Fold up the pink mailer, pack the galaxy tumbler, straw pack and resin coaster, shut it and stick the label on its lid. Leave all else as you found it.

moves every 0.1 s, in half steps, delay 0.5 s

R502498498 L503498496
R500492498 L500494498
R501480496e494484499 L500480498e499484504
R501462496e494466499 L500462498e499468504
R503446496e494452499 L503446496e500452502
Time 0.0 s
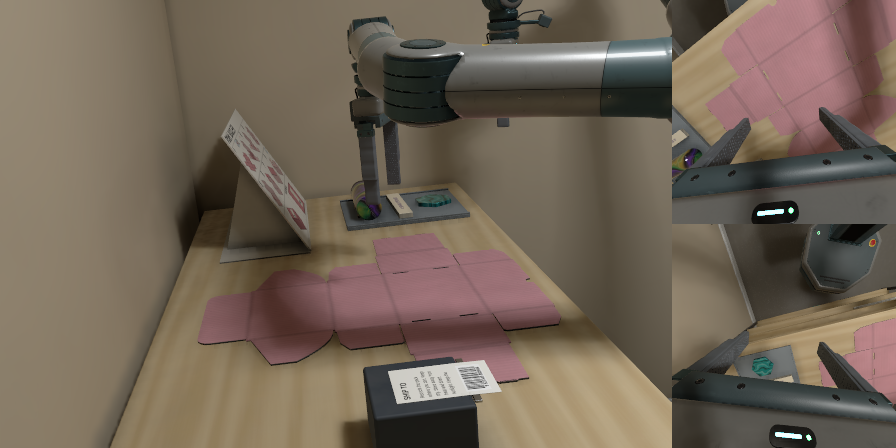C516 R589568662500600500467500406128e665470685 L514581578500600500467500406128e527524494

R503438496e496446499 L503438496e499448504
R503440496e494446499 L503440496e499446504
R502442498e494446499 L502442498e501448504
R502446498e492448499 L502448498e499450504
R500446498e492450499 L500448498e499450504
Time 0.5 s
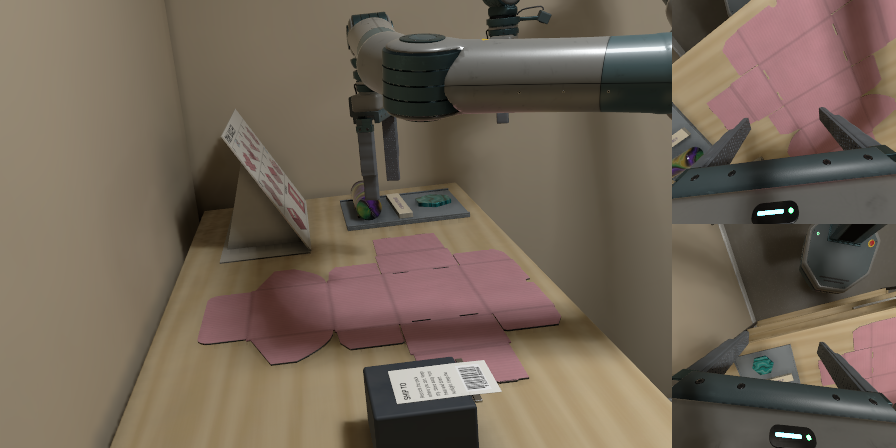C516 R589564662500600500467500406128e666465685 L514576578500600500467500406128e527519494

R501454496e490454500 L501454496e500456502
R503468496e488462502 L501468496e500466502
hold
hold
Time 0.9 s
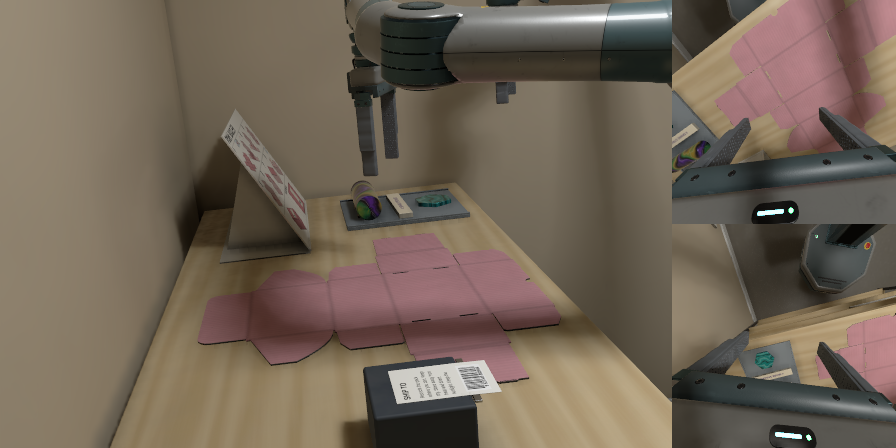C516 R589553662500600500467500406128e666456685 L514566578500600500467500406128e527509494

R500498498
hold
hold
hold
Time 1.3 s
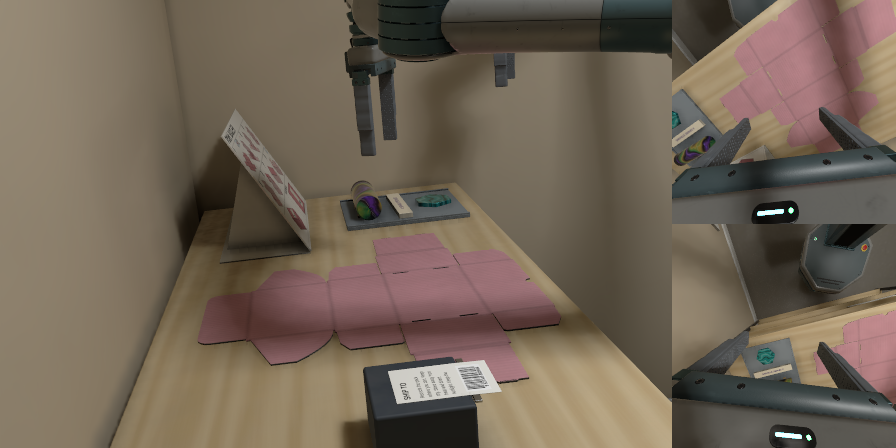C516 R589546662500600500467500406128e665448685 L514559577500600500467500406128e527502494

B498498504
B490491514
B480481529
L510494500 B472472544
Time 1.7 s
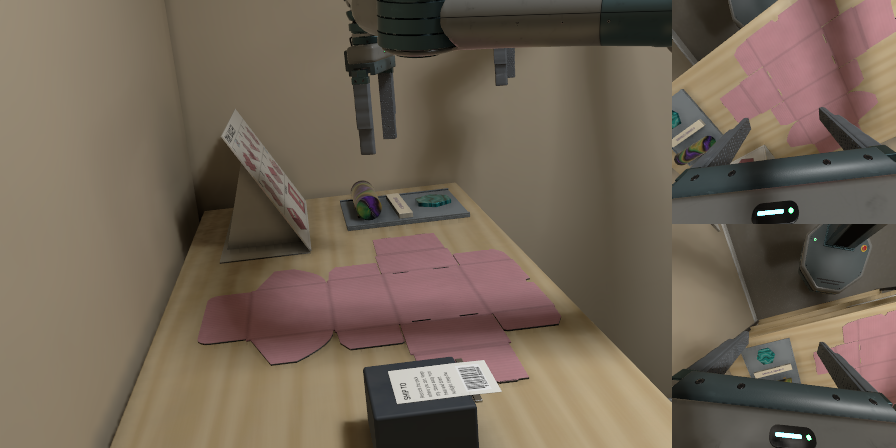C516 R589546662500600500467500406128e665449685 L514559578500600500467500406128e527502494

B465464554
B460459561
B459457565
B460458564
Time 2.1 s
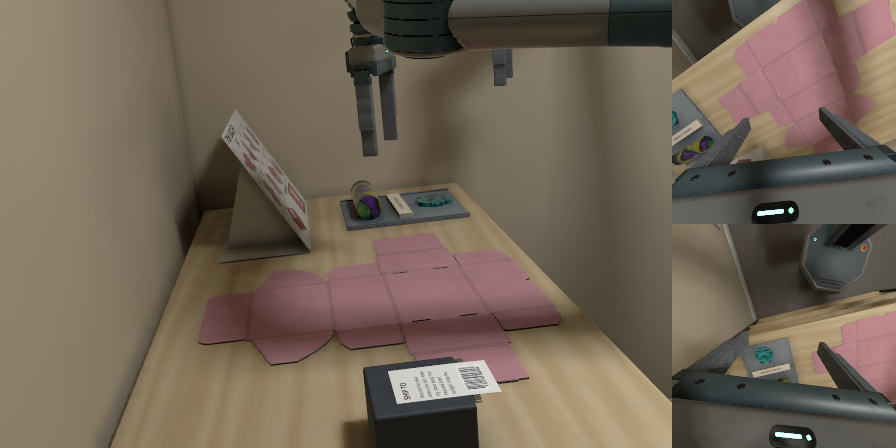C516 R587547660501600500471500404128e664449688 L517560572501600500471500404128e534502490

B463462559
B468468551
B475475539
B484485525
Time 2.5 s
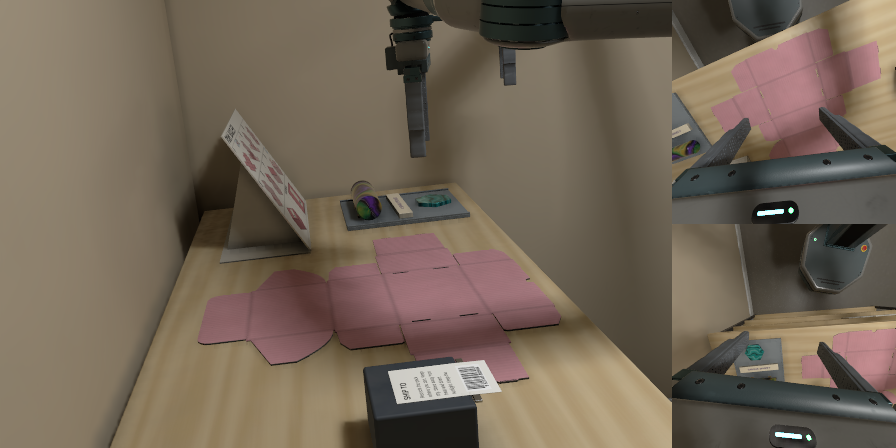C516 R589546656500600500487500401128e660448693 L533558558500600500486500401128e557502480

B494494510
hold
hold
hold
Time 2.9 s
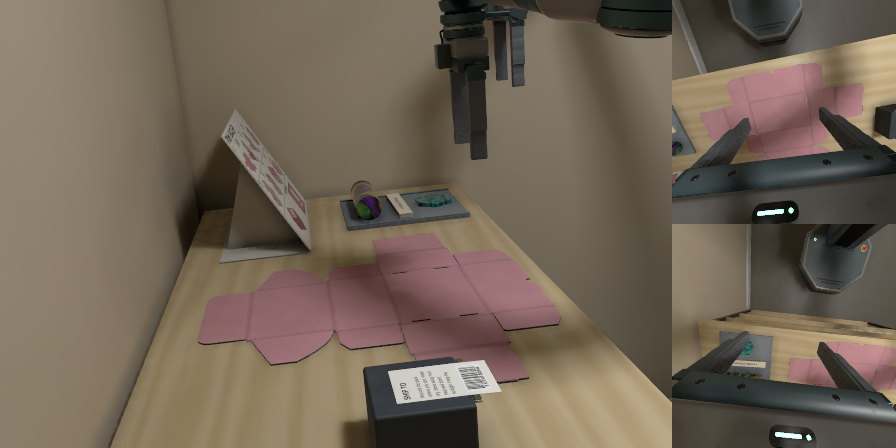C516 R589546651500600500505500400128e650448701 L552559545500600500505500400128e594502471

hold
hold
hold
hold
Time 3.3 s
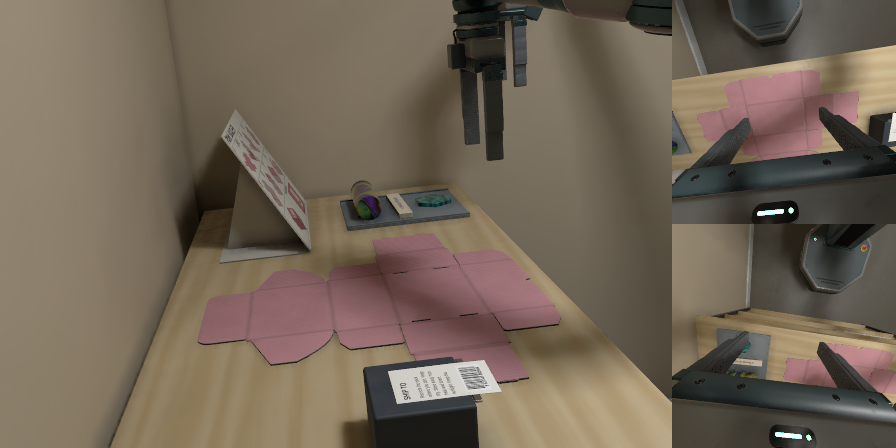C516 R588547649501600500506500400128e649448701 L552559542500600500506500400128e597502471

hold
hold
hold
hold
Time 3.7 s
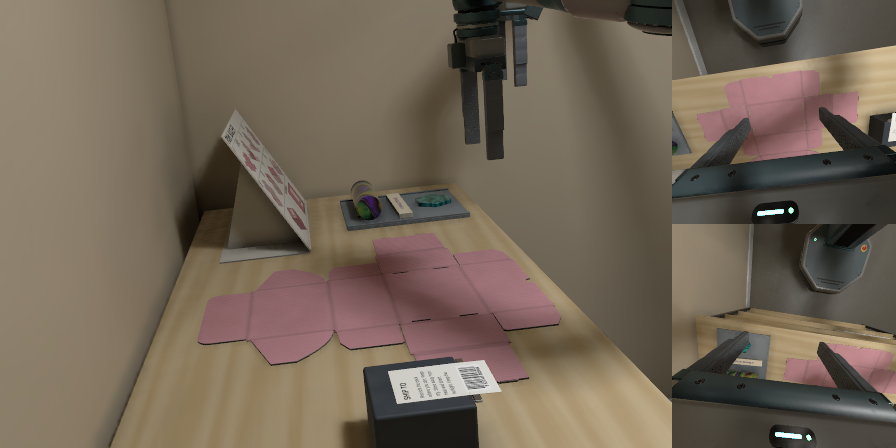C516 R589546650500600500506500400128e650449701 L553559543500600500506500400128e597502471

hold
R502498500
R498498502500498502500
R495498507501498504500
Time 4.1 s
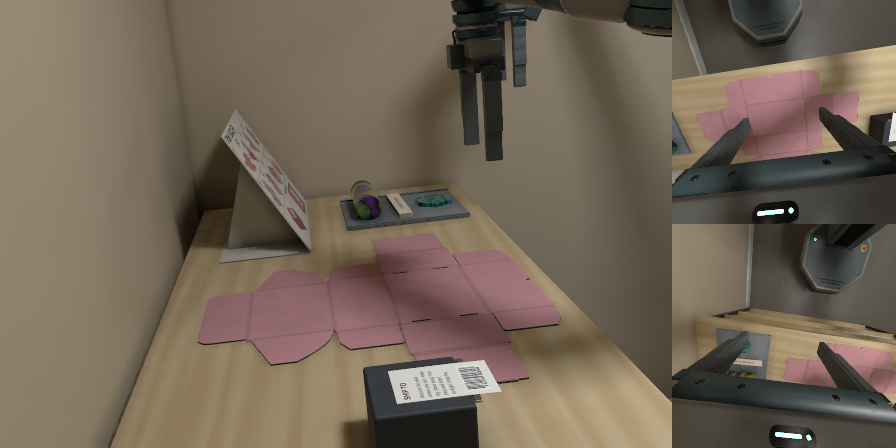C516 R588546650500600500506500400128e649448701 L553559543500600500506500400128e597502471

R491498515501496508500
R488498522500494510500e511504508
R485498528502492512500e514504511
R480498533502490514500e518504513
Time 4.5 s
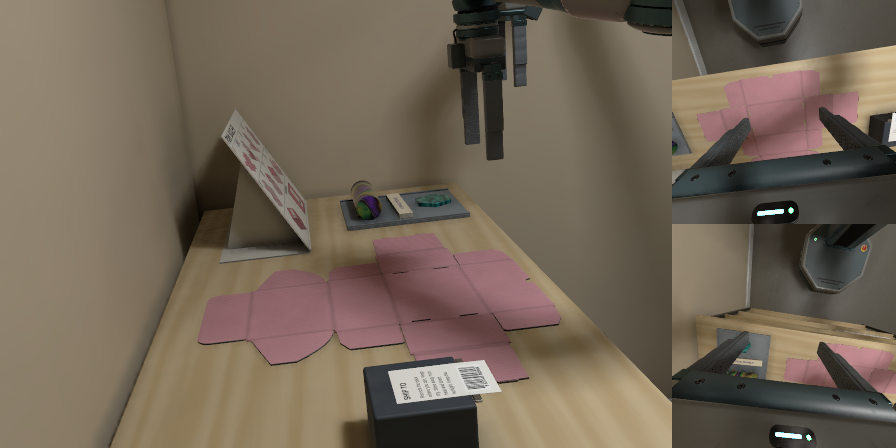C516 R588546650500600500506500400128e650449701 L553559543500600500506500400128e597502471

R478498537503490517500e521510518
R474498544503488519500e527514521
R474498548505486521500e531516523
R471496552506482523500e534518526
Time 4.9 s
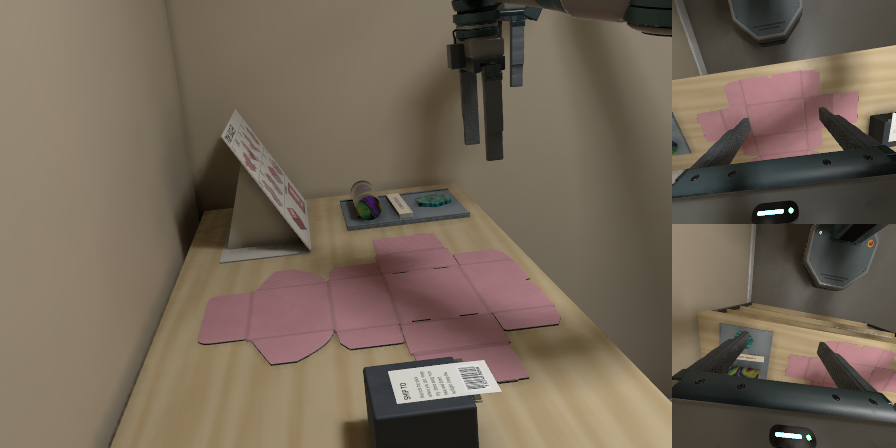C516 R586546654494600500510501401128e653450704 L553559543500600500506500400128e597502471

R469496554508480526500e534522528
R468498556508478526500e537528531
R468498556510478528500e539532531
R466500557512476528500e539536533
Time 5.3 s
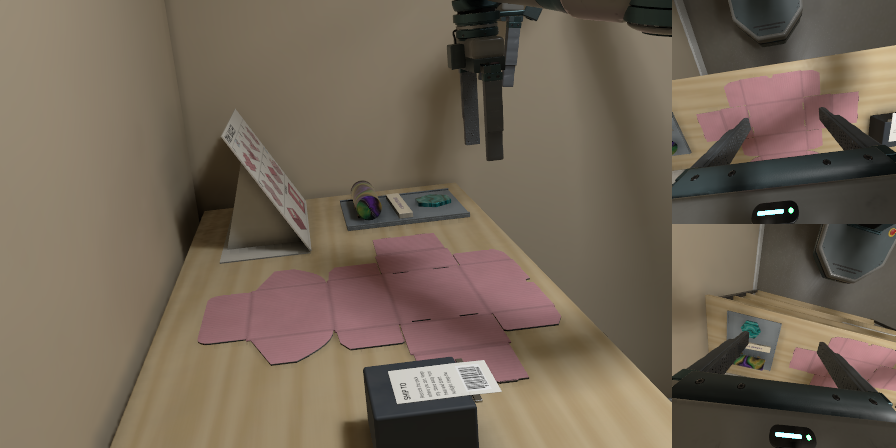C516 R581547662484599501517503402128e658452708 L553559543500600500506500400128e597502471

R467500553513472531500e539540533
R467500551515468531500e539546533
R468502545517466533500e539550531
R467504537519464534500e535560532
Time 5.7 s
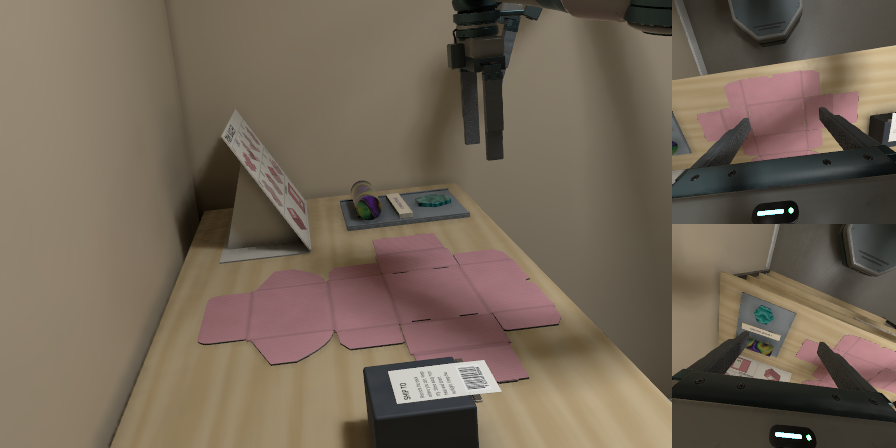C516 R576547671470595501528510404128e664456712 L553559543500600500506500400128e597502471

R465504529521462534500
R464504518523460534500
R462504508524458536500e522580528
R456502497526456541500e518590527
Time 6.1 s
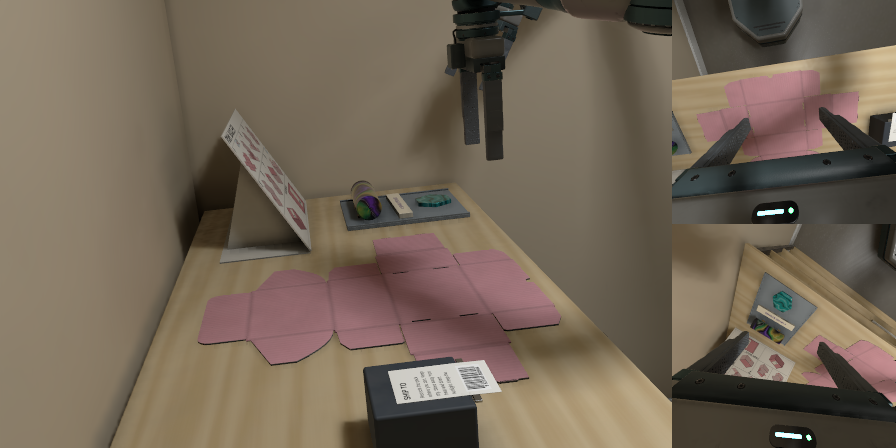C516 R569547681453588501542524412128e672463719 L553559543500600500506500400128e597502471

R447494489527456545500e506598523
R438482484529458547500e497598520
R428470482528462551500e489602516
R424462481526466553500e480602511
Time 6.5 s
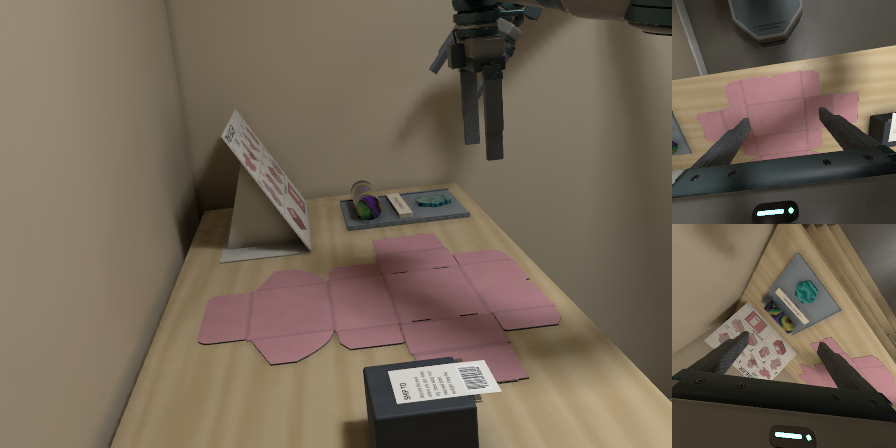C516 R562548686436576498554544428128e679474724 L553559543500600500506500400128e597502471

R425460477526468553500e476602508
R430458470528470553500
R438462461530468552500
R446468448532468550500e455594490
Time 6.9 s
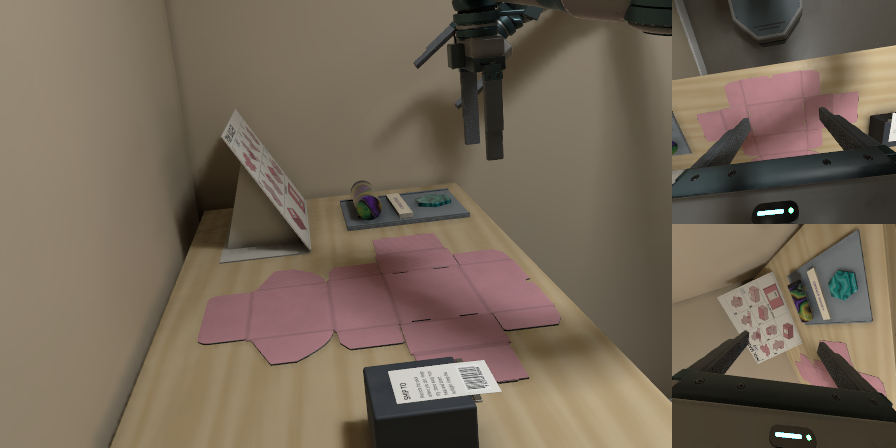C516 R552547685419557490555569454128e682489728 L553559543500600500506500400128e597502471

R452476435537466549500e452590486
R459484420538464549500e444588481
R464496409541462545500
R470508398543462544500
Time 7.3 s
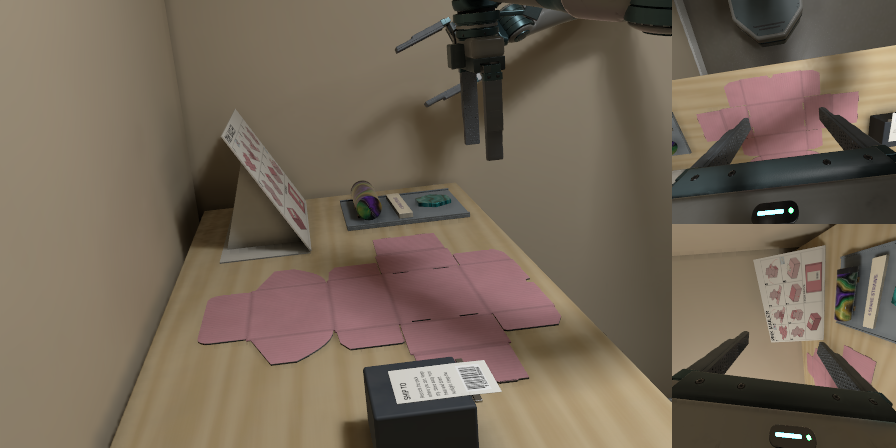C516 R538541681407532479536590477128e678506730 L553559543500600500506500400128e597502471

R476516389546462542500
R484528380548460540500e427566462
R488538374551460537500e426560457
R491550373553460535500
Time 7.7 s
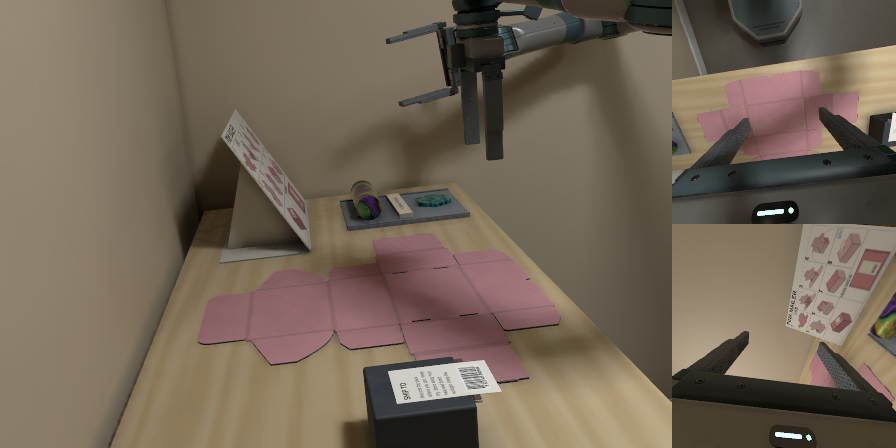C516 R528537667408508461506600508128e668525727 L553559543500600500506500400128e597502471

R495560371555460534500
R497568374556458532500e420542446
R498574378556458530500e418536442
R499582386558460528500e419532440
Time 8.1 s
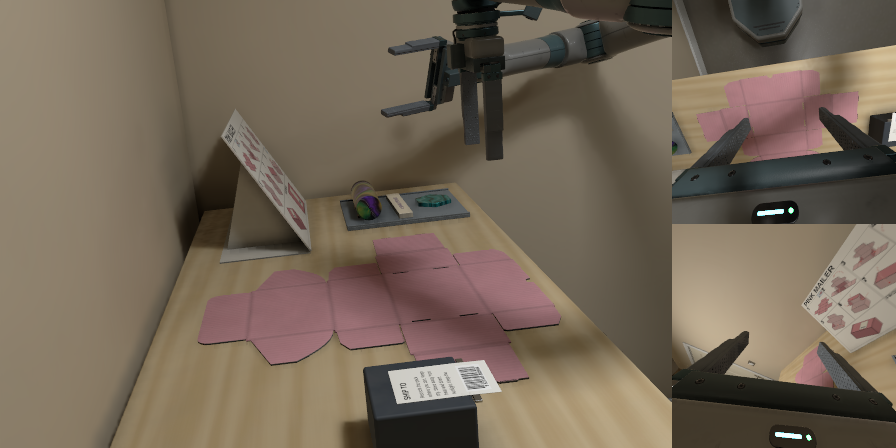C516 R524541649418501443479592532128e659534723 L553559543500600500506500400128e597502471

R499586394561462526500e421524438
R498588404561462524500e421516436
R496588414561464522500e422508434
R492588426561466522500e422504432
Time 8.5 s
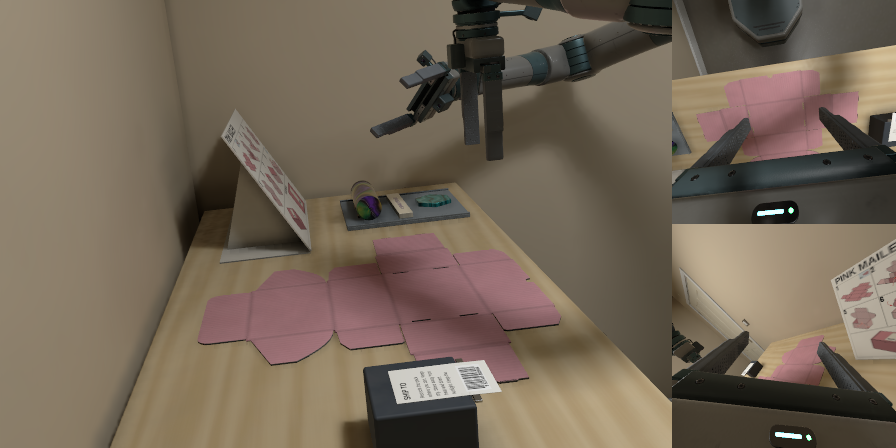C516 R522552626434508425451571551128e646543715 L553559543500600500506500400128e597502471

R490586438561468522500e428500433
R486582451560470520500e428496431
R482574463560472518500e432492432
R478568472560474518500e436488433
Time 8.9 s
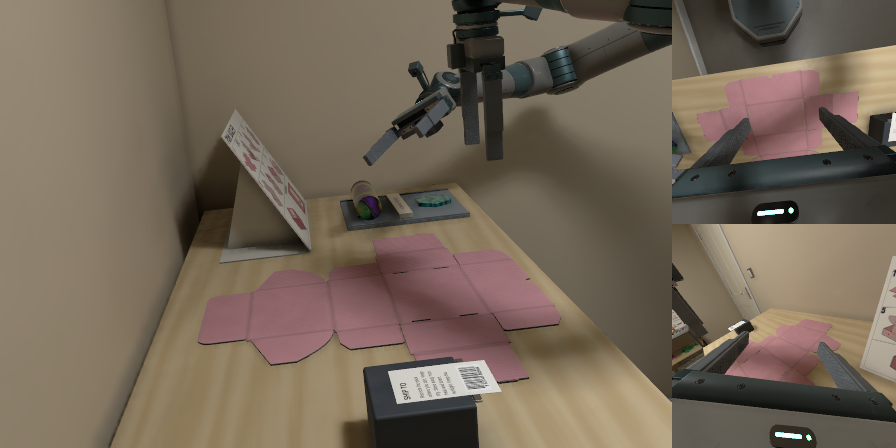C516 R521568608450528418428540557128e632548704 L553559543500600500506500400128e597502471

R475558482560476516500e442486434
R471548491558478516500e446484434
R468538499554482515500e448482435
R467530505552484515500e452480437
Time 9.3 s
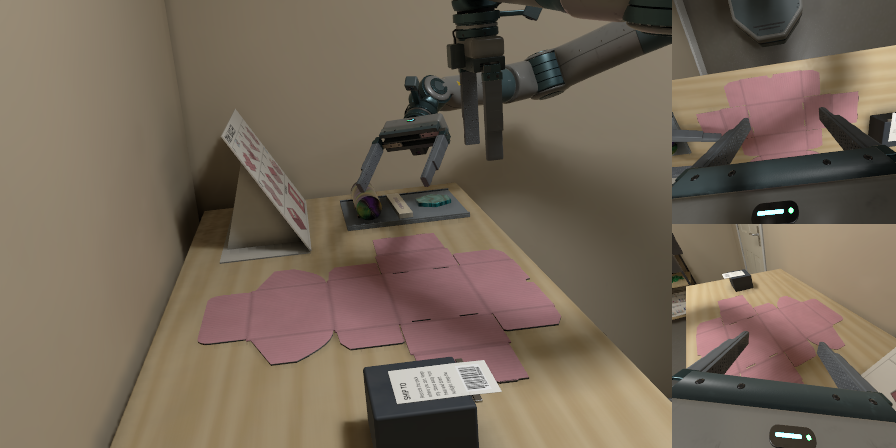C516 R518586596462555426413505548128e617548690 L553559543500600500506500400128e597502471

R466520509550486514500e455480440
R465512512548488514500e459480442
R465504514546490514500e463480443
R467498517543492511500e470480448
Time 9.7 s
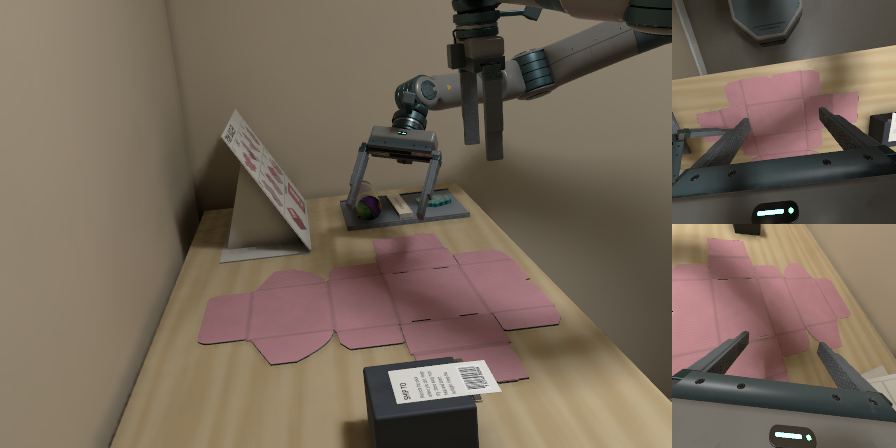C516 R513595594465573441408484534128e610546682 L553559543500600500506500400128e597502471

R469490515539494511500e472480451
R473488516535494510500e475482455
R475484514531496509500e478482460
R477484514529496509500e482486463
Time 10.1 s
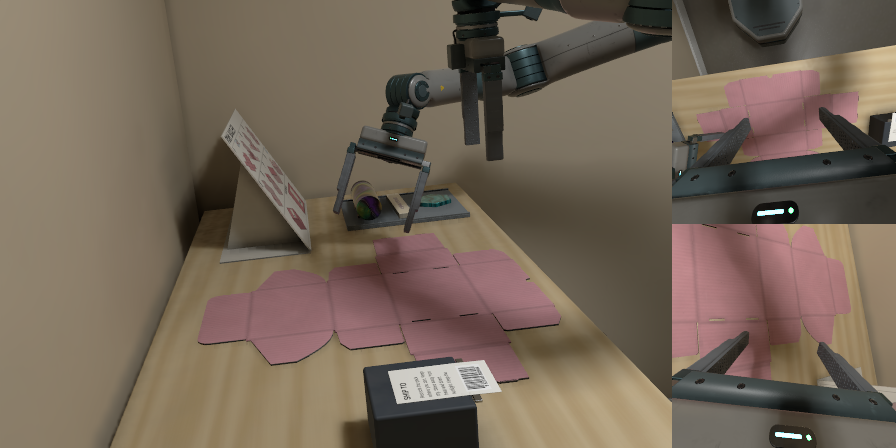C516 R507599596463585462407468518128e602542673 L553559543500600500506500400128e597502471

R480482513525498508500e484490465
R484484510521498508500
R487486508515498507500
R491488507512498504500
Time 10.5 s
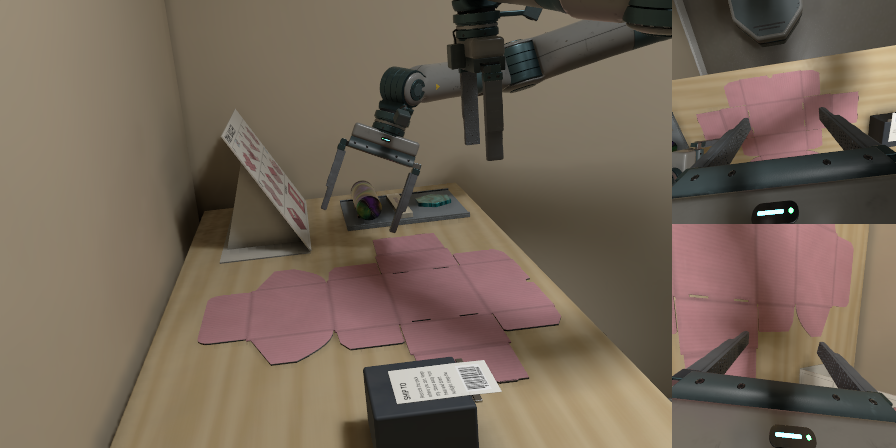C516 R501598599458589481409459505128e597539665 L553559543500600500506500400128e597502471

R495490505508500503500
hold
R500496500
hold
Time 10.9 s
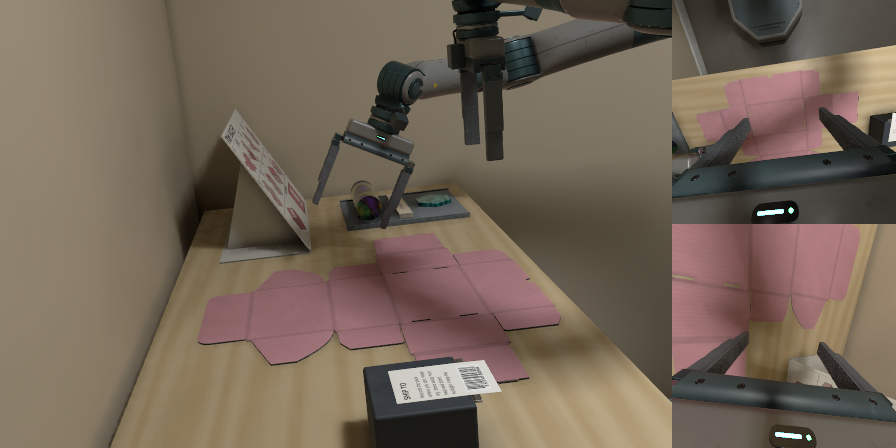C516 R497595602454589494411454497128e594536660 L553559543500600500506500400128e597502471

hold
hold
hold
hold
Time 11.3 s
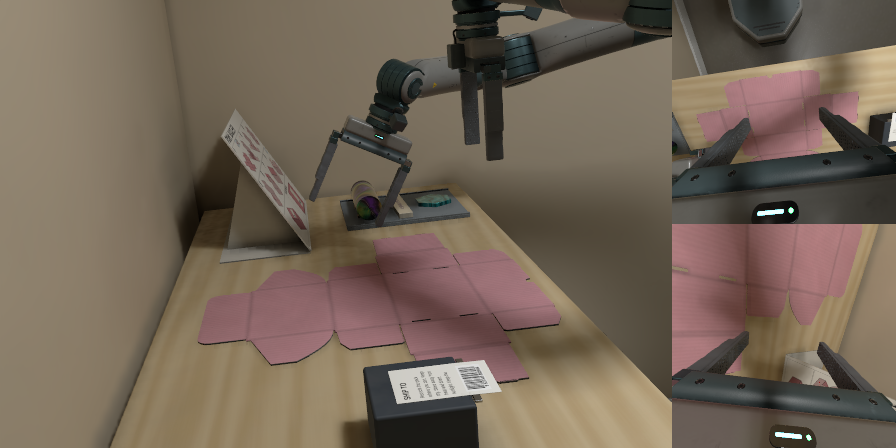C516 R496594602453588497412453495128e593535659 L553559543500600500506500400128e597502471

R506496499
R506494499
hold
R504496499
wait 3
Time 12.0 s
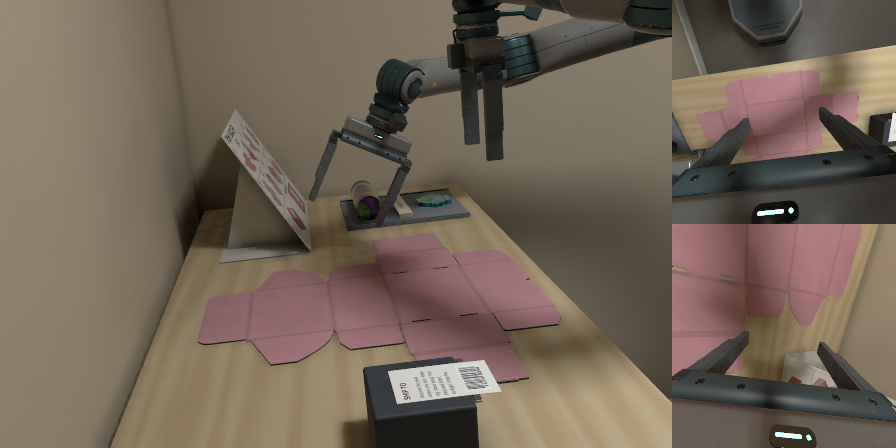C516 R496594602453588497412453495128e593535659 L553559543500600500506500400128e597502471

R500522500502500500460 L476518476501476508460
R498546500502500500460 L449540451501450516460
R496566497502500498460 L430556432503434521460
R496562497500498500477 L425556427504430523462
R500542500 L425556427508430524500
R502518500 L427554429510430524500
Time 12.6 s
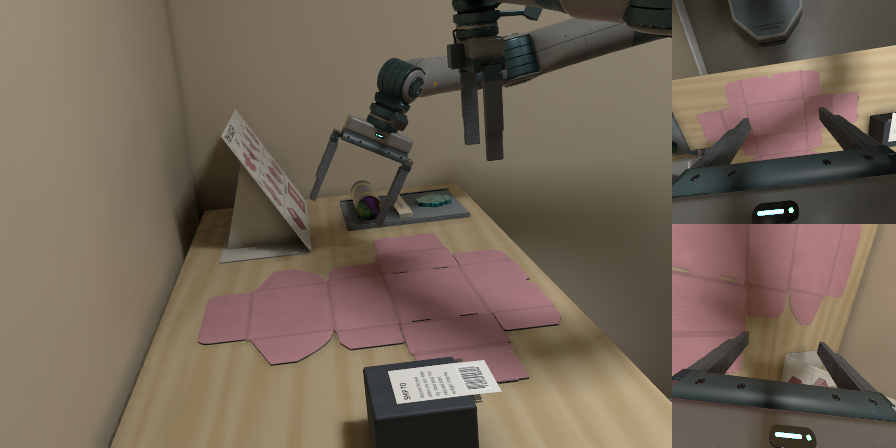C516 R496594602453588497412453495128e594535659 L553559543500600500506500400128e597502471

L427554429512430524500
L427554429514430525500
L425554429516432525500
L424554431518432525500
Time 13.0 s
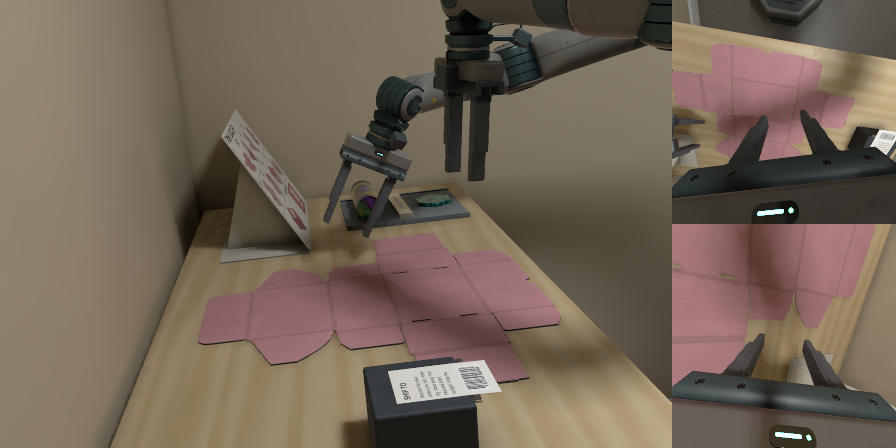C516 R495604602454589498412454495070e594539656 L542567533490599499540503408050e599506465

R502498500 L426554431522432526500
L426556431524434526500
L428560433524438524500
L433570438525444522500
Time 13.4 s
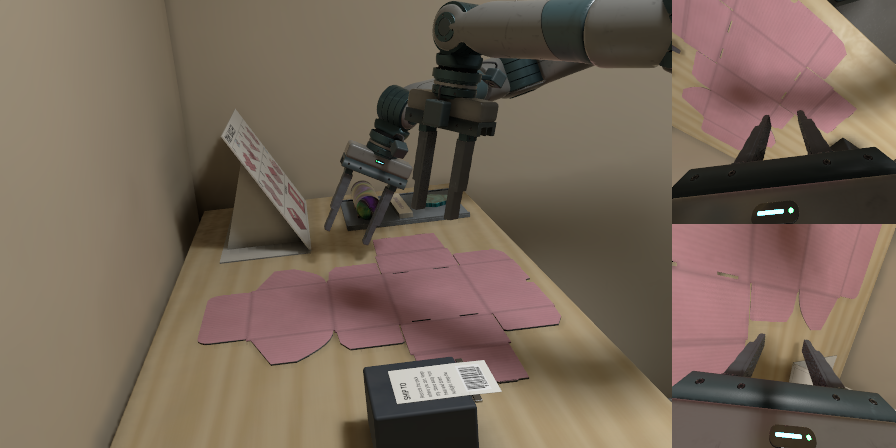C516 R495606602453588497412453494070e594541656 L526579519475597499577519439050e603516457

L451586455517460517500
L468596474510476512500
L485570491
L496534499
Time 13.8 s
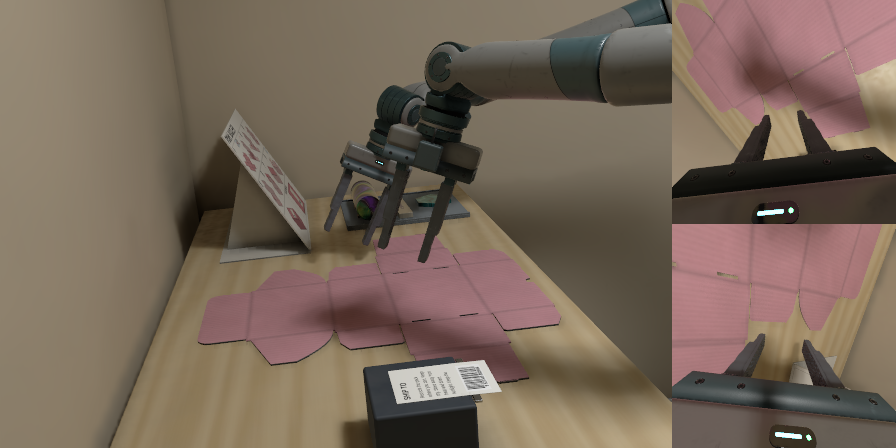C516 R495606602453588497412453494070e594541656 L512589506461592498590537479050e605525454

L502506502
hold
hold
hold
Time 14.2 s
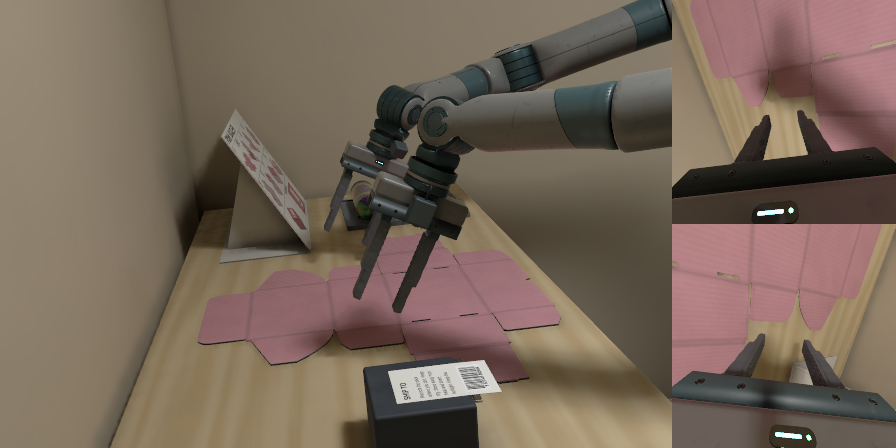C516 R495606602453588497412453494070e594541656 L504603499455589497589546503050e606533455

hold
hold
L504496501
hold
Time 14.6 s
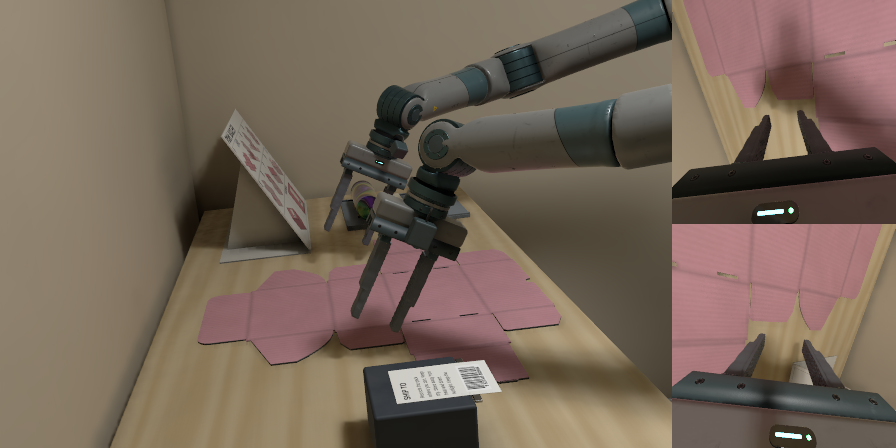C516 R495606602453588497412453494070e594541656 L503607499453588497588547505050e607535456

L504496501
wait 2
R504522501500502500500 L502522500
R506544501 L502544500502500500500
R508552501 L506552503
R508538501 L506538501
R516520501 L516522503
R526508502 L524508502
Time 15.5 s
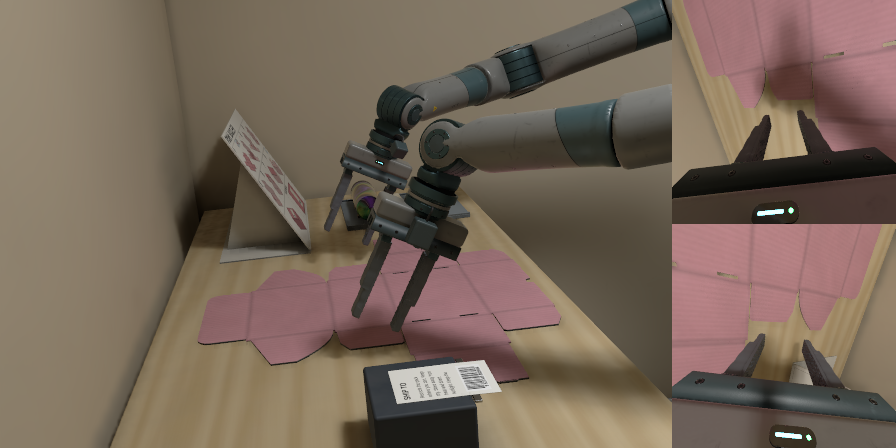C516 R495607602453588497412453494070e594541656 L503607499453588497588547505050e607536456

R534504504 L534502504
R540504503 L540502503
R548504504 L548502502
R554504503 L554502503
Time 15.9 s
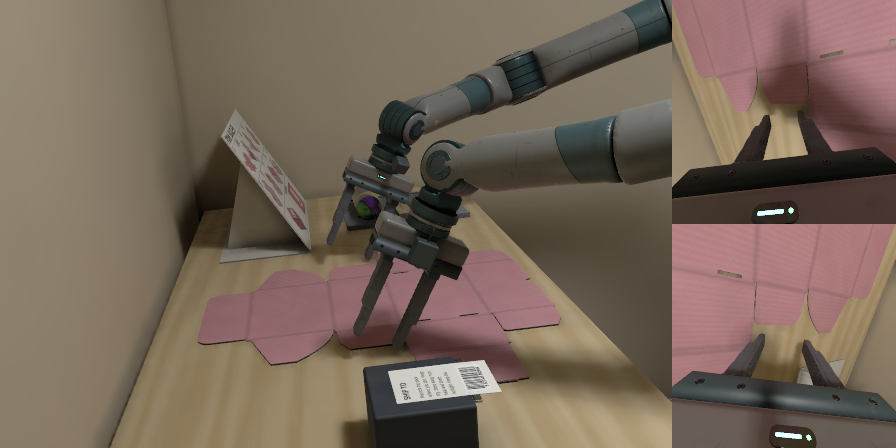C516 R496615602453588498412453495069e595545655 L504616499453588498588547505050e608540457

R560504504 L560502504
R564504505 L562502504
R566504505 L562502504
R562504506 L560502504
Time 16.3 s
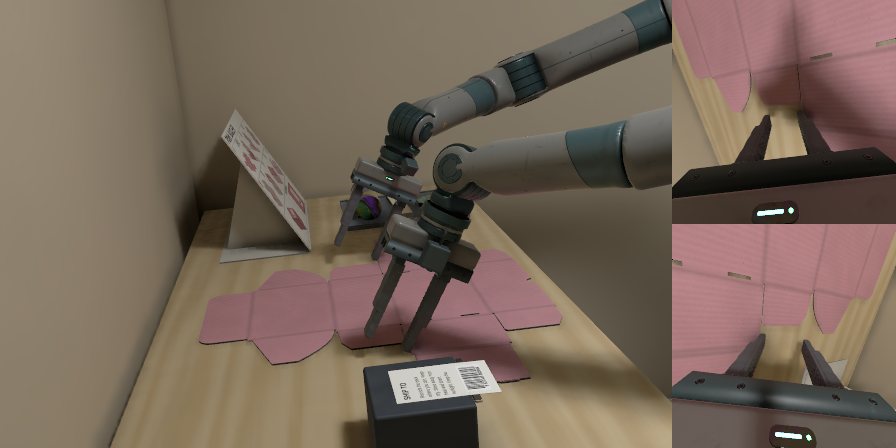C516 R500615602453588498412453495068e597545659 L508616499453588498588547505049e610540454

R554504505 L554502503
R544498503 L544498503
R528472501 L524474500
R515444496 L510448504
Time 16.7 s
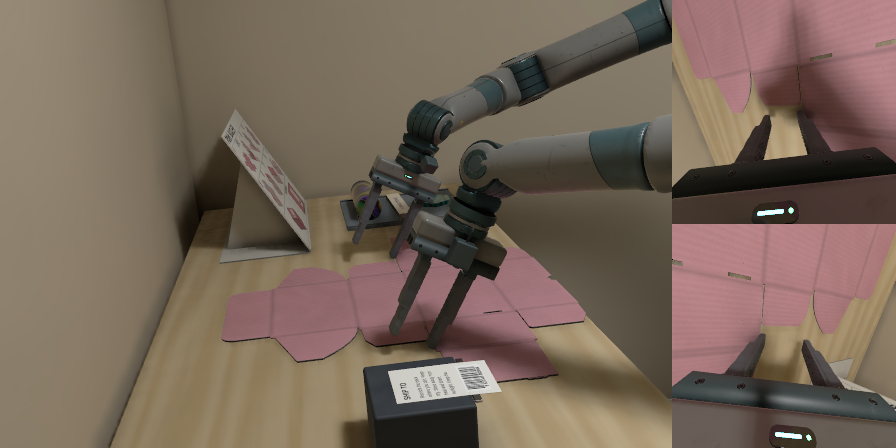C516 R511615603453588498412453495068e601547667 L519616500452588498588548505049e615541445

R530434481 L512432522499500492500
R562446466500500502500 L529440545501500482500
R593470453 L549460571501500472500
R610488447 L564478590502500466500
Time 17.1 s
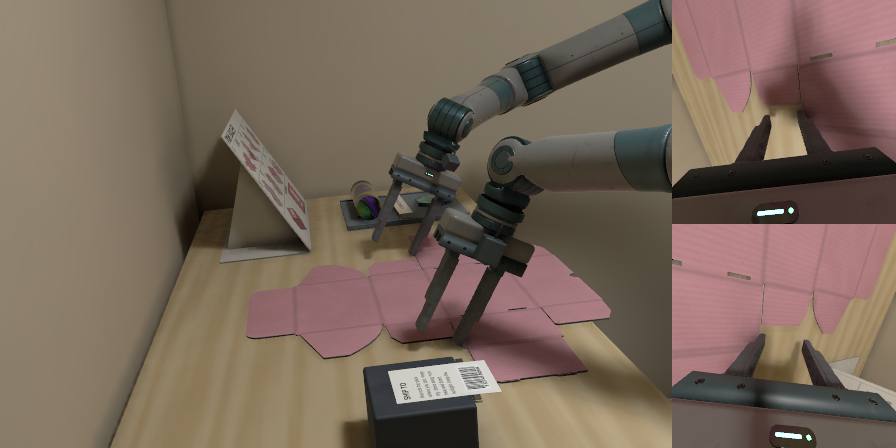C516 R518615603453588498412453495069e603548671 L527616500452588498588548505049e618542442

R617498442500500502500 L573488597502500462500
R618500438 L575492598503500460500
R620500439500500502500 L577494598503500460500
R620500439500500502500 L575500596502500462500
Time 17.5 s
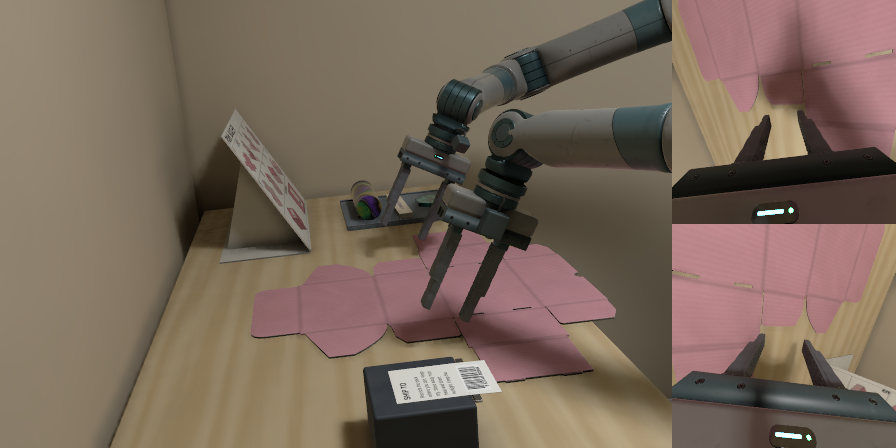C516 R524605600453588498412453495070e603544673 L530607504457590498590543505050e616537442

R620500439502500502500 L562526579501500470500
R620502439502500502500 L545552556502500478500
R618500437500502502500e480516436 L526550529
R618502437500500502500e465486427
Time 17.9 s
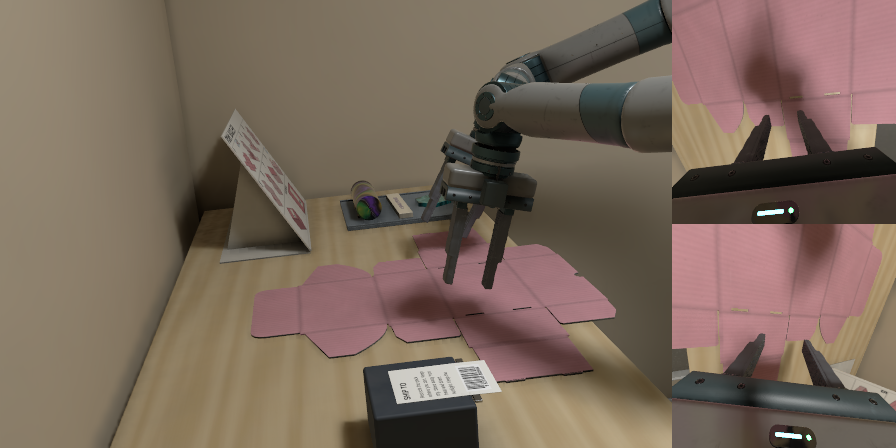C516 R547604589451587497413451495070e604549671 L543604522481598499598519506050e606534456

R618500438500500502500e453462415 L504504503
R613508442502500502500e449456402 L504500501500500500500
R579534450e460462412
R539558462502500500500e473470433
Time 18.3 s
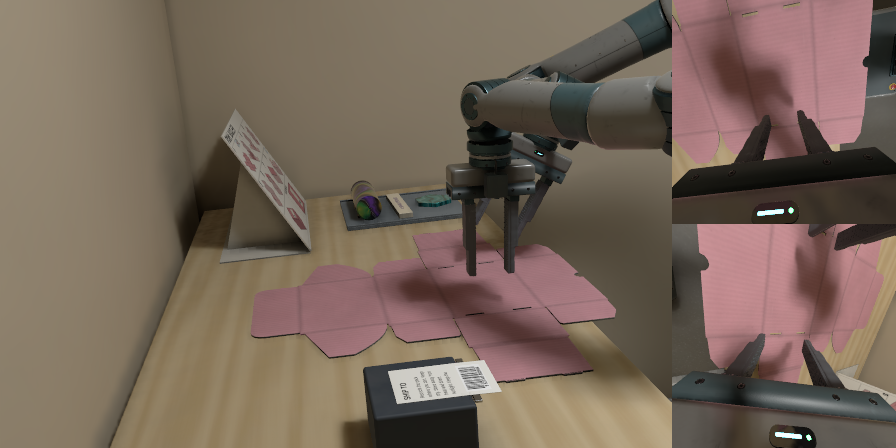C516 R568604578449586497414449495070e603555662 L553610536499600500600501506050e603539466

R512552478500500500500e486482465
hold
R502506498
L502496500
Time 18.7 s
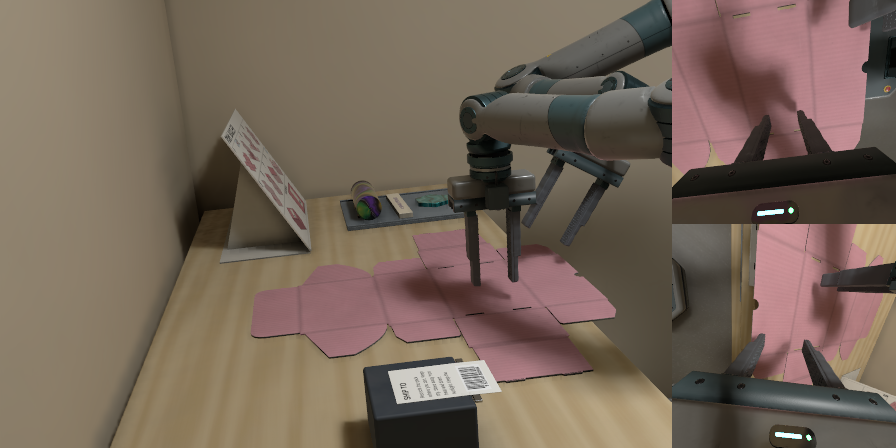C516 R588605567447585497415447495070e594549646 L554612536500600500600500506050e603539467

hold
hold
hold
hold
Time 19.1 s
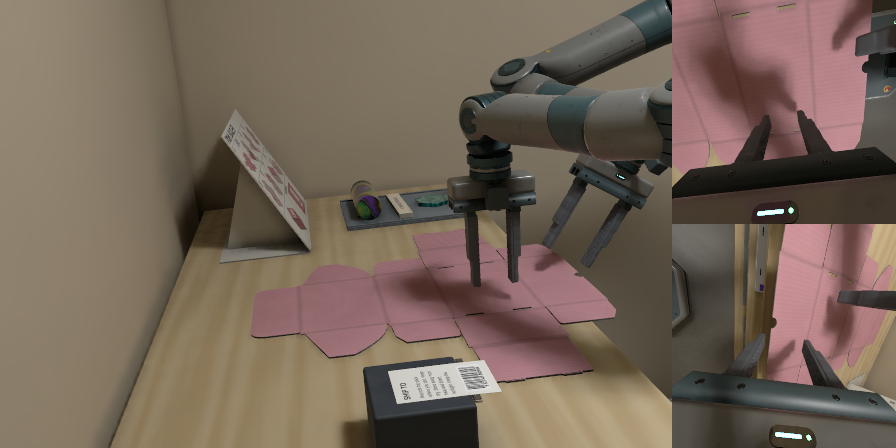C516 R590613563447585498416447495070e593547641 L554612536500600500600500506050e603539467

R500500502
hold
hold
hold
R490514500 L500522500
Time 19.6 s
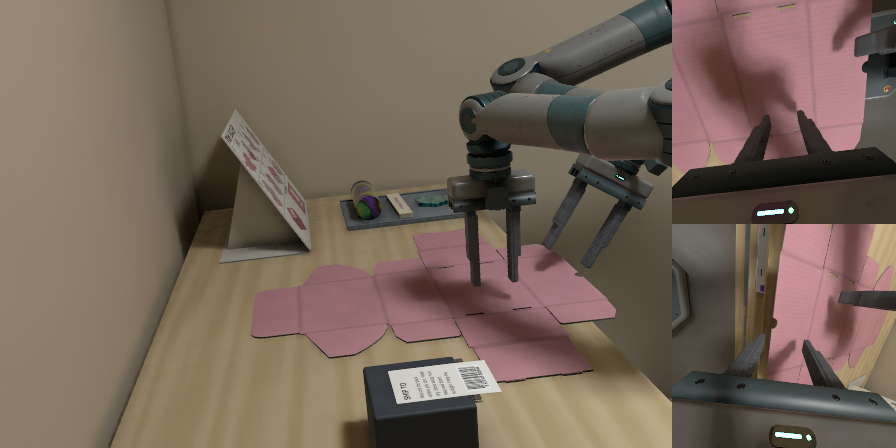C516 R590613563447585497415447495070e593547641 L554612536500600500600500506050e603539467

R478530500 L496542497
R471542501 L498552498
R472536499 L498542500500500500500
R478508498 L502524500
R484474499 L502510500
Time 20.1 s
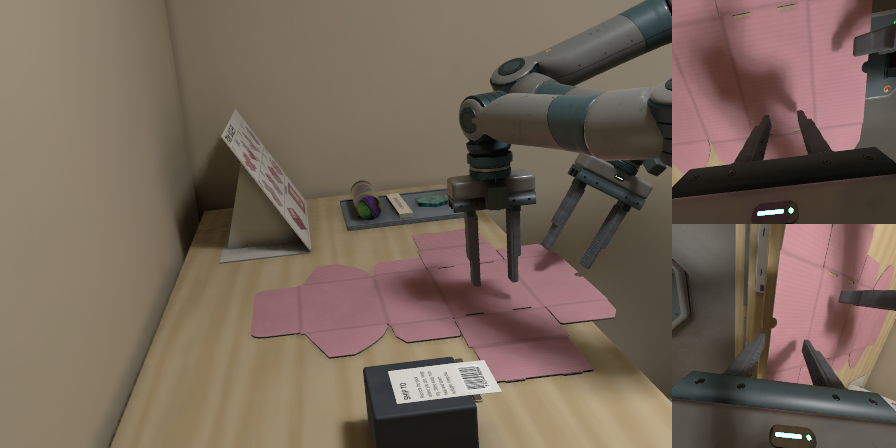C516 R590614563447585497415447495070e593547642 L554612536500600500600500506050e603540467

R484448499
R478436498
R468434497
R462438496
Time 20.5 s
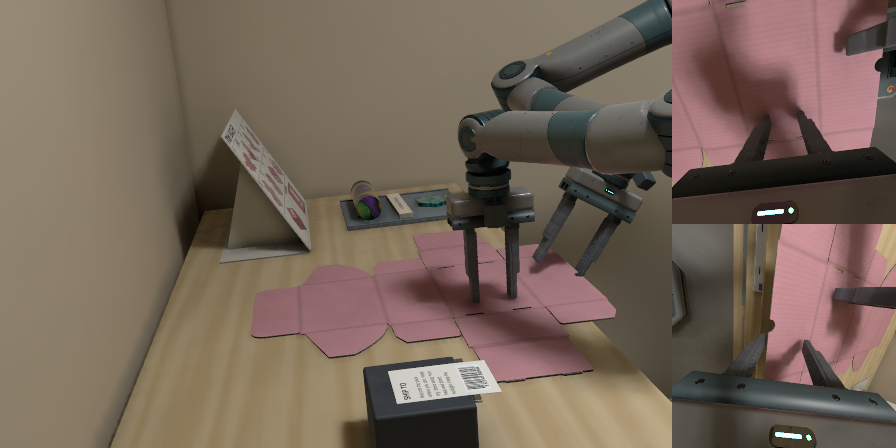C516 R585620563447585497415447495070e594549643 L553619536500600500600500506050e604543468

R470456497
R482476497
R492492499
hold
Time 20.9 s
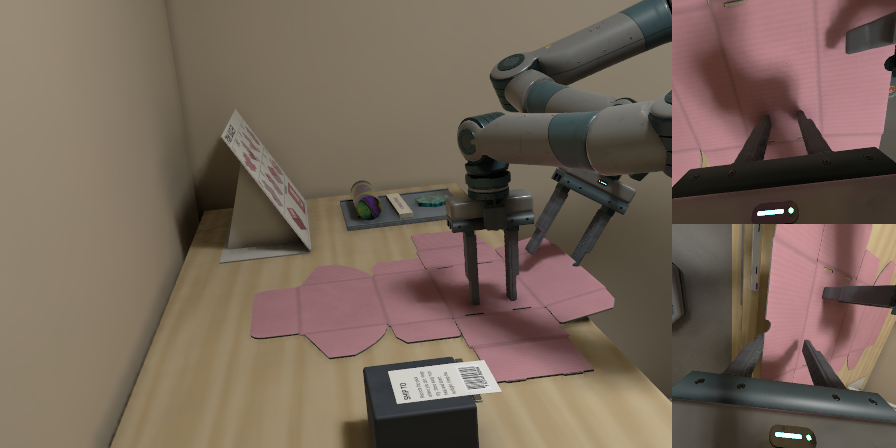C516 R582612563448585497415448495071e592542644 L553620536500600500600500506050e604543468

hold
R498496500500500502460
R498496500500500502460
R498498500500500502460
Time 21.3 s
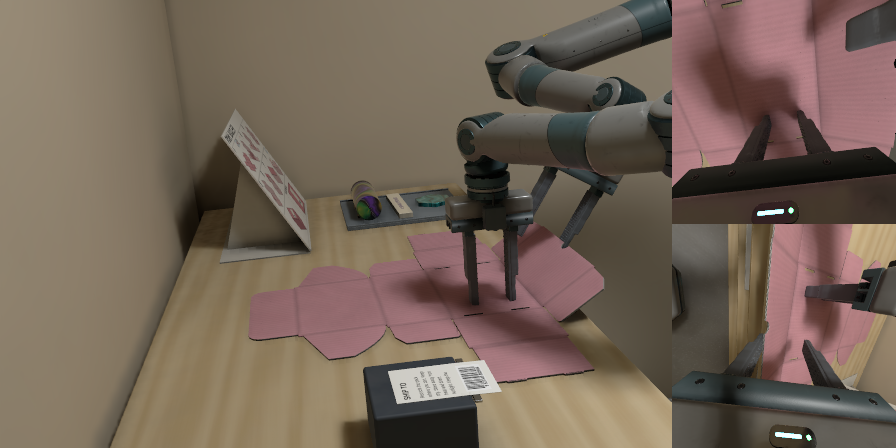C516 R578606563448585497415448495071e591538645 L553620536500600500600500506049e604543468

R496498499500502502462
hold
hold
R504502501
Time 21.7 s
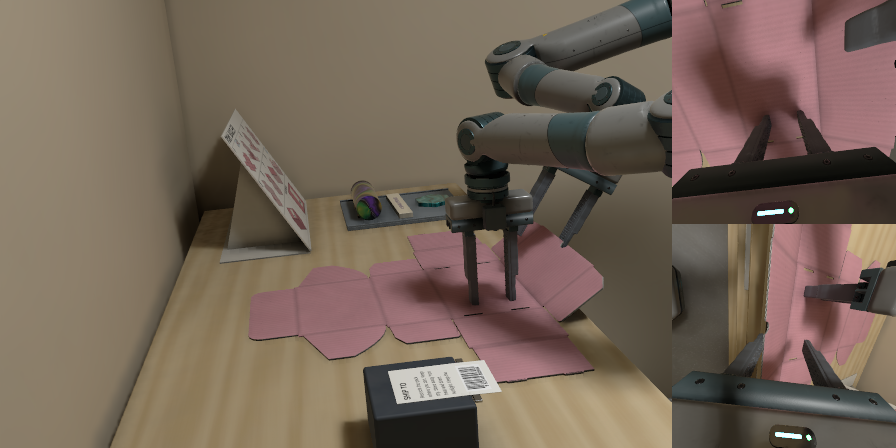C516 R578606562448585497415447495053e591538645 L553620536500600500600500506050e604543468

hold
hold
L506468499
R506500501499502494500 L507426493504496499500
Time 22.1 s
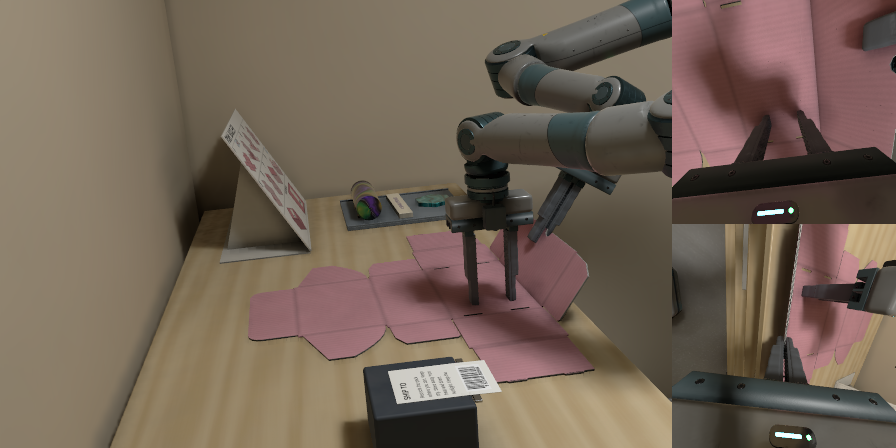C516 R577605562446584497416446495003e590538645 L553620536500600500600500506050e604543468

R516492501501500480500 L512398474514480500500
R532484501502498464500e496470513 L520402451526464500500
R551482500502500450500e495468517 L528424430535452496500
R563484500504502442500e496474513 L530438420542446493500
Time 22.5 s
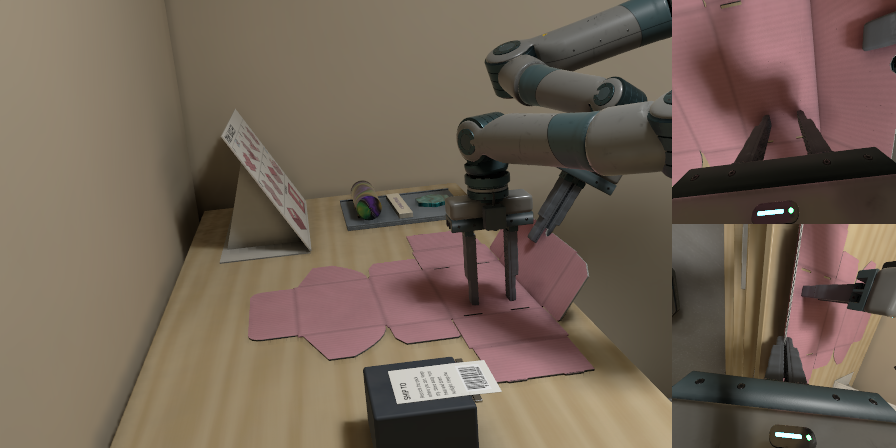C516 R577605562445584497416445494003e590538645 L553620536500600500600500506050e604543468

R563488500503502444500 L532448416545444487500
R554492503502502450500 L532450418545442485500
R536500502500502464500 L530454420548446480500
R520506501500502478500 L527458425551450476500
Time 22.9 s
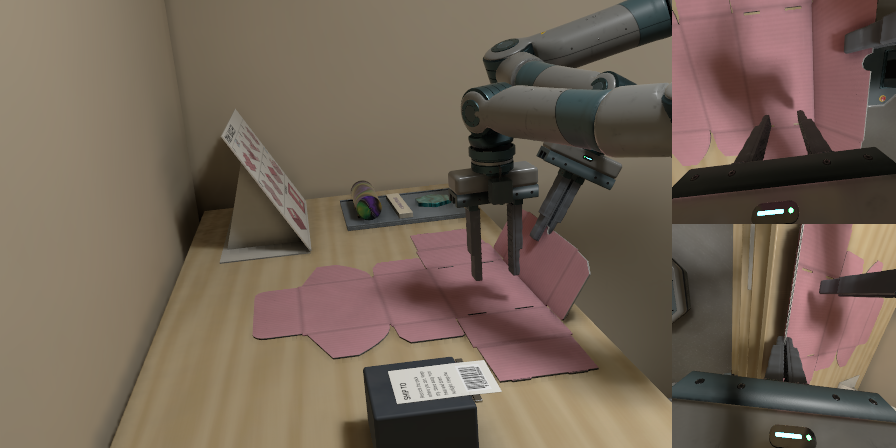C516 R580603563457590498410457493003e590534646 L555604531499599510598499520050e609537453

R508510501498502486500 L519470434555460475500
R506512503498502486500 L512484449559472473500
R506516503499500484500 L502504466565486474500
R506522503499500482500 L491518482570496479500
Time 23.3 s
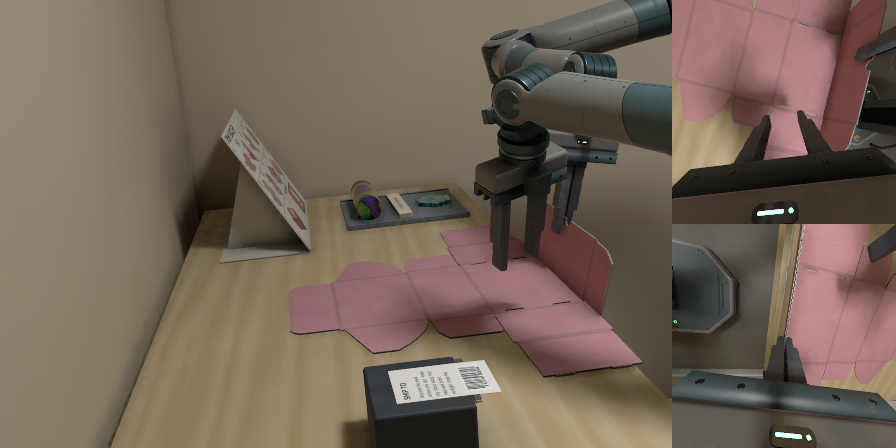C516 R590602563487599500401487494003e589533647 L560595515498593536585482550050e626539431

R504526503499500480500 L483532495572502484500
R504530503500502478500 L479538503571506487500
R499526504501502482500 L481538507564508492500
R495522503500500486500 L482534509558508495500
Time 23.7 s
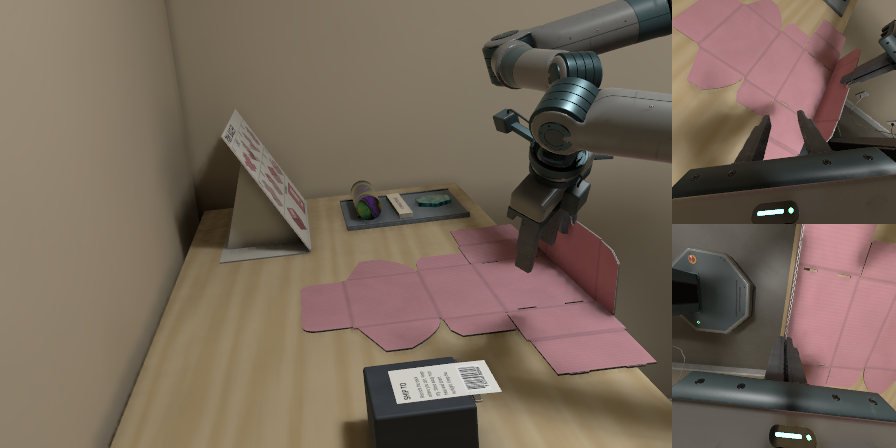C516 R591602562495600500400495494003e590533647 L563590504501576566566451556050e640545422

R493518503500500490500 L487528508547506496500
R489516502500500490500 L493518507531504497500
R488516502500500490500
R488516502502500490500
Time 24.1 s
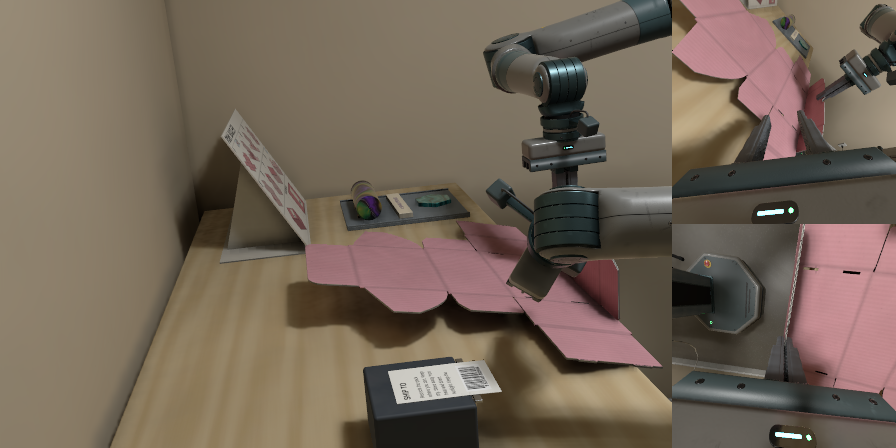C516 R591605562507600501400507494003e590536647 L560596502508540591560425527050e638560432

R489514502501500492500
hold
R495508503 L501498504500500500500
hold
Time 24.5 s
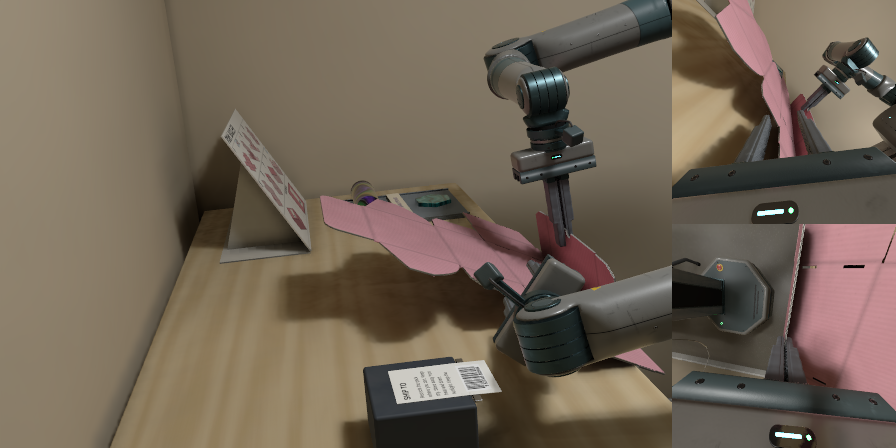C516 R590608562514599501401514494003e590537646 L558600502512515598558419505050e631566443

hold
hold
hold
hold
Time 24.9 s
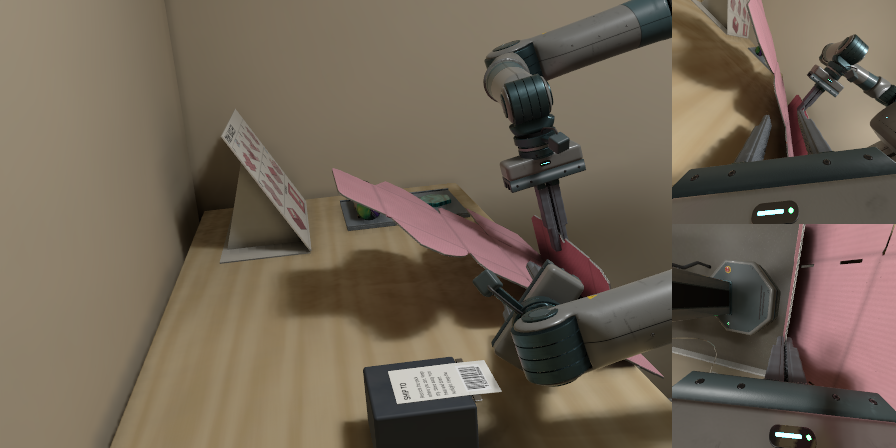C516 R588609562520598501402520494003e590538645 L557601503512513598559419504050e630566444

hold
hold
hold
L500496549
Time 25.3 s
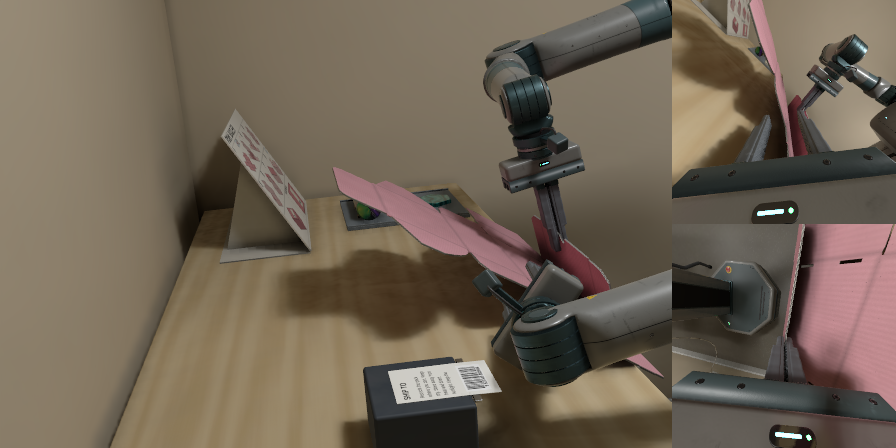C516 R588609562520598501402520494003e590538645 L557601503512513598559419503050e630566445

L496496597
L494496631
L494496631
L495498613500500500500
L497498589
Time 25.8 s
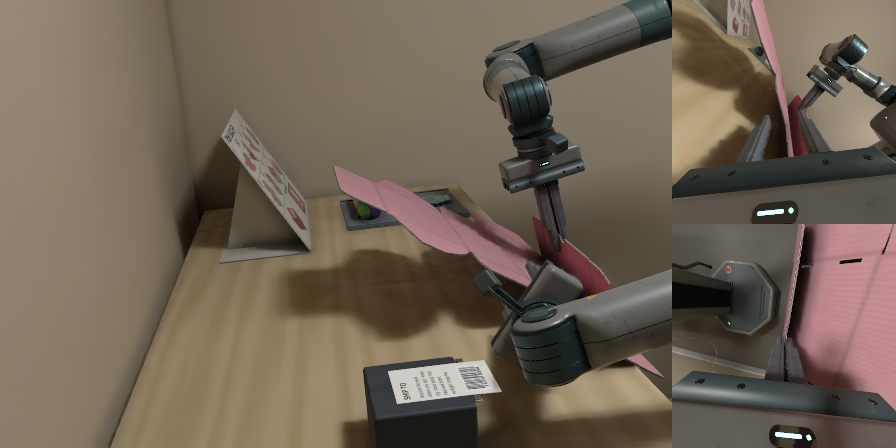C516 R588609562520598501402520494003e590538645 L557601503512513598559419503050e630566445

L499498553
L500498524
hold
hold
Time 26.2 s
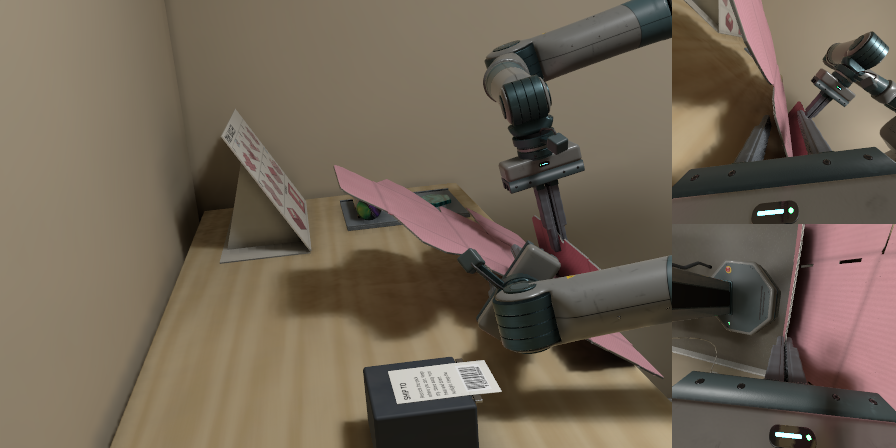C516 R588609562520598501402520494003e590538645 L556600525513513598559419503050e630570449

hold
L502498502500500500460
L502498500500500500460
L502498500500500500464
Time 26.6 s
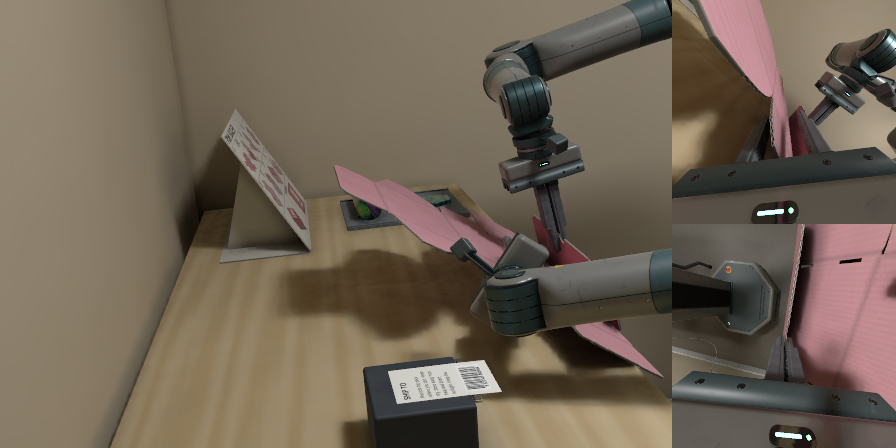C516 R588609562520598501402520494003e590538645 L556600533513513598559419503050e629572452

hold
hold
L502498502
hold
hold
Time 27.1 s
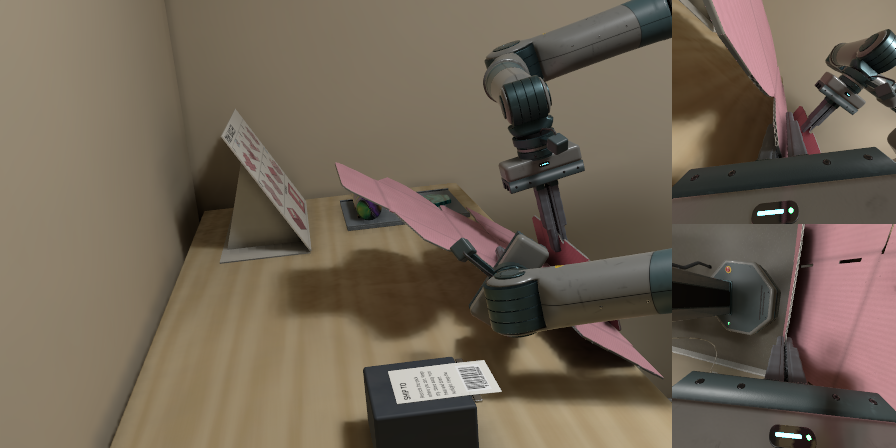C516 R588609562520598501402520494003e590538645 L556600533513513598559419503010e629573453

R503500505501500506537 L502500502498500510500
R507496505501500508500 L500502502499500520500
R513492504500500512500 L502502502497500528500
R516486503498500514500 L502504500499500532500
R516486503497500516500 L504506501498500538500
R516486503499500516500 L502508500497500542500e507502493
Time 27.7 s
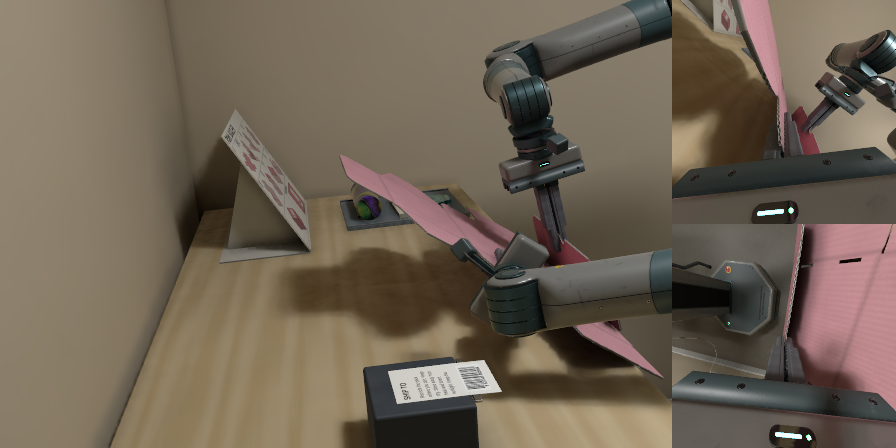C516 R588609562520598501402520494003e590538645 L556600533513513598558419503003e629573452

R512486502499500516500 L500510502496502546500
R510484502499500518500 L498512502496502550500
R506484501499500518500 L498514502496500550500
R506482503499500518500 L500516500496500550500
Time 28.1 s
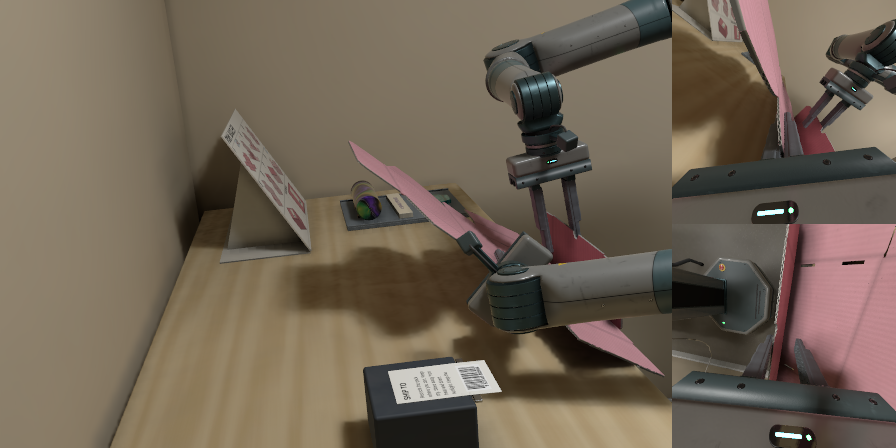C516 R590609563514599501401514494040e591537646 L555601533511515598569428504003e631573451

R506476501499500518500 L500516500496500548500
R508468501499500516500 L500516500496500548500
R510454502499500516500 L502518500497500544500
R510444502500500514500 L504518501497498540500
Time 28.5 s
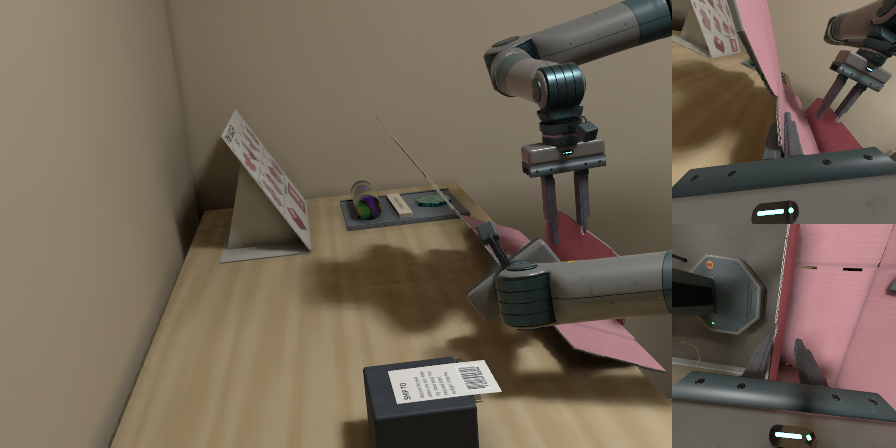C516 R592606563503600500400503494040e590536647 L555603534507519598585448505003e633574450

R512444502500500512500 L506518503498498534500
R512452502500500510500 L504516503497500528500
R508470501 L502510502499500518500
R504486503
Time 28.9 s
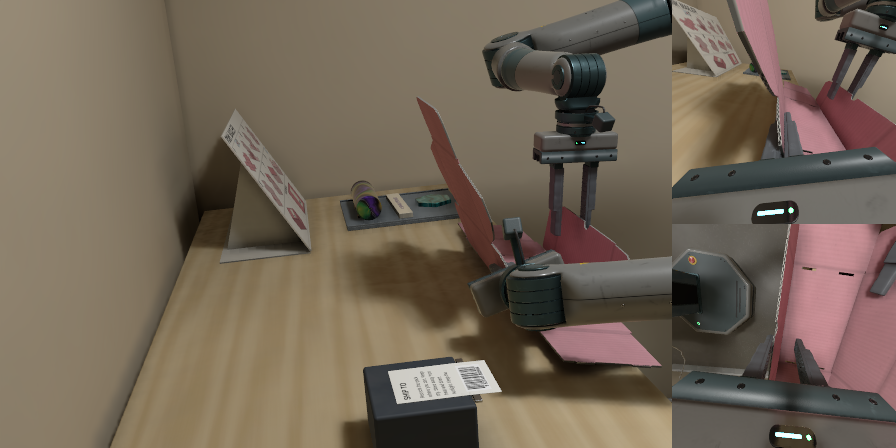C516 R593602563492600500400492494040e590533647 L555606533501522598597475505003e637577449

R502496502
hold
hold
R484488538487500492460
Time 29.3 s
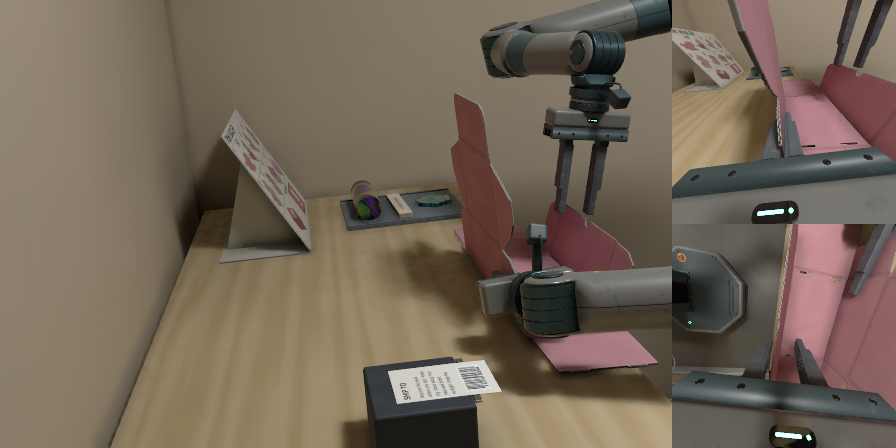C516 R594593563484599499401484494040e588528646 L556609533496522597600496505003e641580448

R465480577476498484500
R448484607466498482500e571498694
R443498612462498484500
R438508607462498488500
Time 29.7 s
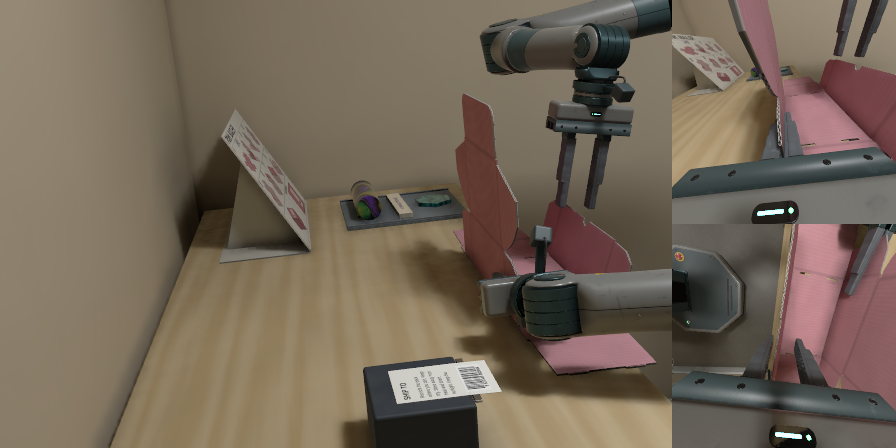C516 R595591563483599500402483494040e588527646 L556609533495522597600499505003e641580449

R436514605461498489500
R432518602461498489500
R429522598461498491500
R420534580459498491500
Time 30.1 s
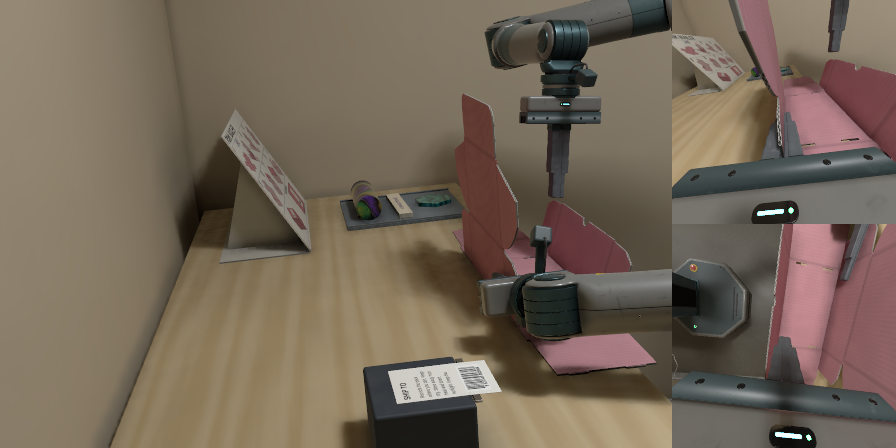C516 R588589576491599485401491495000e595527666 L555609533495522597600499505003e641580449

R413546561459498493500
R403562535458500495500
R399570512460500499500
R400576491462502500500
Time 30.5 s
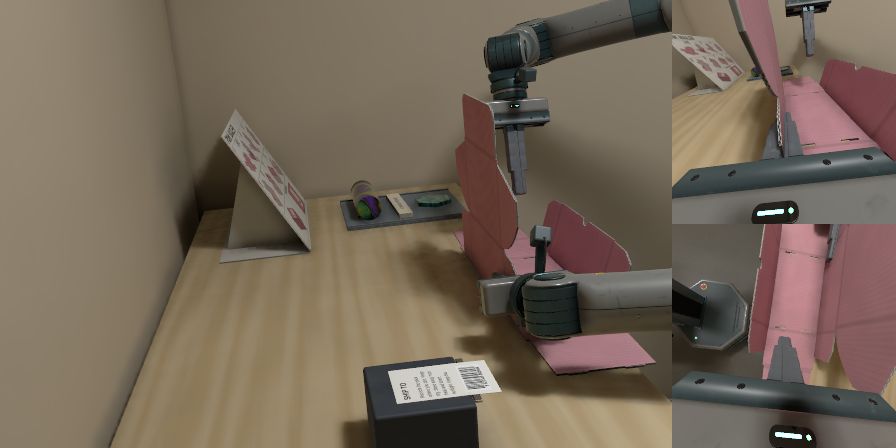C516 R575592597500591459400498495000e617531698 L555609533495523597600500505003e641581449

R411574477465502500500
R447556451475500502500
R493532432487498508500
R539512446492490521500
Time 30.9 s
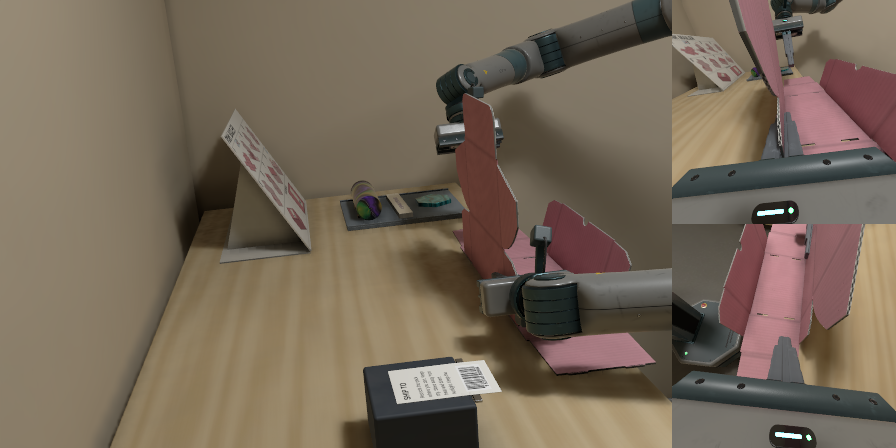C516 R558602605504577437400501494000e622541699 L555609534495523597600500505003e641581449

R569502473492482537500
R582498483493474554500e560510555
R582498473498468560500
R570500459510462564500
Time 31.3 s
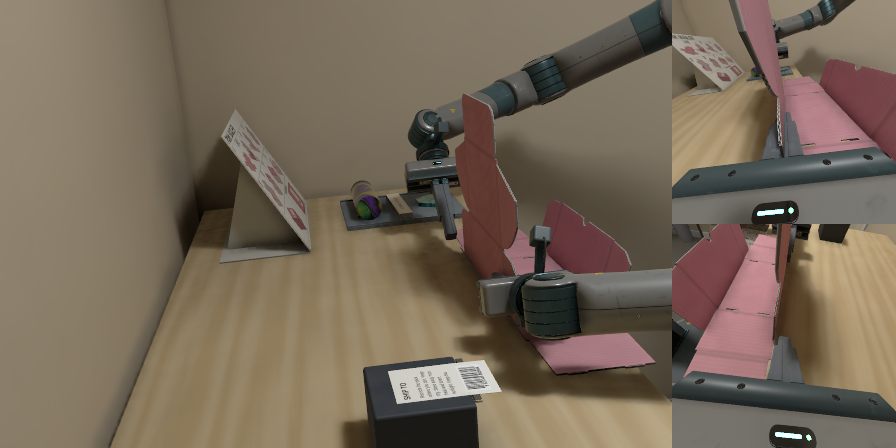C516 R546613600504566425400500494000e619551690 L555609534495523597600499505003e641580448

R553500450520460564500
R535498447530458564500
R521496447537458561500
R511496443543460558500
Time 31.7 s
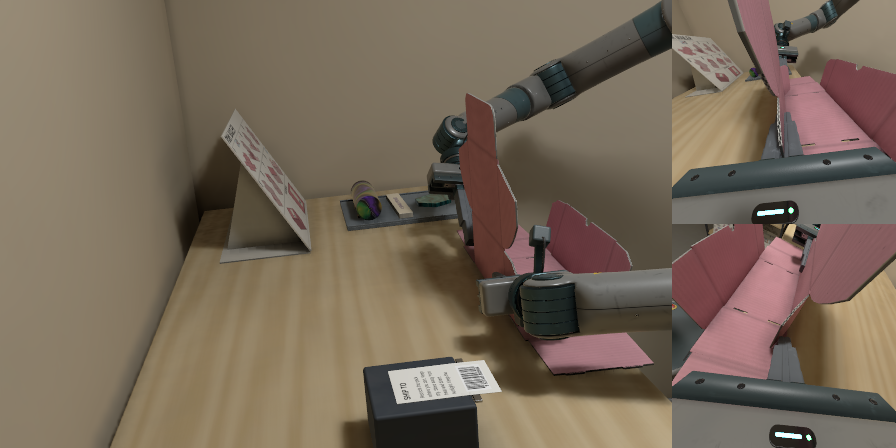C516 R559614594496563422406471481000e628554697 L556610534497523597600500504003e640580449

R500498441548464555500
R487498441554470552500
R477496445557474548500
R465496452556478542500 L502500500500498502500
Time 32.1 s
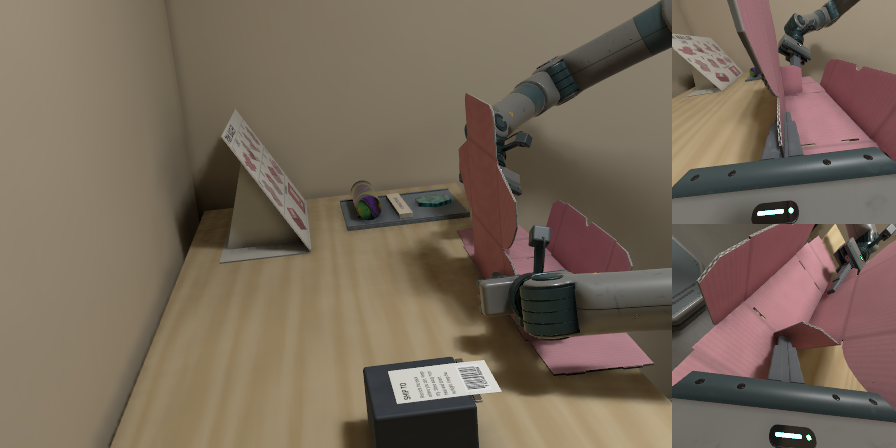C516 R566614585487572432432444453000e626552697 L556609534496522597600499504003e640580449

R458494459549480533500
R468496474533488520500
R484496489
R496498499506500503500
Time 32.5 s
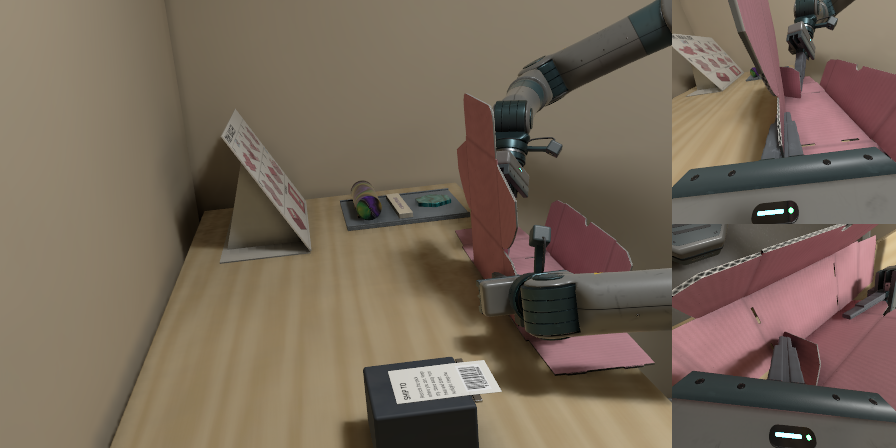C516 R564614575474585453463447424000e614551685 L556609534495523597600499505003e641580449

hold
hold
hold
hold
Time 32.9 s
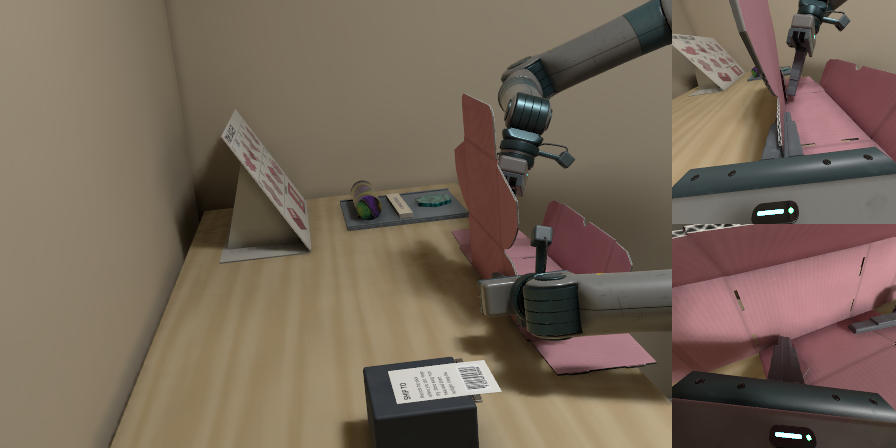C516 R559614569465589470478461411000e605549673 L555610533495523597600500506003e641581448

hold
hold
hold
hold
hold
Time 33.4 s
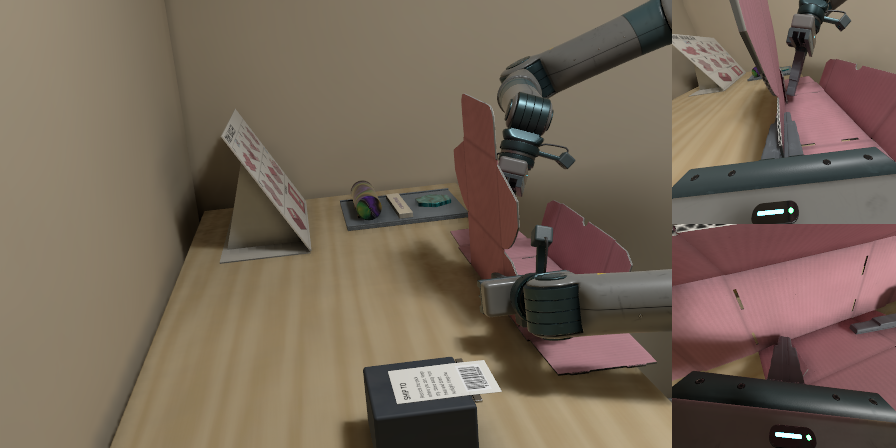C516 R558614569464589471478462410000e604549671 L555609533494523597600500506003e641581448

hold
R506492503
R530462515501508492500
R558430530505516483500
R580408542507518473500
R591404548510516465500
R595404552512512462500
R589410549514510462500
R563438537511506471500
R533468520507504485500
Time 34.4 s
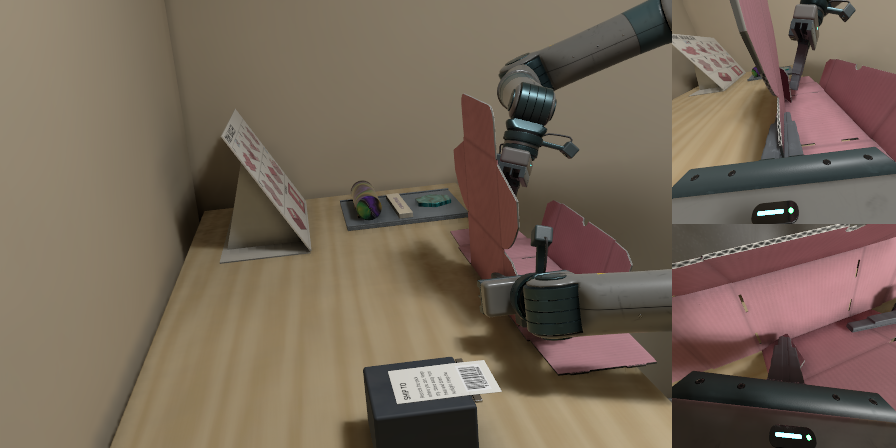C516 R564606572468591474470465411000e603544673 L555610533494523597600500506003e641581448

hold
hold
R504500501
hold
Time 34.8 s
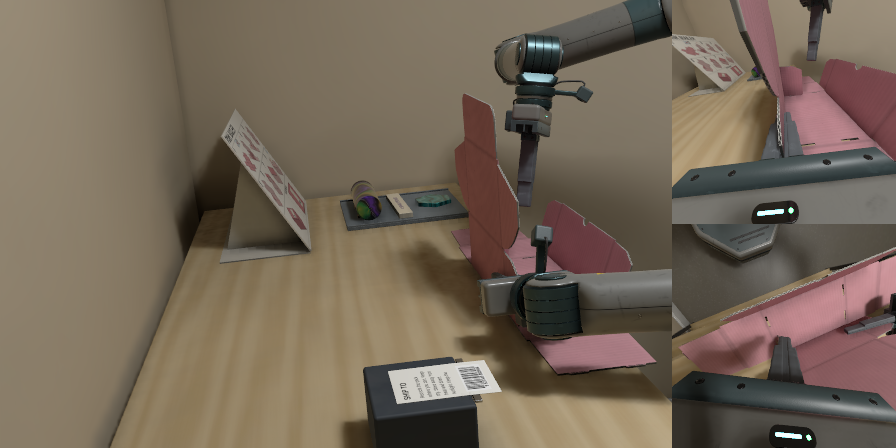C516 R580590581487598482457478412000e601533676 L555610533494523597600500506003e641581448

R509498506500500498500
R544498526501498494500
R583498550502498490500
R609504567502498488500
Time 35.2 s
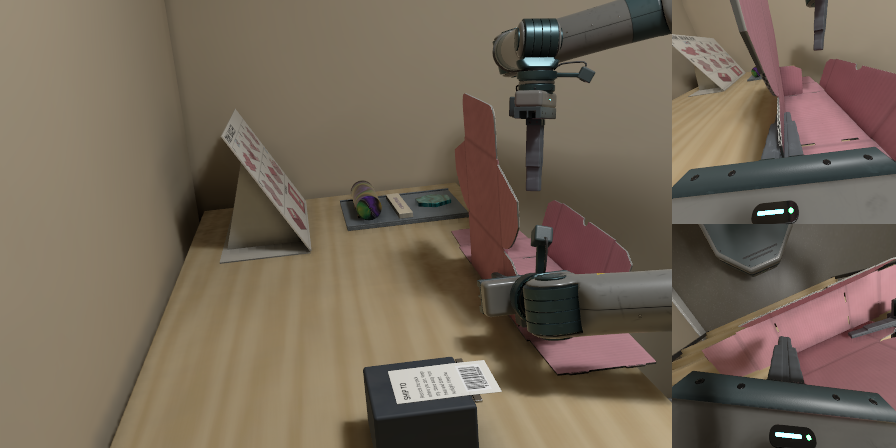C516 R582588582490598484455482412000e601532676 L555610533495523597600500506003e641581448

R608516569
R574554553501500508500
R535592532498502524500e552556541
R502616512498502534500e547574522
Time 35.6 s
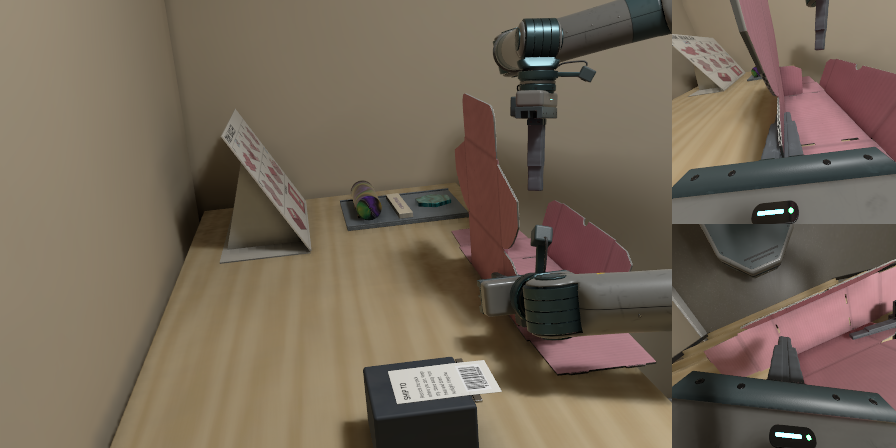C516 R586588585493599485455483412000e603532680 L555610533495523597600500506003e641581448

R481614503498502534500
R460592495498500524500
R442564492496500510500
R426532494494498497500
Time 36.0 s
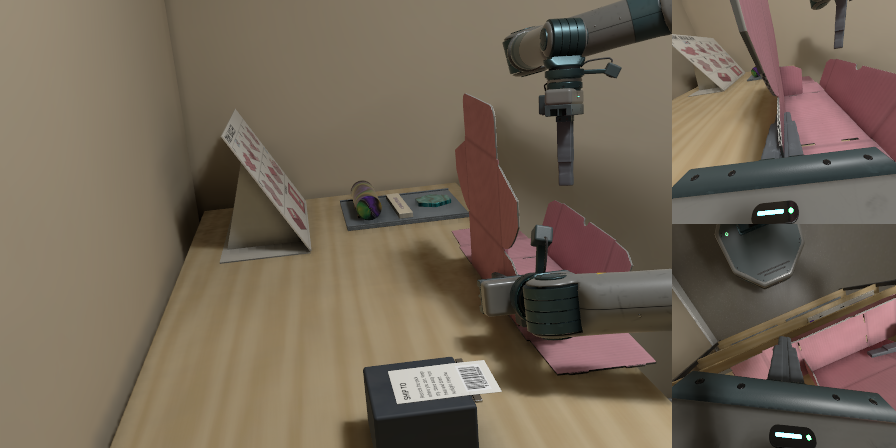C516 R602594595492599485456483412000e612538690 L556610534495523597600500506003e641581448

R420510495492498487500
R422492483491498480500
R427486465492498476500
R443486442496498473500
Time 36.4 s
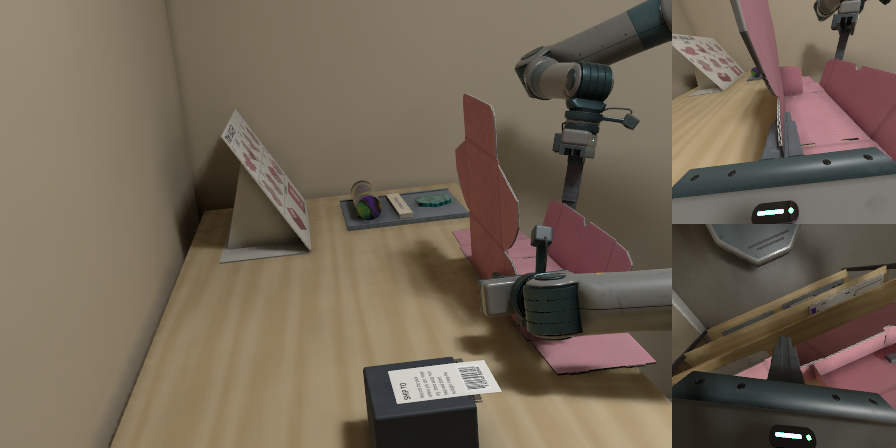C516 R598613596476596484458475413000e618548691 L556609534495523597600500506003e641580449

R462490427501498472500
R493498418507498473500
R520506418512498476500
R542512432512496476500
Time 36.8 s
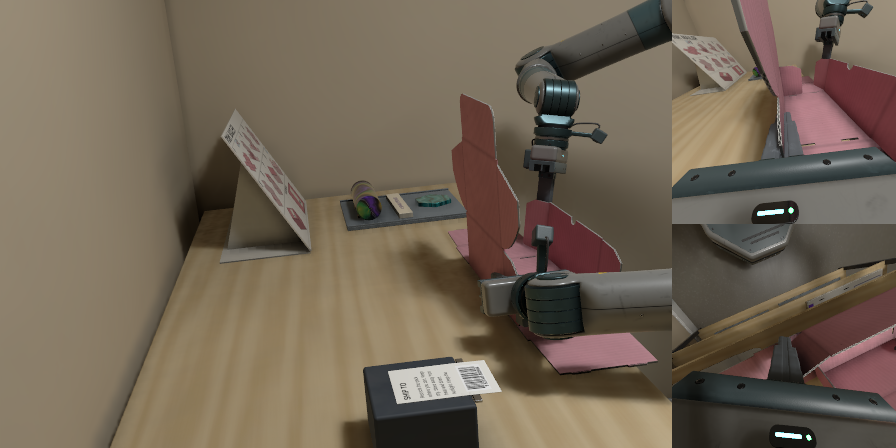C516 R584615594485597480457475413000e614545689 L555610534493523597600500508003e642581448

R551512450508496477500
R539508472505498485500
R522504488501500492500
hold
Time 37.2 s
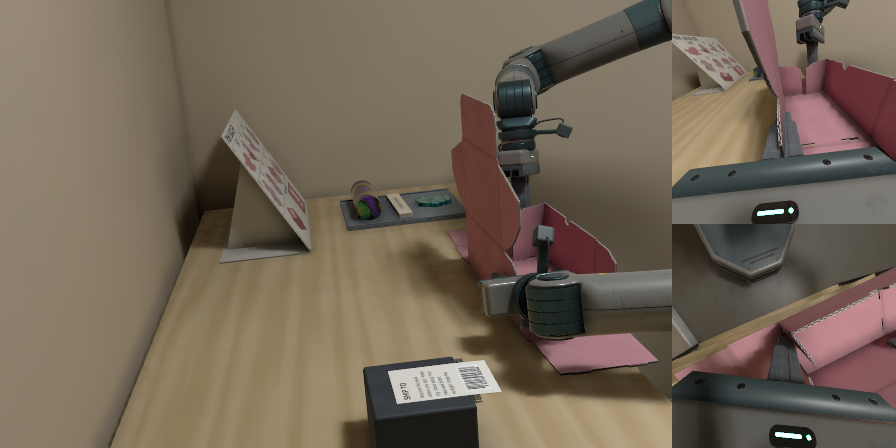C516 R578614584501598480455483412000e606545677 L555610533494523597600500507003e642581448

R504500501
hold
hold
hold
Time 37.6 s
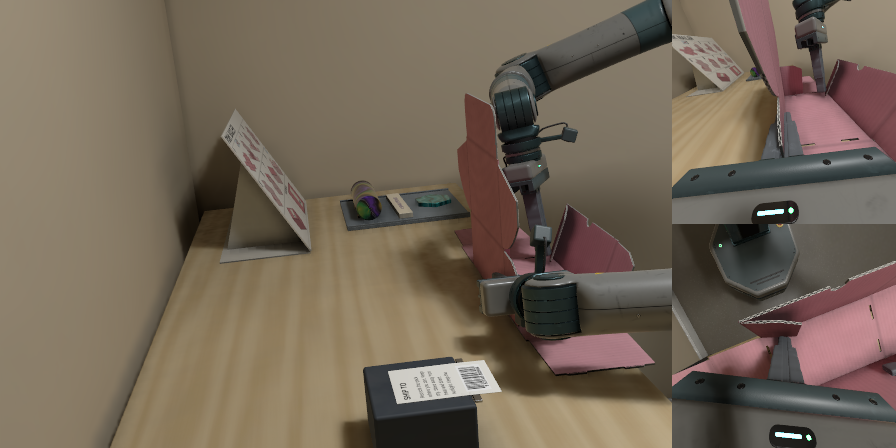C516 R585616574515598486455494411000e600547664 L556610533496523597600500505003e641580449

hold
hold
hold
hold
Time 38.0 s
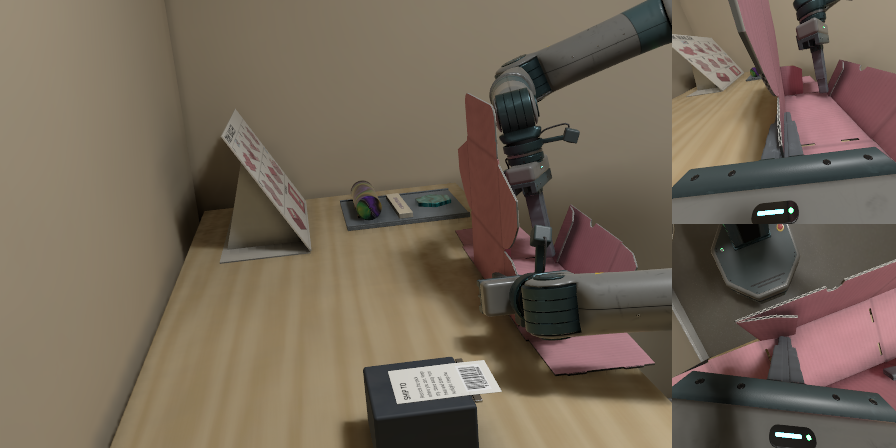C516 R586616573516598486455495411000e600547664 L556610533496523597600500505003e641580449

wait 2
R497500504500500502500
R476504520496502512500
R455506541492502521500
R451508563489502527500
R465504575487502528500
R495492578489502531500
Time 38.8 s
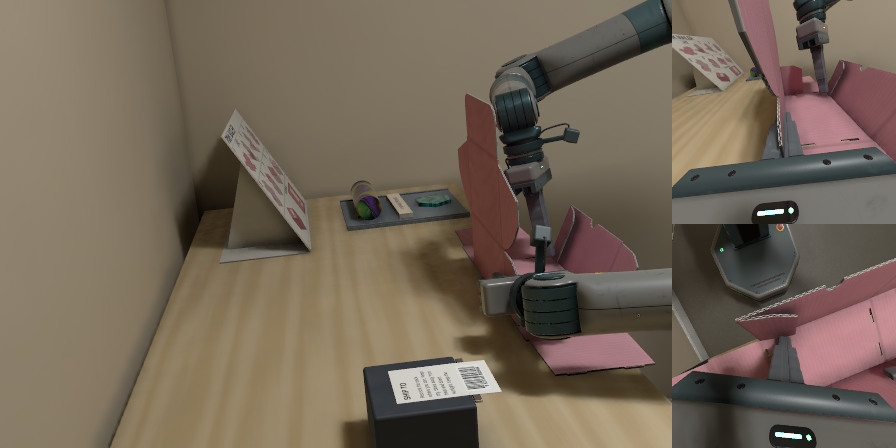C516 R585616573515598486455495411000e600547664 L556610533496523597600500505003e641580449

R520480574493504529500
R524480551498502522500
R516488523500502510500
hold
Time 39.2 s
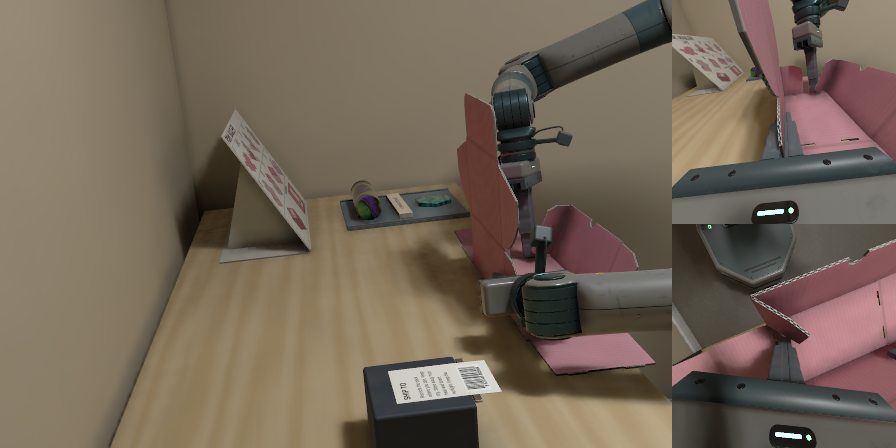C516 R578618581503598482455485412000e603547671 L556610533495523597600500505003e641580449

hold
hold
R501458504510488504526e477466490
R501416508521474510500
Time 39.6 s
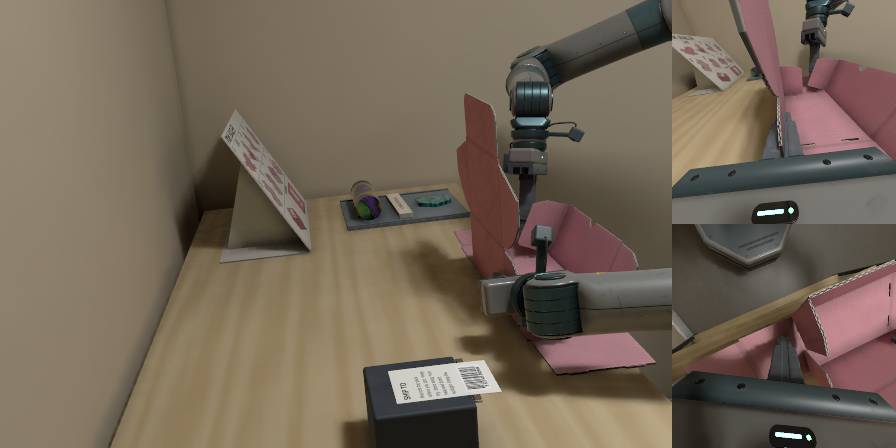C516 R581615592487597478457474413000e614545688 L556610534495523597600500505003e641580449

R494392497527464521500
R489394482531458532500
R482408464530456541500
R477424458529458547500
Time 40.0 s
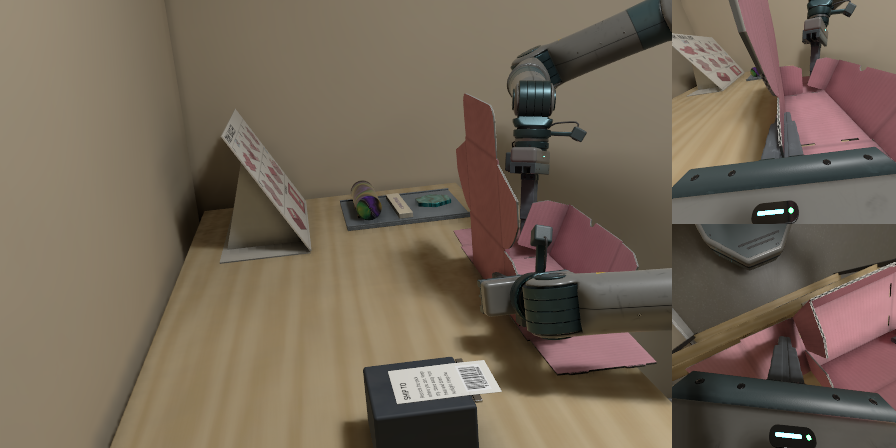C516 R581614593487597479458476412002e613544688 L556610534495523597600499505003e641580448

R474458459526464551500
R471490465520474550500
R473524477511486544500
R475544490504494537500
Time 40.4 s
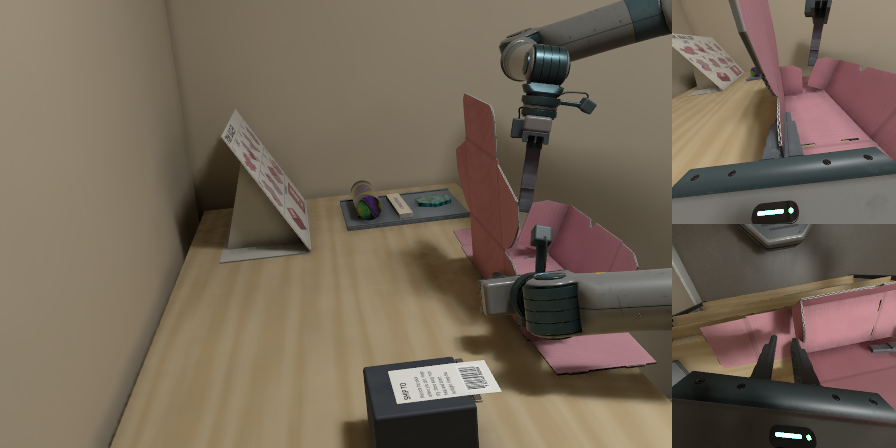C516 R579595590473596492485487402026e603532680 L556610534495523597600500505003e641580449

R478556496499498532500
R480556499497500530500
R486546498498500524500
R490534498499500518500
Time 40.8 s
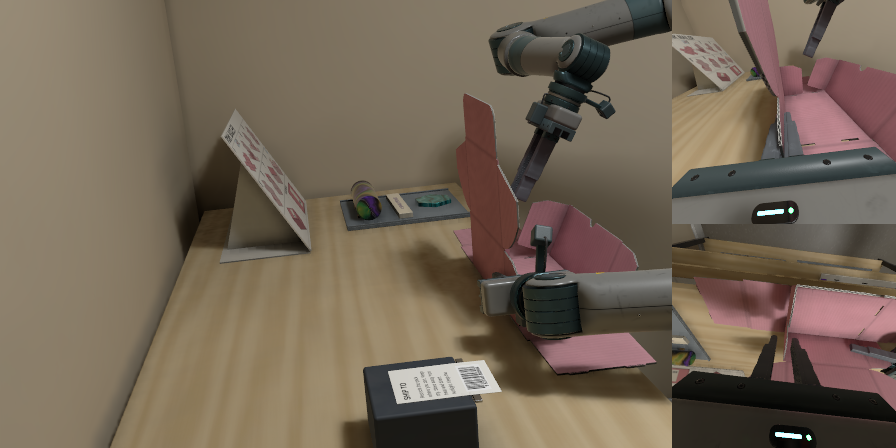C516 R574591584450586497504499400026e598530671 L556610534495523597600499505003e641580449

R496528489498498514500e486488475
R498526488498498512500e454422450
R494520499500500512500e439380431
R492510511e458404448
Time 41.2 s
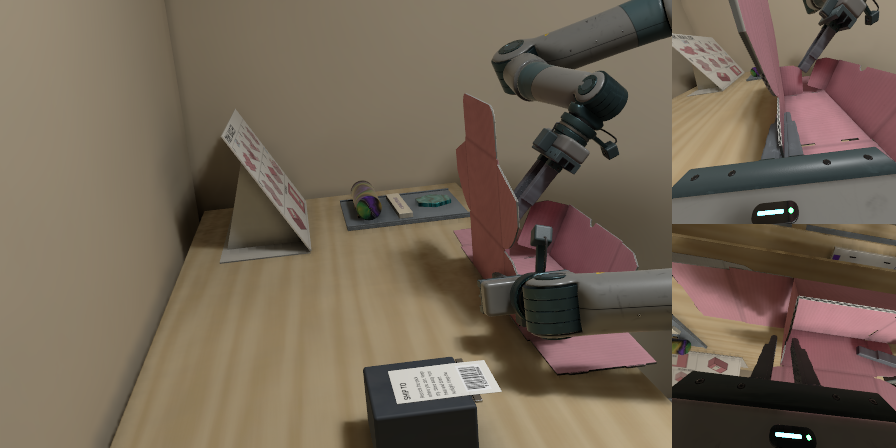C516 R570601583434575496505500400026e599540668 L556610534495523597600499505003e641580448

Re482450477
hold
hold
hold
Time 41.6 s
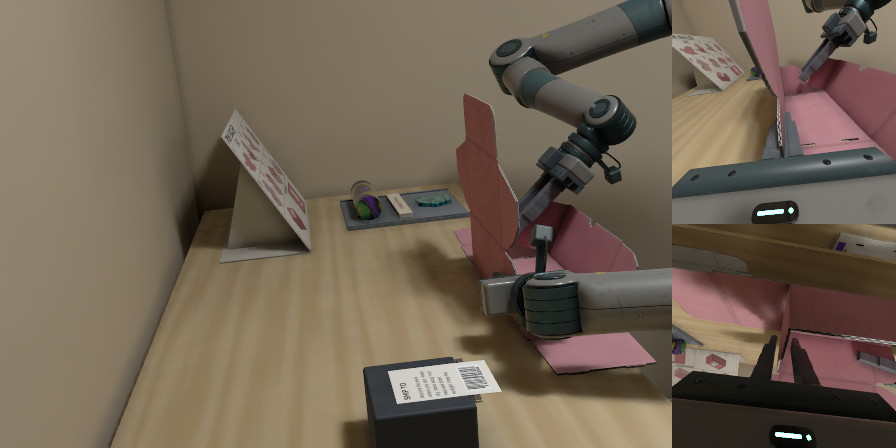C516 R569606581427568495506499400026e597539664 L556610534495523597600500505003e641580448

R502500500500500500495
hold
R502500500500500500495
R502498500500500500495
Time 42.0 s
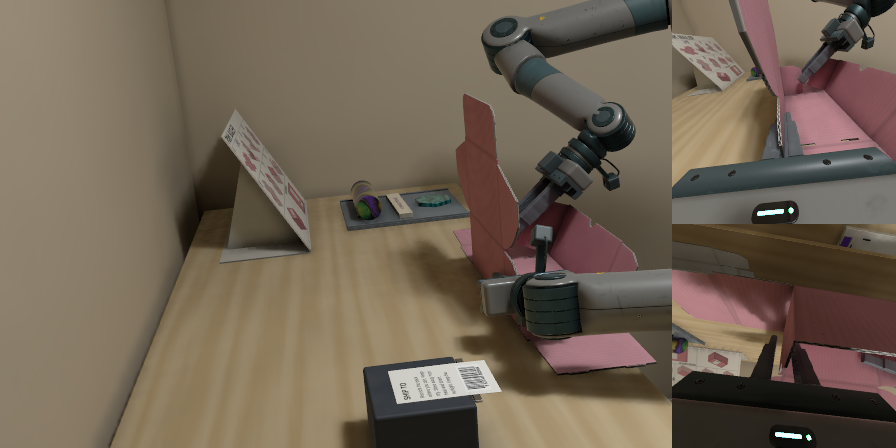C516 R568607583425566496505500400026e591527658 L556610534495523597600499505003e641581448

R502498500500500500495
R502498500500500500495
R500498502500500500496
hold
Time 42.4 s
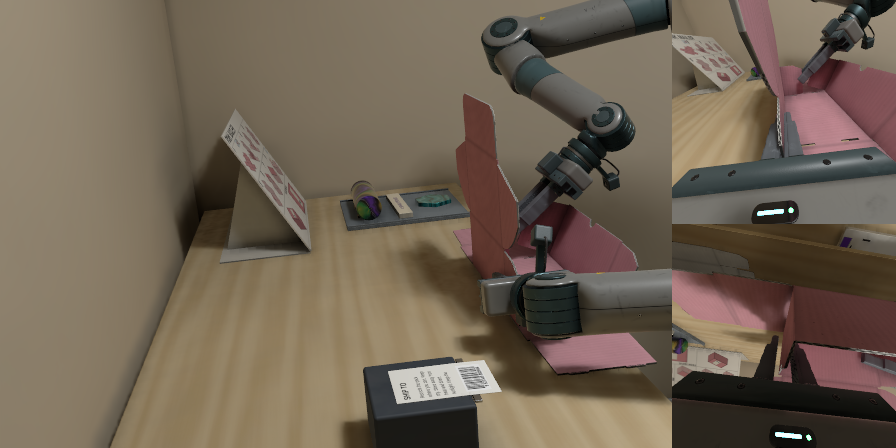C516 R568607583425566496505500400018e591527658 L556610534495523597600499505003e641581448

R502498502500500500497
hold
R500502500500500498500
R494510501499500492500
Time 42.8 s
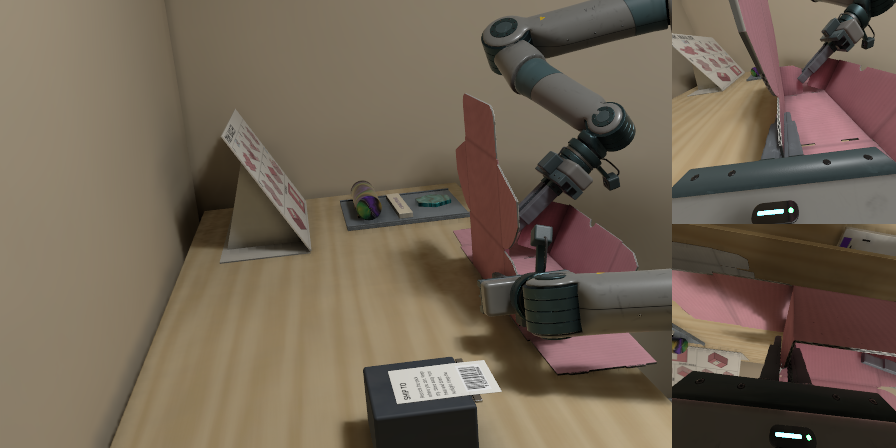C516 R568607583425567496505500400007e591527658 L556610534495523597600499505003e641581448

R486520500500500486497
R480528501501500480500
R476536500502502478500
R476538500502502478504
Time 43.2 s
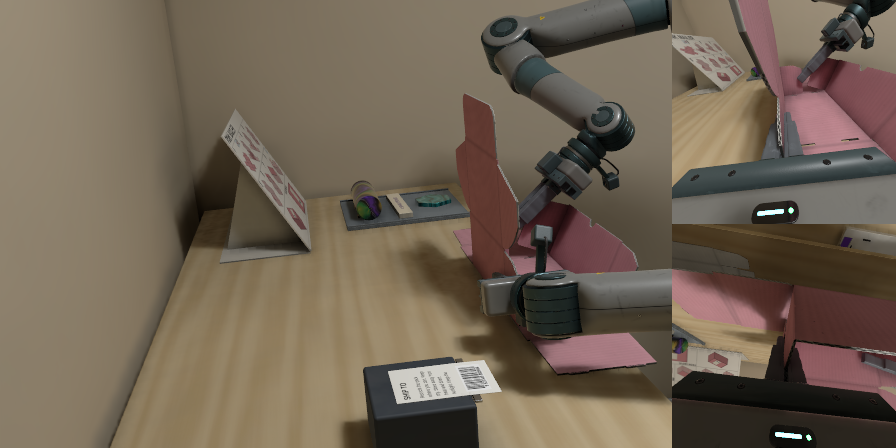C516 R568607583426567496505500400003e591527658 L556610534495523597600500505003e641581448

R476538500501502480500
R476536500501502482500
R478532500501502484500
hold
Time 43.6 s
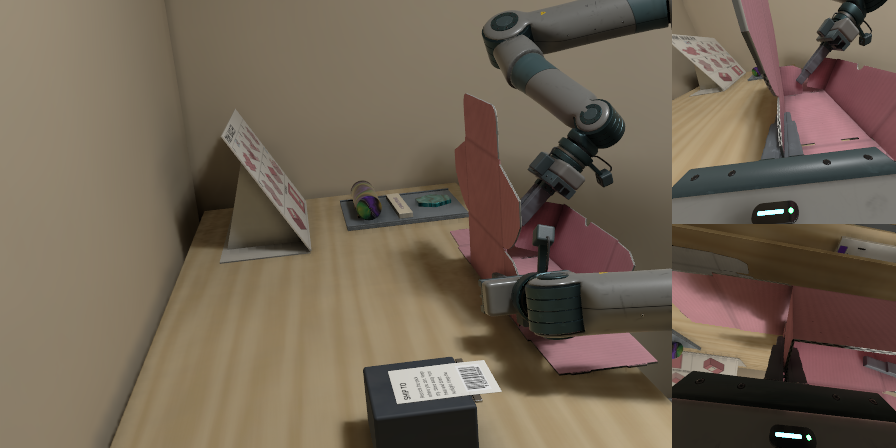C516 R565610583433574496506500400003e592524660 L556610533494523597600500506003e641581448

R494512501501502494500
hold
hold
hold
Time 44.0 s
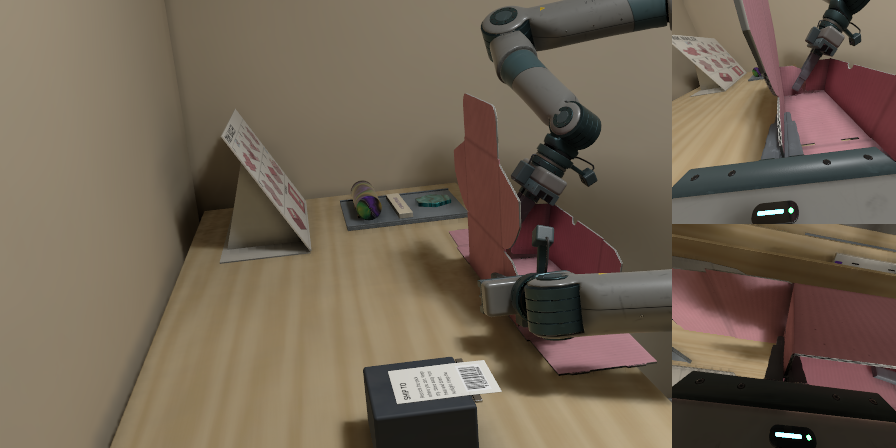C516 R562615582441581496507500400003e592522660 L555610533493523597600500507003e641581448

R498504502500502500490 L504500503500502498510
hold
hold
R500504502
L502498488496502499500
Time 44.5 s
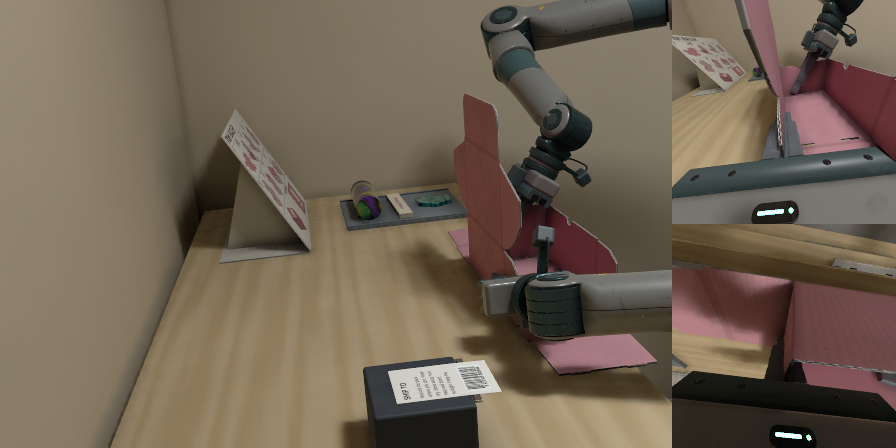C516 R561616582444583496506500400003e591522660 L555610533493522597600501507003e642581448

L503500446484502499500
L502502403470500499500
L501504374456500499500
L495506373448502497500
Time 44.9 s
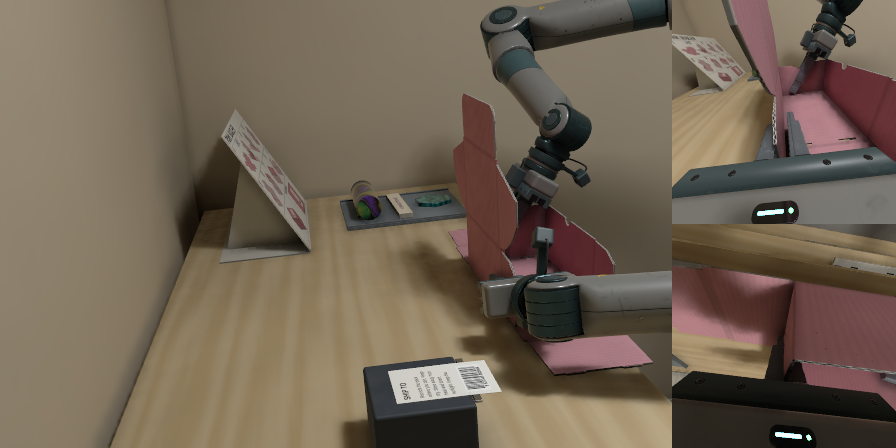C516 R560616582444583496506500400003e591522660 L555610533494522597600500506013e641581449

L472508390446502497500
L453510427452500496500
L455510490464500498500
L473508538477502502500
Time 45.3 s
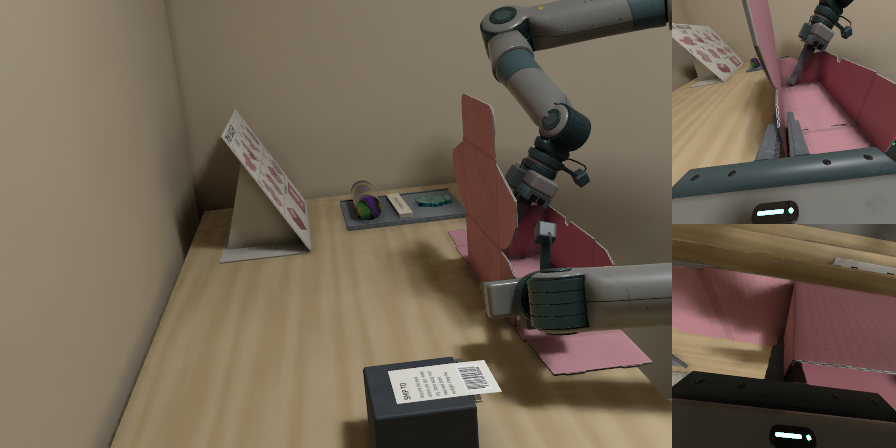C516 R560616582444583496506500400003e591522660 L555610522495533594600500506013e642577443

L514504547490506512500
L548502528498512526500
L573498514504518539500
L578498521502526549500
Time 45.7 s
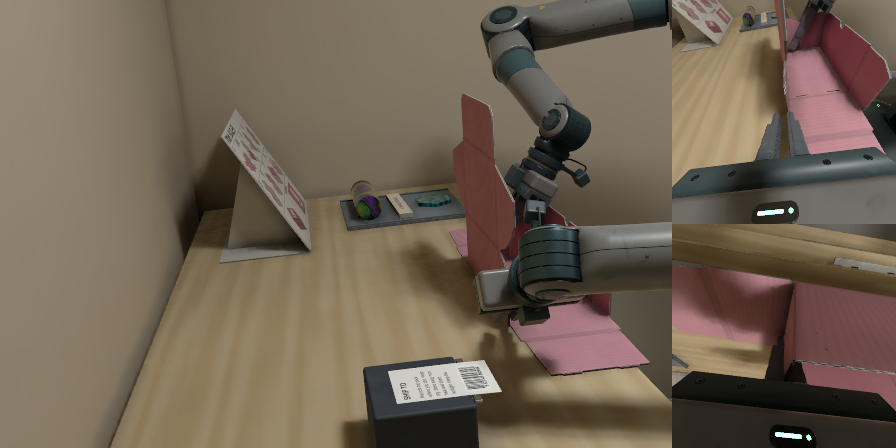C516 R560616582444583497506500400003e591522660 L549613505496562578600500505013e635562436

L575500539495530556500
L562500551487534557500
L546500552476536557500
L531498548466538555500
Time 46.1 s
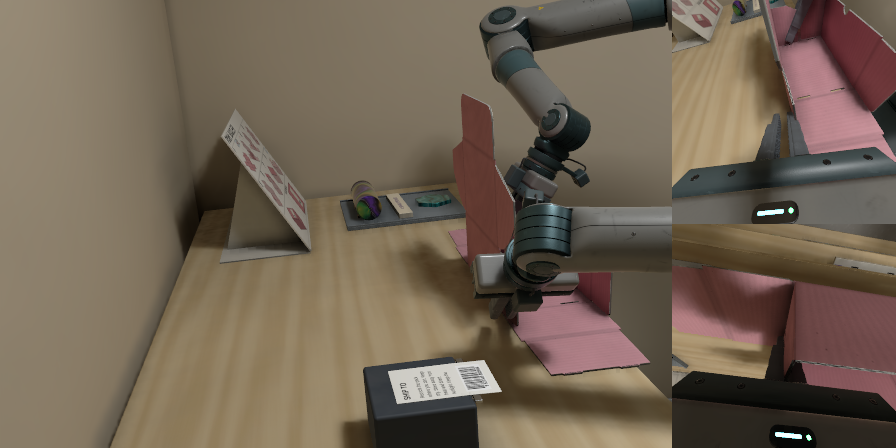C516 R560616582444583496506500400003e591522660 L553613511493565576600510500013e636563435

L517496545459540554500
L510496548455540549500
L499498555450536546500
L490498557444530543500
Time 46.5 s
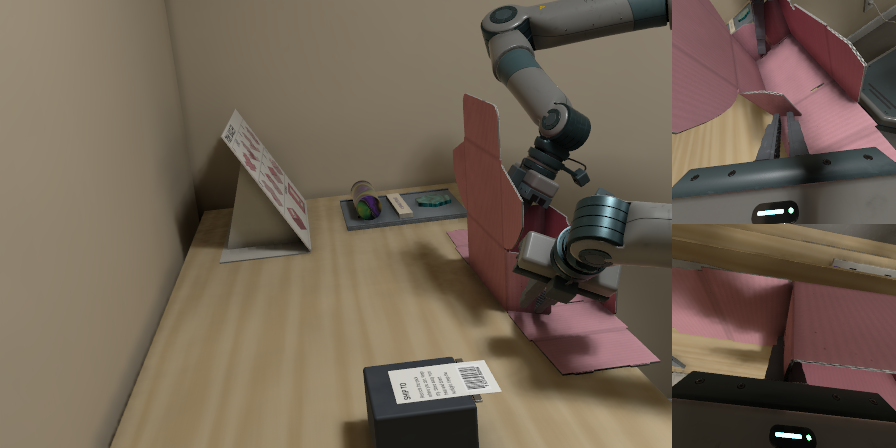C516 R560616582445583495507499400003e592521660 L565614517485565575589542481013e649566428

L477496555443526539500
L465496549443522535500
L457496541449520528500
L458496534456516521500
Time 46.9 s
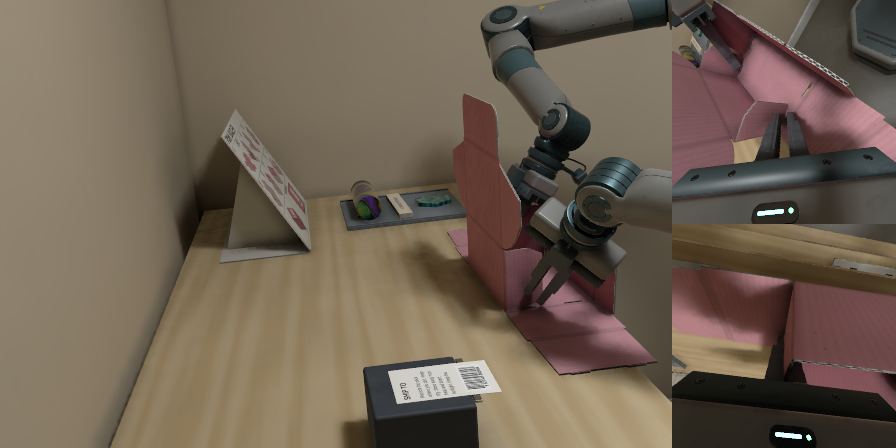C516 R560616582445583496506499400003e592522660 L568614526477578558560559445013e645564429

L470496519471510513500
hold
hold
L500498500
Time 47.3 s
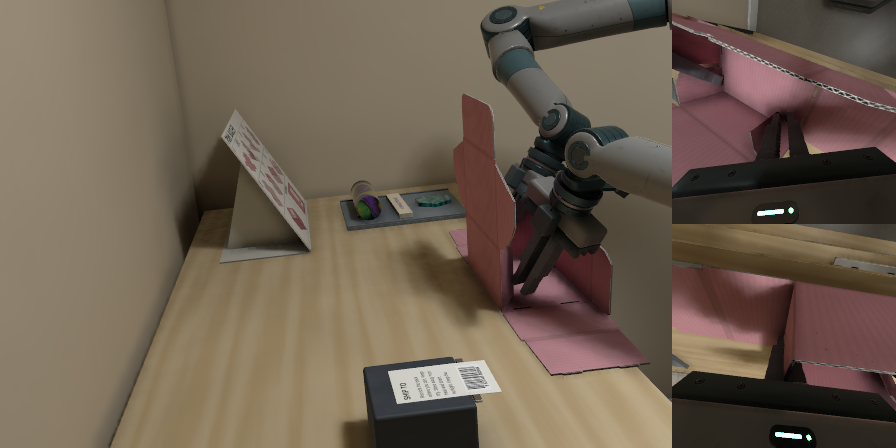C516 R560616583445583497505500400003e591522660 L562614535465587534537546419013e631563441

hold
hold
hold
hold
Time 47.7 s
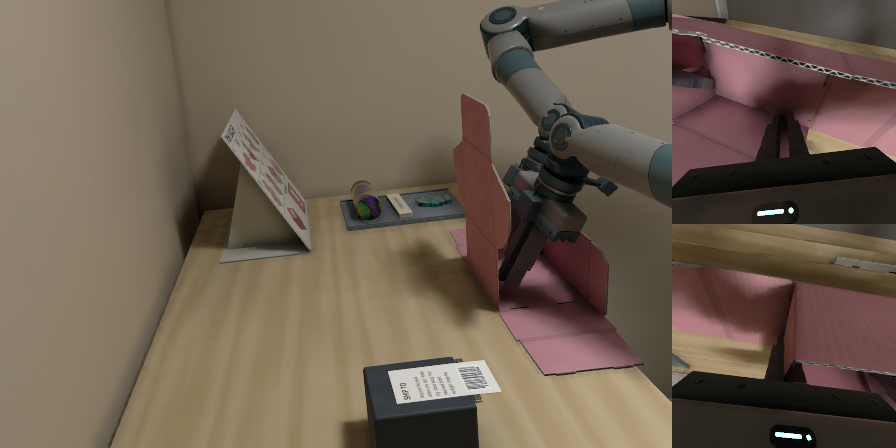C516 R560616583444583498505500400003e591522660 L559613538461589524531537412013e625562447

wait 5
L511488498500498498500
L536456488500490488500
L564424478497484479500
L584406467495482471500
L593404463492484464500
L596404459490486460500
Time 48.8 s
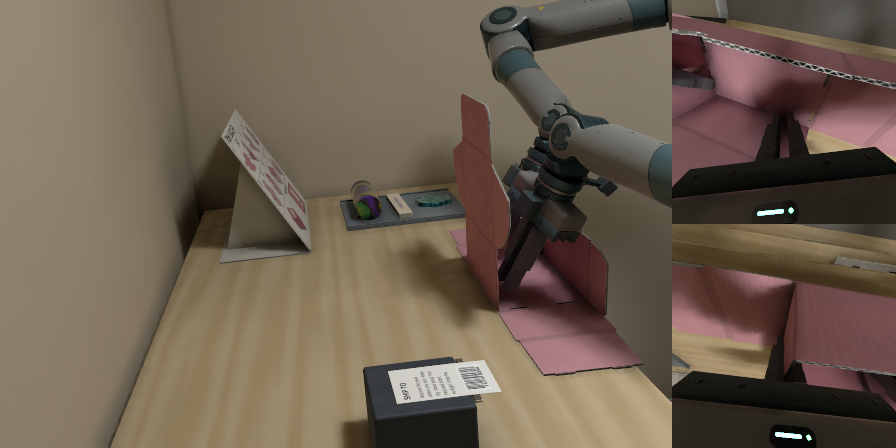C516 R560616583444583498505500400003e591522660 L559613538462589525531537413013e625562447

L589414464490490462500
L559442475494494475500
L530474489
hold
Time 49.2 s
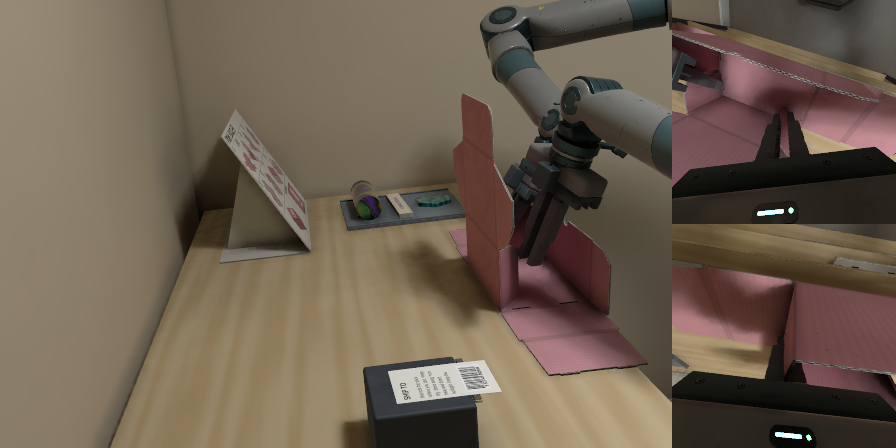C516 R560616582445583497505500400003e591522660 L572599533474594519545530416013e622554444

L504498499498500498500
hold
hold
L541498474501500492500e519486469
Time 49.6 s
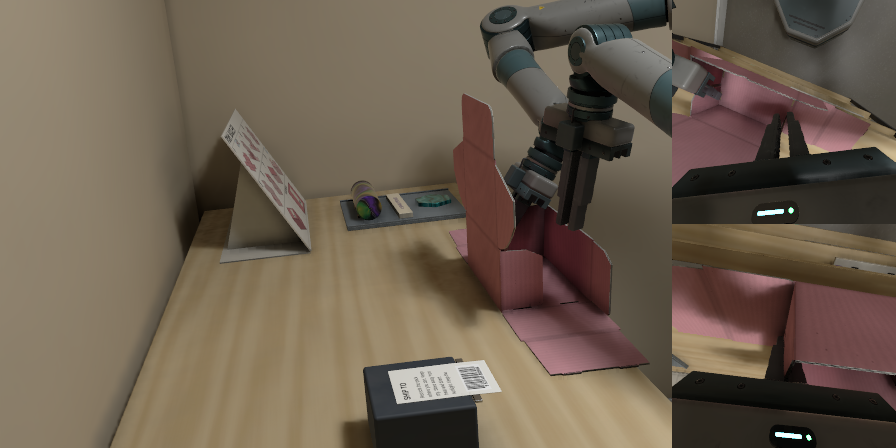C516 R560616582445583497505500400003e591522660 L583587528488598515553519417013e620547443

L577502450500500486500e541474438
L594524437500500486500e561488425
L586554443500500488500e567512438
L559590465
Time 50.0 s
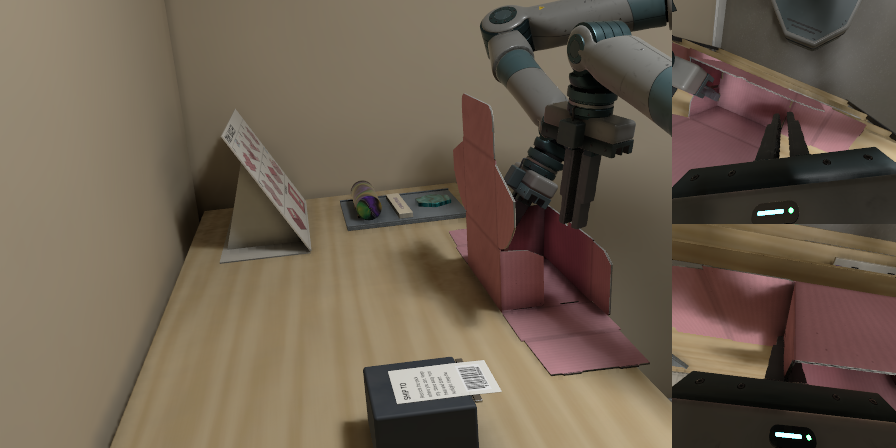C516 R560616582445583497506500400003e591522660 L583587527489598514553518417013e619547443

L527608482
L492602497
L465580502
L441546500
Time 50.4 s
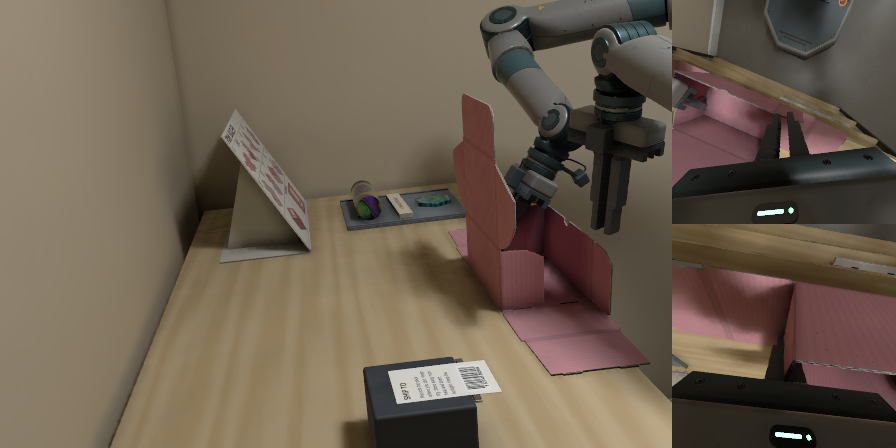C516 R560616582445583497506500400003e591522660 L597592518496599514554514417013e628545432

L426520496
L420502507
L421500525500500500500
L437504550500500498500
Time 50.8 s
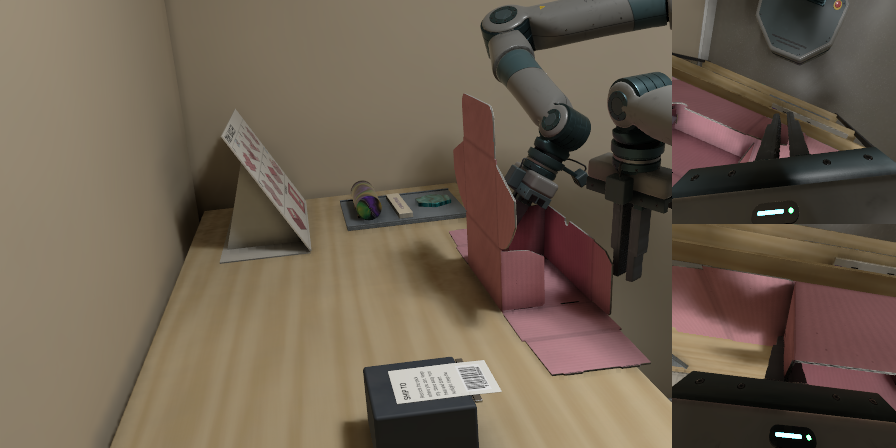C516 R560616582444583497506500400003e591522660 L597609516499599514554513417013e634553430

L456508570500500498500
L485516581501500492500
L510518585500500488500
L530518574501500482500
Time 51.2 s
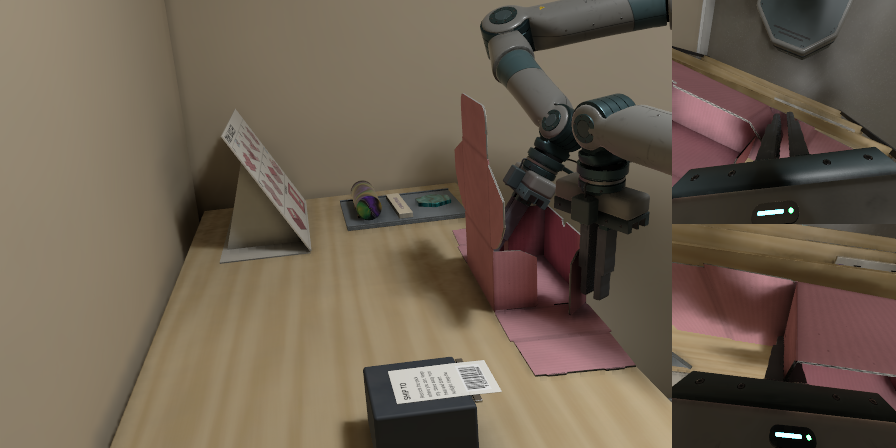C516 R560616583444583499503501400003e591522659 L586612516499599514555513417013e631553433

L537516559501502480500
L529510535503500484500
L517504517
hold
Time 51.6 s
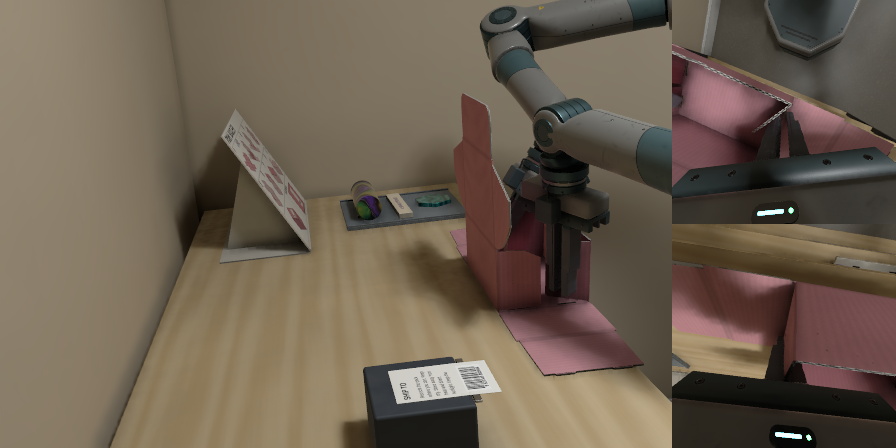C516 R560617583445583497505500400003e591522659 L579614528503599515555511417013e622555445

hold
L502498500500500500500
hold
hold
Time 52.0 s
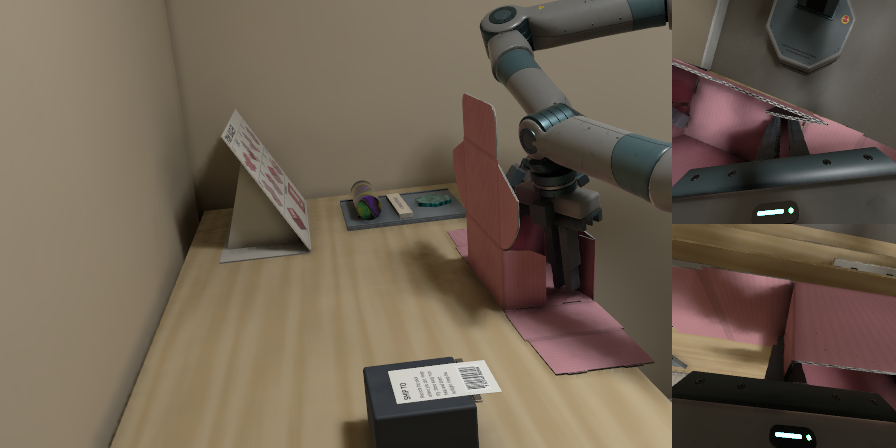C516 R560617582445583496506500400003e591521660 L584617537513598515555505417013e618558454

hold
hold
hold
hold
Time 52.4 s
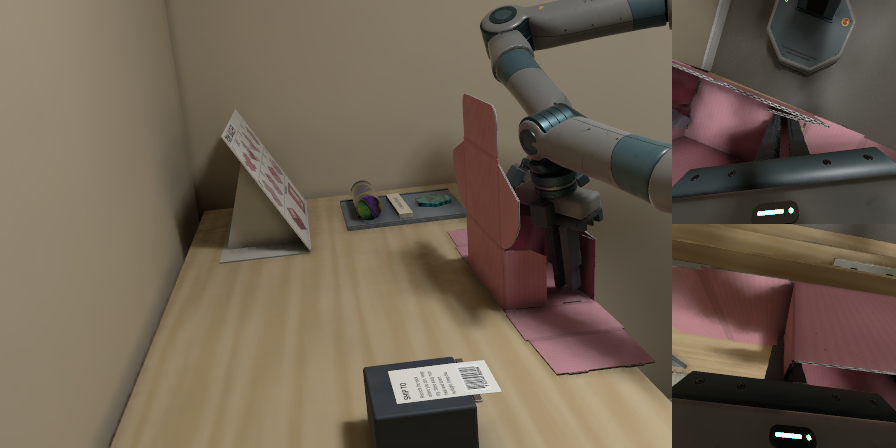C516 R560617582445583496506500400003e591521660 L584617538514598515555505417013e618558455

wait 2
L499500496500500502500
L484502475498500512500
L468502448498498522500
L467504428498498522500
L481500418499498518500
L507490420500500512500
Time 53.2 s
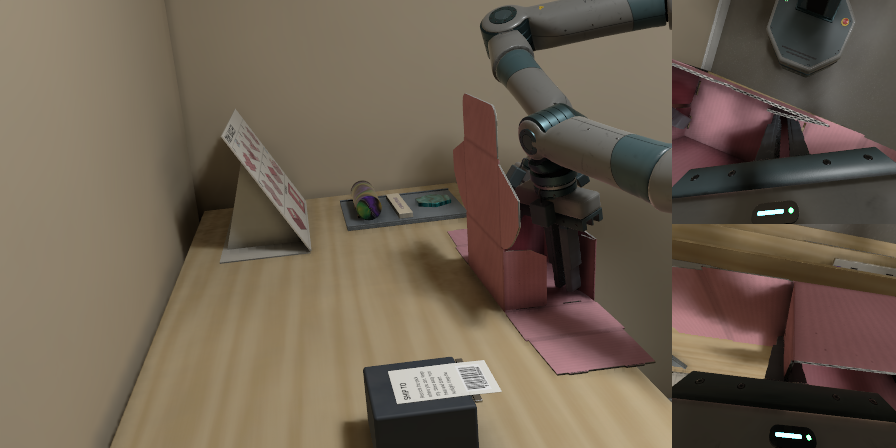C516 R560617582445583496506500400003e591521660 L584617538514598515555505417013e618558454

L531476422501500508500
L540460415505500507500
L535452413509500510500
L523464435
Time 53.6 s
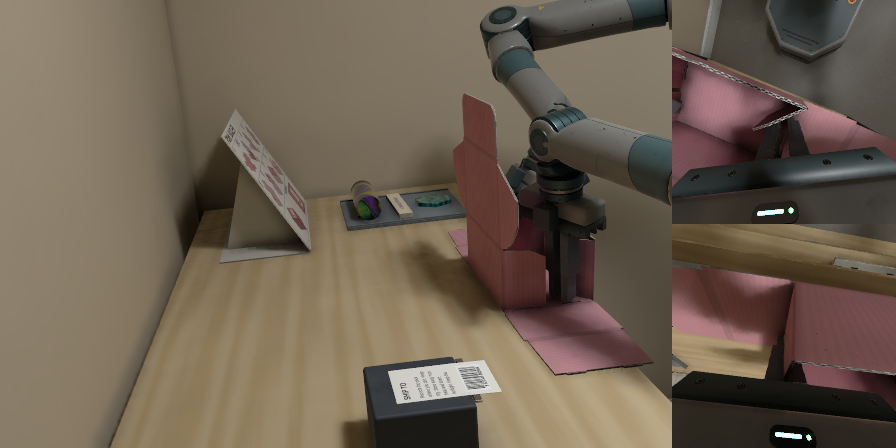C516 R560617582445583496506500400003e591522660 L579618528503599515555511417013e621557448

hold
L505494495502500500500
L500498502
hold
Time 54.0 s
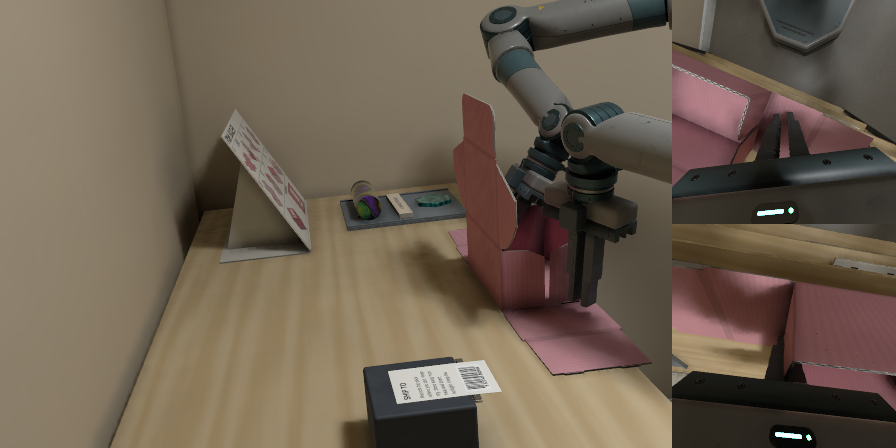C516 R560617582445583497506500400003e591522660 L583613513497599516554515418013e631553434

L503498494500500500540
L511488459506500503540
L520480418513498504540
R508502501 L529476389519498507537
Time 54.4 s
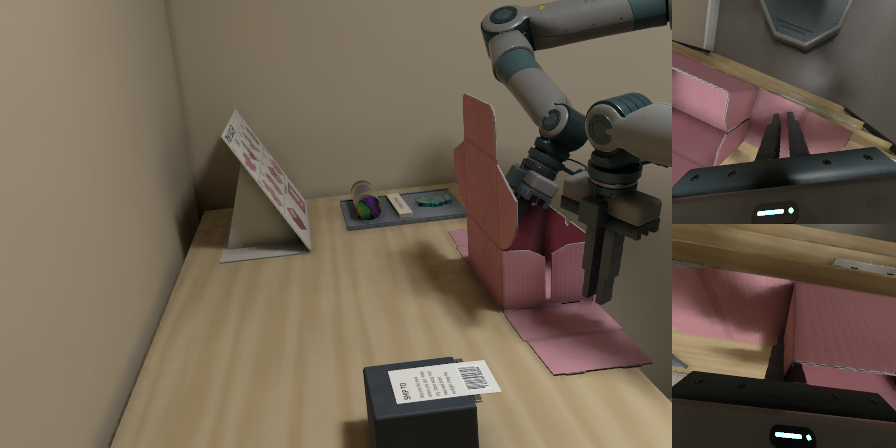C516 R560617582444583497506500400003e591522660 L585610507494598519554519418013e638550426

R512504500 L534480382521498508500
L535492384521500508500
R508502501 L539504387523500506500
L542520391525500506500
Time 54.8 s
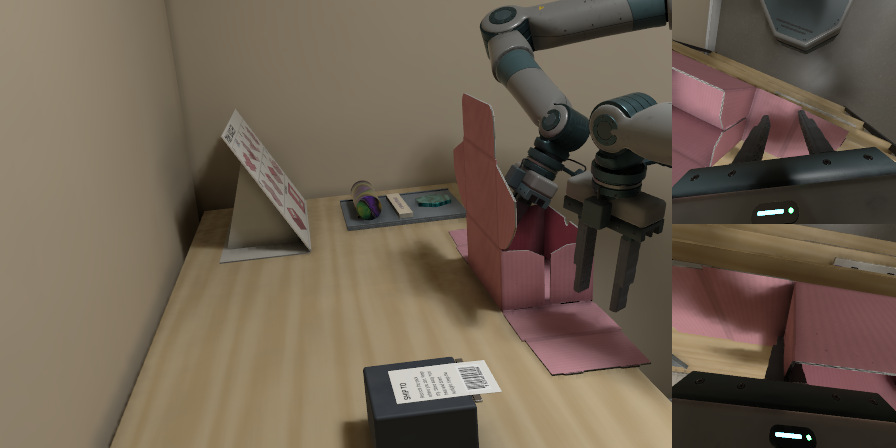C516 R560617582444583497506500400003e591522660 L586609501493597522554523419061e645547420

L544532394525500506500
L545544400525500506500
L541554412523500508500
L529570450519498509500
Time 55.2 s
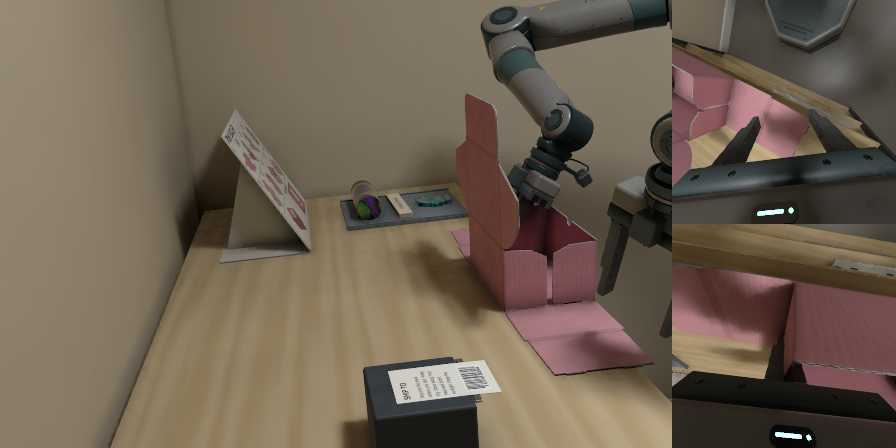C516 R561617582445583497506500400003e591522660 L592607482489594534553534423090e662540408

L512584490512498510500
L502586525507498509500
L495574542503498507500
L492534547
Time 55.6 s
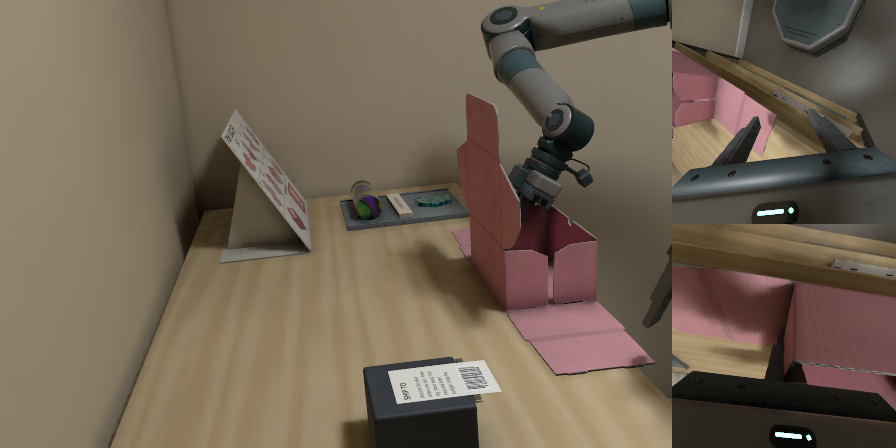C516 R561617582445583497506500400003e591522660 L600615461486585550551550430090e685529399

L488490545500502502500
L482444536499512504500
L471412528501522504500
L458396532505532507500
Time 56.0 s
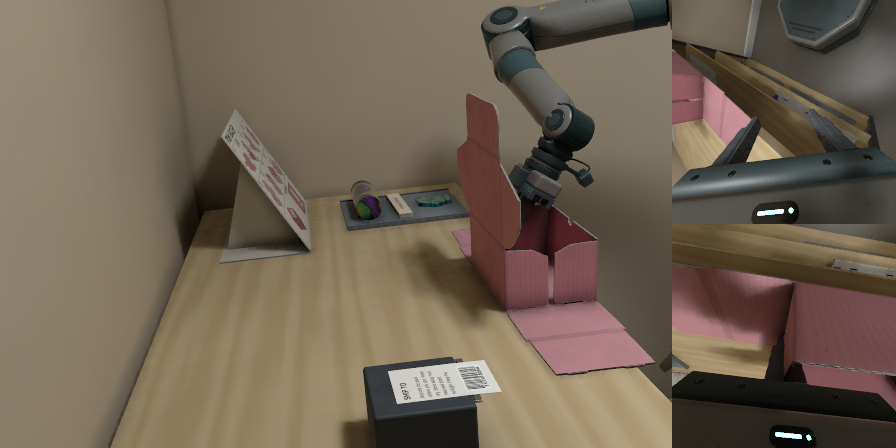C516 R561617582445583497506500400003e591522660 L601629462481581556549557434090e686536401

L451396538507536507500e443506511
L446402544509536510500
L442406553510538512500
L441414563510536514500
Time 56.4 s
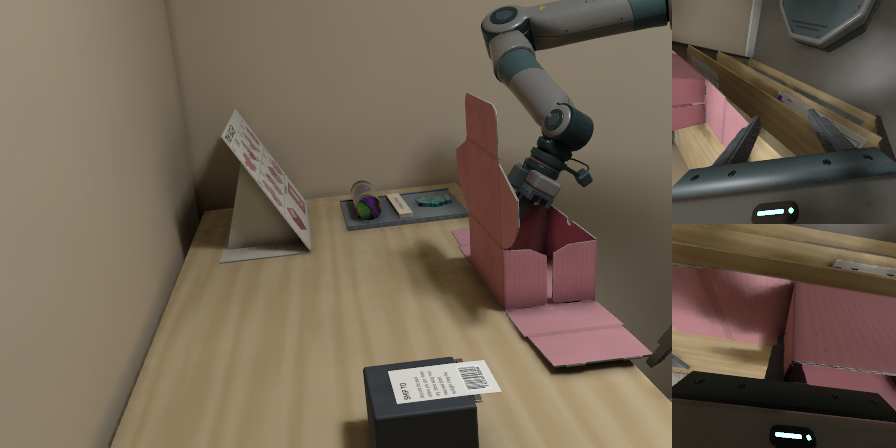C516 R561617583445583497505500400003e592522660 L599626467481581556546558433088e684537401

L441420573512534516500
L447428585512526514500
L458436594514518512500
L472450607517508509500
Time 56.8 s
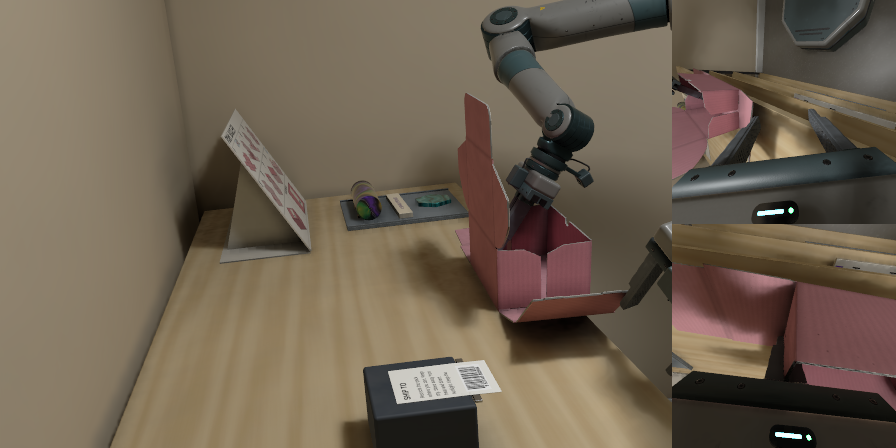C516 R561617583445583498503500400003e591522659 L589606475490577564526564427090e674538404

L483464615519504505500
L491484612522500504500e464536531
L494500607522500502500
L495514601518498501500
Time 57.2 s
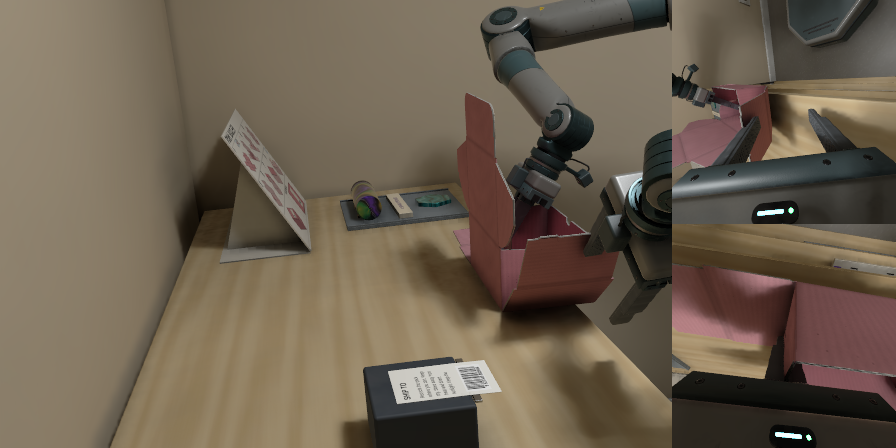C516 R561617582445583497505500400003e591522660 L580595487496572570508570429090e663541408

L496518599512500502500
L494516594500500502500
L495514590486498502500
L491530576463496506500
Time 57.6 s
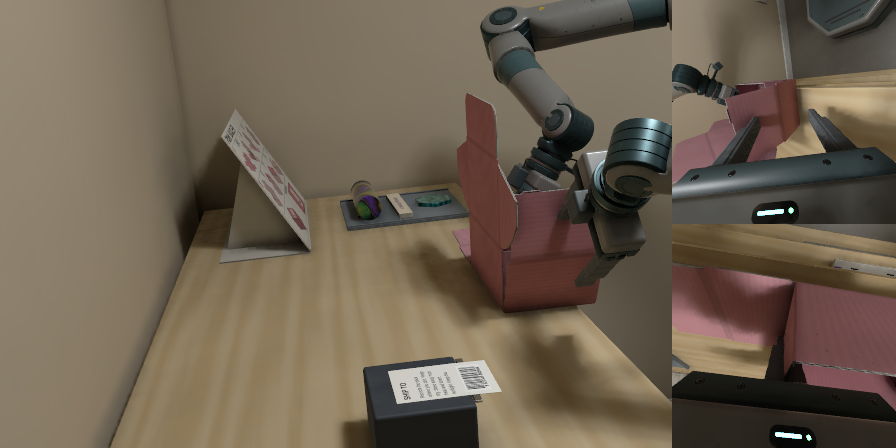C516 R561617582445583497505500400003e591522660 L576590508496561579504579439090e654548415

L488548559445492513500
L482558537435486524500
L477556518432482533500
L471544501432480541500
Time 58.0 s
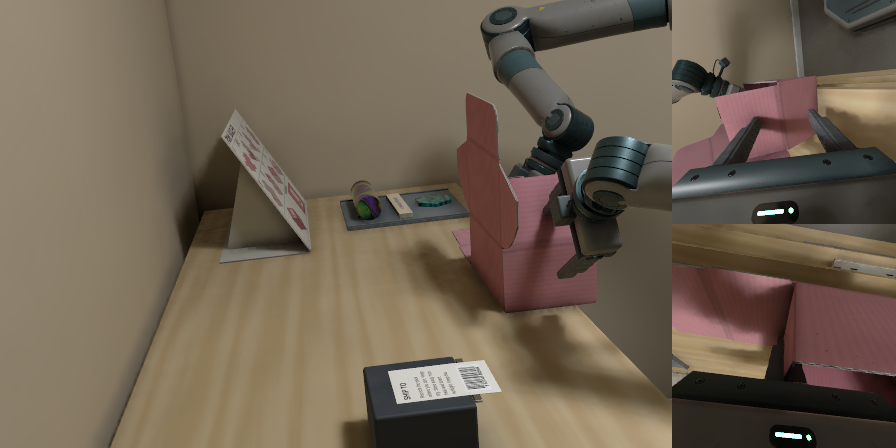C516 R561617582445583496506499400003e591522660 L575593523495559581504581441090e650554420

L469536489436480546500
L467530476439480549500
L467530466441480551500
L466532462448482546500
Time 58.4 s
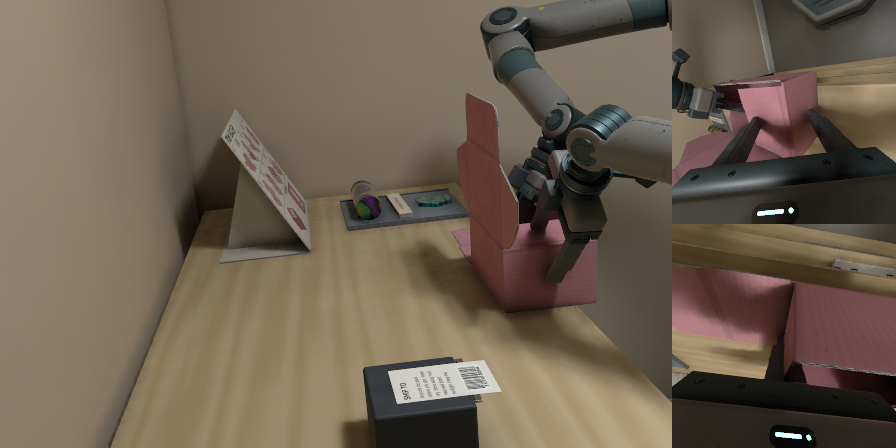C516 R561617582445583497505500400003e591522660 L573603533482583553501554416090e635551429

L467532464457484537500
L478524476472490524500
hold
R502502500
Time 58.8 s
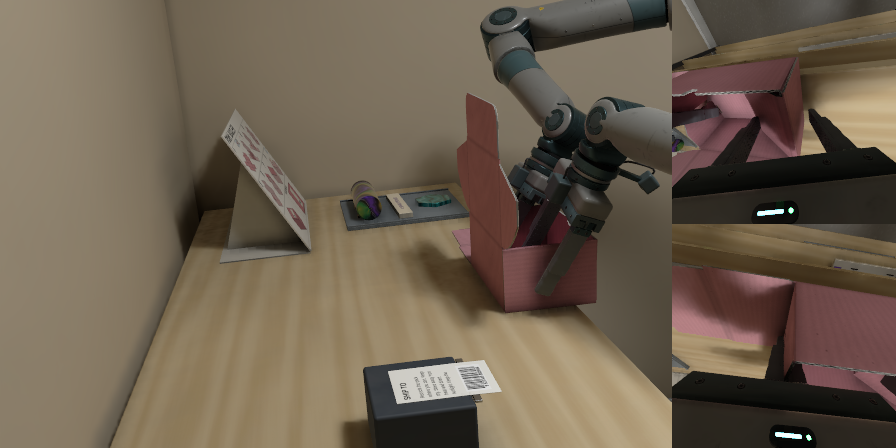C516 R561617582445583497505500400003e591522660 L567609530453587516501519402091e627555439

hold
hold
hold
hold
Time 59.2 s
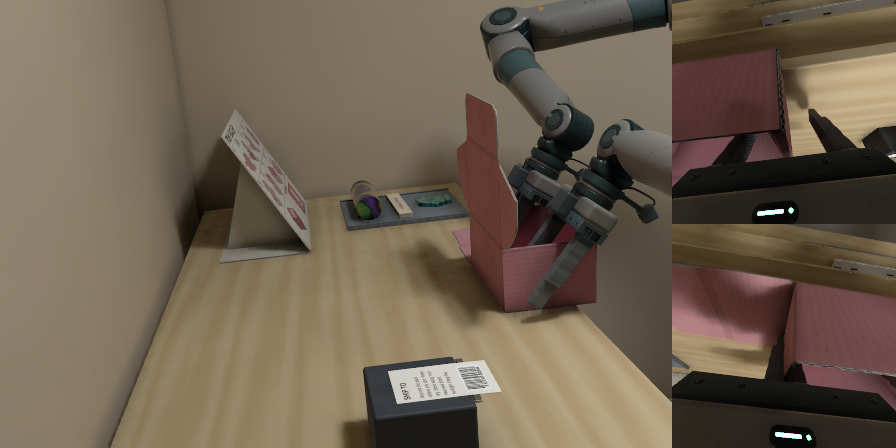C516 R561617583445583497505500400003e591522660 L563614526438578497506501400090e625559445

L500500498
hold
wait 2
L502498500500500500460
L502498500500500500460
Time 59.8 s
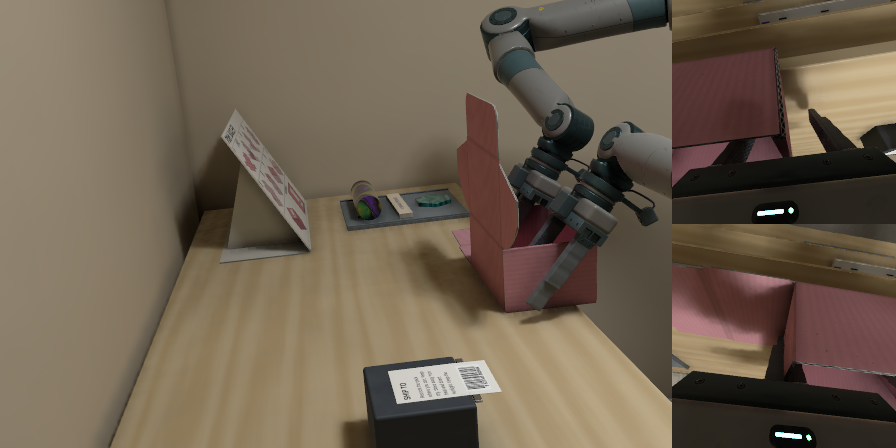C516 R561617582445583497505500400003e591522660 L562614525438578496506500400090e624560446

L502498500500500500460
L502498498500500500460
L500498498500500500460
L500502490498498500472
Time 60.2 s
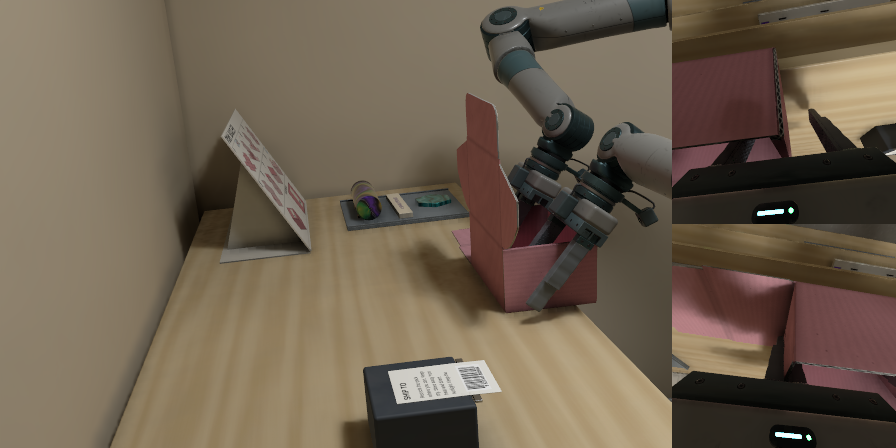C516 R561617582445583497505500400003e591522660 L562614525438578496506500400089e624560446

hold
hold
hold
L502502502498498500497
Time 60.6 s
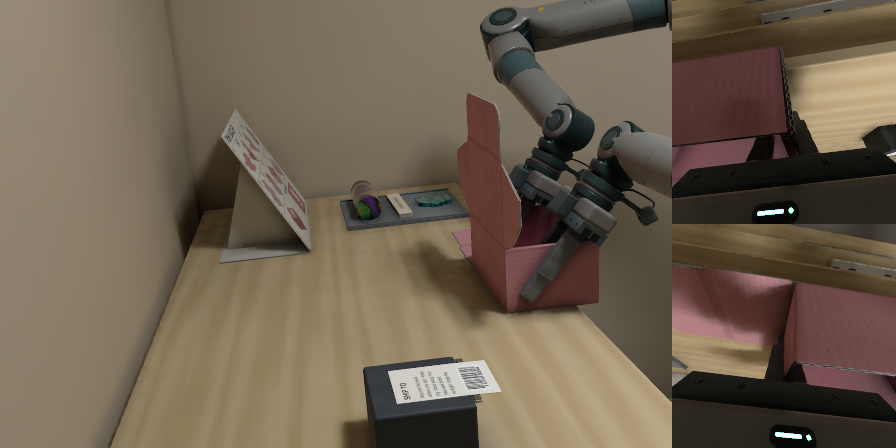C516 R561617582445583497506500400003e591522659 L562614525438578498506501400019e625560445

L502504502
L498514502500500500500
L496526501500500500507
L492538499
L490542498
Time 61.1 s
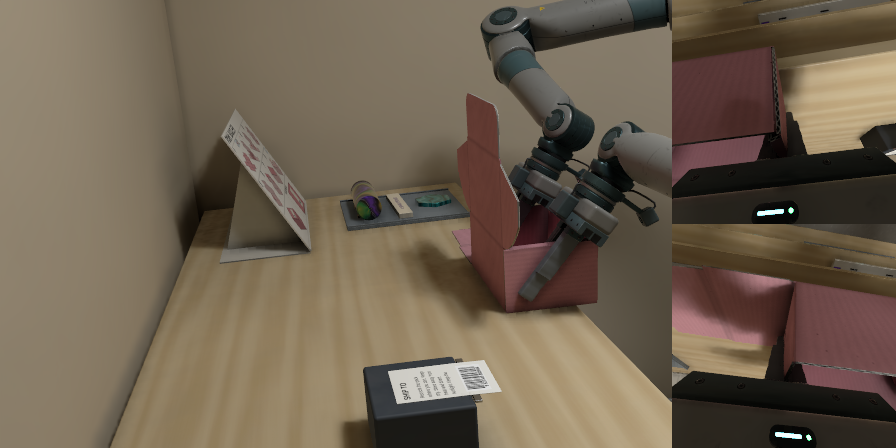C516 R562617582445583497505500400003e591522660 L562614525438578497506500400009e625559445

L490534498
hold
hold
hold
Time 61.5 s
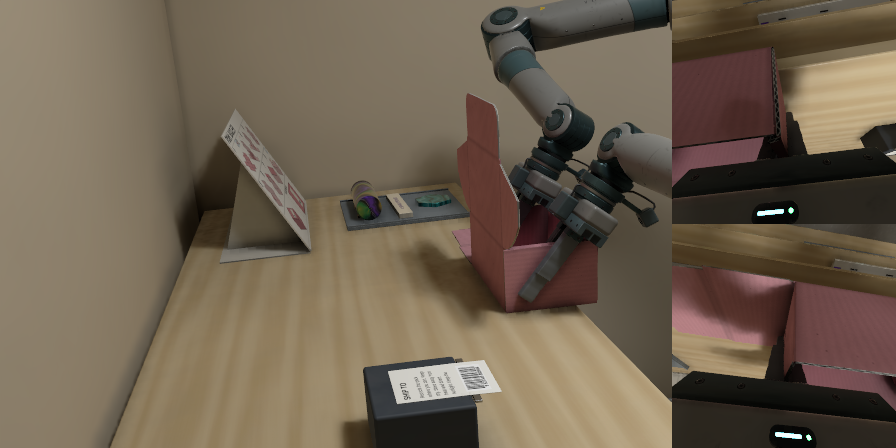C516 R562617582445583497505500400003e591522660 L562615525438578496506500400010e625560445

hold
R500502500500500500540 L494514497499500504490
R502498500500500500540 L498504498500500500500
R518470503500500500540 L500502498
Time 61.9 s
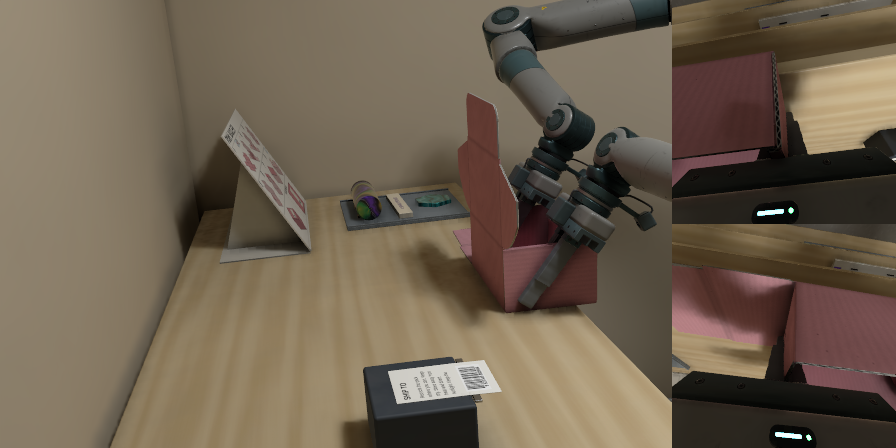C516 R562617582444583497505500400003e591522659 L562617525440580497505500400010e625560446

R538430502500500500540e498454510
R554400507499500494540e501426518
R557390513500500486517
R557388526502500476500
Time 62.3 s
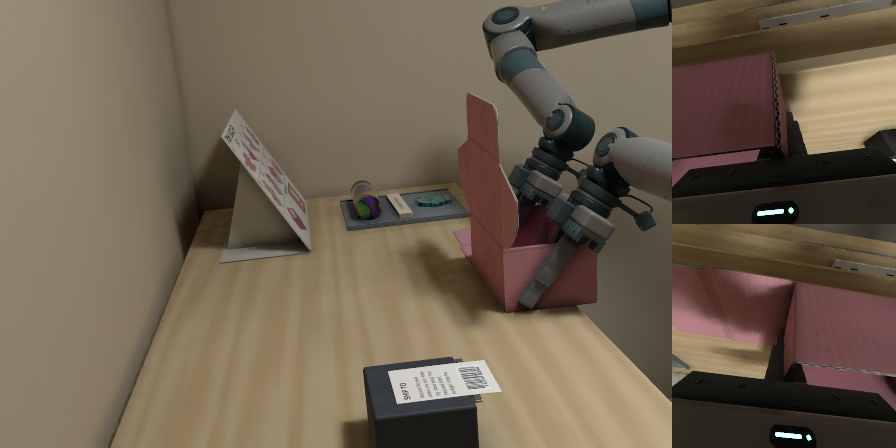C516 R562617583445583497505500400020e591523659 L562617525440580497505500400010e625560445

R554396539503500470500
R547428573502500464500
R537468604501502460500
R530502623492506462500e585486638
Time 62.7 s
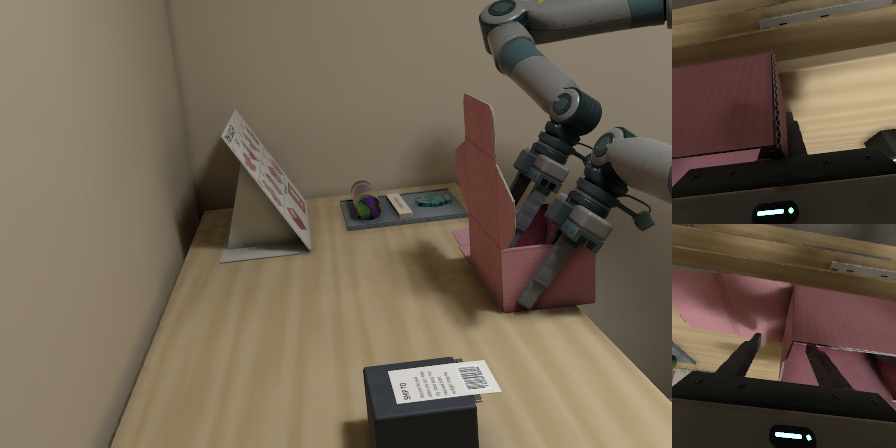C516 R567608583446584497505500400084e591516661 L562617525441580497505500400009e625559445

R528522626485510467500e598508642
R526538622474516475500
R527548616467522480500
R528554612462526484500
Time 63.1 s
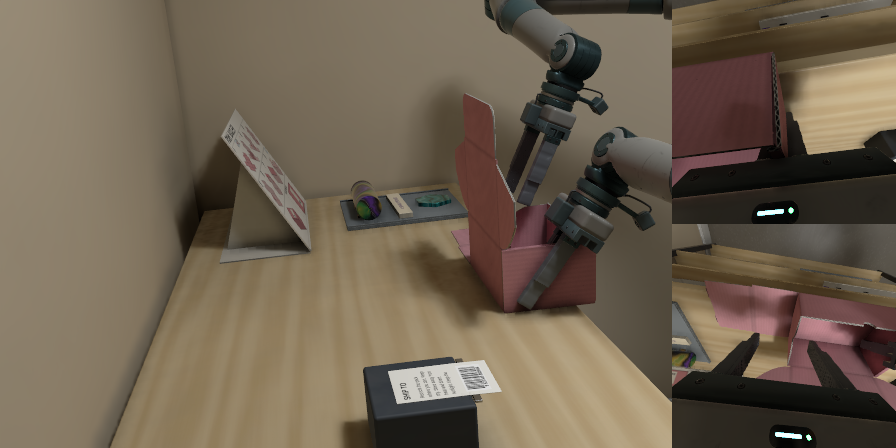C516 R577589592463593498505500400090e599498677 L562617525441580497505500400009e625559445

R527556608462528486500
R525556608460528485500
R525556608460528483500
R525556608461528481500
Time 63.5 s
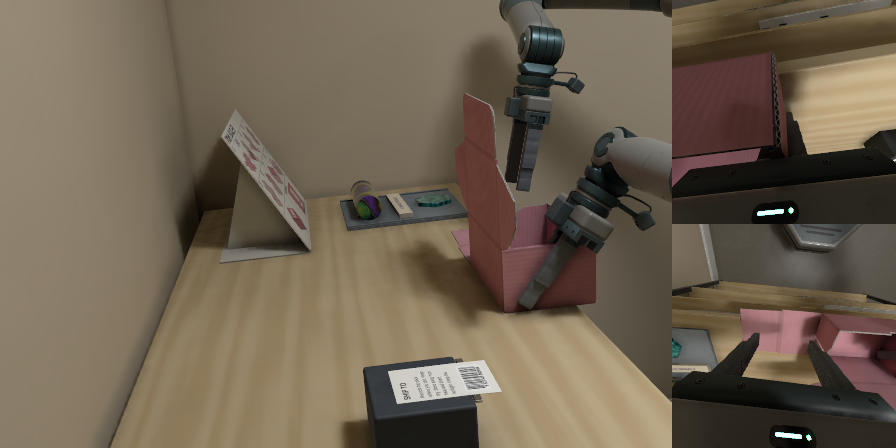C516 R581593612479597491499491400090e613500696 L562617525441580497505500400009e625559445

R523556603463526482500
R519568580466524486500
R514580551471518491500e517524505
R508590512480512499500e481530491
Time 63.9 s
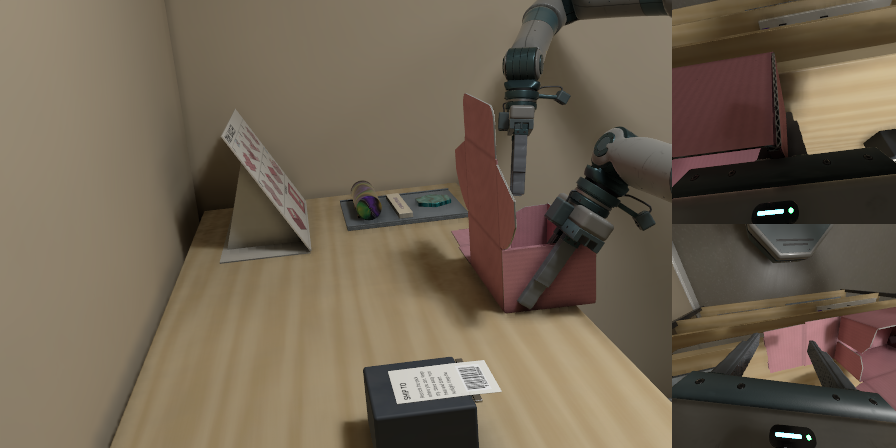C516 R586604634487594468479466409090e646511721 L562617525441580497505500400009e625559445

R501588480489506504500e460532483
R501572456495504505500e455532480
R499544447499500504500e451524478
R491486454499494504500e473500489
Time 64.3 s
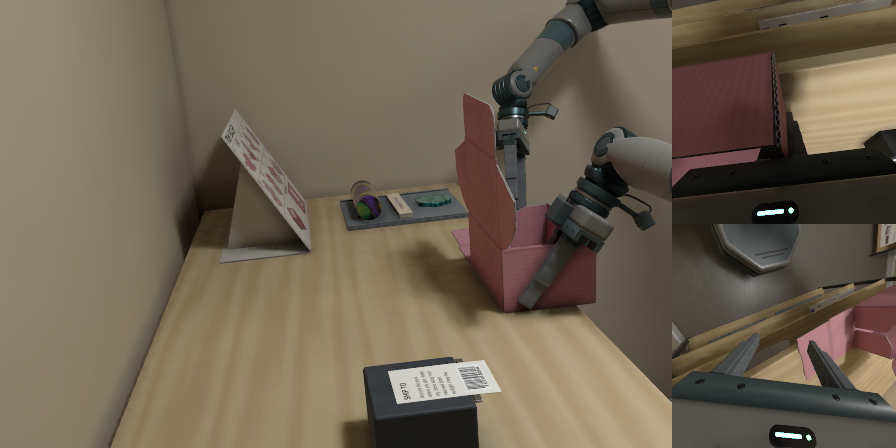C516 R590614650490586450462450422090e659515725 L562617525441580497505500400009e625559445

R482432464499486504500e485480495
R472398471497478506500
R463388465493470505500
R455392456491466507500
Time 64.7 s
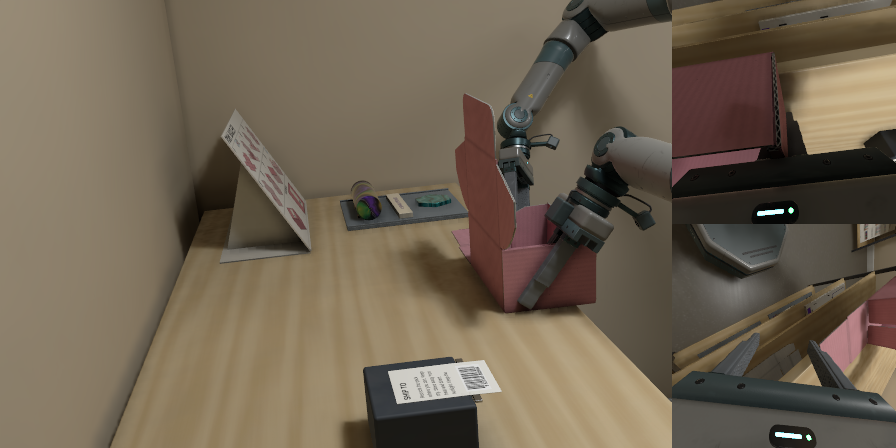C516 R590630649487581443458443429090e654520723 L562617525441581497505500400009e625559445

R450398447488462508500
R446406436488462512500
R445414426488462514500e429490464
R454422413488468514500e426490459
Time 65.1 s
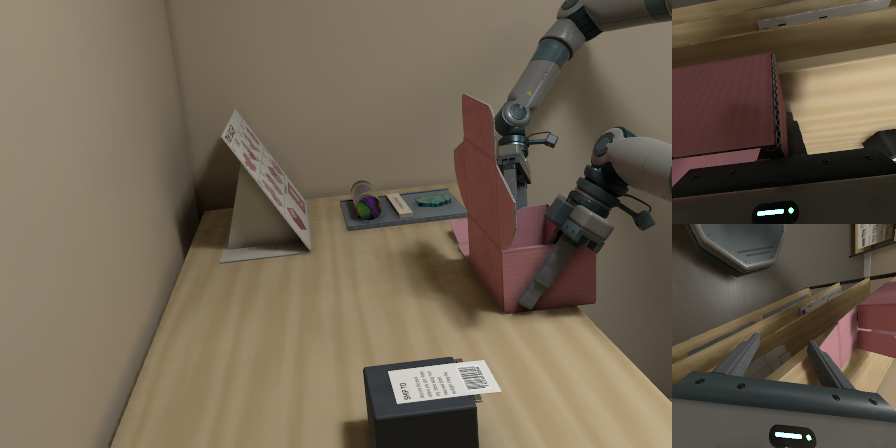C516 R587620642490580440467441427089e651517722 L562617524441581495507499400009e625559445

R463432403486476512500e434494461
R480444391482486509500e445504464 L504502501500502502500
R491456385481494505500e451512465
R501474385479498503500
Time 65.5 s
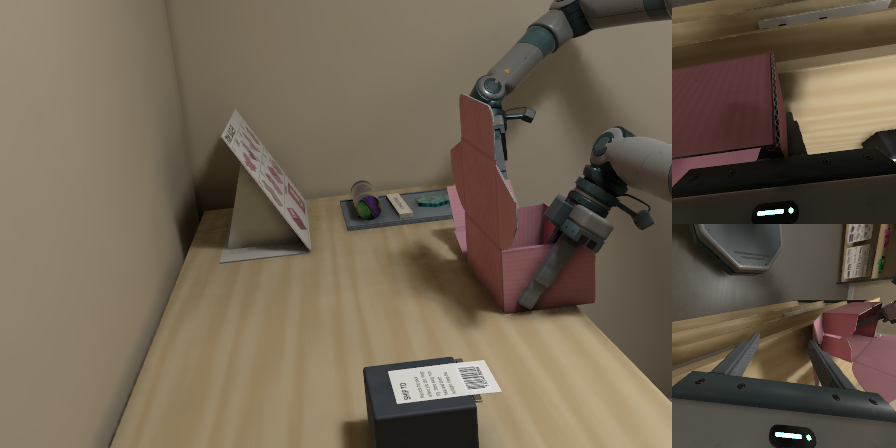C516 R579605635498576435484435425090e645516720 L562617524441581496506500400009e625559445

R505490387478500500500e463548467
R508506392478502500500e471568469
R509516398484502499500e469568464
R508512402494502501500e457538456
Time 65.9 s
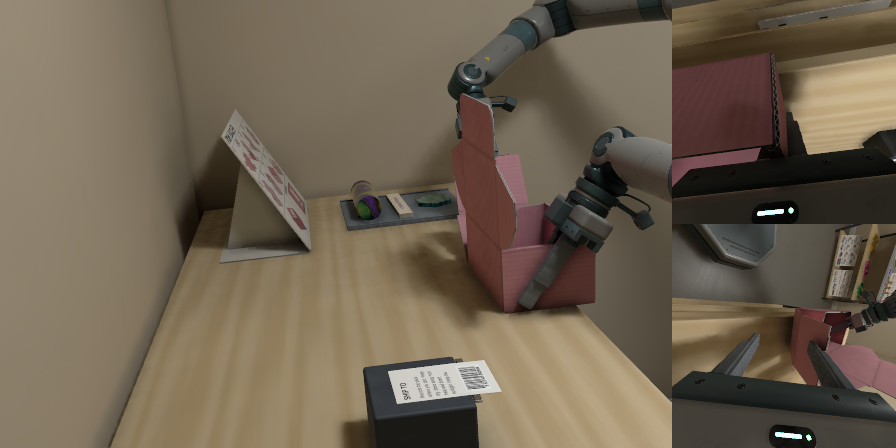C516 R571592618504570429502429430090e633515713 L562617524441581496506500400009e624559445

R508510404506500501500e442502448
R504526417527502507500
R499542435544506513500
R493546456549508520500 L502502500
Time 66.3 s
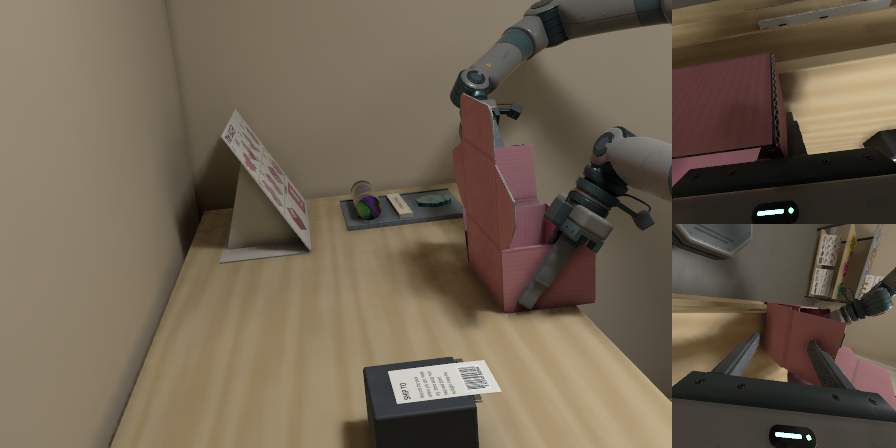C516 R571590598505560420503420440090e626522708 L562617525441581496506500400009e624559445

R489538478545510524500
R489530492538510525500
R488528496537510524500e459466440
R486528500537510531500e471522457
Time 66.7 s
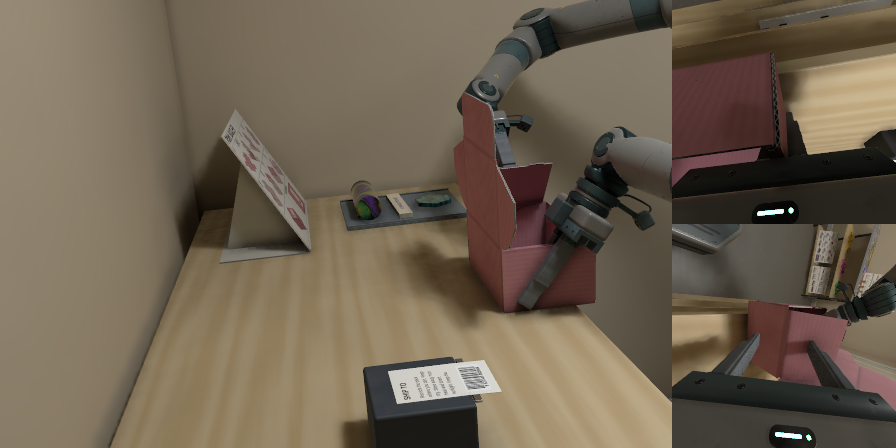C516 R572593582504562422503422438090e617524699 L562617525441581497505500400009e625559445

R479528503540514537500e473552457 Le502506500
R472526510545516544500e467556442
R466524519548520551500e460548424
R463528526550520555500e457548408
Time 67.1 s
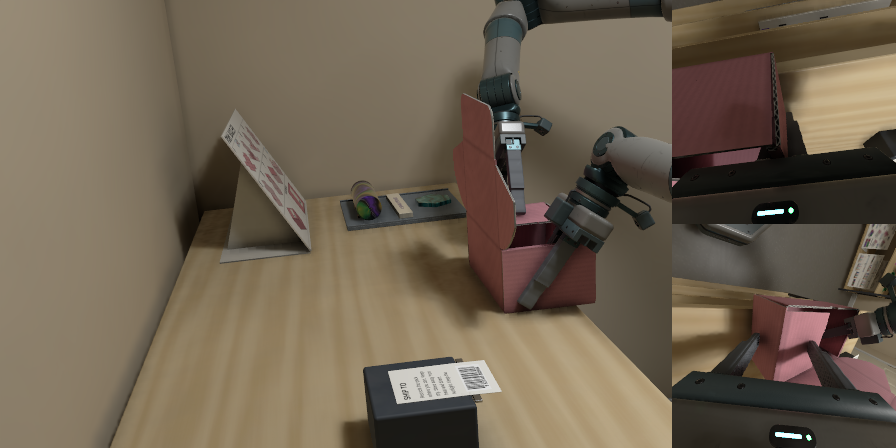C516 R570602576489582444508444417090e602505683 L562617525441581497505500400009e625559445

R461534530544518552500e461550404
R463534528536514542500e471548418
R476522520522508526500
R490510511
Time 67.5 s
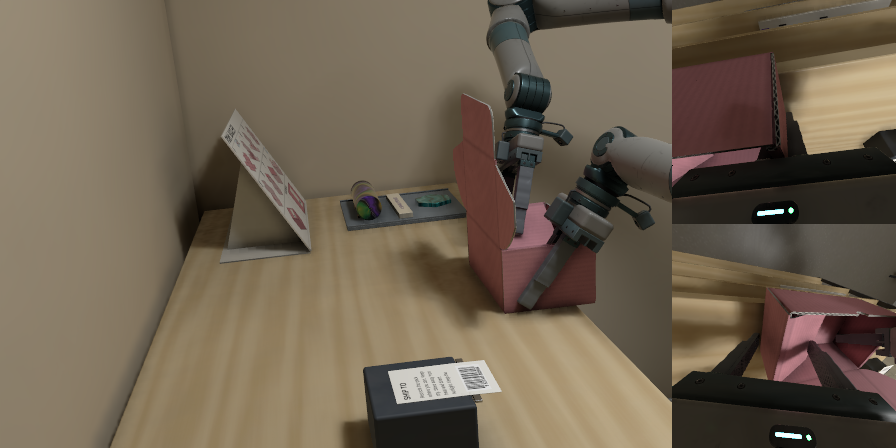C516 R567607577470588464511466407090e599511677 L562617525441581496505500400009e625559445

hold
hold
hold
hold
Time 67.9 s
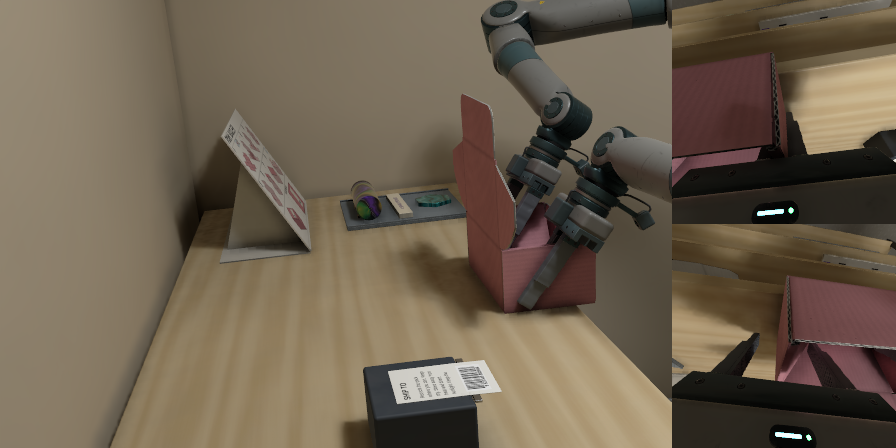C516 R560613582440580494506497400090e591521660 L562617524441581497506500400009e625560445

hold
hold
hold
R502500502500502500460
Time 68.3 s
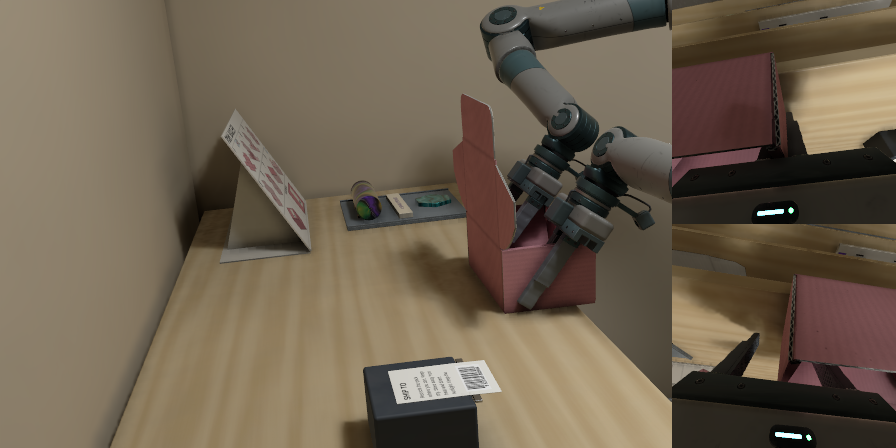C516 R559614582438578496505499400090e591522659 L562617524441581497506500400009e625560445

R502500502500502500460
R502500500502500500460
R502498502502500500460
R501500504502500500460
R500502512502502500490
R501502506502500500491
R500502502502500500484
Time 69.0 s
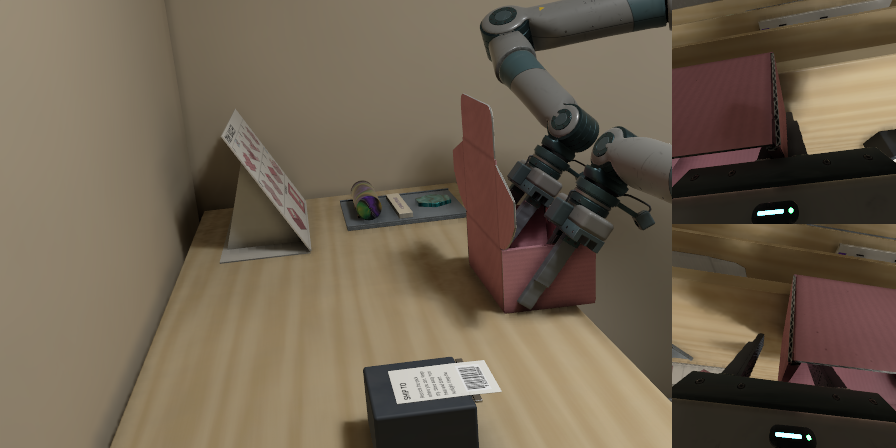C516 R559614582438578496505499400050e591522659 L562617525441581497505500400009e624560445

R500500502
hold
hold
hold
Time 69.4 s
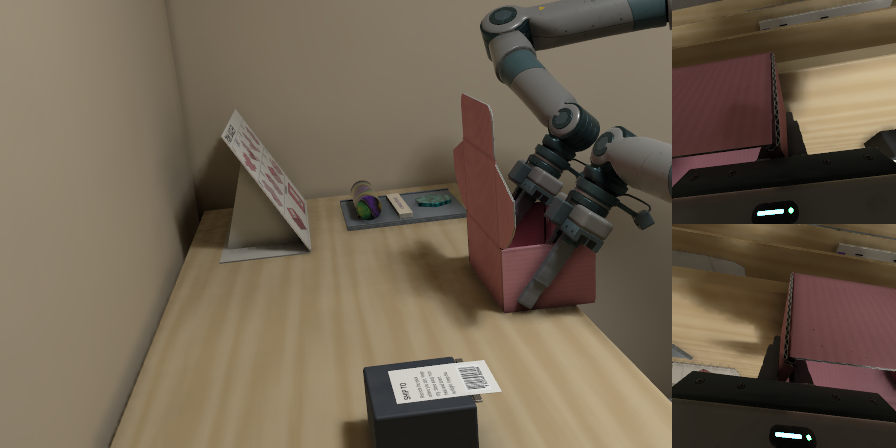C516 R559613582437578496505499400016e591522659 L562617525441581497505500400009e624560446

hold
R502500500500502500507
R500502500
R498512502
R494524501500500500500
R490534500
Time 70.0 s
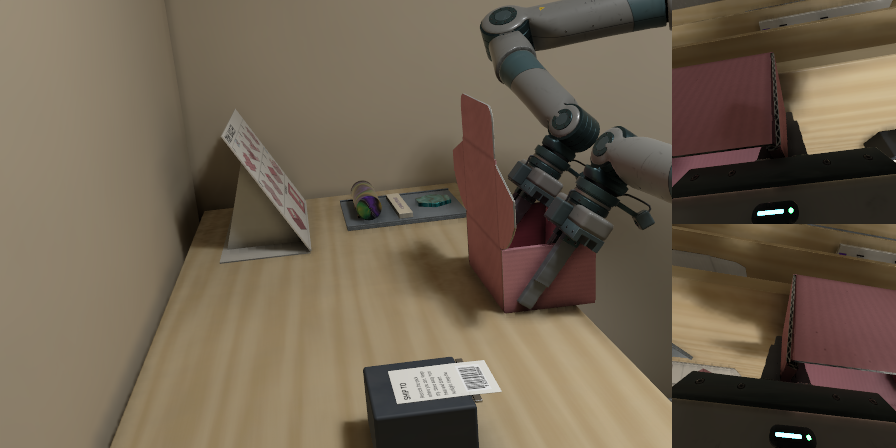C516 R559614582437578496506500400009e591522659 L562617525441581497506500400009e624560445

R486540500
R488534502
R488530502501502506507
hold
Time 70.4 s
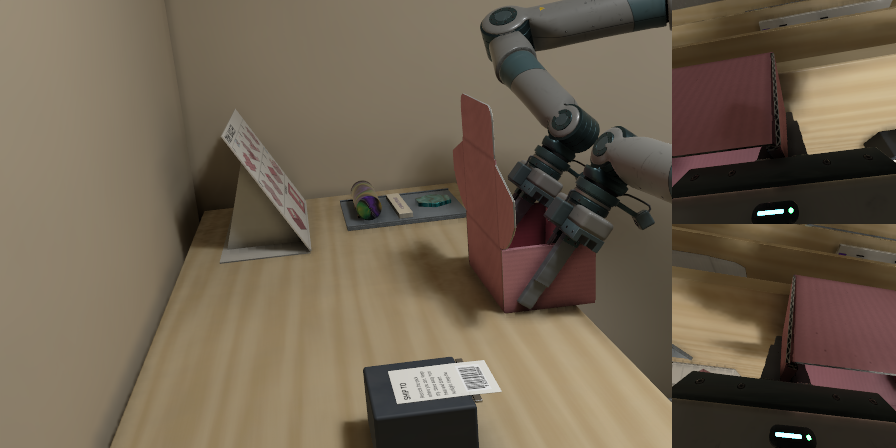C516 R559614582437578496505500400010e591522659 L562617525441581497506500400009e624560445

R485526504499502508500
hold
hold
hold
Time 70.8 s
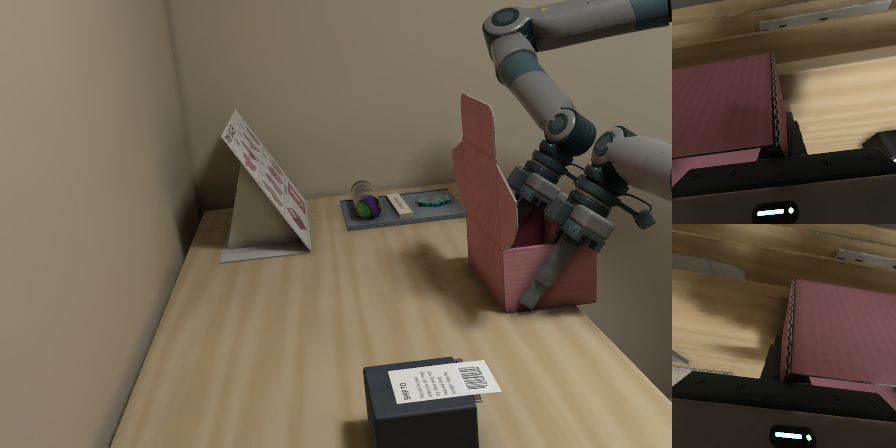C516 R559617582440580496506500400010e591523659 L562617524441581496506500400009e624560446

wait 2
R485524504500502510534 L500502500500502502500
R486522502 L500502498500500500500
R491508503501500508500
R502488502
R524454504499500504500
R550420504500498500500
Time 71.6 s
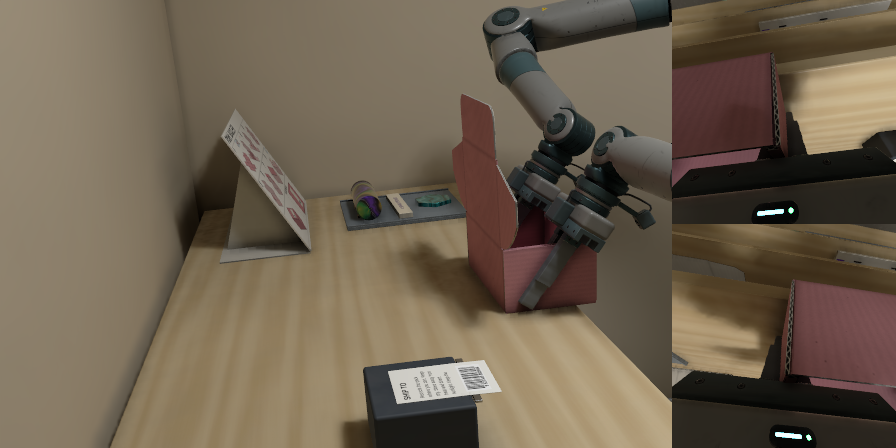C516 R559617582441580496506500400010e591523659 L562617524441581496506500400009e624560446

R563394511499498492500
R560388516500502486500
R548390528495512479500e516408539
R534398538486526475500e528418553
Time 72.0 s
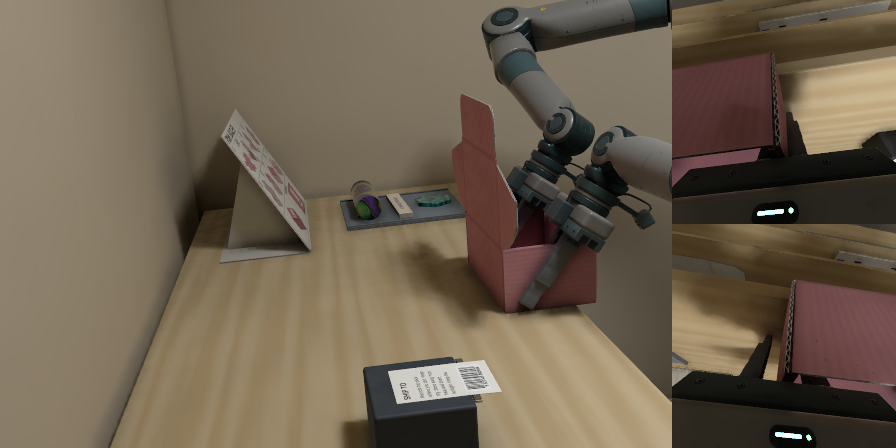C516 R559616582440580497506500400044e591522659 L562617524442581496506500400010e624560445

R519420546477544478500e533446568
R508444550471556481500e537474571
R498464550468566485500
R492476547467568488500
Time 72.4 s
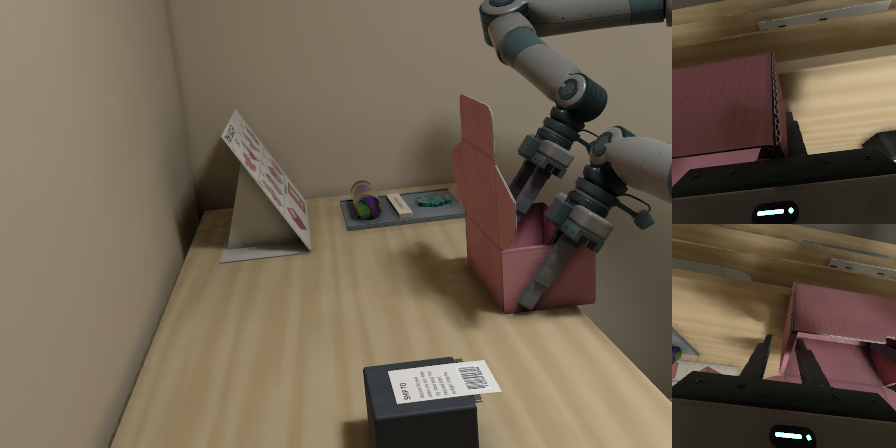C516 R568601584444583496506499400044e592512663 L562617524442581496507500400009e624560445

R490484547467570490500
R490486547469570491500
R490486547469570491500 L502494500
R490486545471570491500e530510541 L502486500
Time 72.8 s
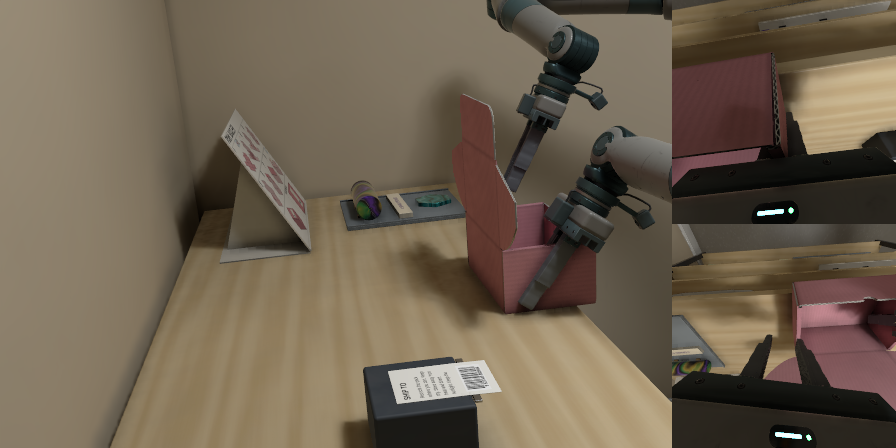C516 R572585592455589497478486404044e599501677 L562617524442581496507500400009e625559445

R490486545471570491500e532506542 L502478500
R491486543473570491500 L502474502
R490486545473570491500 L502482500
R491484543475568492500
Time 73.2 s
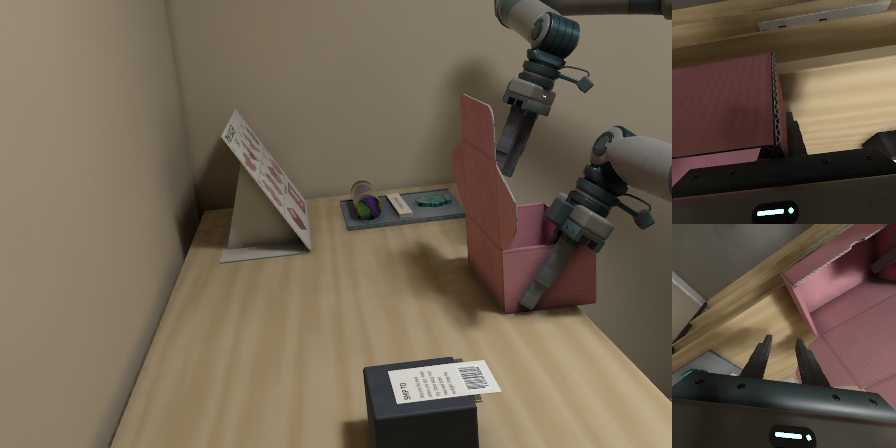C516 R570582600459591497443472423044e604503685 L562617524442581496506500400009e625559445

R495490530483546495500
R500496514492522499500
hold
R500498498
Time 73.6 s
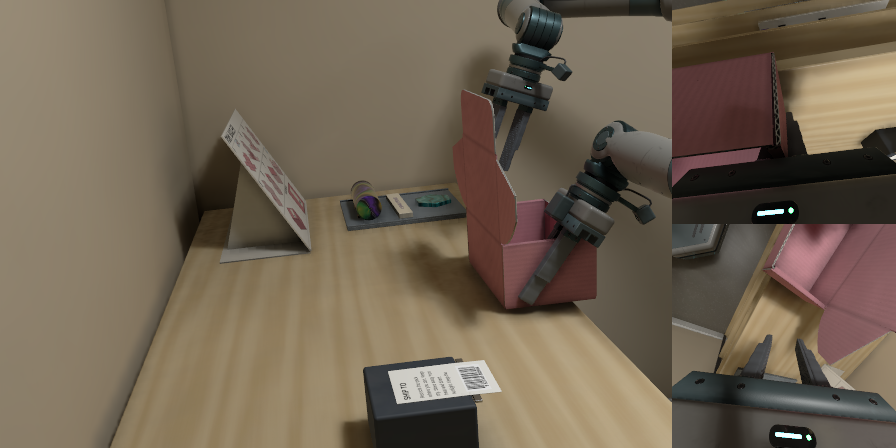C516 R568580609464593497412465466044e611505694 L562614524441581496506499400009e624558445

hold
R499498504502500500536 L498498500
R480500535 L473498502
R456502570 L445500503
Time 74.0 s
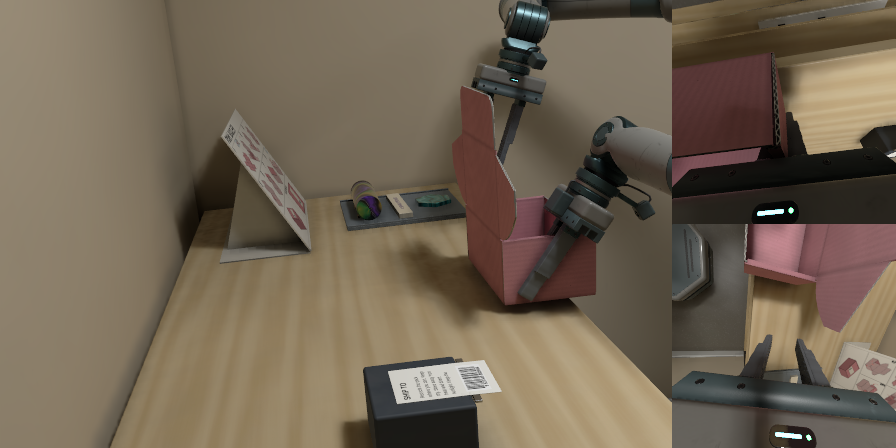C516 R567578614466594497406466494044e614506697 L562613524441581496506499400009e624558445

R440502595e549502549 L426500504
R434502605e547502544 L420500503
R434502605e542502537 L423502501
R434502603e534502528 L431506501
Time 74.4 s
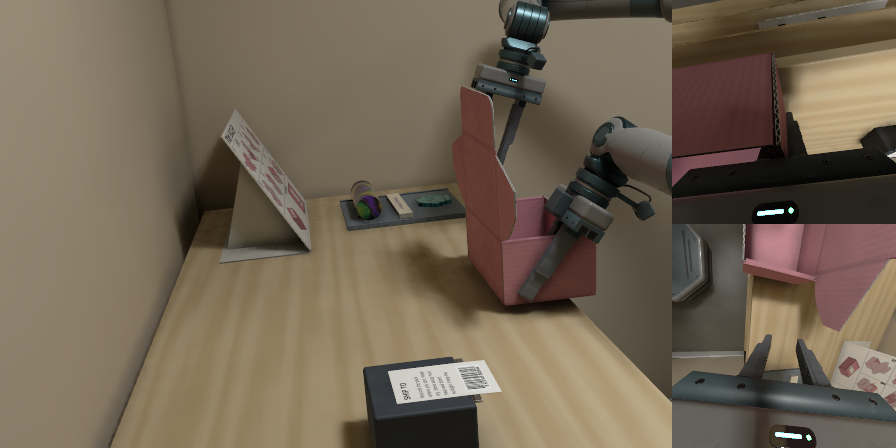C516 R566578615466594498406466493076e614506698 L562613524442581496506499400009e623558445

R434500603 L454512498
R434500603 L478516500
R436500603 L494514499
R436500603
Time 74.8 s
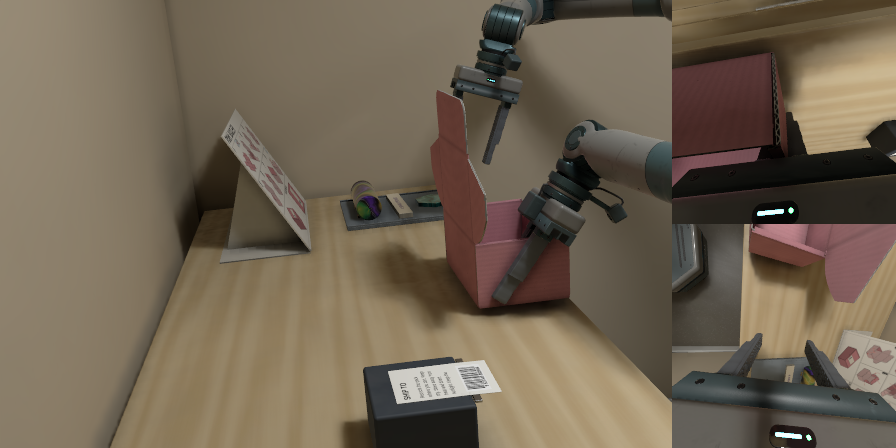C516 R557579629466594498406466494080e621506704 L550614525442581495506499400009e620556449

R434500603502502502500
R434502603
R433502600e488502490 Le500502500
R435504601
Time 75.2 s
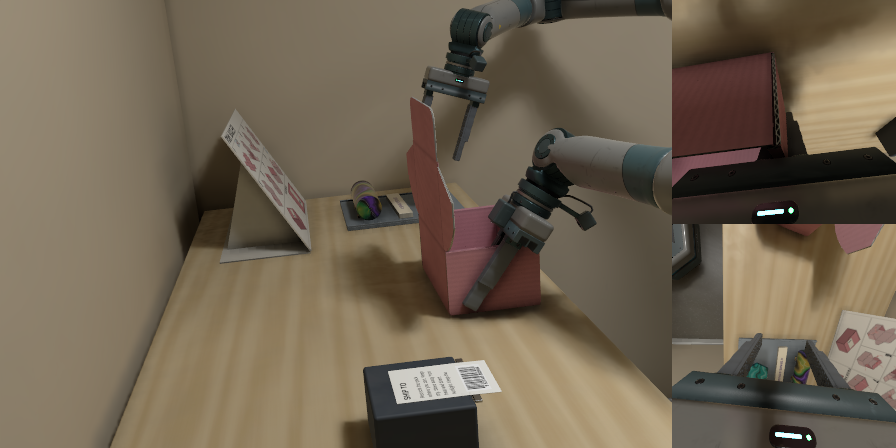C516 R545580648467594498406466493080e628507710 L540616525442581496506499400009e617555452

R432514594
R433534584
R440562557
R451582528
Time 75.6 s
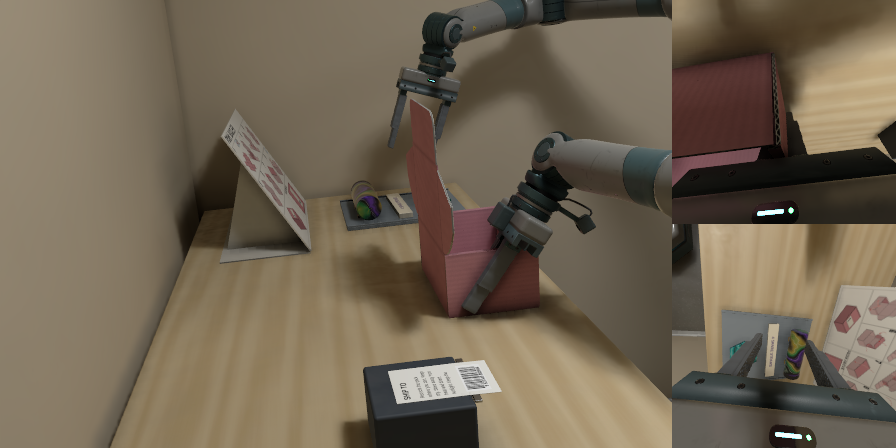C516 R533580667466594498406466494080e629508711 L540617525442581496506500400009e618556452

R470566507
R486534498
hold
hold
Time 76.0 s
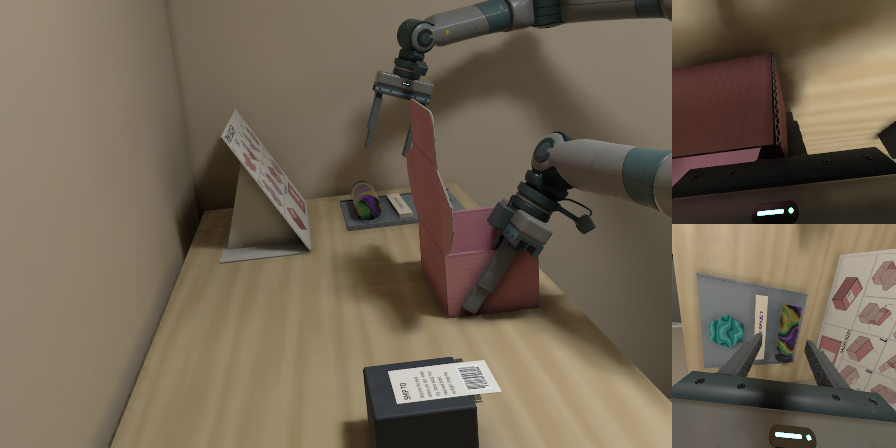C516 R519585686466594498406466494080e624511706 L540617525442581496506500400009e618556452

hold
hold
hold
R503496496
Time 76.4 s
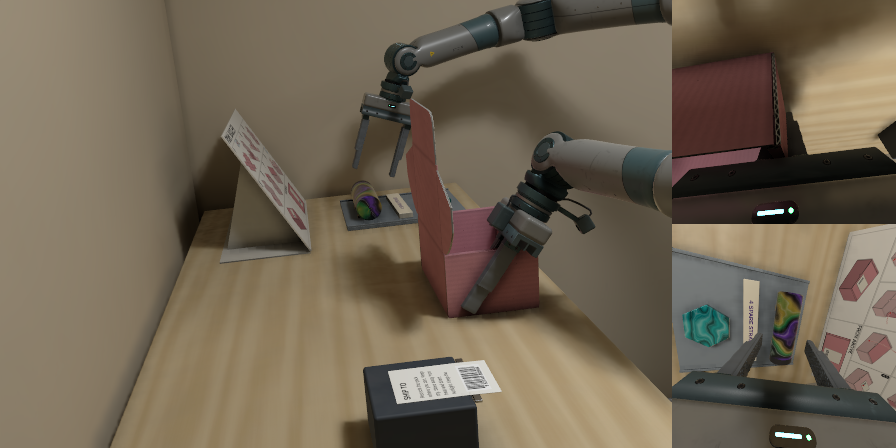C516 R514595689466594498406466494080e620516703 L540617525442581496506500400009e618556452

R503494494
L502500498
hold
R501496496
hold
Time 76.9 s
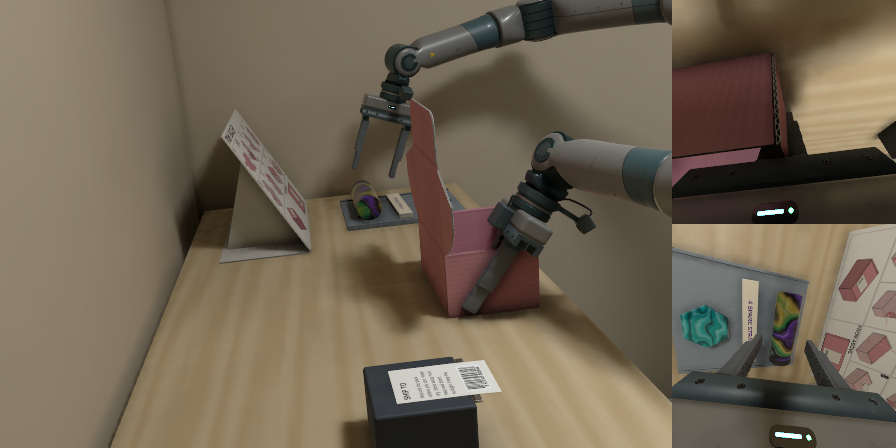C516 R514595688466594498406466494080e620516703 L540617525442581496506500400009e618556452

hold
R497518495500502500500 L502500498500502502527
R489538492
R485552491
R485552493 L504498499
R485546493500500500500 L518472499
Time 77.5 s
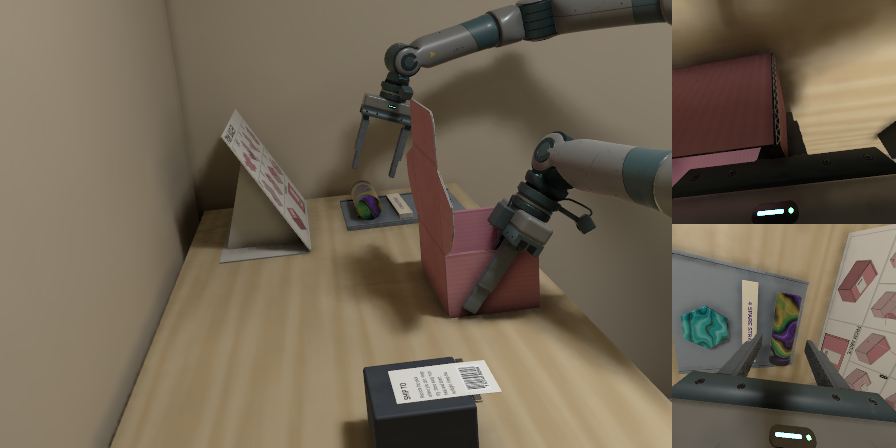C516 R513595688466594498406466494080e620516703 L540617525442581496506500400009e618556452

R487544496 L536442502499500504500
R487540496 L549416500500500500500
R490538498 L556408495501500494500
R494524499 L551402486503500484500
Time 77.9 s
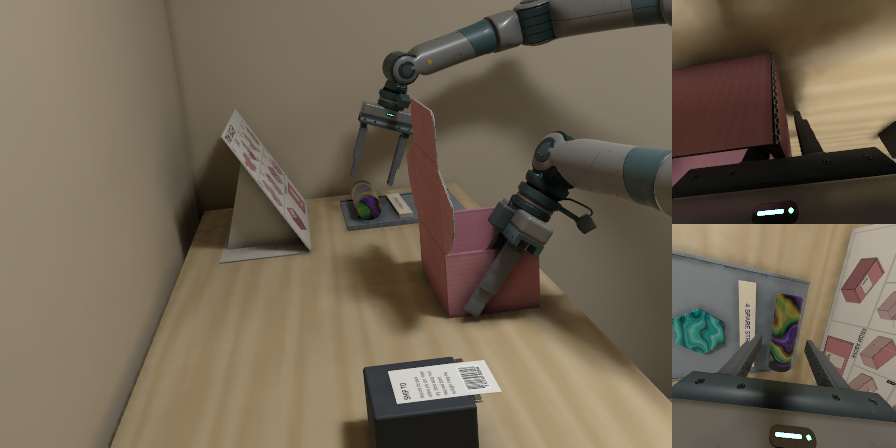C516 R512601687466594498406466495080e617518701 L540617525442581496506500400036e618555452

R498512498 L546400479502500478500
R500500498 L543398473500500474500e487440484
L541404472500500474500e488442484
L530432481501500480500
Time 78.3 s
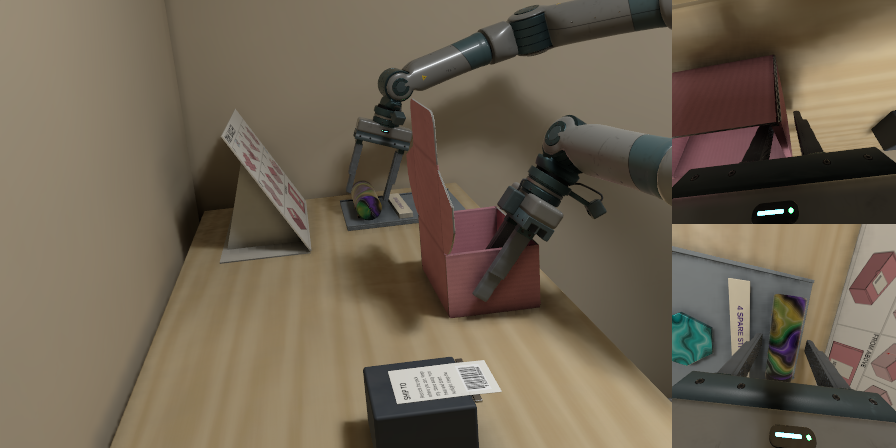C516 R508610686466594498406466495080e614523696 L545609526441581496506500400036e618553449

hold
hold
hold
hold
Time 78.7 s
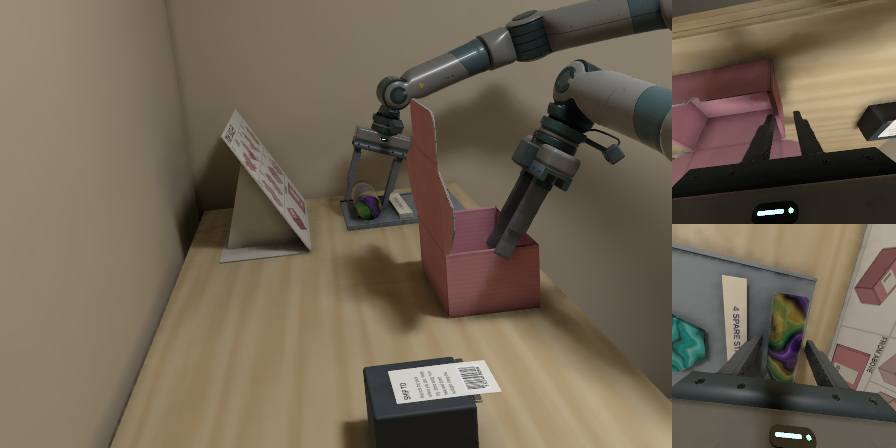C516 R507613686466594498406466495080e612526694 L554592523450587497506500400036e616542445

hold
hold
hold
R504494499 L503496496
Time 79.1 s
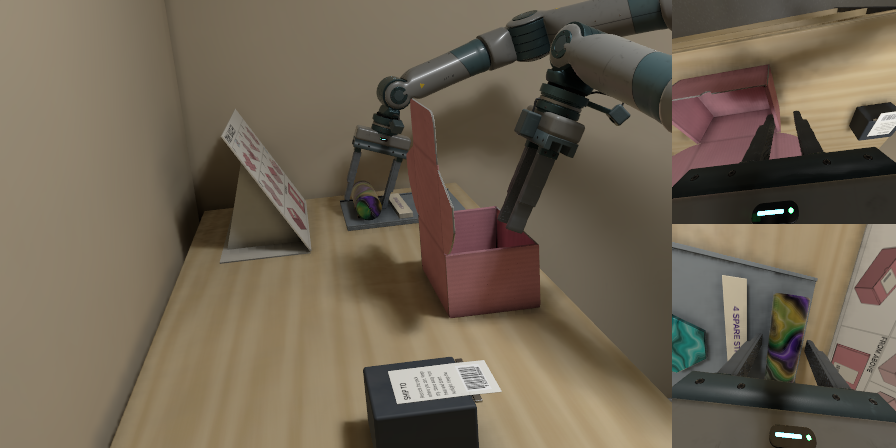C516 R507613687466594498406466495080e612526694 L557584520458591498505500400036e615537443

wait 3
R502498498500500500460 L502482488517478495500
R502492498500500500460 L499466480532454489500
R502460498500500500460 L496452473543438485500
R505424497500500500490e503460509 L497450471544436481500
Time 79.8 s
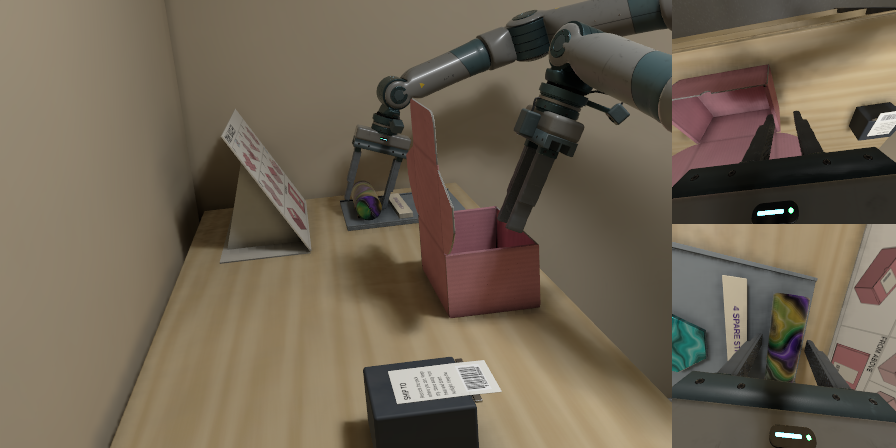C516 R507613687466594498406466495080e613525694 L557583520458591497506500400036e615537443

R505396497500500502490 L497450471542436479500
R509392493500500500490 L497450471540434476500
R518398477 L494450473538434476500
R531408459 L490452472537434474500
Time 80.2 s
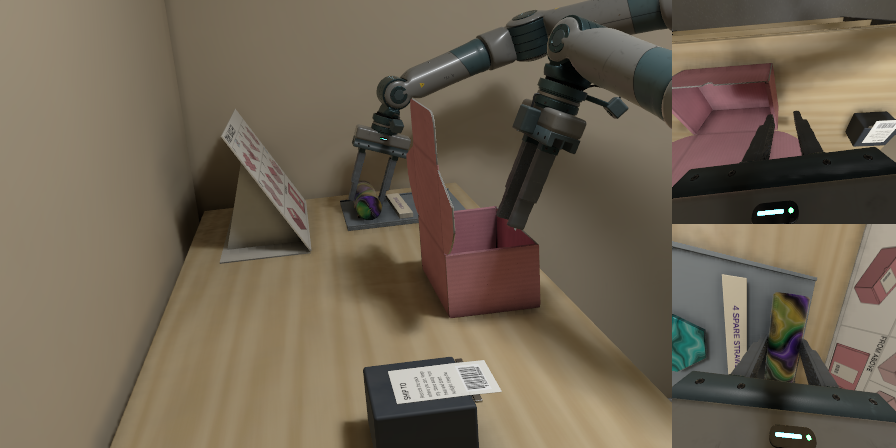C516 R507613687466594498406466495057e613525695 L557580518462593502523511403036e617536441

R552432434 L485454471533434471500
R569454416 L475458469530434468500
R579476404 L459466469524434463500
R580488400 L442478468519434461500e464458531
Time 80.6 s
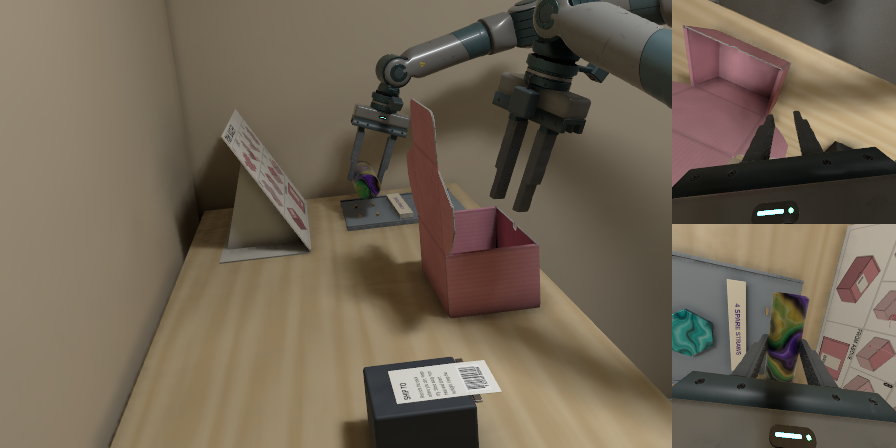C516 R508598686466594498406466495057e615517698 L556572514471595512557527422036e619536438

R577498403 L420490470512440464500e451452549
R575500405 L408500470504446466500
R573498405 L427506478500462476500
R576498399e489492490 L462504488498480488500e473484540
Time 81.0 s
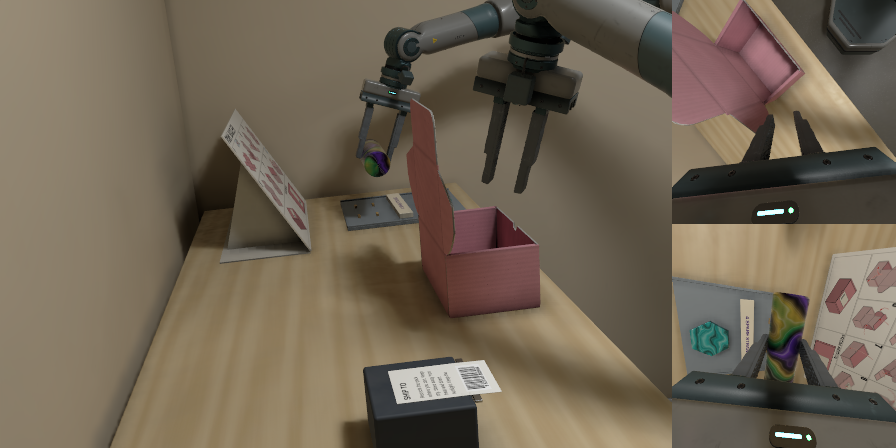C516 R515585676466594499406466495057e620510703 L553564509481596522587526459036e619534437

R573496392e477492480
R570496386e466494470
R562496383500500502500e460498463 L503498496500500502500
R554500381
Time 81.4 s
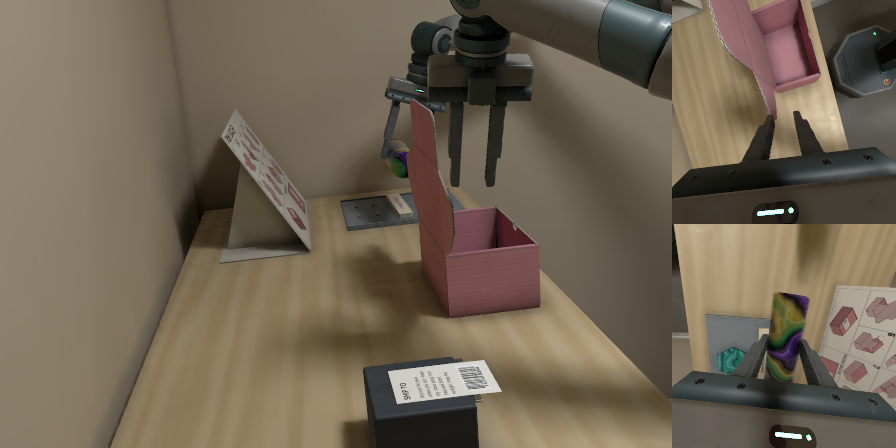C516 R529584659466594499406466495057e623509706 L539562504496596527600505497036e611526445

R542500379
R537498376500498502500
R529498373
R523498372499498504500e432504412
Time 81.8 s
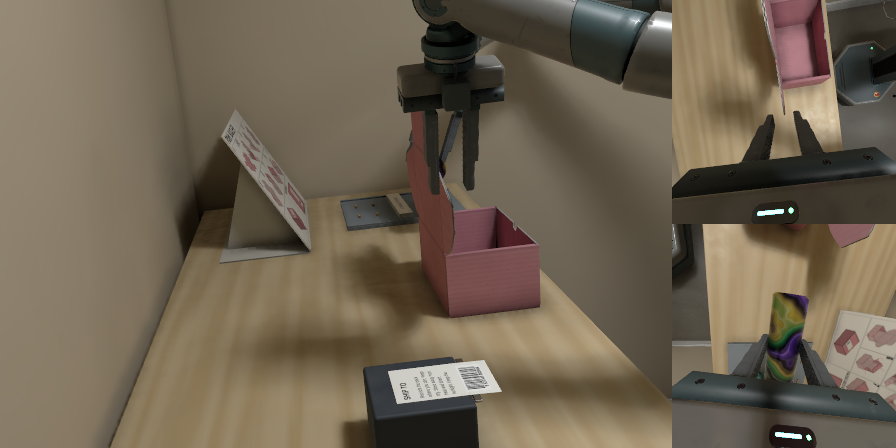C516 R542584638466594499406466495057e619508703 L534562502499597526600499506036e608524450

R515498371497500504500e431504401
R511498372497500506500e434504396
R507498371e439508391
R507498371499500506500e442506385
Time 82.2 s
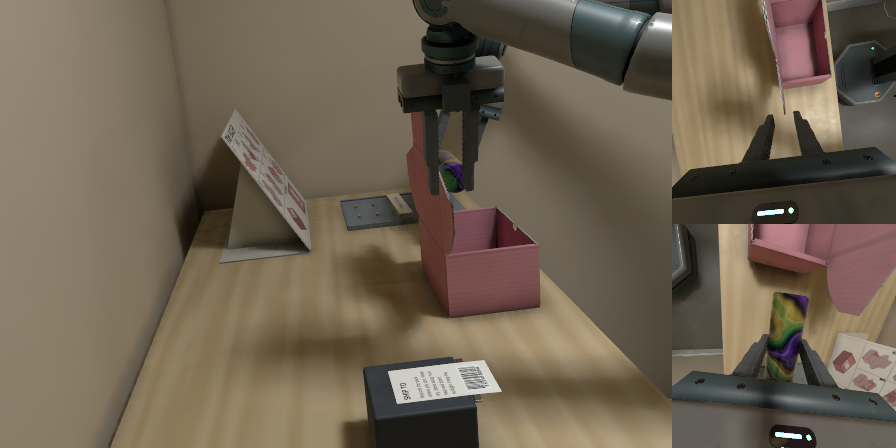C516 R550585616464593499407464495057e608509691 L534562502499597526600499506036e608524450

R507496371
R507496373499498506500
R507496373499498506500
R507498375
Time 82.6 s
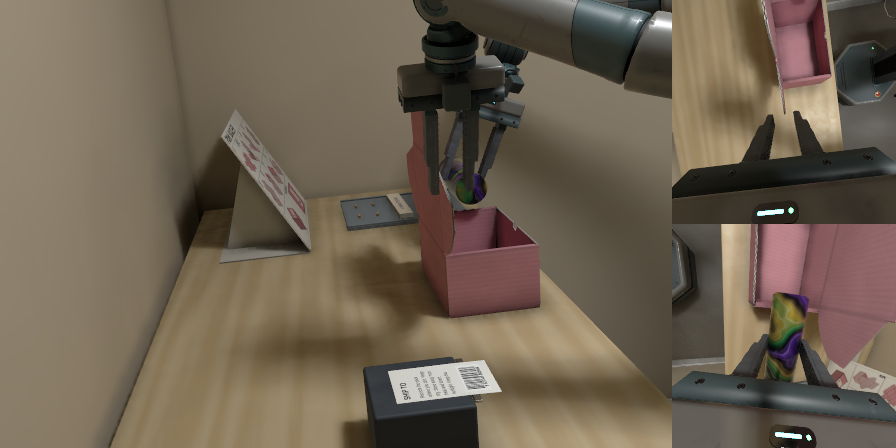C516 R552585593462593498408462495057e597509673 L534562502499597526600499506036e608524450

R506498406499500504500
R505498448
hold
hold
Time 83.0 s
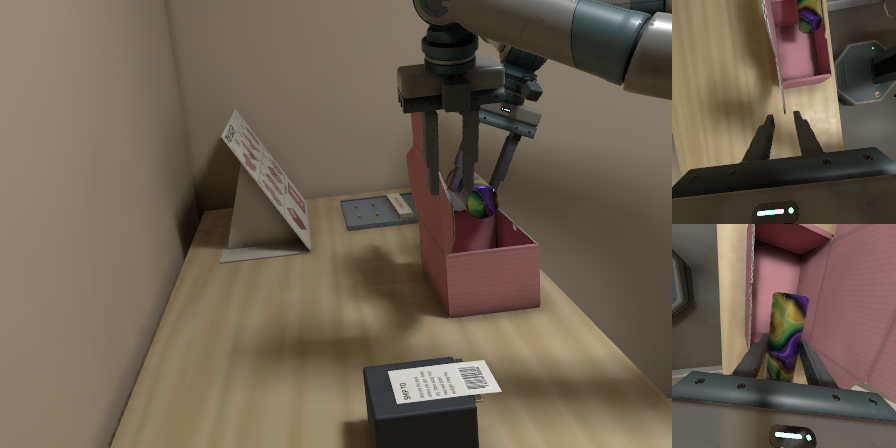C516 R552585570460592498409460495057e588510652 L534562502499597526600499506036e608524450

hold
R502496502
hold
hold
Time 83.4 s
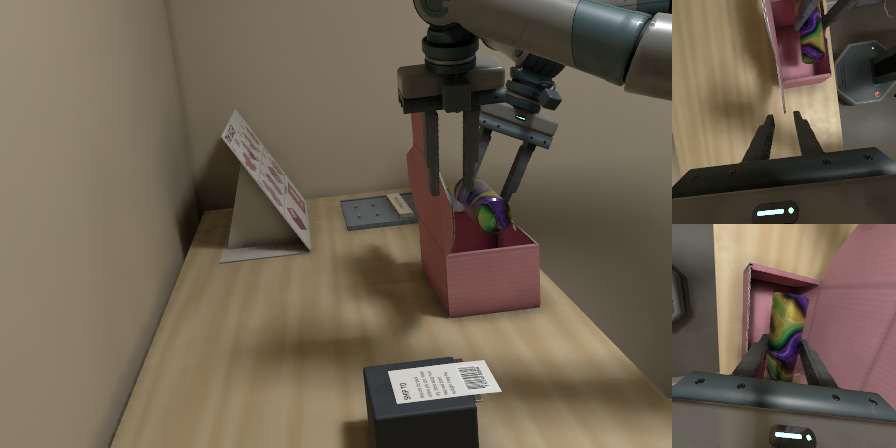C516 R553585554458591498409458495057e586511640 L534563501499597526600499506036e608524450

R499498504 L503498505
hold
hold
hold
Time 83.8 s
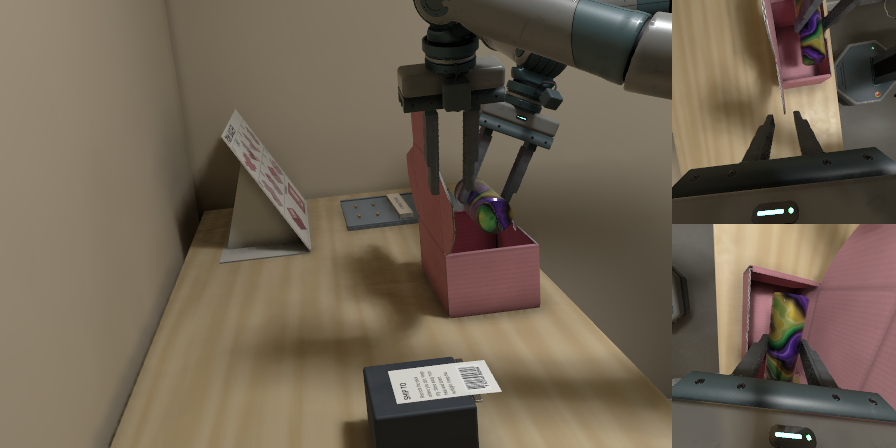C516 R553585555458591498409458495057e586511640 L534562502499597526600500506036e608524450

hold
R495528503
R487558504
R477580504
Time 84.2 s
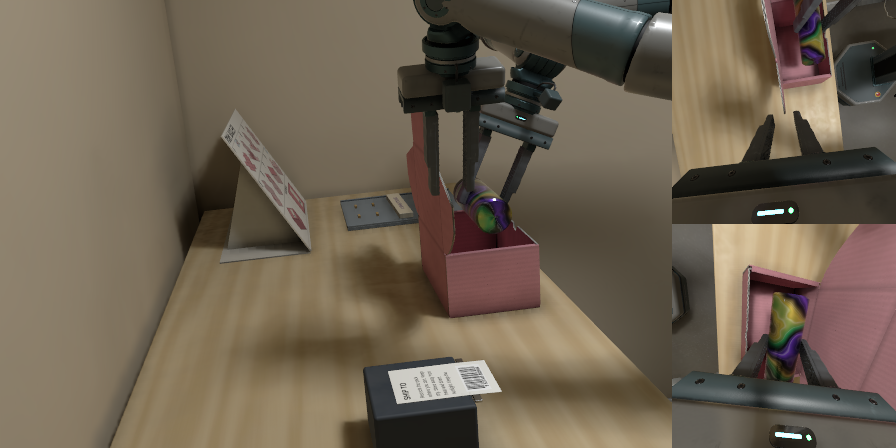C516 R552585555458591498409458495057e586511640 L534562502499597526600499506036e608524450

R469580501
R470574499
R474564498e503540484
R480554499e502530486 L504496501
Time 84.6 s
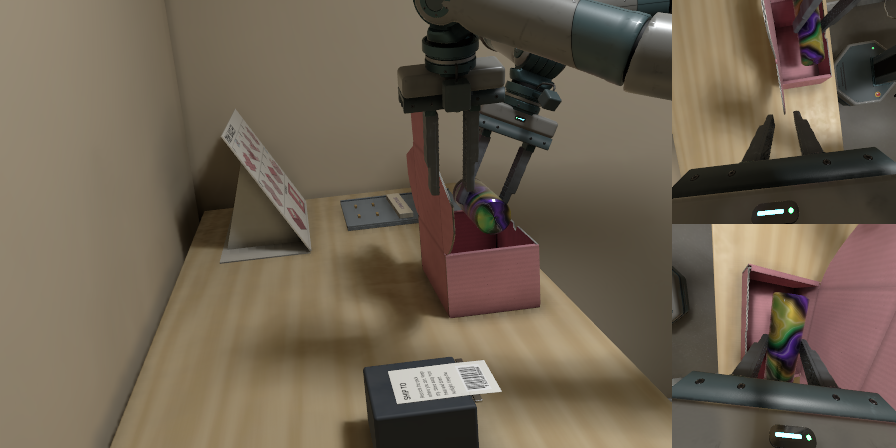C516 R552588555458591498409458495057e586514640 L534562502499597526600500506036e608524450

R484544501
R486540502
R486536502
R492524501
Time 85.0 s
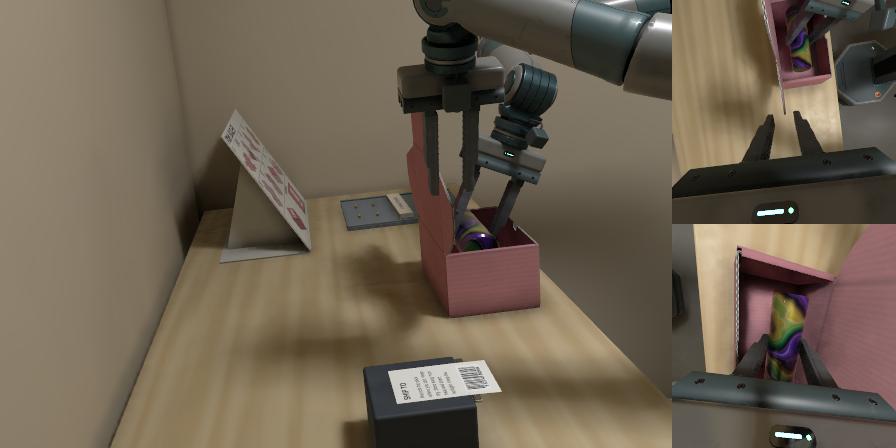C516 R547601555458591498409458495057e586521639 L534563502499597526600499506036e608524450

R498510502
hold
hold
hold
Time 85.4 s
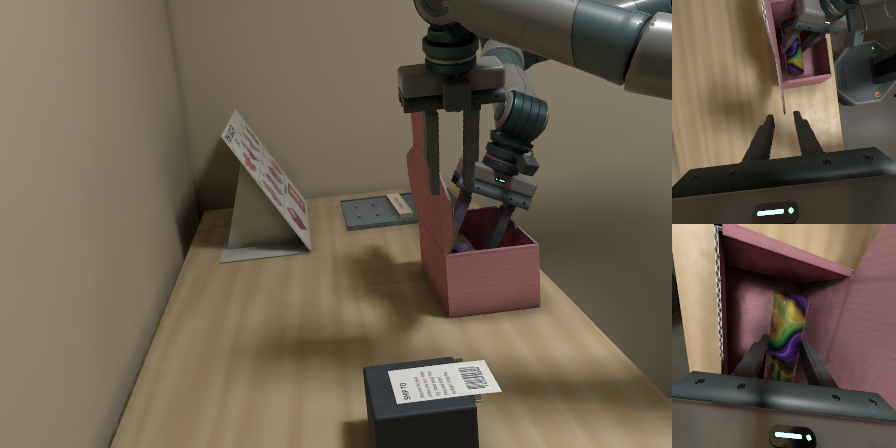C516 R543611555458591498409458495057e586526637 L534562502499597526600500506036e608524450

R502498500500500500510
R502498500500500500507
hold
hold
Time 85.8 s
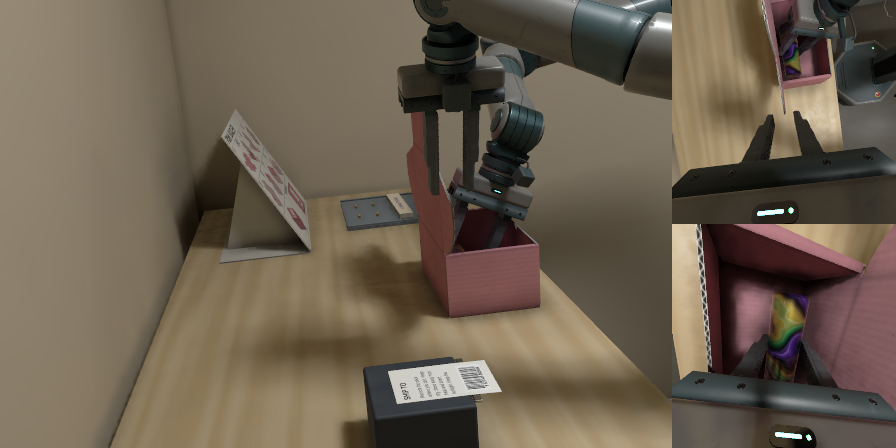C516 R541614555458591498409458495057e587528636 L534562502499597526600499506036e608524450

R510482502
R522454502
R534424506500500498500
R543410511501500496500
R545402522502500490500
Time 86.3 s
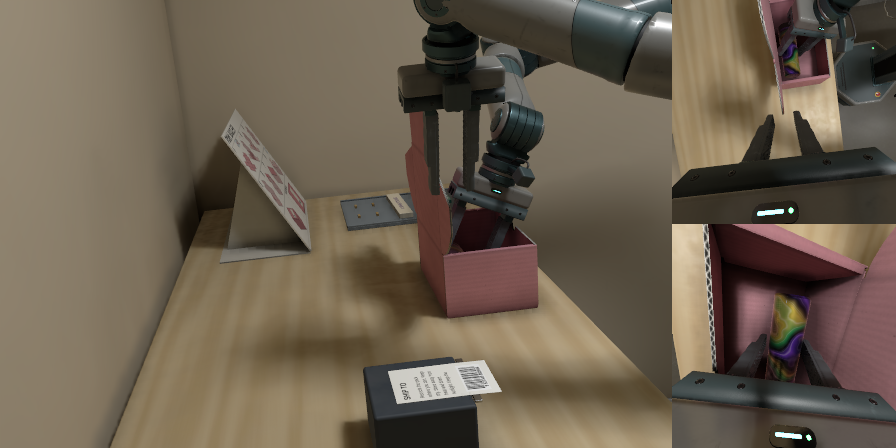C516 R541614555458591498409458495064e587528636 L534562502499597526600499506036e608524450

R549396533501500484500
R544404554501500480500
R533420581501500480500
R521448607501500480500
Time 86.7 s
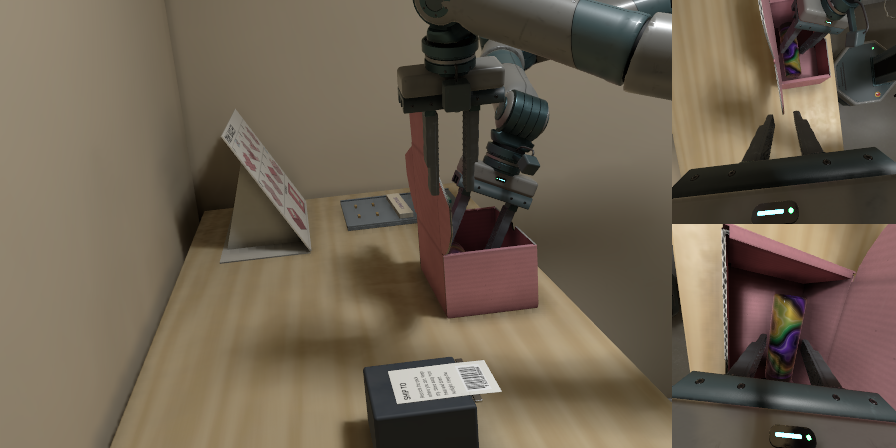C516 R544608555458591498409458495064e586525638 L534562502499597526600499506036e608524450

R506476623501500480500e528478602
R497494629501500480500
R493504629501500482500
R491506628503500484500
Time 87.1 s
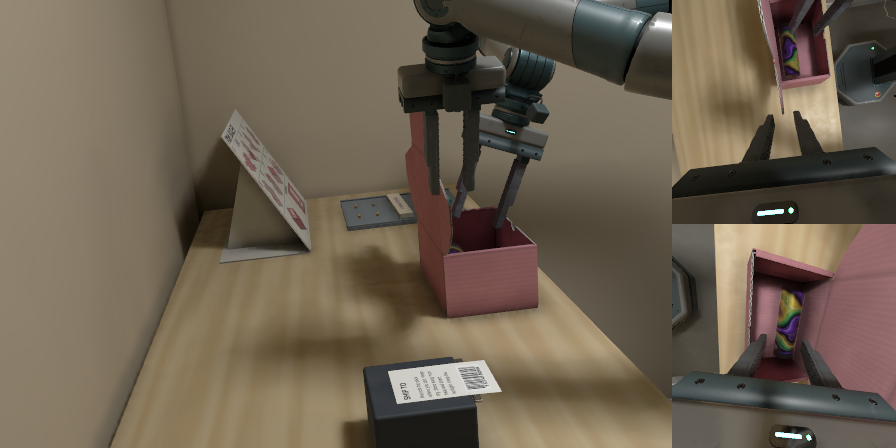C516 R553588561466594498406466495064e587512648 L534562502499597526600499506036e608524450

R489506628502500486500
R487506628502500486500
R485508627502500488500
R481510627502500490500
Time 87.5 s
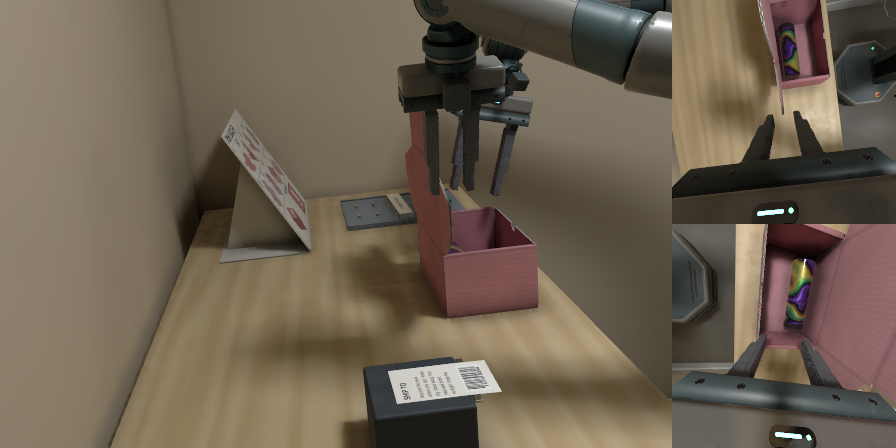C516 R554584583478597498403478494064e594509667 L534562502499597526600499506036e608524450

R477512624502500490500e537502555
R471512623501500492500
R467514622501500494500
R466514620501500494500
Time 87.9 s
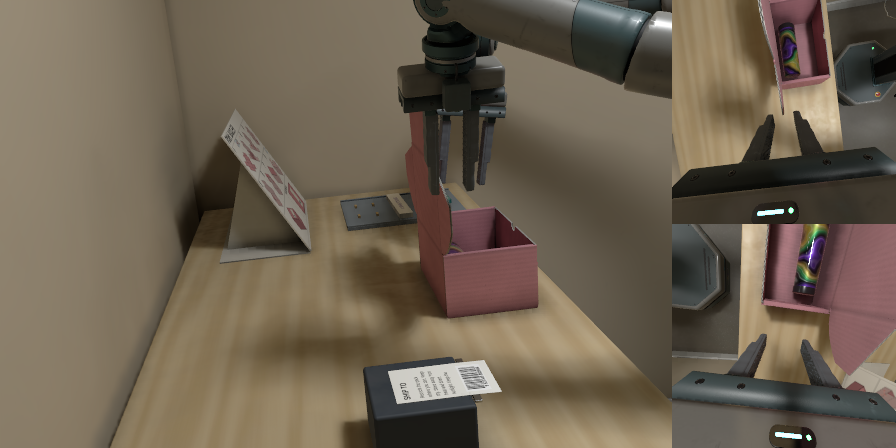C516 R551585606487599499401487494064e602510683 L534562502499597526600499506036e608524450

R466516620
R464518618503498496500
R462518619503498496500
R462518617
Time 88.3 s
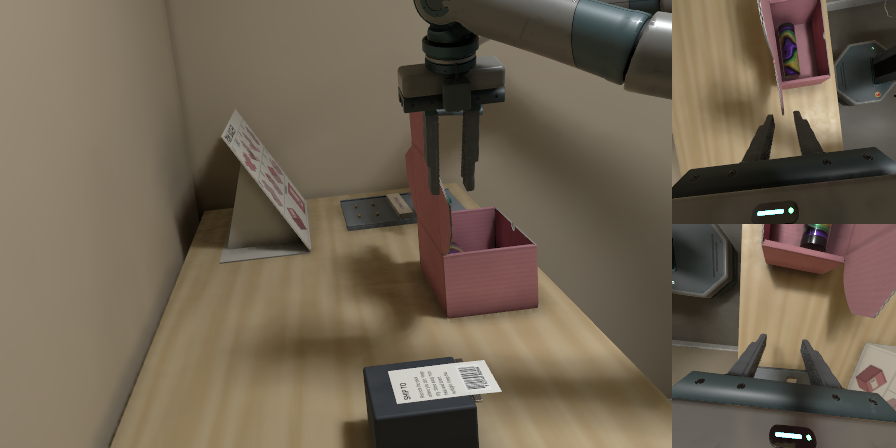C516 R547588628493600499401492493064e610510693 L534562502499597526600500506036e608524450

R462518619501500496500e502506500
R462518619
R462516617502498498500
R466528608502498498500
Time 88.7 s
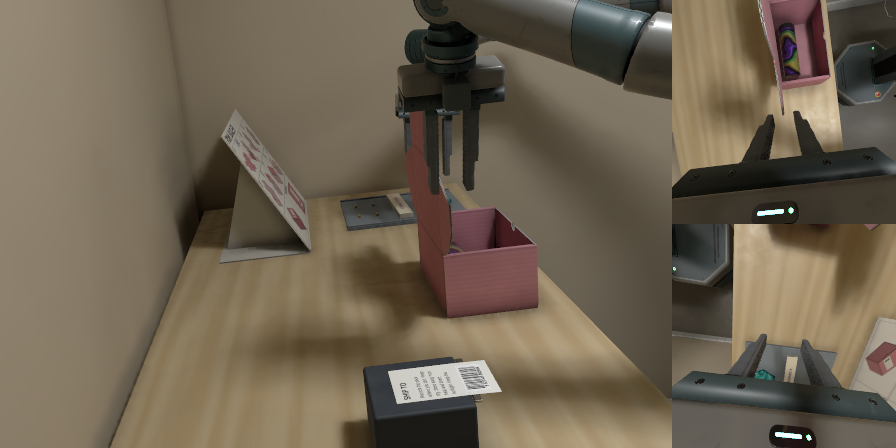C516 R541591647496600499400496493064e613512697 L534562502499597526600500506036e608524450

R471548590502498498500
R479552563
R488534533
hold
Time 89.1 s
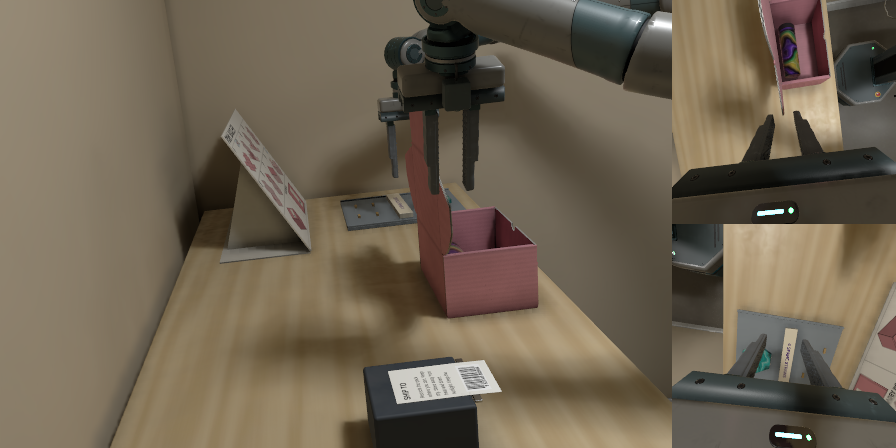C516 R534595669499600499400499492064e615513698 L534562502499597526600500506036e608524450

R502498500
hold
hold
hold
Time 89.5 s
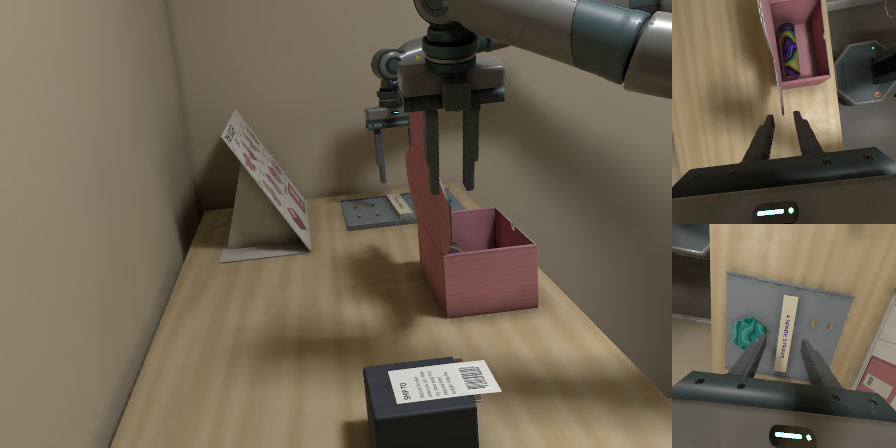C516 R528602686501600499400501491064e612518695 L534562502499597526600500506036e608524450

hold
R503498496
R503496494
hold
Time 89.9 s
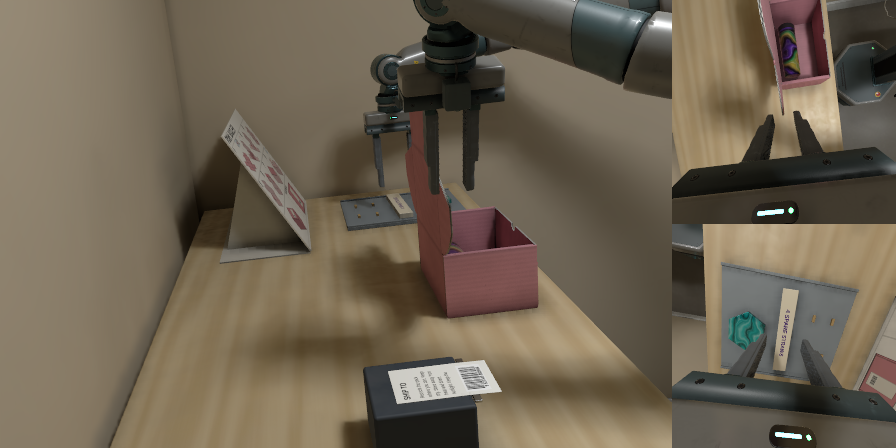C516 R528604688500600500400500491064e612519695 L534562502499597526600500506036e608524450

hold
R502498498
hold
R502502498500500500484
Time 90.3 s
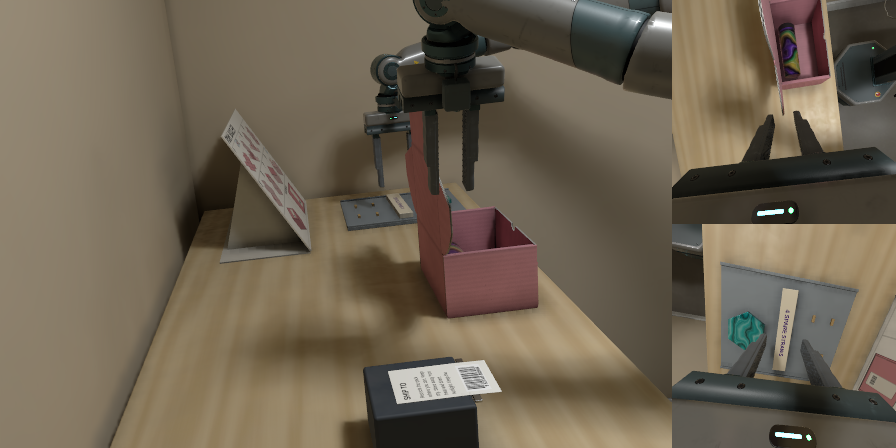C516 R528604688500600500400500491064e612519695 L534562502499597526600499506036e608524450

R504518499
R506538499
R506548501
R504548501
R502544498
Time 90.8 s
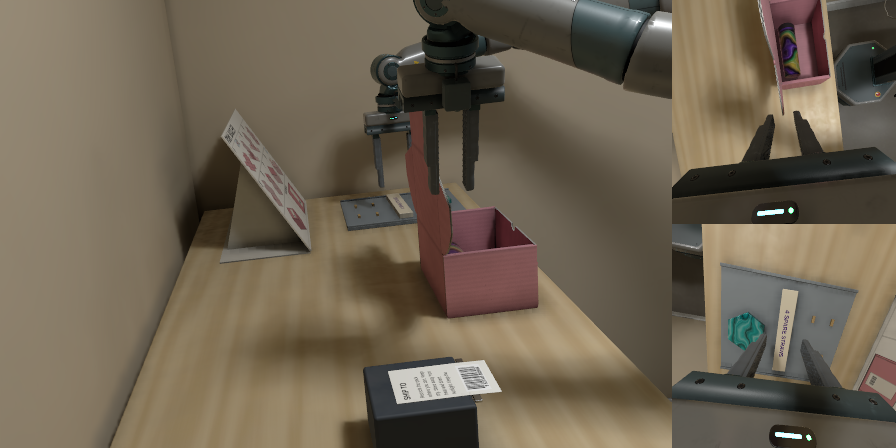C516 R528604688500600500400500491064e612519694 L534562502499597526600499506036e608524450

R505540497
R504526499
hold
hold
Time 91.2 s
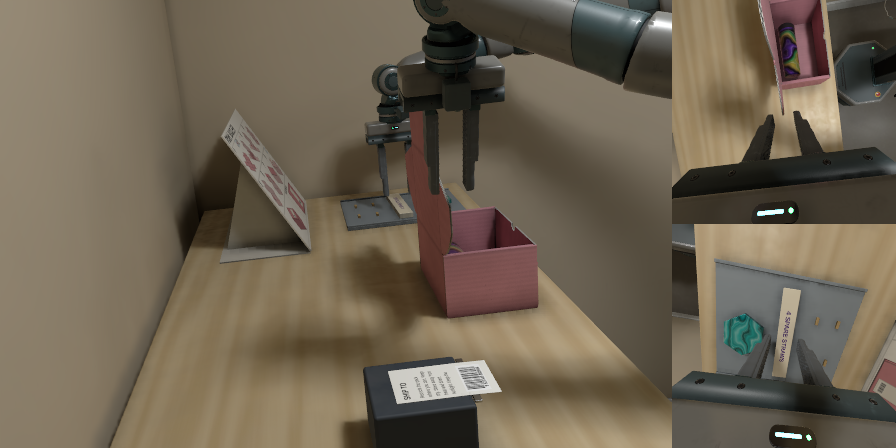C516 R528611688500600500400500491048e611522694 L534562502499597526600499506036e608524450

hold
hold
hold
hold
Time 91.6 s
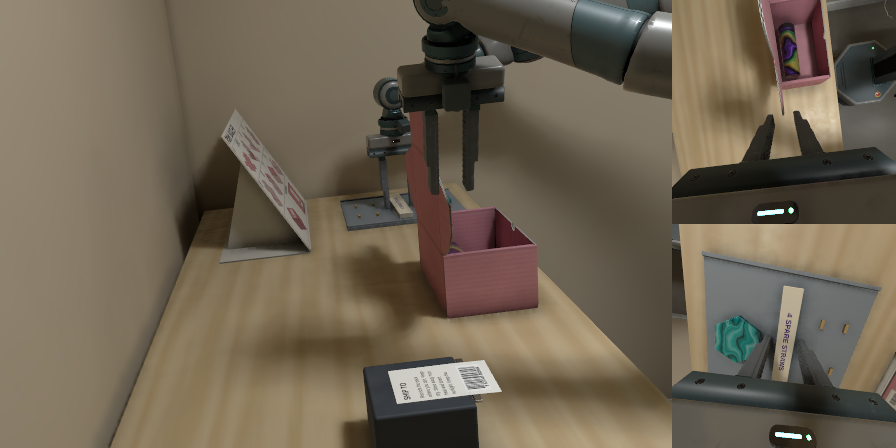C516 R528618688500600500400500491048e611526692 L534562502499597526600499506036e608524450

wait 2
R504496499500500500460
R504496499500500500460
R502496498500500500460
hold
R502478498
R504442499
R505410495
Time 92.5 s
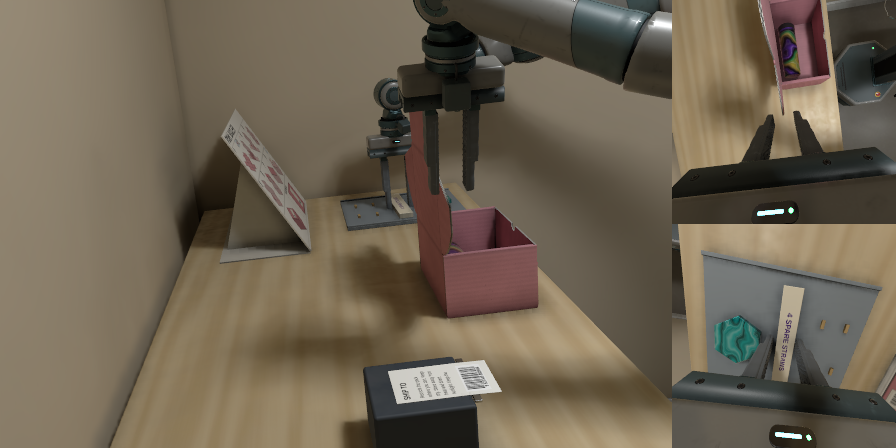C516 R528618688500600500400500491031e611526692 L534562502499597526600499506036e608524450

R508396489
R515402468
R526416443
R536436417
R545454398500502498500e503472505
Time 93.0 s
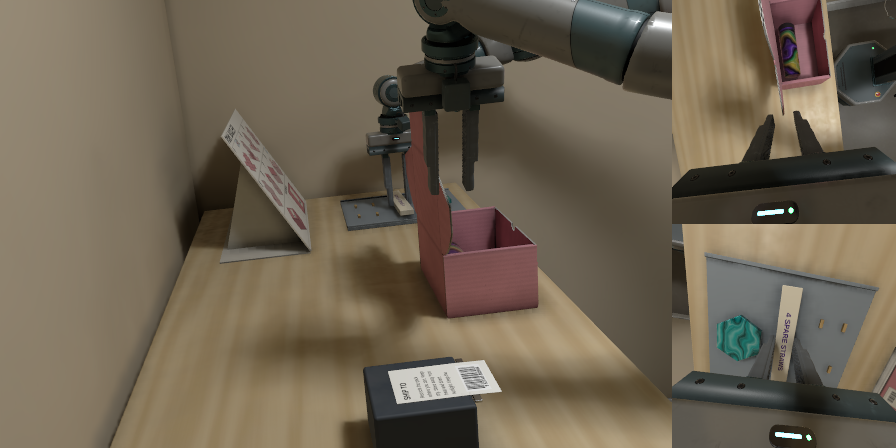C516 R528612688500600500400500491031e612522694 L534562502499597526600499506036e608524450

R549468387
R550478381
R551484379498502500500
R551486379
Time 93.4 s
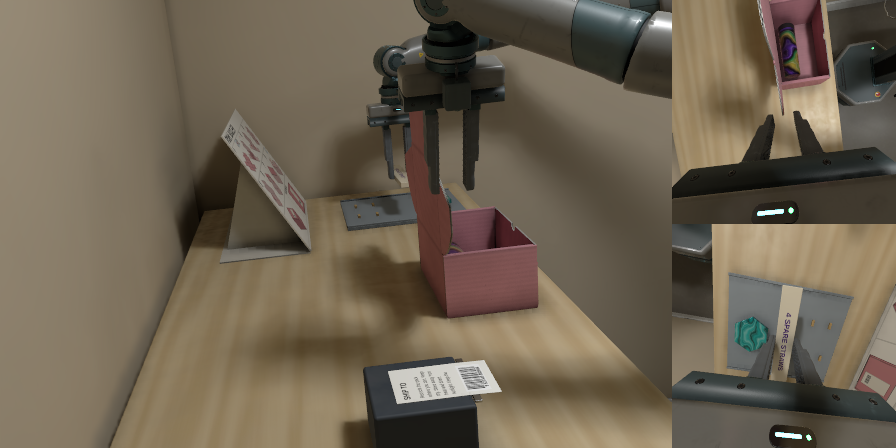C516 R530597683500600500400500491031e614516697 L534562502499597526600499506036e608524450

R547486378
R545488378498502498500e464492462
R541490375
R537492374
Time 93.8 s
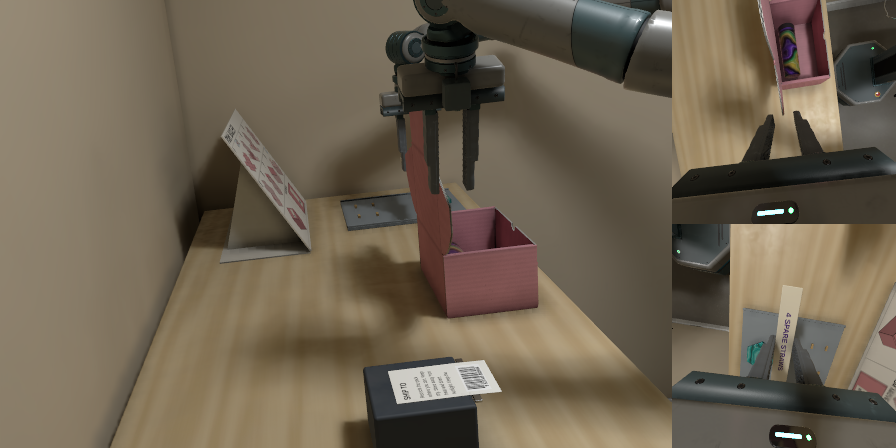C516 R539590662500600501400500492031e615511699 L534562502499597526600499506036e608524450

R533494374
R529494375
R525496374
R521498374
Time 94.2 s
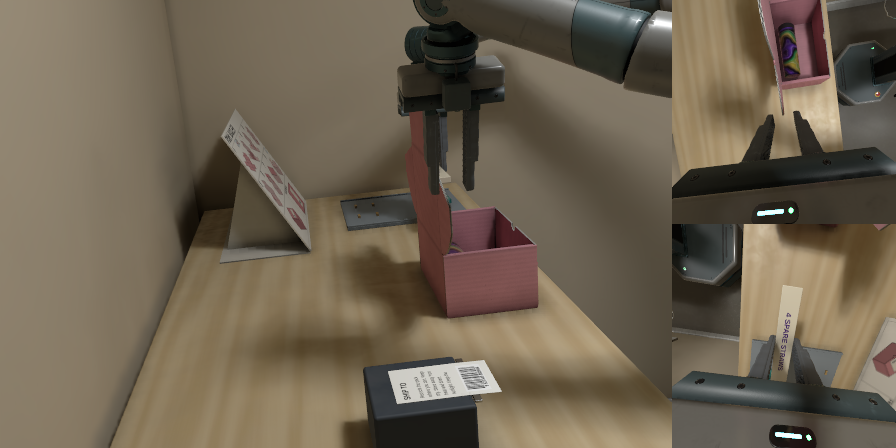C516 R547589640500600500400500493031e610510694 L534562502499597526600499506036e608524450

R517502373
R515504373e451504405
R515504373e452502397
R513502372
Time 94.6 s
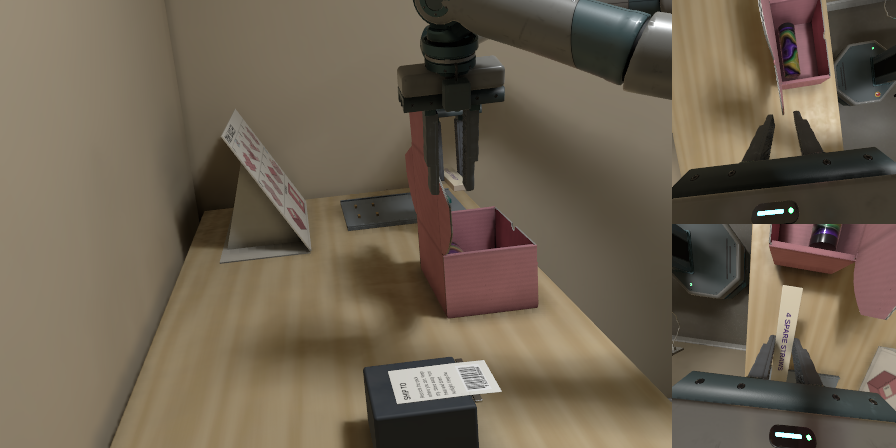C516 R551588620500600500400500494031e604510686 L534562502499597526600499506036e608524450

R513502372
R513502372
R513504372
R513504374
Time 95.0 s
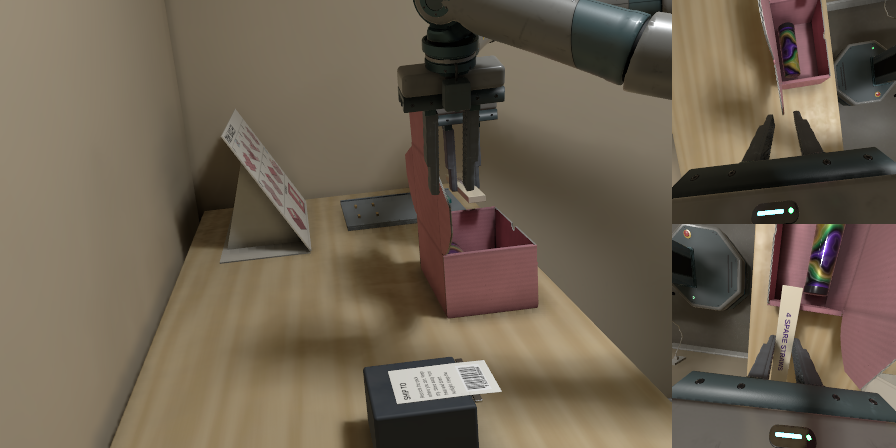C516 R554588594501600500400501494031e593510666 L534562502499597526600499506036e608524450

R511502398
R508500440
hold
hold
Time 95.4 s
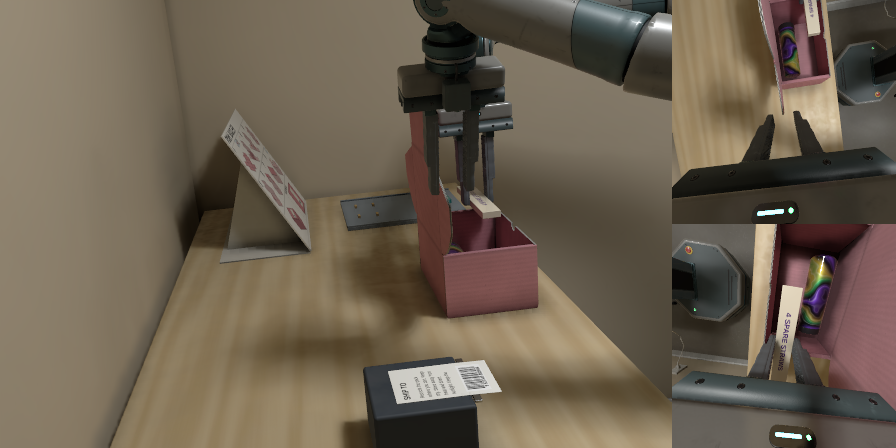C516 R556589571501600501400501494031e587512647 L534562502499597526600499506036e608524450

hold
hold
hold
hold
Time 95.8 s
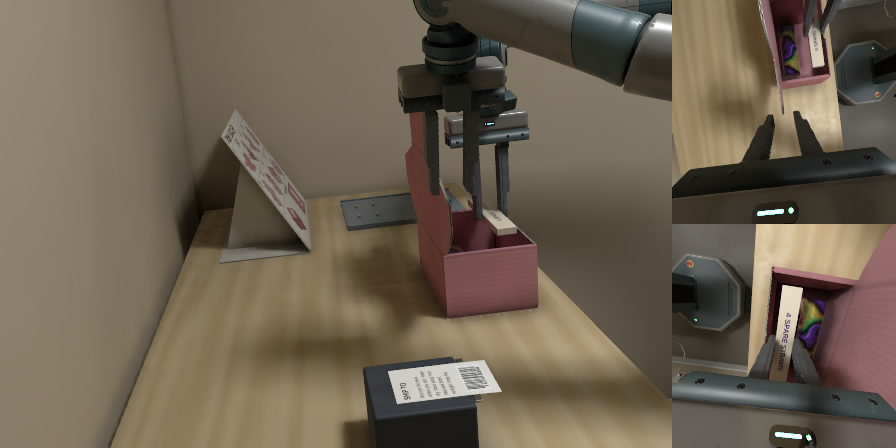C516 R557590555501600501400501493031e585512635 L534562502499597526600499506036e608524450

R502500502
R501500504
hold
hold
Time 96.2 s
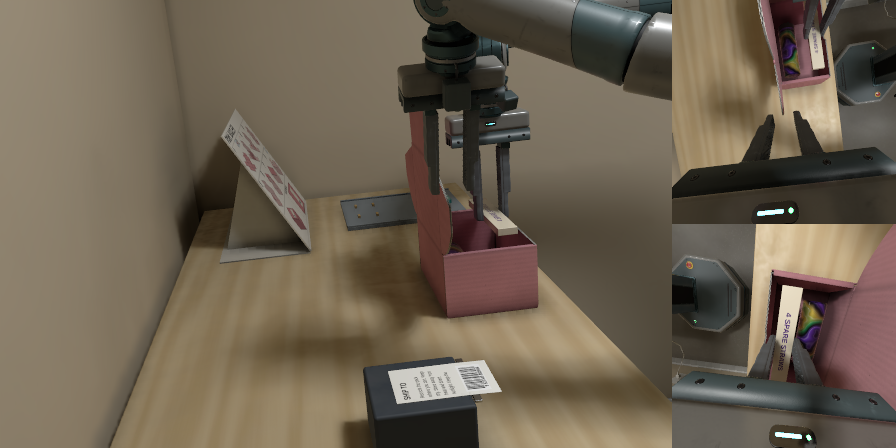C516 R557590555500600500400500494031e585513635 L534562502499597526600500506036e608524450

hold
R500526502
R496556501500502500500
R498580502
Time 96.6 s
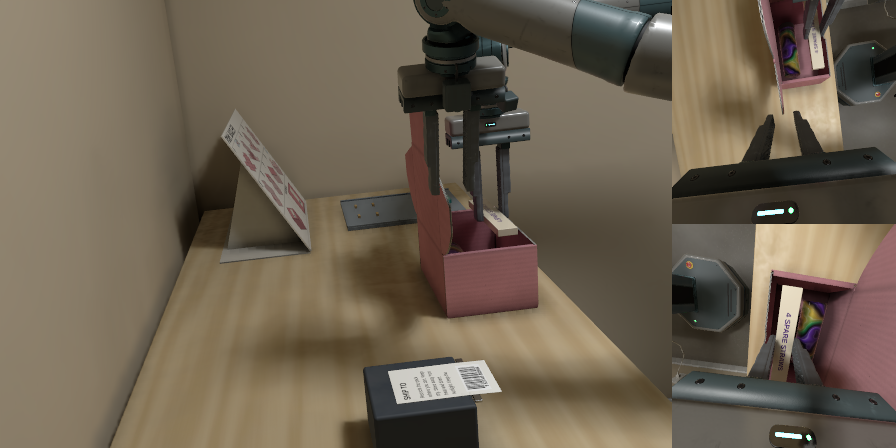C516 R557590555501600500400501493031e585513635 L534562502499597526600499506036e608524450

R500584500
R502584502500500502500
R504580503
R504570503
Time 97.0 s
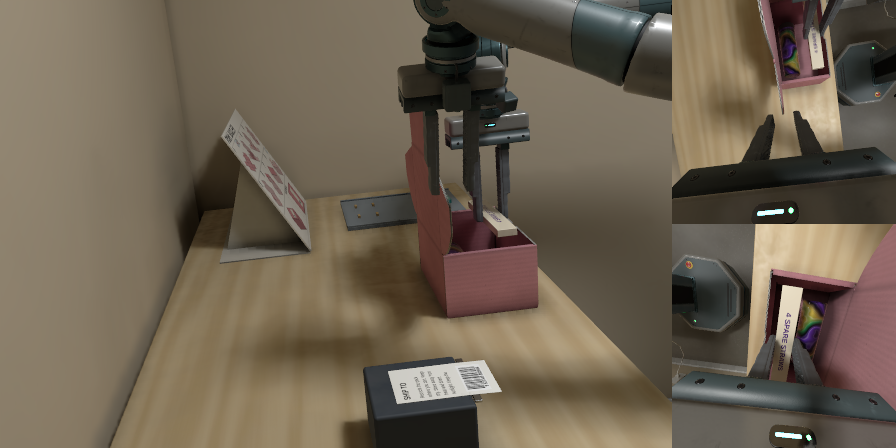C516 R557591555500600500400500493031e585513635 L534562502499597526600499506036e608524450

R502556502
R492536501
R486520500
R478508500
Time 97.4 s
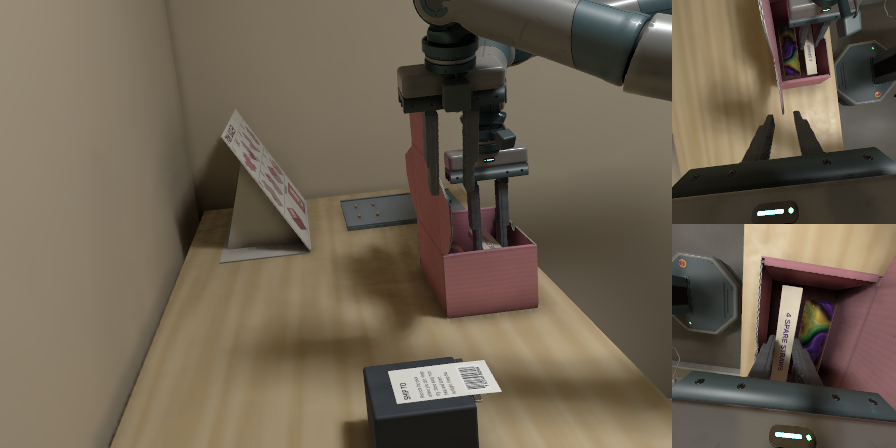C516 R556608555501600501400501494031e586524633 L534562502499597526600499506036e608524450

R478502500
R488500500
R502500502
hold
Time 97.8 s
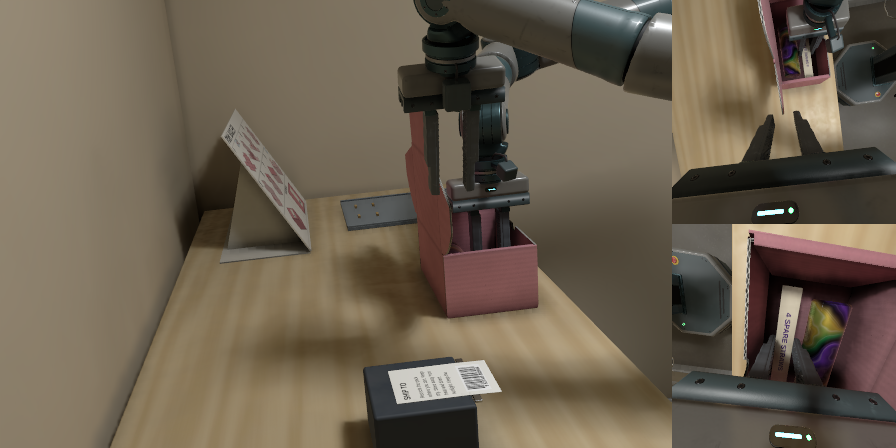C516 R556618555501600500400501494031e586529631 L534562502499597526600499506036e608524450

R508500503
hold
hold
hold
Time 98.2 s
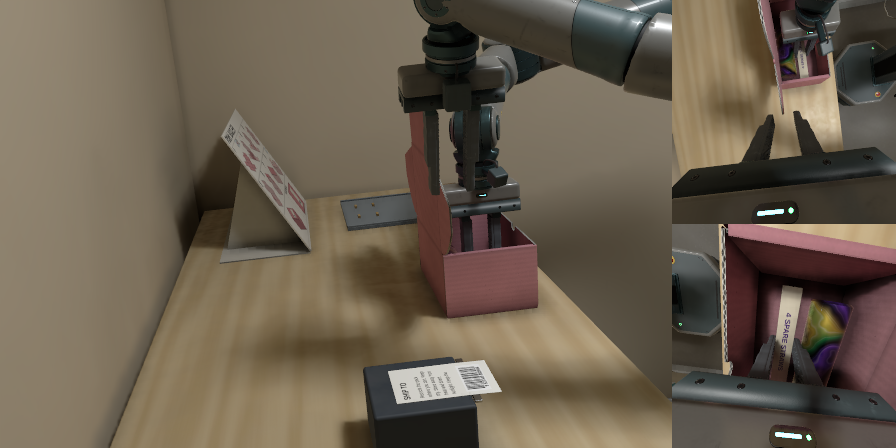C516 R552619555500600500400500494031e586530630 L534562502499597526600500506036e608524450

R504500503500500500510
R504500503500500500505
R502498502
hold
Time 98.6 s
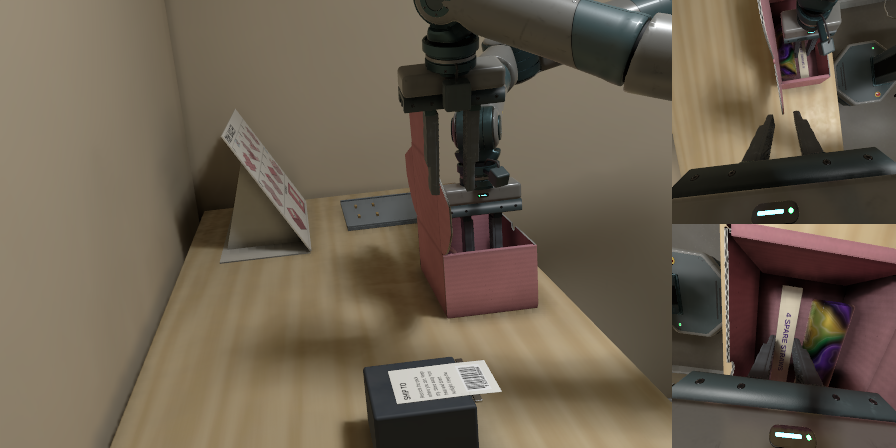C516 R553619555500600500400500494031e586530631 L534562502499597526600499506036e608524450

hold
hold
R502492500
R504466501
R506434501
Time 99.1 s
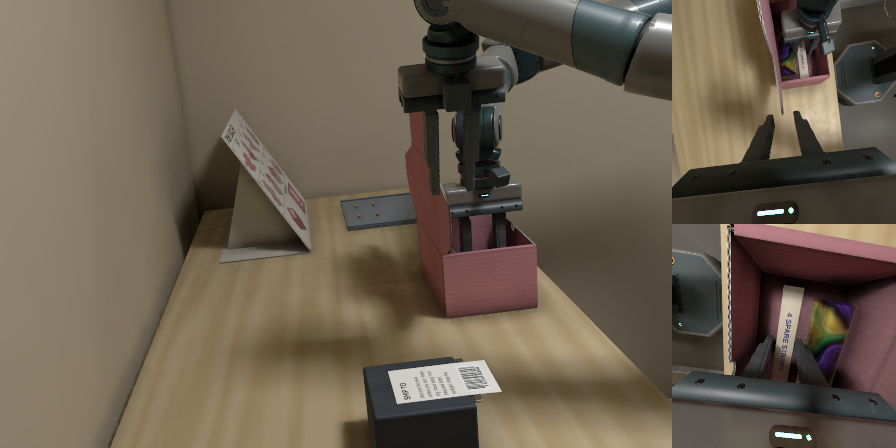C516 R553619555500600500400500494040e586530631 L534562502499597526600499506036e608525450

R505406507
R508396512e493434515
R509388522e496428526
R508386536e500430538
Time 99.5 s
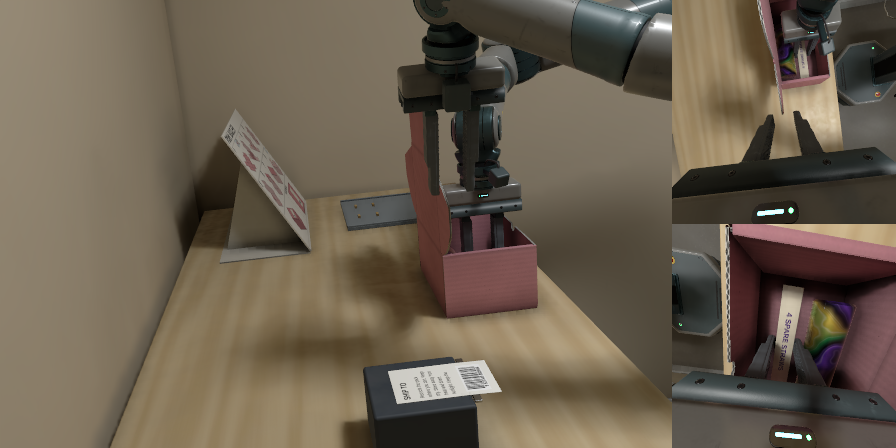C516 R553619555500600500400500494036e586530631 L534562502499597526600499506036e608525450

R506404564500500500500e506450562
R501428589500500502500e513460583
R497460613501500504500e520478599
R495482625501500504500
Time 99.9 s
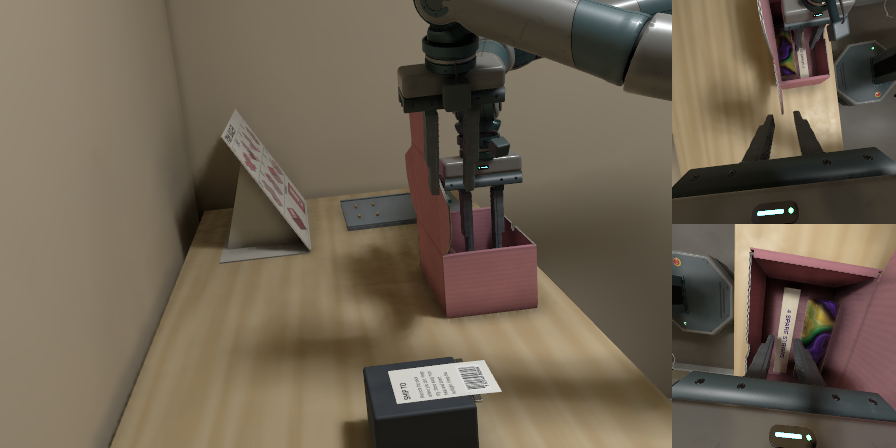C516 R554603556500600500400500494036e585518635 L534562502499597526600499506036e608524450

R493496629499500504500
R493498629499498504500
R493500627499496504500
R493500629501494504500
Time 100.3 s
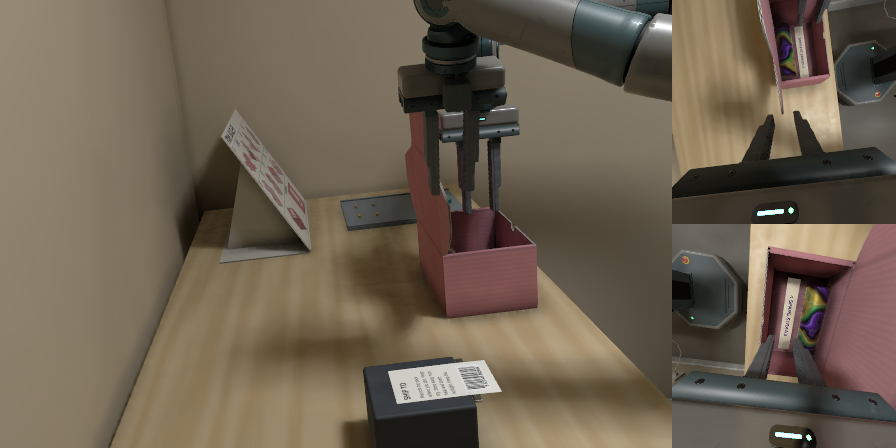C516 R554588565499600500400499494036e586510645 L534562502499597526600499506036e608524450

R495500629501490504500
R495502629502484502500e551498585
R495504627502478500500
R495504627504472501500
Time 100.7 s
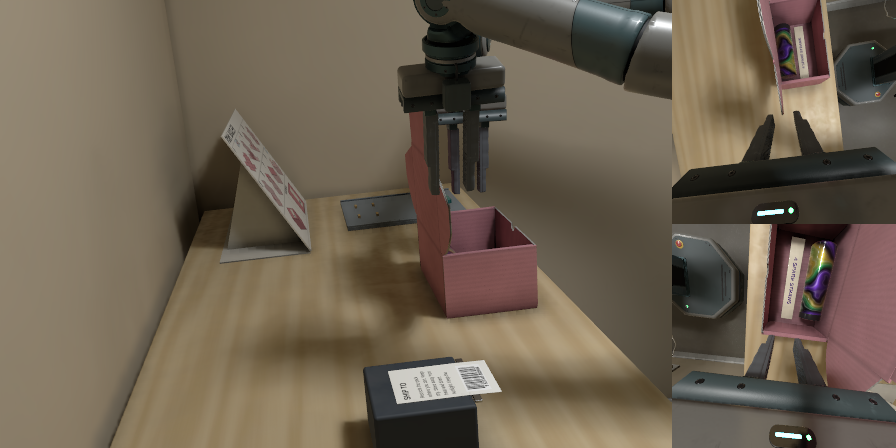C516 R553586590495600499400495494036e595509670 L534562502499597526600499506036e608524450

R495504627504466499500
R497506627504460499500
R497506625503456496500
R497508625503452496500
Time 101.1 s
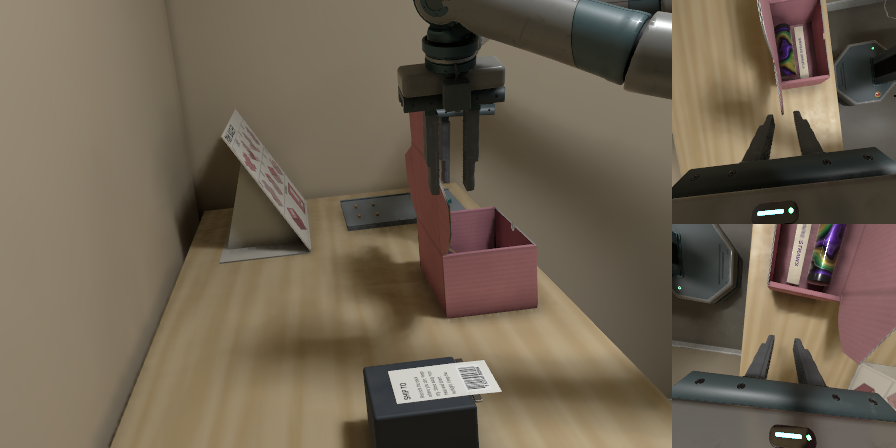C516 R551586614493600499401493486036e605509687 L534562502499597526600499506036e608524450

R497506625505450497500
R497508627505450497500e538498537
R497506625503450496500
R497506625503450496500
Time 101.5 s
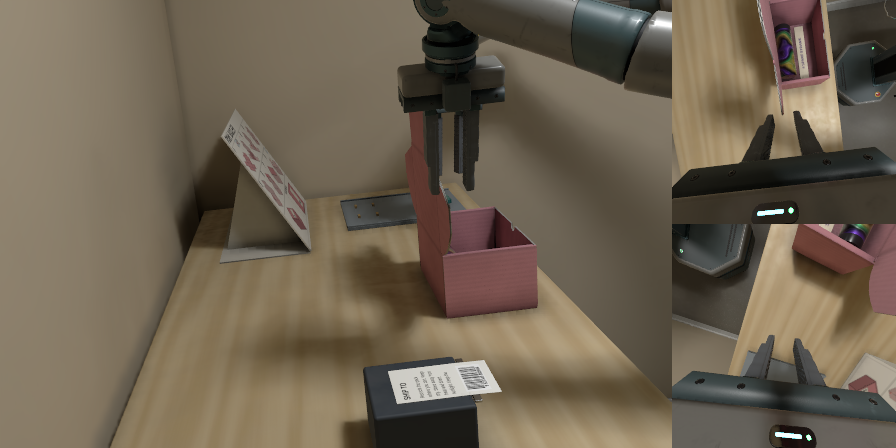C516 R550587634494600499406494468036e613509696 L534562502499597526600499506036e608524450

R497506625503450496500
R498512623503450496500
R498530609503456496500
R500548587502464498500
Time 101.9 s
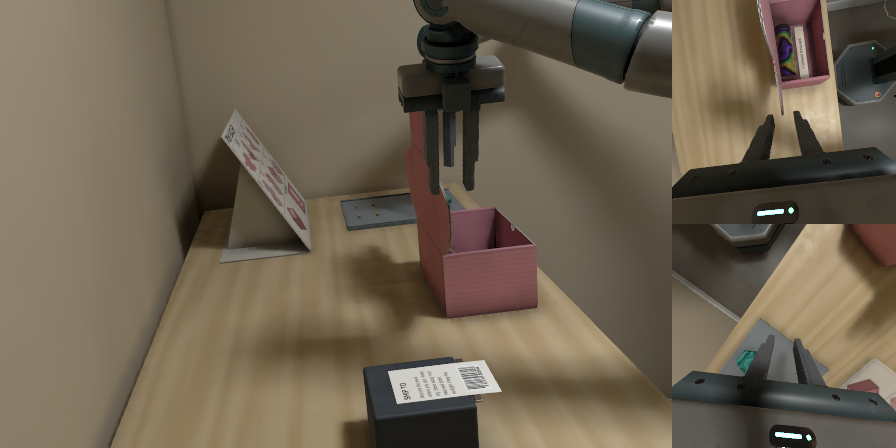C516 R550589660497600499422497438036e624510707 L534562502499597526600500506036e608524450

R499540553
R502520523502490500500
R501502504
hold
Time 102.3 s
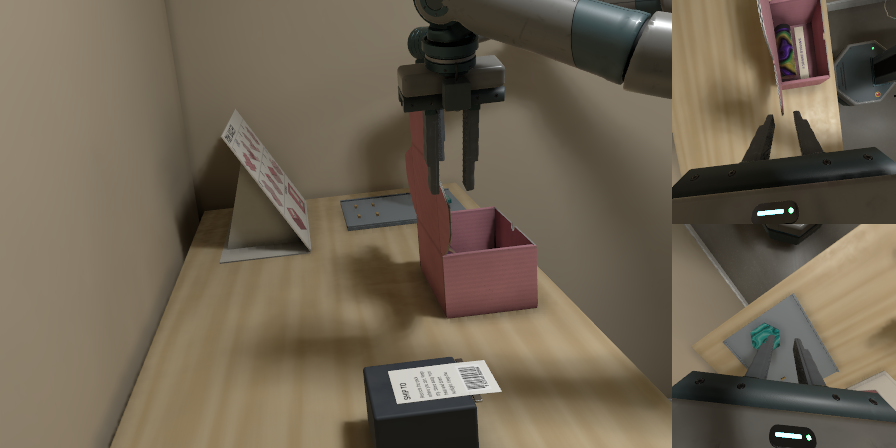C516 R549591682499600499444499417036e630511711 L534562502499597526600500506036e608524450

hold
hold
hold
R503496496
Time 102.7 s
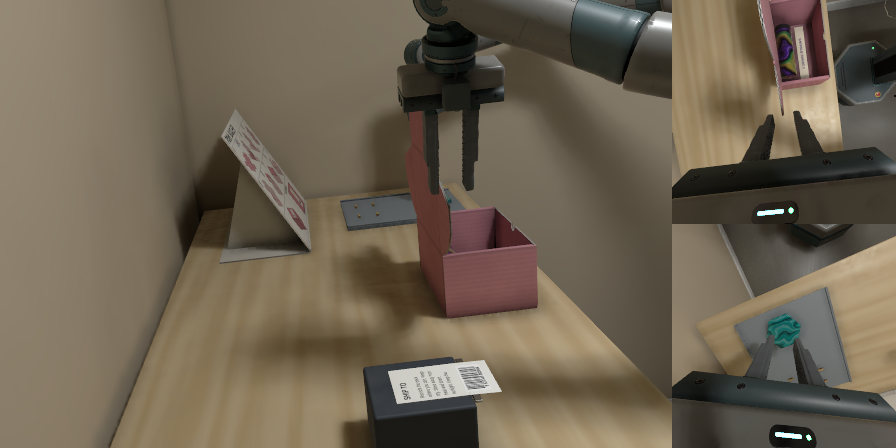C516 R549598692500600499455500410036e630514712 L534562503499597526600499506036e608524450

R503496494
hold
hold
hold
R500520500500496500540
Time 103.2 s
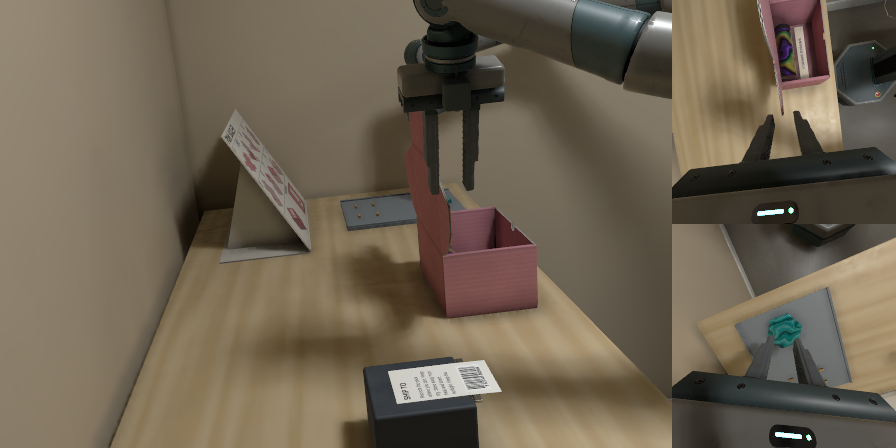C516 R549598692500600500456500410036e630514712 L534562503499597526600499506036e608524450

R500544502500492500540
R500558502500492500540
R500554502500494502533e484518487
R502550500500496502500
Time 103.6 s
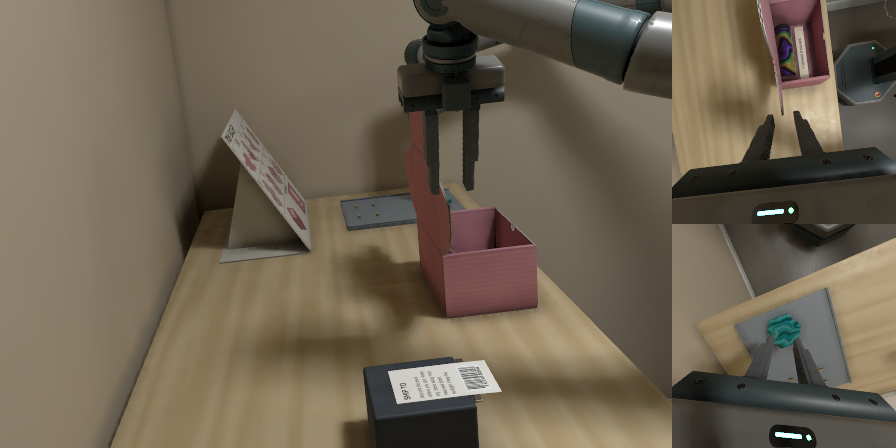C516 R549598691500600500455500410036e630514712 L534562502499597526600499506036e608524450

R502546498
R502548498
R500544498
R502530498
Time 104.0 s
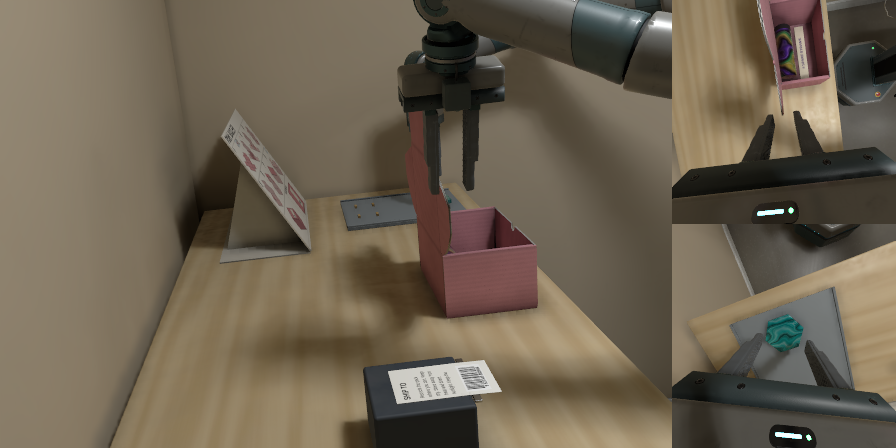C516 R548606692501600500459500409094e629516711 L534562502499597526600499506036e608524450

hold
hold
hold
hold
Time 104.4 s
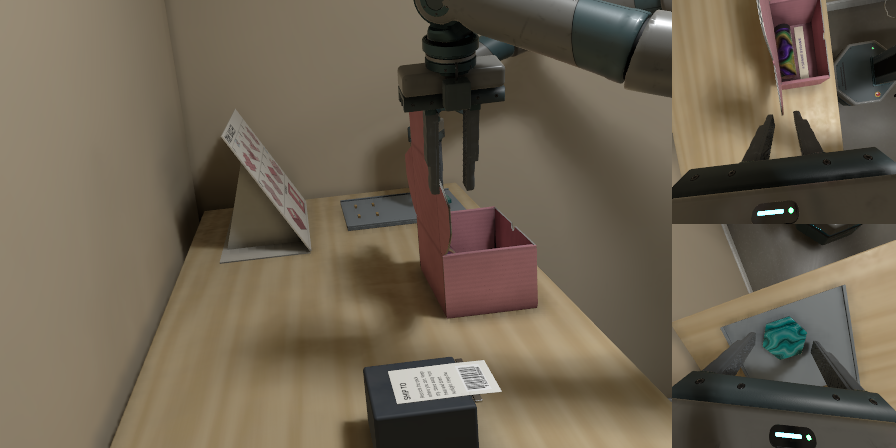C516 R548616692500600500460500408104e627520709 L534562502499597526600500506036e608524450

R502496498500500500460
R502498498500500500460
R502498498500500500460
R502498498500500500460
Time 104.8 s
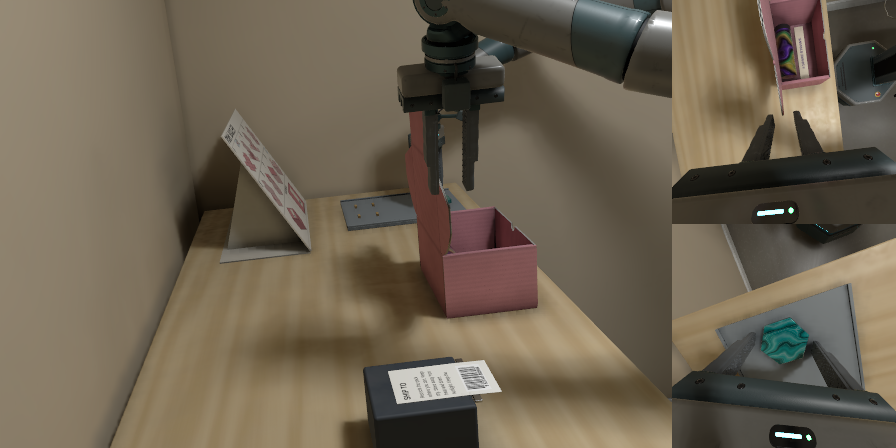C516 R548618692500600500460500408104e627521709 L534562502499597526600499506036e608524450

R502492498500500500490
R502460498500500500490
R503424496500500500490
R502400490
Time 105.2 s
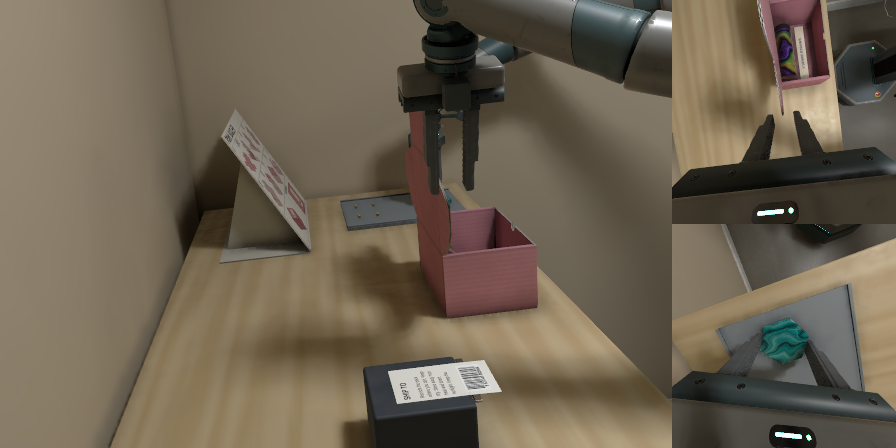C516 R548618692500600500460500408080e627521709 L534562502499597526600499506036e608524450

R504396478500502500500
R504408452500506500500
R507424424500508500500
R507446398500510498500e469476479
R507462384500512498500
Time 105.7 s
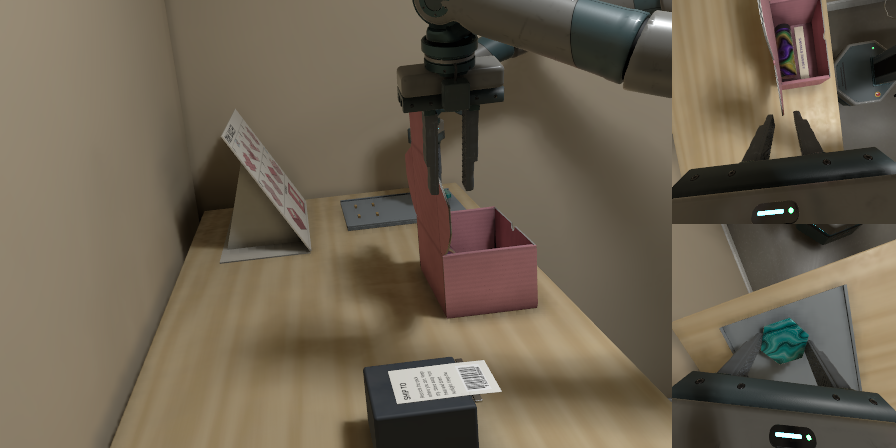C516 R548612692500600500460500408080e628519710 L534562503499597526600499506036e608524450

R509474376500512498500
R509478372500512500500
R509482372500512500500
R509484372498512500500
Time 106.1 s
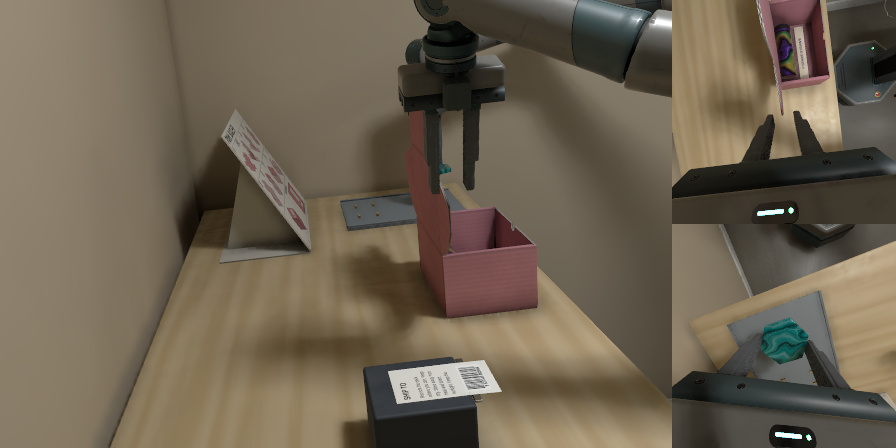C516 R549596685499600500458499409080e629513711 L534562502499597526600499506036e608524450

R510486370498510500500
R510488370498508500500e441496440
R510490370e442494434
R509492372500504500500e439496427
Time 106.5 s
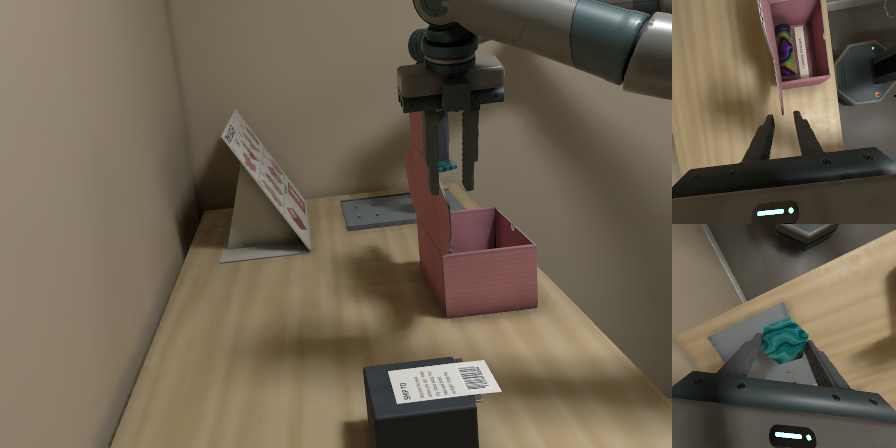C516 R549590660500600501450500413080e621510704 L534562502499597526600499506036e608524450

R509494372500502500500e440500421
R507496371e441502417
R509498372498496502500e444502412
R509500372498494502500
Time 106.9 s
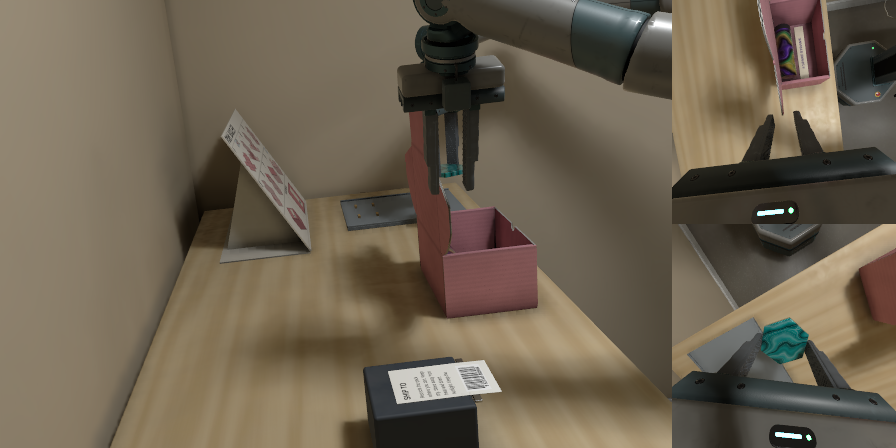C516 R550589640500600500445500416080e613510697 L534562502499597526600499506036e608524450

R509502372500492500500
R509502372500492500500
R509502372500492500500
R509502374498492502500
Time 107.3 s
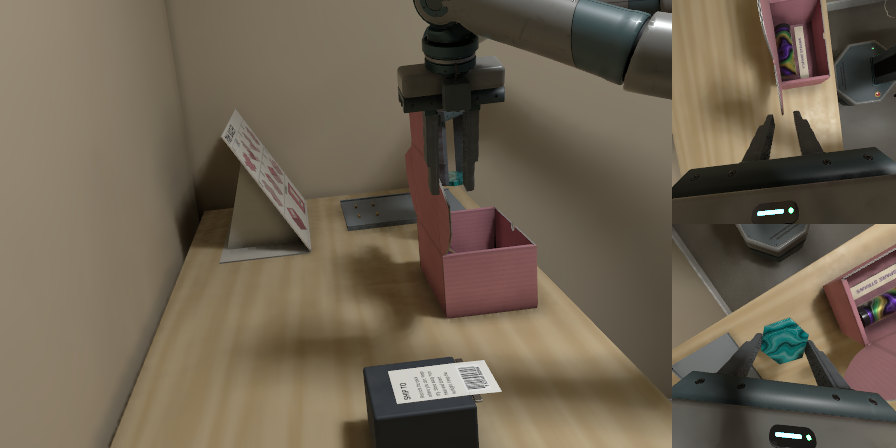C516 R551588617500600501444501417080e603509684 L534562502499597526600499506036e608524450

R509502374498492502500
R509504374498492502500
R509504374500490500500
R508502380500492500500
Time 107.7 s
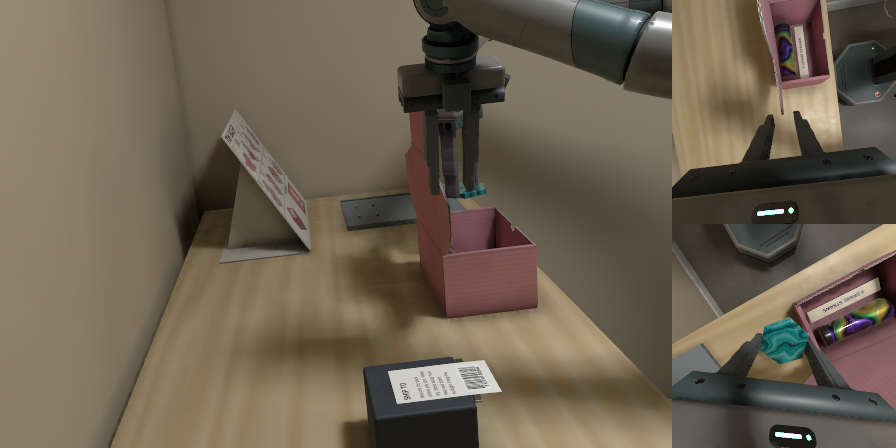C516 R552588594500600501447501415080e594509667 L534562502499597526600499506036e608524450

R506500418500494502500
R505498460
hold
hold
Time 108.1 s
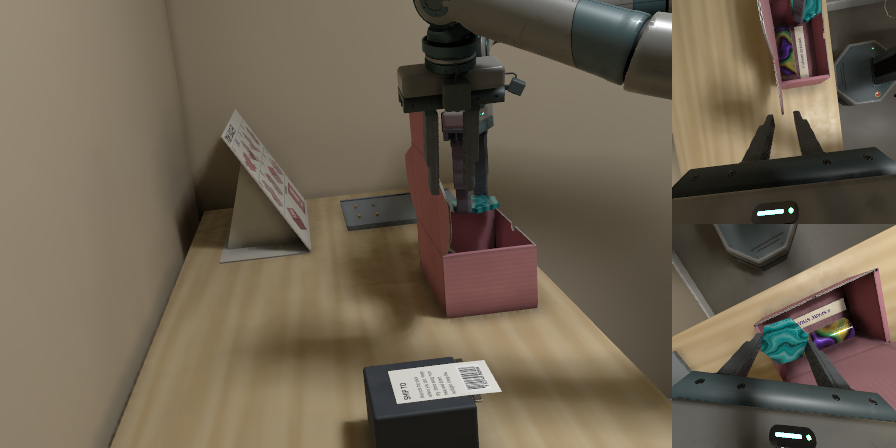C516 R553589568500600500452500412080e586511643 L534562502499597526600499506036e608524450

hold
hold
hold
R502498502
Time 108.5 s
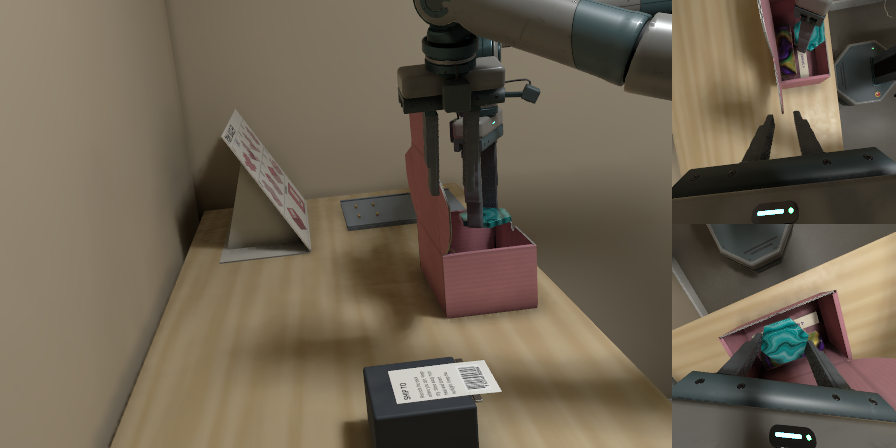C516 R554590554500600501455501411080e585512633 L534562502499597526600499506036e608524450

R503498505
hold
R501498504
hold
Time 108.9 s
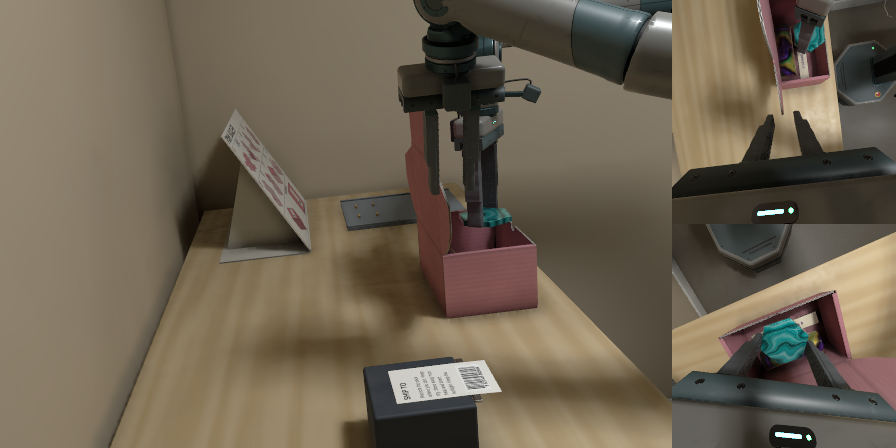C516 R554590554500600500455500411080e585512633 L534562502499597526600499506036e608524450

R502498502
hold
R502512502500496500500
R499536504500490500500e501522494
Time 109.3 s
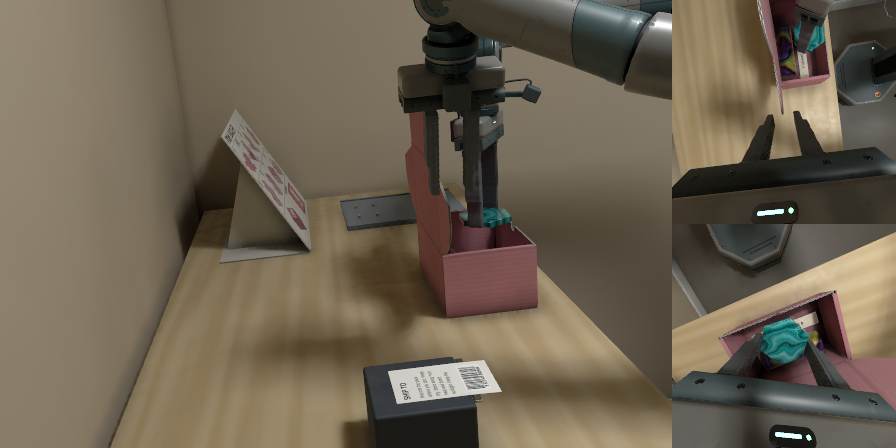C516 R554590555500600500455500411080e585512634 L534562502499597526600499506036e608524450

R502558502500486500500e501532492
R506568503e501536492
R508566501
R508558501
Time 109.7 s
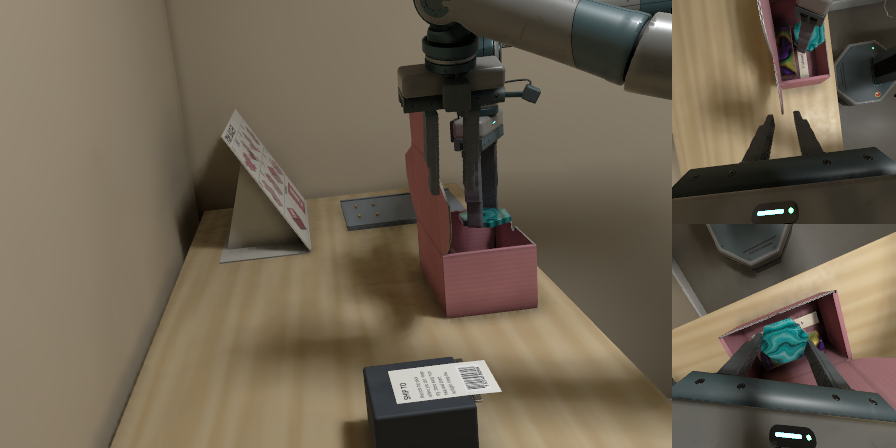C516 R554590555500600500456500410080e585512634 L534562502499597526600499506036e608524450

R506550503
R506544503
R504542503
R502542500
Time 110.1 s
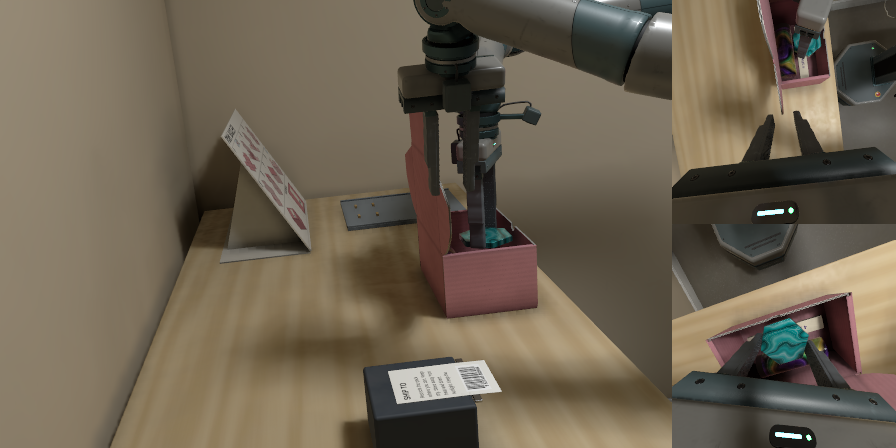C516 R554601555500600500461500408080e585516633 L534563502499597526600499506036e608524450

R502534502
R502520502
hold
hold
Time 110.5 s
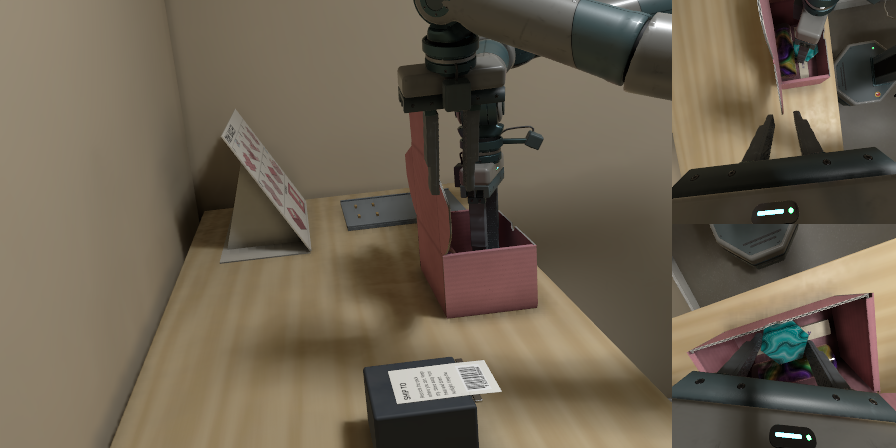C516 R555610555500600500461500408080e585522632 L534562502499597526600500506036e608524450

hold
hold
hold
R502496502
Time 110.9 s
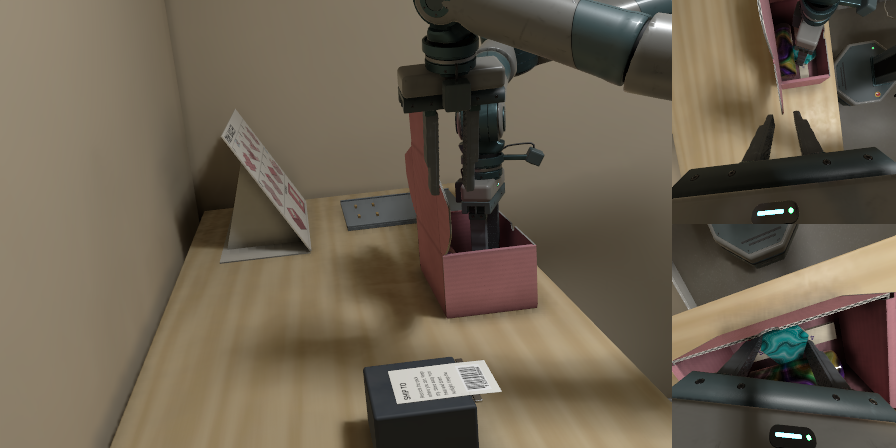C516 R555616555500600500461500408080e586526631 L534562502499597526600499506036e608524450

hold
hold
R502498502500500500510
R502498502500500500507
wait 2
R504480501498504500500
R504448503498510500500
R503414507500518500500
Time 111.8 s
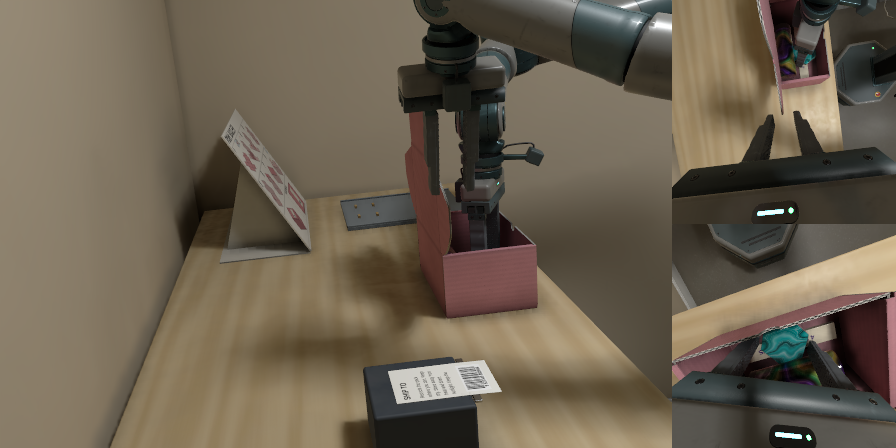C516 R554616555500600500461500408088e586526631 L534562502499597526600499506036e608524450

R504394511500524500500
R505384521500528500500
R502382535498530502500
R497388552494534501500
R494404574488536502500
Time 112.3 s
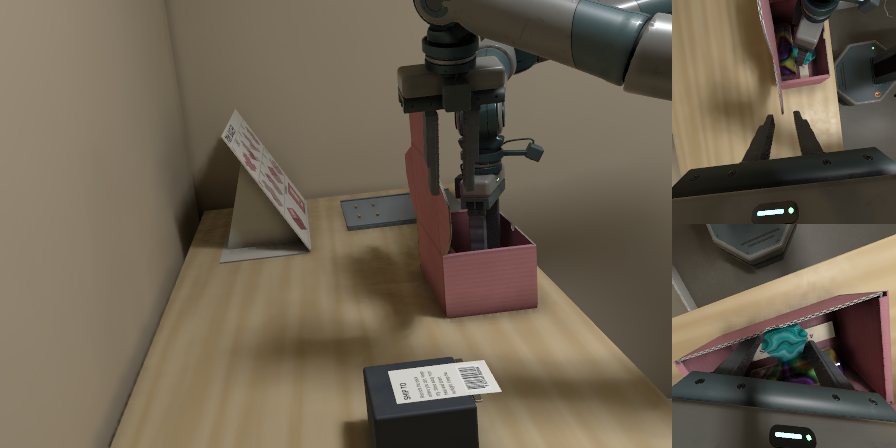C516 R555610555500600500458500409087e585522633 L534562502499597526600499506036e608524450

R489418591483536503500
R487430603479536505500
R484432607477536504500
R484434607477536502500
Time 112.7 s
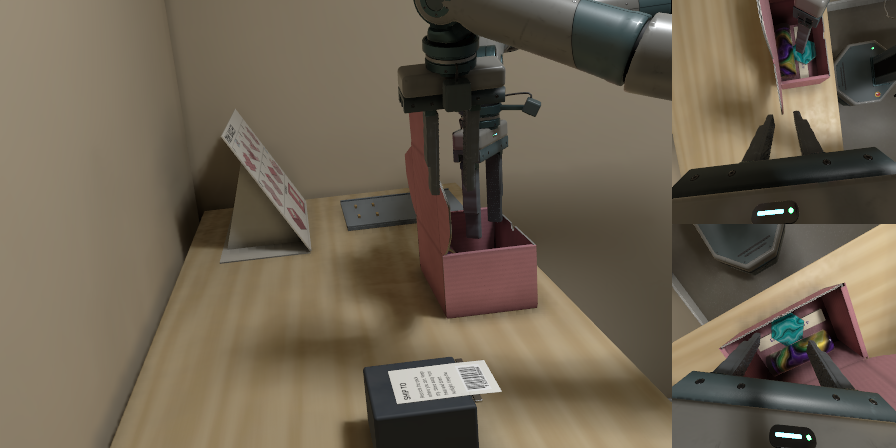C516 R555593558499600499445499417087e585513638 L534562502499597526600499506036e608524450

R480434606478536500500e558486617
R477436604478538498500
R458446596479544492500
R434462580485550483500
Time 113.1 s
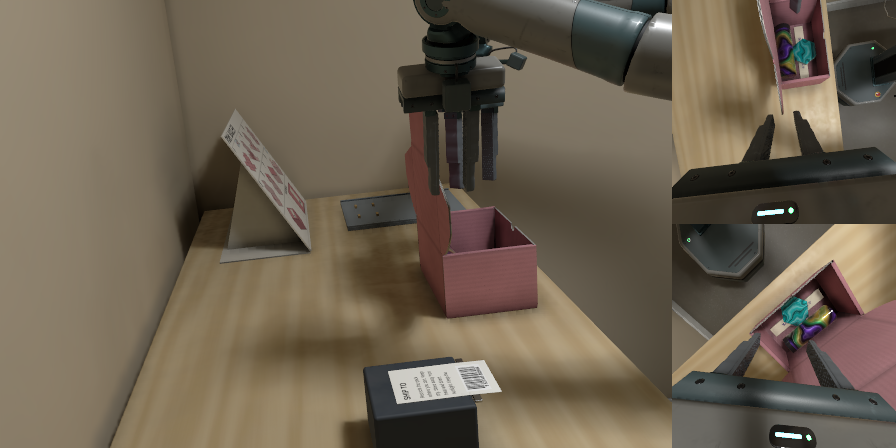C516 R553577573496599491428490432087e590506658 L534562502499597526600499506036e608524450

R411482558490552474500
R397498536499552467500
R408506517503544470500
R444506505503526480500
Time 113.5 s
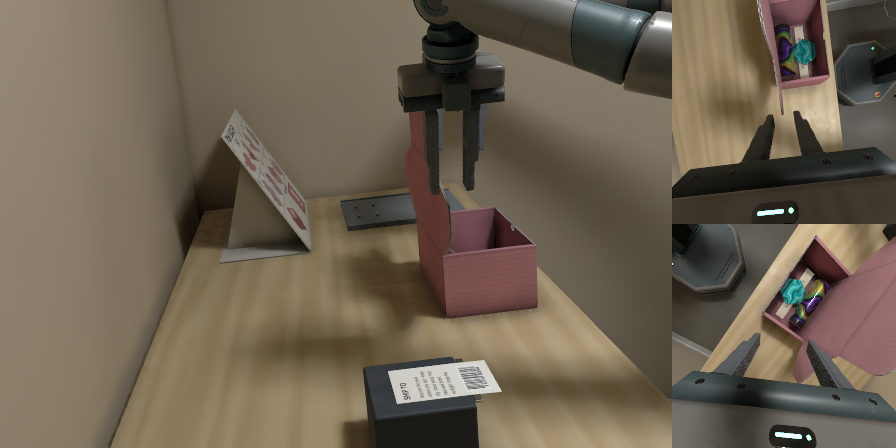C516 R549565592491597478414481452087e600503680 L534562502499597526600499506036e608524450

R480500501
R500498500502502500500
hold
hold
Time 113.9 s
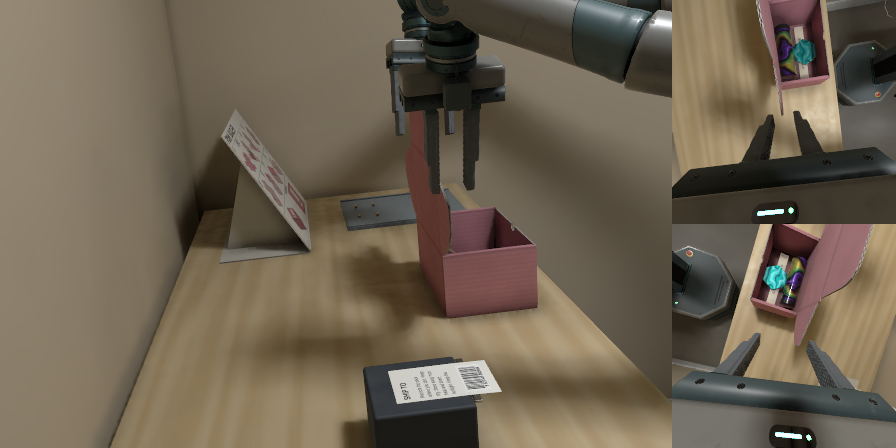C516 R532561605498596473401494486087e598503676 L534562502499597526600500506036e608524450

hold
hold
R501500496
hold
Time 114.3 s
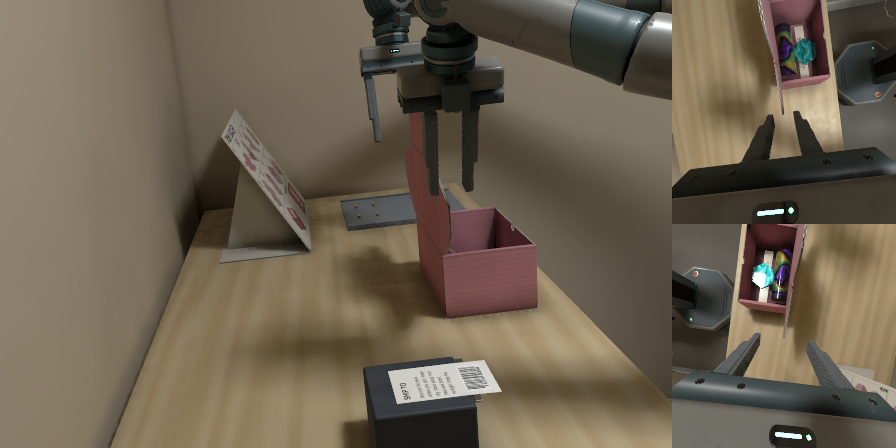C516 R527562605502596474400501494087e596503672 L534562502499597526600500506036e608524449

R503498496
hold
hold
hold
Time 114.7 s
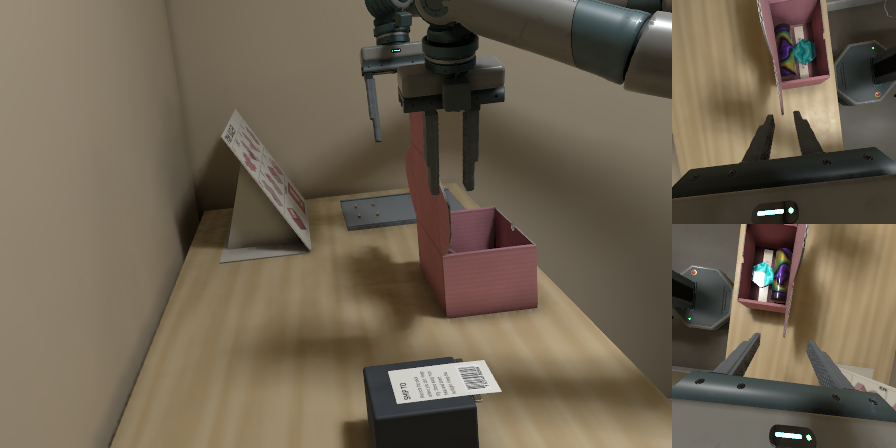C516 R527562605502597474400500494087e596503672 L534562502499597526600499506036e608524450

R505520495500500502460 L501520506500500502500
R508542491499500504460 L500540514499500504500
R508554489499500504460 L499552516499500504500
R504550488500502502481 L499550516
R504548488 L500546514
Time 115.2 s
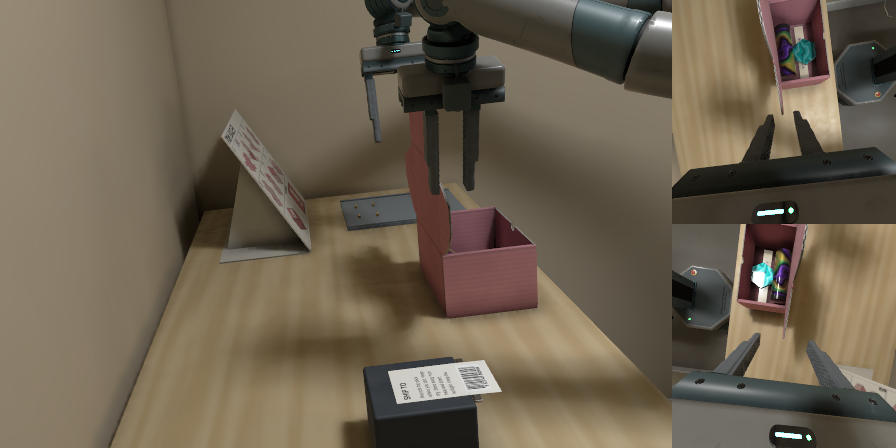C516 R527562605502597474400500494087e596503672 L534562502499597526600499506036e608524450

R504544487 L502544512
R504530490 L501528506
L502514502
hold
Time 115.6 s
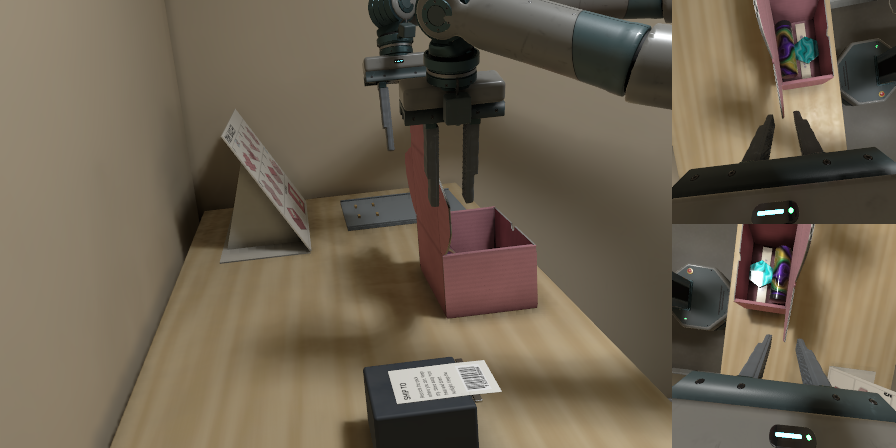C516 R528569603500597474400498494036e596507672 L533569504497597525600501506036e609528450

L504498501
hold
hold
hold
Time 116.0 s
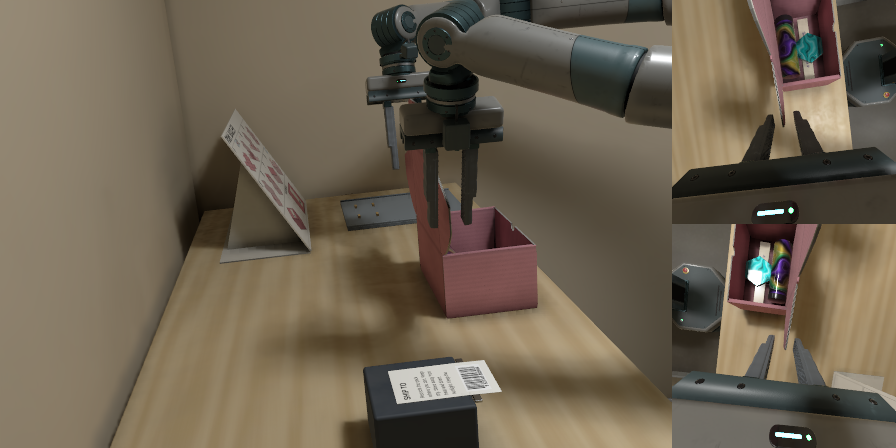C516 R528576601500597474400499495036e596511671 L533576506497597525600501506036e609532451

R504498503
hold
hold
hold
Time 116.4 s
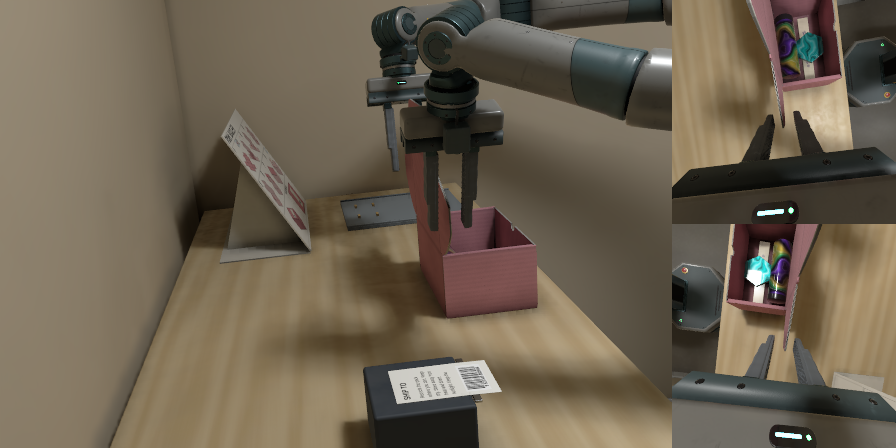C516 R528576601500597474400498495036e596511671 L533577506497597526600501506036e609532451

R504496501500500500464 L502498500500500500464
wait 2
R502498500
R504498499 L504498501500498500500
R512498500500512502500e503492509 L514498500500486502500
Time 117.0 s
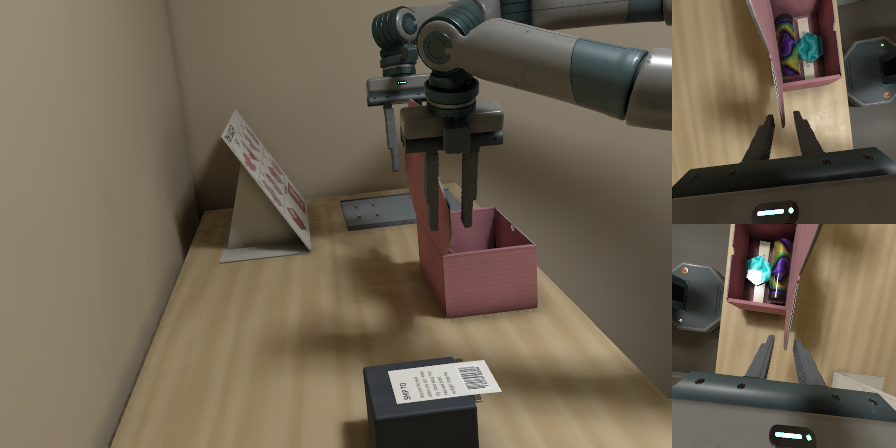C516 R528576601500597474400498495034e596511672 L533577506497597526600501506035e609532451

R522498500500528502500e511490522 L524498502502472502500
R533498497500542502500 L532498505502458500500
R539498494500548500500 L537498510502452500500
R542498491498554500500 L540498515502444500500
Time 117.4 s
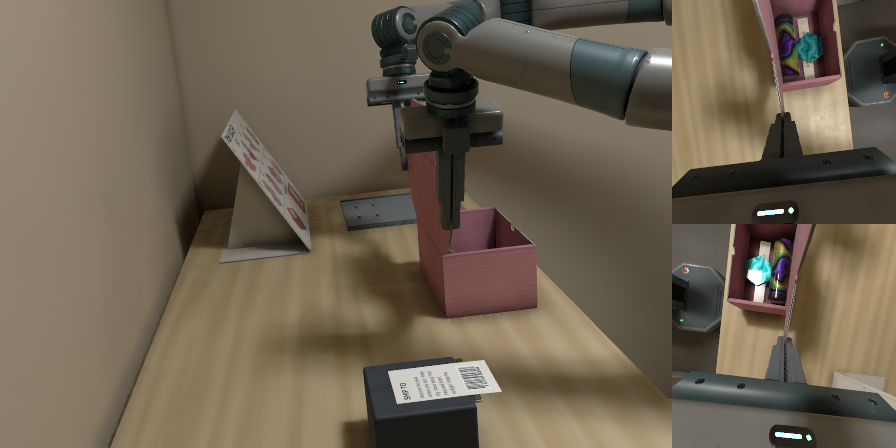C516 R528576601500597474400499495002e596511672 L533577506497597526600501506002e609532451

R545500487498560500500 L543500519502440500500
R548500482498566500500 L544500526502434500500
R549500476498570500500 L545500532502430498500
R546498467498576500500 L542500537502426498500
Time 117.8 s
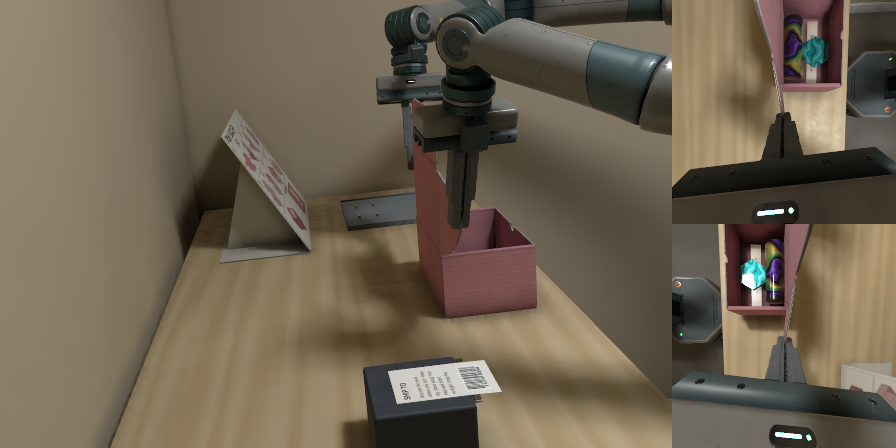C516 R533576601493596474401498517002e599509678 L538577507490596524596503528002e613535445

R545500461498578500500 L539500545504424501500
R540500454498580500500 L534500550504420501500e481528543
R536500451496582499500 L529500556504418501500e471514550
R531502446495584503500 L525502559503418505500e464488549
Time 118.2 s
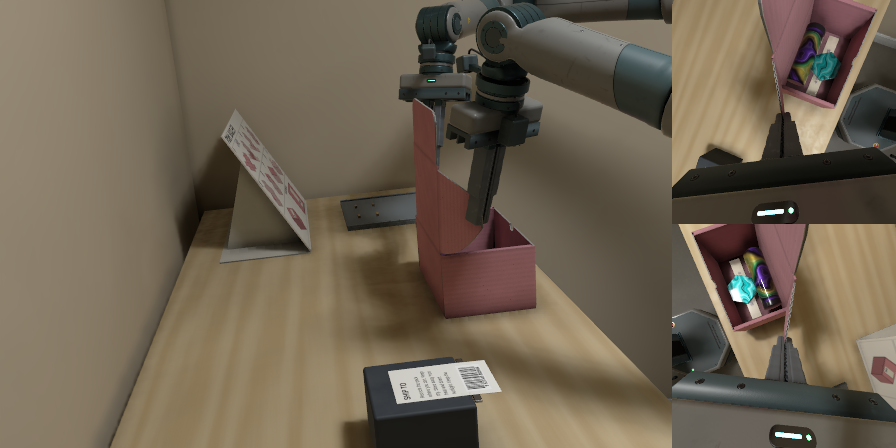C516 R540577598483596478416497554002e602507682 L545577511480596519577503564002e617539442

R527504446495582507500 L520506560505422509500e461462540
R522508453494568513500 L516510549506434513500e468464533
R518512464493552517500 L514514539505450519500e479486527
R518520479494530525500 L516520523504470527500e500518510
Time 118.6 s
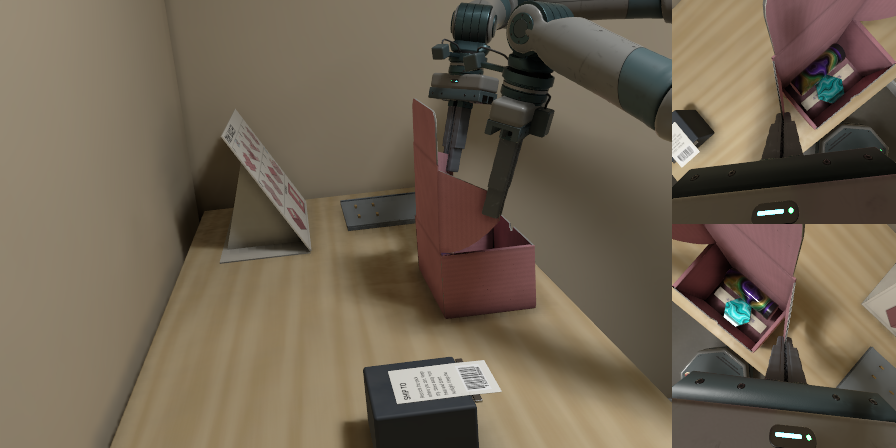C516 R547577590474596487452498588002e599506677 L551577519472596509537502593002e614542447

R520526491496514534500 L518528511500486535500
R520532499498504538500 L520532503500496538500
R520532501498500536500 L520534501498500538500
R516530501499500532500e499542492 L516532501498500534500
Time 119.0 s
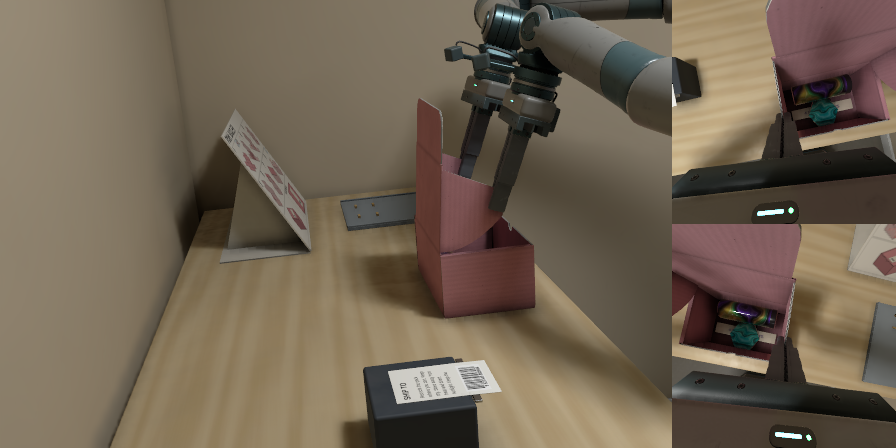C516 R551578583465594497491500600002e594506668 L554579527465594498498501600002e609538452

R512528500499500532500e499544492 L512530500499500532500
R510524500499500528500e499542492 L510526500499502528500
R508522499500500522500e499538492 L510522500498502524500
R506512501500500514500 L508514499
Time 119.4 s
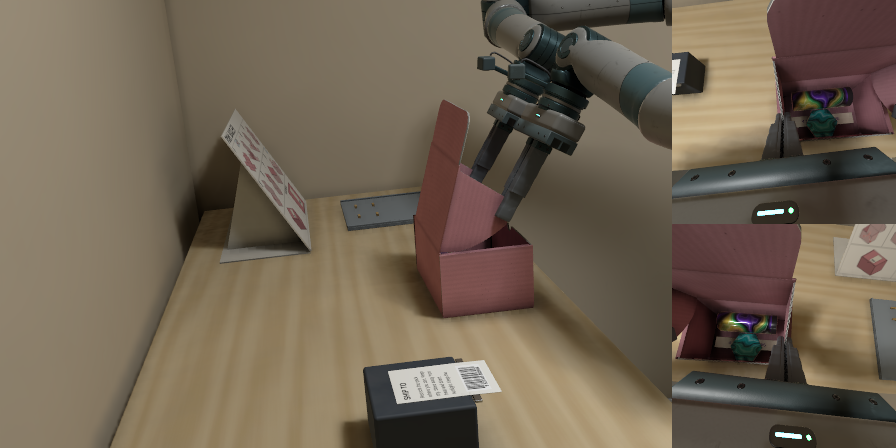C516 R554584581445584498500502600002e593511665 L556583530446584495488498599002e611542452

hold
hold
hold
R502498500500500500540
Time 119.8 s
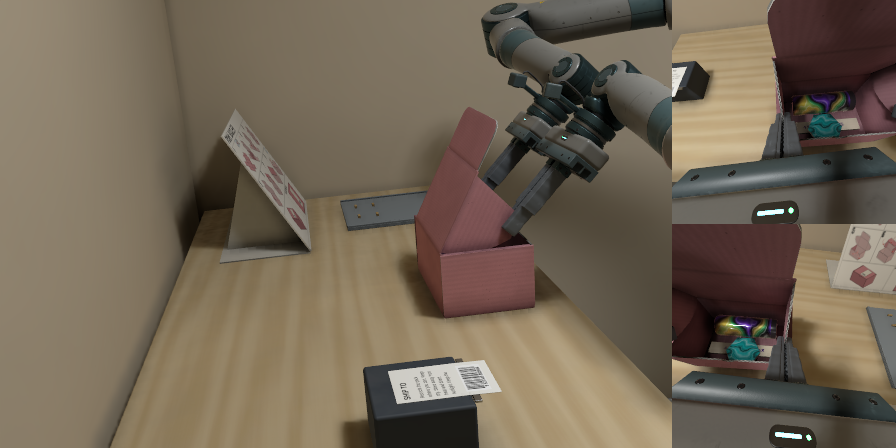C516 R556589581430571497499503600002e593520665 L558589530430571494489497599002e615550450

R502498500500500500540
R502498500500500500540 L502502500502500500500
R502498498500500500519
hold
hold
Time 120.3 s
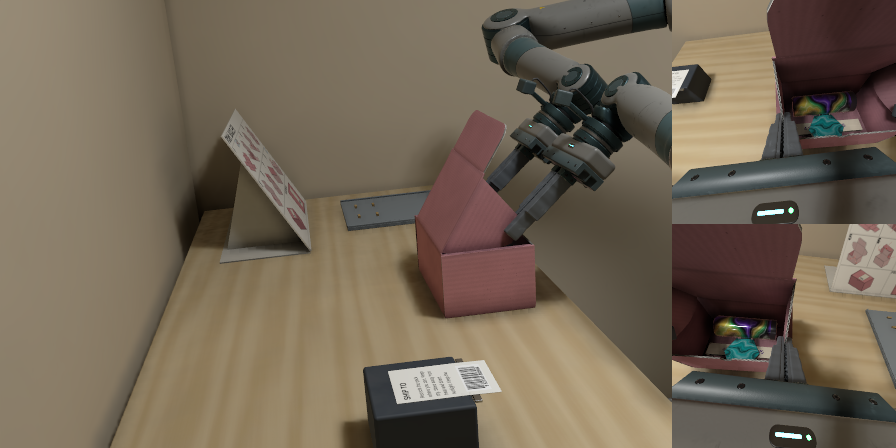C516 R556590581427568497499503600002e593523664 L559590530427568494490498599002e617552450

R506496501
R524478504
R541458507500496500500
R540444517496480499500
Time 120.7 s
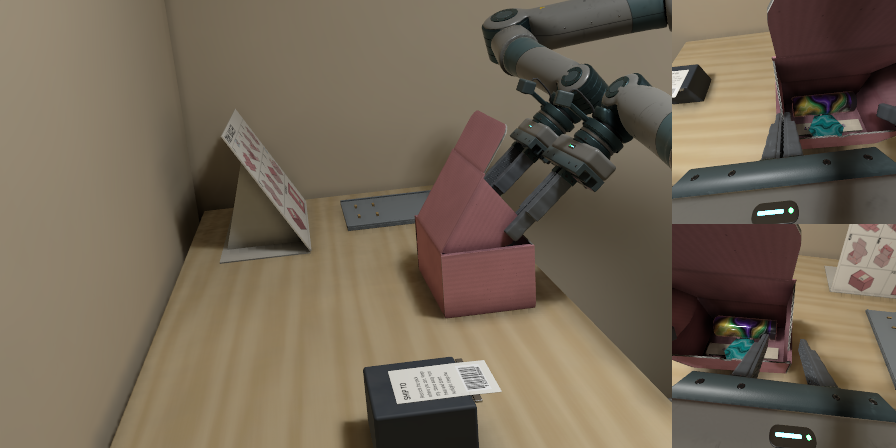C516 R556590581427568497499503600056e593523664 L559590530427568494490497599002e617553450

R528446527492462501500e551450610
R508454536487450504500e581452649
R498462538487444508500e601462659
R489464539486444514500e615478651 L502500500
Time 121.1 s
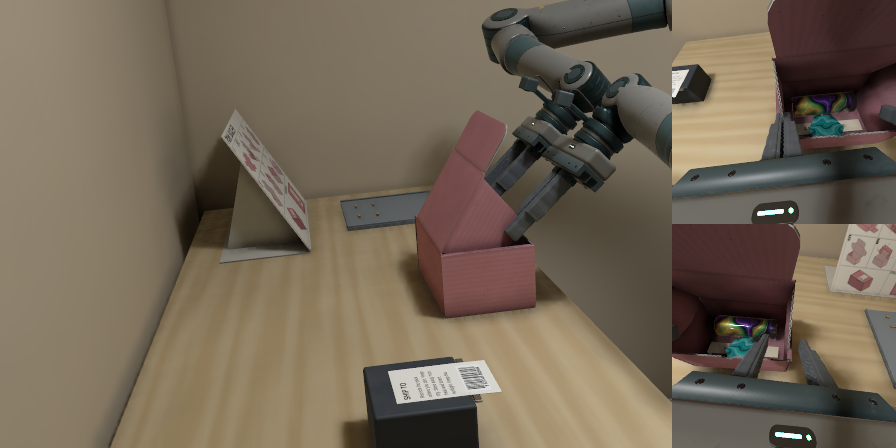C516 R559587581427568496498503600056e593522665 L559590530427568494490497599002e617553450

R490464537483442517500e627494641
R486460536482440521500e630510623
R484456536482440525500
R479454531484442526500
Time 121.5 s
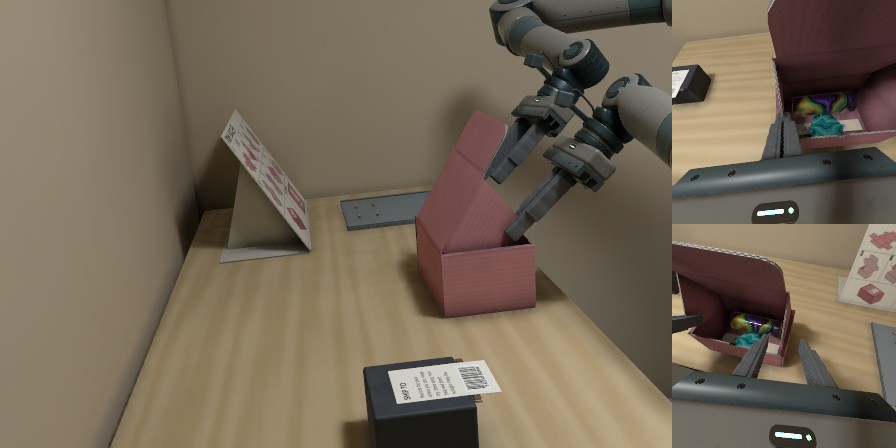C516 R562578587430566473472509595056e605514687 L559590530427568494490497599002e617553450

R476456520486444522500
R474454510489448518500
R470454499489450514500
R465454490492452513500
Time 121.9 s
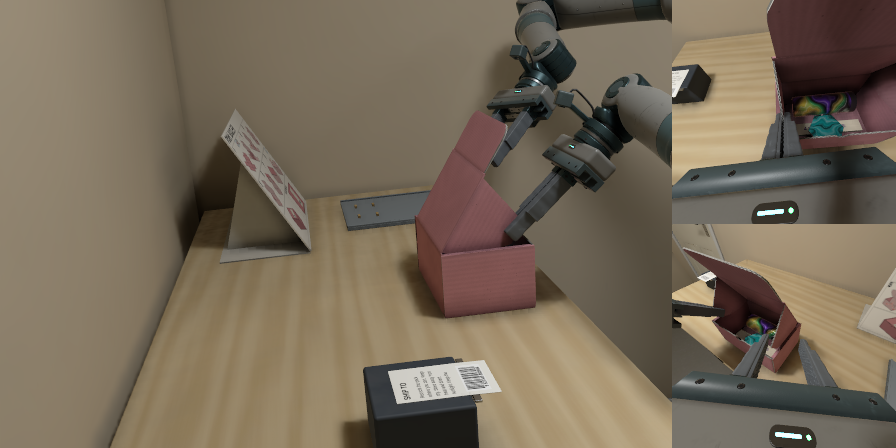C516 R559572593438554443439512578056e627513709 L559590530427568494489497599002e617553450

R464454486494452509500
R461452481494448509500
R456446472490442509500
R456444460486440510500
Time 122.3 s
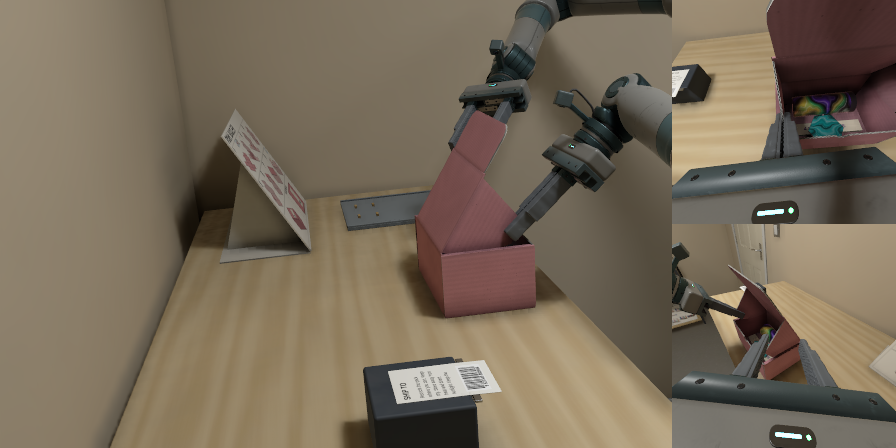C516 R554565596455542421415508553056e630501711 L559590530427568494489497599002e617553450

R465448443482444509500
R480460428485458508500
R497478418489476504500
R517496422
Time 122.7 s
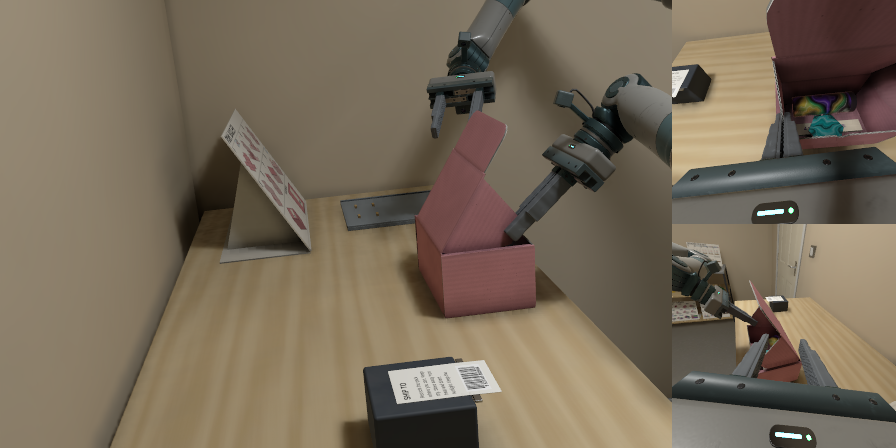C516 R546556593480535409403504523056e617484696 L559590530427568494489498599002e617553450

R538514439
R551532462
R553552485
R543568497
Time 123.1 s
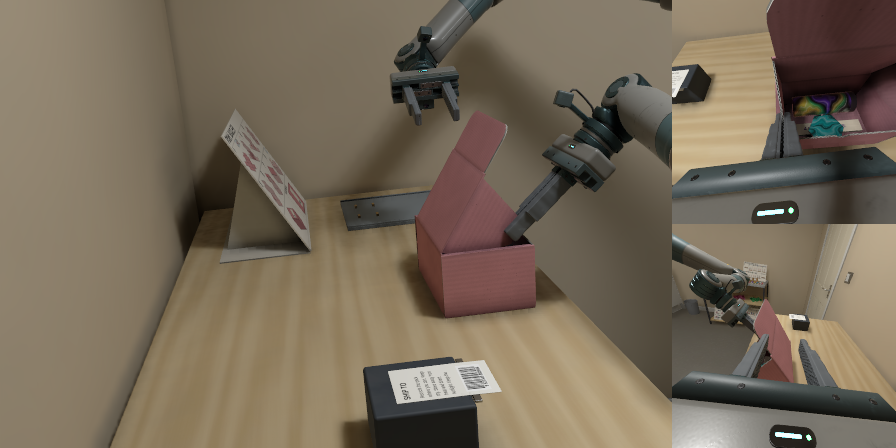C516 R541549582506527404400500494056e603487680 L559590530427568494489497599002e617553450

R527582498
R502586498
R482580497
R474562498
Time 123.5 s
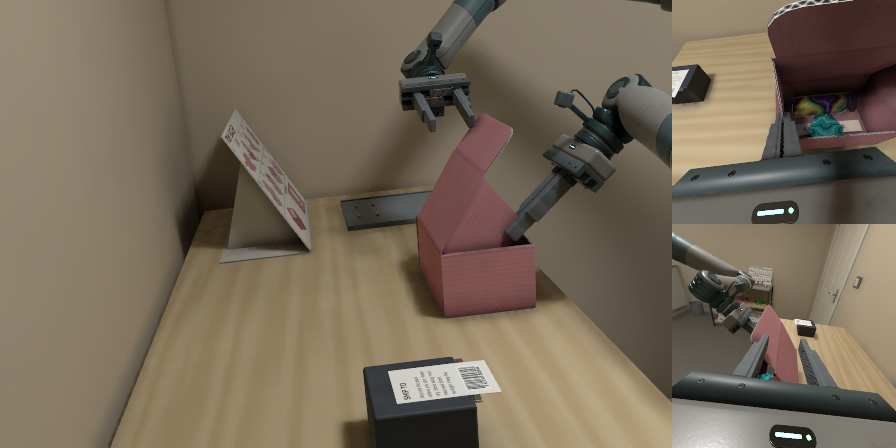C516 R547553574506526404400500494056e602488679 L559590530426567494490497599002e617553450

R482538499
hold
hold
hold
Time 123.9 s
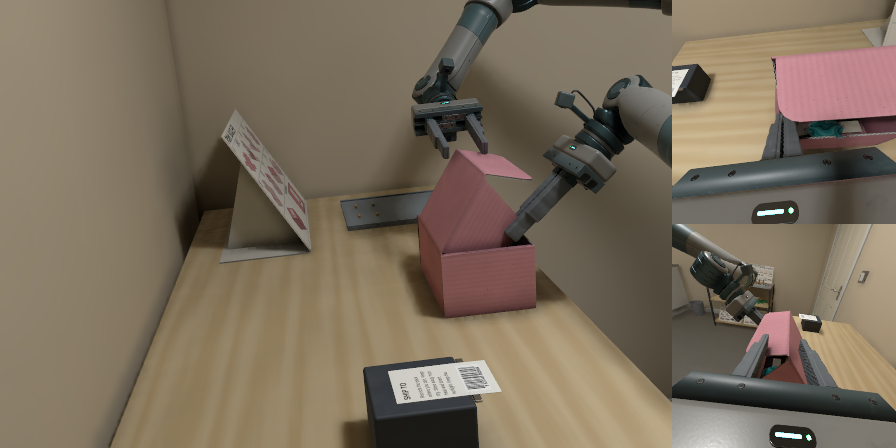C516 R550567573506525403400500493056e600498679 L559590530426567494490497599002e617553450

hold
L502498500500500498524
hold
hold
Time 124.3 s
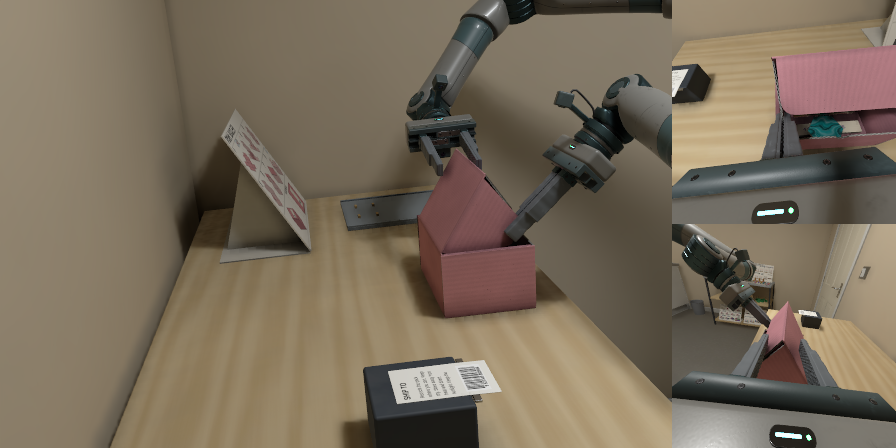C516 R548571573507525403400501493057e599502677 L559590530427568495490497599002e617553450

R500500500502502502497 L502498498
L510490500
L528472501500502500500e494484499
L541458495504504499500e493456481
L546454481516504490500e511444447
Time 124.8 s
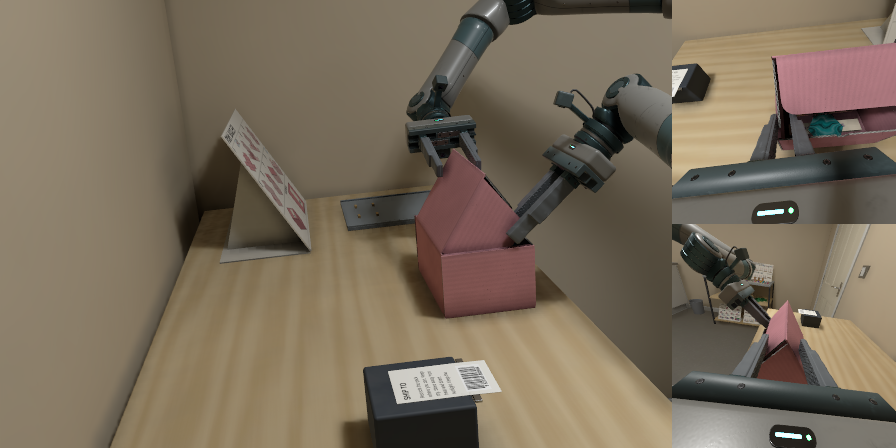C516 R548572573507525403400501493057e599502677 L559590530427568495490497599026e617553450

R510506500501498508500 L535464461532506481500e550450407
R522520500500496526500 L520478442547506471500e594466372
R536536500499492544500 L504488426559506465500e627470357
R540548501497488554500 L498490416565506462500
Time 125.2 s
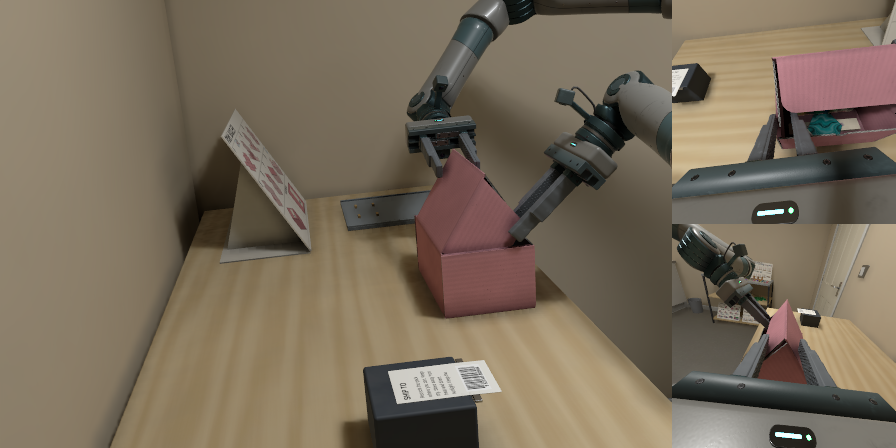C516 R547572573506526404400500494055e599502677 L561587530427568495490497599026e616550449

R538554500498486559500 L491488409567504464500
R535558500498484559500 L486486400564500468500
R526550500498486550500 L478484389557494475500
R516532501499490530500 L473488382547486486500
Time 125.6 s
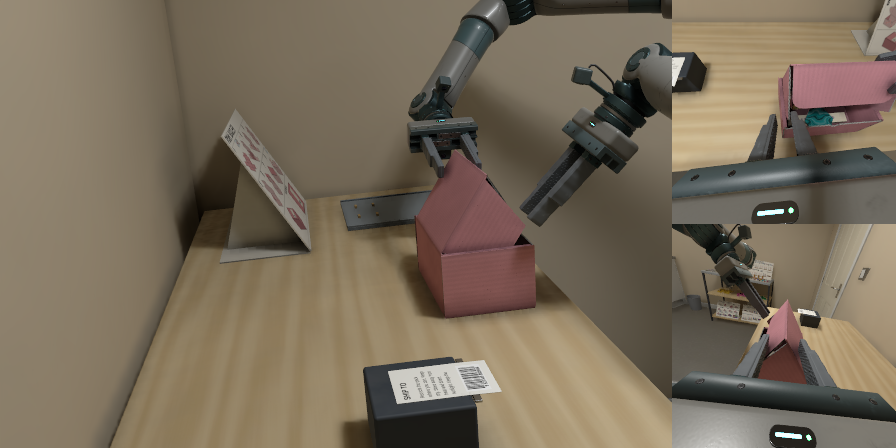C516 R549574573505526403401491493055e600504680 L566582523436576512492478597026e629542429

R508514499 L469492379536480494500
L469498379527476498500
L467500379520474501500
L467502379520472503500
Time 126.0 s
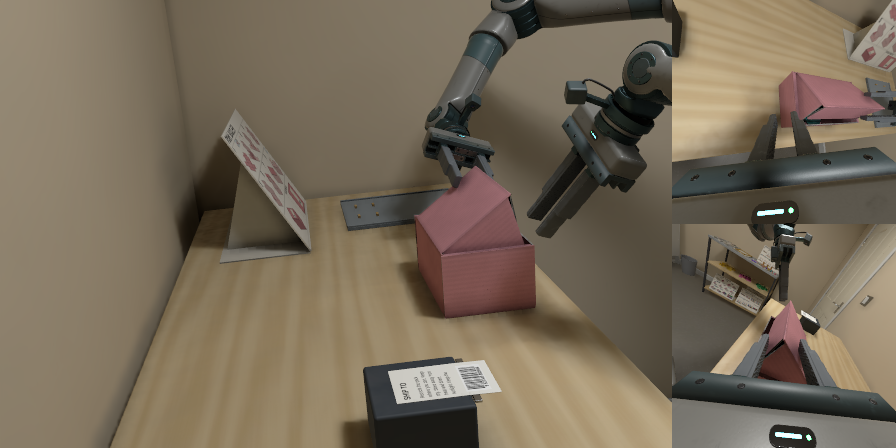C516 R555582574503526403409460487055e603512684 L565581509453579540486449585026e647537414

L467500379519472505500
L467502379519474505500e536490488
L467502379519474505500
L467502379521476506500
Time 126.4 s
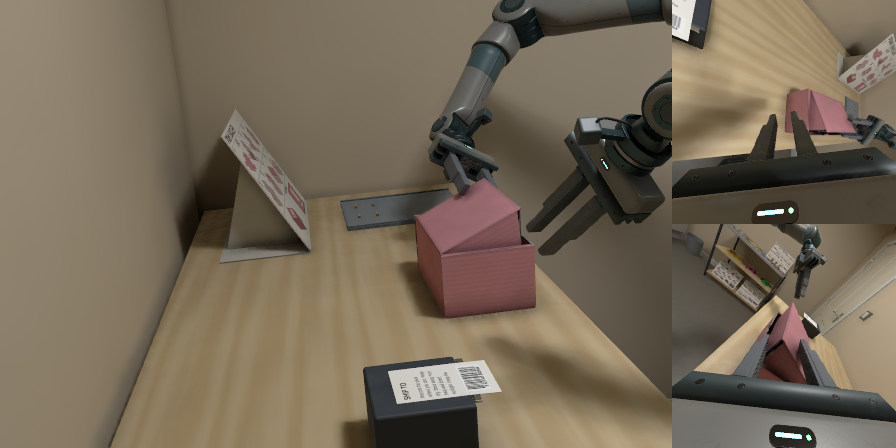C516 R557586574503525403416448484055e604516685 L560580488453570554474431568026e663533406

L469500379522476504500
L469500379524476504500
L474500398520480503500
L484500439512488504500
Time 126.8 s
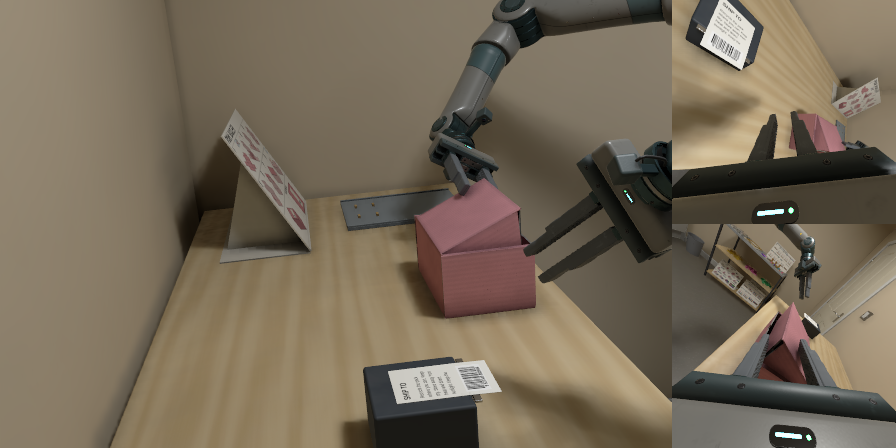C516 R557586574503525403416448483055e604516685 L554580466443562554466423553026e673531402

hold
hold
hold
hold
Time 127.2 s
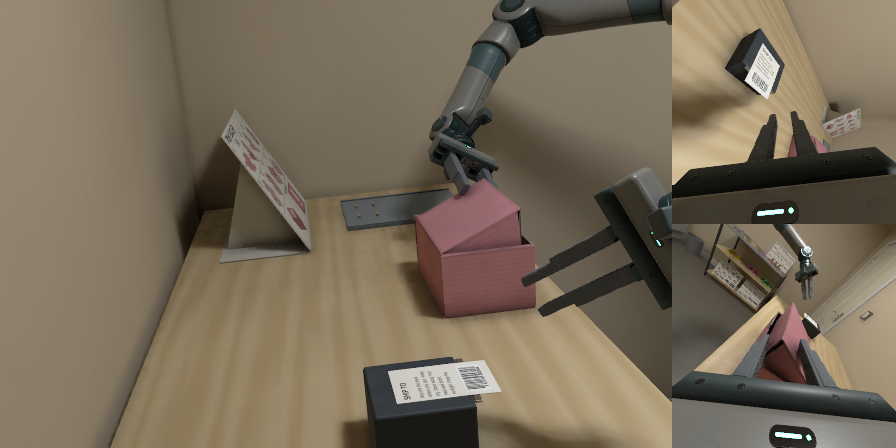C516 R557586574503526403416448483055e604516685 L547581444434553553461416536026e676532402

hold
hold
L501498504
hold
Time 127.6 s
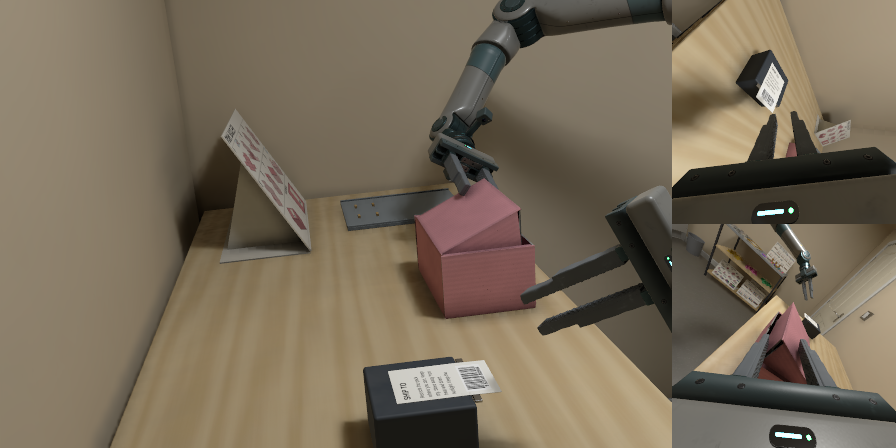C516 R557586573504525403416448483055e604516685 L545581436431550552460413530026e676534402

hold
hold
R510500491511516482509 L500518500508500512500
R517502485521530461500 L499540496516500523500
R523508486524532443500 L497558491523500530500
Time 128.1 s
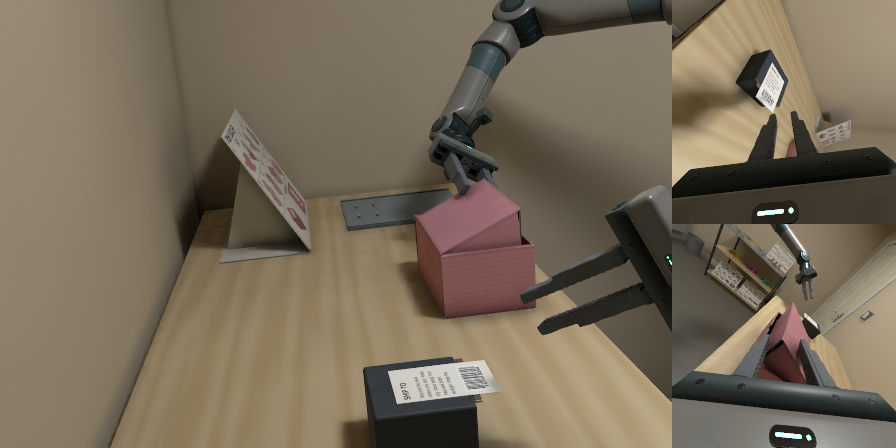C516 R557586573504525403416448483055e604516685 L545581436431550552460413530026e676534402

R524518492519522436500 L498560488525500533500
R519530497512512441500 L498560488525500535500
R512536500506504450500 L495558491523498532500
R506528503503500468500 L485544504518498525500
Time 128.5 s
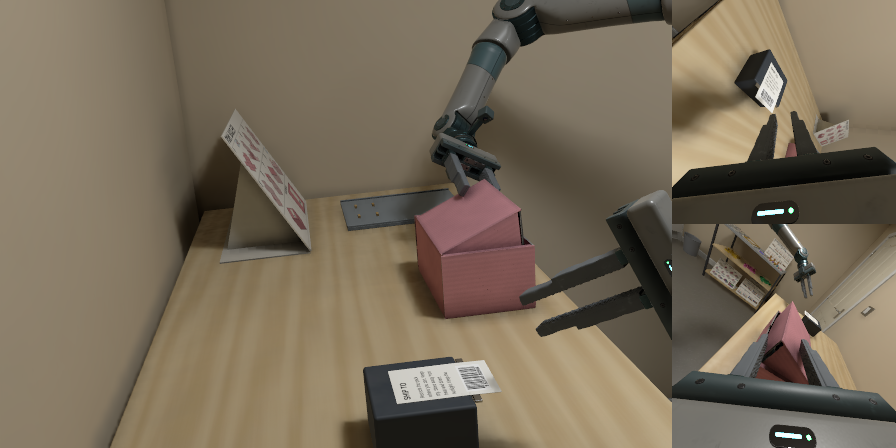C516 R557586572498530405410458488065e604512686 L545584436428543554465410526026e677538403

R504510503 L473528518512498516500
R502480502504500499500 L467512527
R495454503509504508500 L467506529
R481444503521512522500 L469502525
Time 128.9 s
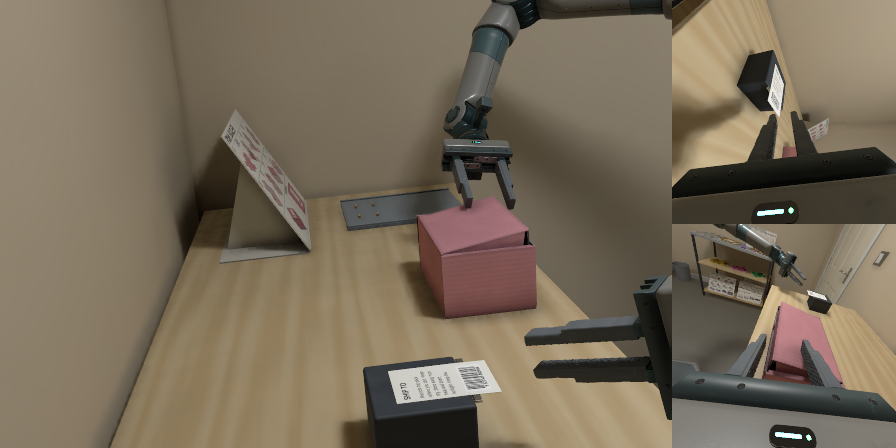C516 R560589571500539408401490496064e602505682 L544594434423523559482403514026e677554409

R468450507533520534500 L472500524
R458460507541526543500 L472500524
R454466509545528546500 L472502524
R454468511545530546500e511476508 L481502517
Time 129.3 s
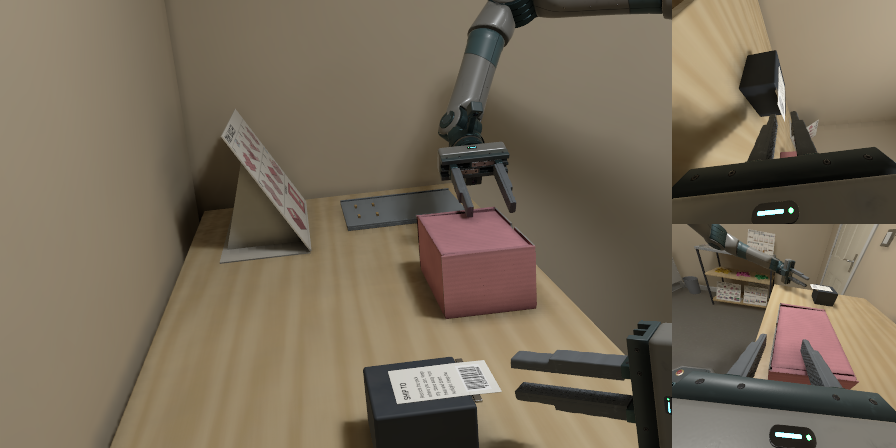C516 R561590571503540408400499496064e599504678 L539600437421511560491401507026e673567418

R455468513543528544500e506506511
R469480515538518525500e494486485
R482492511530508503500e483438442
R487498506524502488500e479392405
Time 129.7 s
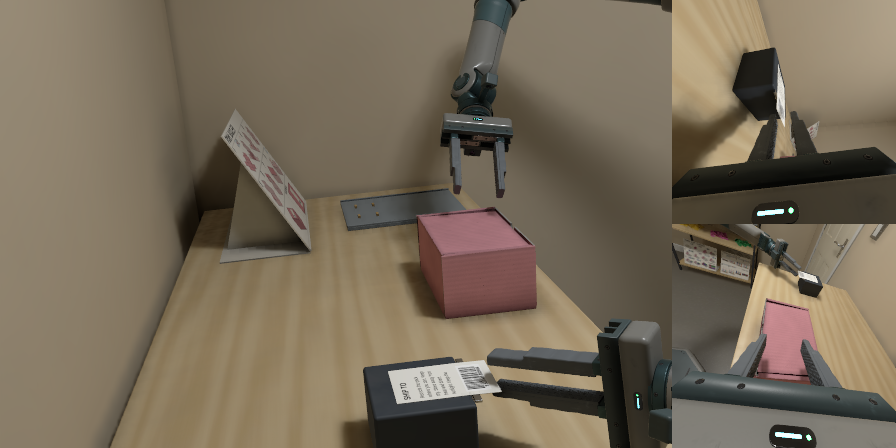C516 R553581572478558422404474508064e603488681 L533600441421511560491401506026e666569421

R489500506523500482500e482372375 L502498500
R487496508521500483500e489390385
R486494510516500488500e494430416
R493496507510500489500e494468450
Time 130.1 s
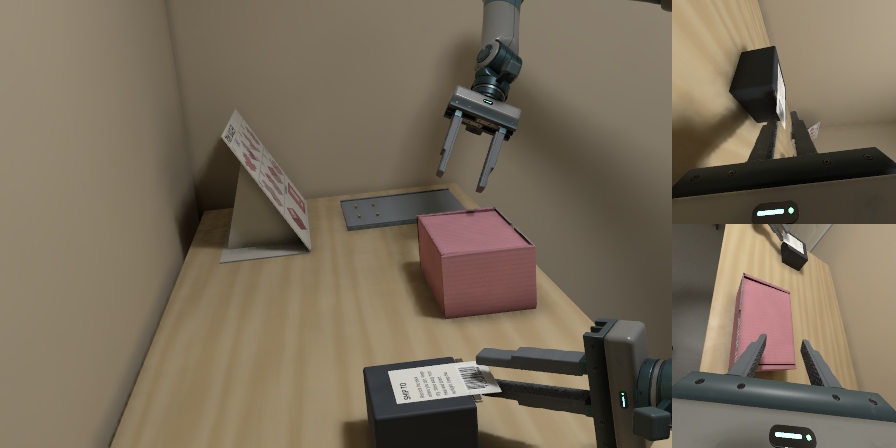C516 R547577573459569441411456510064e603484679 L532600442420511560491401507026e665569422

R499500504508500489500e493500483
R502502502506498489500
R504502501506498489500
R502500502506498489500
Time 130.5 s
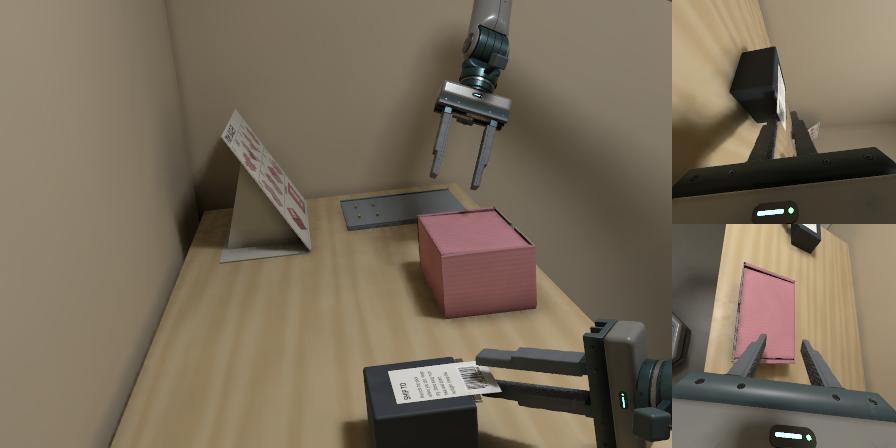C516 R544577574467580450407464505064e601466662 L531601442420511560491401507026e665569422

R501500504508498489500
R502500502508498489500
R501500504506498489500
R499498504506498491500
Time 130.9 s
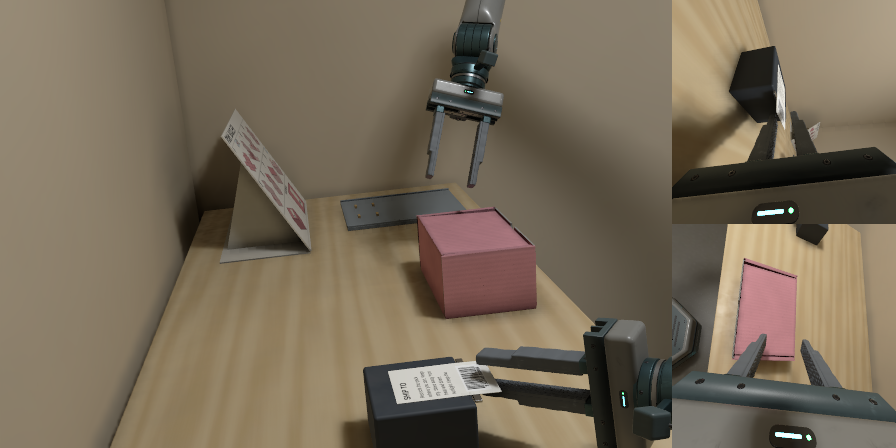C516 R544578574472584453405470503064e600466660 L532601442420511560491401507026e665569422

R495500507513498482500
R492502509524496465500
R493500505525494460500
hold
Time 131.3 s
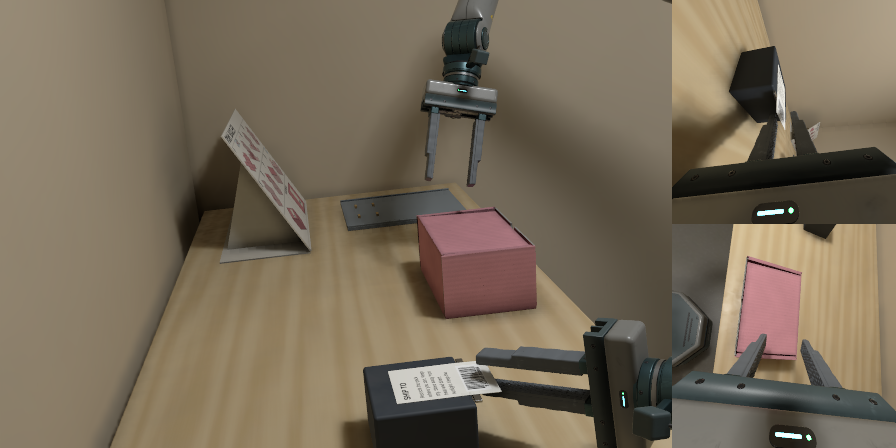C516 R543578575479588457403477501064e599471663 L532601442420511560491401507026e665569422

R502498500506498489500
hold
hold
hold
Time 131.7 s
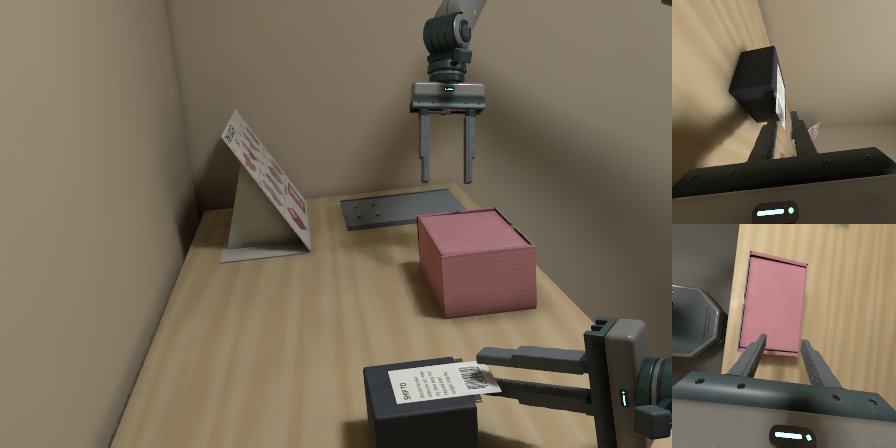C516 R542578576496594467400495497064e595478657 L532601442420511559491401507026e665569422

R502500502
hold
hold
L502498502
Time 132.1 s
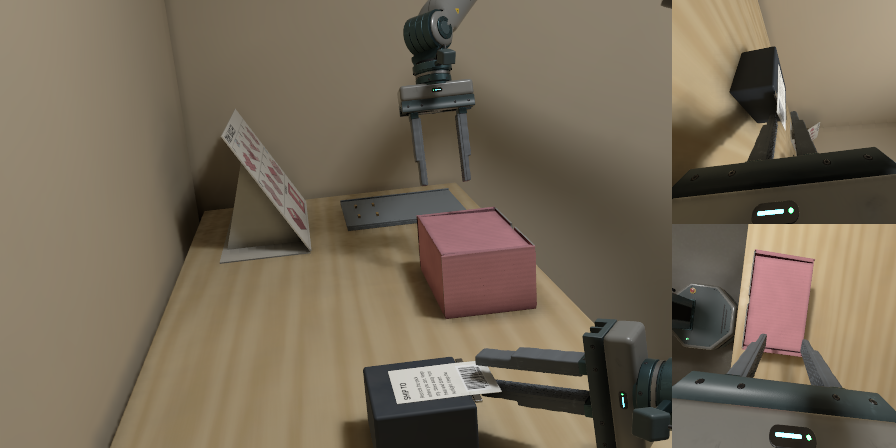C516 R542578576501595470400500496064e593479655 L532600442420511560491401507026e665569422

hold
hold
hold
R490498476500498500460 L502496502500500500474
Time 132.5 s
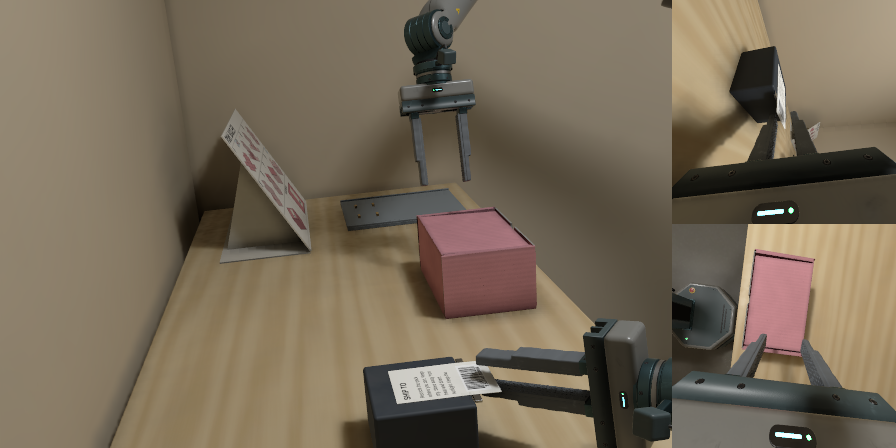C516 R542578576501595470400500496064e593479655 L531601442420511560491401507026e665569422

R482500452500498500460 L504492503
R483500455500498500460 L512474502
R492500476500500500476 L520454501
L531438509
L535432524
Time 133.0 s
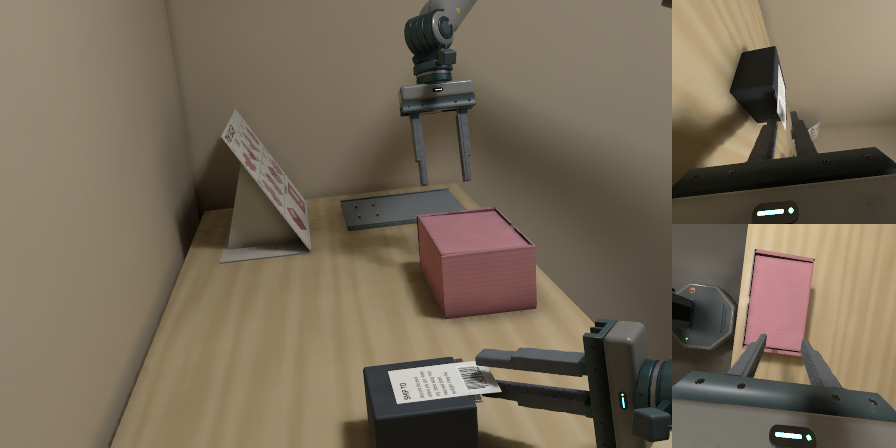C516 R542578576501595470400500496062e593479655 L531601442420511560491401507026e665569422

L537444559
R502498502 L537460591
L539474618500502500500
L542480627
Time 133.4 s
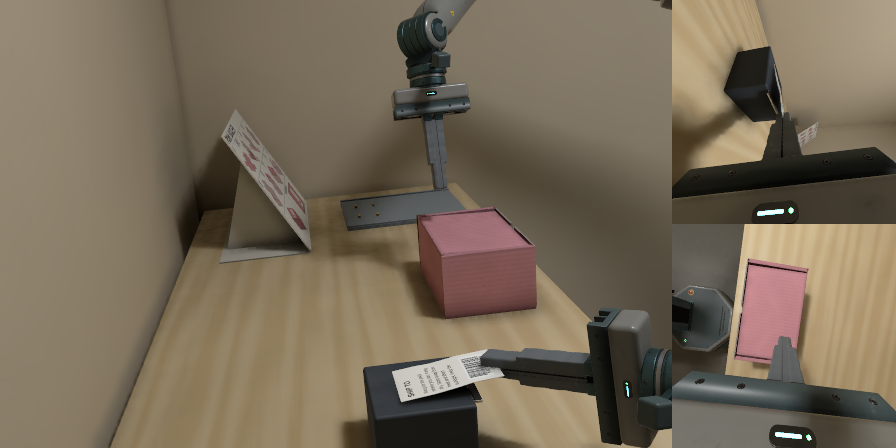C516 R539579569502595470400500495000e591481648 L534595442420511559491401506000e670566418

L541480631500502500500
L541482631
L541482631500502498500
L541484631
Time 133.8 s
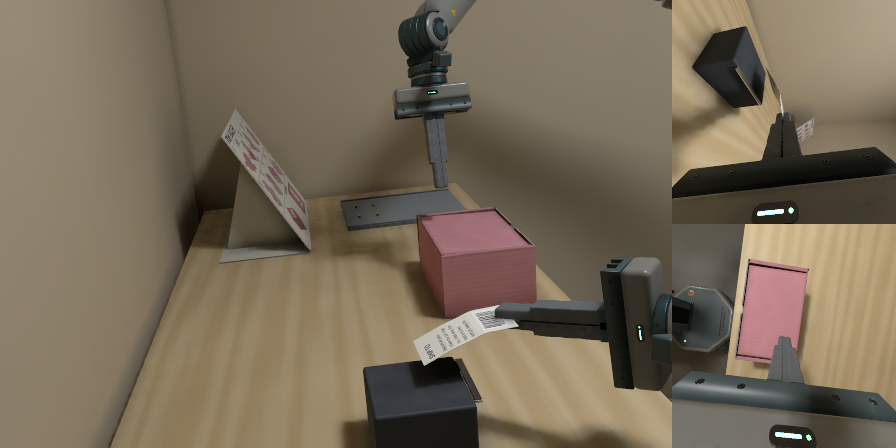C516 R539578569502595470400500495000e591481648 L540587456420512559491401507000e678563413

L539482628
L539484630498502500500
L537484630
L531488631498502498500
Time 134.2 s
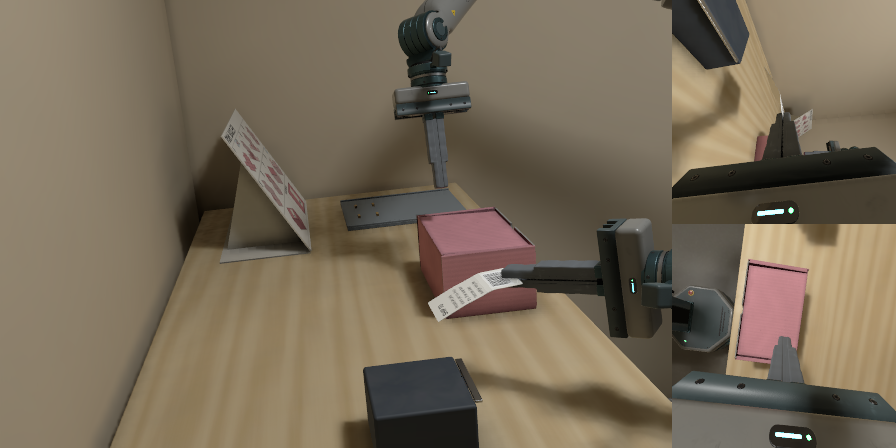C516 R539578569502595470400500495000e591481648 L546584476421512560490401507000e681562412

L522494633
L514498634
L508502635498502498500
L504504634
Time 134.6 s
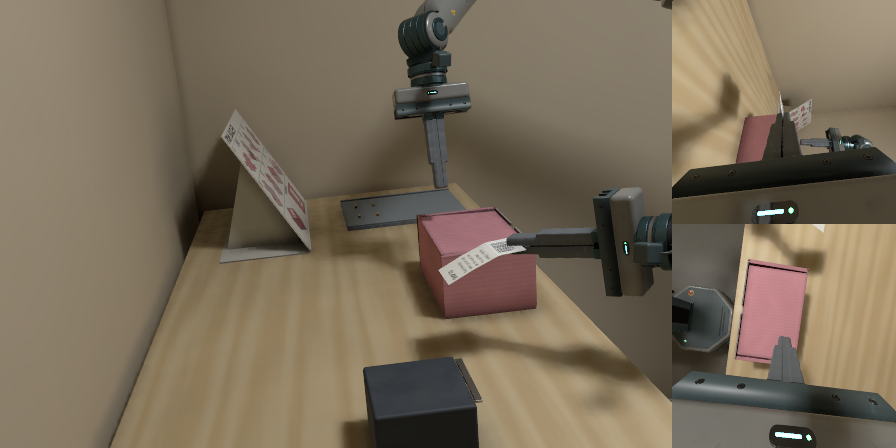C516 R539578569502595470400500495000e591481648 L553582499421513560490401507000e677558411

L504504636498502498500
L502506636498500498500
L502504636498500498500
L501504628498500498500e418534592
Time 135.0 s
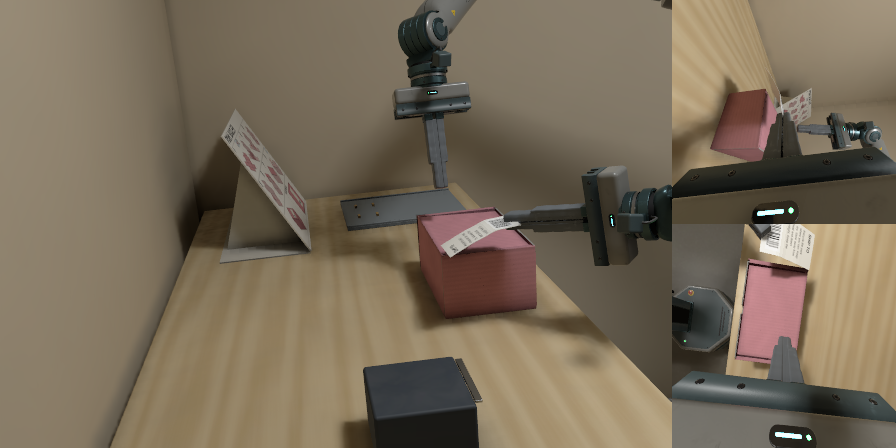C516 R539578569502595470400500495000e591481648 L557581523421514560489401508000e663558415

L502502587e442518565
L503500543e470506532
Le490500509
hold
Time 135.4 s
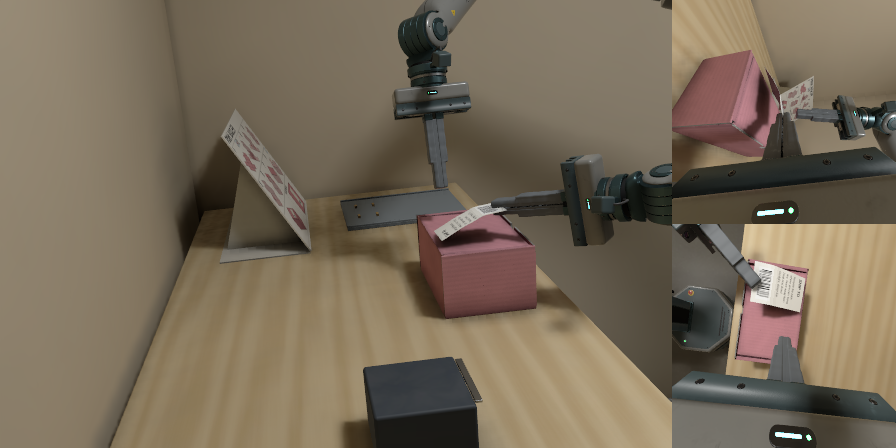C516 R539578569502595470400500495000e591481648 L557583550422515560487401508000e644567432

hold
hold
hold
R502500502
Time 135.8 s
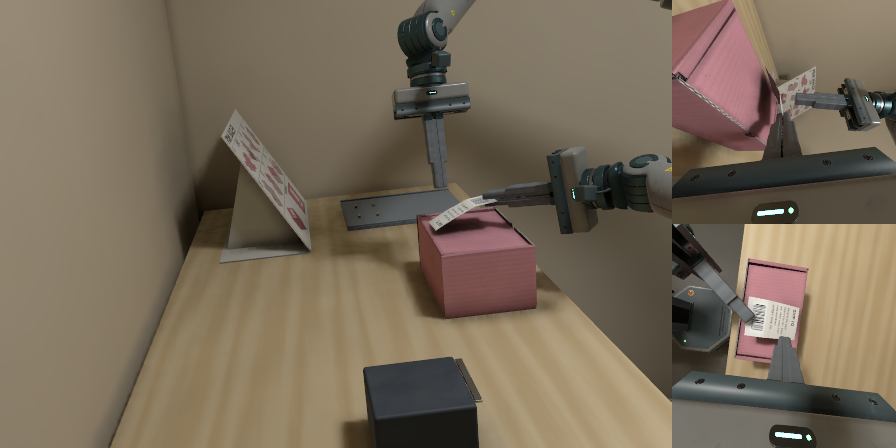C516 R539579569502595470400500495000e591481648 L557583562422516560487401509000e637570441

R502498502
R502498502
hold
hold
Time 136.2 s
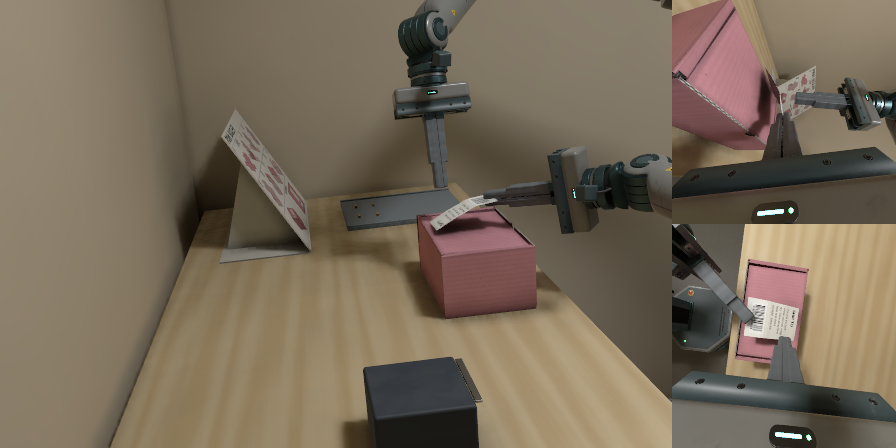C516 R539578569502595470400500495000e591481648 L557583561422516560487401509000e637570441

R503510482 L506508501499502496500
R502522464 L510518502495502493500
R503532448e483522444 L512524502495502491500
R501534447 L512526502495502491500
R501534458 L510518502
R503534470
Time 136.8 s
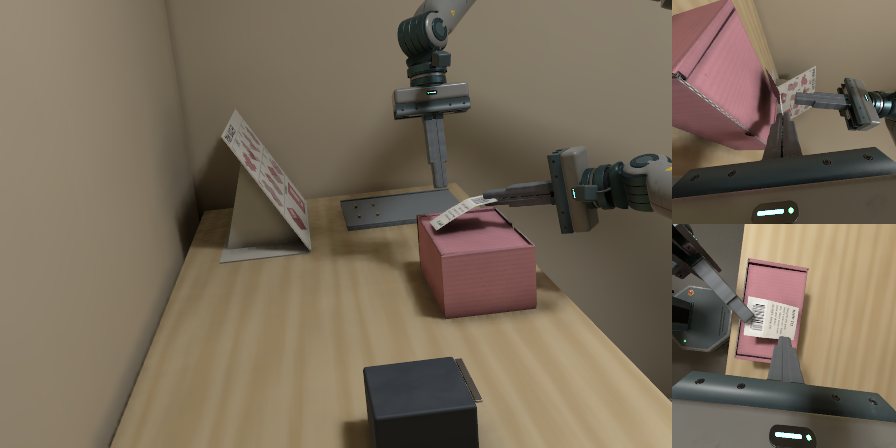C516 R539579569502595470400500495000e591482648 L557583561422517560486401509000e637570440

R503532482
R502530490500500502500
R503530494
R503528496 L502498500
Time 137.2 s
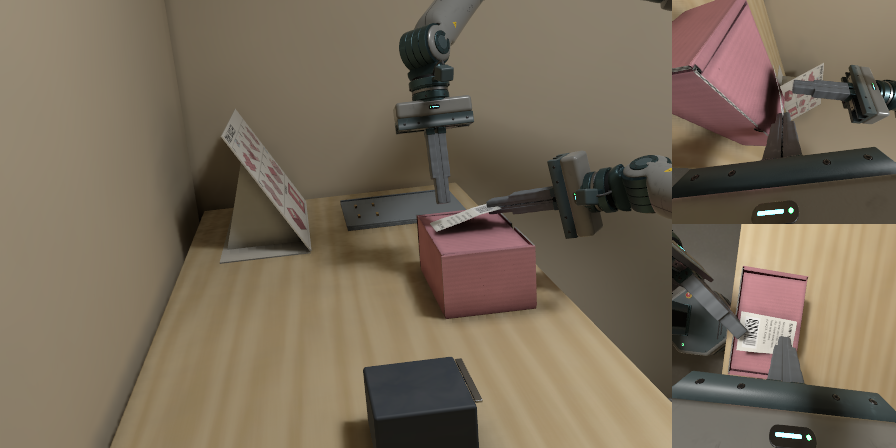C516 R538585560502595470400500495000e588485639 L559588562424522561481402512000e636568440

R502518498
hold
hold
L504498501500500500513
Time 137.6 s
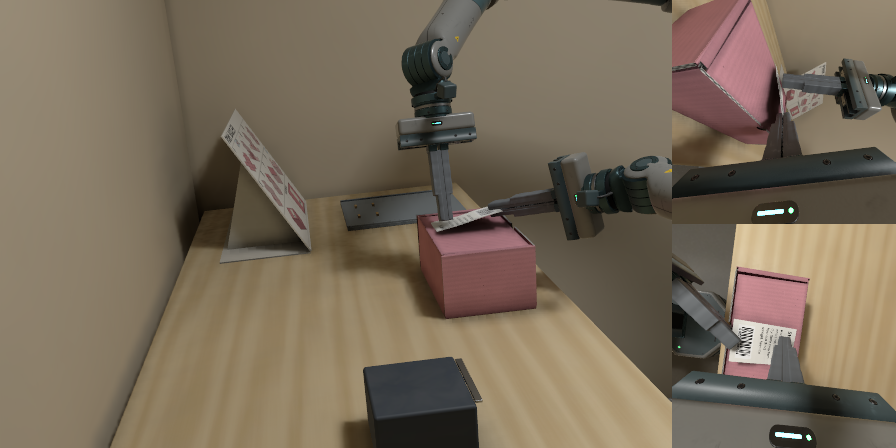C516 R538591557502595470400500495000e587488636 L559588562424522561481403512000e636568440

hold
hold
L502496502
hold
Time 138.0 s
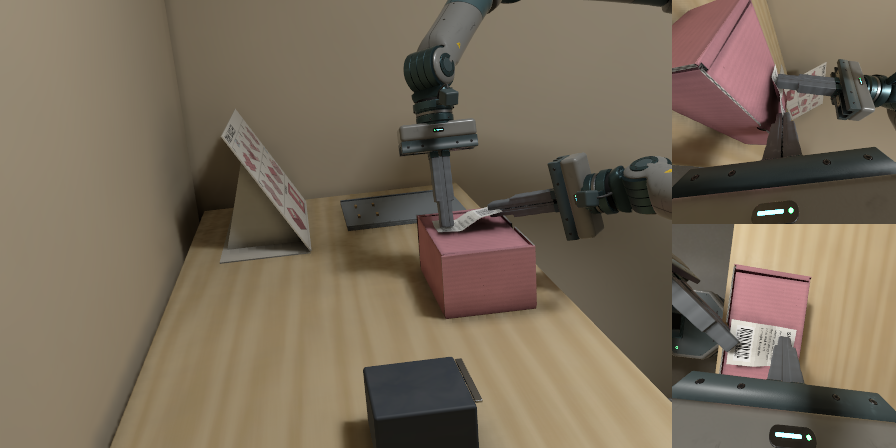C516 R539593557501595470400500495000e587490636 L559588562424522561481403512000e636568440

hold
L504498501
L518496501
L536494502
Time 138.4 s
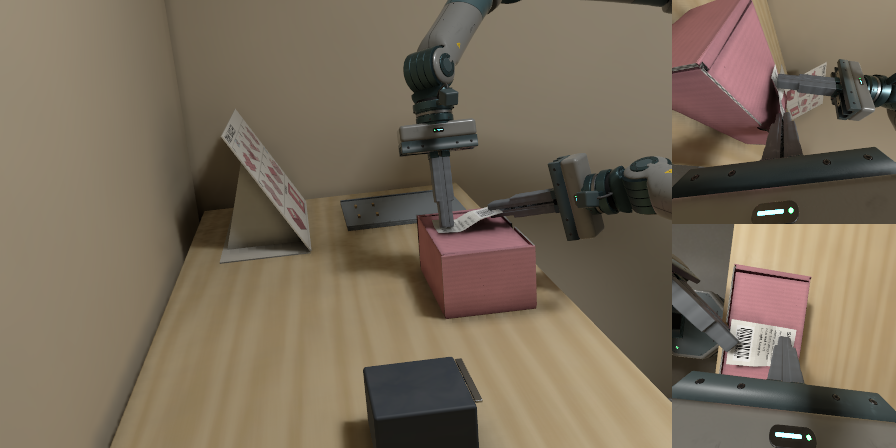C516 R539593557501595470400500495000e587490635 L559588562424522561481403512014e636568440

L546494502
L550492494
L546488465498498500500
R504502501 L539482434
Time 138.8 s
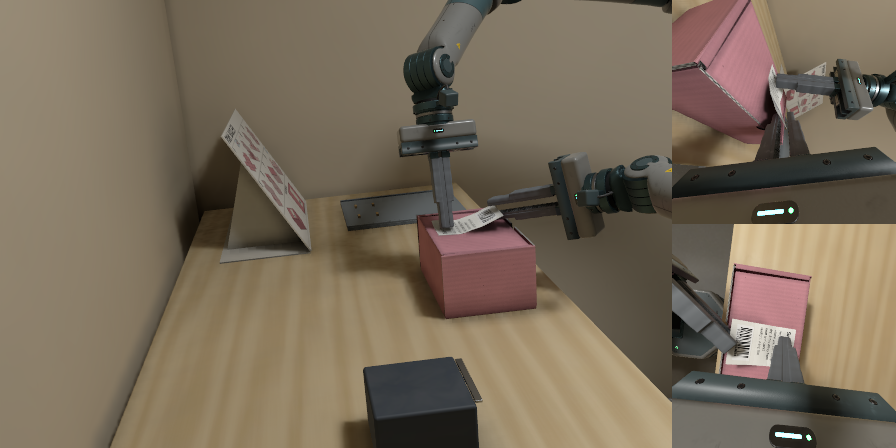C516 R539593557501595470400500495000e587490635 L560588562424522561481403512014e637569440

R514488500 L532480408
R530476503 L527478397498500502500
R546478504e507480521 L526476393
R554492505e506490525 L528474393498500502500
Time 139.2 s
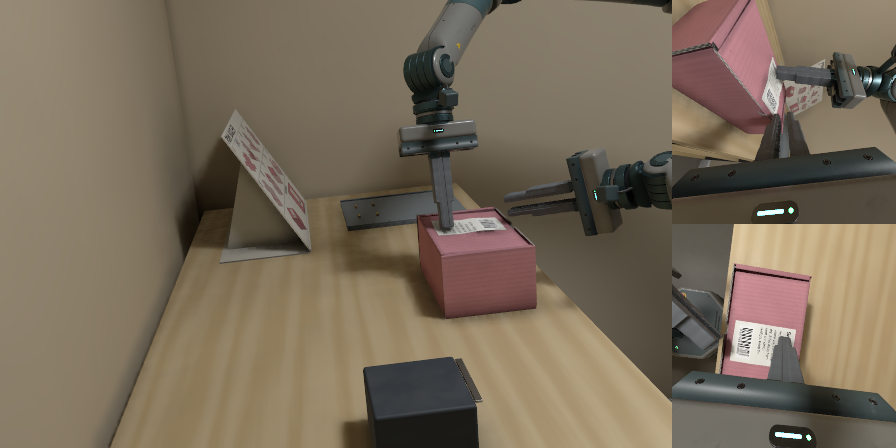C516 R539593557501595470400500495000e587490635 L567587561424523561481403512014e639570439

R544514505e499512516 L526476393498498500500
R522524504 L521478400
R508522503 L513486431498500500500
R504508501
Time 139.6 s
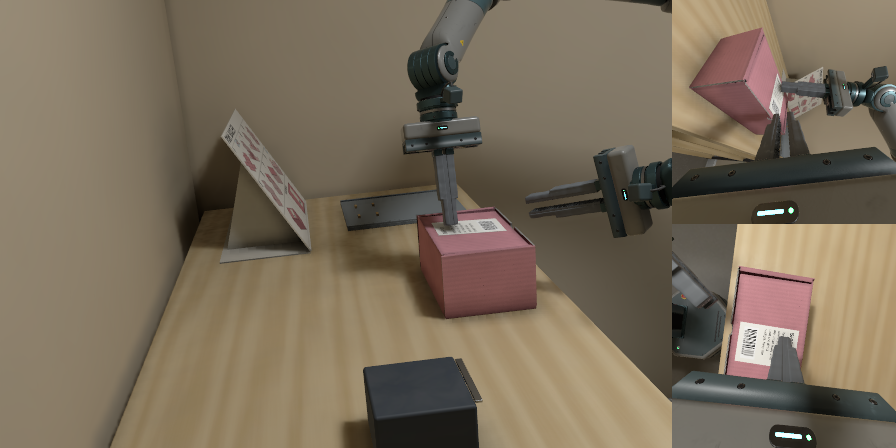C516 R541591556501595470400500495000e587488636 L572584544423523560481403513014e649564426

R516488503
R532472503
R548476504
R556492505e506488515
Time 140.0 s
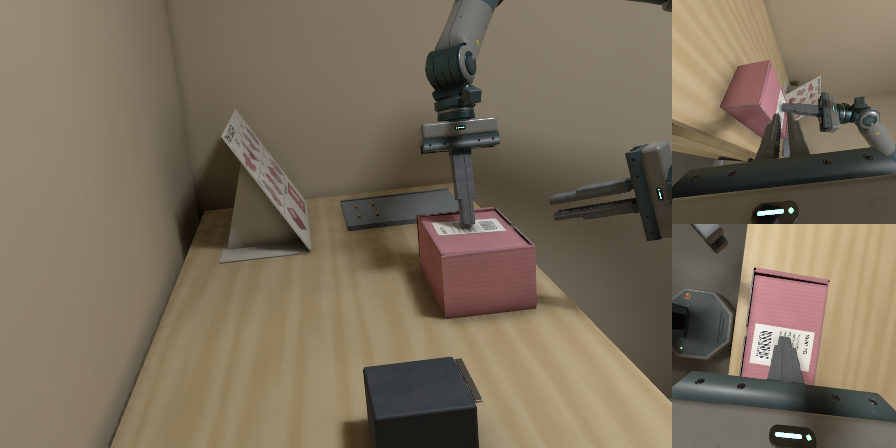C516 R548593557501595470400499495000e588488640 L577579524423524559481403515014e666549410

R544518505e498520514
R522528504e494532509
R506524503e494528501
R502508502e496516499
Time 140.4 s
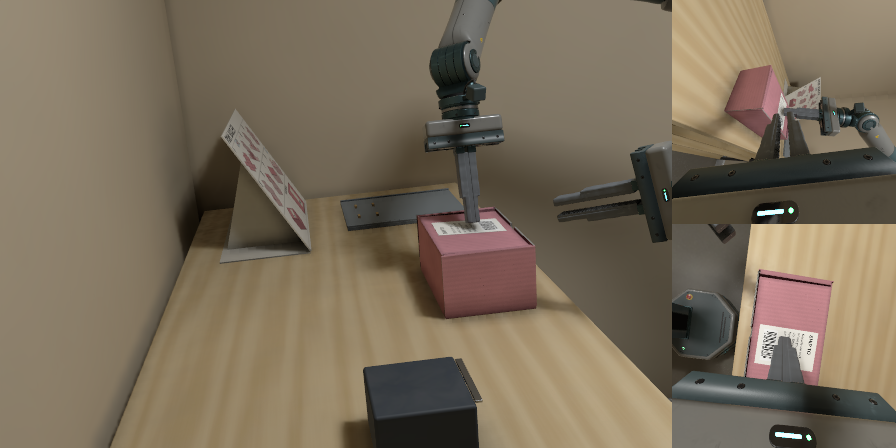C516 R552590557501595470400499495000e589484642 L576579523423524559481403515014e667548409

R502482502
R502460502
R502458500
hold
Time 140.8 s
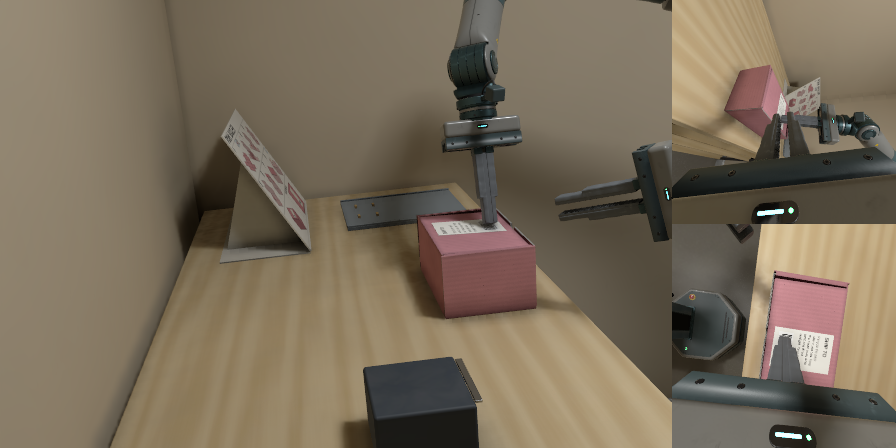C516 R557594557501595470400500495000e589485644 L577579523423524559481403515014e667548409

hold
hold
hold
R505478533500500500540 L505488472500500500540
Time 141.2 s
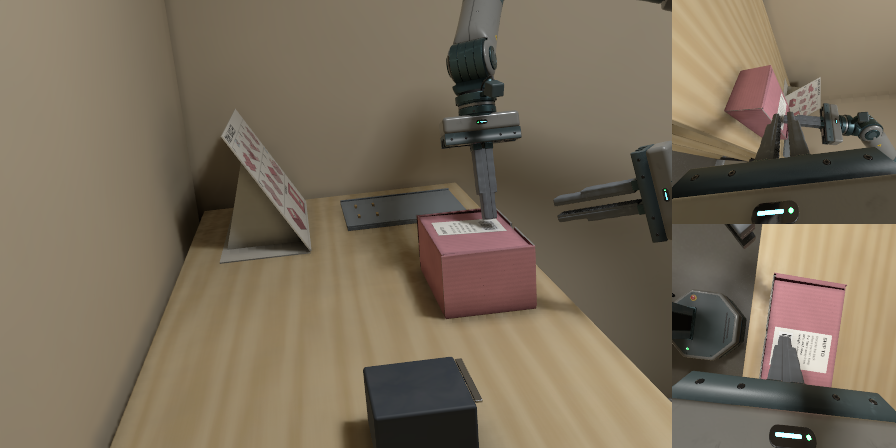C516 R557590557501595470400500495000e589485645 L577579523423524559481403515014e667548409

R510456564500500500540 L507480448500500500540
R512440585500500500540 L508480453500500500540
R515438590500500500540 L506488479500500500527
R513440589500500500540e539470582
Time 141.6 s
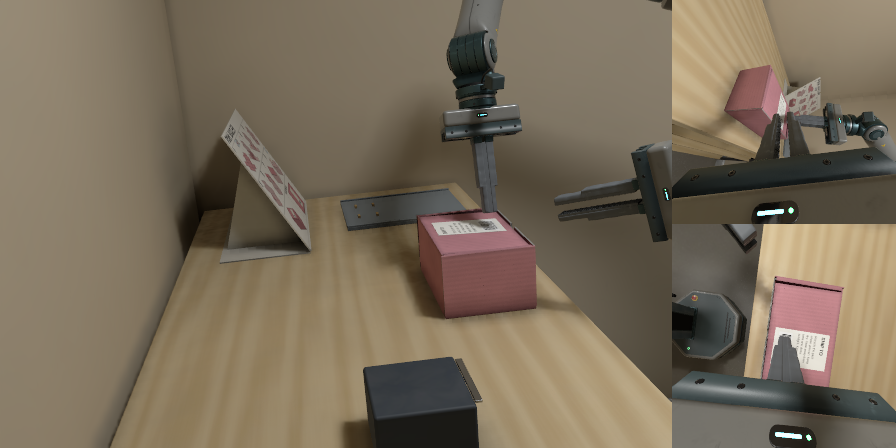C516 R557588557501595470400500495000e590483645 L577579523423524559481403515014e667548409

R511442591e542472578
R512442589500500498500e544476576
R513444583e543482572
R511460559e529490547
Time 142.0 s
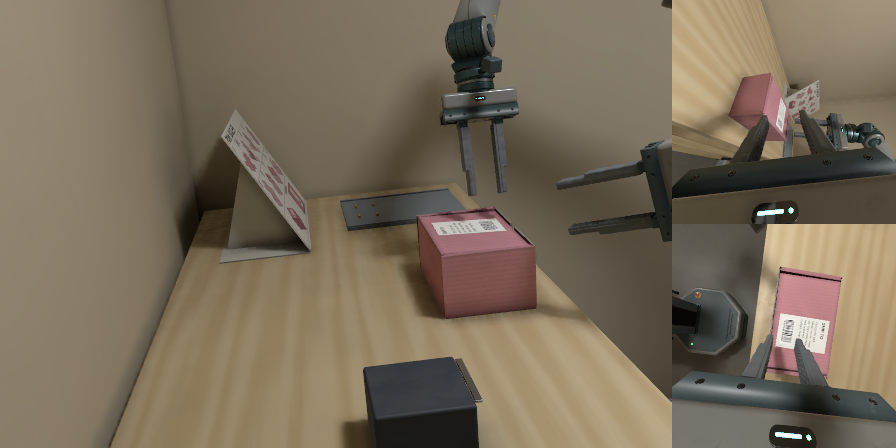C516 R559580570501595470400499495069e595478658 L578577516423524559481403515081e673542405

R507480530
hold
hold
hold
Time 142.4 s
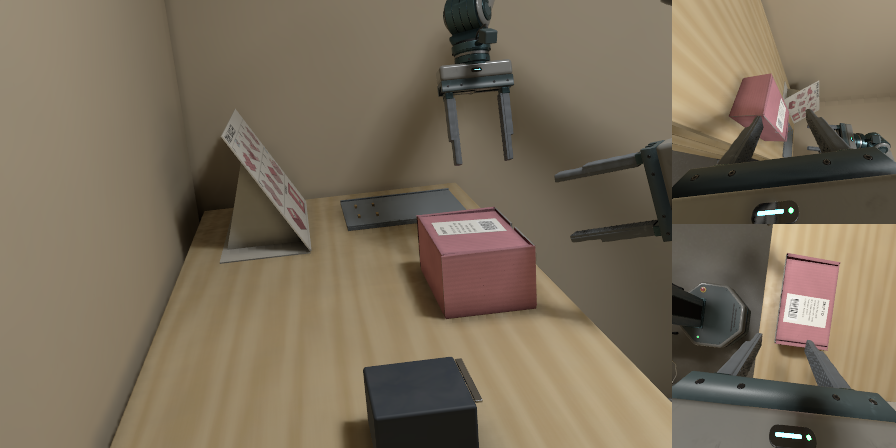C516 R561569585501595470400499495080e603473672 L577577516423524559480403515080e673542405

hold
hold
hold
R504498501 L504496501
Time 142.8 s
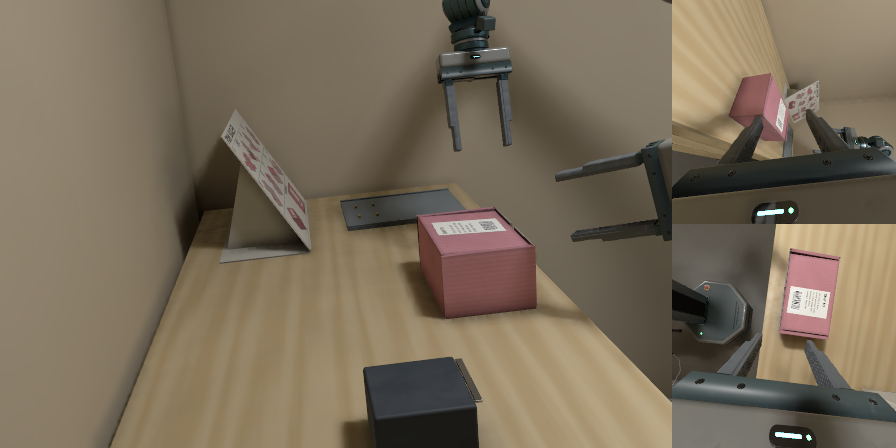C516 R561567589501595470400500495080e605472675 L577577516423524559480403515080e673542405

L504498501
hold
L504498503
hold
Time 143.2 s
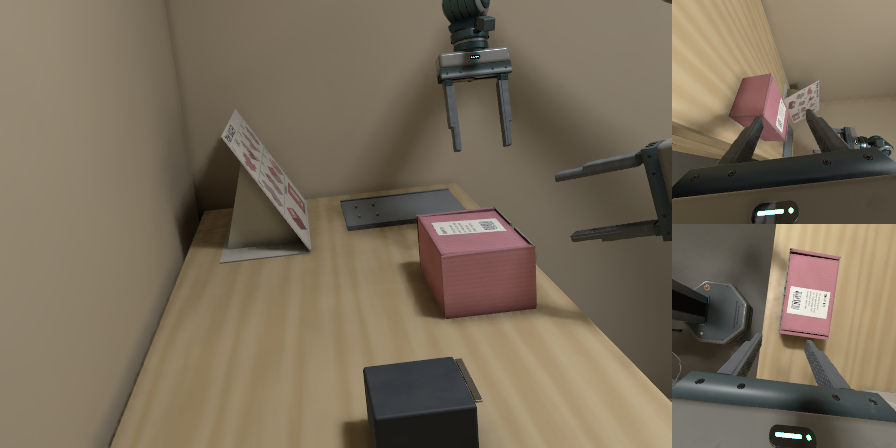C516 R561567589501595470400500495080e605472675 L577577516423524559480403515080e673542405

hold
hold
hold
hold
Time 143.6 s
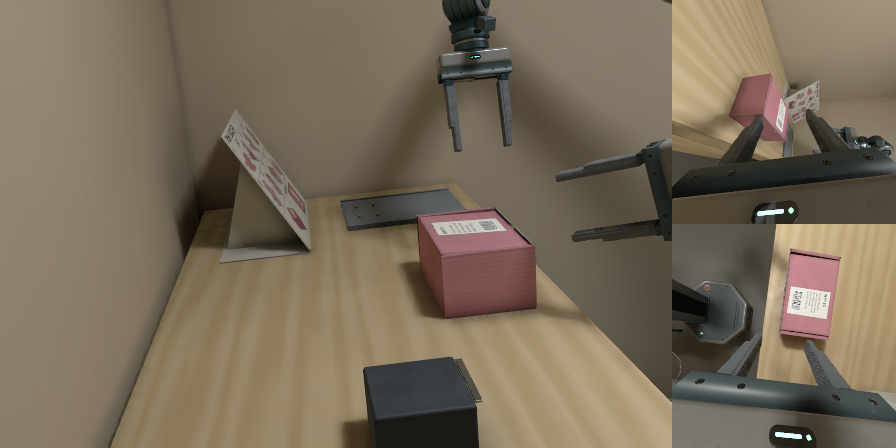C516 R562567589502595470400500495080e605472675 L577577516423524559480403515080e673542405

hold
hold
hold
hold
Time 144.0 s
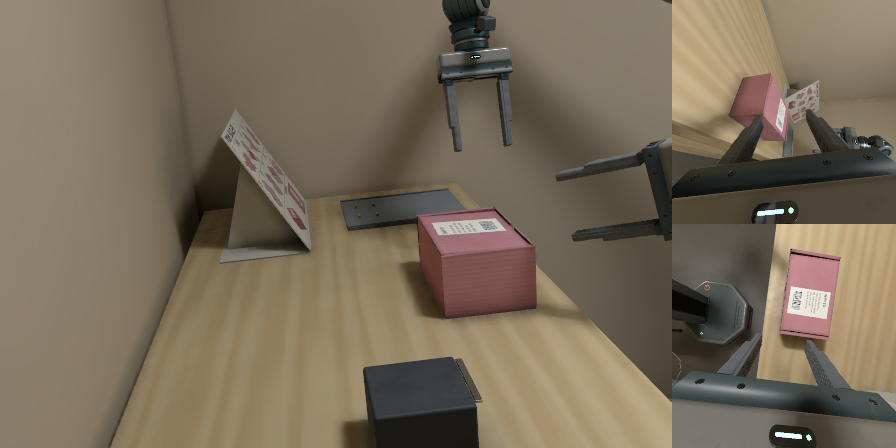C516 R562567589502595470400500495080e605472675 L578577516423524559480403515080e673542405

done
